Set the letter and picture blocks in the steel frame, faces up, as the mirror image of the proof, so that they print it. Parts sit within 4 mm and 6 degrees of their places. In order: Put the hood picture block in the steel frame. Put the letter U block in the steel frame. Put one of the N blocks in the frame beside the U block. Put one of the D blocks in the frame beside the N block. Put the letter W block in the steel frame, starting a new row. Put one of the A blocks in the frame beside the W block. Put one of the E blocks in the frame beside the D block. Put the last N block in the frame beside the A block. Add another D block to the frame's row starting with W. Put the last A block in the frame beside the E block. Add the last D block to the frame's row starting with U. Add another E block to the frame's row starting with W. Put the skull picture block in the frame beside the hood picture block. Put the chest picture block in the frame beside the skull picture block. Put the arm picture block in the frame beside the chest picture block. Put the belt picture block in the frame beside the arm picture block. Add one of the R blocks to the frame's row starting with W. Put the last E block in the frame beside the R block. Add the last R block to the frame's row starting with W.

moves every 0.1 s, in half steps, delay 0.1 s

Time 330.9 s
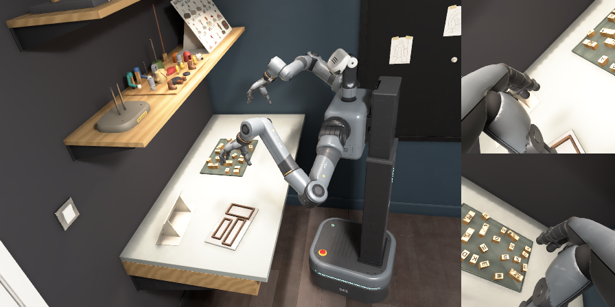C533 R506703676500600500411500546096t517487622i529606624m506607625r482607621e584680732 L472723572500600500589500455096t517513622i529394623m506393625r482393621e545732513

hold
L485502498499488497500
L464506494499470494500
L436512489501450491500
L411516484501432487500
L403518482501424487500
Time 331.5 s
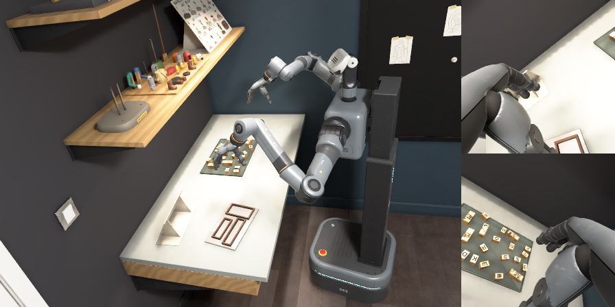C533 R506703676500600501411500546096t517487622i529606624m506607625r482607621e584680732 L460726570508600501599493487096t517513622i529394623m506393625r482393621e539721513

L404518480503424488500
L407516479506424490500e443440535
L409514476508424491500e432482552
L409518476510426492500e426514565
L403522477511424493500
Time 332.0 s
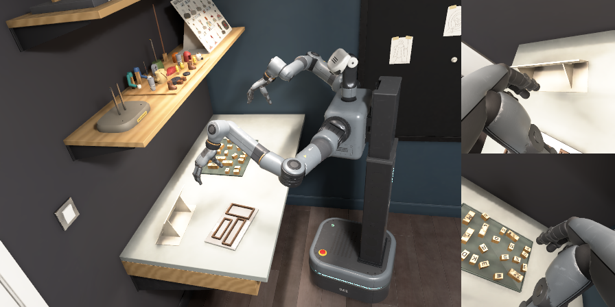C533 R506703676500600501411500546096t517487622i529606624m506607625r482607621e584680732 L436730564514598515583480553096t517513622i529394623m506393625r482393621e523710525

L398524479513418491500
L409522483511424493500
L422520489509434496500e442480596
L433516491508442498500e455464595
L451510491507456500500e468466581
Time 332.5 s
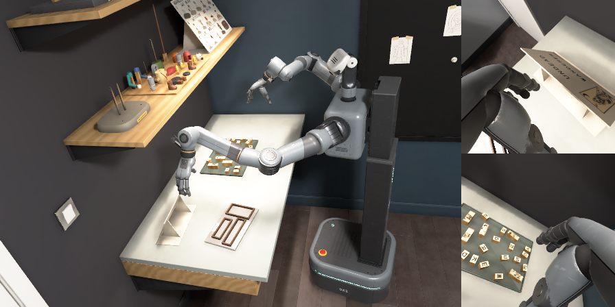C533 R505704676500600500411500546096t517487622i529606624m506607625r482607621e584680732 L412735559504595531532469589096t517513622i529394623m506393625r482393621e505708551

Re498498499 L467508496506470501500e479472564
L472510499504478500500e484470570
L477508500502482501500e485464585
L487500501e490472562
L496496502499496502500e497490524
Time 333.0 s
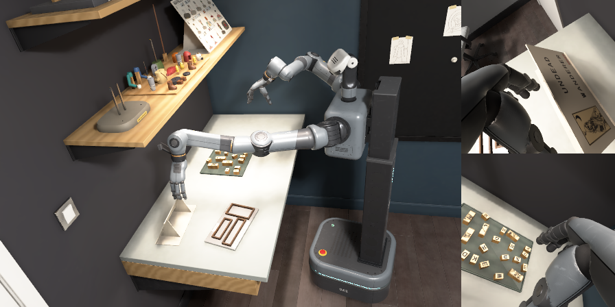C533 R505704676500600500411500546096t517487622i529606624m506607625r482607621e584680732 L405736558497594535514466593096t517513622i529394623m506393625r482393621e501700570

hold
hold
hold
hold
hold
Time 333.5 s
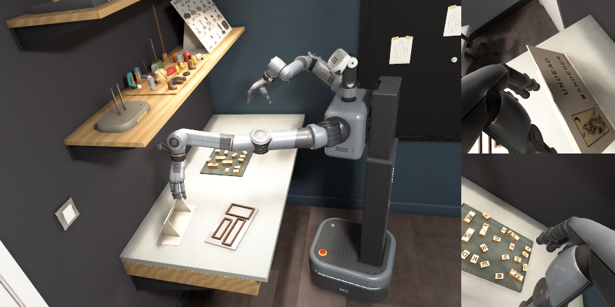C533 R505704676500600500411500546096t517487622i529606624m506607625r482607621e584680732 L405736558496594534514466593096t517513622i529394623m506393625r482393621e501700570

hold
L500500500
hold
hold
L502502501
L512504503
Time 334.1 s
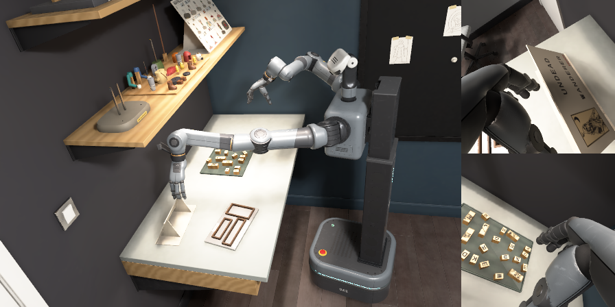C533 R505704676500600500411500546096t517487622i529606624m506607625r482607621e584680732 L405736558496594534514466593096t517513622i529394623m506393625r482393621e501700570

L526498500498500499500
L535492493497500501500
L535494496
L548498502497500501500
L571500504496500500500
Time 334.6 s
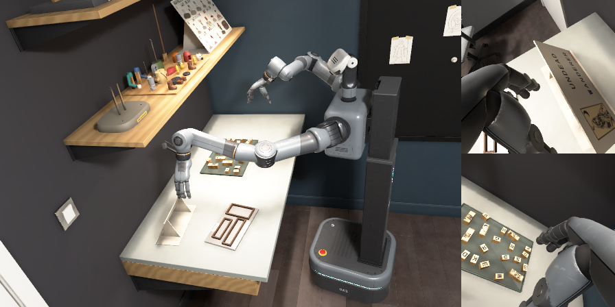C533 R506703676500600500411500546096t517487622i529606624m506607625r482607621e584680732 L412736558496594533514468594096t517513622i529394623m506393625r482393621e506708549

L591500502494500499500
L608498501492500497500e565494404
L623498506491502499500e579446401
L633500510489502498500e592408409
L638502509490500496500e593394433
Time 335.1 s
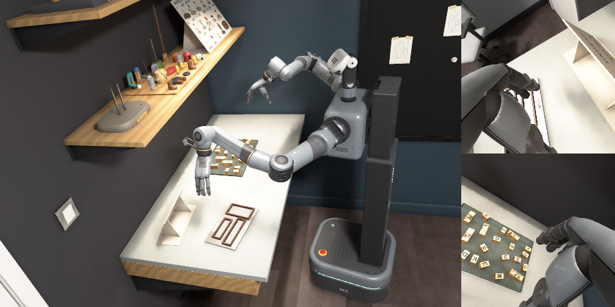C533 R505703675501600500411500546096t517487622i529606624m506607625r482607621e584680732 L440737559495596526515475596096t517513622i529394623m506393625r482393621e525700523

L637504508492500495500
L632506507492500495500
L614506505493500496500
L588502506495500497500
L553502502
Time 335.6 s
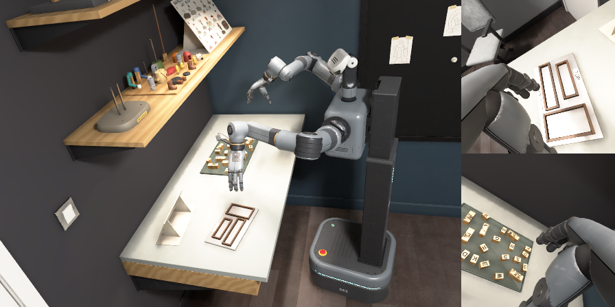C533 R506703676500600500411500546096t517487622i529606624m506607625r482607621e584680732 L473738561497598518514483598096t517513622i529394623m506393625r482393621e548672519

L519502500499500497500
hold
hold
hold
hold
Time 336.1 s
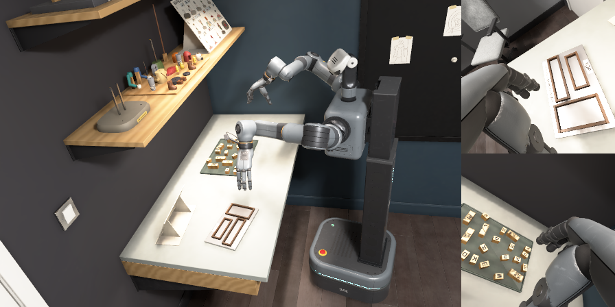C533 R505704676500600500411500546096t517487622i529606624m506607625r482607621e584680732 L477739561498598517514483598096t517513622i529394623m506393625r482393621e550670519

hold
L500496500
hold
hold
hold
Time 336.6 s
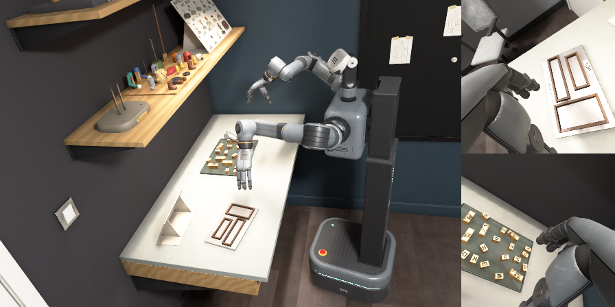C533 R506704676500600500411500546096t517487622i529606624m506607625r482607621e584680732 L478738561498598517514483598096t517513622i529394623m506393625r482393621e550670519

R502498501 L500498500
R500486500e500486500 L500488500e502486501
R500470500e500470500 L500470500e502468501
R501456498e500458500 L501456498e503458499
R503450499e498454499 L503448499e503456499
R502450501e498454499 L502450501e503458499
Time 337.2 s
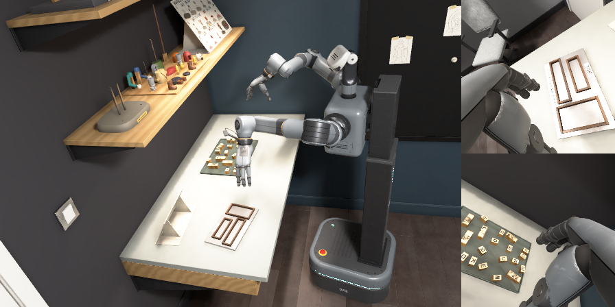C533 R506696676500600500411500546096t517487622i529606624m506607625r482607621e584672732 L478731561498598517514483598096t517513622i529394623m506393625r482393621e551662519

R500458500e500458500 L500458500e500458500
R500472500e501464503 L500474500e497462501
L500490500
hold
L500500500
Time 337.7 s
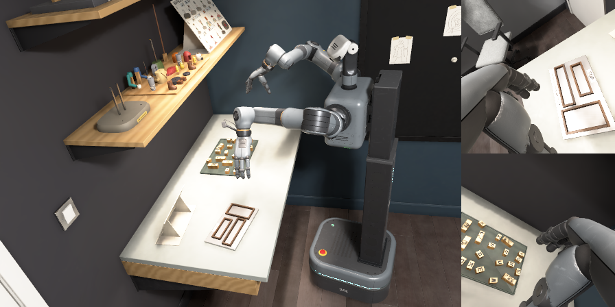C533 R506689676500600500411500546096t517487622i529606623m506607625r482607621e584665732 L478723561498598517514483598096t517513622i529394623m506393625r482393621e550655519

hold
R500498500
B500500501
B500500505
B500500513
B500500523
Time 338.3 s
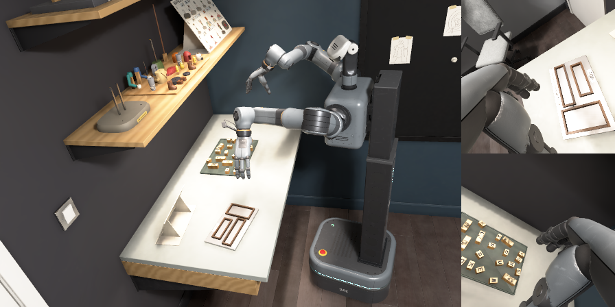C533 R505689675500600500411500545096t517487622i529606623m506607625r482607621e583665732 L478723560498598517513483598096t517513622i529394623m506393625r482393621e552655518

B500500533
L500500496 B500500540
R500498496 B500500547
R499498497 B500500553
B500500560
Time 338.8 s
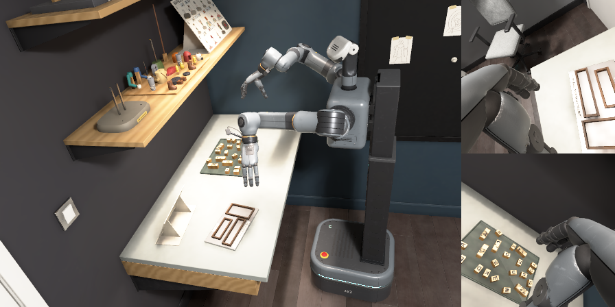C533 R498688659500600500405500532096t517487622i529606623m506607625r482607621e565665725 L487723541496598517499483599096t517513622i529394623m506393625r482393621e568655510

L501500498 B500500565
R501500498 B500500571
B500500575
R501500498 L503498499 B500500579
B500500581
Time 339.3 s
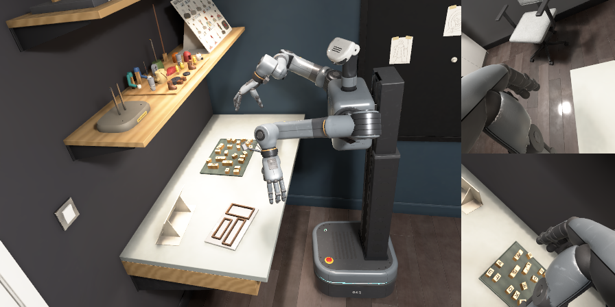C533 R491688627500600501400500507096t517487622i529606623m506607625r482607621e539665707 L511723510491598515474483595096t517513622i529394623m506393625r482393621e598655501

B500500584
B500500585
B500500586
B500500585
B500500583
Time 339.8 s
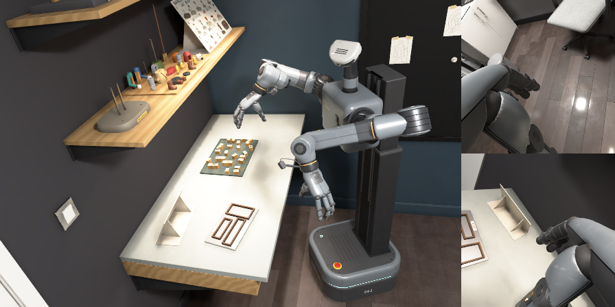C533 R494689587500600501403500476096t517487622i529606623m506607625r482607621e514665679 L548723483487598512446483583096t517513622i529394623m506393625r482393621e635655500

L502500501 B500500580
B500500576
B500500573
B500500567
B500500561
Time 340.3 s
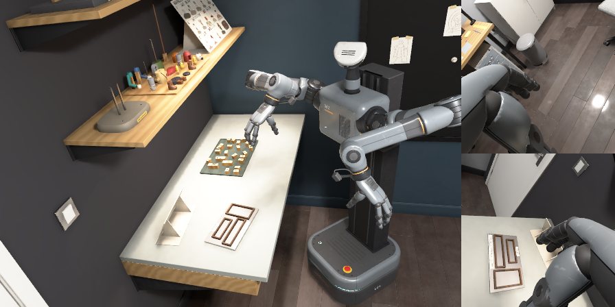C533 R507688554500600501414500450096t517487622i529606623m506607625r482607621e501665648 L590723469484598508425483564096t517513622i529394623m506393625r482393621e666654510

B500500555
L497498501 B500500548
B500500540
R498500503 B500500532
B500500525
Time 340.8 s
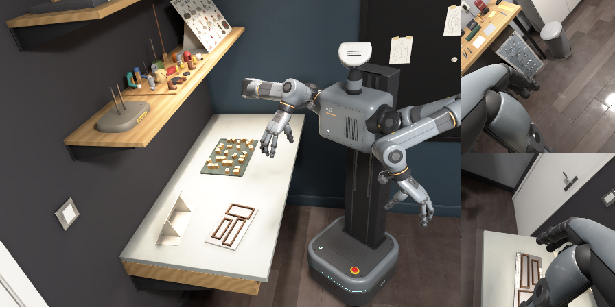C533 R521688534500600501424500435096t517487622i529606623m506607625r482607621e498665627 L617723466483598505415483549096t517513622i529394623m506393625r482393621e684655519

L497500501 B500500516
R499500502 L496500502 B500500508
L497500501 B506500501
B519500500
B535500499
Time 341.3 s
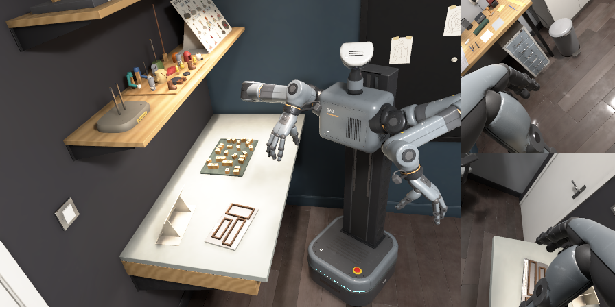C533 R524688530499600500427500432096t517487622i529606623m506607625r482607621e495665622 L622723465483598504413483546096t517513622i529394623m506393625r482393621e684655518

R489506491 B547500499
B553500499
B552500500
B544500500
B530500500
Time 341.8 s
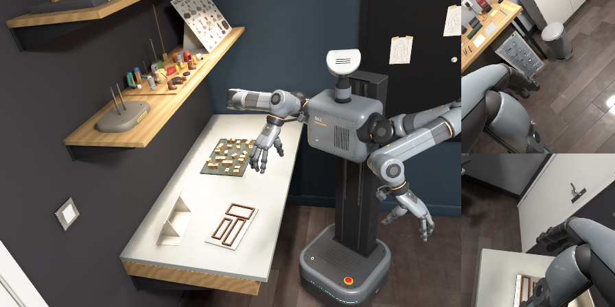C533 R503689512500600501427501432096t517487622i529606623m506607625r482607621e476665604 L602724447483598504413483546096t517513622i529394623m506393625r482393621e665655501

B513500500
hold
hold
Rm500499500 B501500500
Rm500488501r501494501
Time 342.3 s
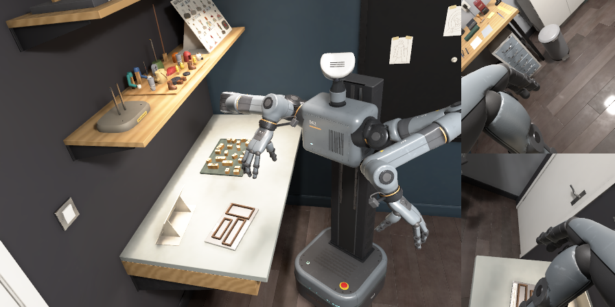C533 R501688509500600500427500432096t517487622i529606623m506607625r482607621e474665602 L600723444483598504413483546096t517513622i529394623m506393625r482393621e663655498

Rm500457489r503467498
Ri500499500m500442465r505439475
Rm500456456r504445454
Rm500480466r502470451
Rr500492473
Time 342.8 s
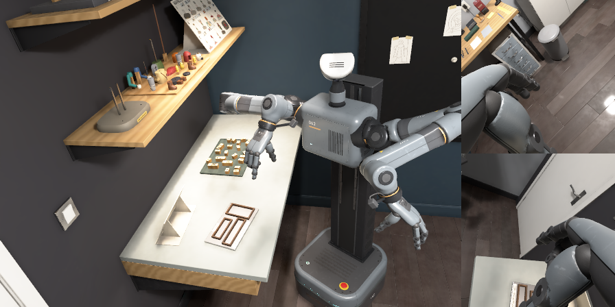C533 R500688509500600500427500432072t517487622i529605624m506547587r487543587e474665602 L599723444483598504413483546096t517513622i529394623m506393625r482393621e663655498

Rm500498493
Rm500500495r500500495
R491506506500502500500t500505501i499490501m500500497
R475516525500508500500t500510502i499485502
R453530541500516500500t500510501i499492501
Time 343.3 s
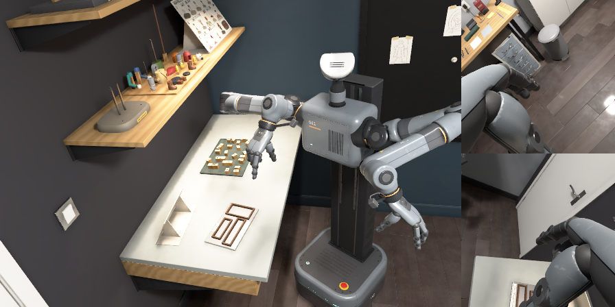C533 R499689509500600501426500432065t517490623i528599625m506544575r487540567e473666604 L599723443483598504413483546096t517513622i529394623m506393625r482393621e663655498

R431544558500522500500t500507500i500494500
R417552569500524500500t500505500
R416554575500524500500t500502500i500499500e494520593
R417552580500522500500t500508501i500494501m500500499r500500499e503514601
R420548582500520500500t500503500i500499500m500500499r500500501e512512602
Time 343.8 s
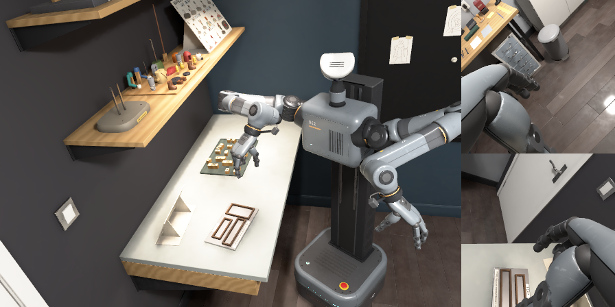C533 R480702526500600500414500448051t517500623i528591625m506544575r487540567e470672627 L599723443483598504413483546096t517513622i529394623m506393625r482393621e663655498

R423546586500520500500t500504500i500497500r500501500e522506601
R424546587500520500500t499499500i500502500m500500501r500500501
R428544592502518501500i500502500m500500501
R432544597502518501500t500499500
R436542599499518502500
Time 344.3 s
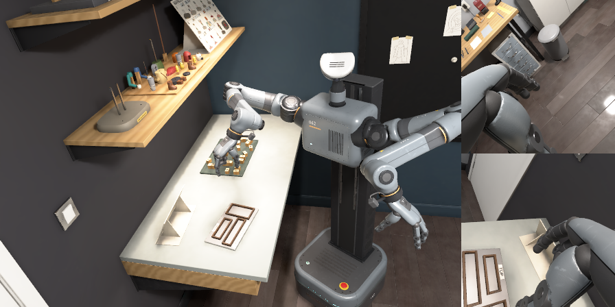C533 R459714550500600500407500464047t516503624i527589625m506544575r487540567e479672654 L599723443483598504413483546096t517513622i529394623m506393625r482393621e663655498

R442540601499516502500
R446540605502516501500
R452540607500516500500
R460538602500516500500
R470532590500514500500
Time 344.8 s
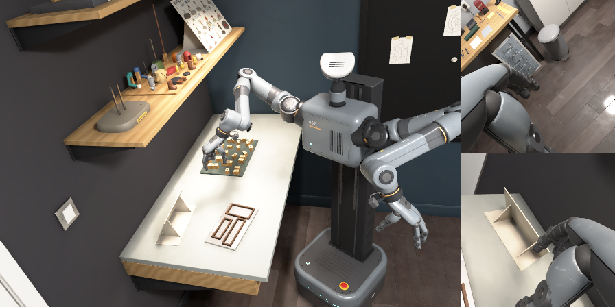C533 R445725578499600500402499479047t517503624i527590625m506544575r487540567e499664672 L599723443483598504413483546096t517513622i529394623m506393625r482393621e663655498

R475528578500510500500e560458517
R477530582500512500500e563440501
R479536598502514501500e566434492
R481542610502516501500
R485544615500516500500
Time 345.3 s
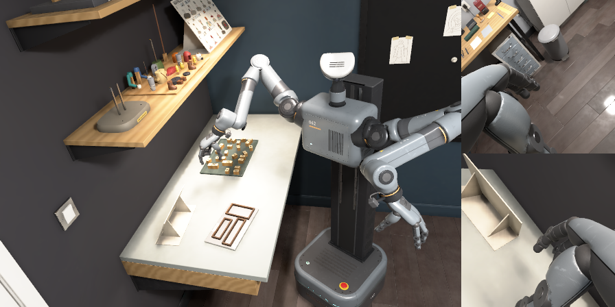C533 R439734603499600500400499491047t517503624i527590625m506544575r487540567e516651673 L599723443483598504413483546096t517513622i529394623m506393625r482393621e663655498

R488546617500516500500
R495548614500518500500
R500550613500518500500
R504552614499520502500
R508554611499520502500
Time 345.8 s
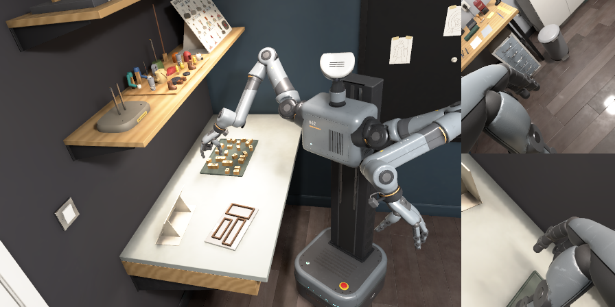C533 R437747634499600500400499507047t517503624i527590625m506544575r487540567e524647674 L599723443483598504413483546096t517513622i529394623m506393625r482393621e663655498

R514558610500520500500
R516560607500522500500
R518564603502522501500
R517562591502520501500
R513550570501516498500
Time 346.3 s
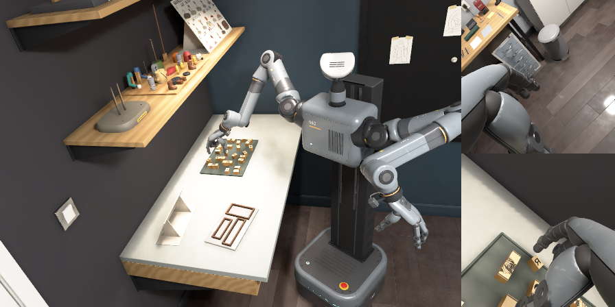C533 R441763663498600500404498526047t517503624i527590625m506544575r487540567e527655680 L599723443483598504413483546096t517513622i529394623m506393625r482393621e663655498

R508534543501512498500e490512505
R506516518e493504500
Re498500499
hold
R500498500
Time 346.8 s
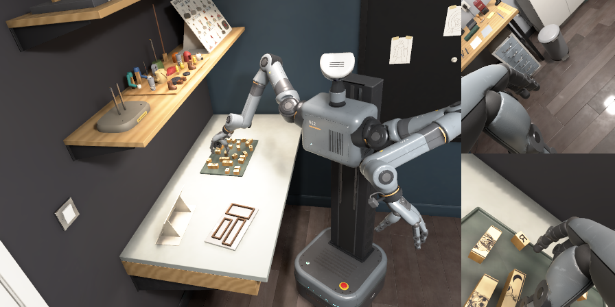C533 R443769670499600501406499533047t517503624i527590625m506544575r487540567e526657680 L599723443483598504413483546096t517513622i529394623m506393625r482393621e663655498

hold
R500500500t500501500i500499500
R511500493t500503500i500497500m500500499r500500499e502492497
R527500486500502500500t500501500i500499500m500500499e506486494
R533502485t500504500i500496500e505484492
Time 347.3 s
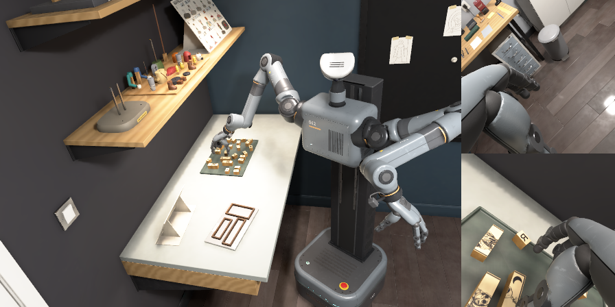C533 R446769669499600501406499533044t517505624i527588625m506544574r487540567e526655680 L599723443483598504413483546096t517513622i529394623m506393625r482393621e663655498

R530506486500502500500t500499500i500501500m500500501e501486491
R520506491m500500501e499492494
hold
hold
hold
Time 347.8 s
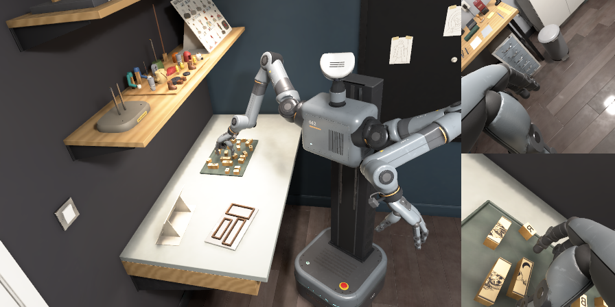C533 R450770667499600501406499534045t517504624i527589625m506544575r487540566e526653679 L599723443483598504413483546096t517513622i529394623m506393625r482393621e663655498

R496508502
R495518504
R496524502
R499524502
R500522500
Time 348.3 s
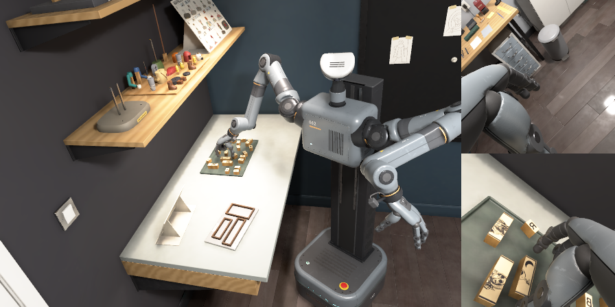C533 R449775668499600501406499534045t517504624i527589625m506544575r487540566e523656680 L599723443483598504413483546096t517513622i529394623m506393625r482393621e663655498

R501518498
R500510500
R500504500
hold
hold
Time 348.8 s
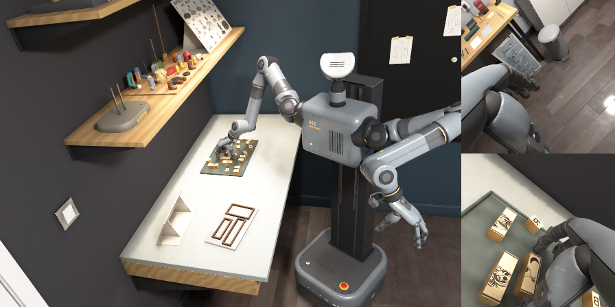C533 R449777667499600501406499534045t517504624i527589625m506544575r487540566e522658680 L599723443483598504413483546096t517513622i529394623m506393625r482393621e663655498

R503502499t500501500i500498500
Rt500507500i499493500
R501502498t500510500i499489500
Rt500506500i500495500
Ri500497500m500500499
Rt501505500i500494499m500500497r500500498
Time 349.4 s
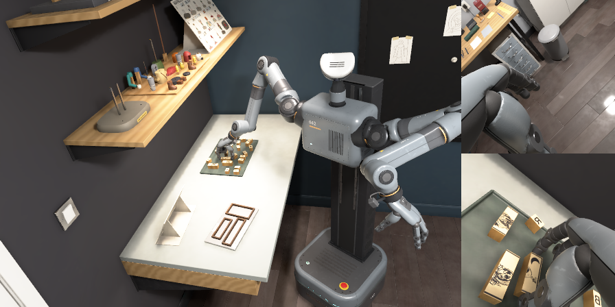C533 R450778667499600501406499534036t517510624i527582625m506544575r487540566e521658680 L599723443483598504413483546096t517513622i529394623m506393625r482393621e663655498

Rt501508500i500491499r500500497
R500498500m500500497r500500497
R502492501t500511499i499490499m500500497r500500497
R502482501t501511499m500500497r500500497
R500466500m500500497r500500497
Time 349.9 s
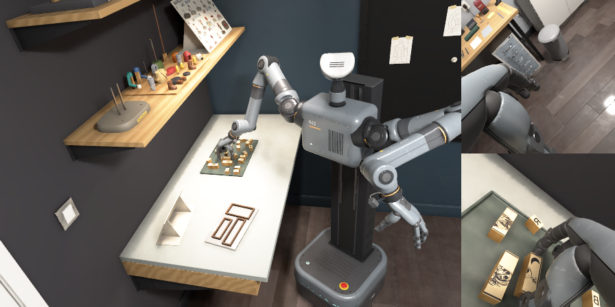C533 R450776667499600501406499534034t516512624i527580625m506544570r487540562e523657680 L599723443483598504413483546096t517513622i529394623m506393625r482393621e663655498

R500456493500498500500i499489499m500500497r500500497
R503464464500488500500
R507478429500476500500m500500497r500501498
R508488401500464500500
R508490385500458500500m500500497r500501498
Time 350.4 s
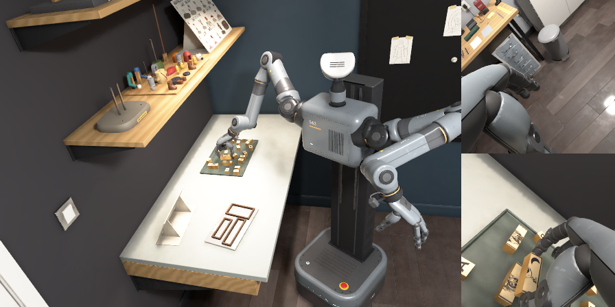C533 R451768654499600501402499518034t516511624i527580625m506544566r487541558e526653678 L599723443483598504413483546096t517513622i529394623m506393625r482393621e663655498

R509492380499458502500
R510492379497458501500
R510494379498456499500m500501499r500502499
R511496380500456500500
R511498377500456500500
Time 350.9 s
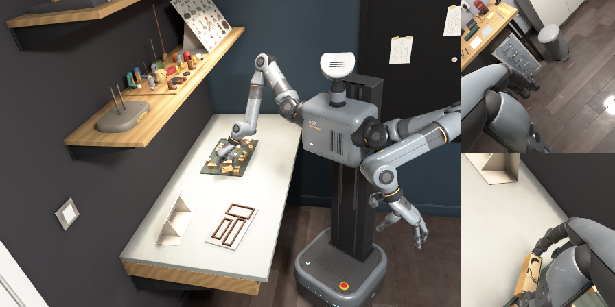C533 R453766621499600500402499478035t516511624i527580625m506545563r486543556e516655677 L599723443483598504413483546096t517513622i529394623m506393625r482393621e663655498

R509498380500458500500
R510500379497456501500
R510502379497456501500
R510504379500456500500
R511504380500458500500
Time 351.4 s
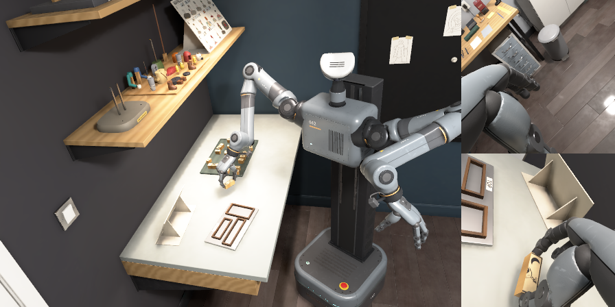C533 R456767589499600500419499441035t516511624i527580625m506545563r486543556e499666672 L599723443483598504413483546096t517513622i529394623m506393625r482393621e663655498

R510506381499458502500
R509508388499460502500
R507508410499468502500
R505506435497476501500
R501504468
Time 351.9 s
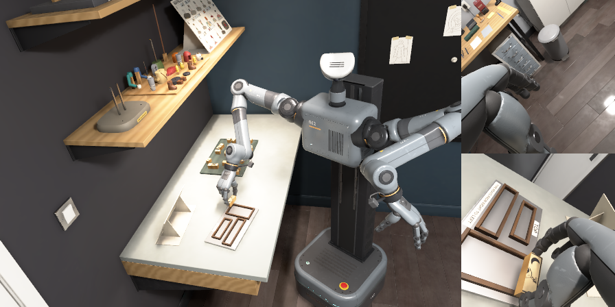C533 R458770562499600499442499418035t516511624i527580625m506545563r486543556e483681663 L599723443483598504413483546096t517513622i529394623m506393625r482393621e663655498

R501500491500496500500
Rt503511499
hold
hold
hold
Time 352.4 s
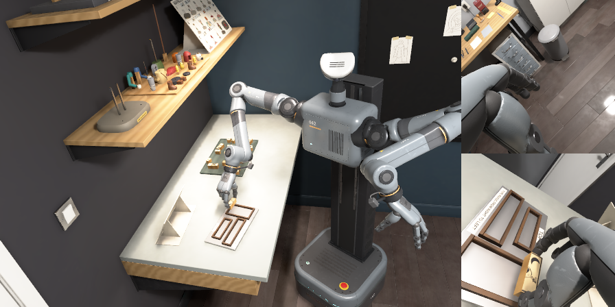C533 R458770561499600499444499417035t517511624i527580625m506545563r486543556e483682662 L599723443483598504413483546096t517513622i529394623m506393625r482393621e663655498

R497504501
R496510502500502500500
R499518502
R499522502
R500524500
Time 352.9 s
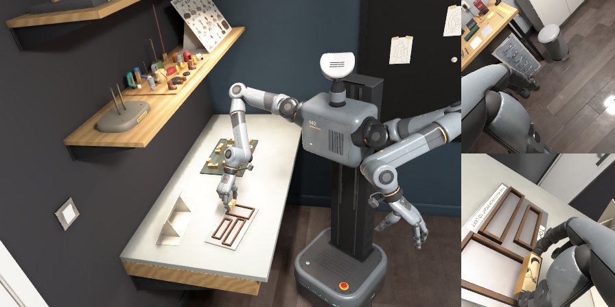C533 R457773562499600499443499418035t517511624i527580625m506545563r486543556e482683661 L599723443483598504413483546096t517513622i529394623m506393625r482393621e663655498

R500522500
R499518502
R497510501
R497504501
hold
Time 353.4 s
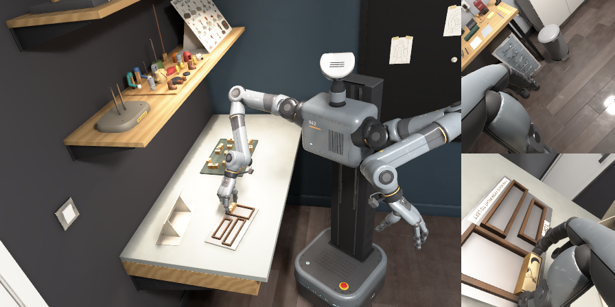C533 R457777562499600499443499418035t517512624i527580625m506545563r486543556e481686661 L599723443483598504413483546096t517513622i529394623m506393625r482393621e663655498

hold
R500502500t500508499i499492499
Rt500503500i500497500
R500502500t500499500i500501500
Rt501499500i500501500
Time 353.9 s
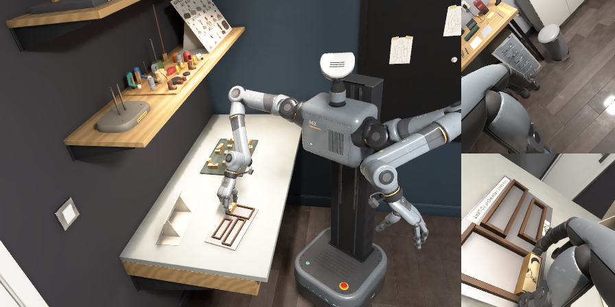C533 R457777562499600499443499418036t517510624i527581625m506545563r486543556e481686661 L599723443483598504413483546096t517513622i529394623m506393625r482393621e663655498

Rt500498500i500502500
Rt500498500i500502500
Rt500496500i500504500
Rt500497500m500499503r500499502
R502492501m500500506r500498506
R502484501m500500506r500497506
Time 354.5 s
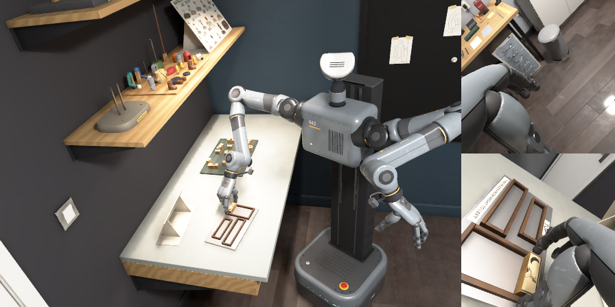C533 R457777562499600499443499418043t517506624i527586625m506544566r487542558e481686661 L599723443483598504413483546096t517513622i529394623m506393625r482393621e663655498

R500472500m500500506r500498507
R500468507m500500505r500499505
R502474542500494500500m500499504
R504482580500490500500t500501500m500499503r500500502
R508488611500486500500
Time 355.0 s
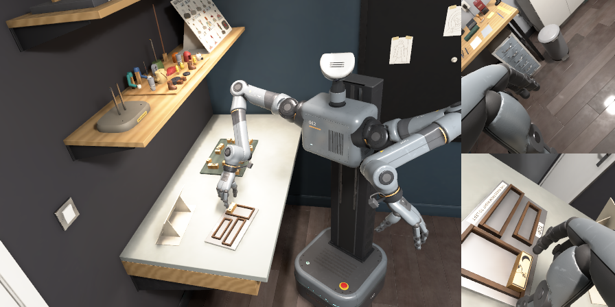C533 R457770570499600499446499416043t517506623i527586625m506544574r487540566e488676667 L599723443483598504413483546096t517513622i529394623m506393625r482393621e663655498

R510490627500484500500m500500501
R509492633500482500500
R509496633498482499500
R510498631499482497500
R509498633501484498500e567460514
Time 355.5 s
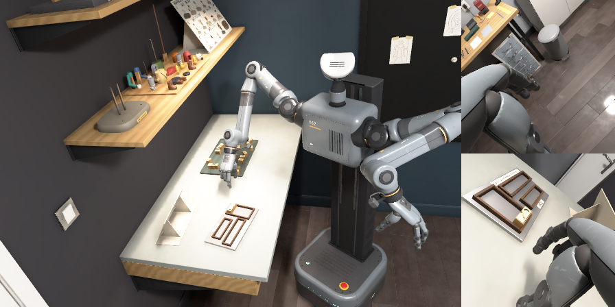C533 R460768604499600498460498409042t517506623i527586625m506544575r487540567e510660677 L599723443483598504413483546096t517513622i529394623m506393625r482393621e663655498

R509500637501484498500
R509502633501482498500
R509504633501482498500
R506504634501482498500
R506504634501482498500
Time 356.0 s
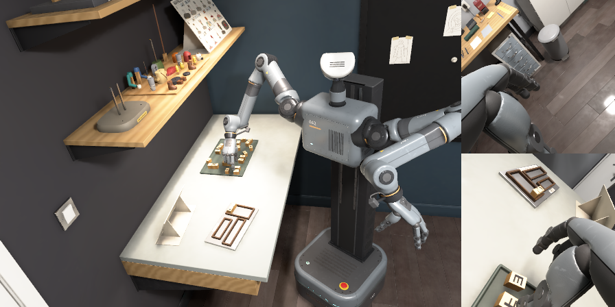C533 R463768640500600498475498403042t517506623i527586625m506544575r487540567e520653677 L599723443483598504413483546096t517513622i529394623m506393625r482393621e663655498

R507504632500484500500
R509506633500484500500
R508508630501484498500e478522505
R508510627501484498500e466528502
R507512625501484498500e449528494
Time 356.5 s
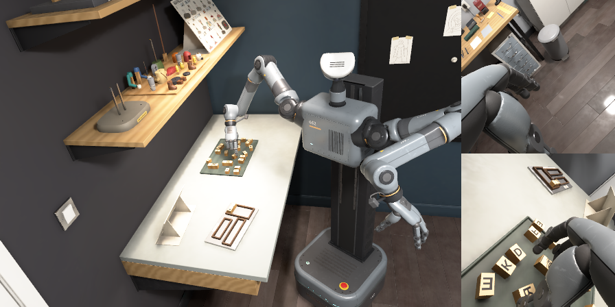C533 R465769676500600497490497401042t517506623i527586625m506544575r487540567e516657678 L599723443483598504413483546096t517513622i529394623m506393625r482393621e663655498

R507512601501486498500e445526489
R505510571500490500500e453524489
R503506537
R501502513
hold
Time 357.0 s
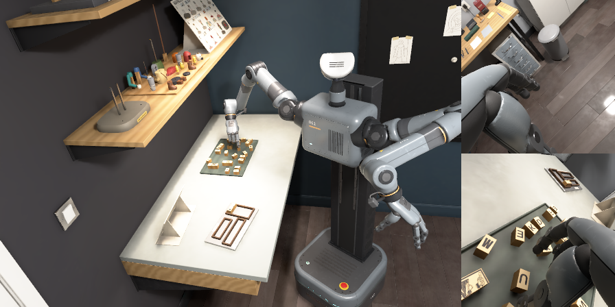C533 R466771692501600497497497400042t517506623i527586625m506544575r487540567e506662676 L599723443483598504413483546096t517513622i529394623m506393625r482393621e663655498

hold
R500502500t500502500i500498500
R498504499t500507500i499492500
R498504499500498500500t500511500i499489500
R500504500t500510500i499489500
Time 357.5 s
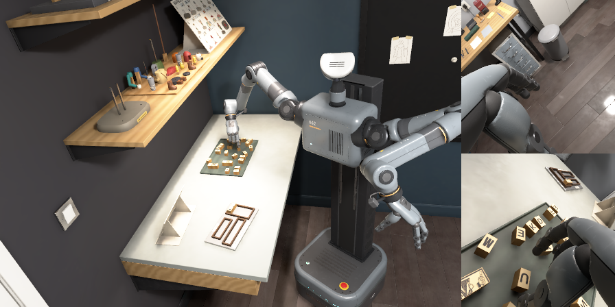C533 R466771692501600497498497400033t517512624i526579625m506544575r487540567e506662676 L599723443483598504413483546096t517513622i529394623m506393625r482393621e663655498

R500504500t500508500i500495500
R500504500t500498500i500497500
R500504500503500499500t500502500i499493499m500500498r500500498
R500506500t500501500i500499500m500501500r500501500
R500504500500498500500i500498500m500501500
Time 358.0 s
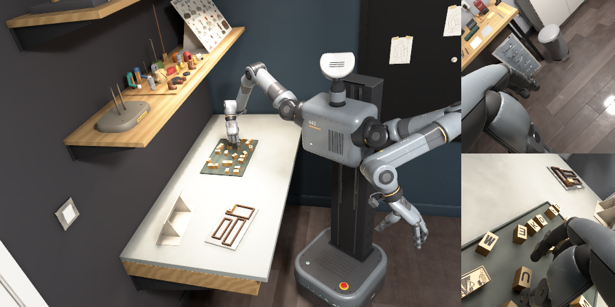C533 R466773692501600499498499400022t517518624i526570625m506544574r487540566e505663676 L599723443483598504413483546096t517513622i529394623m506393625r482393621e663655498

R500504500t500502500i500503500m500500501r500500501e489504495
R500512500
R500520500
R500522500
R500518500
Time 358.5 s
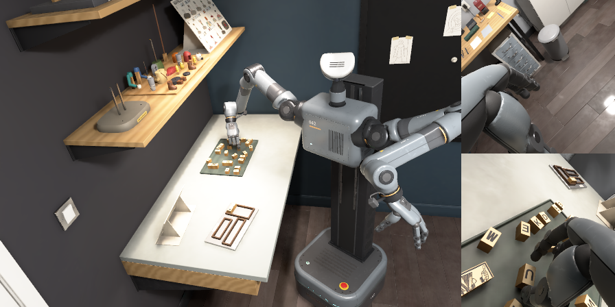C533 R466776692501600498499498400022t517520624i526573625m506544575r487540567e502665675 L599723443483598504413483546096t517513622i529394623m506393625r482393621e663655498

R500512500
R501504498
hold
hold
R500500500t500503500i500498500
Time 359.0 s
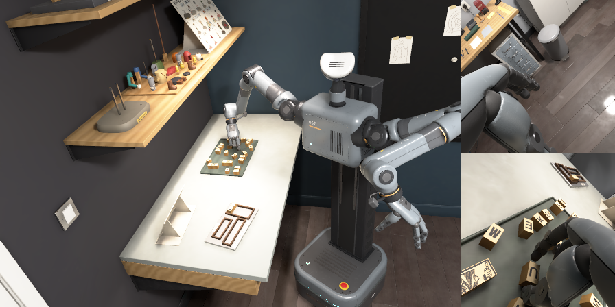C533 R466778692501600498499498400022t517520624i526573625m506544575r487540567e502666675 L599723443483598504413483546096t517513622i529394623m506393625r482393621e663655498

R500502500t499508500i499493500
Rt500502500i500497500
Rt500505499i499496499m500500499r500500499
Rt500501500i500498500m500499500r500500501
R500498500t500504500i500497500m500500501r500500501
R500490500t500501500i500499500m500500501r500500501
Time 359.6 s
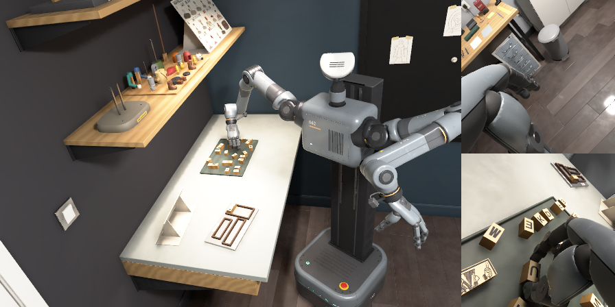C533 R466778692501600498499498400014t517525623i525567625m506543575r487540567e502666675 L599723443483598504413483546096t517513622i529394623m506393625r482393621e663655498

R500480500t501505499i500496499m500500498r500500498
R500466500t501508498i499492498m500500497r500500497
R500458496t501509498m500500497r500500497
R497466463500494500500t501510498i499490498m500500497r500500497
R493482425500488500500m500500497r500500497
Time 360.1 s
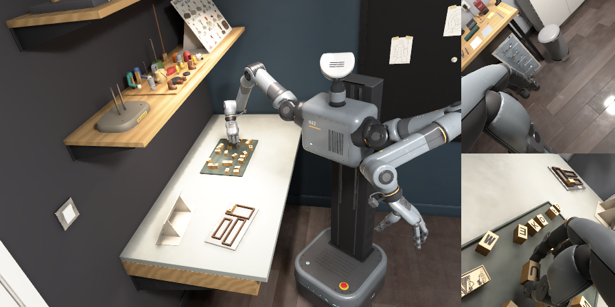C533 R466770691501600499499499400011t516527623i525566625m506544572r487540564e506660675 L599723444483598504413483546096t517513622i529394623m506393625r482393621e663655498

R489488394500482500500m500500497r500500497
R488490379500480500500i499490497m500500497r500500497
R489492375498480499500m500500497r500500497
R490492373498478499500
R489494375498478499500m500500497r500501498
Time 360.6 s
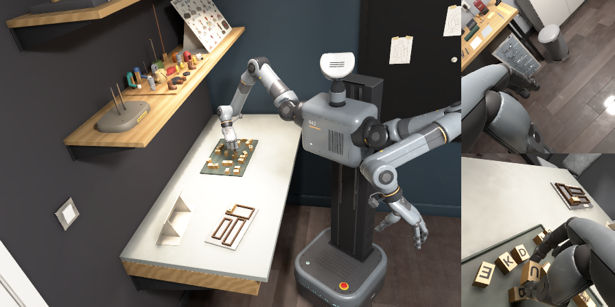C533 R463768661502600499516499401011t516527623i525566625m506544567r487540559e509655673 L599723443483598504413483546096t517513622i529394623m506393625r482393621e663655498

R489496375500480500500
R488496372500480500500
R489496375497478501500m500501498r500501499
R489498375497478501500
R487498377498480499500
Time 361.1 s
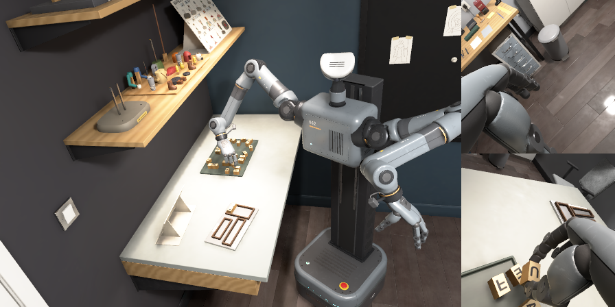C533 R460767628502600499536499407011t516527623i525566625m506544564r487542558e502660672 L599723443483598504413483546096t517513622i529394623m506393625r482393621e663655498

R489498375498480499500
R489500375500480500500t503510497r500501499
R489502375499478502500
R487502374497478501500
R487502374498480499500e436580451
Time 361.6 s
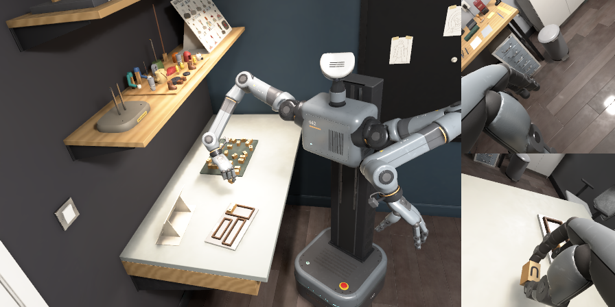C533 R456768594502600499554498416012t516527623i525566625m506545563r486543556e487679666 L599723443483598504413483546096t517513622i529394623m506393625r482393621e663655498

R490502373500480500500
R490504373500480500500
R489506375500480500500
R489506375499480502500
R491508381499480502500
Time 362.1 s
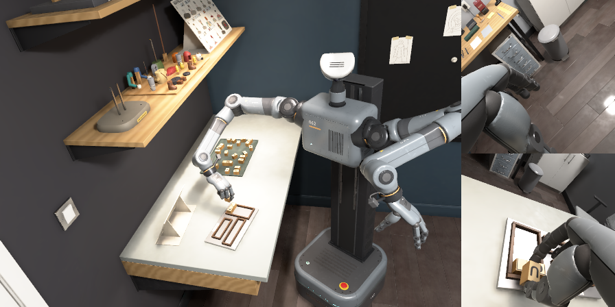C533 R453769560503600500569498427012t516527623i525566625m506545563r486543556e472697643 L599723443483598504413483546096t517513622i529394623m506393625r482393621e663655498

R494508404499484502500
R496508431499488502500
R498504466
R499500490500498500500
hold
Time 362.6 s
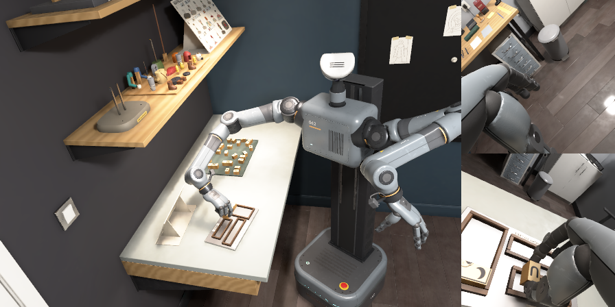C533 R451771541503600500576498436012t516527623i525566625m506545563r486543556e469703626 L599723443483598504413483546096t517513622i529394623m506393625r482393621e663655498

hold
R499514502499502502500
R500528500
R500530500
R499524502
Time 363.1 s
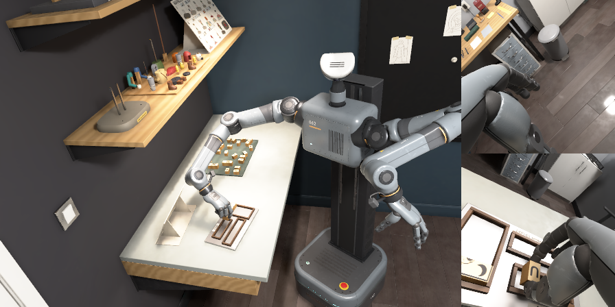C533 R451774541502600500576498435012t516527623i525566625m506545563r486543556e469705626 L599723443483598504413483546096t517513622i529394623m506393625r482393621e663655498

R501516503
R501510503
hold
hold
R500500500
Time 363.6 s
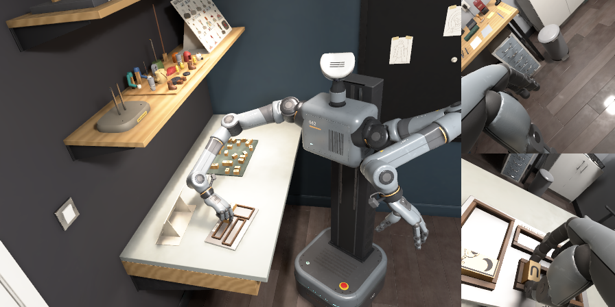C533 R451778541502600500576498435011t517527623i525566625m506545563r486543556e469706626 L599723443483598504413483546096t517513622i529394623m506393625r482393621e663655498

hold
Rt502507499i499492498
R500502500t501502500i500497500
R500504500t500499500i500501500
Rt500499500i500501500
Rt500499500i500502500
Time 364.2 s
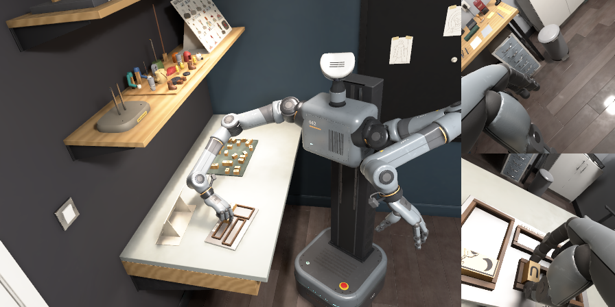C533 R451778541502600500576498435014t516525623i525567625m506545563r486543556e469706626 L599723443483598504413483546096t517513622i529394623m506393625r482393621e663655498

Rt500498500i500503500
Rt500496500i500505500
Ri500506500
Ri500503500m500500501r500500501
R502492501
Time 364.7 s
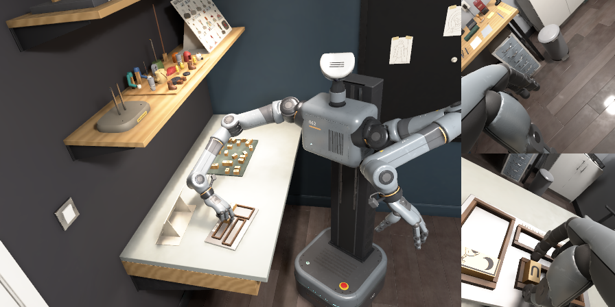C533 R451778541502600500576498435020t516522623i526573625m506545564r486543556e469706626 L599723443483598504413483546096t517513622i529394623m506393625r482393621e663655498

R502482501
R500472500m500499505r500498504
R500468507501498498500t500499500m500499507r500497507
R503474537500488500500m500499507r500498507
R506484574500476500500m500500506r500499505
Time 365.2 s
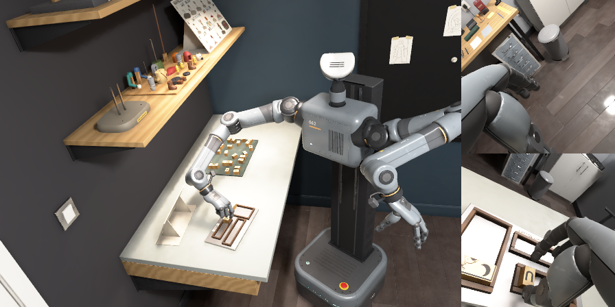C533 R452772544502600500578498438021t516521623i526572625m506543571r487540563e469703629 L599723443483598504413483546096t517513622i529394623m506393625r482393621e663655498

R510490605500468500500r500500503
R512490621498462499500
R511492625500458500500
R511494625501458498500
R513496626501458498500
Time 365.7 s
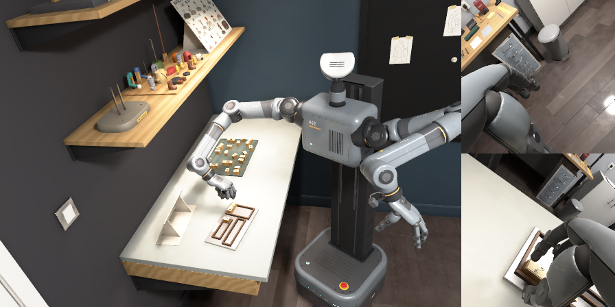C533 R455769575502600500595498468021t516521623i526572625m506544574r487540566e473695647 L599723444483598504413483546096t517513622i529394623m506393625r482393621e663655498

R512496628501458498500
R512496628503458499500
R513496626500458500500
R513498626500458500500
R512498628503458499500
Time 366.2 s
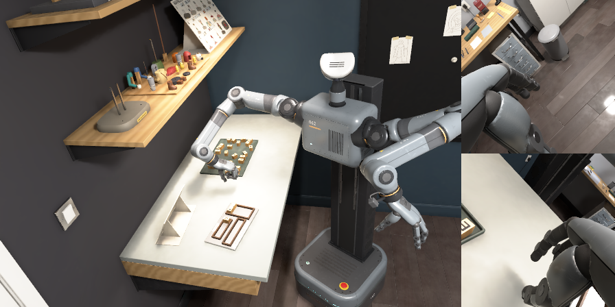C533 R458768609502600500600498506021t516521623i526572625m506544574r487540566e482684661 L599723443483598504413483546096t517513622i529394623m506393625r482393621e663655498

R512500628503458499500
R512502628501458498500
R511502625501458498500
R511500625502458501500
R513502626502458501500
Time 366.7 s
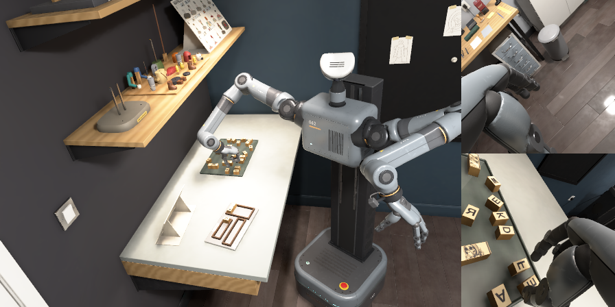C533 R461768643502600502590498543021t516521623i526572625m506544574r487540566e493670669 L599723443483598504413483546096t517513622i529394623m506393625r482393621e663655498

R513502626501458498500
R513504626501460498500e544460513
R511504625502460501500
R511504622502460501500
R511504625500458500500
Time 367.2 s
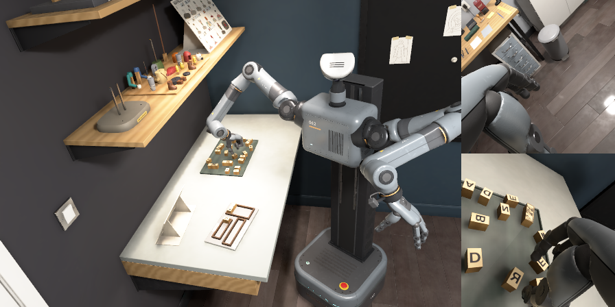C533 R465769676501600503568497573021t516521623i526572625m506544574r487540566e504659672 L599723443483598504413483546096t517513622i529394623m506393625r482393621e663655498

R511506622500460500500
R511506618502462501500
R511508596502468501500
R507506568500476500500
R502504534
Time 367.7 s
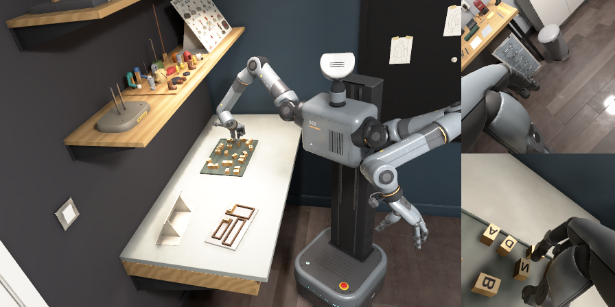C533 R468771704501600502541497591021t516521623i526572625m506544574r487540566e510654672 L599723444483598504413483546096t517513622i529394623m506393625r482393621e663655498

hold
R500500500502500501500
R500500500
hold
R500504500
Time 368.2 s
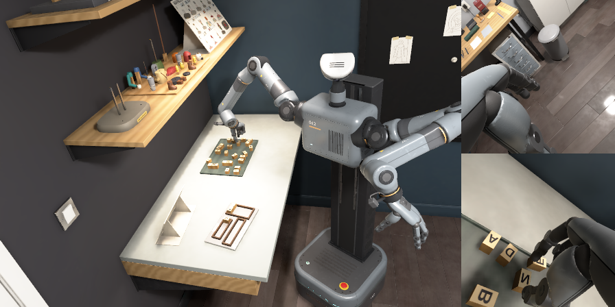C533 R468771705500600503540497592021t516521623i526572625m506544574r487540566e510653672 L599723443483598504413483546096t517513622i529394623m506393625r482393621e663655498

R500518500
R500532500
R500532500
R500524500
R500512500
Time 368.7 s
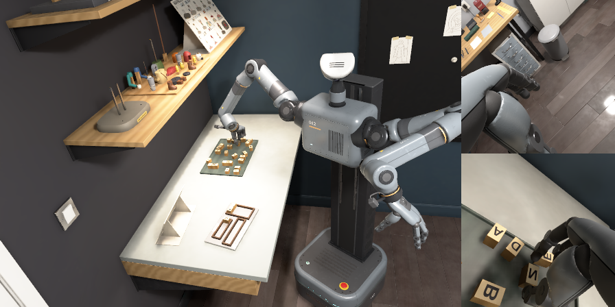C533 R468777705501600503540497591021t516521623i526572625m506544574r487540566e506657672 L599723443483598504413483546096t517513622i529394623m506393625r482393621e663655498

hold
hold
hold
R500500500t501502500i500498500
R500502500t500508500i499492500
Rt501501500i500499500
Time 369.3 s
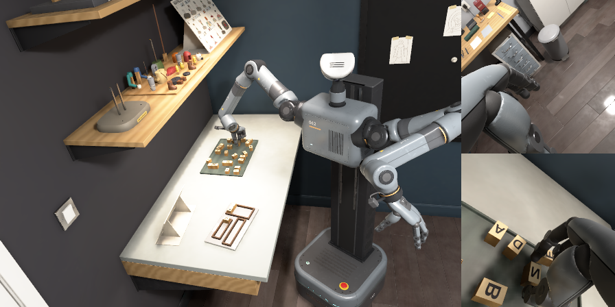C533 R468778705500600503540497591017t517523623i526570625m506544574r487540566e505658672 L599723443483598504413483546096t517513622i529394623m506393625r482393621e663655498

Rt501505499i500495499m500500499r500500499
Rt500502500i500496500m500500501r500500501
R500498500i500496500
R500492500t500499500i500500499m500500501r500500501
R500482500t501504499i500497498m500500498r500500498
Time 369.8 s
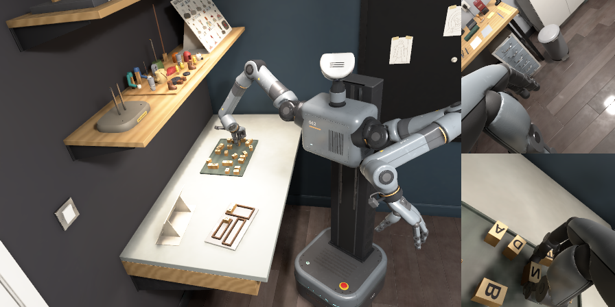C533 R468777705500600503540497591014t517525623i525566625m506544575r487540567e506657672 L599723443483598504413483546096t517513622i529394623m506393625r482393621e663655498

R500466500t501509498i499493498m500500497r500500497e524482503
R500456493500502500500m500500497r500500497
R498466461500512500500t501509498i499492498m500500497r500500497
R492480422500524500500i499491498m500500497r500500497
R487490393500534500500m500500497r500500497
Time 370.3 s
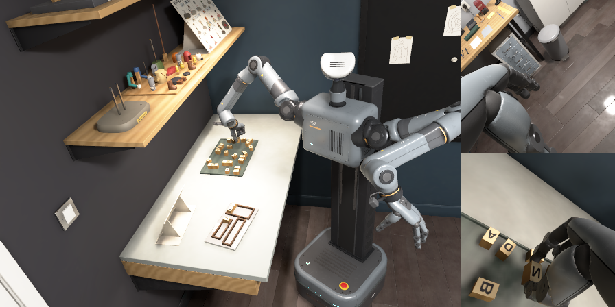C533 R468769697500600503548497588011t516527623i525566624m506544570r487540562e510654672 L599723444483598504413483546096t517513622i529394623m506393625r482393621e663655498

R485494377498540499500m500500497r500500497
R486496371498542499500m500500497r500500497
R486494371498540499500
R486494371500540500500m500500497r500501498
R486496371500542500500
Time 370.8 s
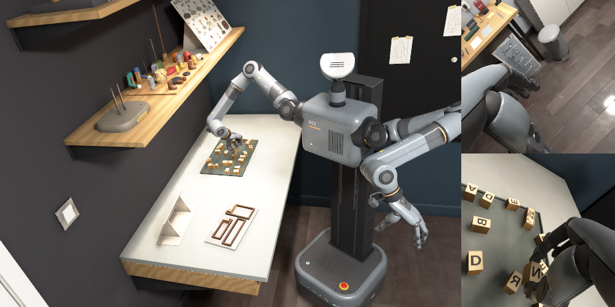C533 R463767664501600503577498564011t516527623i525566625m506544566r487541558e501662671 L599723443483598504413483546096t517513622i529394623m506393625r482393621e663655498

R486498371498542499500
R486498371498540499500m500501498r500501499
R487498374498540499500
R486498371498542499500
R488500372500542500500
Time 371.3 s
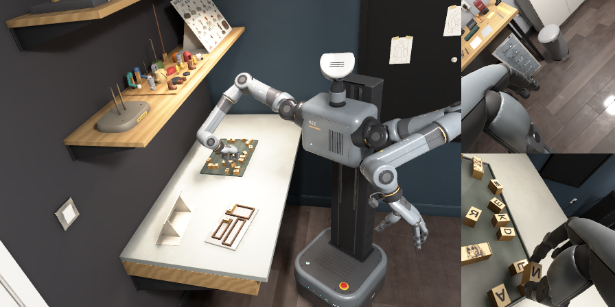C533 R460767629502600502595497531012t516527623i525566625m506545563r487542557e488676667 L599723443483598504413483546096t517513622i529394623m506393625r482393621e663655498

R486500371500542500500e454550460
R487502374499540502500
R485502373499540502500
R488504372499542502500
R487502374499542502500
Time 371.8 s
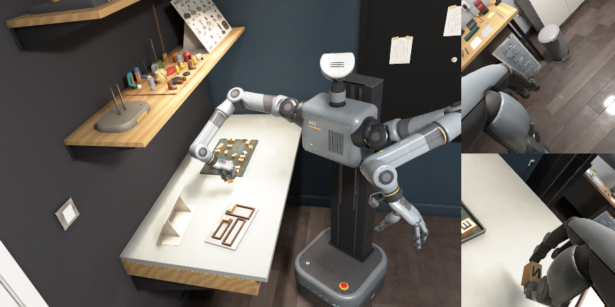C533 R456767594503600502600497493012t516527623i525566625m506545563r487542557e477689655 L599723443483598504413483546096t517513622i529394623m506393625r482393621e663655498

R487504374499542502500
R485506373499540502500t503509499r500501499
R484506370499542502500
R485508373499542502500
R486510376499540502500
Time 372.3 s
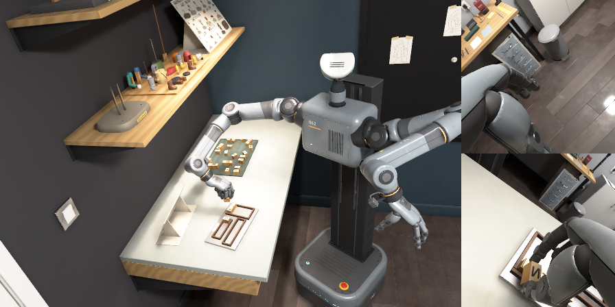C533 R452769560503600501590498457012t517527624i525566625m506545563r486543556e470700637 L599723443483598504413483546096t517513622i529394623m506393625r482393621e663655498

R485510380499538502500
R488510403499532502500
R491510431498524503500
R494506464498514503500
hold
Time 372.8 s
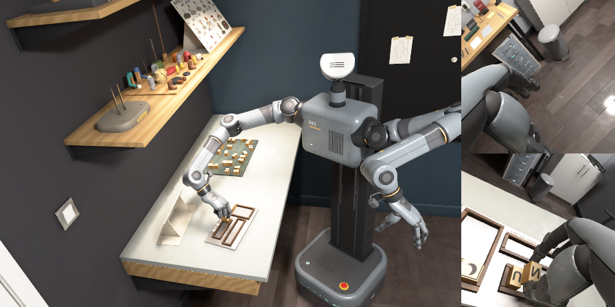C533 R450771537503600500577498436012t517527624i525566625m506545563r486543556e469705622 L599723443483598504413483546096t517513622i529394623m506393625r482393621e663655498

hold
hold
hold
hold
R498504499
R497510498500498500500
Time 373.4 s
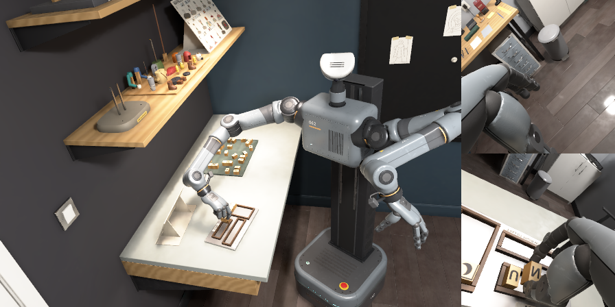C533 R450771537502600500576498435012t517527624i525566625m506545563r486543556e469705623 L599723443483598504413483546096t517513622i529394623m506393625r482393621e663655498

R498518499
R501524498
R500526500
R499522502
R502516504
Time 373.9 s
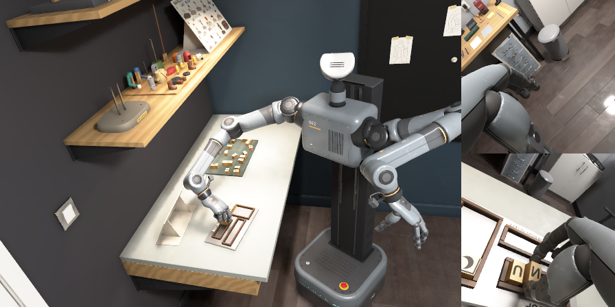C533 R449776537502600500577498436012t517527624i525566625m506545563r486543556e469708621 L599723443483598504413483546096t517513622i529394623m506393625r482393621e663655498

R504510505
hold
hold
R500502500
hold
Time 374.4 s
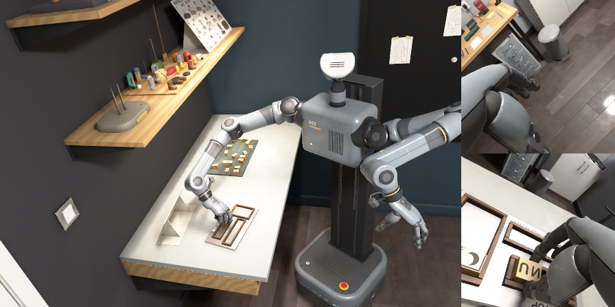C533 R450778538502600500577498436012t517527624i525566625m506545563r486543556e469708621 L599723443483598504413483546096t517513622i529394623m506393625r482393621e663655498

Rt501507498i499494498
R500504500t500502499i500498499
Rt500499500i500501500
R500504500t500499500i500501500
Rt500498500i500502500
Rt500498500i500503500
Rt501494500i501506500m500500502r500499502
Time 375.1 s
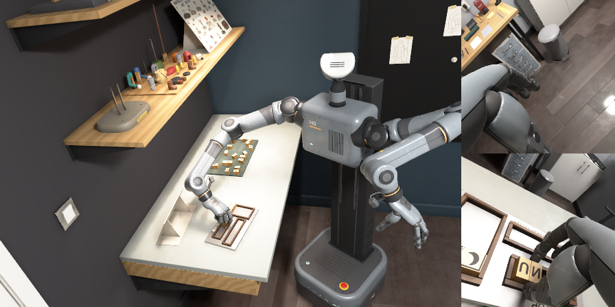C533 R449778538502600500577498436015t517524623i525567624m506545563r486543556e469709621 L599723443483598504413483546096t517513622i529394623m506393625r482393621e663655498

Ri501507501m500499506r500499505
Rt500496500m500498507r500499505
R500492500i500501500m500499507r500499505
R500482500i500499500m500500506r500499505
R500472500t500501500r500499505
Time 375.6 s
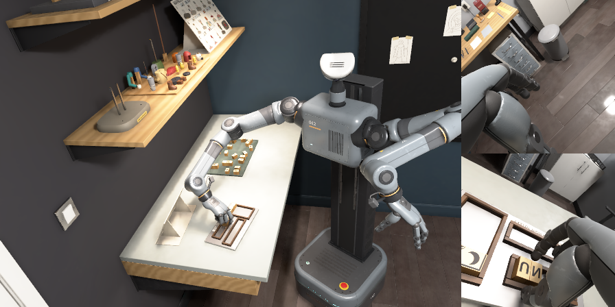C533 R449777538502600500577498436022t517519623i526573625m506543572r487541563e469708622 L599723443483598504413483546096t517513622i529394623m506393625r482393621e663655498

R500468507t500501500
R506472536
R512482571
R516486602
R518488618500498500500e523456604
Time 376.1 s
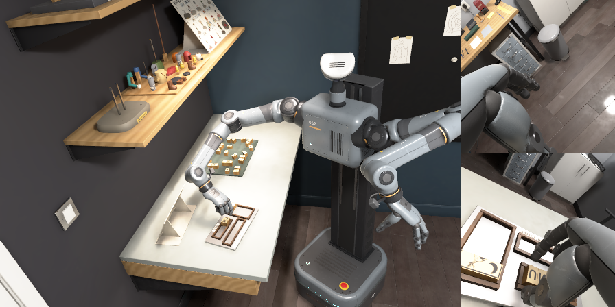C533 R452771551502600500577498436021t517520623i526573625m506543574r487541566e470702636 L599723443483598504413483546096t517513622i529394623m506393625r482393621e663655498

R521492621e528450598
R521494621
R521496621
R519494620501498498500
R520498623
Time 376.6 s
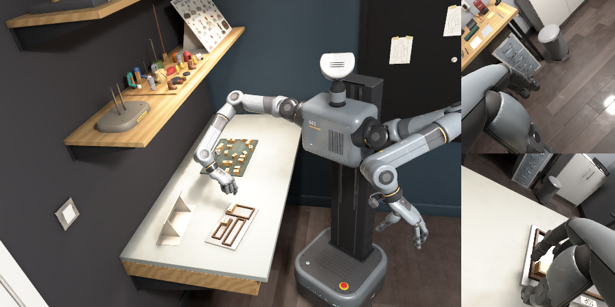C533 R457769583502600500578499437021t517520623i526573625m506543574r487541566e481687660 L599723443483598504413483546096t517513622i529394623m506393625r482393621e663655498

R520498623
R521500621
R520502619501498498500
R519504620
R519504620
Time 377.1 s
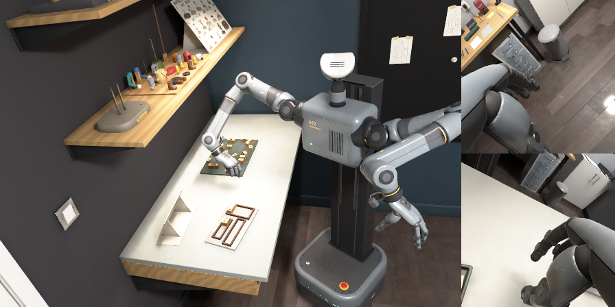C533 R463768616502600500578498438021t517520623i526572625m506543574r487541566e494669670 L599723443483598504413483546096t517513622i529394623m506393625r482393621e663655498

R519504620
R519506620500498500500
R518508618
R518510615e520484506
R516510592
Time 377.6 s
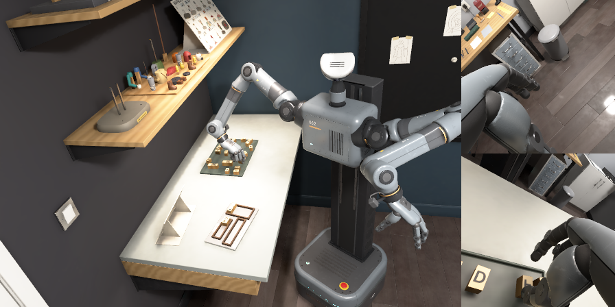C533 R468770648502600499579498438021t517520623i526572625m506543574r487541566e502659671 L599723443483598504413483546096t517513622i529394623m506393625r482393621e663655498

R511510566
R505506534
R501502510
hold
R501500498
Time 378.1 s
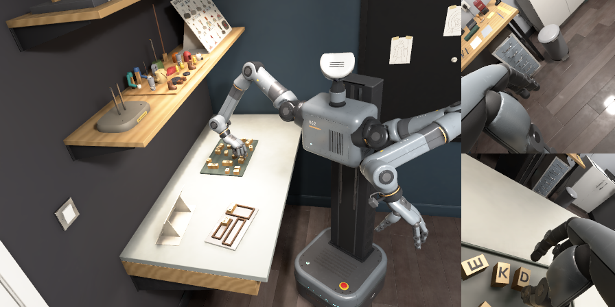C533 R470771657502600500579498438021t517520623i526572625m506543574r487541566e503659671 L599723443483598504413483546096t517513622i529394623m506393625r482393621e663655498

R501502498
R501518498
R501532498
R500532500
R500524500
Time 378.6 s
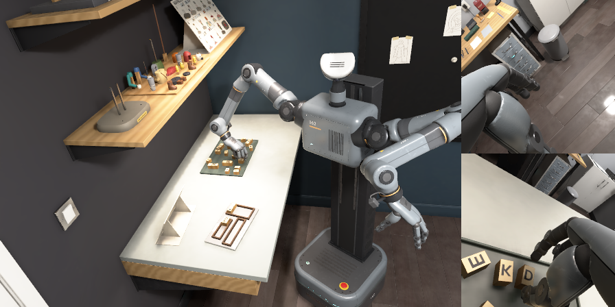C533 R470776657503600500579498439021t517520623i526572625m506543574r487541566e500662672 L599723443483598504413483546096t517513622i529394623m506393625r482393621e663655498

R500512500
hold
hold
hold
R500502500t500502500i500498500
Rt500508500i499492500
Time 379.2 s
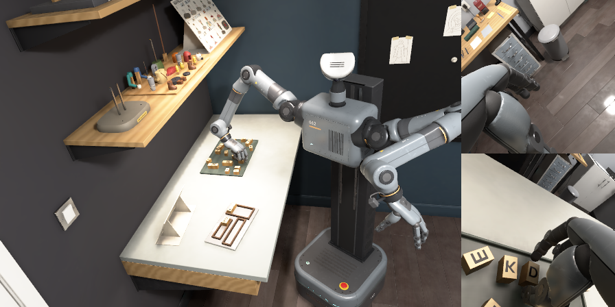C533 R470778657502600500579498438021t517520623i526572625m506543574r487541566e500663672 L599723443483598504413483546096t517513622i529394623m506393625r482393621e663655498

Rt500501500i500499500
R500500500t500505499i500495499m500500499r500500499
Rt500502500i500497500m500500501r500499500
R500498500t500503500
R500492500t500499500i500501500m500500501r500500501
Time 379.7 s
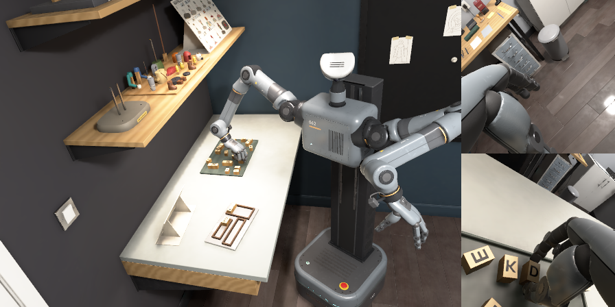C533 R470778657502600500579498438013t517525623i525567625m506543575r487540566e500663672 L599723443483598504413483546096t517513622i529394623m506393625r482393621e663655498

R500482500t500504499i500497499m500500499r500500499
R500466500t501508498i500493497m500500497r500500497
R499456494t501509498i500492497
R493464462t501509498i499491498m500500497r500500497
R487480423m500500497r500500497
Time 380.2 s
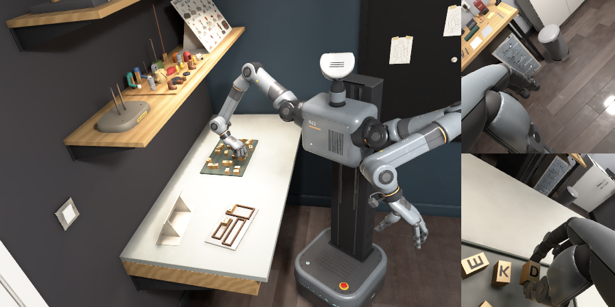C533 R470771656502600500579498438012t517526623i525566624m506544572r487540564e503659671 L599723443483598504413483546096t517513622i529394623m506393625r482393621e663655498

R481488394m500500497r500500497
R478490380m500500497r500500497
R477492377500502500500
R477494375m500500497r500501497
R478494373
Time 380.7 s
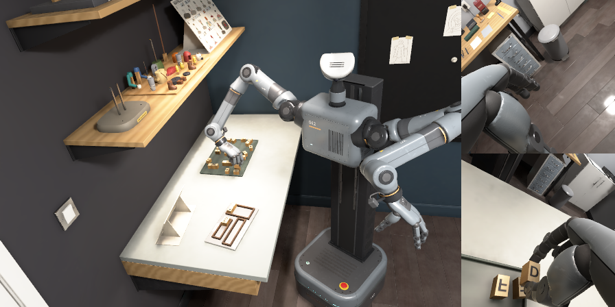C533 R464768626502600501578499438011t516527623i525565624m506544568r487540560e496666670 L599723443483598504413483546096t517513622i529394623m506393625r482393621e663655498

R478494373498502499500m500500497
R477496375m500500497r500501499
R477498375
R479500376499502502500e447568453
R480500374499504502500t502509499m500501499r500501499
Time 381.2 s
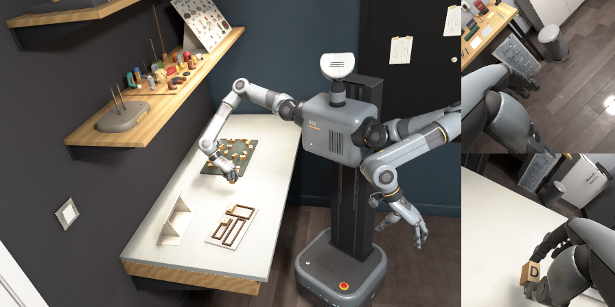C533 R458767592503600500578498437012t516527623i525565624m506544564r487542557e483685662 L599723444483598504413483546096t517513622i529394623m506393625r482393621e663655498

R479500376
R479502376500502500500
R477504375
R478508373499502502500
R479510376
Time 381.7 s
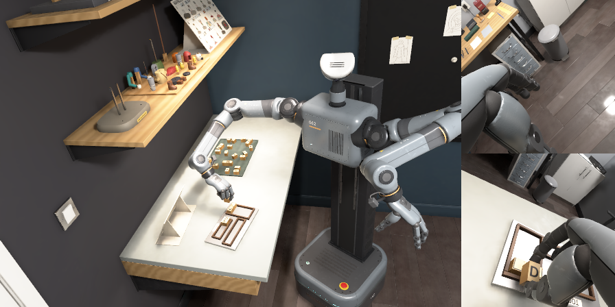C533 R452768558503600500577498436012t516527623i525566625m506545563r486543556e471700639 L599723443483598504413483546096t517513622i529394623m506393625r482393621e663655498

R480510384499502502500
R484510405
R487510433
R493506465
hold
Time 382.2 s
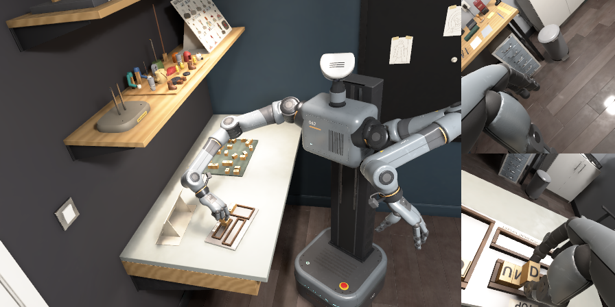C533 R447771533503600500576498435012t516527624i525566625m506545563r486543556e469707617 L599723443483598504413483546096t517513622i529394623m506393625r482393621e663655498

R499500502
hold
R499502502t503509498
R500514500
R500528500
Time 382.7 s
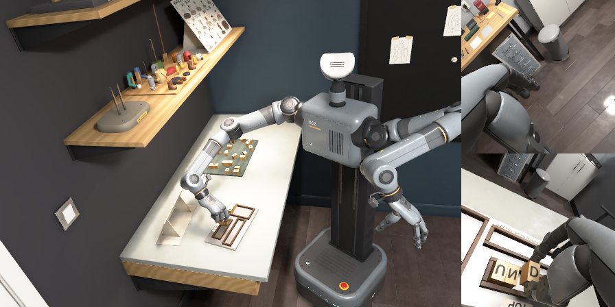C533 R447771533502600500576498435012t517527624i525566625m506545563r486543556e469707617 L599723443483598504413483546096t517513622i529394623m506393625r482393621e663655498

R500532500
R500526500
R502516501
R502510504
hold
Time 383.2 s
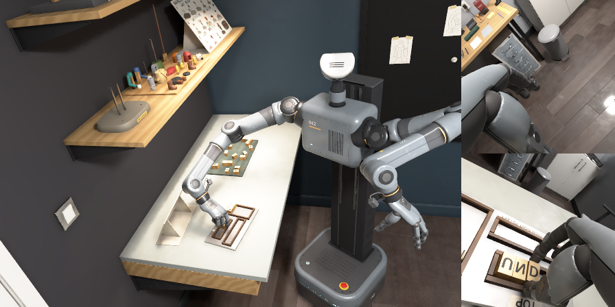C533 R447778533502600500576498435012t517527624i525566625m506545563r486543556e470710616 L599723443483598504413483546096t517513622i529394623m506393625r482393621e663655498

hold
hold
R500504500t501507498i499493498
Rt501502500i500498500
Rt500499500i500501500
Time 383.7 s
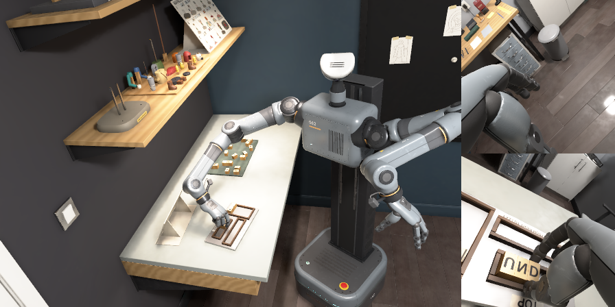C533 R447778533502600500576498435012t517526623i525565624m506545563r486543556e470710616 L599723443483598504413483546096t517513622i529394623m506393625r482393621e663655498

Rt500499500i500502500
R499506502t500498500i500502500
Rt500498500i500503500
Rt500495500i500506500m500500502r500499502
R500502500t500495500i500507501m500500506r500499505
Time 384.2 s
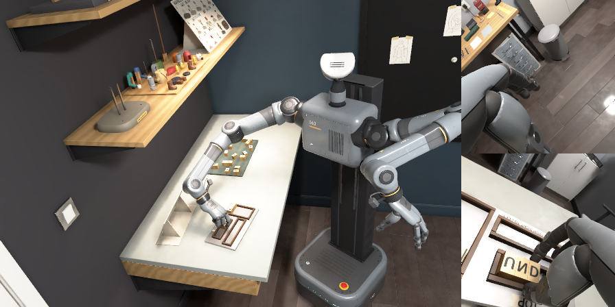C533 R447778533502600500576498435017t517523624i525568624m506545563r486542557e470710616 L599723443483598504413483546096t517513622i529394623m506393625r482393621e663655498

R500496500t500497500i501508501m500498507r500498506
R500484500i500502500m500499507r500498506
R502472501i500499500m500500506r500499505
R503466507500498500500r500500504
R509472539500486500500
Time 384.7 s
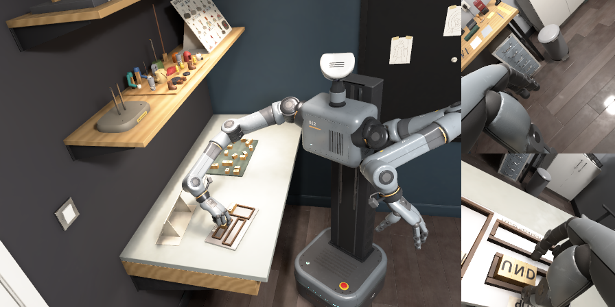C533 R448773534502600500576498435022t517520624i526573625m506544574r487540565e469708618 L599723443483598504413483546096t517513622i529394623m506393625r482393621e663655498

R518482577500470500500m500500501
R527490609500458500500
R530492625500450500500
R532492631501448498500
R532492631501448498500
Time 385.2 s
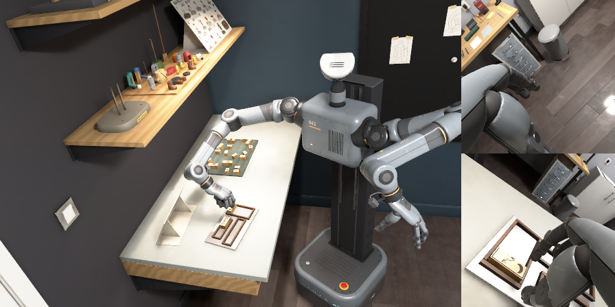C533 R454770561501600500595499468022t517520624i526573625m506544575r487540566e470701636 L599723444483598504413483546096t517513622i529394623m506393625r482393621e663655498

R532494631501448498500
R533496632501448498500
R533496629501448498500
R532498631501446498500
R533498629501448498500
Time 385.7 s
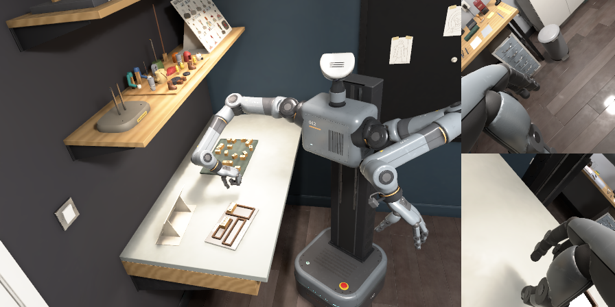C533 R463768595502600501599498515022t517520624i526573625m506544575r487540566e477689655 L599723443483598504413483546096t517513622i529394623m506393625r482393621e663655498

R533498632503448499500
R533500632503448499500
R533502632501446498500
R532502631501448498500
R532502631503448499500
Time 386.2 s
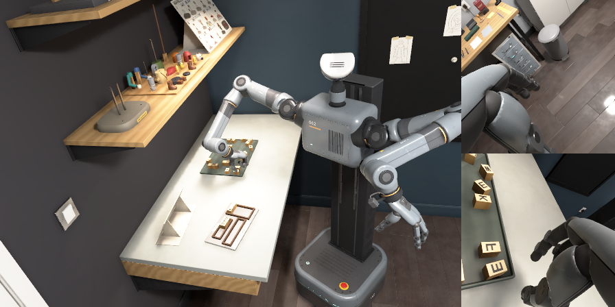C533 R472768630501600502581498559022t517520624i526573625m506544575r487540566e492672669 L599723443483598504413483546096t517513622i529394623m506393625r482393621e663655498

R532502631502448501500e568428524
R533502629500448500500e572432517
R534504627500450500500
R533506629503450499500
R531506628503450499500
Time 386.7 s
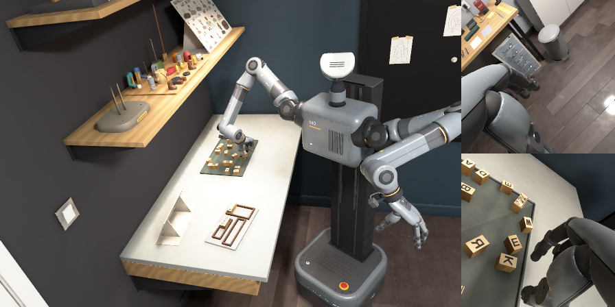C533 R481769665500600502545498589022t517520624i526573625m506544575r487540566e510653672 L599723444483598504413483546096t517513622i529394623m506393625r482393621e663655498

R530506622503452499500
R526506599500460500500e540468489
R519506571500470500500
R509504539502484501500
hold
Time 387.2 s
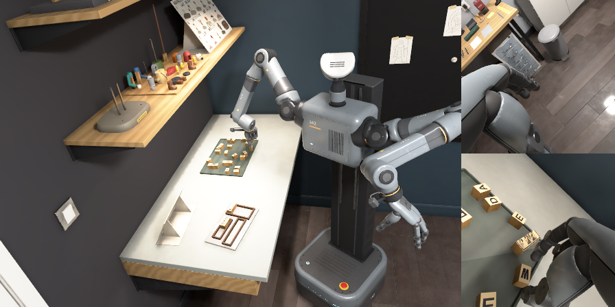C533 R487771688500600503514497599022t517520624i526573625m506544575r487540566e519645669 L599723444483598504413483546096t517513622i529394623m506393625r482393621e663655498

hold
hold
R500518500
R500534500
R500534500
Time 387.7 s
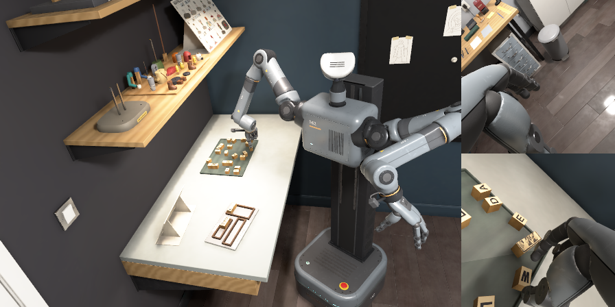C533 R487774688499600503514497599022t517520624i526573625m506544575r487540566e516647670 L599723443483598504413483546096t517513622i529394623m506393625r482393621e663655498

R498524499
R500512500
hold
hold
hold
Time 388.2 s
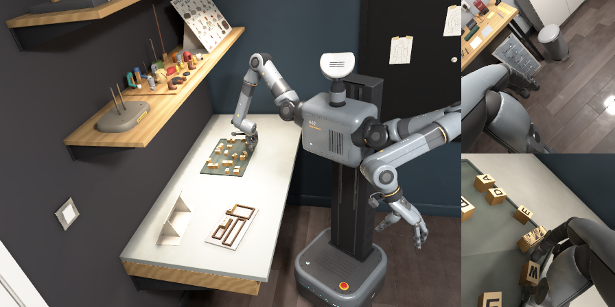C533 R487778688499600503514497599022t517520624i526573625m506544575r487540566e513650671 L599723443483598504413483546096t517513622i529394623m506393625r482393621e663655498

R498502499t500503500i500497500
Rt500508500i499491500
R500502500t500502500i500498500
Rt501506499i500494499m500500499r500500499
Rt500500499i500498500m500500501r500500501
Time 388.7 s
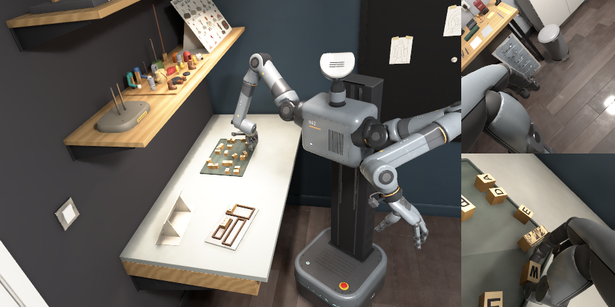C533 R487778688499600503514497599014t517525623i525568625m506544574r487540566e513650671 L599723443483598504413483546096t517513622i529394623m506393625r482393621e663655498

R500498500t500504499i499494499m500500499r500500499
R500490500t500507499i499491498m500500497r500500497
R500480500t501510498i499490497
R500466500m500500497r500500497
R499458494500502500500t502511498i499490497m500500497r500500497
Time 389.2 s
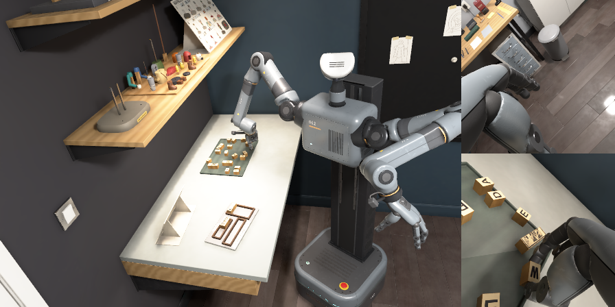C533 R487774688499600503514497599012t516526623i525565625m506544571r487540563e516647670 L599723443483598504413483546096t517513622i529394623m506393625r482393621e663655498

R494466464500516500500m500500497
R490480425500530500500m500500497r500500497e496512510
R486490397498542499500t502510498m500500497e473532516
R482494382498548499500m500500497r500501497e454544516
R481494375500552500500
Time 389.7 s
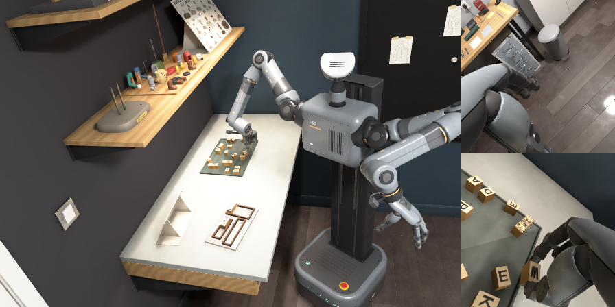C533 R484768668500600503542497591012t516526623i525565625m506544566r487541559e514650672 L599723443483598504413483546096t517513622i529394623m506393625r482393621e663655498

R484494375500552500500m500500497r500501498
R484496375498552499500
R484498375498552499500
R484498375498552499500m500501499r500501499
R483498376500550500500
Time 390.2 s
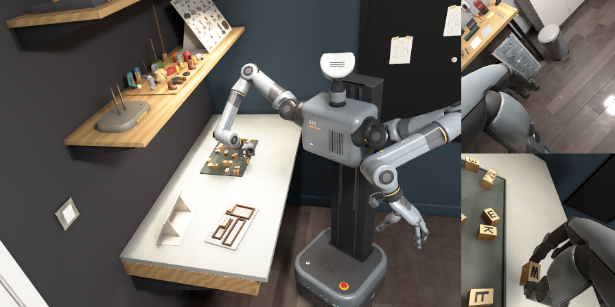C533 R480767634502600503579497561012t516526623i525565625m506544563r487542557e496667670 L599723443483598504413483546096t517513622i529394623m506393625r482393621e663655498

R483500376499550502500
R484500375499552502500
R485500377497552501500
R483502376497552501500
R483504376499550502500e458550450
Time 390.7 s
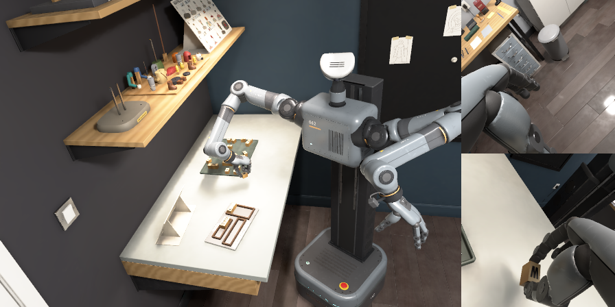C533 R475767601502600502598497518012t516526623i525565625m506545563r486543556e482684661 L599723443483598504413483546096t517513622i529394623m506393625r482393621e663655498

R483504376500550500500
R483504376499552502500
R483506376499552502500
R483508376497552501500
R483510376497552501500
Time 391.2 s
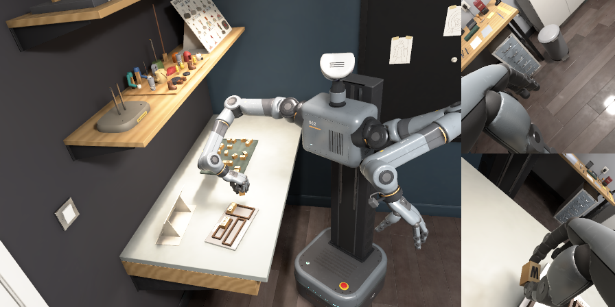C533 R471768567504600502596497472012t516526623i525565625m506545563r486543556e473696646 L599723443483598504413483546096t517513622i529394623m506393625r482393621e663655498

R483510376498552503500
R482510385498548503500
R486512406499540502500t503510498
R490510433499530502500
R493508465498516503500
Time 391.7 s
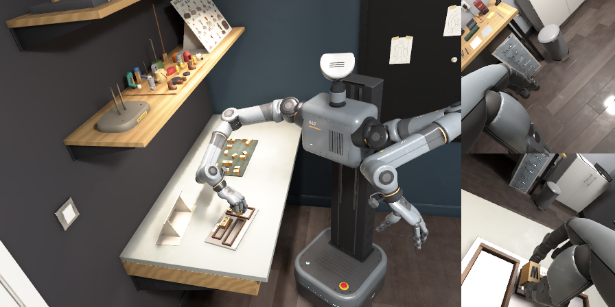C533 R467770540504600500578497437012t516526623i525565625m506545563r486543556e469703632 L599723443483598504413483546096t517513622i529394623m506393625r482393621e663655498

R496504491498506503500
hold
hold
hold
hold
R500514500
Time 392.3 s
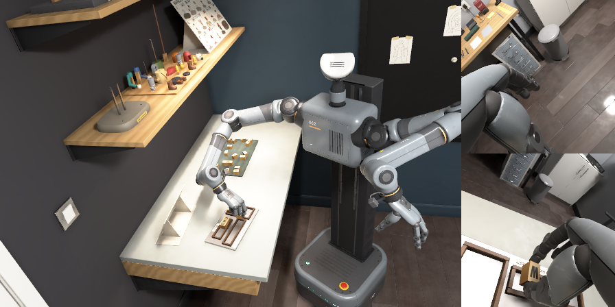C533 R467771539503600500576498435012t517526623i525565625m506545563r486543556e469703631 L599723443483598504413483546096t517513622i529394623m506393625r482393621e663655498

R501528498
R501532498
R500526500
R501518503
R501510503
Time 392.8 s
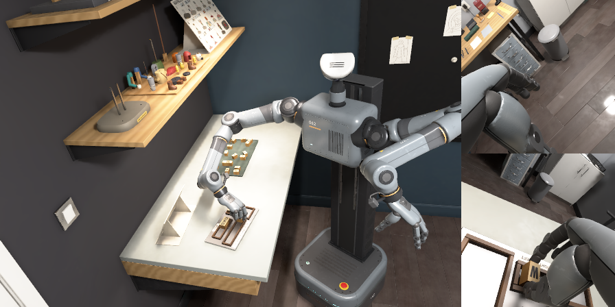C533 R467777538503600500576498435012t517526623i525565625m506545563r486543556e470706630 L599723443483598504413483546096t517513622i529394623m506393625r482393621e663655498

R501504503
hold
hold
R500502500t502508498i499493498
R500504500t501503500i500497500
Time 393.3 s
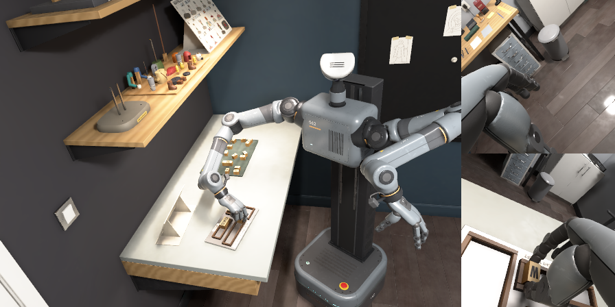C533 R467778539503600499576498435012t517526623i525565625m506545563r486543556e470706630 L599723443483598504413483546096t517513622i529394623m506393625r482393621e663655498

Rt500499500i500501500
Rt500499500i500502500
Rt500498500i500502500
Rt500498500i500503500
Rt501495500i501507500m500500502r500499502
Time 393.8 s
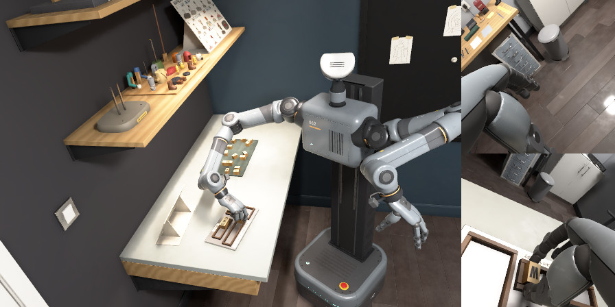C533 R467778539503600499576498435016t516523624i525566625m506545563r486543556e470707630 L599723443483598504413483546096t517513622i529394623m506393625r482393621e663655498

R499502502i501508500m500500506r500499505
R500494500t500497500m500498507r500499505
R500484500i500502500m500499507r500499506
R500472500t500501500i500499500m500500506r500499505
R499466506500496500500t500501500r500499504
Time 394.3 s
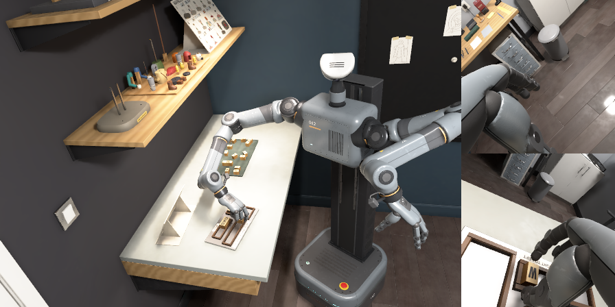C533 R467775539502600499576498435022t517519623i526573625m506543572r487541564e470705631 L599723443483598504413483546096t517513622i529394623m506393625r482393621e663655498

R495470539500480500500r500500503
R488482575500460500500m500500501
R484488605500444500500
R481490620500436500500
R482490628500432500500
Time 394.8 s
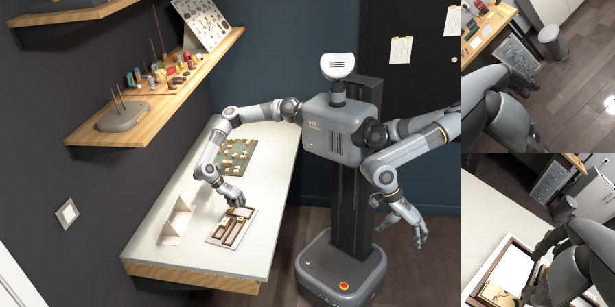C533 R464770559502600500595498468021t517520623i526572625m506544574r487541567e471700639 L599723443483598504413483546096t517513622i529394623m506393625r482393621e663655498

R481494629503430499500
R481496629503430499500
R481498629503430499500
R481500629503432499500e518460539
R481502629503430499500
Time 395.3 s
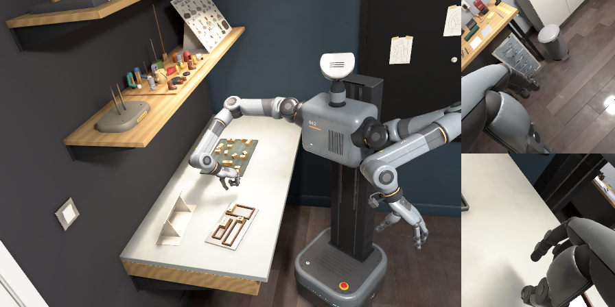C533 R459768594502600501595498531021t517520623i526572625m506544574r487541567e475691650 L599723443483598504413483546096t517513622i529394623m506393625r482393621e663655498

R481504629502430501500
R482508628502432501500
R481510629503432499500
R480510622503434499500
R485510599502446501500
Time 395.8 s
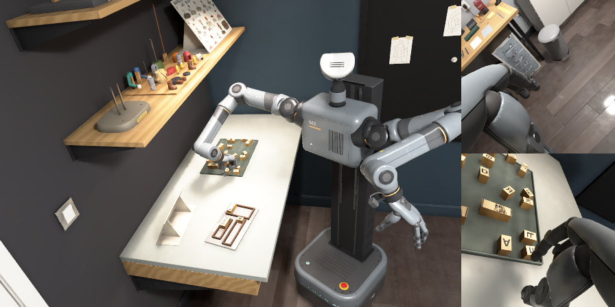C533 R454770627501600502560497580021t517520623i526572625m506544574r487541567e484680663 L599723443483598504413483546096t517513622i529394623m506393625r482393621e663655498

R490510572502460501500
R495506539502478501500
hold
hold
R500502500501500498500
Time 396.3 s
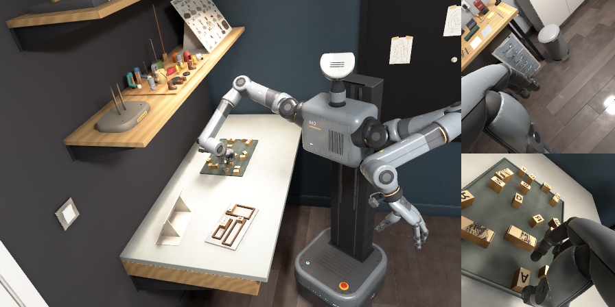C533 R452771637500600503544497590021t517520623i526572625m506544574r487541567e488676666 L599723443483598504413483546096t517513622i529394623m506393625r482393621e663655498

hold
R502500501500500500500
hold
R500502500
R500516500
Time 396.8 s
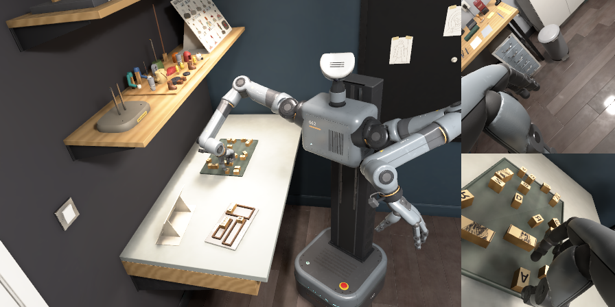C533 R452772637500600503543497590021t517520623i526572625m506544574r487541567e487676666 L599723443483598504413483546096t517513622i529394623m506393625r482393621e663655498

R500532500
R500532500
R500524500
R500512500
hold
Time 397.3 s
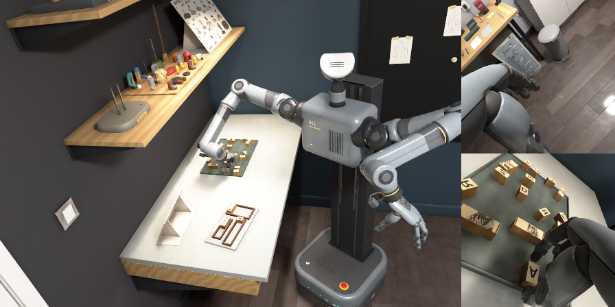C533 R452778637500600503543497590021t517520623i526572625m506544574r487541567e485679665 L599723443483598504413483546096t517513622i529394623m506393625r482393621e663655498

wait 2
R500502500t500503500i500499500
Rt500508500i499493500
Rt500502500i500497500
Rt501504499i500496499m500500499r500500499
Rt501508498i500493498m500500497r500500497
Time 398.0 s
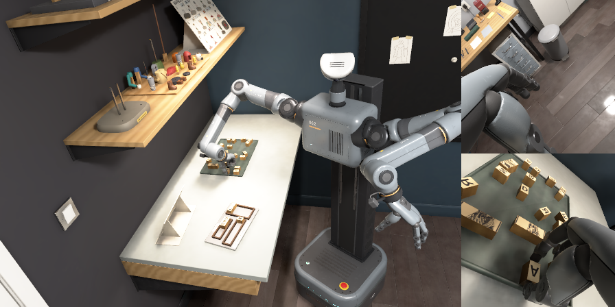C533 R452778637500600503543497590015t517525624i525568625m506544574r487541567e485679665 L599723443483598504413483546096t517513622i529394623m506393625r482393621e663655498

Rt500511498i499491498
R500492500t500509498m500500497r500500497
R500480500m500500497r500500497
R500466500t502508498i499491498m500500497r500500497
R501456494500504500500m500500497r500500497
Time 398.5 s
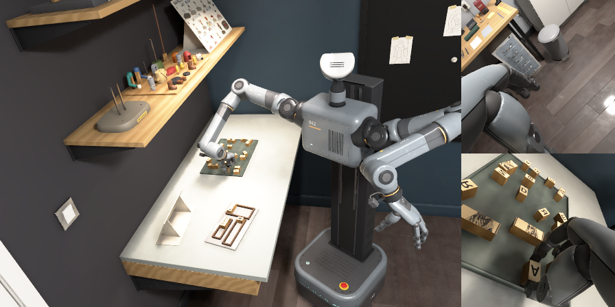C533 R452776637500600503543497590011t516528623i525567624m506544570r487541562e486677665 L599723443483598504413483546096t517513622i529394623m506393625r482393621e663655498

R505464461500520500500m500500497r500500497
R510478419500540500500
R512488387501556498500m500500497r500501497
R513490374499564497500
R516492369498568499500e459540444
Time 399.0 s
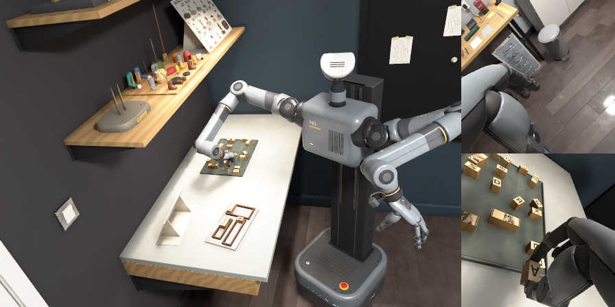C533 R455768618501600503570497571011t516527623i525566624m506544565r487541558e479685658 L599723443483598504413483546096t517513622i529394623m506393625r482393621e663655498

R518492370500568500500m500501498r500501499e466536446
R517494367500568500500
R516498369499568502500
R515502366499570502500
R515502366497570501500
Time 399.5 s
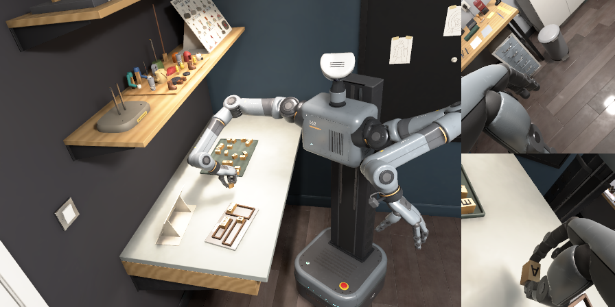C533 R459767583502600503599498517012t516527623i525566624m506545563r486542556e472695643 L599723443483598504413483546096t517513622i529394623m506393625r482393621e663655498

R516504369497568501500
R515506370497568501500
R516510369497568501500t503508499
R516512373499566502500
R512512397499554502500
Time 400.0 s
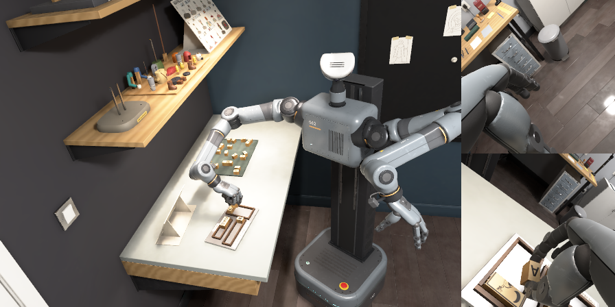C533 R463769548503600501590498456012t517527623i525566624m506545563r486542556e469703630 L599723443483598504413483546096t517513622i529394623m506393625r482393621e663655498

R509512425497540501500
R504508460497522501500
hold
R499502502498502503500
R499502502
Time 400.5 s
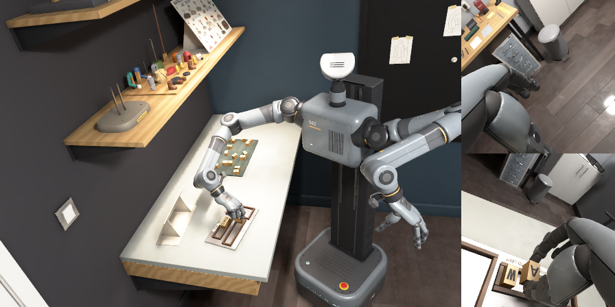C533 R465771534503600500576498435012t517527623i525566624m506545563r486542556e469705627 L599723443483598504413483546096t517513622i529394623m506393625r482393621e663655498

hold
R500502500
R500516500
R498528499
R500532500500498500500
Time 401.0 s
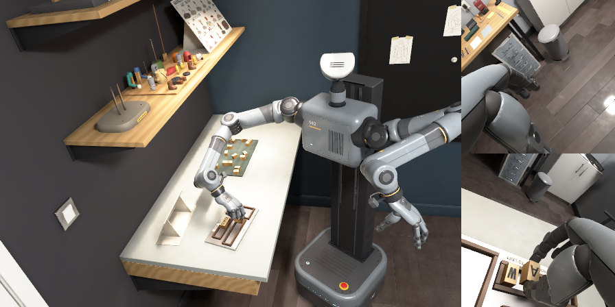C533 R465773534502600500576498435012t517527623i525566624m506545563r486542556e469706626 L599723443483598504413483546096t517513622i529394623m506393625r482393621e663655498

R500526500
R502516501
R502508504
R502504504
hold
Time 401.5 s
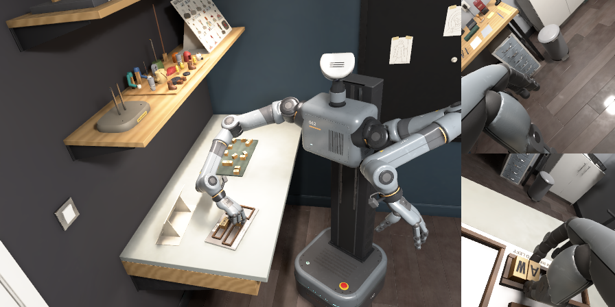C533 R465778534502600500577498436012t517527623i525566624m506545563r486542556e470708626 L599723443483598504413483546096t517513622i529394623m506393625r482393621e663655498

hold
R500502500t501505499i500496499
R499504502t500501500i500500501
Rt500499500i500501500
Rt500498500i500502500
Rt500498500i500502500
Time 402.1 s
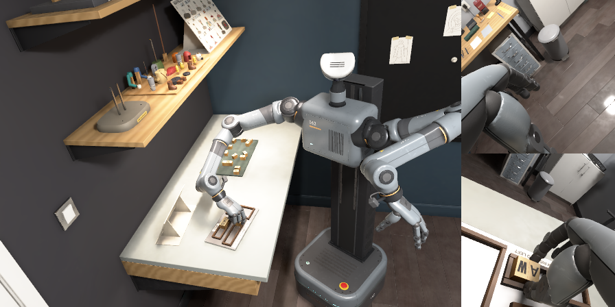C533 R465778535502600499577498436014t517525624i525567624m506545563r486542556e470708626 L599723443483598504413483546096t517513622i529394623m506393625r482393621e663655498

R500504500t500497500i500503500
Rt500496500i500505500
R500502500i500506500
R500496500
R500484500i500499500
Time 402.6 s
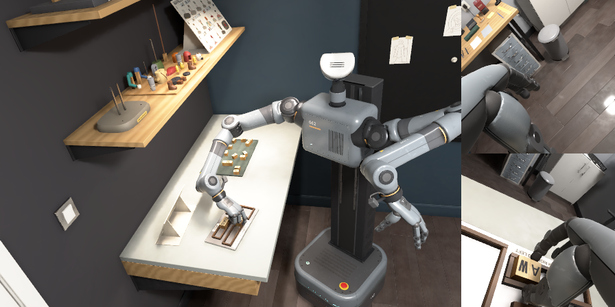C533 R465778535502600500577498436021t517521624i526573624m506545563r486542556e469708626 L599723443483598504413483546096t517513622i529394623m506393625r482393621e663655498

R500472500i500498500m500499503r500499502
R501466506t500499500i500499500m500499507r500499505
R498470537500496500500m500499508r500500506
R498480574500492500500m500500507r500499506
R497486607500490500500i500501501m500500505r500499505
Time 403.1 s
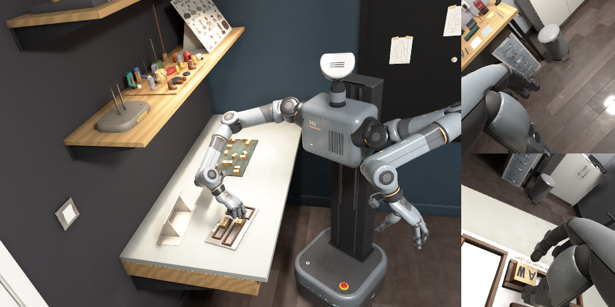C533 R465771542502600500578498438021t517520624i526572624m506544571r487541563e470703633 L599723443483598504413483546096t517513622i529394623m506393625r482393621e663655498

R496488623500490500500r500499504
R497490626501488498500
R499494627501486498500m500500501
R498496624501486498500
R497498626501488498500
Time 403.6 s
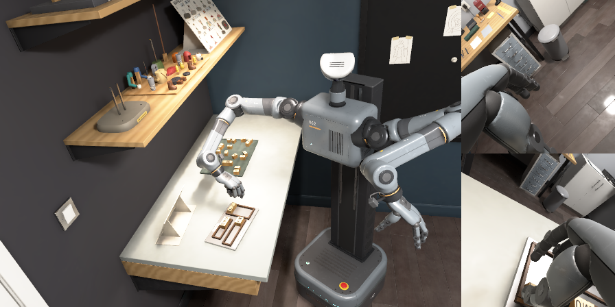C533 R464769576502600500585498447021t517520624i526573625m506544575r487541567e478691656 L599723443483598504413483546096t517513622i529394623m506393625r482393621e663655498

R497500626500488500500
R497502626502488501500
R498504624503488499500
R498508624501488498500
R495510624501486498500
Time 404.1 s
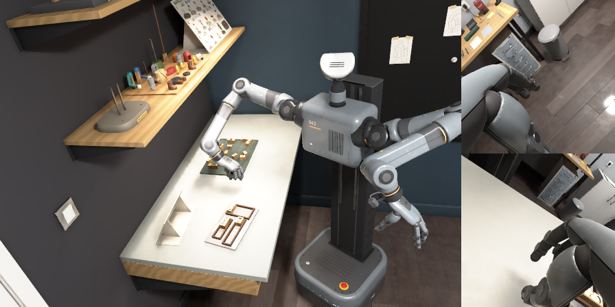C533 R464769609502600500590498457021t517520624i526573625m506544575r487541567e489676668 L599723443483598504413483546096t517513622i529394623m506393625r482393621e663655498

R495510617501488498500
R499512596502490501500
R500510568502492501500
R498506537
hold
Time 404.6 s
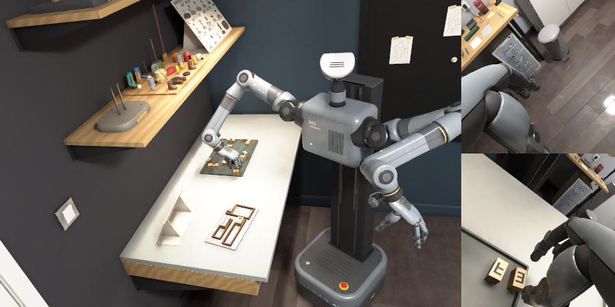C533 R463771631502600500593498464021t517520624i526573625m506544575r487541567e494669670 L599723444483598504413483546096t517513622i529394623m506393625r482393621e663655498

hold
hold
R501518498
R501534498
R500534500
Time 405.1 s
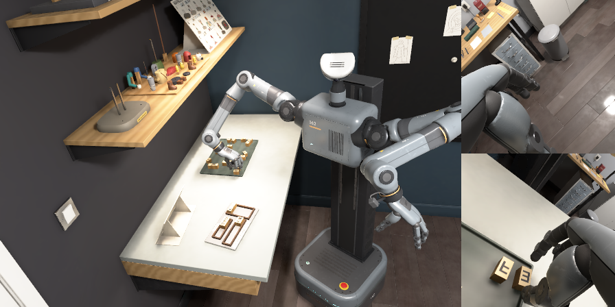C533 R463775631502600501593498464021t517520624i526573625m506544575r487541567e493672670 L599723443483598504413483546096t517513622i529394623m506393625r482393621e663655498

R498524499
hold
hold
hold
R500500500
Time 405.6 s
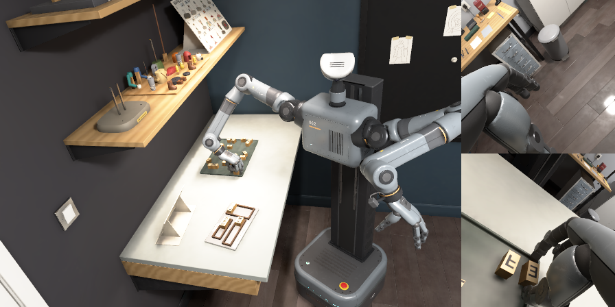C533 R463778631502600501593498464021t517520624i526573625m506544575r487541567e492674670 L599723443483598504413483546096t517513622i529394623m506393625r482393621e663655498

Rt500503500i499496500
R500502500t500508500i499493500
Rt500505500i499493500
Rt500504500i499493499
Rt501501500i500497499
Rt501505499i500494498m500500499r500500499
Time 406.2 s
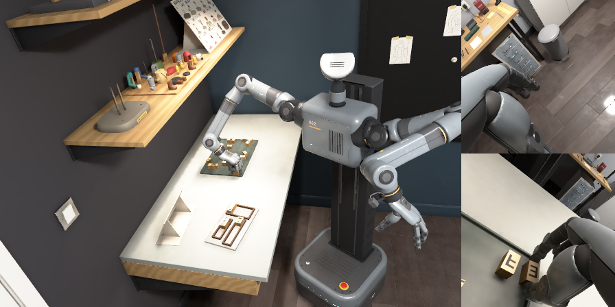C533 R463778631502600501593498464013t516525624i525566625m506544575r487541567e492674670 L599723443483598504413483546096t517513622i529394623m506393625r482393621e663655498

Rt501510497i499491497m500500497r500500497
R500492500t501511497i499490497
R500480500i499490497m500500497r500500497
R500466500m500500497r500500497
R500458496500496500500m500500497r500500497
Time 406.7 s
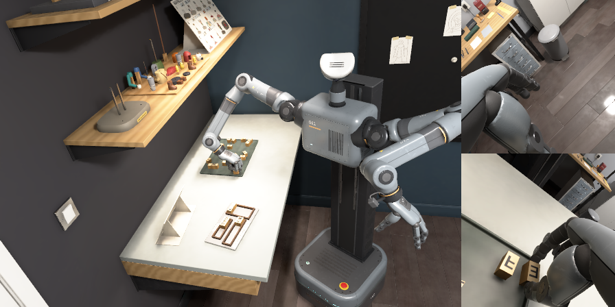C533 R463776631502600501593498464011t516526623i525565625m506544571r487541563e493671670 L599723443483598504413483546096t517513622i529394623m506393625r482393621e663655498

R495464466500472500500m500500497r500500497
R489478432500446500500
R483488402500424500500m500500497r500501497e441576466
R480490388500412500500e430586442
R479490383500408500500m500500497r500501498
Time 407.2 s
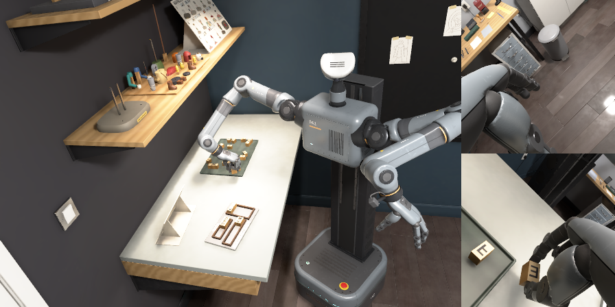C533 R461769616502600501600498507011t516526623i525565625m506544567r487541559e483683663 L599723444483598504413483546096t517513622i529394623m506393625r482393621e663655498

R483492383502408501500
R483494383502408501500m500501498r500501499
R483498383502408501500e454536384
R483500383500408500500e462500372
R484500382500406500500e473474370
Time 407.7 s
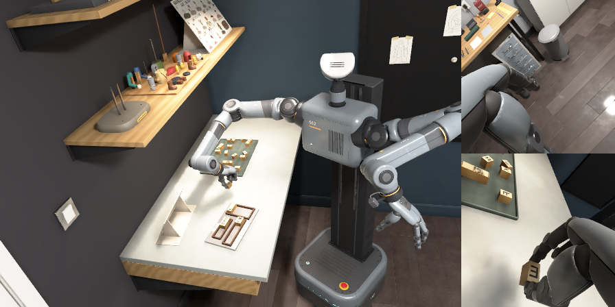C533 R455767585501600503560497580012t516526623i525565625m506545564r486543557e469695634 L599723443483598504413483546096t517513622i529394623m506393625r482393621e663655498

R483502383499406502500e484460375
R483502383499406502500e499458381
R483504388499408502500e506472395
R483508388499408502500
R483510388499408502500
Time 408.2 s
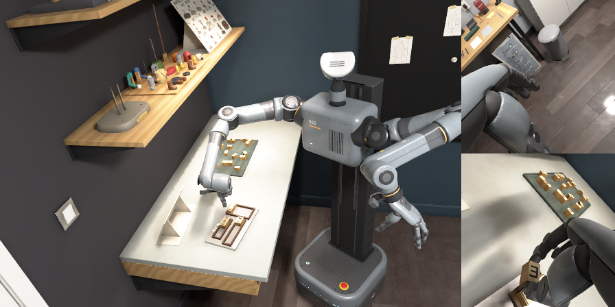C533 R450768554499600503479497598012t516526623i525565625m506545564r486543557e469688604 L599724443483598504413483546096t517513622i529394623m506393625r482393621e663655498

R484510393499412502500
R487512414499430502500
R491512438499448502500
R495510466498472499500
R497504489498490499500
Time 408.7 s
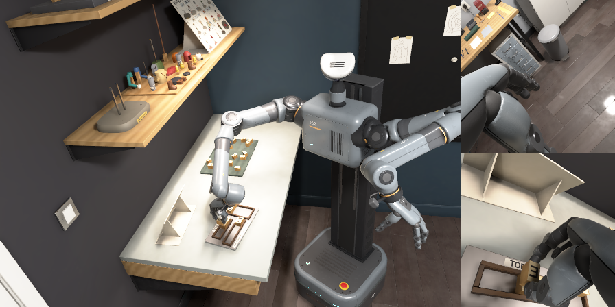C533 R446770531497600502425496566012t516526623i525565625m506545564r486543557e472687593 L599723443483598504413483546096t517513622i529394623m506393625r482393621e663655498

Rt503510498
hold
hold
hold
R501516503
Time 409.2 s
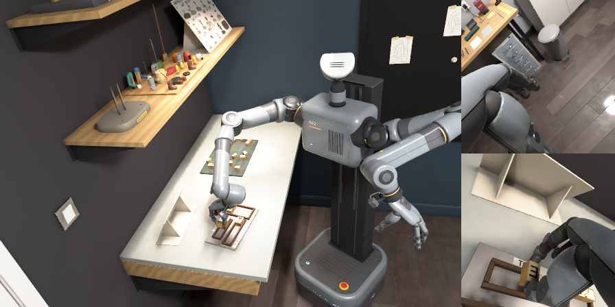C533 R446770530497600501424497565012t517526623i525565625m506545564r486543557e472687593 L599723443483598504413483546096t517513622i529394623m506393625r482393621e663655498

R501530503
R501532503
R499524502
R501516503
R502510504
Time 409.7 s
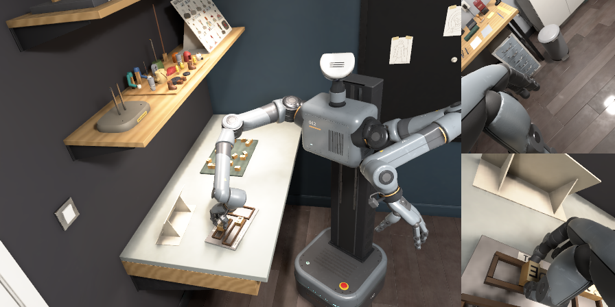C533 R446777531497600501424497565012t517526623i525565625m506545564r486543557e472691593 L599723443483598504413483546096t517513622i529394623m506393625r482393621e663655498

hold
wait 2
R499504502t501506499i499494499
Rt500501500i500499500
Rt500499500i500501500
R500506500t500499500i500502500
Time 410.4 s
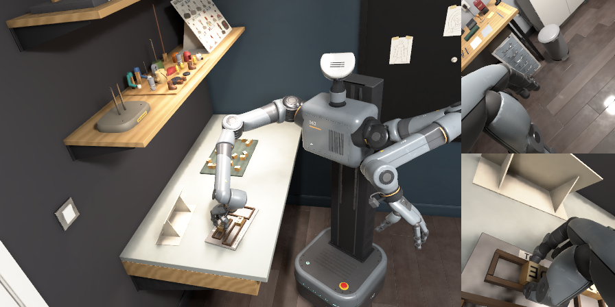C533 R446777531497600501424497565014t516524624i525565625m506545564r486543557e472691593 L599723443483598504413483546096t517513622i529394623m506393625r482393621e663655498

Rt500499500i500503500
Rt500498499i500504500
Rt501495500i501508501m500499504r500499503
R499504502i501509501m500500506r500499505
R499496502t501498500i501510501m500500506r500499505
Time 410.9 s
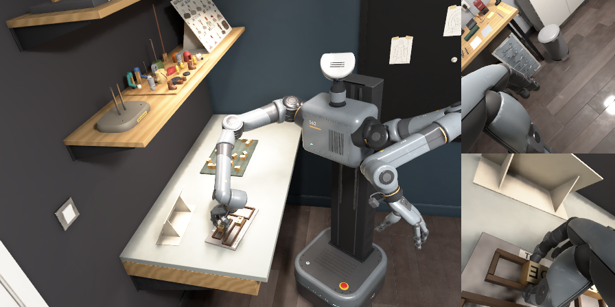C533 R447778531497600501424497565021t517520623i526571625m506544567r487542559e472691592 L599723443483598504413483546096t517513622i529394623m506393625r482393621e663655498

R499486502i500503500m500500506r500499506
R500472500i500499500m500500505r500499505
R500466507i500497500m500500504
R496472540m500500502
R495482580r500500501
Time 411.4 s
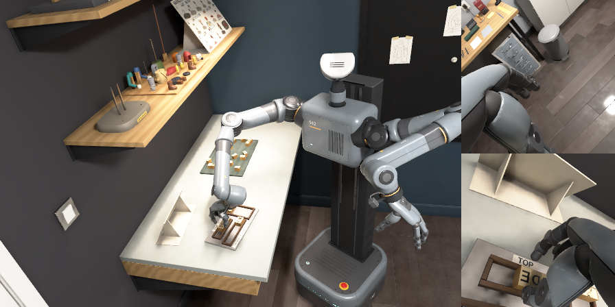C533 R446772534497600501424497565022t517520623i526573625m506544574r487540566e471687597 L599723443483598504413483546096t517513622i529394623m506393625r482393621e663655498

R491490612500498500500
R490490626
R491492631500498500500
R491494631501498498500
R492494630501496498500
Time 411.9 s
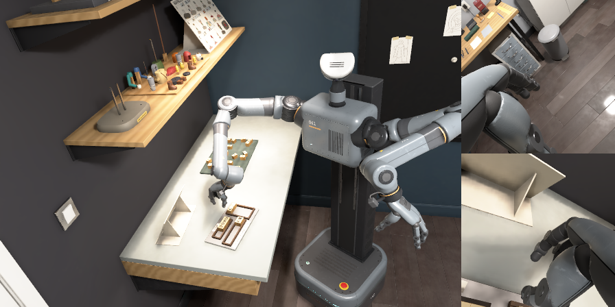C533 R444769567497600500423498563022t517520623i526572625m506544575r487540567e469679627 L599723443483598504413483546096t517513622i529394623m506393625r482393621e663655498

R491494631
R491496631502498501500
R490498633502498501500
R490498633
R492498634501498498500
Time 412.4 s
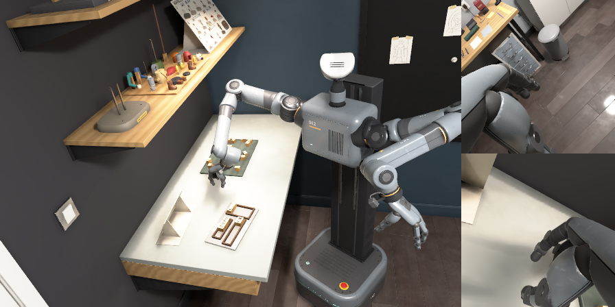C533 R442769602497600501421497561022t517520623i526572625m506544575r487540567e482673659 L599723443483598504413483546096t517513622i529394623m506393625r482393621e663655498

R491498631
R490498633502498501500
R491500631502498501500
R491502631500498500500e591488554
R491504631500496500500e587490545
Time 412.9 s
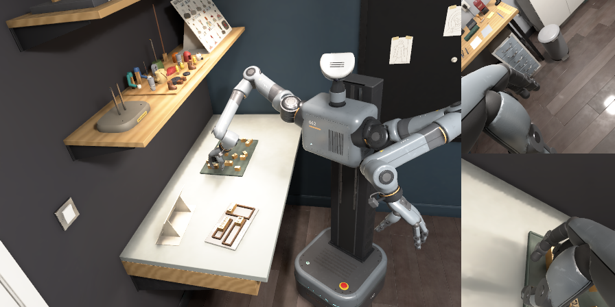C533 R440769638498600501420497559022t517520623i526572625m506544575r487540567e506668678 L599723443483598504413483546096t517513622i529394623m506393625r482393621e663655498

R491504631e579490533
R490504633e564490521
R490506633500498500500e545480507
R492508630e524470496
R492508622500498500500e503468488
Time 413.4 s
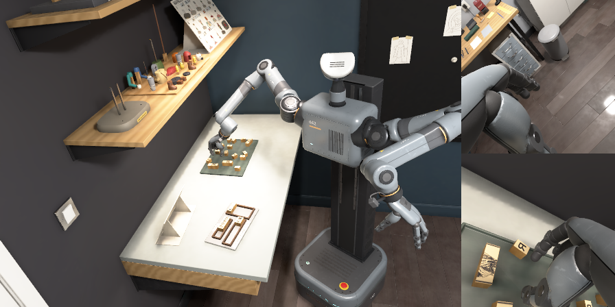C533 R438770673498600501418498557022t517520623i526572625m506544575r487540567e521664683 L599723444483598504413483546096t517513622i529394623m506393625r482393621e663655498

R493508602e493478489
R494506574502498501500
R496504540
hold
hold
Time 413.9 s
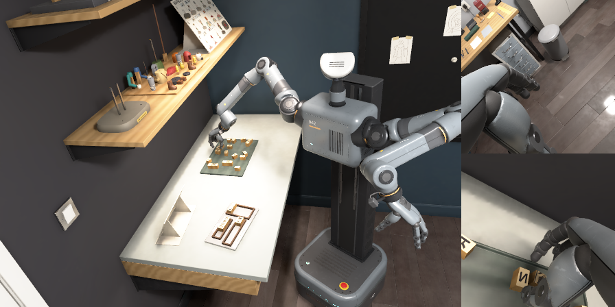C533 R437772690498600501417497556022t517520623i526572625m506544575r487540567e520661681 L599723444483598504413483546096t517513622i529394623m506393625r482393621e663655498

hold
hold
R499506497
R499514497498498499500
R499520497
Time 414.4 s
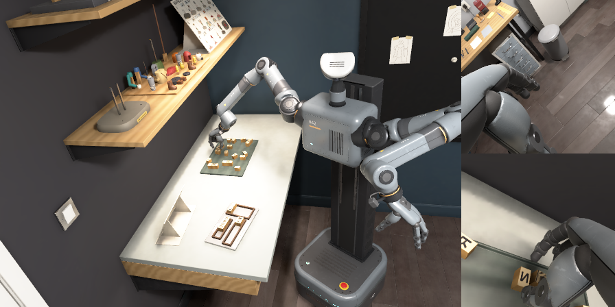C533 R437773689498600501417498556022t517520623i526572625m506544575r487540567e519661681 L599723443483598504413483546096t517513622i529394623m506393625r482393621e663655498

R500522500500500500500
R500522500
R500520500
hold
hold
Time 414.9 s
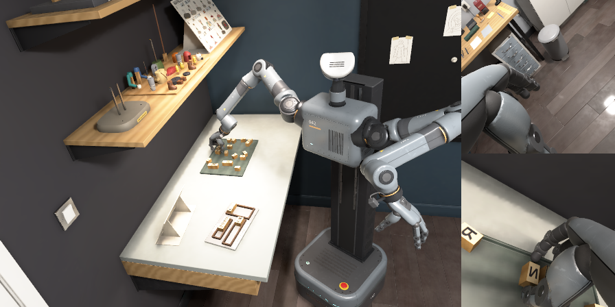C533 R437778690498600501417498556022t517520623i526572625m506544575r487540567e515663681 L599723443483598504413483546096t517513622i529394623m506393625r482393621e663655498

R500500500
hold
Rt500501501i500497500
Rt500507501i500495500
R500502500t500510500i500495500
Rt500505500i500495500
Rt500505500i500494500
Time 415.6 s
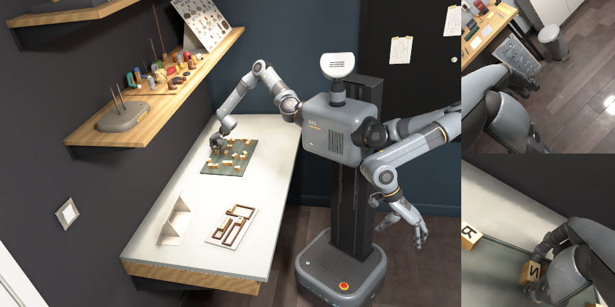C533 R437778690498600501417498556013t517527624i525568625m506544575r487540567e515663681 L599723443483598504413483546096t517513622i529394623m506393625r482393621e663655498

Rt500502499i500496499
Rt501506498i500493498m500500498r500500498
R501492498t501510497i499490496m500500497r500500497
R501480498i499491497m500500497
R500466500t501511497i499490497m500500497r500500497
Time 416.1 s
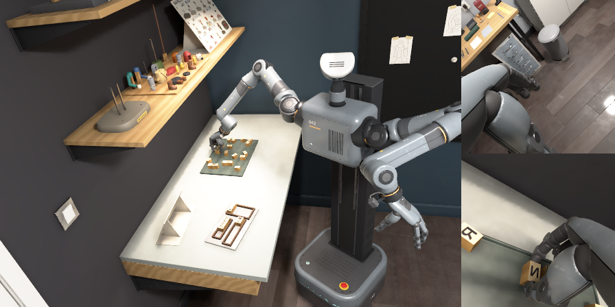C533 R437776689498600501417498556011t516527623i525566624m506544572r487540564e516662681 L599723443483598504413483546096t517513622i529394623m506393625r482393621e663655498

R502458497500504500500t502511498m500500497r500500497
R506466464500522500500m500500497
R512482427500542500500m500500497r500500497e500510504
R516490399500558500500e472520499
R516492383500568500500m500500497r500501497e444524488
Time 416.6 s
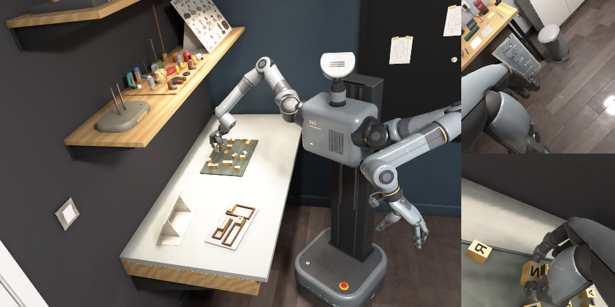C533 R439769676498600501435498576011t516527623i525566625m506544567r487541560e518662681 L599723444483598504413483546096t517513622i529394623m506393625r482393621e663655498

R519494375501572498500
R522494374501572498500m500500497r500501498
R521494376498572499500
R519496375498574499500
R520498373499574497500t503510497m500501499r500501499
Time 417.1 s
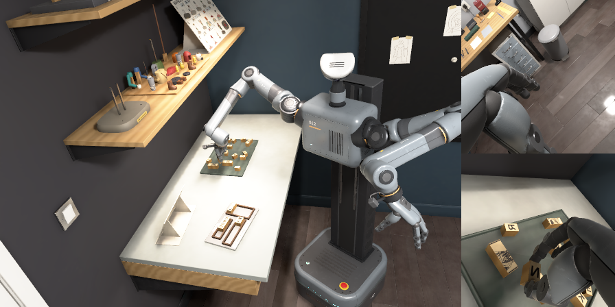C533 R444767644498600502496498600011t516527623i525566625m506544564r487542557e495670671 L599723443483598504413483546096t517513622i529394623m506393625r482393621e663655498

R522498374501574498500
R520498373501574498500e425532420
R522500374498572499500e436530418
R521500376498572499500
R520500378500572500500
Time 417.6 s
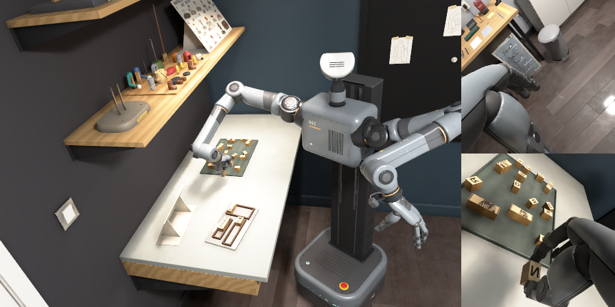C533 R450767611500600502559498581012t516527623i525566625m506545563r486543556e476679651 L599723443483598504413483546096t517513622i529394623m506393625r482393621e663655498

R520502378500572500500
R521502376498574499500
R521504376498574499500
R520504378497574501500
R521504376497574501500
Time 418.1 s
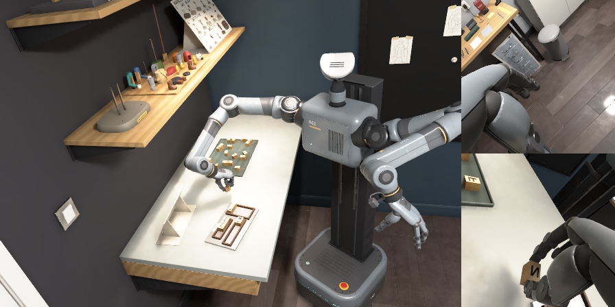C533 R455768578502600502596498527012t516527623i525566625m506545563r486543556e469688635 L599723443483598504413483546096t517513622i529394623m506393625r482393621e663655498

R521504376498574499500e492516457
R520506378500572500500e493516458
R520508378499574502500
R521508379497572501500
R518508384497568501500
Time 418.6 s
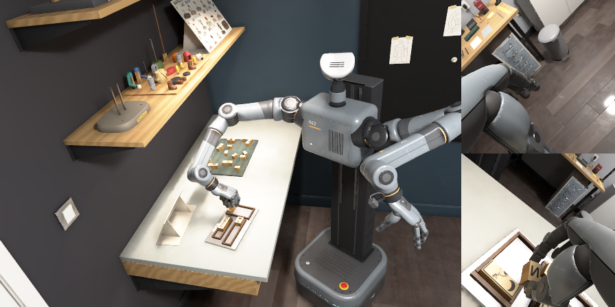C533 R461769546503600501593498462012t516527623i525566625m506545563r486543556e468693624 L599723443483598504413483546096t517513622i529394623m506393625r482393621e663655498

R514508405499556502500
R510508431499542502500
R504506463497524501500
hold
hold
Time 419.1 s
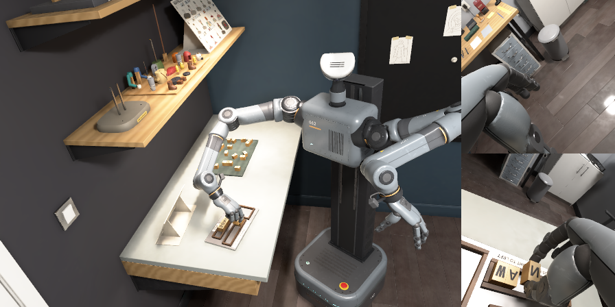C533 R463771530503600500576498435012t516527623i525566625m506545563r486543556e467695620 L599723443483598504413483546096t517513622i529394623m506393625r482393621e663655498

hold
hold
hold
R500514500
R500528500
R500532500
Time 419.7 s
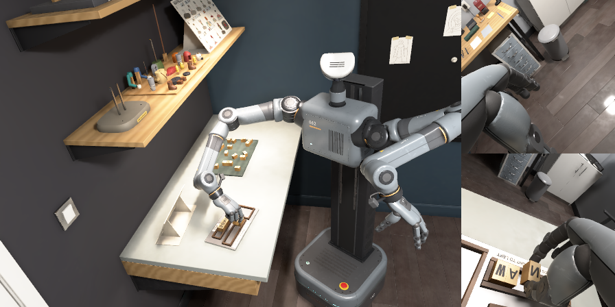C533 R463773530502600500576498435012t516527623i525566625m506545563r486543556e468696619 L599723443483598504413483546096t517513622i529394623m506393625r482393621e663655498

R498526499
R502516501
R502510504
hold
R501502503
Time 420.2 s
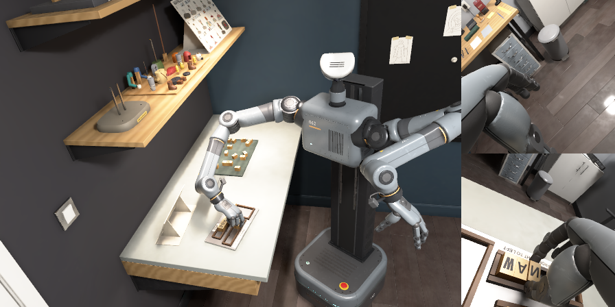C533 R463778531502600500576498435012t517527623i525566625m506545563r486543556e468698619 L599723443483598504413483546096t517513622i529394623m506393625r482393621e663655498

hold
hold
Rt502508499i499492498
R500502500t501503500i500497500
Rt500499500i500501500
Ri500502500
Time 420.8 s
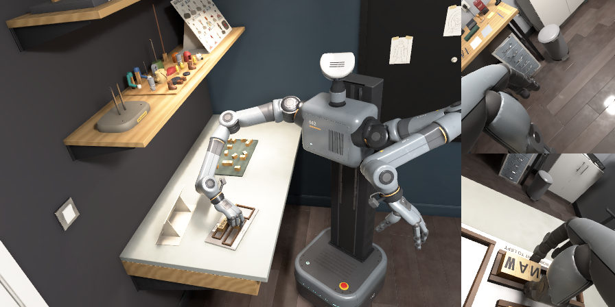C533 R463778531502600500576498435014t516526623i525567625m506545563r486543556e468698619 L599723443483598504413483546096t517513622i529394623m506393625r482393621e663655498

Rt500499500i500502500
Rt500498500i500503500
Rt500496500i500505500
Rt500496499
R500492500t500496499i500502500
R500484500
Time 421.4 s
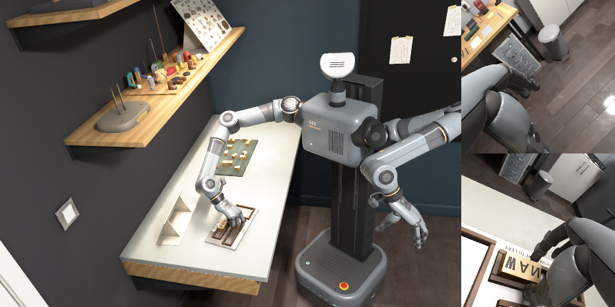C533 R463778531502600500576498435020t516522623i526571625m506545563r486543556e468698619 L599723443483598504413483546096t517513622i529394623m506393625r482393621e663655498

R500472500t501499500m500499505r500499504
R500468507500502500500t501500501i500501500m500500506r500498506
R498474541500510500500m500500506r500498508
R498484579500520500500m500500506
R497490611500528500500m500499505r500500504
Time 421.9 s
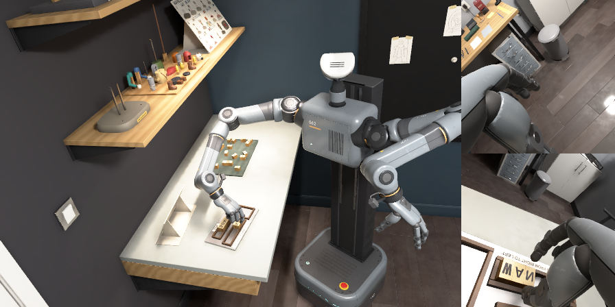C533 R463772536502600500573498432022t517520623i526572625m506545570r487540564e468693630 L599724443483598504413483546096t517513622i529394623m506393625r482393621e663655498

R497490626500530500500m500499504r500500502
R497492630500532500500
R498494628501532498500m500500501
R497496630501532498500
R497496630500532500500
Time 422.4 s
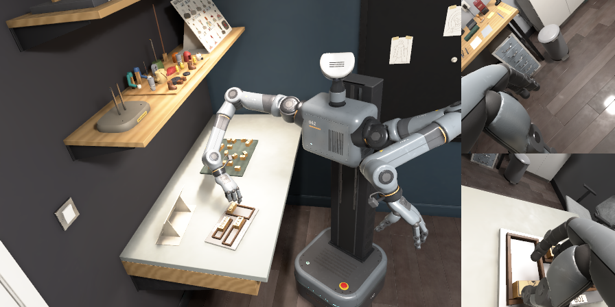C533 R462769570501600499550498413021t517520623i526572625m506544575r487540566e482680661 L599723443483598504413483546096t517513622i529394623m506393625r482393621e663655498

R497496633500532500500
R497496630501532498500
R496498627501532498500e577448543
R497498630500532500500e578456537
R497498630500532500500e577464532
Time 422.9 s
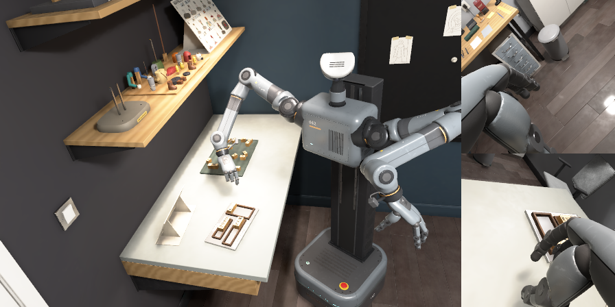C533 R462768605501600498522498402021t517520623i526573625m506544575r487540566e503665675 L599723443483598504413483546096t517513622i529394623m506393625r482393621e663655498

R496500632502532501500
R497502630502530501500
R497502630501532498500
R495502629501532498500
R495502629500532500500
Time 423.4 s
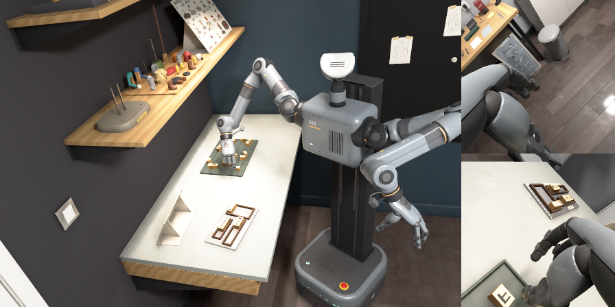C533 R461768640501600498492498400021t517520623i526573625m506544575r487540566e519659680 L599723443483598504413483546096t517513622i529394623m506393625r482393621e663655498

R497502630500532500500e519488500
R498504631501532498500e497482489
R499506629503532499500e476482482
R498506628502532501500e462492481
R495506629502532501500e456504484
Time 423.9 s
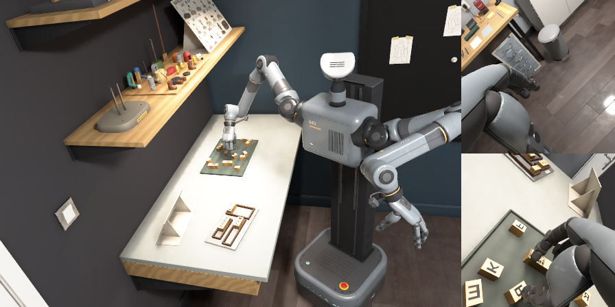C533 R461769675500600498463498407021t517520623i526573625m506544575r487540566e517655677 L599723443483598504413483546096t517513622i529394623m506393625r482393621e663655498

R495508629500532500500e450522490
R498508628501532498500e441532489
R498510624503532499500e436544489
R499510600502526501500e448548493
R499510570502518501500e463544498
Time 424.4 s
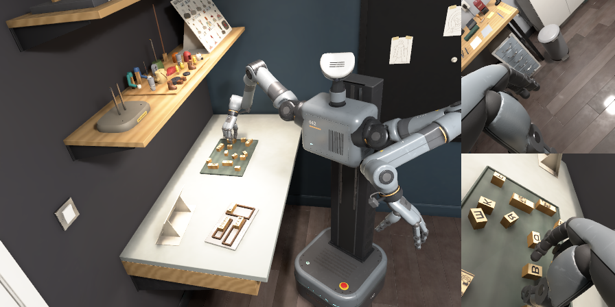C533 R460770708499600498438498422021t517520623i526573625m506544575r487540566e502665675 L599723444483598504413483546096t517513622i529394623m506393625r482393621e663655498

R500506538500510500500
R500502512500504500500
R500500500
hold
hold
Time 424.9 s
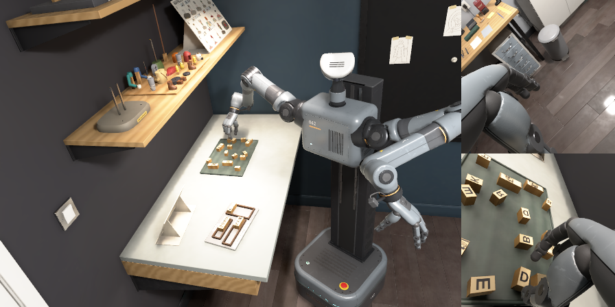C533 R460771715499600498433498426021t517520623i526573625m506544575r487540566e500669675 L599723443483598504413483546096t517513622i529394623m506393625r482393621e663655498

hold
R498508499
R499516497
R501520498
R500520500
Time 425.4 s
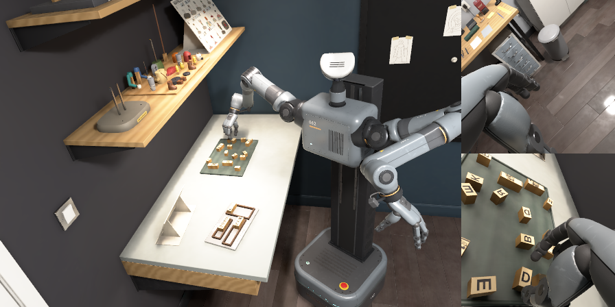C533 R459773715499600498433498426021t517520623i526573625m506544575r487540566e499670675 L599723443483598504413483546096t517513622i529394623m506393625r482393621e663655498

R500522500
R500520500
R500512500
R500504500
hold
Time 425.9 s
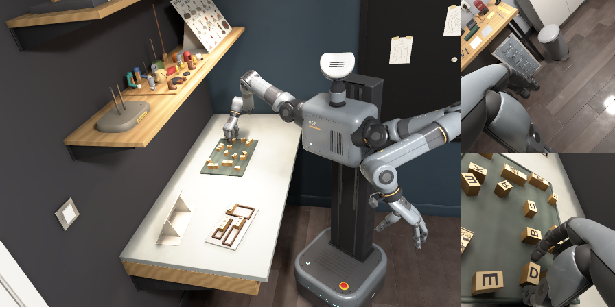C533 R459777715499600498433498425021t517520623i526573625m506544575r487540566e498673675 L599723443483598504413483546096t517513622i529394623m506393625r482393621e663655498

hold
R499500502t500505500i500495500
R498502503t500510500i499490500
Rt500503500i500498500
Ri500499500
Rt500502499i500497499
R500498500t500507498i499492498m500500498r500500498
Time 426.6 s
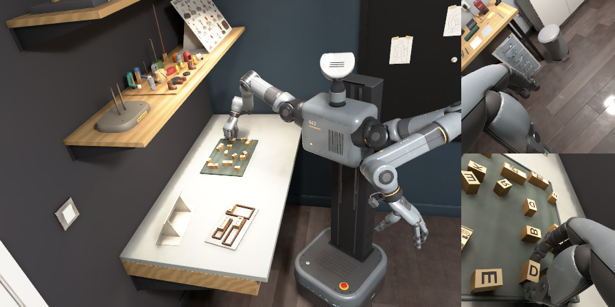C533 R459778716499600498433498425014t517525623i525568625m506544575r487540566e497674675 L599723443483598504413483546096t517513622i529394623m506393625r482393621e663655498

R500490500t501510498i499490497m500500497r500500497
R500480500m500500497
R500466500m500500497r500500497
R501458494m500500497r500500497
R500466462500492500500m500500497
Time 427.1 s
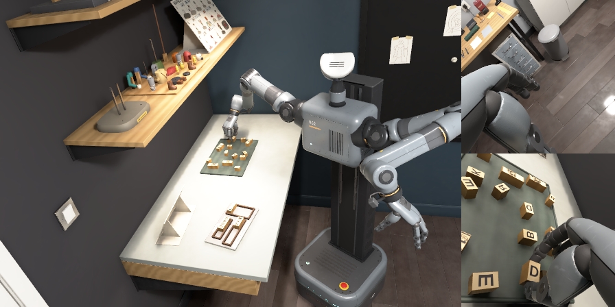C533 R459772716499600499433498426012t516527623i525566624m506544571r487540562e500669674 L599723444483598504413483546096t517513622i529394623m506393625r482393621e663655498

R502482426500482500500m500500497r500500497
R501490397500474500500
R501490381498470499500m500500497r500501497
R501492373498470499500e522452480
R502494376500470500500m500500497
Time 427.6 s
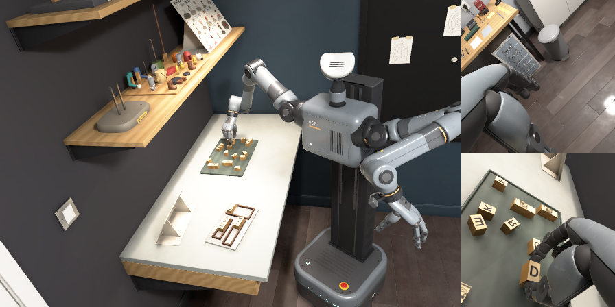C533 R459768692499600498449498414012t516527623i525565624m506544566r487541558e507654671 L599723443483598504413483546096t517513622i529394623m506393625r482393621e663655498

R502494376498468499500m500501498r500501499
R500494375498468499500
R502496376498470499500
R502496376498470499500
R502496376498470499500
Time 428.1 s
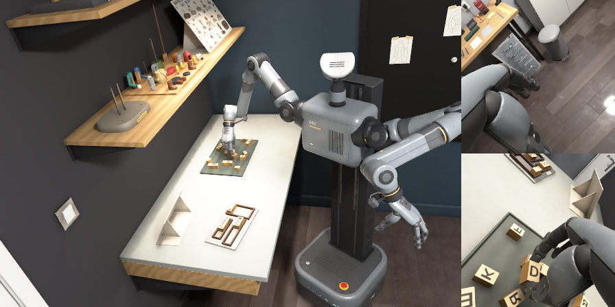C533 R460767658500600499476499403012t516527623i525565624m506545564r487542557e509648667 L599723443483598504413483546096t517513622i529394623m506393625r482393621e663655498

R502496376500472500500
R503498374499470502500
R502498376497470501500
R502498376498470499500
R500500375498470499500
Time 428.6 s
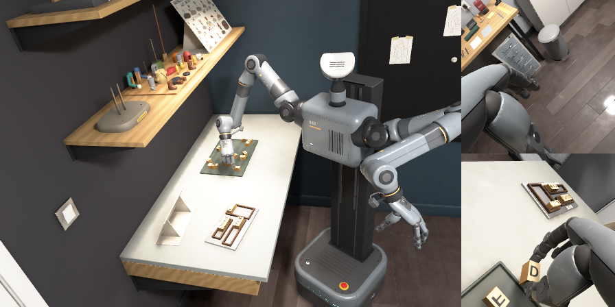C533 R460767625501600499504499400012t516527623i525565624m506545564r487542557e505651666 L599723443483598504413483546096t517513622i529394623m506393625r482393621e663655498

R501500378498470499500
R501500378498470499500
R500500382497472501500
R502498388497474501500
R502498388497474501500
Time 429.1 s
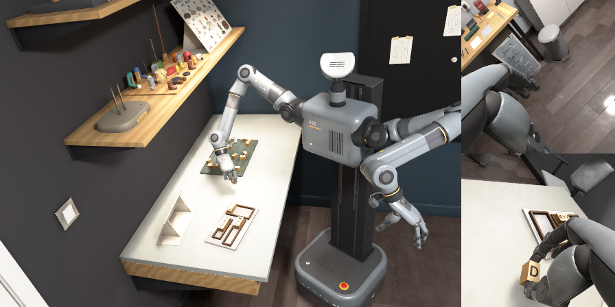C533 R461767592502600499531498405012t516527623i525565624m506545564r487542557e492670668 L599723443483598504413483546096t517513622i529394623m506393625r482393621e663655498

R497500387499474502500e448662489
R496504382502472501500
R501504373502470501500
R505506371500470500500
R506504374500470500500
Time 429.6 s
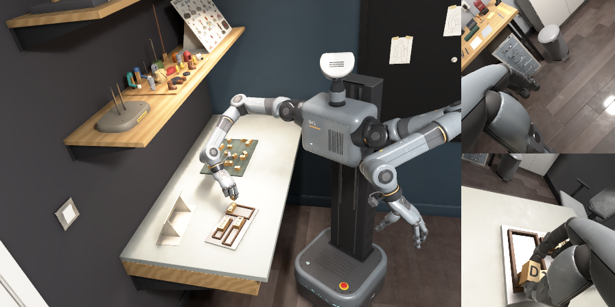C533 R460768561502600499554498416012t516527623i525565624m506545564r487542557e477705653 L599723444483598504413483546096t517513622i529394623m506393625r482393621e663655498

R504504377499470502500t503509498r500501499
R502506379499470502500
R504508396499474502500
R503506419499480502500
R502504452498488499500
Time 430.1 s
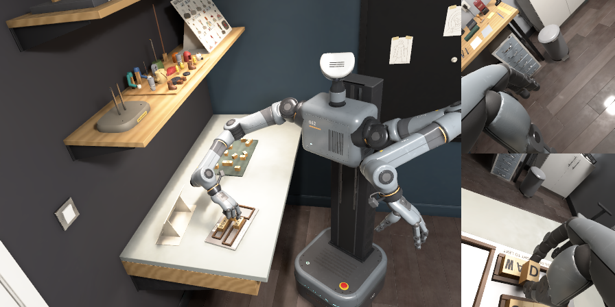C533 R461770530502600500574498433012t517527623i525566624m506545564r486543556e471715620 L599723443483598504413483546096t517513622i529394623m506393625r482393621e663655498

R502502482
R501500498499500502500
R499498502
hold
hold
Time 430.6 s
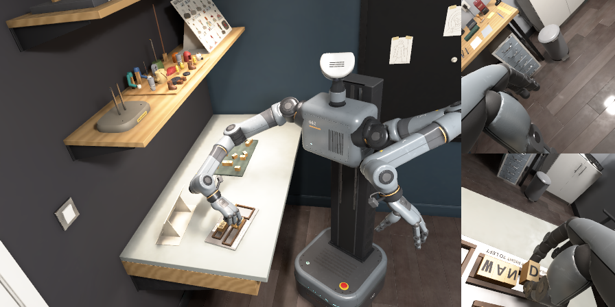C533 R461771526502600500576498436012t517527623i525566624m506545564r486543556e471715618 L599723444483598504413483546096t517513622i529394623m506393625r482393621e663655498

R498514499
R497528501
R499532502
R500524500
R503516502
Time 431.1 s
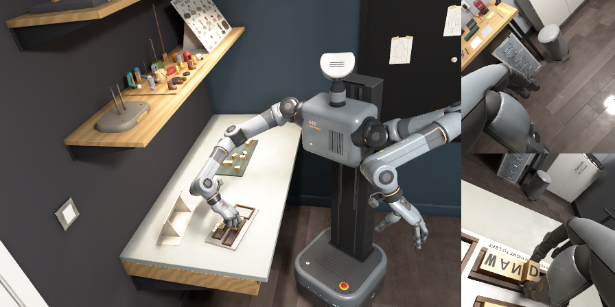C533 R460776526502600500576498435012t517527623i525566624m506545564r486543556e472718617 L599723443483598504413483546096t517513622i529394623m506393625r482393621e663655498

R502510504
R500506504
hold
hold
hold
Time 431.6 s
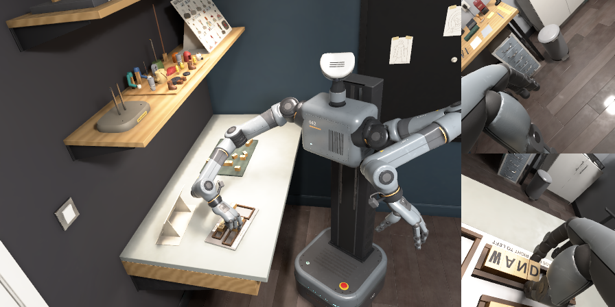C533 R461778526502600500576498436012t517527623i525566624m506545564r486543556e472718617 L599723443483598504413483546096t517513622i529394623m506393625r482393621e663655498

R500502500t501504499i500496499
Rt500501500i500499500
R499502502t500499500i500501500
Rt500498500i500502500
R500502500t500498500i500502500
Rt500497500i500502500
Ri500503500
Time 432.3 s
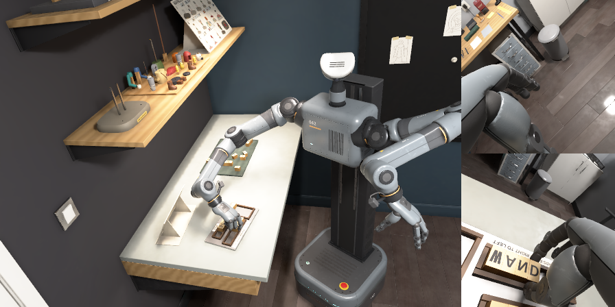C533 R461778526502600500576498435015t516525623i525568624m506545564r486543556e472718617 L599723443483598504413483546096t517513622i529394623m506393625r482393621e663655498

R500500500i500504500
R500494500
R500484500t500498500m500499504r500498504
R500472500m500499507r500497506
R500466507500498500500t500498501i500500501m500499507r500498507
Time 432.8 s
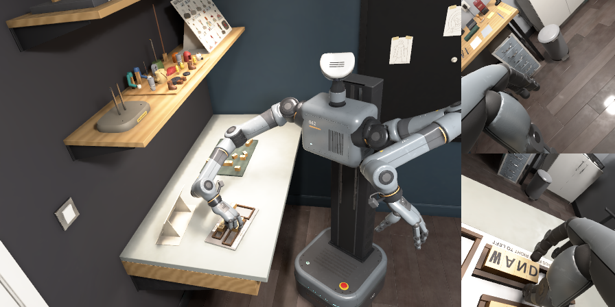C533 R461776527502600500576498435019t516522623i526572624m506544566r487542558e472717618 L599723443483598504413483546096t517513622i529394623m506393625r482393621e663655498

R500472538500490500500m500500506r500499506
R497484576500480500500m500500504r500500505
R495492606500474500500m500500503
R495492622500470500500
R495494624501468498500
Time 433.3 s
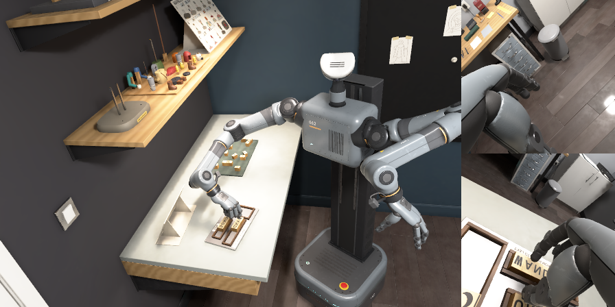C533 R460771544502600500585499448021t516521624i526572625m506543574r487540566e472712633 L599723443483598504413483546096t517513622i529394623m506393625r482393621e663655498

R494494626501466498500
R494496626501466498500
R494496626501466498500
R495496629501466498500
R496496627500468500500
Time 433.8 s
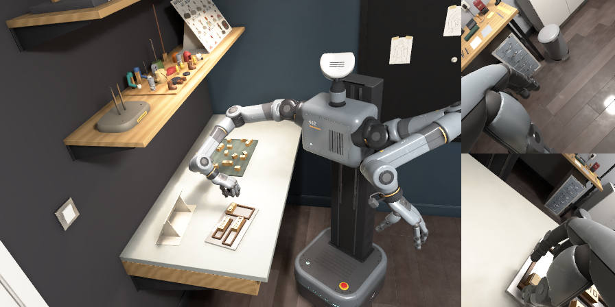C533 R459769577502600500597498476021t516521624i526572625m506543575r487540566e476703652 L599723443483598504413483546096t517513622i529394623m506393625r482393621e663655498

R495496624500468500500
R494498626503466499500
R494500626503466499500
R494500626503468499500
R495500629500468500500
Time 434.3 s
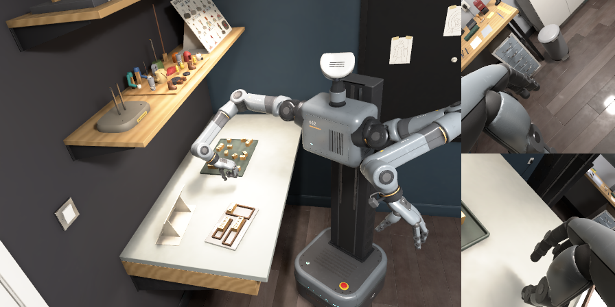C533 R458768611502600501600498506021t516521624i526572625m506543575r487540567e484687665 L599723443483598504413483546096t517513622i529394623m506393625r482393621e663655498

R496500627500466500500
R496500627503466499500
R495500624503468499500
R494502623500468500500
R494502623500468500500
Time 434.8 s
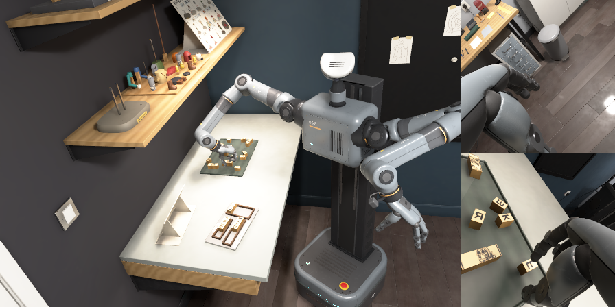C533 R457768645502600502593497535021t516521624i526572625m506543575r487540567e492670669 L599723443483598504413483546096t517513622i529394623m506393625r482393621e663655498

R494502626502468501500
R496502627502466501500
R495504624500466500500
R495504624500468500500
R494504626502468501500
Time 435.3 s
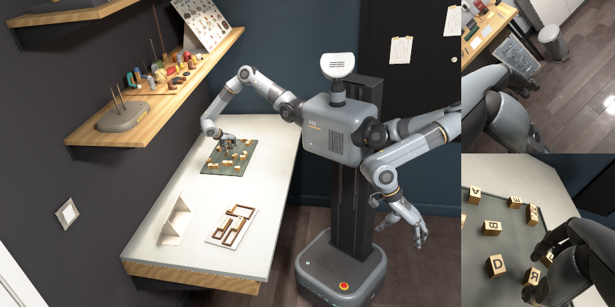C533 R455769679502600502579498562021t516521624i526572625m506543575r487540567e497661667 L599723443483598504413483546096t517513622i529394623m506393625r482393621e663655498

R494506626502466501500
R495506624502466501500
R496506616500470500500
R497506595500476500500
R497508569502482501500
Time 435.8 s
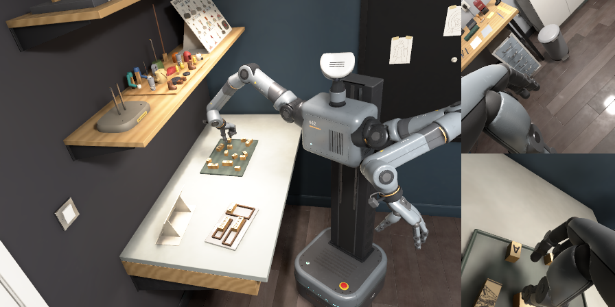C533 R454770711501600503558497582021t516521624i526572625m506543575r487540567e498661668 L599723443483598504413483546096t517513622i529394623m506393625r482393621e663655498

R498506534502490501500
hold
hold
R501500498
R500502500
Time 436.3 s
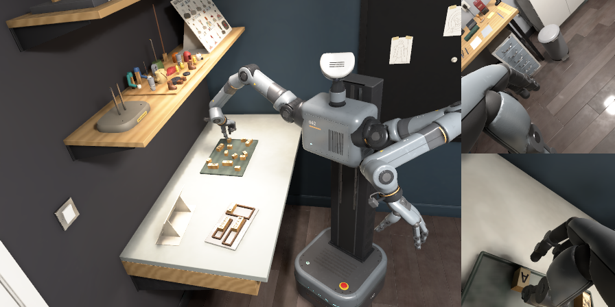C533 R454771718501600503552497585021t516521624i526572625m506543575r487540567e497661668 L599723443483598504413483546096t517513622i529394623m506393625r482393621e663655498

R500518500
R501532498
R501534498
R500524500
R500512500
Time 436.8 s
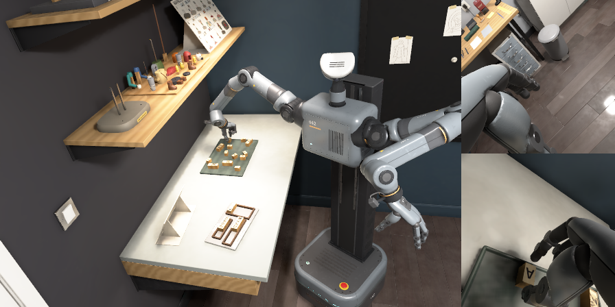C533 R454776718501600503552497585021t516521624i526572625m506543575r487540567e496666670 L599723443483598504413483546096t517513622i529394623m506393625r482393621e663655498

hold
hold
hold
Rt501504500i500496500
R500502500t500506500i499494500
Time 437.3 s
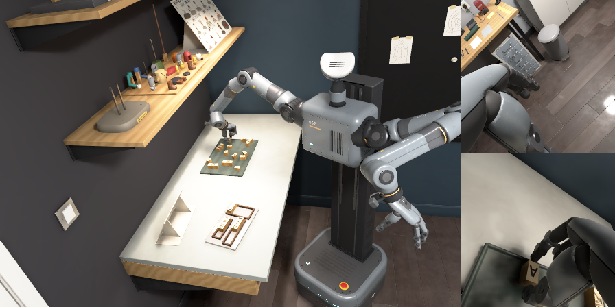C533 R454777718501600503552497585019t516521624i526571625m506543575r487540567e496666670 L599723443483598504413483546096t517513622i529394623m506393625r482393621e663655498

Rt500506500i499494500
Rt500506500i499494500
Rt501501499i500497499
R500498500t501505498i500494498m500500499r500500499
R500492500t501509497i499491497m500500497r500500497
R500482500t501512497i499490497
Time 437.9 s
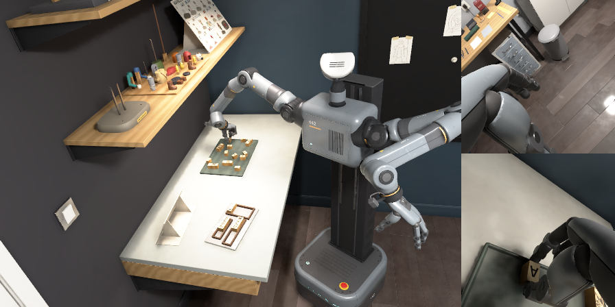C533 R454777718501600503552497585012t517526623i525565625m506543574r487540566e496666670 L599723443483598504413483546096t517513622i529394623m506393625r482393621e663655498

R500466500m500500497r500500497
R500456493500502500500t502510498m500500497r500500497
R498464461500510500500i499490497m500500497r500500497
R496482424500520500500m500500497r500500497
R495492395500528500500
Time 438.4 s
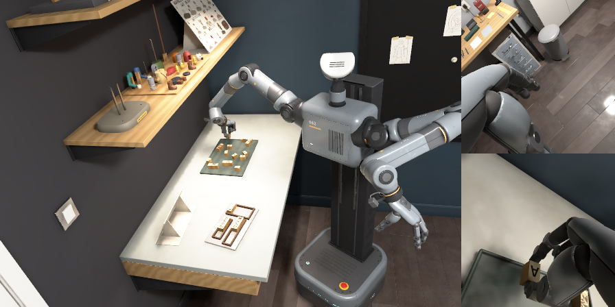C533 R454769712501600503557497582011t516527623i525565625m506544569r487540561e498660667 L599723444483598504413483546096t517513622i529394623m506393625r482393621e663655498

R493494380498530499500m500500497r500501497
R492492373498532499500
R494494374498532499500m500500497r500501498
R495496372498534499500
R492496373500534500500m500501498r500501499
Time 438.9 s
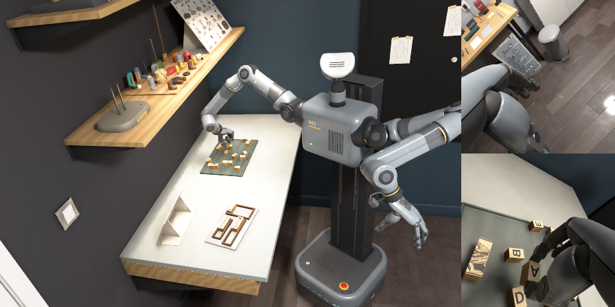C533 R452767680501600503578497563011t516527623i525565625m506544565r487542557e495663667 L599723443483598504413483546096t517513622i529394623m506393625r482393621e663655498

R492496373500532500500
R492498373498532499500
R494498374498534499500
R493498375498534499500
R494498374498532499500
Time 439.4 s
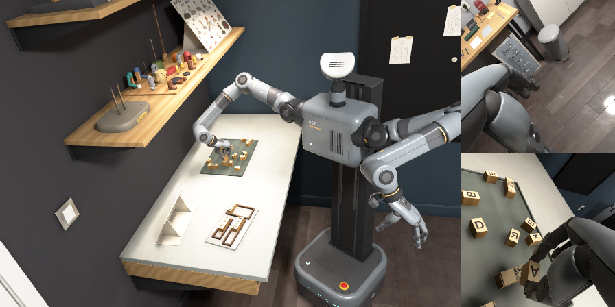C533 R450767646502600502593497536012t516527623i525565625m506545564r486542557e489678668 L599723443483598504413483546096t517513622i529394623m506393625r482393621e663655498

R494500374500532500500e465564476
R494500374500532500500e463562465
R492500373500532500500e465562462
R493500375500534500500e468564454
R493500375499534502500 Le499498497
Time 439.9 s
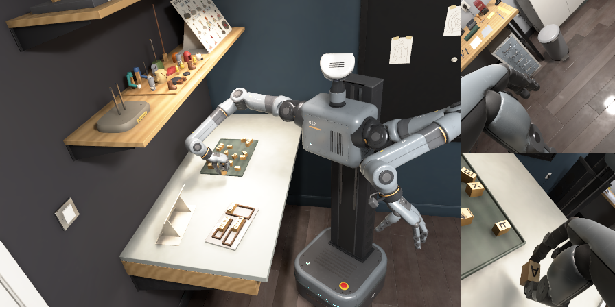C533 R448767612503600502600497508012t516527623i525565625m506545564r486542557e480696659 L599723443483598504413483546096t517513622i529394623m506393625r482393621e663655498

R495502376497534501500
R495504376499532502500
R492502373499532502500
R494506374500532500500
R493506375500534500500
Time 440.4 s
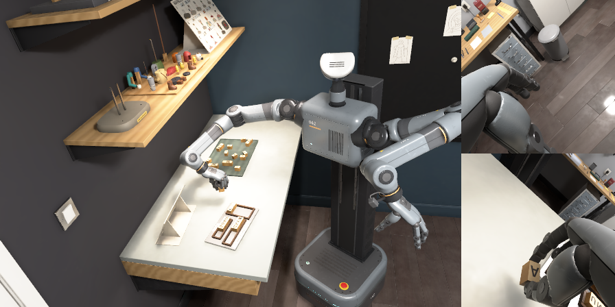C533 R446767577503600501597498477012t516527623i525565625m506545563r486542557e473709641 L599723443483598504413483546096t517513622i529394623m506393625r482393621e663655498

R493506375499534502500
R493506375499532502500
R495508376499532502500
R493508375499532502500
R493510383499532502500t503510498
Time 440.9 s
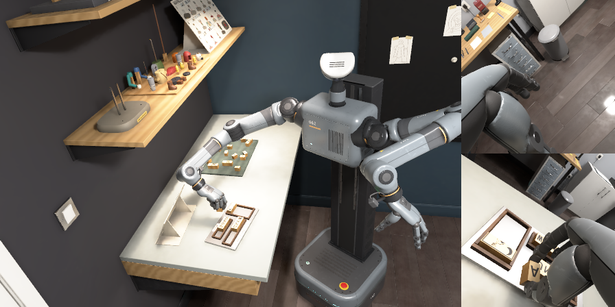C533 R444769544503600501586498449012t516527623i525565625m506545563r486542557e471714617 L599723443483598504413483546096t517513622i529394623m506393625r482393621e663655498

R494510404499526502500
R496508431499518502500
R495506466498510503500
R498504492
hold
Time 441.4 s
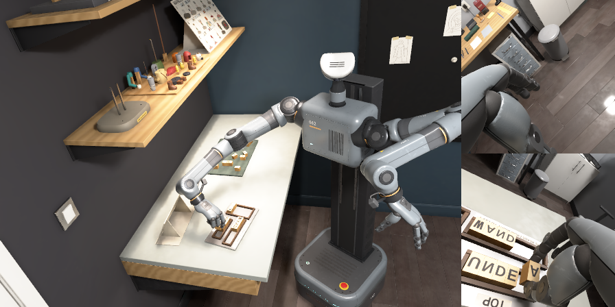C533 R443771524502600500576498435012t516527623i525565625m506545563r486542557e473715605 L599723443483598504413483546096t517513622i529394623m506393625r482393621e663655498

hold
hold
hold
R498514499
R498528499
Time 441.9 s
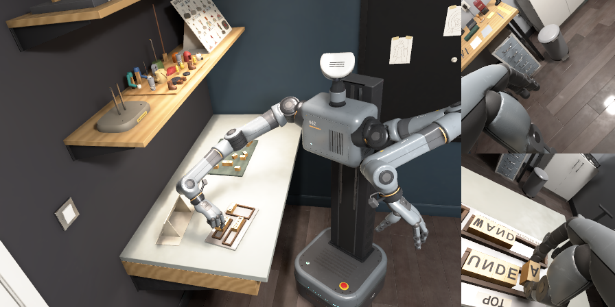C533 R443771524502600499576498435012t517527623i525565625m506545563r486542557e473715605 L599723443483598504413483546096t517513622i529394623m506393625r482393621e663655498

R500532500
R499526502
R501516503
R501510506
hold
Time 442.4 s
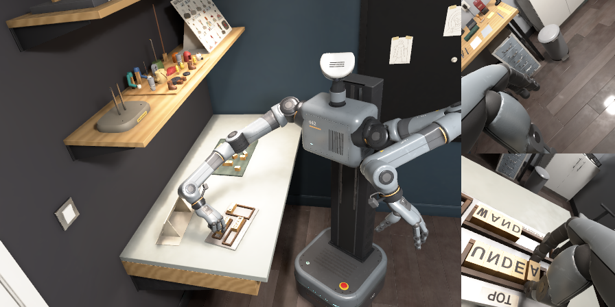C533 R443777525502600499576498435012t517527623i525565625m506545563r486542557e474718604 L599723443483598504413483546096t517513622i529394623m506393625r482393621e663655498

R499502502
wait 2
R500504500t501505499i499494499
Rt500501500i500499500
Rt500499500i500501500
Rt500498500i500502500
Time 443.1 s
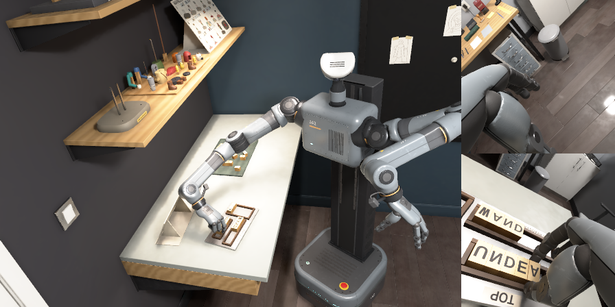C533 R443778525502600499576498435013t516526623i525566625m506545563r486542557e474718604 L599723444483598504413483546096t517513622i529394623m506393625r482393621e663655498

Rt500498500i500503500
Rt500497500i500504500
Rt501496500i501506500m500499504r500499504
Ri501507500m500499507r500499505
R500496500m500499508r500499505
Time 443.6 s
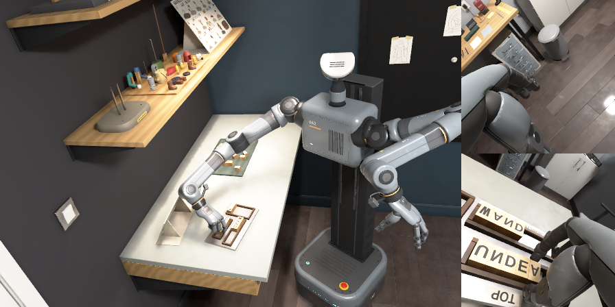C533 R443778525502600499576498435020t517521623i526572625m506544567r487541560e474718604 L599723443483598504413483546096t517513622i529394623m506393625r482393621e663655498

R500484500i500501500m500500506r500499505
R500472500t500499500m500500504r500499505
R500466507500498500500m500501503
R502472542500486500500i500499500
R502482579501472498500r500500501
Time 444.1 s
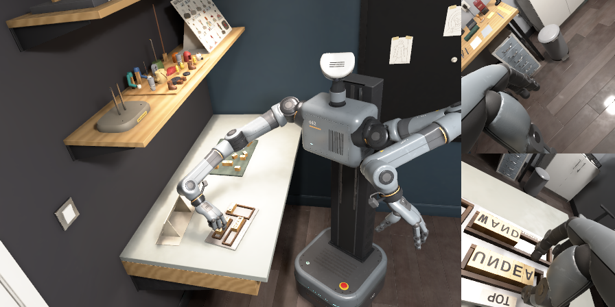C533 R444772528502600500579498439022t517520623i526573625m506544574r487540566e472715608 L599723443483598504413483546096t517513622i529394623m506393625r482393621e663655498

R502490610500462500500
R504492625498456499500
R506492631501454498500
R506492631501454498500
R506494631501452498500
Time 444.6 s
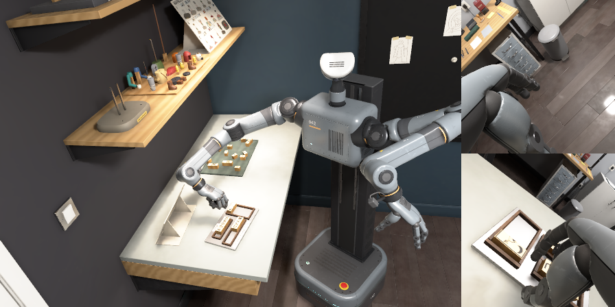C533 R445769560502600500596498473022t517520623i526573625m506544575r487540567e471712629 L599723443483598504413483546096t517513622i529394623m506393625r482393621e663655498

R505496632501452498500
R505496632501452498500
R506496634500452500500
R506498634502452501500
R505498632503454499500
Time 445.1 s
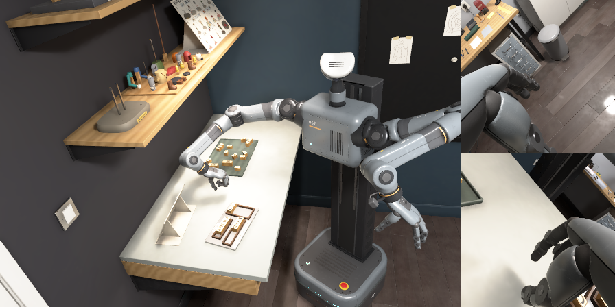C533 R446768595501600501599499516022t517520623i526573625m506544575r487540567e475702650 L599723443483598504413483546096t517513622i529394623m506393625r482393621e663655498

R506500631501454498500
R505502632501452498500
R505502632503452499500
R506502631503454499500
R506504631501454498500
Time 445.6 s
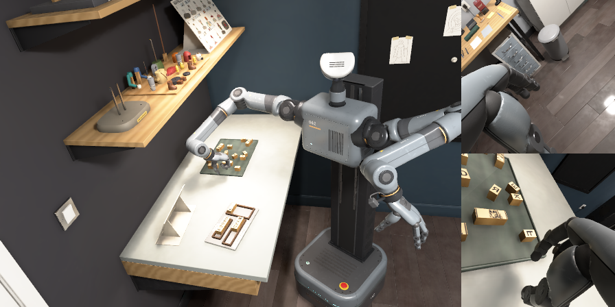C533 R448768630501600502583498556022t517520623i526573625m506544575r487540567e484686665 L599723444483598504413483546096t517513622i529394623m506393625r482393621e663655498

R505504632500452500500
R506504631500454500500
R506504631502454501500
R506506626502454501500
R505508624500456500500
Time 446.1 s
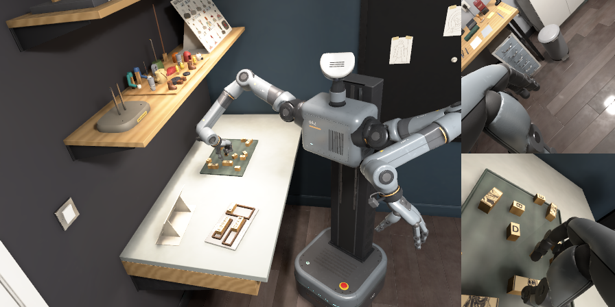C533 R449770665500600503552497585022t517520623i526573625m506544575r487540567e495665668 L599723443483598504413483546096t517513622i529394623m506393625r482393621e663655498

R505508602500464500500
R502506572502474501500
R500504538502486501500
hold
R500500500
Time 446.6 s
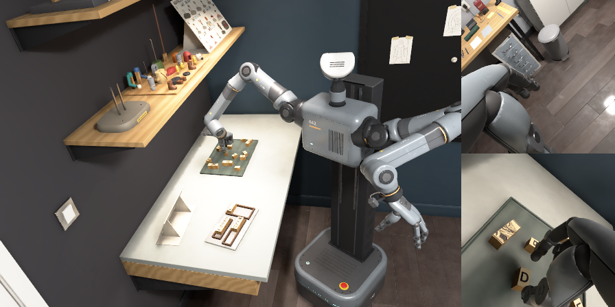C533 R450771682500600503533497594022t517520623i526573625m506544575r487540567e499658667 L599723444483598504413483546096t517513622i529394623m506393625r482393621e663655498

hold
R500502500
R500516500
R500530500
R500532500
R500524500
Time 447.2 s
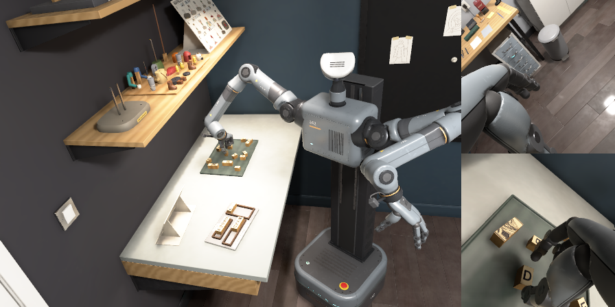C533 R450775682500600503534497594022t517520623i526573625m506544575r487540567e497662668 L599723443483598504413483546096t517513622i529394623m506393625r482393621e663655498

hold
hold
hold
hold
R500502500t500502500i500499500
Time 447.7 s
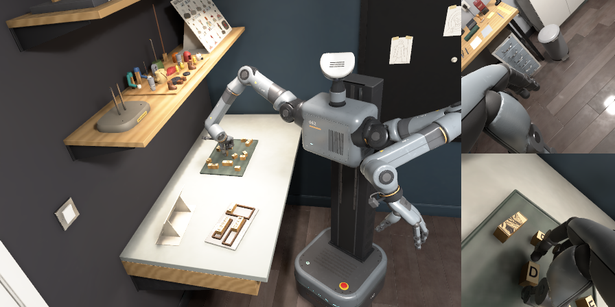C533 R450777682500600503534497594022t517520623i526573625m506544575r487540567e496663668 L599723443483598504413483546096t517513622i529394623m506393625r482393621e663655498

Rt500508500i499493500
R500502500t500502500i500497500
Rt501504499i500496499m500500499r500500499
Rt500501500i500499500m500499500r500499500
R500498500t500503500i500497500r500500501
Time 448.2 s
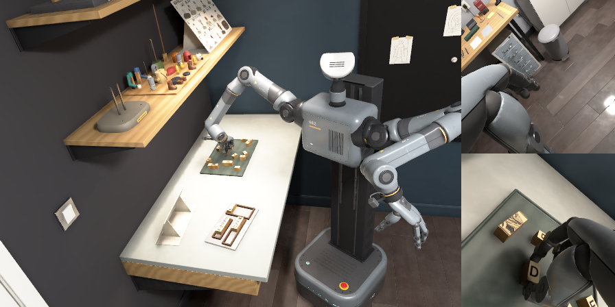C533 R450778682500600503534497594014t517525623i525568624m506544574r487540566e496663668 L599723443483598504413483546096t517513622i529394623m506393625r482393621e663655498

R500492500i500498501m500500501
R500482500t500499500i500501500
R500466500t501504499i500497499m500500499r500500499
R501456494t501508499i500493498m500500497r500500497e520474498
R500464462498512499500t500510498i499491498
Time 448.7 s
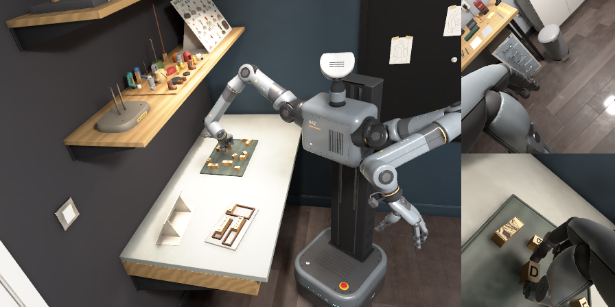C533 R450771681500600503534497594012t517527623i525567624m506544574r487540566e499659668 L599723443483598504413483546096t517513622i529394623m506393625r482393621e663655498

R496480427498526499500m500500497r500500497
R493490399501536498500t501509498i499490498m500500497r500500497
R492494384501540498500m500500497r500500497
R492494377500542500500m500500497r500500497
R495494376500542500500
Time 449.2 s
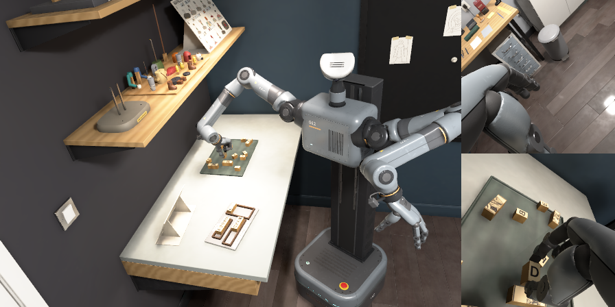C533 R448768655501600503562497579011t516527623i525566625m506544569r487540561e493670669 L599723443483598504413483546096t517513622i529394623m506393625r482393621e663655498

R496496375498542499500t503510498m500500497r500500497
R495496376498544499500
R492496377500544500500m500500497r500501497
R492498377500542500500
R495498376500542500500
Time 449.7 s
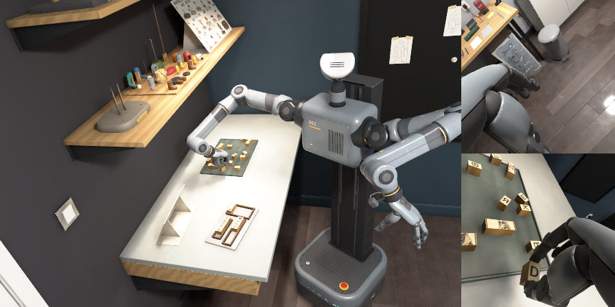C533 R447767622502600503587497549011t516527623i525566625m506544565r487541557e481691662 L599723443483598504413483546096t517513622i529394623m506393625r482393621e663655498

R495498376499542502500i499490497m500501498r500501499
R495500376499544502500
R494502378500544500500
R494502378500544500500
R494502378499542502500
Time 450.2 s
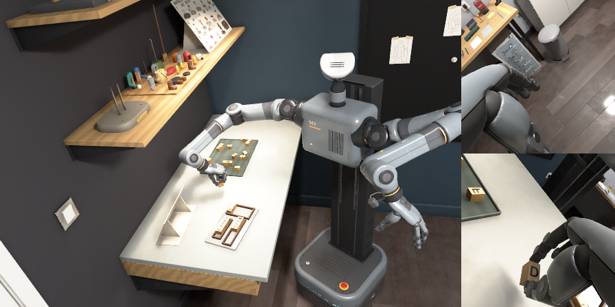C533 R445767589503600502599497511012t516527623i525566625m506545563r487542557e473706644 L599723443483598504413483546096t517513622i529394623m506393625r482393621e663655498

R495502376499542502500
R494504378499542502500
R494506378499544502500
R493506380499544502500
R494506378499544502500
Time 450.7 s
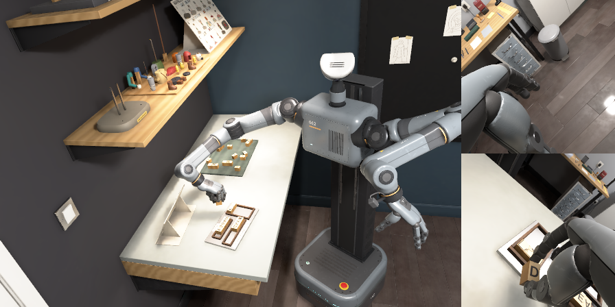C533 R443768555503600502596497472012t516527623i525566625m506545563r487542557e471713623 L599723443483598504413483546096t517513622i529394623m506393625r482393621e663655498

R492508377499544502500
R493510380499542502500
R493510387498540503500
R493510409500532504500
R494508435501524503500
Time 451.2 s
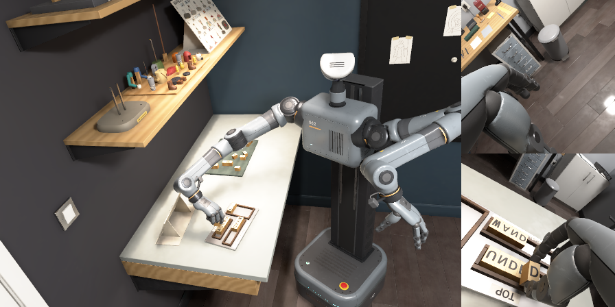C533 R442770525503600501580498440012t516527623i525566625m506545563r487542557e473714601 L599723443483598504413483546096t517513622i529394623m506393625r482393621e663655498

R495506466499514502500
hold
hold
R496500502
hold
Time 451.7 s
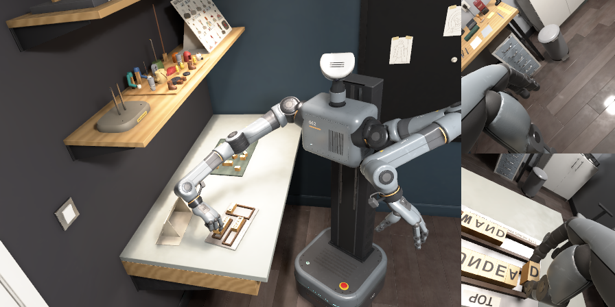C533 R441771521503600500576498435012t516527623i525566625m506545563r487542557e474714598 L599723444483598504413483546096t517513622i529394623m506393625r482393621e663655498

hold
R499504497
R498506499
R498510499
R500514500
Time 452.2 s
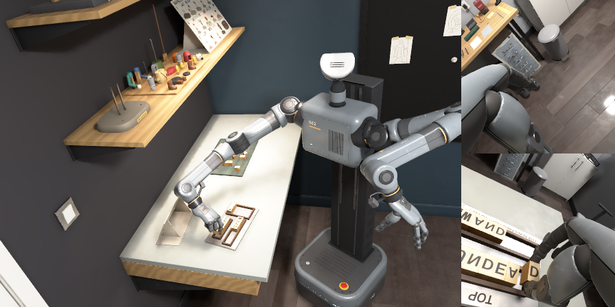C533 R441772520502600500576498435012t516527623i525566625m506545563r487542557e475715597 L599723443483598504413483546096t517513622i529394623m506393625r482393621e663656498

R502518501
R501518503
R501520503
R502522501
hold
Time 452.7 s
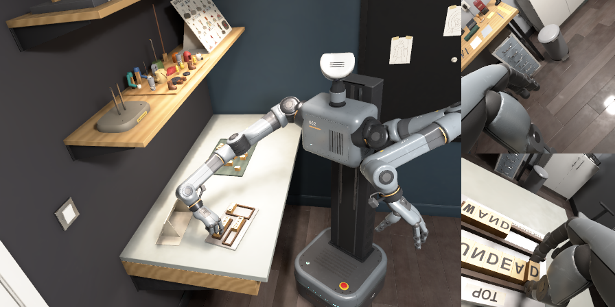C533 R441777520502600500576498435012t516527623i525566625m506545563r487542557e476717596 L599723443483598504413483546096t517513622i529394623m506393625r482393621e663655498

R500506500
hold
hold
Rt501505499i499495499
R498504499t501500500i500499500
Rt500499500i500501500
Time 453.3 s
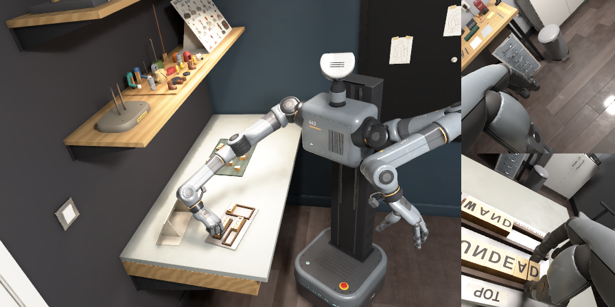C533 R441778520502600500576498435012t516527623i525566625m506545563r487542557e476717595 L599723443483598504413483546096t517513622i529394623m506393625r482393621e663655498

Rt500498500i500502500
Rt500498500i500502500
Rt500497500i500503500
Rt500497500i500505500
R500502500i501506500
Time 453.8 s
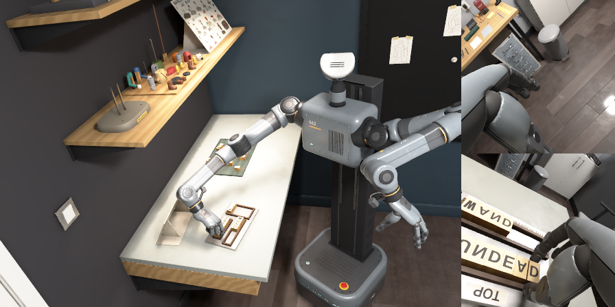C533 R441778520502600500576498435016t516523624i525568625m506545563r487542557e476717595 L599723443483598504413483546096t517513622i529394623m506393625r482393621e663656498

R500494500t500498500i500503500m500500502r500499502
R499484502
R499472502i500499500m500499504r500499503
R503466507499498502500m500500505r500499505
R511472540499482502500m500500506r500499506
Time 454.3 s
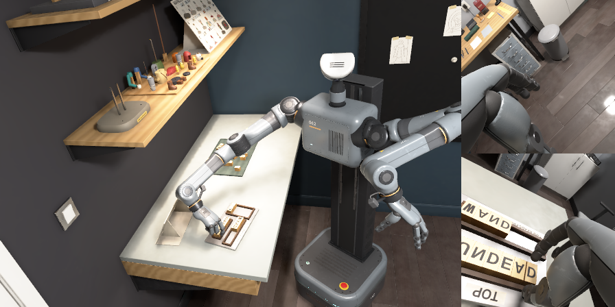C533 R441774521502600500576499435020t516521624i526572625m506544566r487541559e474715598 L599723443483598504413483546096t517513622i529394623m506393625r482393621e663656498

R517484579500464500500m500500506r500500506
R524490609498452499500m500499505
R529490624499446497500r500500502
R530492630501442498500m500500502
R530494630501440498500
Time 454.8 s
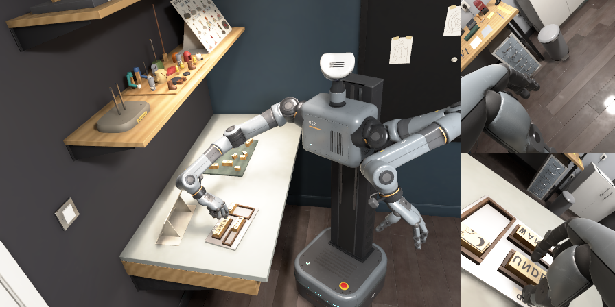C533 R447770545502600500595499468020t516521624i526572625m506543574r487540566e471714620 L599723444483598504413483546096t517513622i529394623m506393625r482393621e663656498

R531494628501440498500
R532494631501440498500
R532496631501440498500
R531498632501440498500
R530498630503440499500
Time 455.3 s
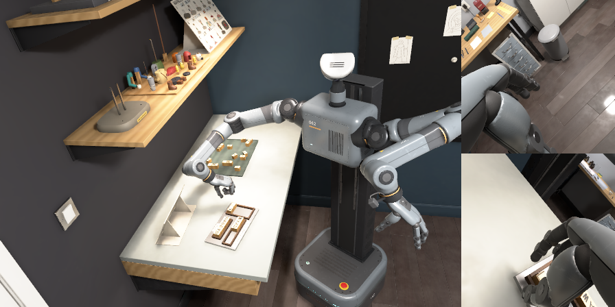C533 R455768579501600501598498522020t516521624i526572625m506544575r487540566e473706644 L599723443483598504413483546096t517513622i529394623m506393625r482393621e663656498

R531498628503440499500
R530500630501440498500
R532502631501440498500
R532502631501440498500
R532502631501440498500
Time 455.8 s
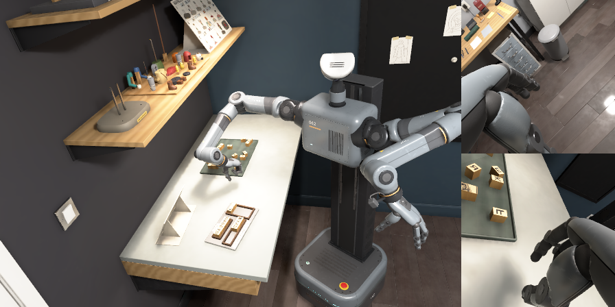C533 R464768614501600502572498570020t516521624i526572625m506544575r487540566e484685664 L599723443483598504413483546096t517513622i529394623m506393625r482393621e663656498

R530502630503440499500
R530504630503440499500
R529504627500442500500
R530504625500442500500e573396489
R530506625503442499500
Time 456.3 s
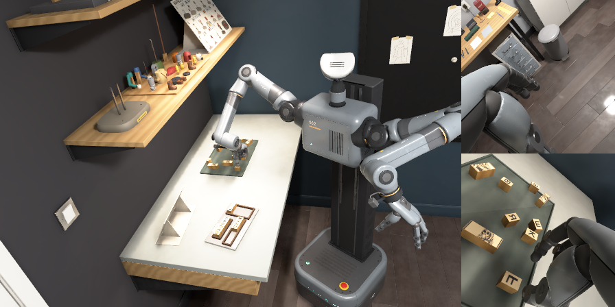C533 R472769649499600502524498597020t516521624i526572625m506544575r487540566e502654667 L599723443483598504413483546096t517513622i529394623m506393625r482393621e663655498

R529508620502446501500
R524506602500456500500
R517504572500468500500
R507504538500482500500
R503502511
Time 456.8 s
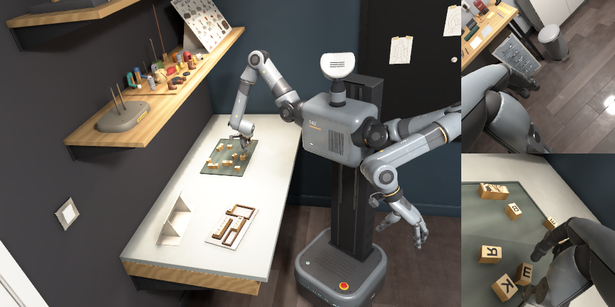C533 R478771674499600502484498599020t516521624i526572625m506544575r487540566e511642662 L599723443483598504413483546096t517513622i529394623m506393625r482393621e663655498

hold
hold
R500518500
R499534502
R497534501
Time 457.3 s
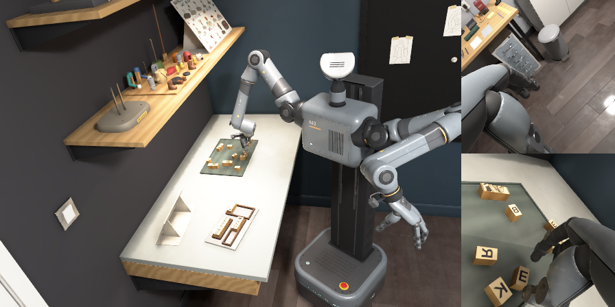C533 R479773675499600502483498598020t516521624i526572625m506544575r487540566e508645663 L599723443483598504413483546096t517513622i529394623m506393625r482393621e663655498

R497524501
hold
R503502499502500501500
hold
R500500500
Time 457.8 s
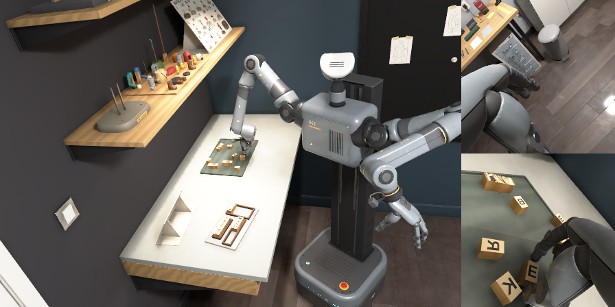C533 R478778675498600503483497598020t516521624i526572625m506544575r487540566e506648665 L599723443483598504413483546096t517513622i529394623m506393625r482393621e663655498

Rt501503500i500498500
Rt500505500i499493500
R500502500i499491500
Rt500504500i500496500
Rt500501500i500500499
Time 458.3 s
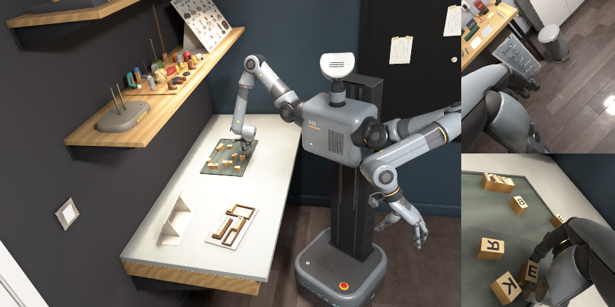C533 R478778675498600503483497598014t516525624i525566625m506544575r487540566e506649665 L599723443483598504413483546096t517513622i529394623m506393625r482393621e663655498

Rt501505499i500497499m500500499
R500498500t501509498i499492498m500500497r500500497
R500492500t501510498i499490498
R500482500m500500497r500500497
R500466500t502510498i499490497m500500497r500500497
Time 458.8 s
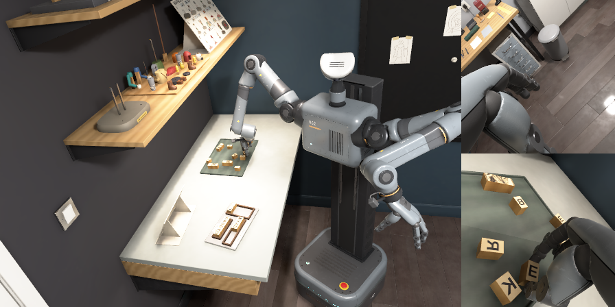C533 R478777675499600503483497598012t516526623i525565625m506544572r487540564e507647664 L599723444483598504413483546096t517513622i529394623m506393625r482393621e663655498

R500456493500502500500m500500497r500500497
R496466462500518500500m500500497r500500497
R491482424500536500500
R484490393499548497500m500500497r500501497
R481494380499554497500
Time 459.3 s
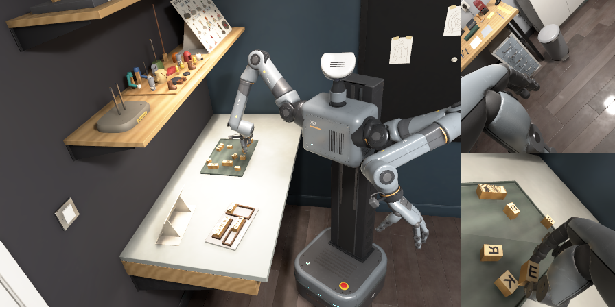C533 R477769664499600503501497600012t516526623i525565625m506544568r487540560e507647664 L599723443483598504413483546096t517513622i529394623m506393625r482393621e663655498

R482494373498558499500m500500497
R484494370500560500500m500500497r500501499
R484494370500560500500
R483498372497560501500
R483500372497560501500
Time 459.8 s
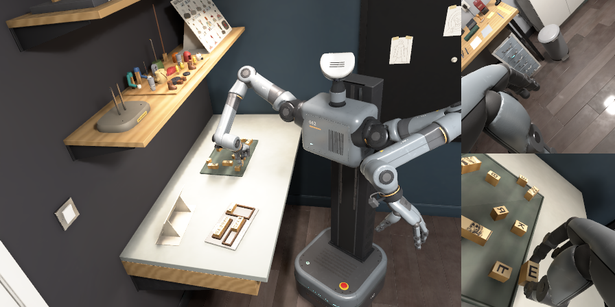C533 R472767630501600503552497586012t516526623i525565624m506544564r487542557e490674668 L599723443483598504413483546096t517513622i529394623m506393625r482393621e663655498

R483500372500560500500e442614461
R483498372500558500500e448598447
R483500372500558500500
R485502373500558500500
R485502373499558502500
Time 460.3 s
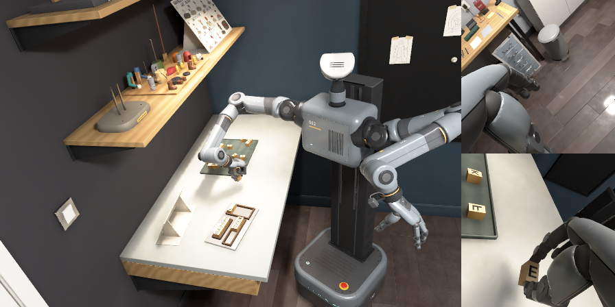C533 R468767596502600503589497546012t516526623i525565624m506544564r487542557e476701653 L599723443483598504413483546096t517513622i529394623m506393625r482393621e663656498

R485502373499560502500
R484504375499560502500
R483506372499560502500
R483506372499560502500
R483506372498560503500
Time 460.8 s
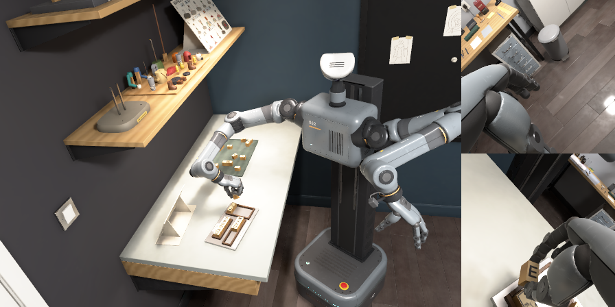C533 R464768561503600502600497493012t516526623i525565624m506544564r487542557e472713633 L599723443483598504413483546096t517513622i529394623m506393625r482393621e663656498

R482508373498558503500
R481510375499558502500
R483512381499556502500
R486512402498546503500
R490510430498534503500
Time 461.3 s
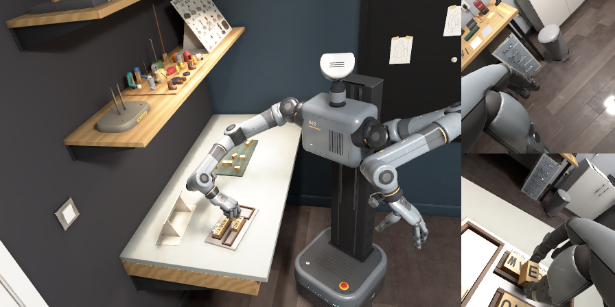C533 R460770528503600502583498445012t516526623i525565624m506544564r487542557e472717614 L599723443483598504413483546096t517513622i529394623m506393625r482393621e663656498

R493506462498520503500t503511498m500501500r500501499
hold
hold
hold
hold
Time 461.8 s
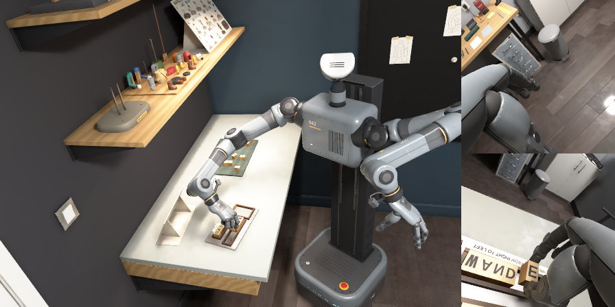C533 R458771522502600501576499435012t516526624i525565625m506545564r486543556e472717612 L599723443483598504413483546096t517513622i529394623m506393625r482393621e663656498

hold
R501504498
R502510497
R501518498
R500524500
R500526500
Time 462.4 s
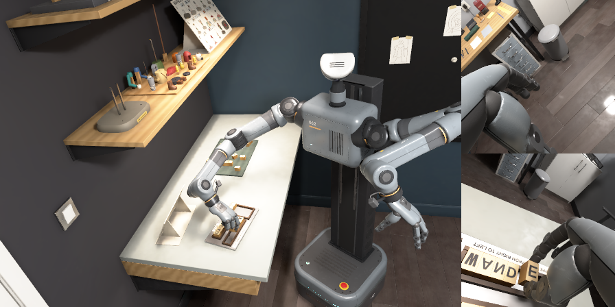C533 R459774521502600500576499435012t516526624i525565625m506545564r486543556e473719611 L599723443483598504413483546096t517513622i529394623m506393625r482393621e663656498

R500522500
R501516503
R502510504
R502504504
hold
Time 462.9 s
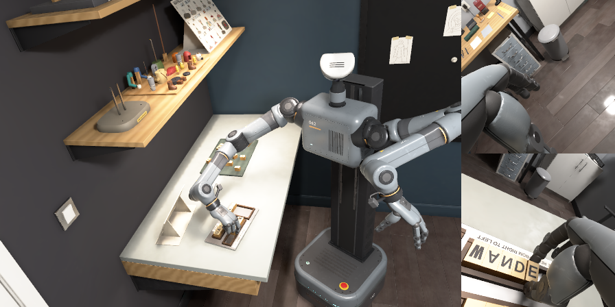C533 R459778521502600500576499435012t516526624i525565624m506545564r486543556e473720611 L599723443483598504413483546096t517513622i529394623m506393625r482393621e663656498

hold
hold
R500504500t501505499i499495499
R500506500t500501500i500499500
Rt500499500i500501500
Rt500499500i500502500
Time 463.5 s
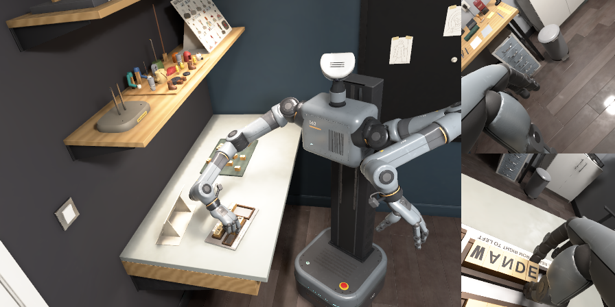C533 R459778522502600500576499435014t516525624i525565624m506545564r486543556e473720611 L599723444483598504413483546096t517513622i529394623m506393625r482393621e663656498

Rt500498500i500503500
Rt500498500i500504501
Rt501495500i501508501m500499504r500499504
Rt501495500i501510501m500500506r500497506
R499498502t501497500i501510501m500500506r500497507
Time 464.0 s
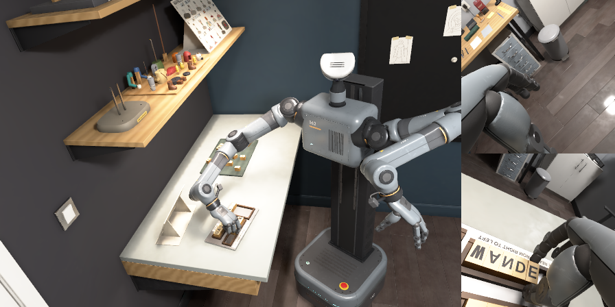C533 R459778522502600500576499435022t517520624i526572625m506544567r487541560e474721611 L599723443483598504413483546096t517513622i529394623m506393625r482393621e663656498

R500484500i500502500m500500506r500499505
R500472500t500501500i500498500m500499505r500500504
R500466507500494500500m500499504
R497472538500472500500r500500502
R497482573500446500500m500500501
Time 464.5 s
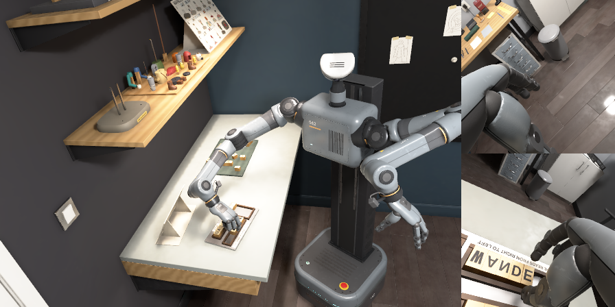C533 R459772525501600500582499442022t517520624i526573625m506543574r487540566e472718613 L599723443483598504413483546096t517513622i529394623m506393625r482393621e663656498

R495490603500426500500
R492492618500416500500
R492492627500408500500
R493494625500408500500
R493494625502408501500e493456552
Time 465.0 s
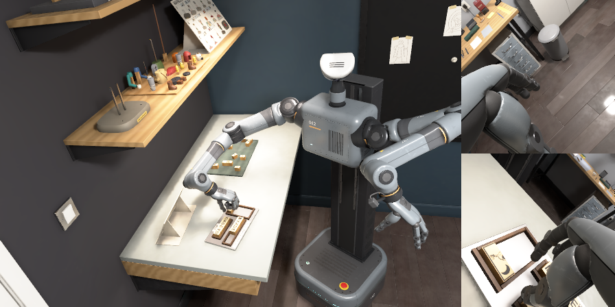C533 R457770555501600500599499514022t517520624i526573625m506544575r487540566e470712623 L599723443483598504413483546096t517513622i529394623m506393625r482393621e663656498

R493496628503406499500e493434557
R493496625503408499500e496426559
R493498628503408499500e506428570
R493498628503408499500e517436579
R493498628503406499500e526438582
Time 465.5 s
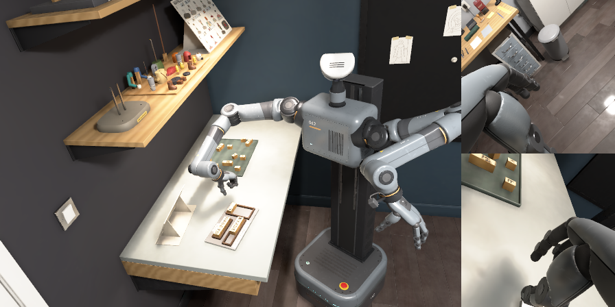C533 R455769588500600501555499583022t517520624i526573625m506544575r487540566e471694641 L599723443483598504413483546096t517513622i529394623m506393625r482393621e663655498

R493500628502406501500
R492502627502408501500
R493504628503408499500
R493504625502410501500
R493504625502410501500
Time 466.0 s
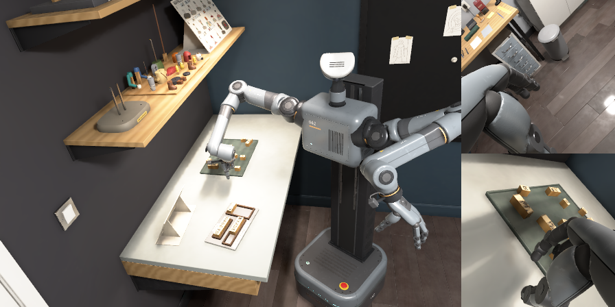C533 R453769622499600501474499596022t517520624i526573625m506544575r487540566e487674665 L599723443483598504413483546096t517513622i529394623m506393625r482393621e663655498

R493504625502410501500
R495504622502410501500
R495506614500414500500
R496506594500430500500
R494506570500450500500
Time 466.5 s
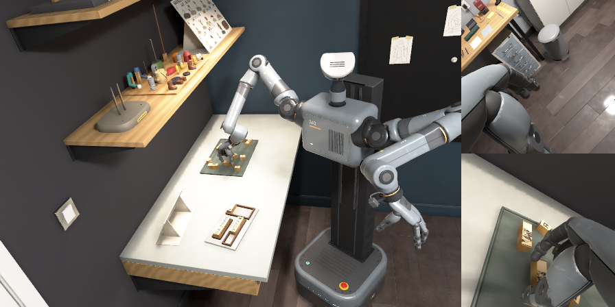C533 R452771653499600501413498550022t517520624i526573625m506544575r487540566e514652674 L599723444483598504413483546096t517513622i529394623m506393625r482393621e663655498

R496504537500474500500
R499502513
hold
hold
R500502500t500498500i500502500
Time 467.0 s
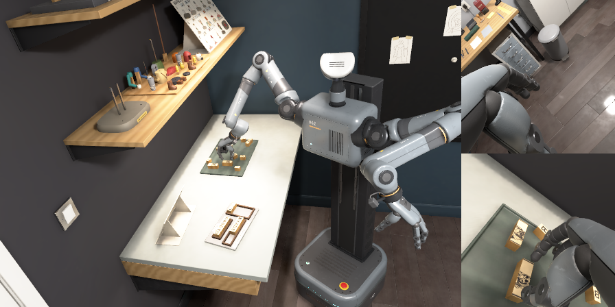C533 R452771657499600501408498539022t517520624i526573625m506544575r487540566e516650673 L599723443483598504413483546096t517513622i529394623m506393625r482393621e663655498

R500504500t500492500i501508500
R498504499t500487500i501513500
R498504499t500487500i501512500
hold
R501502503
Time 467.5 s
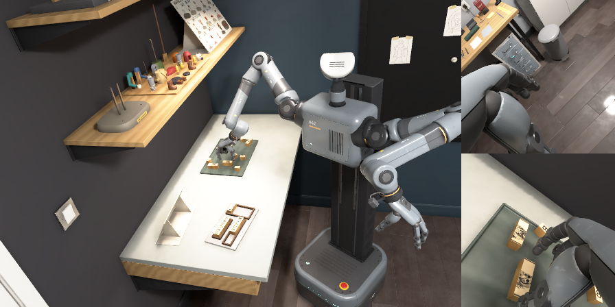C533 R452772657499600500408499540042t517506624i527586625m506544575r487540566e516651673 L599723443483598504413483546096t517513622i529394623m506393625r482393621e663655498

R501504503
R500504500
R498504499
R500504500
R500510500
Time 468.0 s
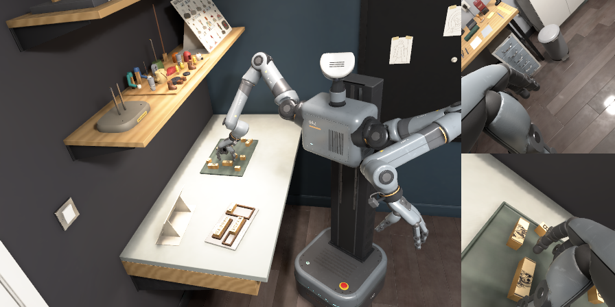C533 R451773658499600500408498540044t517504624i527587625m506544575r487540566e515651673 L599723443483598504413483546096t517513622i529394623m506393625r482393621e663655498

R501518498
R500522500
R500520500
R500512500
hold
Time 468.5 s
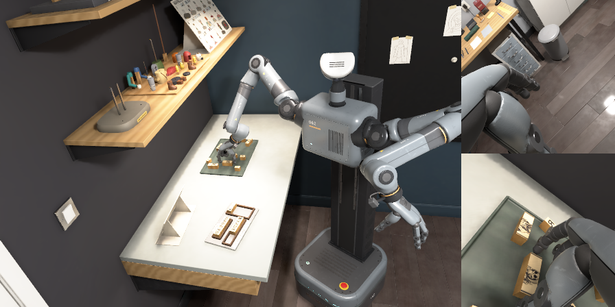C533 R451778657499600500408499540044t517504624i527587625m506544575r487540566e511654674 L599723443483598504413483546096t517513622i529394623m506393625r482393621e663655498

hold
hold
hold
R500502500t500503500i499495500
Rt500509500i499490500
Rt500510500i499495500
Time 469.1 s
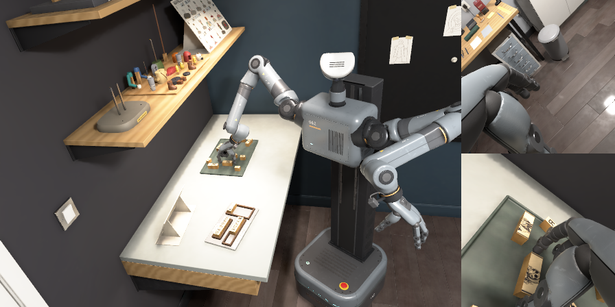C533 R451778657499600500408498540039t517508624i527582625m506544575r487540566e511655674 L599723443483598504413483546096t517513622i529394623m506393625r482393621e663655498

Rt500508500i499495500
Rt501498500
Rt501501500i499491499m500500498r500500498
R500492500t501506500i499488499m500500497r500500497
R500482500t500509500i499491499m500500497
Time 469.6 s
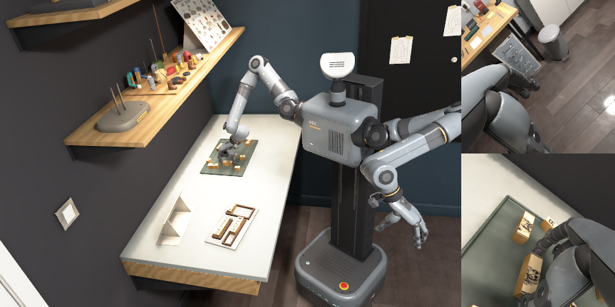C533 R451778657499600500408499540036t517508624i526578625m506544573r487540565e512654674 L599723443483598504413483546096t517513622i529394623m506393625r482393621e663655498

R502466501t501512499i500491499m500500497r500500497e531482500
R501456494500498500500t501513499m500500497r500500497
R503464462500484500500t502512499i499491499m500500497
R503478424500468500500i499490498m500500497r500500497
R503486393500456500500
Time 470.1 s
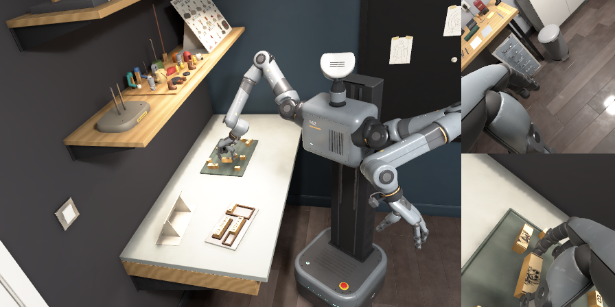C533 R452769649498600500404498529035t516510624i526579625m506544568r487540561e517650673 L599723444483598504413483546096t517513622i529394623m506393625r482393621e663655498

R504490377500450500500m500500497r500501497
R506492374500450500500
R508492373500450500500
R509494372498450499500m500501498r500501499
R511498373498450499500
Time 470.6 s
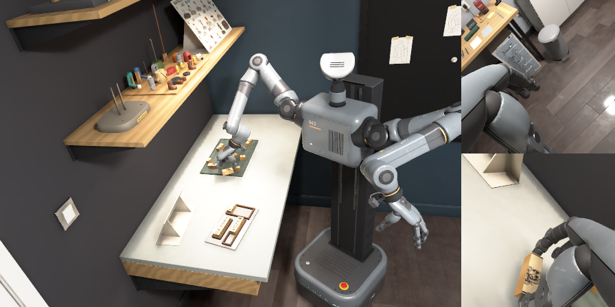C533 R453767616499600500401499483035t516510624i526578625m506544565r487541558e509654672 L599723443483598504413483546096t517513622i529394623m506393625r482393621e663655498

R513500374497450501500
R516502373497450501500
R520504373498450499500
R522506374500450500500
R521508376499450502500
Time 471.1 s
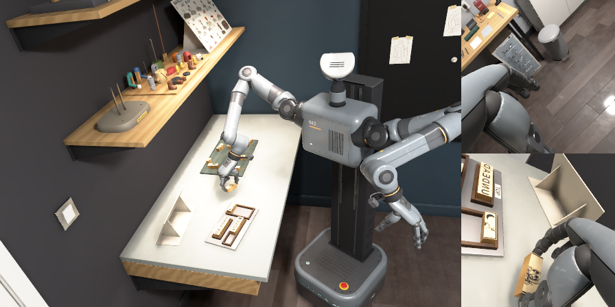C533 R458768582499600500420500440035t516510624i526578625m506545564r487542557e492670668 L599723443483598504413483546096t517513622i529394623m506393625r482393621e663655498

R522510382497452501500
R518510403498460499500e450558459
R512508432498470499500
R506506464499484502500
R504504490
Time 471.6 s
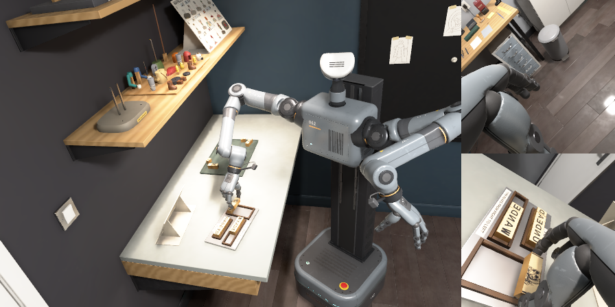C533 R462771559500600499443499418035t516510624i526578625m506545564r487542557e480684659 L599723443483598504413483546096t517513622i529394623m506393625r482393621e663655498

hold
hold
hold
hold
R498502499
R499506497
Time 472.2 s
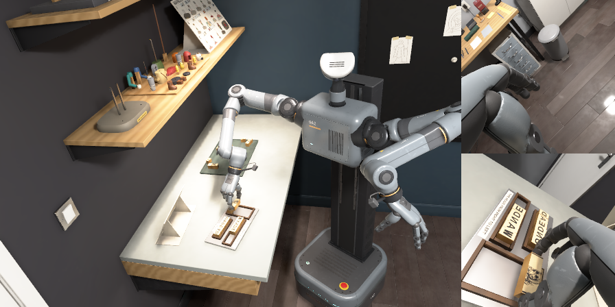C533 R462771559499600499443499418035t516510624i526578625m506545564r487542557e480684659 L599723443483598504413483546096t517513622i529394623m506393625r482393621e663655498

R499516497
R500524500
R500524500
R498522499
R497516501
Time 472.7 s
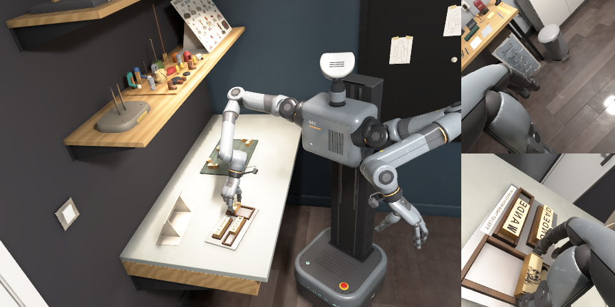C533 R462776559499600499443499418035t516510624i526578625m506545564r487542557e479687658 L599723443483598504413483546096t517513622i529394623m506393625r482393621e663655498

R496510502
hold
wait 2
R499502502t501505500i499495500
Rt500501500i500499500
Rt500499500i500501500
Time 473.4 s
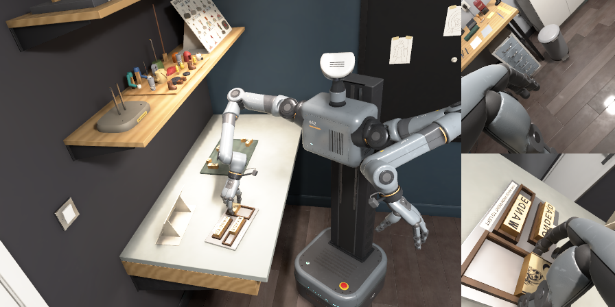C533 R461778559499600499443499418036t516509624i526579625m506545564r487542557e479688657 L599723443483598504413483546096t517513622i529394623m506393625r482393621e663655498

Rt500498500i500501500
Rt500498500i500502500
R500502500t500497500i500502500
Rt501494500i501507500m500499504r500499503
R500500500t501494500m500499507r500499505
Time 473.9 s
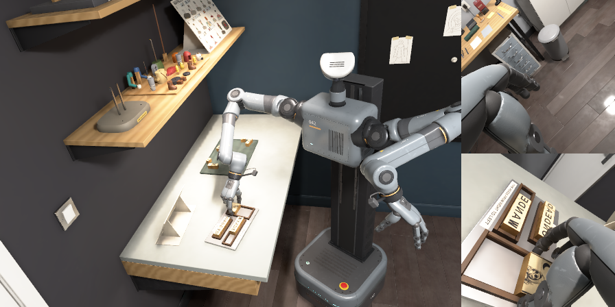C533 R461778559499600499443499418042t516505624i527583625m506544565r487542558e479688657 L599723443483598504413483546096t517513622i529394623m506393625r482393621e663655498

R500492500t501495500m500499507r500499505
R500484500t500501500m500500506r500499506
R500472500t500503500m500500504
R499466506r500500503
R488472538500514500500m500500502r500500502
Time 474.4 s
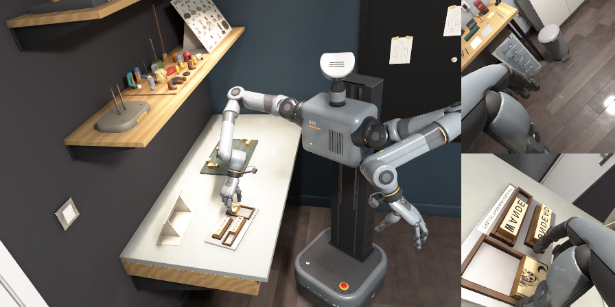C533 R461773560499600499443499418045t517504624i527588625m506543574r487540566e480685659 L599723443483598504413483546096t517513622i529394623m506393625r482393621e663655498

R478482573500530500500
R469488603500542500500
R464488619500548500500
R460490624500550500500
R460494624500550500500
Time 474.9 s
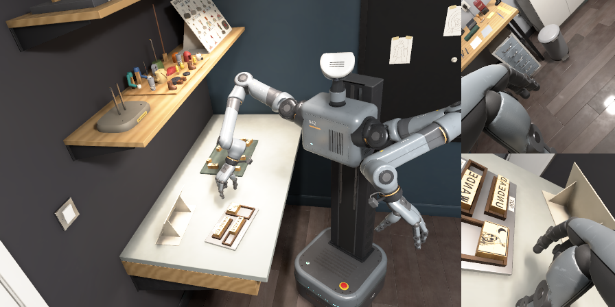C533 R453769586499600499417498445045t517504624i527588625m506543575r487540567e493668669 L599723444483598504413483546096t517513622i529394623m506393625r482393621e663655498

R461496622501550498500
R460498624501552498500e547462515
R460500624502552501500
R459502623502550501500
R460504624501550498500
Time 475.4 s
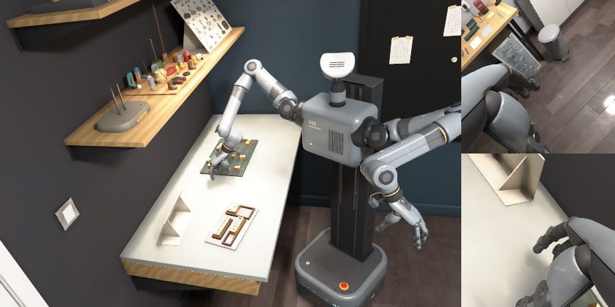C533 R442768619498600500401498489045t517504624i527588625m506543575r487540567e505658672 L599723444483598504413483546096t517513622i529394623m506393625r482393621e663655498

R460506624501550498500
R460508621502550501500
R462512618502548501500
R470512594502540501500
R478510569502528501500
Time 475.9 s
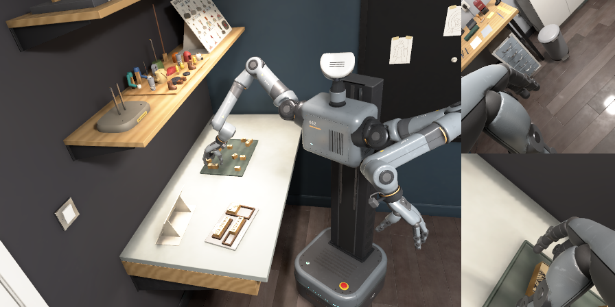C533 R433771650498600501405498532045t517504624i527588625m506543575r487540567e506656672 L599723444483598504413483546096t517513622i529394623m506393625r482393621e663655498

R489506533500514500500
R497502512
hold
hold
R501516498
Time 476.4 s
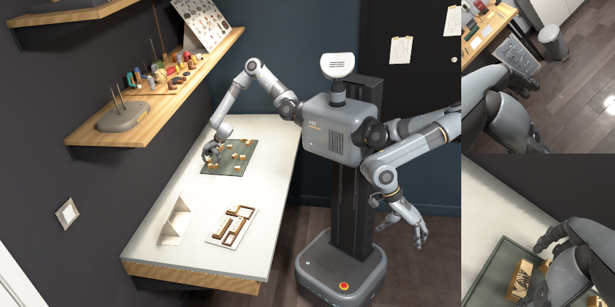C533 R431771655498600501408498538045t517504624i527588625m506543575r487540567e505657672 L599723443483598504413483546096t517513622i529394623m506393625r482393621e663655498

R501530498
R500532500
R500524500
R500512500
hold
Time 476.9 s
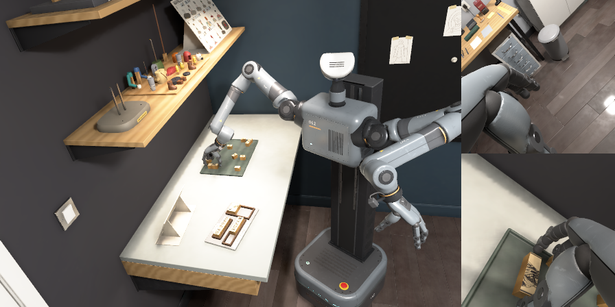C533 R431778655498600501407498538045t517504624i527588625m506543575r487540567e502660672 L599723443483598504413483546096t517513622i529394623m506393625r482393621e663655498

hold
R501500498500502500500
hold
hold
R500500500t500502500i500497500
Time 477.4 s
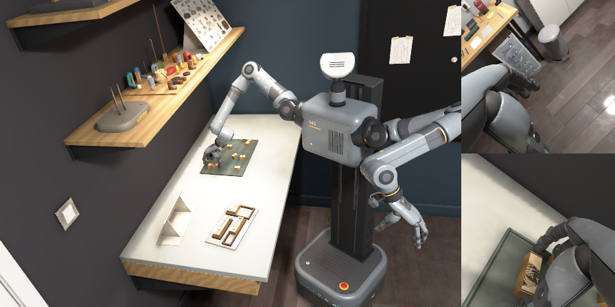C533 R431778655498600501408498539045t517504624i527588625m506543575r487540567e502660672 L599723443483598504413483546096t517513622i529394623m506393625r482393621e663655498

R500502500t500507500i499491500
Rt500511500i500494500
Ri500495500
Rt500498500i500499500
R500498500t501500500i499493500m500500499r500500499
R500490500t501504500i499489499m500500497r500500497
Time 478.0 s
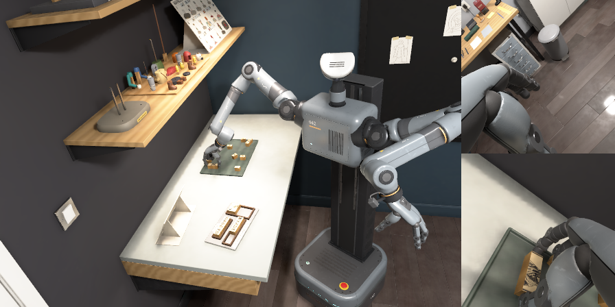C533 R431778655498600501408498539036t517510624i527582625m506543575r487540567e502660671 L599723443483598504413483546096t517513622i529394623m506393625r482393621e663655498

R500482500t500509500i499490499
R500466500t500510500m500500497r500500497
R503456495500496500500t501513499i499491499m500500497r500500497e528478504
R514462462500484500500t502512499i499490499m500500497r500500497e527482505
R529478424500470500500m500500497r500500497
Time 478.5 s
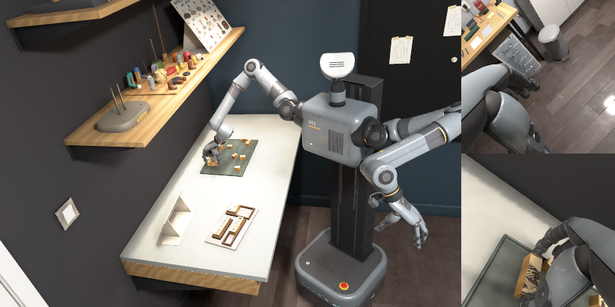C533 R432770654498600501407498537035t516510624i526579625m506544570r487540562e507656672 L599723443483598504413483546096t517513622i529394623m506393625r482393621e663655498

R538486394500458500500
R544490381500452500500m500500497r500501497
R547492376500450500500
R548494374500450500500m500500497r500501498
R545494375498450499500
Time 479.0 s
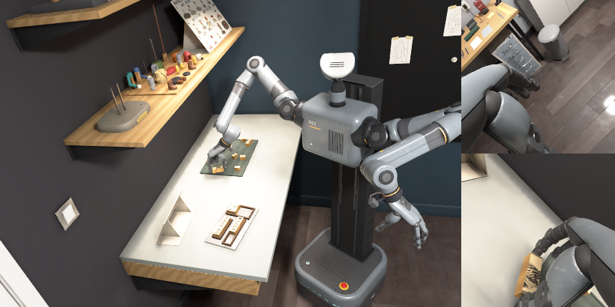C533 R442767624498600501400498496035t516510624i526579625m506544566r487541558e506656672 L599723443483598504413483546096t517513622i529394623m506393625r482393621e663655498

R546498373498448499500m500501498r500501499
R545500375498450499500
R546502373498450499500
R546504373498450499500
R545506375500450500500
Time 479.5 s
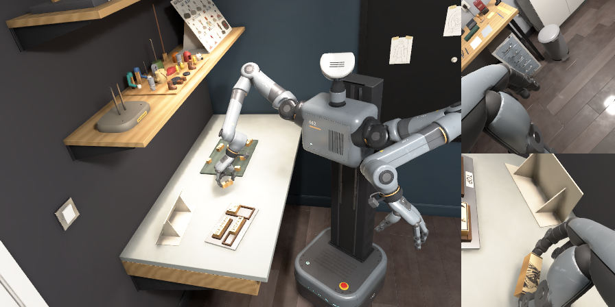C533 R455767590499600500413499452035t516510624i526579625m506545564r487542557e494667669 L599723443483598504413483546096t517513622i529394623m506393625r482393621e663655498

R545508375500450500500
R543510383498452499500
R536510405497460501500e453554459
R526508432497472501500e467538463
R513504464500486500500
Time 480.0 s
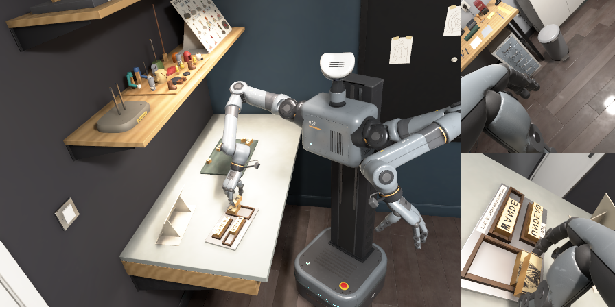C533 R465770560499600499440499420035t516510624i526579625m506545564r487542557e480684659 L599723443483598504413483546096t517513622i529394623m506393625r482393621e663655498

R505502489500496500500
hold
hold
hold
hold
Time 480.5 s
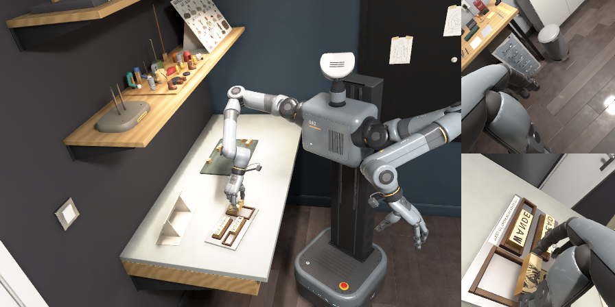C533 R466770557499600499443499418035t516510624i526579625m506545564r487542557e479685658 L599723444483598504413483546096t517513622i529394623m506393625r482393621e663655498

R501514498
R501528498
R500532500498502499500
R500524500
R499516502500500500500
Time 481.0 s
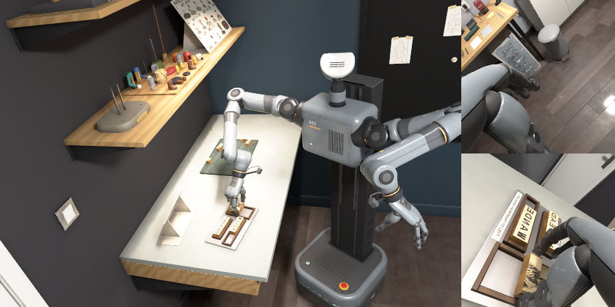C533 R466776557500600498442498418035t516510624i526579625m506545564r487542557e478688657 L599723443483598504413483546096t517513622i529394623m506393625r482393621e663655498

R496510502t503510500r500501499
hold
R499502502
hold
hold
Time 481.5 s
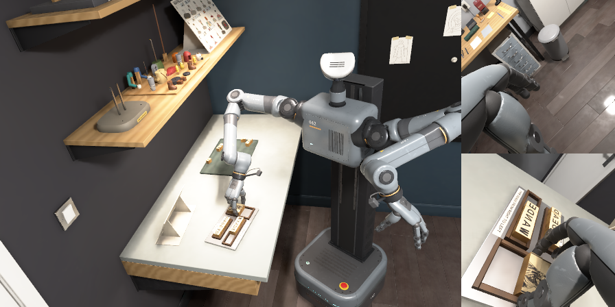C533 R466777557500600499443499418035t518510624i526579625m506545564r486543556e478689657 L599723443483598504413483546096t517513622i529394623m506393625r482393621e663655498

R500502500t501508499i499492499
Rt500503500i500497500
R499502502t500499500i500501500
Rt500499500i500501500
Rt500498500i500502500
Rt500497500i500502500
Rt500494500i501507500m500500502r500499502
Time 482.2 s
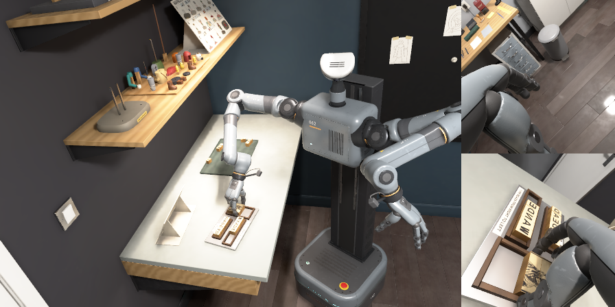C533 R466778557500600499443499418039t517508624i527582625m506545564r486543556e478689657 L599723443483598504413483546096t517513622i529394623m506393625r482393621e663655498

Rm500499505r500499505
R501492498t500498500m500499507r500499505
R501484498t500501500i500501500m500499507r500499505
R500472500m500500505r500499505
R497468508500504500500m500500504r500499504
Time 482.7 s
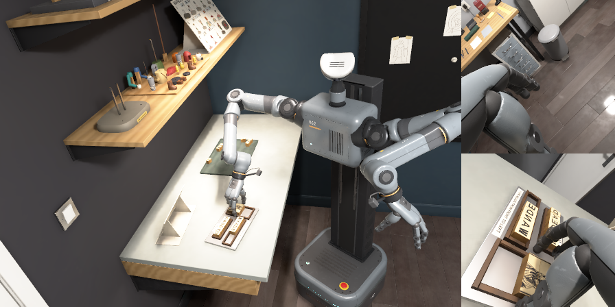C533 R466776557500600499443499418045t517504624i527588625m506543572r487541562e479687657 L599723443483598504413483546096t517513622i529394623m506393625r482393621e663655498

R489474540500526500500r500499503
R480482577500552500500
R471488607500570500500r500500501
R467490621500580500500
R467492628501584498500
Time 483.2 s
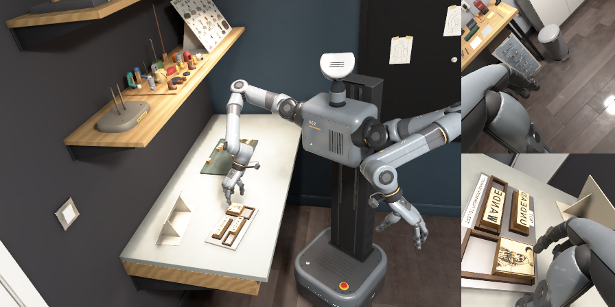C533 R461770575499600498415498447045t517505624i527588625m506543575r487540566e487675666 L599723443483598504413483546096t517513622i529394623m506393625r482393621e663655498

R466494630501584498500
R467496628503582499500
R469498629503580499500
R472498631503580499500
R471498633502582501500
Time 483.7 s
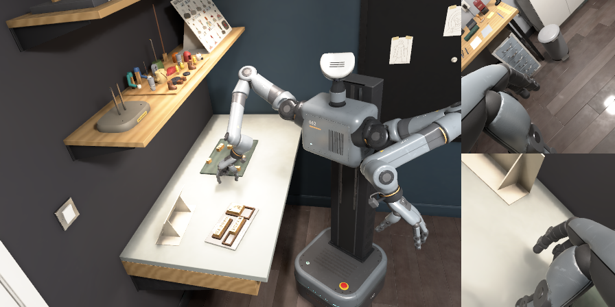C533 R453768609499600499402499521045t517505624i527588625m506543575r487540566e498662670 L599723443483598504413483546096t517513622i529394623m506393625r482393621e663655498

R474500632500582500500e525482509
R477500632501582498500
R479500631501580498500
R481504632501580498500
R481504632503582499500
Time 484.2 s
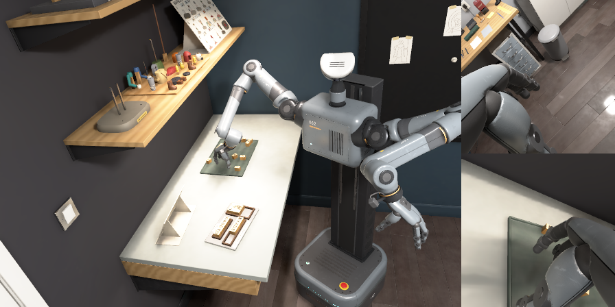C533 R447768644498600500443499582045t517505624i527588625m506543575r487541566e503658671 L599723443483598504413483546096t517513622i529394623m506393625r482393621e663655498

R482504630503584499500
R483506629500584500500
R485508630500584500500
R485508630501584498500
R485508625501582498500
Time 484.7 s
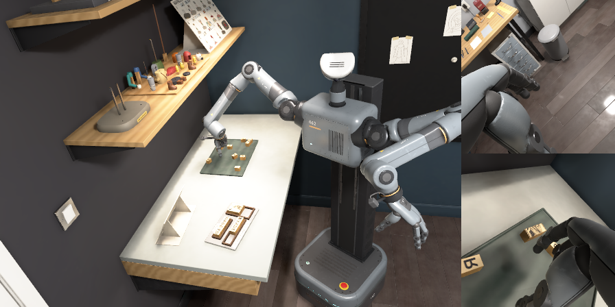C533 R443769680499600502518498598044t517505624i527588625m506543575r487541566e499663671 L599723443483598504413483546096t517513622i529394623m506393625r482393621e663655498

R488508603500568500500
R491508575502550501500
R496504540502526501500
R499500513
hold
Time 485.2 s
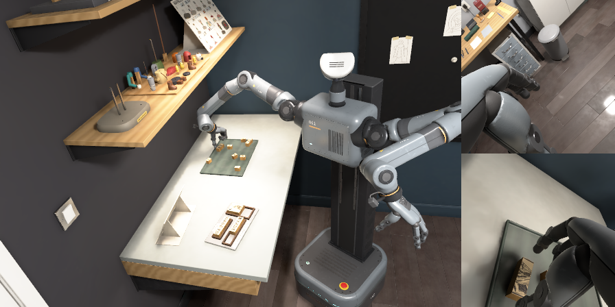C533 R440771700501600502561498580044t517505624i527588625m506543575r487541566e495670671 L599723444483598504413483546096t517513622i529394623m506393625r482393621e663655498

hold
R500516500500500500500
R500532500
R500534500
R500522500
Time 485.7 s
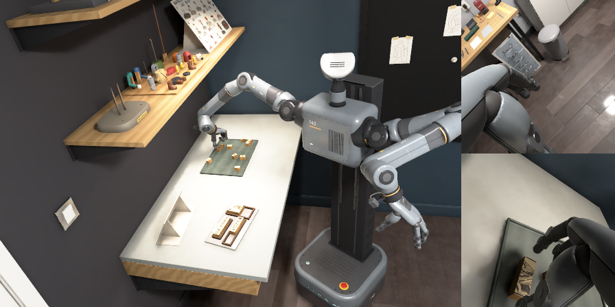C533 R441775700501600502560498580044t517505624i527588625m506543575r487541566e493673671 L599723443483598504413483546096t517513622i529394623m506393625r482393621e663655498

R501512498
hold
R500500500
hold
Rt500501500i500498500
Rt499507500i499492500
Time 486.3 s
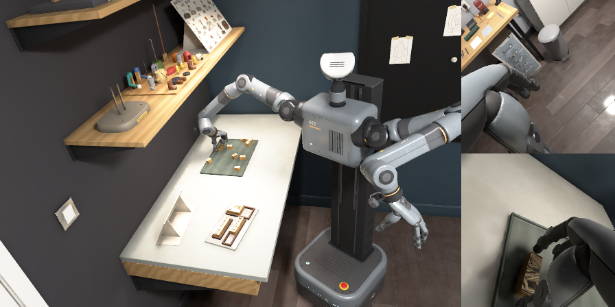C533 R440777700500600502560498580044t517505624i527588625m506543575r487541566e492674671 L599723443483598504413483546096t517513622i529394623m506393625r482393621e663655498

R500500500t499510500i499490500
Rt500501500i500499500
Rt501503500i500496500m500500499r500500499
Rt501507500i499492499m500500497r500500497
Rt500509499i499490499
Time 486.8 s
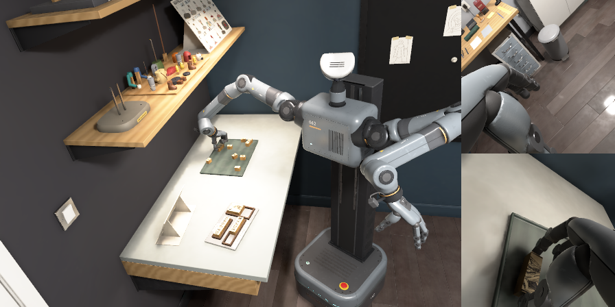C533 R440778700500600502560498580035t517510624i527581625m506543574r487541565e492674670 L599723443483598504413483546096t517513622i529394623m506393625r482393621e663655498

R500492500t500511499i499490499m500500497r500500497
R500482500t501511499i499490499m500500497r500500497
R500466500t502511499i499489499m500500497
R501456494500496500500m500500497r500500497
R503464462500474500500m500500497
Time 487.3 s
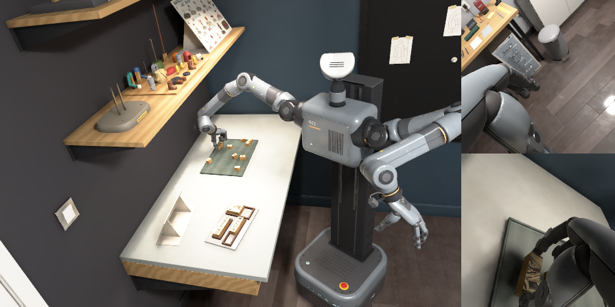C533 R440771699500600502559498580034t516511623i527580625m506543569r487541561e495670671 L599723444483598504413483546096t517513622i529394623m506393625r482393621e663655498

R506478426500448500500m500500497r500501497
R506488395500428500500e532462506
R508490382500420500500m500500497r500501498
R507492375500418500500
R509494376500418500500
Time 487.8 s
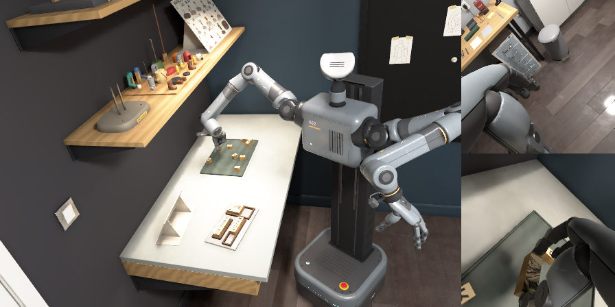C533 R442768673499600502500498600034t516511623i527580625m506544564r487542557e502660672 L599723443483598504413483546096t517513622i529394623m506393625r482393621e663655498

R511496377498422499500m500501499r500501499
R512496375498422499500
R514498376500426500500
R516498376500428500500
R520500378498428499500
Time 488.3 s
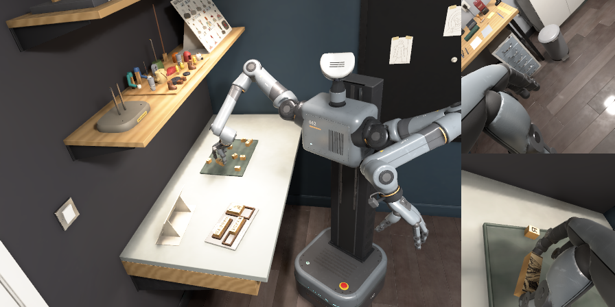C533 R445767639499600502434498575034t516511623i527580625m506544563r486543557e502659671 L599723443483598504413483546096t517513622i529394623m506393625r482393621e663655498

R521500379498430499500
R526500379497432501500
R528500380499432502500
R530502380500430500500
R535502380498430499500
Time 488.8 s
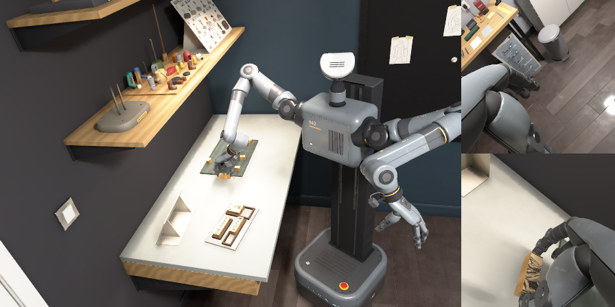C533 R452767606499600501402498519034t516511623i527580625m506544563r486543557e496665669 L599723443483598504413483546096t517513622i529394623m506393625r482393621e663655498

R538504382498430499500
R542504384500430500500
R543506386499428502500
R544506384497426501500
R545508387498426499500e460546470
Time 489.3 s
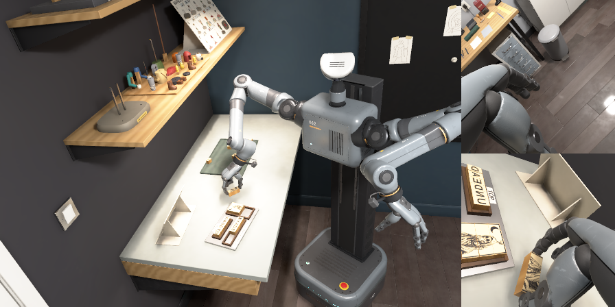C533 R463769575498600500411499454034t516511623i527580625m506544563r486543557e486677664 L599723443483598504413483546096t517513622i529394623m506393625r482393621e663655498

R544508395498428499500
R536508412498438499500
R526510439498456499500
R513504468498476499500
R504502490
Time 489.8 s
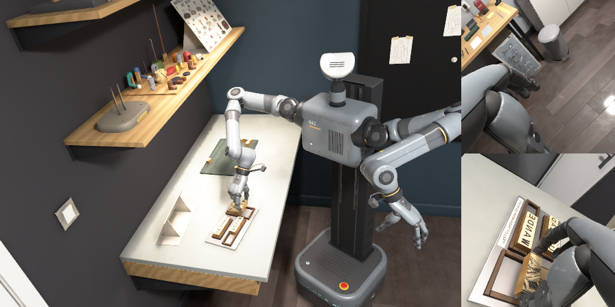C533 R471770554499600499443499418034t516511623i527580625m506544563r486543557e478687656 L599723443483598504413483546096t517513622i529394623m506393625r482393621e663655498

hold
hold
R499500502
hold
hold
R501500503
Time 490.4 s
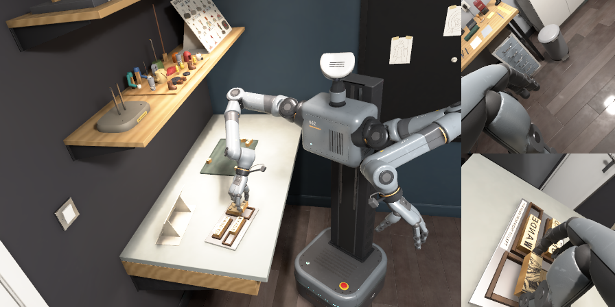C533 R471771554500600499443499418034t516511623i527580625m506544563r486543557e478687656 L599723443483598504413483546096t517513622i529394623m506393625r482393621e663655498

hold
hold
hold
R500514500
R498528499
R500530500
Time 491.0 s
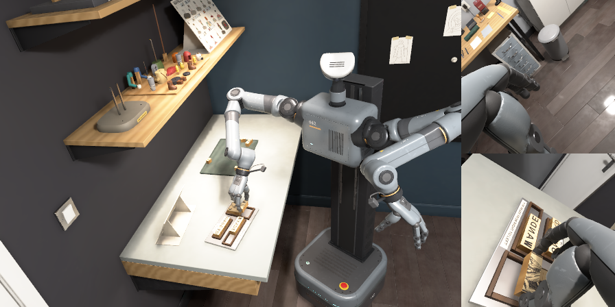C533 R471773555500600499443499418034t516511623i527580625m506544563r486543557e478688656 L599723443483598504413483546096t517513622i529394623m506393625r482393621e663655498

R500524500t503511500
R497516501
R496510502
hold
R499502502
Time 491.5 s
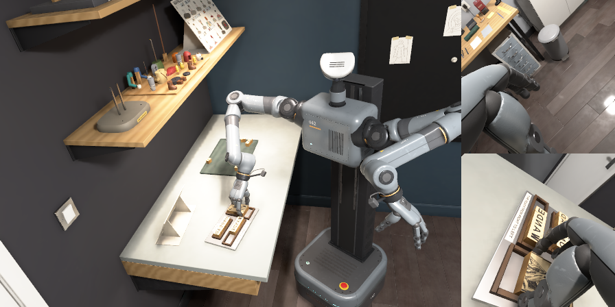C533 R471777555500600499443499418034t517511624i527580625m506544563r486543557e477691655 L599723443483598504413483546096t517513622i529394623m506393625r482393621e663655498

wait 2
R497502501t501508499i499491499
R497504501t500503500i499497500
Rt500499500i500501500
Rt500499500i500502500
Rt500498500i500502500
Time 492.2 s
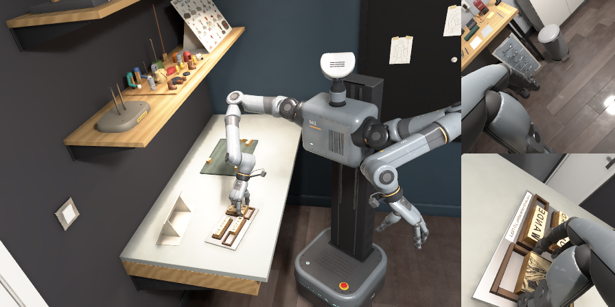C533 R471778555500600499443499418036t517510624i527582625m506544563r486543557e477691655 L599723443483598504413483546096t517513622i529394623m506393625r482393621e663655498

Rt500498500i500502500
Rt500494500i501506500m500500502r500499502
Rm500500506r500499505
R502492501t499494500r500498506
R501482498t499499500m500500506r500498506
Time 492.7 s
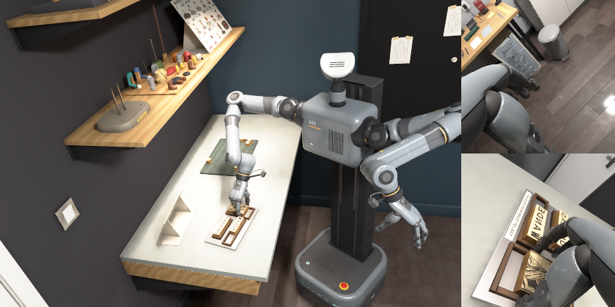C533 R471778555500600499443499418046t517504624i527588625m506544568r487541561e477690656 L599723443483598504413483546096t517513622i529394623m506393625r482393621e663655498

R501472498m500500505r500499505
R499468506500506500500t500502500i500499500m500500505
R484474533500530500500r500500502
R470482564500554500500
R457488591500572500500r500500501
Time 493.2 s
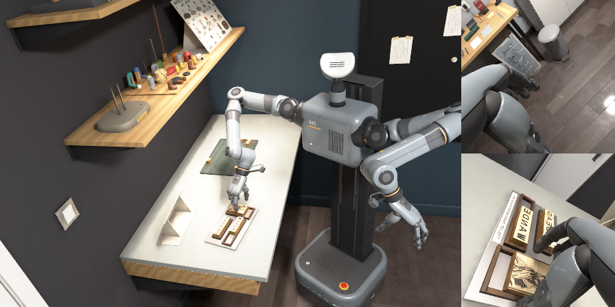C533 R467771562499600499427499432045t517505624i527587625m506544574r487540566e481684660 L599723443483598504413483546096t517513622i529394623m506393625r482393621e663655498

R450490606500580500500
R452492611500578500500
R456496616503574499500
R464496619503568499500
R469498622500564500500
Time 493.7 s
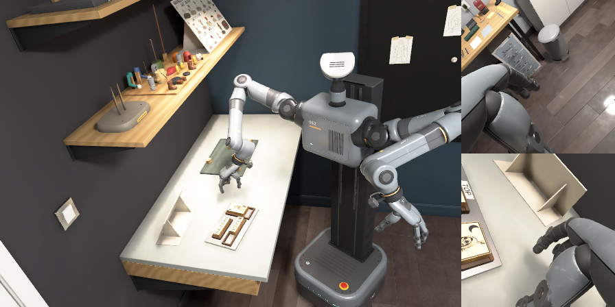C533 R456769591499600499400499494045t517505624i527587625m506544575r487540567e490671667 L599723443483598504413483546096t517513622i529394623m506393625r482393621e663655498

R475498623500562500500
R483498621503558499500
R490498621503556499500e544460513
R496500623501554498500
R504498623500554500500
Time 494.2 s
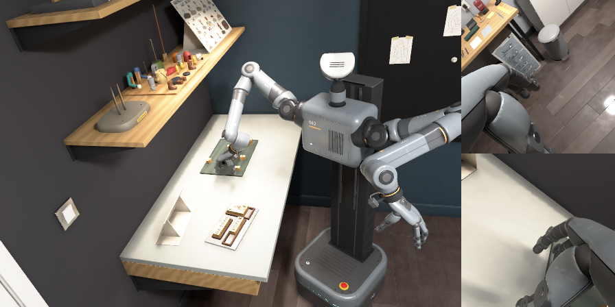C533 R452768624499600500411499546045t517505624i527587625m506544575r487540567e502659671 L599723443483598504413483546096t517513622i529394623m506393625r482393621e663656498

R511498625502554501500
R521500621503554499500
R526502620501556498500
R532502619501558498500e531478500
R540502617500560500500e528482501
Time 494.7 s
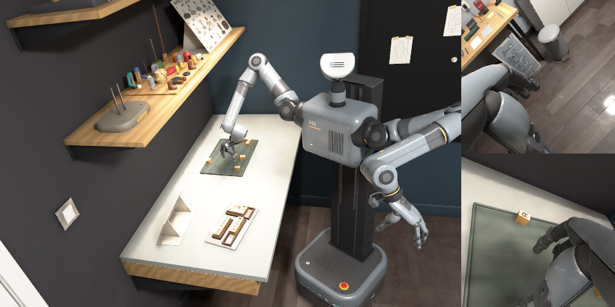C533 R458768657499600501446499584045t517505624i527587625m506544575r487540567e512650670 L599723443483598504413483546096t517513622i529394623m506393625r482393621e663656498

R547502614500564500500e522484499
R552502613501566498500e515488498
R557504609501572498500e510494499
R560506604501576498500e504498500
R564508601501582498500e501504503
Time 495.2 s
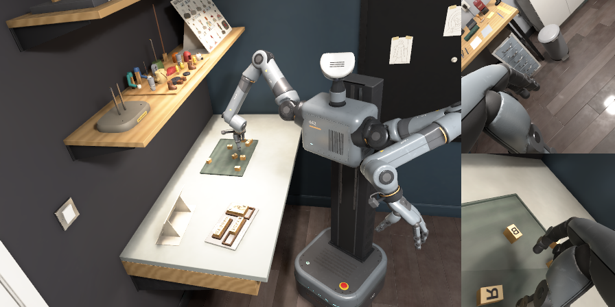C533 R472769687499600501508499600045t517505624i527587625m506544575r487540567e516647670 L599723443483598504413483546096t517513622i529394623m506393625r482393621e663655498

R564508594501584498500e496510507
R552508572501570498500
R535508550501550498500
R517506525500528500500
hold
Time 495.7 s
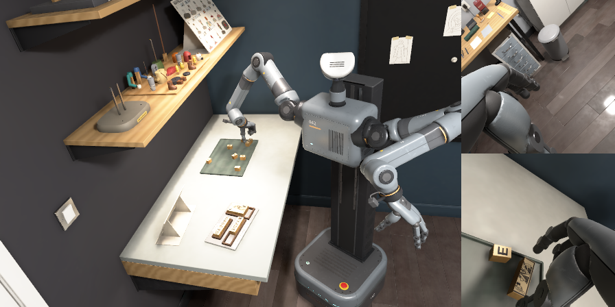C533 R484771704500600502559498581045t517505624i527587625m506544575r487540567e515650672 L599723444483598504413483546096t517513622i529394623m506393625r482393621e663655498

hold
hold
hold
hold
R502508501
R504516500
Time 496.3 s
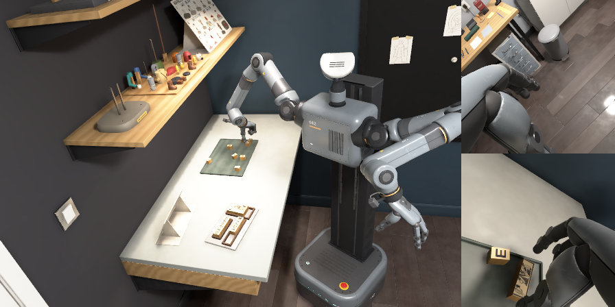C533 R484771704500600502559498580045t517505624i527587625m506544575r487540567e514650672 L599723443483598504413483546096t517513622i529394623m506393625r482393621e663655498

R503520499
R500522500
R500522500
R500520500
R500512500
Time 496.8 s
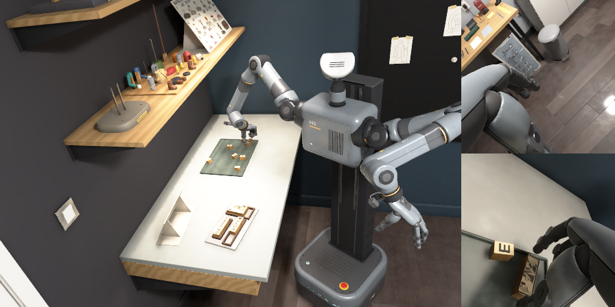C533 R485777704500600502559498580045t517505624i527587625m506544575r487540567e511653672 L599723443483598504413483546096t517513622i529394623m506393625r482393621e663655498

hold
hold
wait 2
Rt500501500i500498500
Rt500506500i499492500
R500502500t500510500i499490500
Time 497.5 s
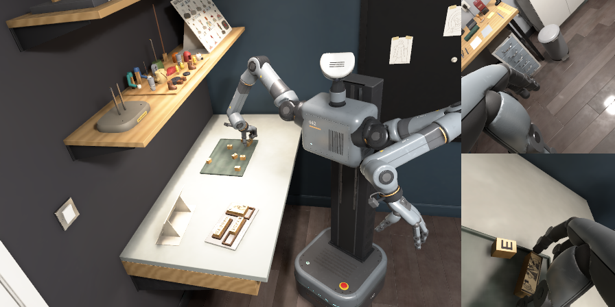C533 R485778704500600502559498580042t517506624i527585625m506544575r487540567e510654672 L599723443483598504413483546096t517513622i529394623m506393625r482393621e663655498

Rt500509500i500496500
Rt500497500
R500498500t501500500i500495500r500500499
R502490501t501505500i499490499m500500497r500500497
R500482500t500509500i499490499
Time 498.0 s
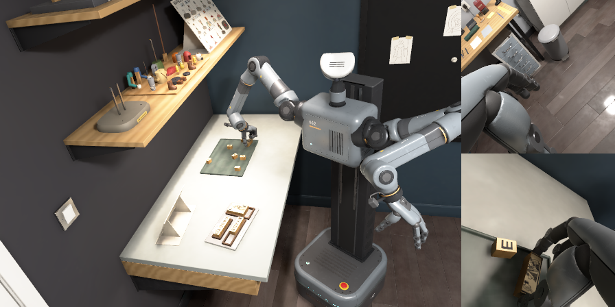C533 R485777704500600502559498580037t517508624i526579625m506544574r487540566e511653672 L599723443483598504413483546096t517513622i529394623m506393625r482393621e663655498

R500466500t500510500m500500497r500500497
R500456493t501512499i499490498m500500497r500500497
R499466460m500500497r500500497
R498480423m500500497r500500497e514490497
R495490395i499490499m500500497r500500497e504498500
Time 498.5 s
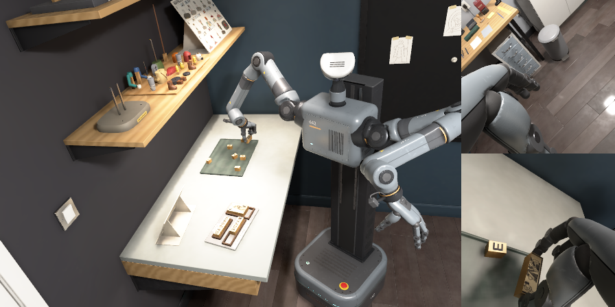C533 R485769696500600502559498580035t516510624i526578625m506544569r487540561e516648671 L599723444483598504413483546096t517513622i529394623m506393625r482393621e663655498

R494492381e493506500
R495494372m500500497r500501498e483512501
R495494372e474520505
R497494373498498499500i499489499m500500497r500501498
R495496372
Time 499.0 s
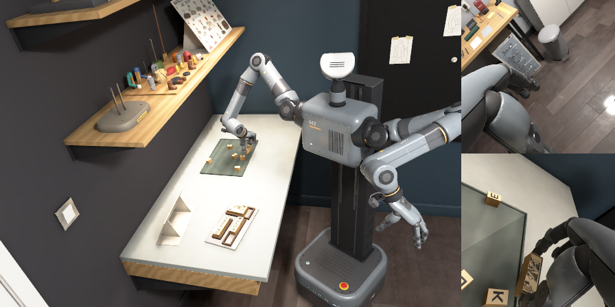C533 R483767662500600502559498581035t516510624i526579625m506544565r487541558e511652671 L599723443483598504413483546096t517513622i529394623m506393625r482393621e663655498

R494498374
R494498374r500501499
R497500373
R496500375500498500500
R494500374
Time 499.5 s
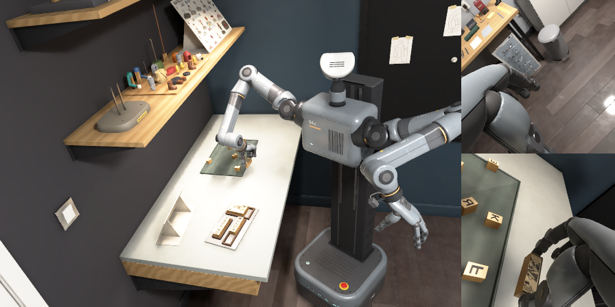C533 R481767628500600502558498581035t516510624i526579625m506544564r486542556e493669669 L599723443483598504413483546096t517513622i529394623m506393625r482393621e663655498

R494502374
R497502373
R497504373e437584420
R497504373
R497504373
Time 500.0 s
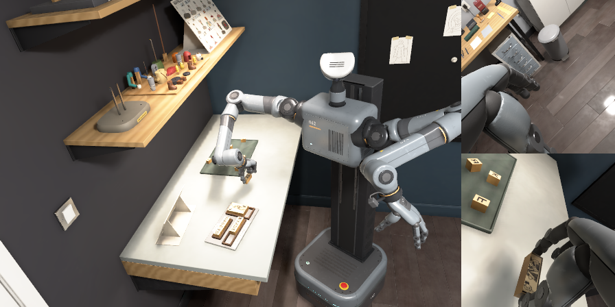C533 R480768594500600503558498581035t516510624i526579625m506544563r486542556e474693650 L599723443483598504413483546096t517513622i529394623m506393625r482393621e663655498

R497506373e463546392
R497508373497498501500e470516378
R497508376e480496374
R496508382e491500381
R497508404e500506401
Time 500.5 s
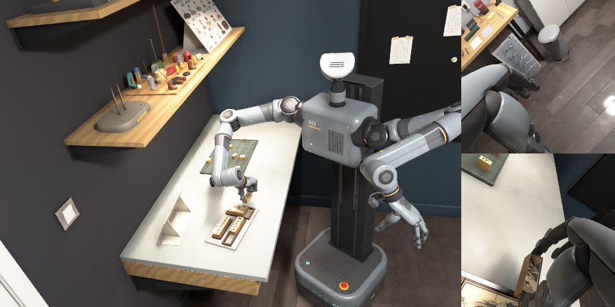C533 R478769560500600502557498582035t516510624i526579625m506544563r486542556e468699618 L599723443483598504413483546096t517513622i529394623m506393625r482393621e663655498

R498508431e504498425
R498506466e503492462
hold
R499502502500500500500
hold
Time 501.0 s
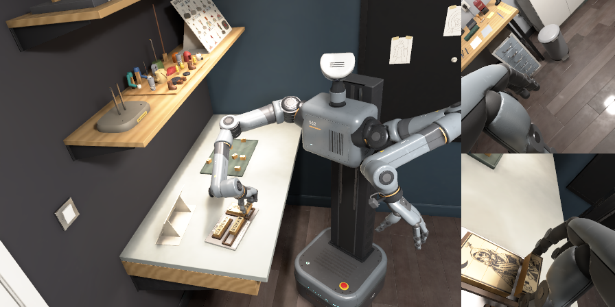C533 R478771551500600502557498582035t516510624i526579625m506544563r486542556e468699608 L599723443483598504413483546096t517513622i529394623m506393625r482393621e663655498

R500500500
Rt503510500m500501500
hold
R502500501
R503504502
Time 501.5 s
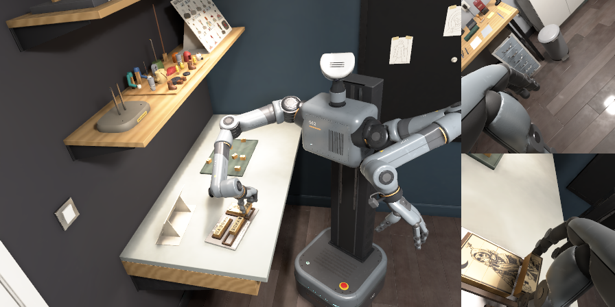C533 R478771551500600502557498582036t517509624i526578625m506545563r486542556e468699608 L599723443483598504413483546096t517513622i529394623m506393625r482393621e663655498

R503508502
R502512501
R500516500
R499518502
R497520501
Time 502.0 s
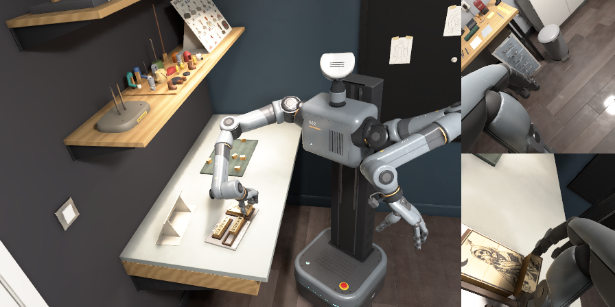C533 R478774551500600502557498582036t517509624i526578625m506545563r486542556e469701608 L599723443483598504413483546096t517513622i529394623m506393625r482393621e663655498

R497520501
R500518500
Rt500511499
hold
hold
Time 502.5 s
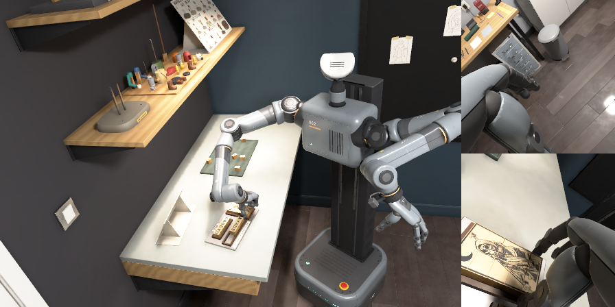C533 R478778551500600502557498582036t516510624i526578625m506545563r486542556e469702607 L599723443483598504413483546096t517513622i529394623m506393625r482393621e663655498

hold
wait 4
Rt501505500i499495499
R501502498t501500500i500499500
Rt500499500i500501500
Rt500498500i500501500
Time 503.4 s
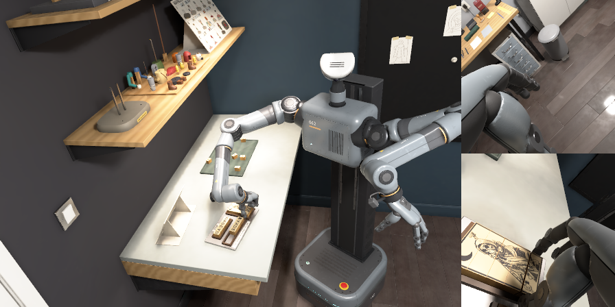C533 R478778551500600502557498582038t516509623i527580625m506545563r486542556e469702607 L599723443483598504413483546096t517513622i529394623m506393625r482393621e663655498

Rt499498500i500502500
Rt500497500i500503500
Rt500496500i500506500m500499504r500499504
Rt501496500m500498507r500499505
R499494502t501496500i500503500m500498507r500499505
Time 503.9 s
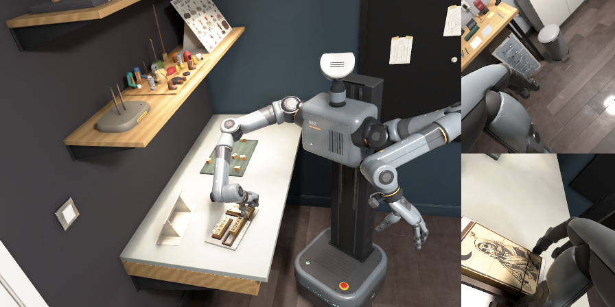C533 R478778551500600502557498582042t516506624i527586625m506544567r487541559e469702607 L599723443483598504413483546096t517513622i529394623m506393625r482393621e663655498

R499484502t501496500m500500506r500499506
R498472499m500501505r500499505
R497468505t500502500r500499504
R483472534500502500500t500503500m500500502
R467482571500504500500t500503500r500500501
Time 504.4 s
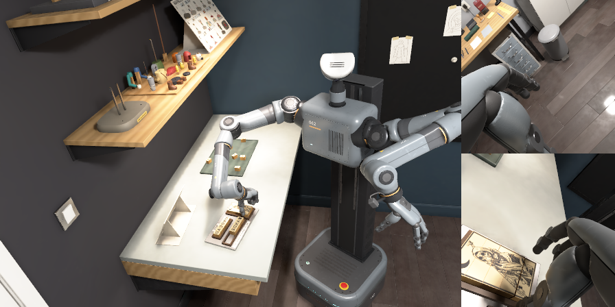C533 R477771554500600502558498582044t517504624i527586625m506544575r487540566e468699611 L599723443483598504413483546096t517513622i529394623m506393625r482393621e663655498

R455490599500506500500
R448490614500506500500
R445492619501508498500
R446492617501508498500
R447494615502506501500
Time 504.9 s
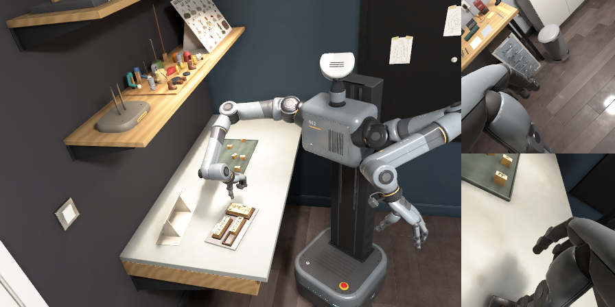C533 R464769583501600502563498578043t517506624i527586625m506544575r487540566e470691637 L599723444483598504413483546096t517513622i529394623m506393625r482393621e663655498

R445496614502506501500
R444498616501506498500
R444498616501506498500
R446500617502508501500
R446500617502508501500
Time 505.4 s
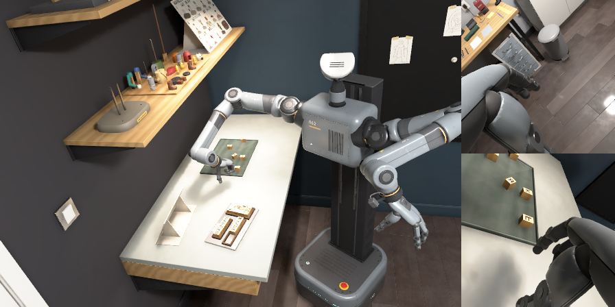C533 R449768615501600502567498574043t517506624i527586625m506544575r487540566e478683655 L599723443483598504413483546096t517513622i529394623m506393625r482393621e663655498

R447502615502506501500
R447504615500506500500
R444506616500506500500
R444506616502506501500
R447508615502508501500
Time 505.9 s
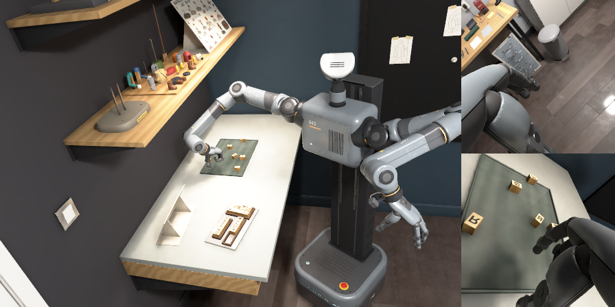C533 R434769646501600502572497570043t517506624i527586625m506544575r487540566e483681662 L599723443483598504413483546096t517513622i529394623m506393625r482393621e663655498

R449510608502506501500
R459510588502504501500e489512491
R470510564502504501500
R483506532
hold
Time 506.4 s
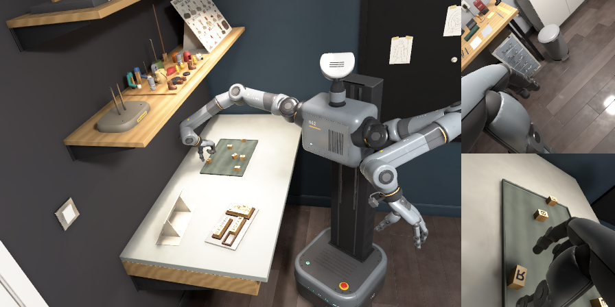C533 R425771667502600503575497566043t517506624i527586625m506544575r487540566e481684660 L599723443483598504413483546096t517513622i529394623m506393625r482393621e663655498

R500498500
hold
hold
hold
R500502500t500504500i500495500
R500504500t500510500i499490500
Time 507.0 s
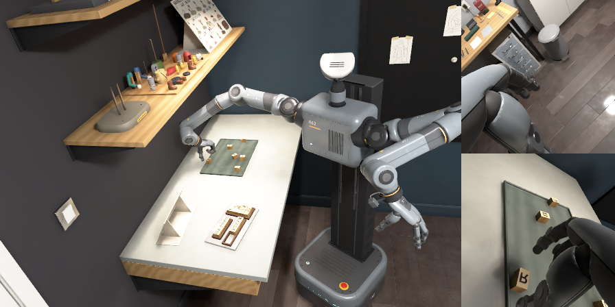C533 R425771667501600503575497566042t517506624i527585625m506544575r487540566e481683660 L599723443483598504413483546096t517513622i529394623m506393625r482393621e663655498

Rt500510500i499489500
R500502500t500509500i500494500
R500504500t500507500i500495500
Rt500499500i500495499m500500499
R500504500t500498500i500497500m500500501
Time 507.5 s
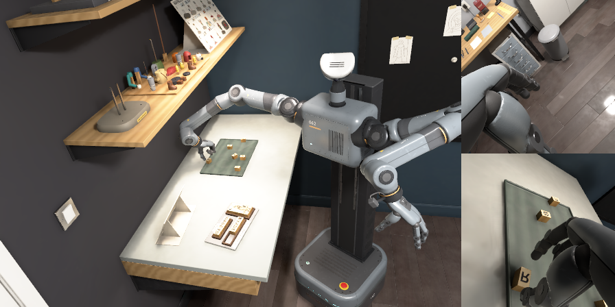C533 R425772667501600503575497566024t517518624i526573625m506544575r487540566e481684660 L599723443483598504413483546096t517513622i529394623m506393625r482393621e663655498

Rt500499500m500500501
R501504498t500505500i500497500m500500499
R501504498t500502500i500501500m500500499
R500512500t500503500i500501500
R500518500t500501500
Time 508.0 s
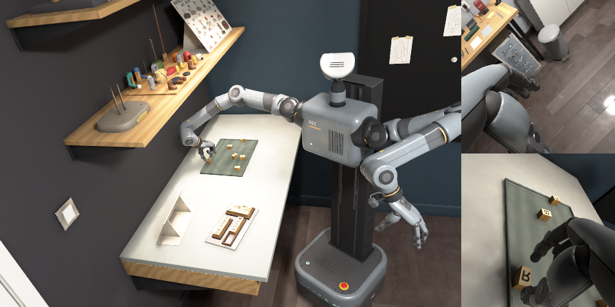C533 R425774667501600503575497566022t517519624i526572625m506544574r487540566e481685660 L599723443483598504413483546096t517513622i529394623m506393625r482393621e663655498

R500522500
R500520500
hold
hold
R500500500
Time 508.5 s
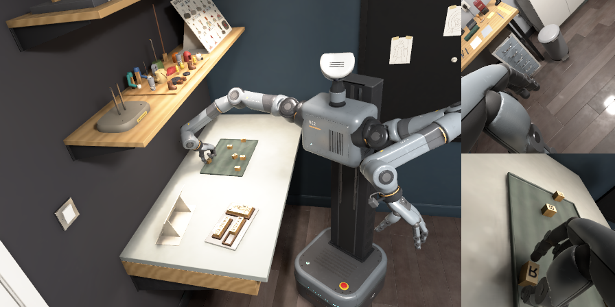C533 R425778667501600503575497566022t517520624i526572625m506544574r487540566e480687659 L599723443483598504413483546096t517513622i529394623m506393625r482393621e663655498

hold
Rt500503500i500497500
Rt500509500i500495500
R500502500t500505500i500495500
Rt500505500i500495500
Rt500501500
Rt500503499i500496499
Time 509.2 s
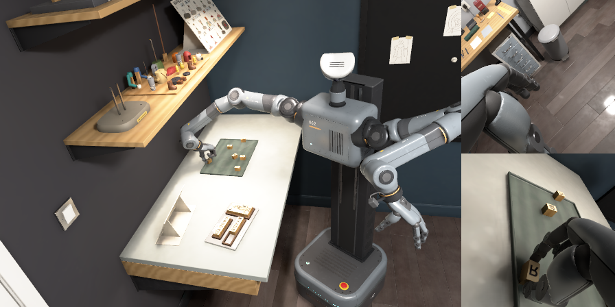C533 R425778667501600503575497566013t517526624i525567625m506544574r487540566e480687659 L599723443483598504413483546096t517513622i529394623m506393625r482393621e663655498

R500498500t500507498i499493498m500500498r500500498
R500492500t500511497i499490497m500500497r500500497
R500480500t501510497m500500497
R500466500t502511498i499490497m500500497r500500497
R501456494t503510498m500500497r500500497
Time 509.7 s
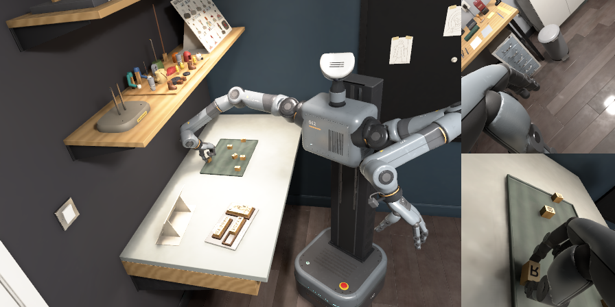C533 R425774667501600503575497566011t516528623i525566625m506544571r487540563e481685660 L599723443483598504413483546096t517513622i529394623m506393625r482393621e663655498

R509464463500510500500m500500497
R518480426498520499500m500500497r500500497
R522490396498528499500
R525492381500534500500m500500497r500501497
R525492377501534498500
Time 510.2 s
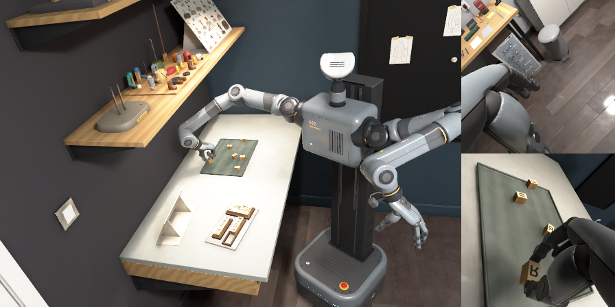C533 R429768647501600503586498551011t516527623i525566625m506544567r487541559e480684658 L599723443483598504413483546096t517513622i529394623m506393625r482393621e663655498

R528492376499534497500
R528496376498534499500m500501498r500501499
R527496378500534500500
R528496376500536500500e482512465
R527498373498536499500e480512460
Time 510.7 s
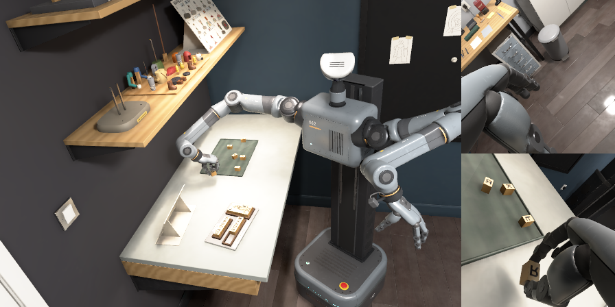C533 R436767613502600503598497521012t516527623i525566625m506545564r487542557e475688650 L599723444483598504413483546096t517513622i529394623m506393625r482393621e663655498

R526498375498534499500
R527498378498534499500
R527500378499536502500
R527502378499536502500
R528502376497534501500
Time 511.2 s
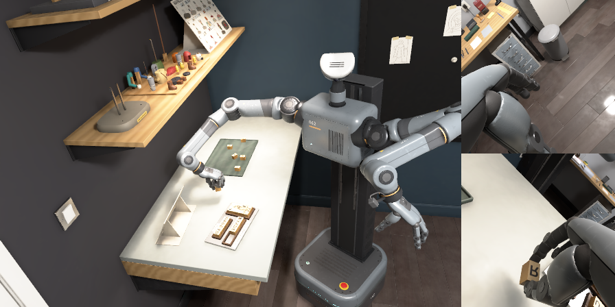C533 R443767580502600502599498489012t516527623i525566625m506545564r487542557e470693638 L599723443483598504413483546096t517513622i529394623m506393625r482393621e663655498

R528502376498534499500
R525504377500534500500
R525506377499536502500
R526506375499536502500
R527506378499534502500
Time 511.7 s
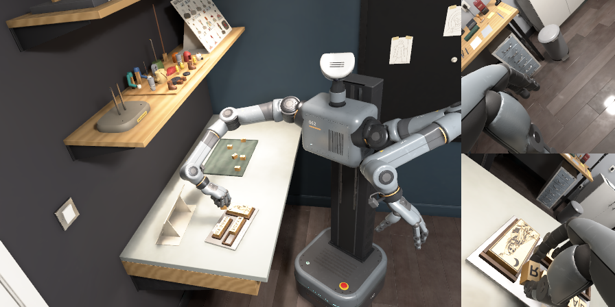C533 R451768547503600501591498458012t516527623i525566625m506545564r487542557e468699623 L599723443483598504413483546096t517513622i529394623m506393625r482393621e663655498

R527508378497534501500
R523510384497534501500
R519510406499528502500
R514508433499520502500
R506506464
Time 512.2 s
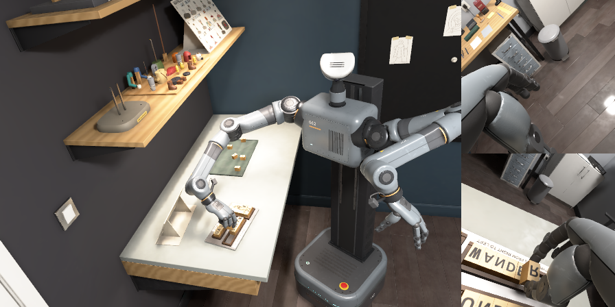C533 R457770519503600500577498436012t516527623i525566625m506545564r487542557e469703608 L599723443483598504413483546096t517513622i529394623m506393625r482393621e663655498

hold
hold
hold
hold
hold
R500516500
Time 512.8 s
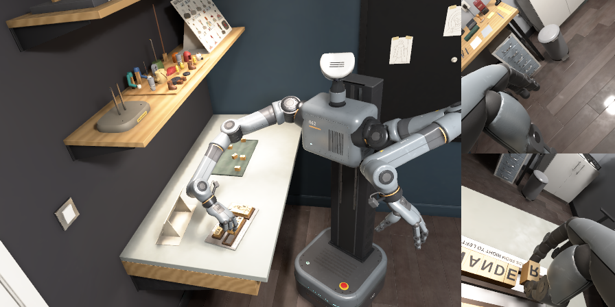C533 R457770518503600500576498435012t516527623i525566625m506545564r487542557e469704607 L599723443483598504413483546096t517513622i529394623m506393625r482393621e663655498

R499530502
R499532502500502500500
R500526500
R502518501
R502510504t504510498r500501499
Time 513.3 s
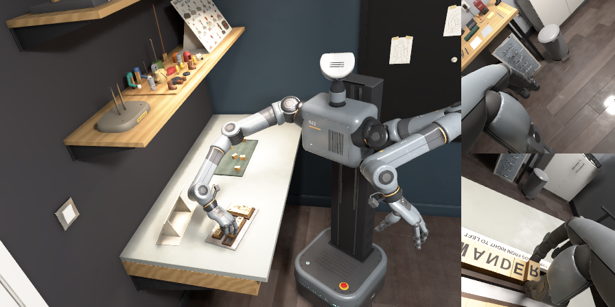C533 R457777518503600500576498435012t516527623i525566625m506545564r487542557e470707606 L599723443483598504413483546096t517513622i529394623m506393625r482393621e663655498

hold
hold
hold
R502502501t501505499i499495499
R502504501t499500500i500499500
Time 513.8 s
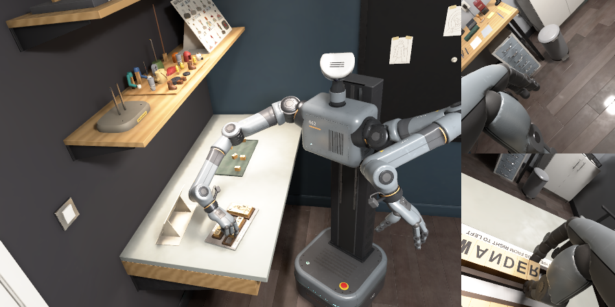C533 R457778518503600500576498435012t518527623i525566625m506545564r486543556e470707606 L599723443483598504413483546096t517513622i529394623m506393625r482393621e663655498

Rt500499500i500501500
Rt500499500i500502500
Rt501498500i500503500
Rt501497500i500504500
Rt501494500i501505500m500499504r500498504
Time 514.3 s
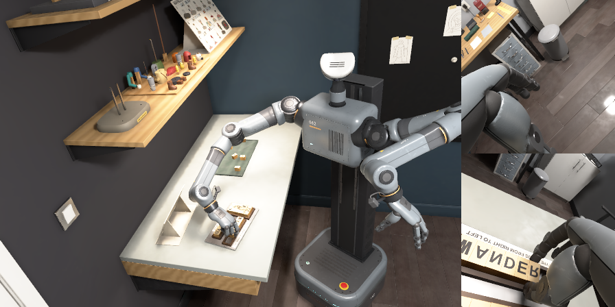C533 R457778518503600499576498435015t517525623i525569625m506545564r486543556e470708606 L599723443483598504413483546096t517513622i529394623m506393625r482393621e663655498

R499500502t500494500i500503500m500500506r500497506
R499492502t500494500m500500506r500498507
R500484500t500497500m500500506r500499506
R501472498t500501500m500499505r500500504
R501466506m500499504r500500503
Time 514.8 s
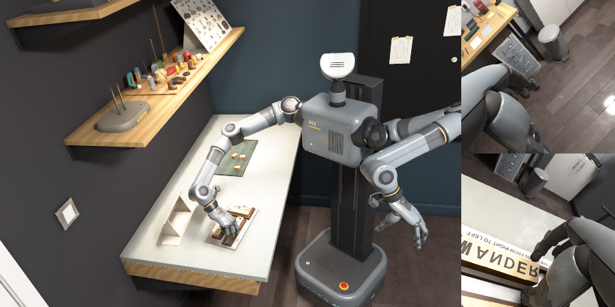C533 R457776518503600500576498435024t517518623i526572625m506544572r487540564e470706607 L599723443483598504413483546096t517513622i529394623m506393625r482393621e663655498

R502472539500498500500m500500502
R506484577500494500500e489472574
R508492609500494500500
R510492624500494500500
R510494627500492500500
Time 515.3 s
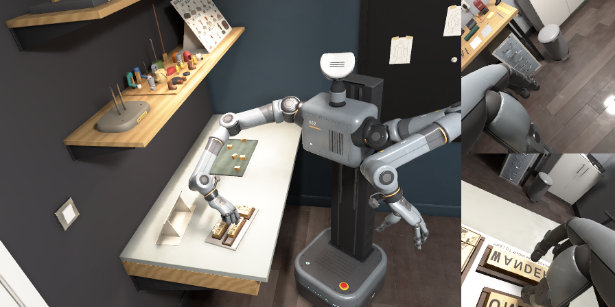C533 R458771536502600500578498437021t517520623i526572625m506544575r487540567e468699628 L599723443483598504413483546096t517513622i529394623m506393625r482393621e663655498

R512494628501492498500
R512494628501492498500
R509496628501492498500
R509496628501492498500
R511496630501492498500
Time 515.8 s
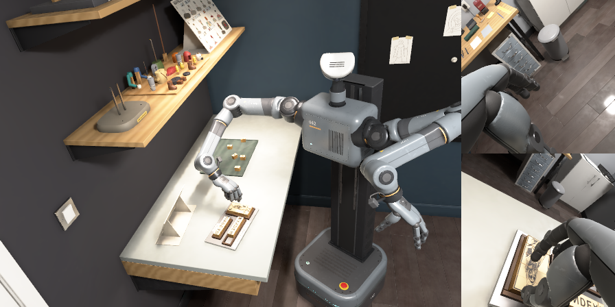C533 R461769570502600500582498443021t517520623i526572625m506544575r487540567e477688654 L599723443483598504413483546096t517513622i529394623m506393625r482393621e663655498

R512498628501492498500
R512498628501494498500
R510498627500494500500
R510500627502492501500
R510500627503492499500
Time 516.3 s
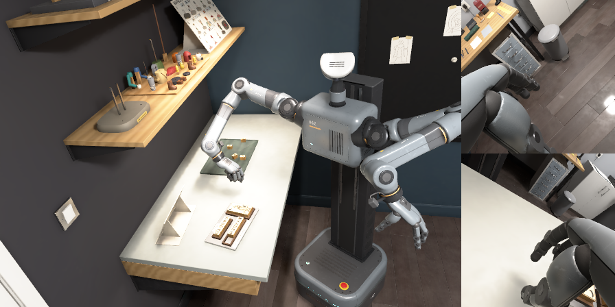C533 R465768605502600499586498448021t517520623i526572625m506544575r487540567e491673668 L599723443483598504413483546096t517513622i529394623m506393625r482393621e663655498

R510500627501492498500
R509502628501492498500
R510502627501494498500e538470514
R510502627500494500500e535476512
R510502627502492501500e528478508
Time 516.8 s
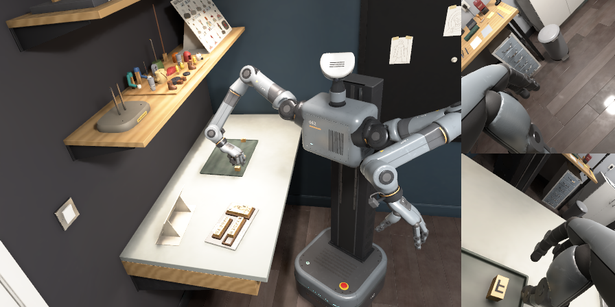C533 R468768639503600500589497454021t517520623i526572625m506544575r487540567e502663673 L599723443483598504413483546096t517513622i529394623m506393625r482393621e663656498

R510502627503492499500e518484504
R510504627503492499500
R510506627500492500500
R510506627500492500500
R511506625502494501500
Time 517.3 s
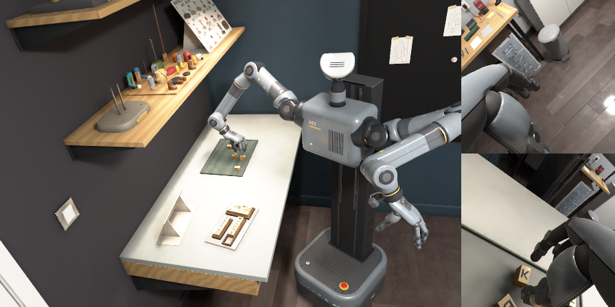C533 R471769673503600500592497460021t517520623i526572625m506544575r487540567e505661674 L599723443483598504413483546096t517513622i529394623m506393625r482393621e663655498

R510506627502494501500
R511506625502492501500
R510508620502492501500
R508508597501494498500
R506508570500496500500
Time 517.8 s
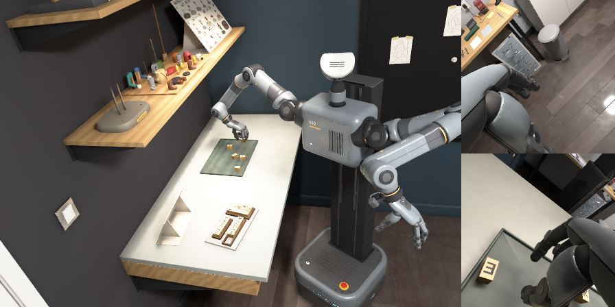C533 R474770706502600500594498466021t517520623i526572625m506544575r487540567e500667674 L599723443483598504413483546096t517513622i529394623m506393625r482393621e663655498

R503504537502498501500
hold
hold
R501500498
R500502500
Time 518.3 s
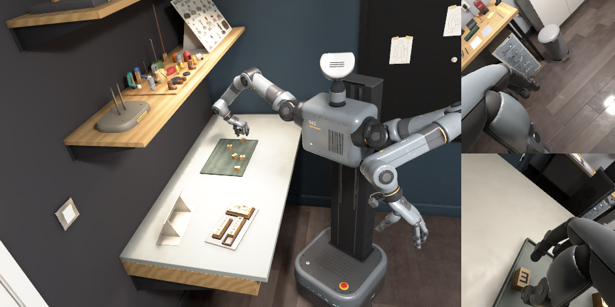C533 R475771713502600500594498467021t517520623i526572625m506544575r487540567e499669674 L599723443483598504413483546096t517513622i529394623m506393625r482393621e663655498

R501508498
R503516499
R503520499
R500522500
R498522499
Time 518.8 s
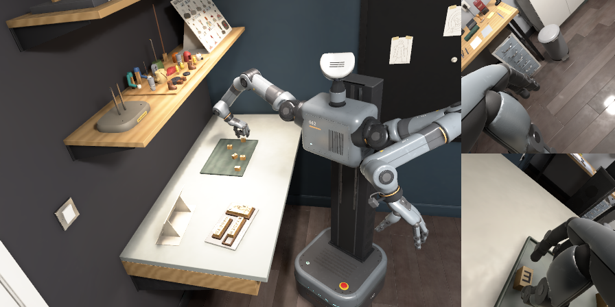C533 R475774713502600501594498467021t517520623i526572625m506544575r487540567e497671674 L599723443483598504413483546096t517513622i529394623m506393625r482393621e663655498

R501520498
R500512500
hold
hold
hold
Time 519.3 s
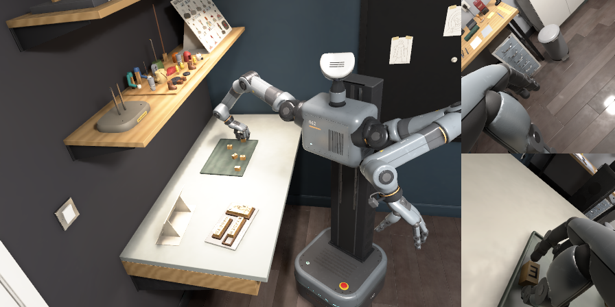C533 R475778713502600501594498467021t517520623i526572625m506544575r487540567e496673674 L599723443483598504413483546096t517513622i529394623m506393625r482393621e663655498

Rt500505500i500495500
R500502500t500510500i499490500
Rt500504500i500497500
Ri500499500
Rt500502499i500496499
R500498500t500507499i499492498m500500498r500500498
R500490500t501510498i499489497m500500497r500500497
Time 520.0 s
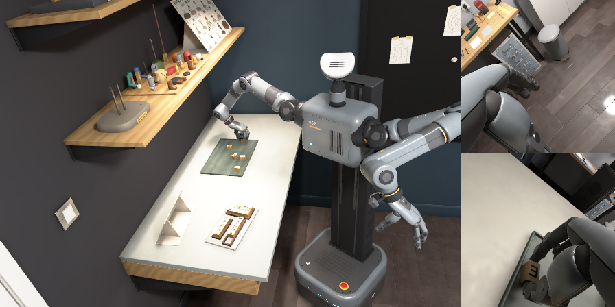C533 R475778713502600501594498467013t517525623i525566625m506544575r487540567e496673674 L599723443483598504413483546096t517513622i529394623m506393625r482393621e663655498

R500480500m500500497
R500466500t502510498m500500497r500500497
R500458493500498500500m500500497r500500497
R497466460500484500500m500500497r500500497
R494480423500470500500m500500497r500500497
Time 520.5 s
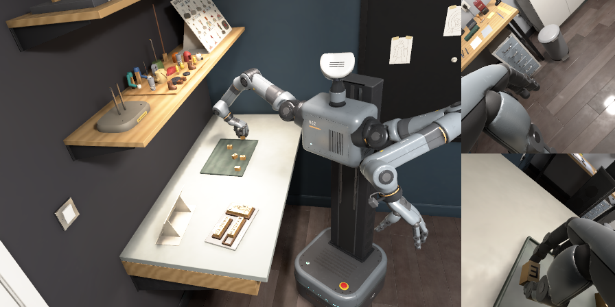C533 R475770712502600501595498469012t516526623i525565625m506544570r487540562e500666674 L599723444483598504413483546096t517513622i529394623m506393625r482393621e663655498

R490490392500458500500e531462500
R489492375500450500500m500500497r500501497
R487492369498448499500
R488494372499448497500m500500497
R488496372499448497500m500501498r500501499
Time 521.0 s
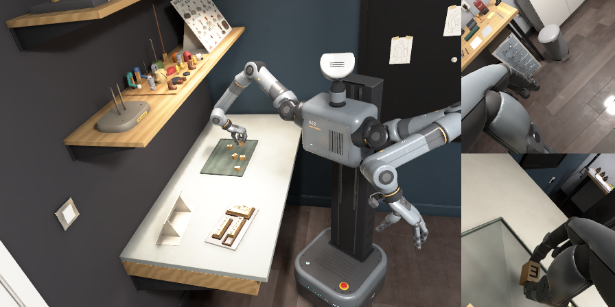C533 R472768681502600501599498511012t516526623i525565625m506544565r487541558e505659673 L599723443483598504413483546096t517513622i529394623m506393625r482393621e663656498

R490496373500448500500
R489496370500448500500
R489496370498450499500
R489496370498450499500
R487498369500448500500
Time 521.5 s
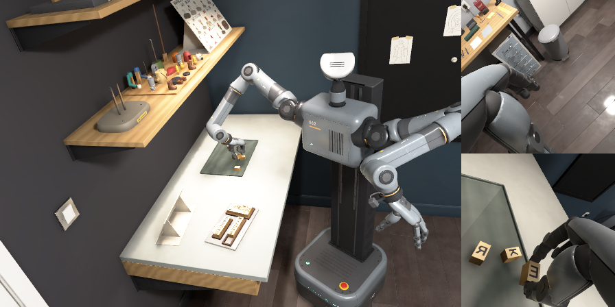C533 R468767646501600502583498556012t516526623i525565625m506545564r487542557e496666671 L599723443483598504413483546096t517513622i529394623m506393625r482393621e663656498

R489500370500448500500
R489500370500450500500
R488500372500450500500e432570439
R490500373500448500500
R489500370500446500500
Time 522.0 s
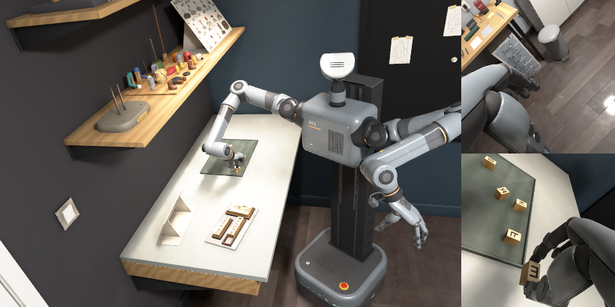C533 R465767612500600503547497588012t516526623i525565625m506545564r487542557e478685656 L599723444483598504413483546096t517513622i529394623m506393625r482393621e663655498

R491502372500448500500
R490502369497448501500e456526390
R491502372497448501500e464494376
R489502370499448502500e476474369 Le500500500
R491504372502448501500e489468370
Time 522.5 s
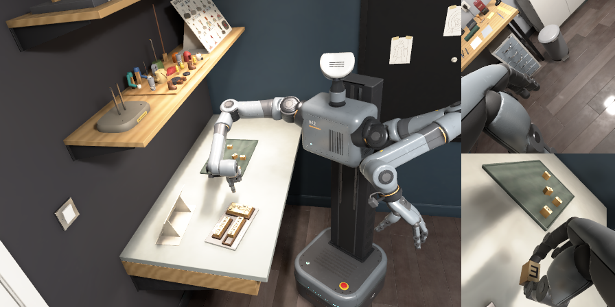C533 R462767577500600503500497600012t516526623i525565625m506545564r487542557e468690626 L599723443483598504413483546096t517513622i529394623m506393625r482393621e663655498

R489504370500448500500e501478378
R490504373499448502500e509498395
R489504375497448501500e515510404
R490506373497448501500e523506406
R490510373497448501500
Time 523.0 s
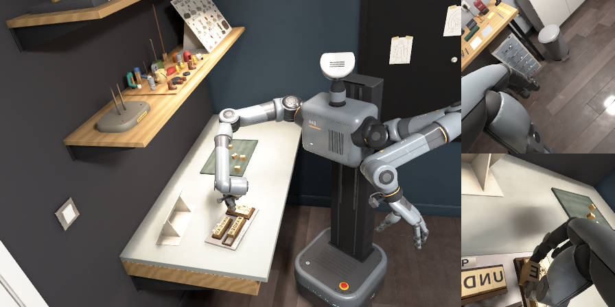C533 R458768542498600503453496588012t516526623i525565625m506545564r487542557e471689596 L599723443483598504413483546096t517513622i529394623m506393625r482393621e663655498

R491508379499450502500
R491508400498458499500
R495508429498470499500
R496506465497484501500
hold
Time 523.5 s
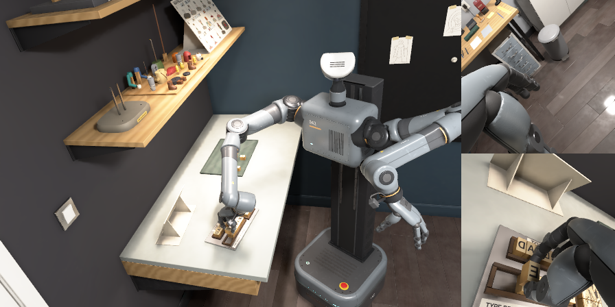C533 R456770516497600503424496565012t516526623i525565625m506545564r487542557e478691580 L599723443483598504413483546096t517513622i529394623m506393625r482393621e663655498

Rt503510497r500501499
hold
hold
R500500500
R500508500
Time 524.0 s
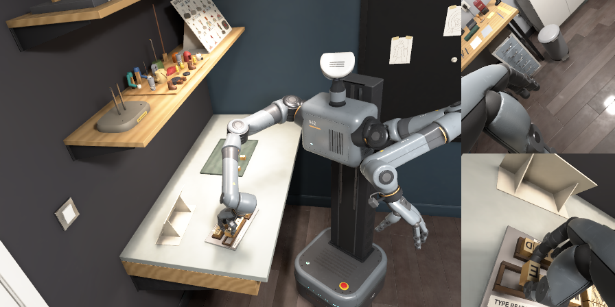C533 R456771516497600502424497565012t517526623i525565625m506545564r486543556e478691580 L599723443483598504413483546096t517513622i529394623m506393625r482393621e663655498

R500522500
R499530502
R500528500
R501522503
R502514504
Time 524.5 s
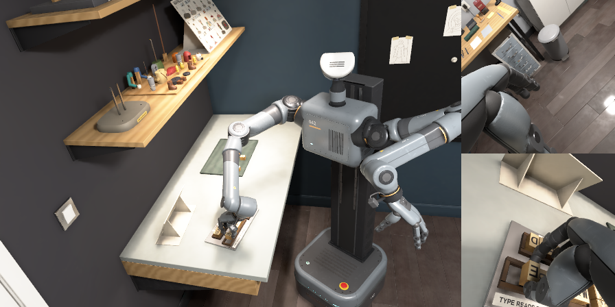C533 R456776516497600502424497565012t517526623i525565625m506545564r486543556e479694579 L599723443483598504413483546096t517513622i529394623m506393625r482393621e663655498

R502506504
hold
hold
hold
R500504500t501505499i500495499
R500506500t499500500i500499500
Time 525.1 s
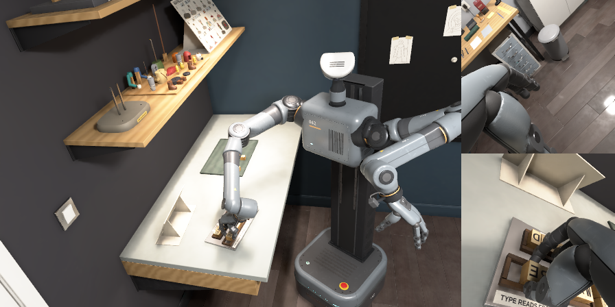C533 R456777516497600502424496565012t517526623i525565625m506545564r486543556e479694579 L599723443483598504413483546096t517513622i529394623m506393625r482393621e663655498

Rt500499500i500501500
Rt500499500i500502500
Rt501498500i500503500
Rt501498500i501504501
Rt501496500i501506501
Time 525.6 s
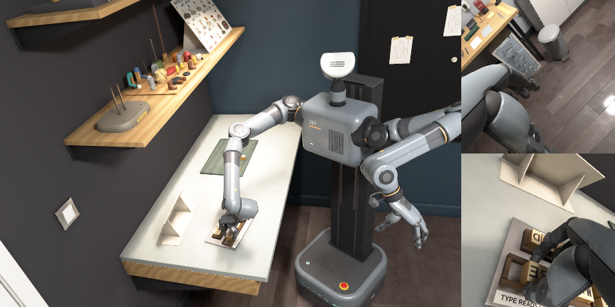C533 R456778516496600502424496565015t517524623i525566624m506545564r486543556e479695579 L599723443483598504413483546096t517513622i529394623m506393625r482393621e663655498

R499504502t500498500i501507501
R499498502
R499488502i501505500m500500501r500500501
R500472500i500501500m500499505r500499505
R500466507500504500500t500499500m500500506r500497506
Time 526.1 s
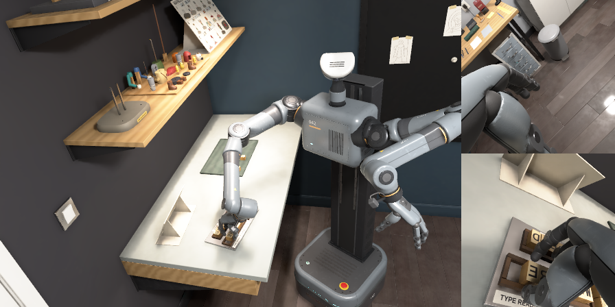C533 R456776516497600502424497565021t517521623i526573625m506545564r486543557e478693580 L599723443483598504413483546096t517513622i529394623m506393625r482393621e663655498

R502472539500514500500i500499500m500500506r500498507
R502484577500528500500m500500506r500499505
R502490607500538500500r500500504
R503490624501544498500m500499503
R504492630501548498500
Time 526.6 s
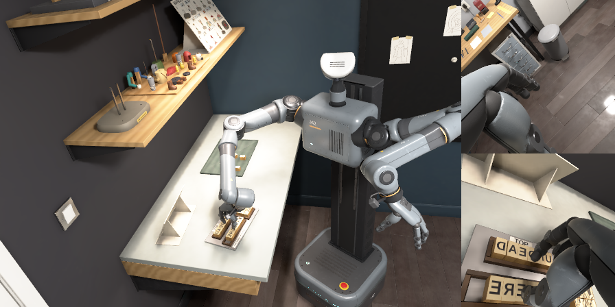C533 R457770534497600502440497580021t517520623i526573625m506544574r487540565e471689595 L599723443483598504413483546096t517513622i529394623m506393625r482393621e663655498

R505494628501548498500m500500501r500500501
R504494630501548498500
R503494631501548498500
R503496631501548498500
R504498630503548499500
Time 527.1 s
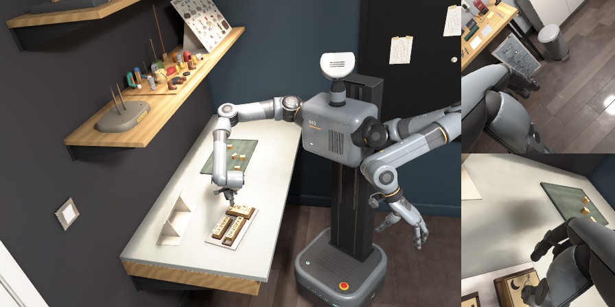C533 R458769568498600502479498598021t517520623i526572625m506544575r487540567e468686623 L599723443483598504413483546096t517513622i529394623m506393625r482393621e663655498

R504498630503548499500
R504500630501548498500
R506500631500548500500
R506500631500546500500
R504502630501546498500
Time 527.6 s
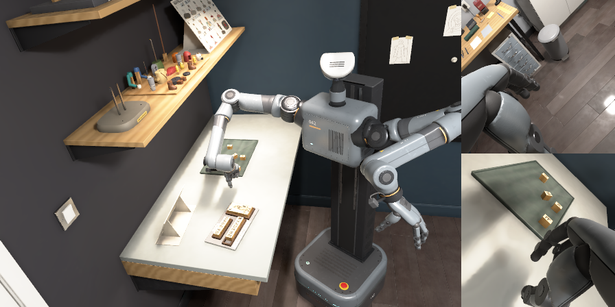C533 R460768603499600502523498597021t517520623i526572625m506544575r487540567e476680651 L599723443483598504413483546096t517513622i529394623m506393625r482393621e663655498

R503504627501546498500
R505504628501548498500
R505504628501546498500
R504504630500546500500
R502506629500546500500
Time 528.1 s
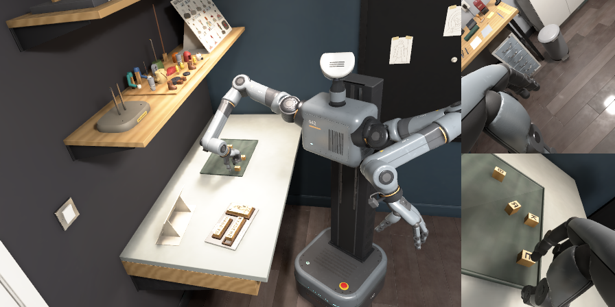C533 R461769637501600502562497579021t517520623i526572625m506544575r487540567e492671669 L599723443483598504413483546096t517513622i529394623m506393625r482393621e663655498

R504506625500546500500
R505508621503544499500e539488524
R502508598502536501500
R500508571500526500500
R500504538
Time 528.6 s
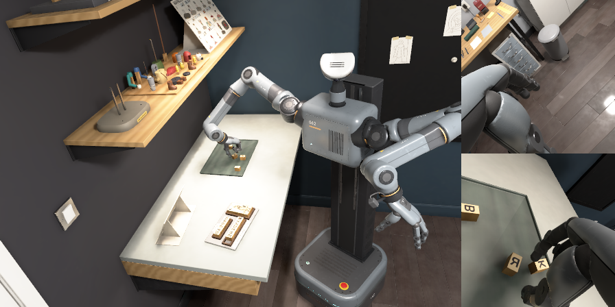C533 R462771668501600502587498550021t517520623i526572625m506544575r487540567e501668675 L599723444483598504413483546096t517513622i529394623m506393625r482393621e663655498

R500502512500504500500
hold
hold
R501516498
R501530498
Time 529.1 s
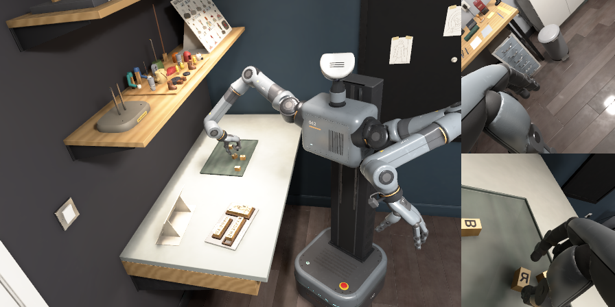C533 R462772671502600502589498546021t517520623i526572625m506544575r487540567e500668675 L599723443483598504413483546096t517513622i529394623m506393625r482393621e663655498

R500532500
R500524500
R501512498500502500500
hold
hold
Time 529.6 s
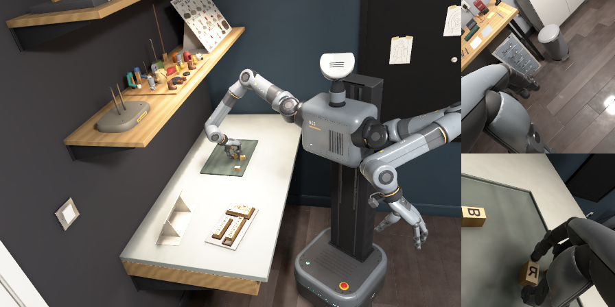C533 R462778670502600502589497546021t517520623i526572625m506544575r487540567e497670673 L599723443483598504413483546096t517513622i529394623m506393625r482393621e663655498

R500500500
Rt500502500i500497500
Rt500507500i499492500
R500502500t500501500i500499500
Rt500505500i500495499m500500499r500500499
Rt500502501i500496500m500500501r500499500
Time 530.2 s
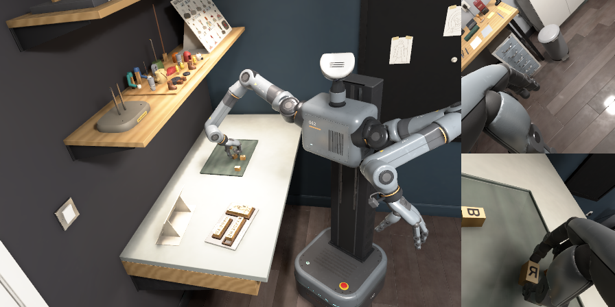C533 R462778670502600502589498546016t517524623i525568625m506544575r487540567e497670673 L599723443483598504413483546096t517513622i529394623m506393625r482393621e663655498

Rt500503500m500500501r500500501
R500498500t500501500i500499500r500500501
R500492500t501505498i500496498m500500498r500501498
R500482500t501509498i500492497m500499497r500500497
R500466500r500500497
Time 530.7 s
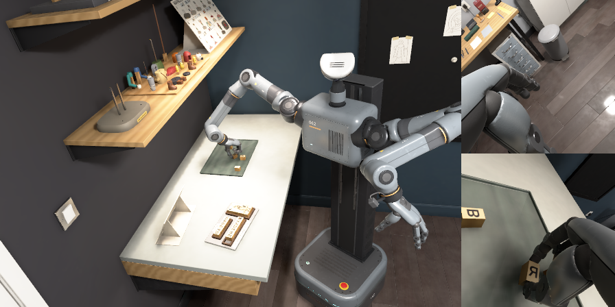C533 R462776670502600502589498546012t517526623i525566624m506544574r487541565e498669674 L599723443483598504413483546096t517513622i529394623m506393625r482393621e663656498

R501456494500496500500t500509498i499491498m500500497r500500497
R499466460500484500500t501509498m500500497r500500497
R496480420501472498500m500500497r500500497
R493490390501462498500t502509498m500500497r500500497
R492492373500456500500
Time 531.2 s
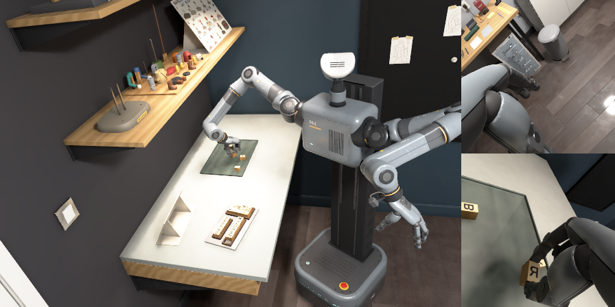C533 R462769656502600502579497561011t516527623i525565625m506543569r487540561e498669673 L599723444483598504413483546096t517513622i529394623m506393625r482393621e663656498

R493492368500454500500i499491497m500500497r500501497
R495492368500454500500
R494494369500454500500m500500497r500501498
R495496368500454500500e435528431
R494498369500454500500
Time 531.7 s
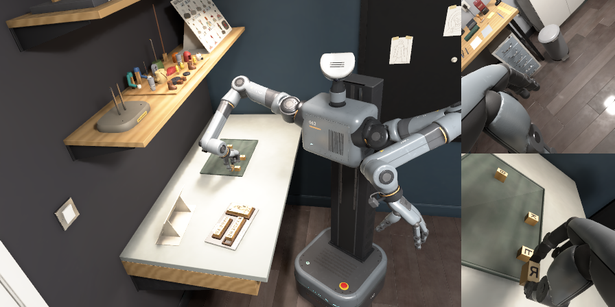C533 R460767620501600503546497589011t516527623i525565624m506543565r487542557e482677660 L599723444483598504413483546096t517513622i529394623m506393625r482393621e663655498

R493496368499454502500t503509498m500501498r500501499
R494498369500454500500
R495498368500454500500
R495500368498454499500
R495502368497454501500
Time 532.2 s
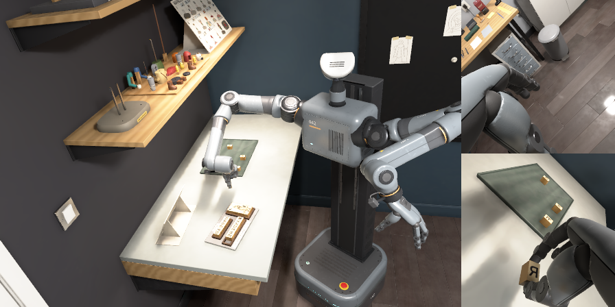C533 R458767585500600503505497600012t517526623i525565624m506544563r486543556e469684634 L599723443483598504413483546096t517513622i529394623m506393625r482393621e663655498

R494502369499452502500
R494502369499454502500e494512388
R494504369500454500500e504506392
R493504371499454502500
R493504368497452501500
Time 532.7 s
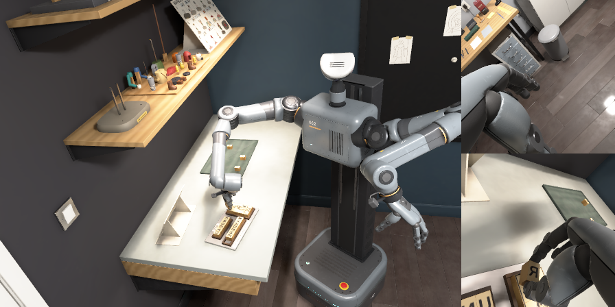C533 R456768549498600503462496593012t517526623i525565624m506544563r486543556e469688604 L599723443483598504413483546096t517513622i529394623m506393625r482393621e663656498

R493506371497452501500
R493508371497454501500
R494510378499456502500
R494510397499462502500
R494510426497472501500
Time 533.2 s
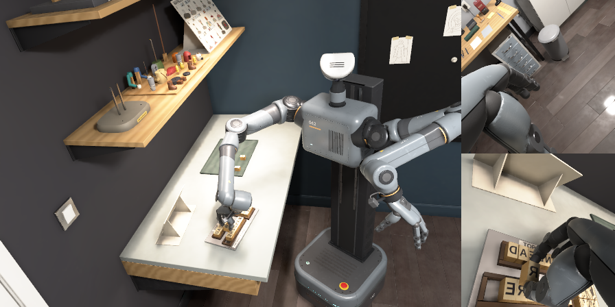C533 R454770516498600503429496570012t517526623i525565624m506544563r486543556e478691579 L599723443483598504413483546096t517513622i529394623m506393625r482393621e663656498

R494506464497486501500
hold
R496500502
hold
hold
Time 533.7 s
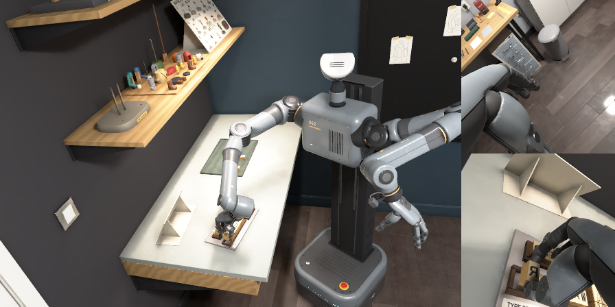C533 R454770511497600502425497566012t517526623i525565624m506544563r486543556e480692576 L599723444483598504413483546096t517513622i529394623m506393625r482393621e663656498

R499510502
R498518503500498500500
R498522503
R501520503
R501520503
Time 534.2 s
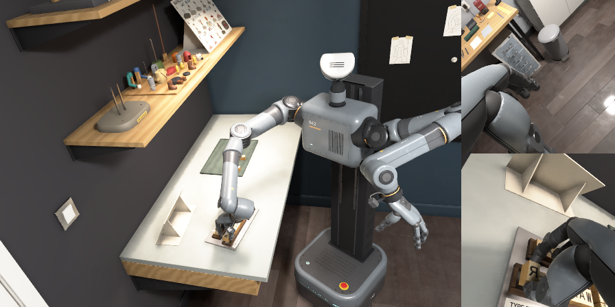C533 R453775512497600501424497565012t517526623i525565624m506544563r486543556e481694576 L599723443483598504413483546096t517513622i529394623m506393625r482393621e663656498

R502520501
R502514501
hold
hold
hold
R498502499t501505499i500496499
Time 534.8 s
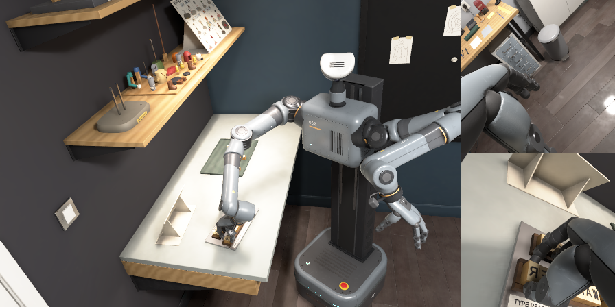C533 R454777512497600502424497565012t517526623i525565624m506544563r486543556e481696576 L599723443483598504413483546096t517513622i529394623m506393625r482393621e663656498

Rt501500500i500499500
Rt500499500i500501500
Rt500499500i500502500
Rt500498500i500503500
hold
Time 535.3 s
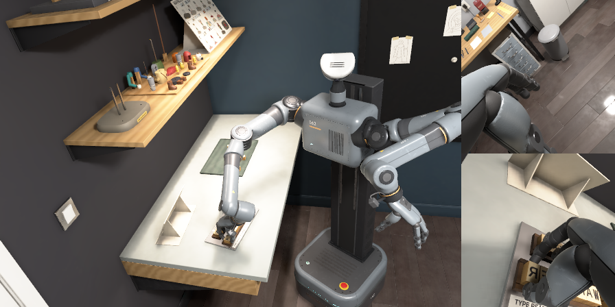C533 R454777512497600501424497565015t517524623i525566624m506544563r486543556e481696576 L599723443483598504413483546096t517513622i529394623m506393625r482393621e663656498

Ri500502500
hold
R500494500
R500484500
R500472500t500499500i500501500m500500502r500499502
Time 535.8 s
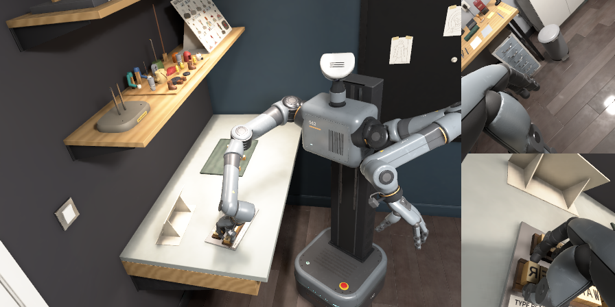C533 R454777512497600502424497565017t517523623i525568624m506544563r486543556e481695576 L599723443483598504413483546096t517513622i529394623m506393625r482393621e663656498

R503462499m500500506r500499505
R517448499500496500500i500502501m500498507r500498506
R534434495500492500500m500499507r500498506
R568442489500484500500m500500506r500499505
R599458482500478500500
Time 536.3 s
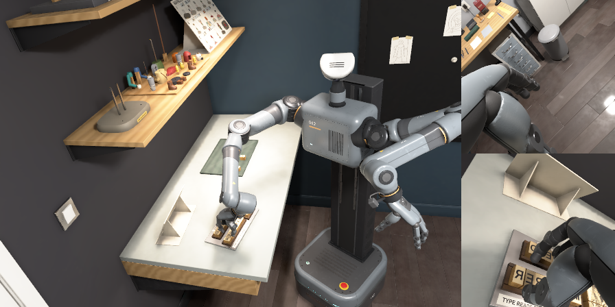C533 R459764511497600501421497562018t517522623i526570625m506543571r487540564e479687578 L599723443483598504413483546096t517513622i529394623m506393625r482393621e663656498

R616476480501474498500r500500502
R620484478501472498500
R619488480501472498500r500500501
R619488480499472497500
R619488480499472497500
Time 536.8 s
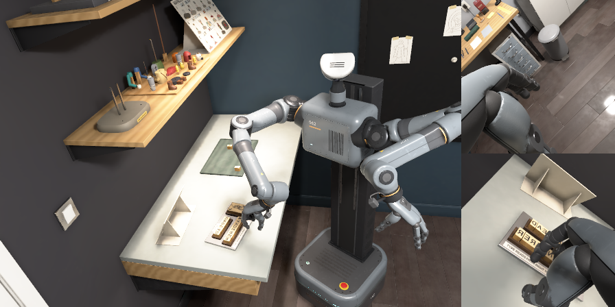C533 R490758505498600500408498540019t517522623i526570625m506544574r487540566e484683572 L599723443483598504413483546096t517513622i529394623m506393625r482393621e663656498

R619488480501474498500i500501500e545478455
R619488480501472498500e550476454
R617488479499472497500
R617488479499472497500
R610488482501474498500
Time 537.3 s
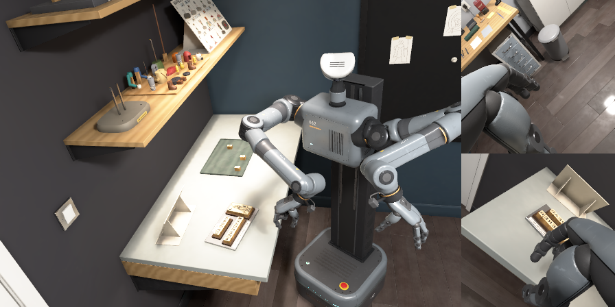C533 R522755499499600500401499515019t517522623i526571625m506544574r487540567e497679560 L599723443483598504413483546096t517513622i529394623m506393625r482393621e663655498

R589490485500480500500
R563494490498486499500
R535496493498492499500
hold
hold
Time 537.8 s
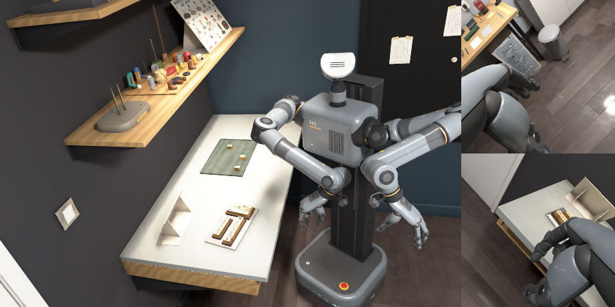C533 R540753496499600500400499501019t517522623i526571625m506544574r487540567e506678555 L599723443483598504413483546096t517513622i529394623m506393625r482393621e663655498

hold
hold
hold
hold
hold
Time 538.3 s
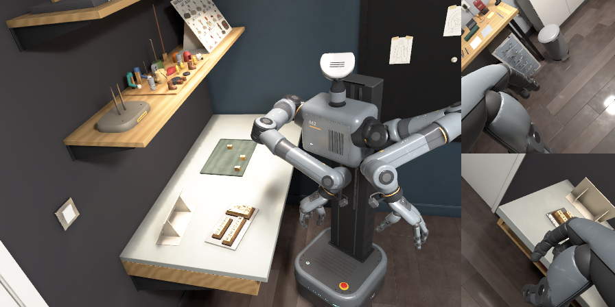C533 R539753496499600500400499501019t517522623i526571625m506544574r487540567e506678555 L599723443483598504413483546096t517513622i529394623m506393625r482393621e663655498

hold
hold
hold
hold
hold
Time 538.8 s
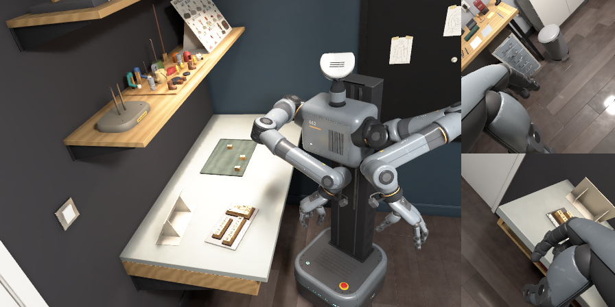C533 R539753496499600500400499501019t517522623i526571625m506544574r487540567e506678555 L599723443483598504413483546096t517513622i529394623m506393625r482393621e663655498

hold
hold
hold
hold
hold
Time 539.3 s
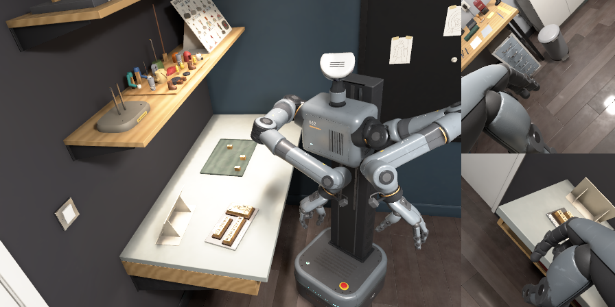C533 R539753496499600500400499501019t517522623i526571625m506544574r487540567e506678555 L599723443483598504413483546096t517513622i529394623m506393625r482393621e663655498

done
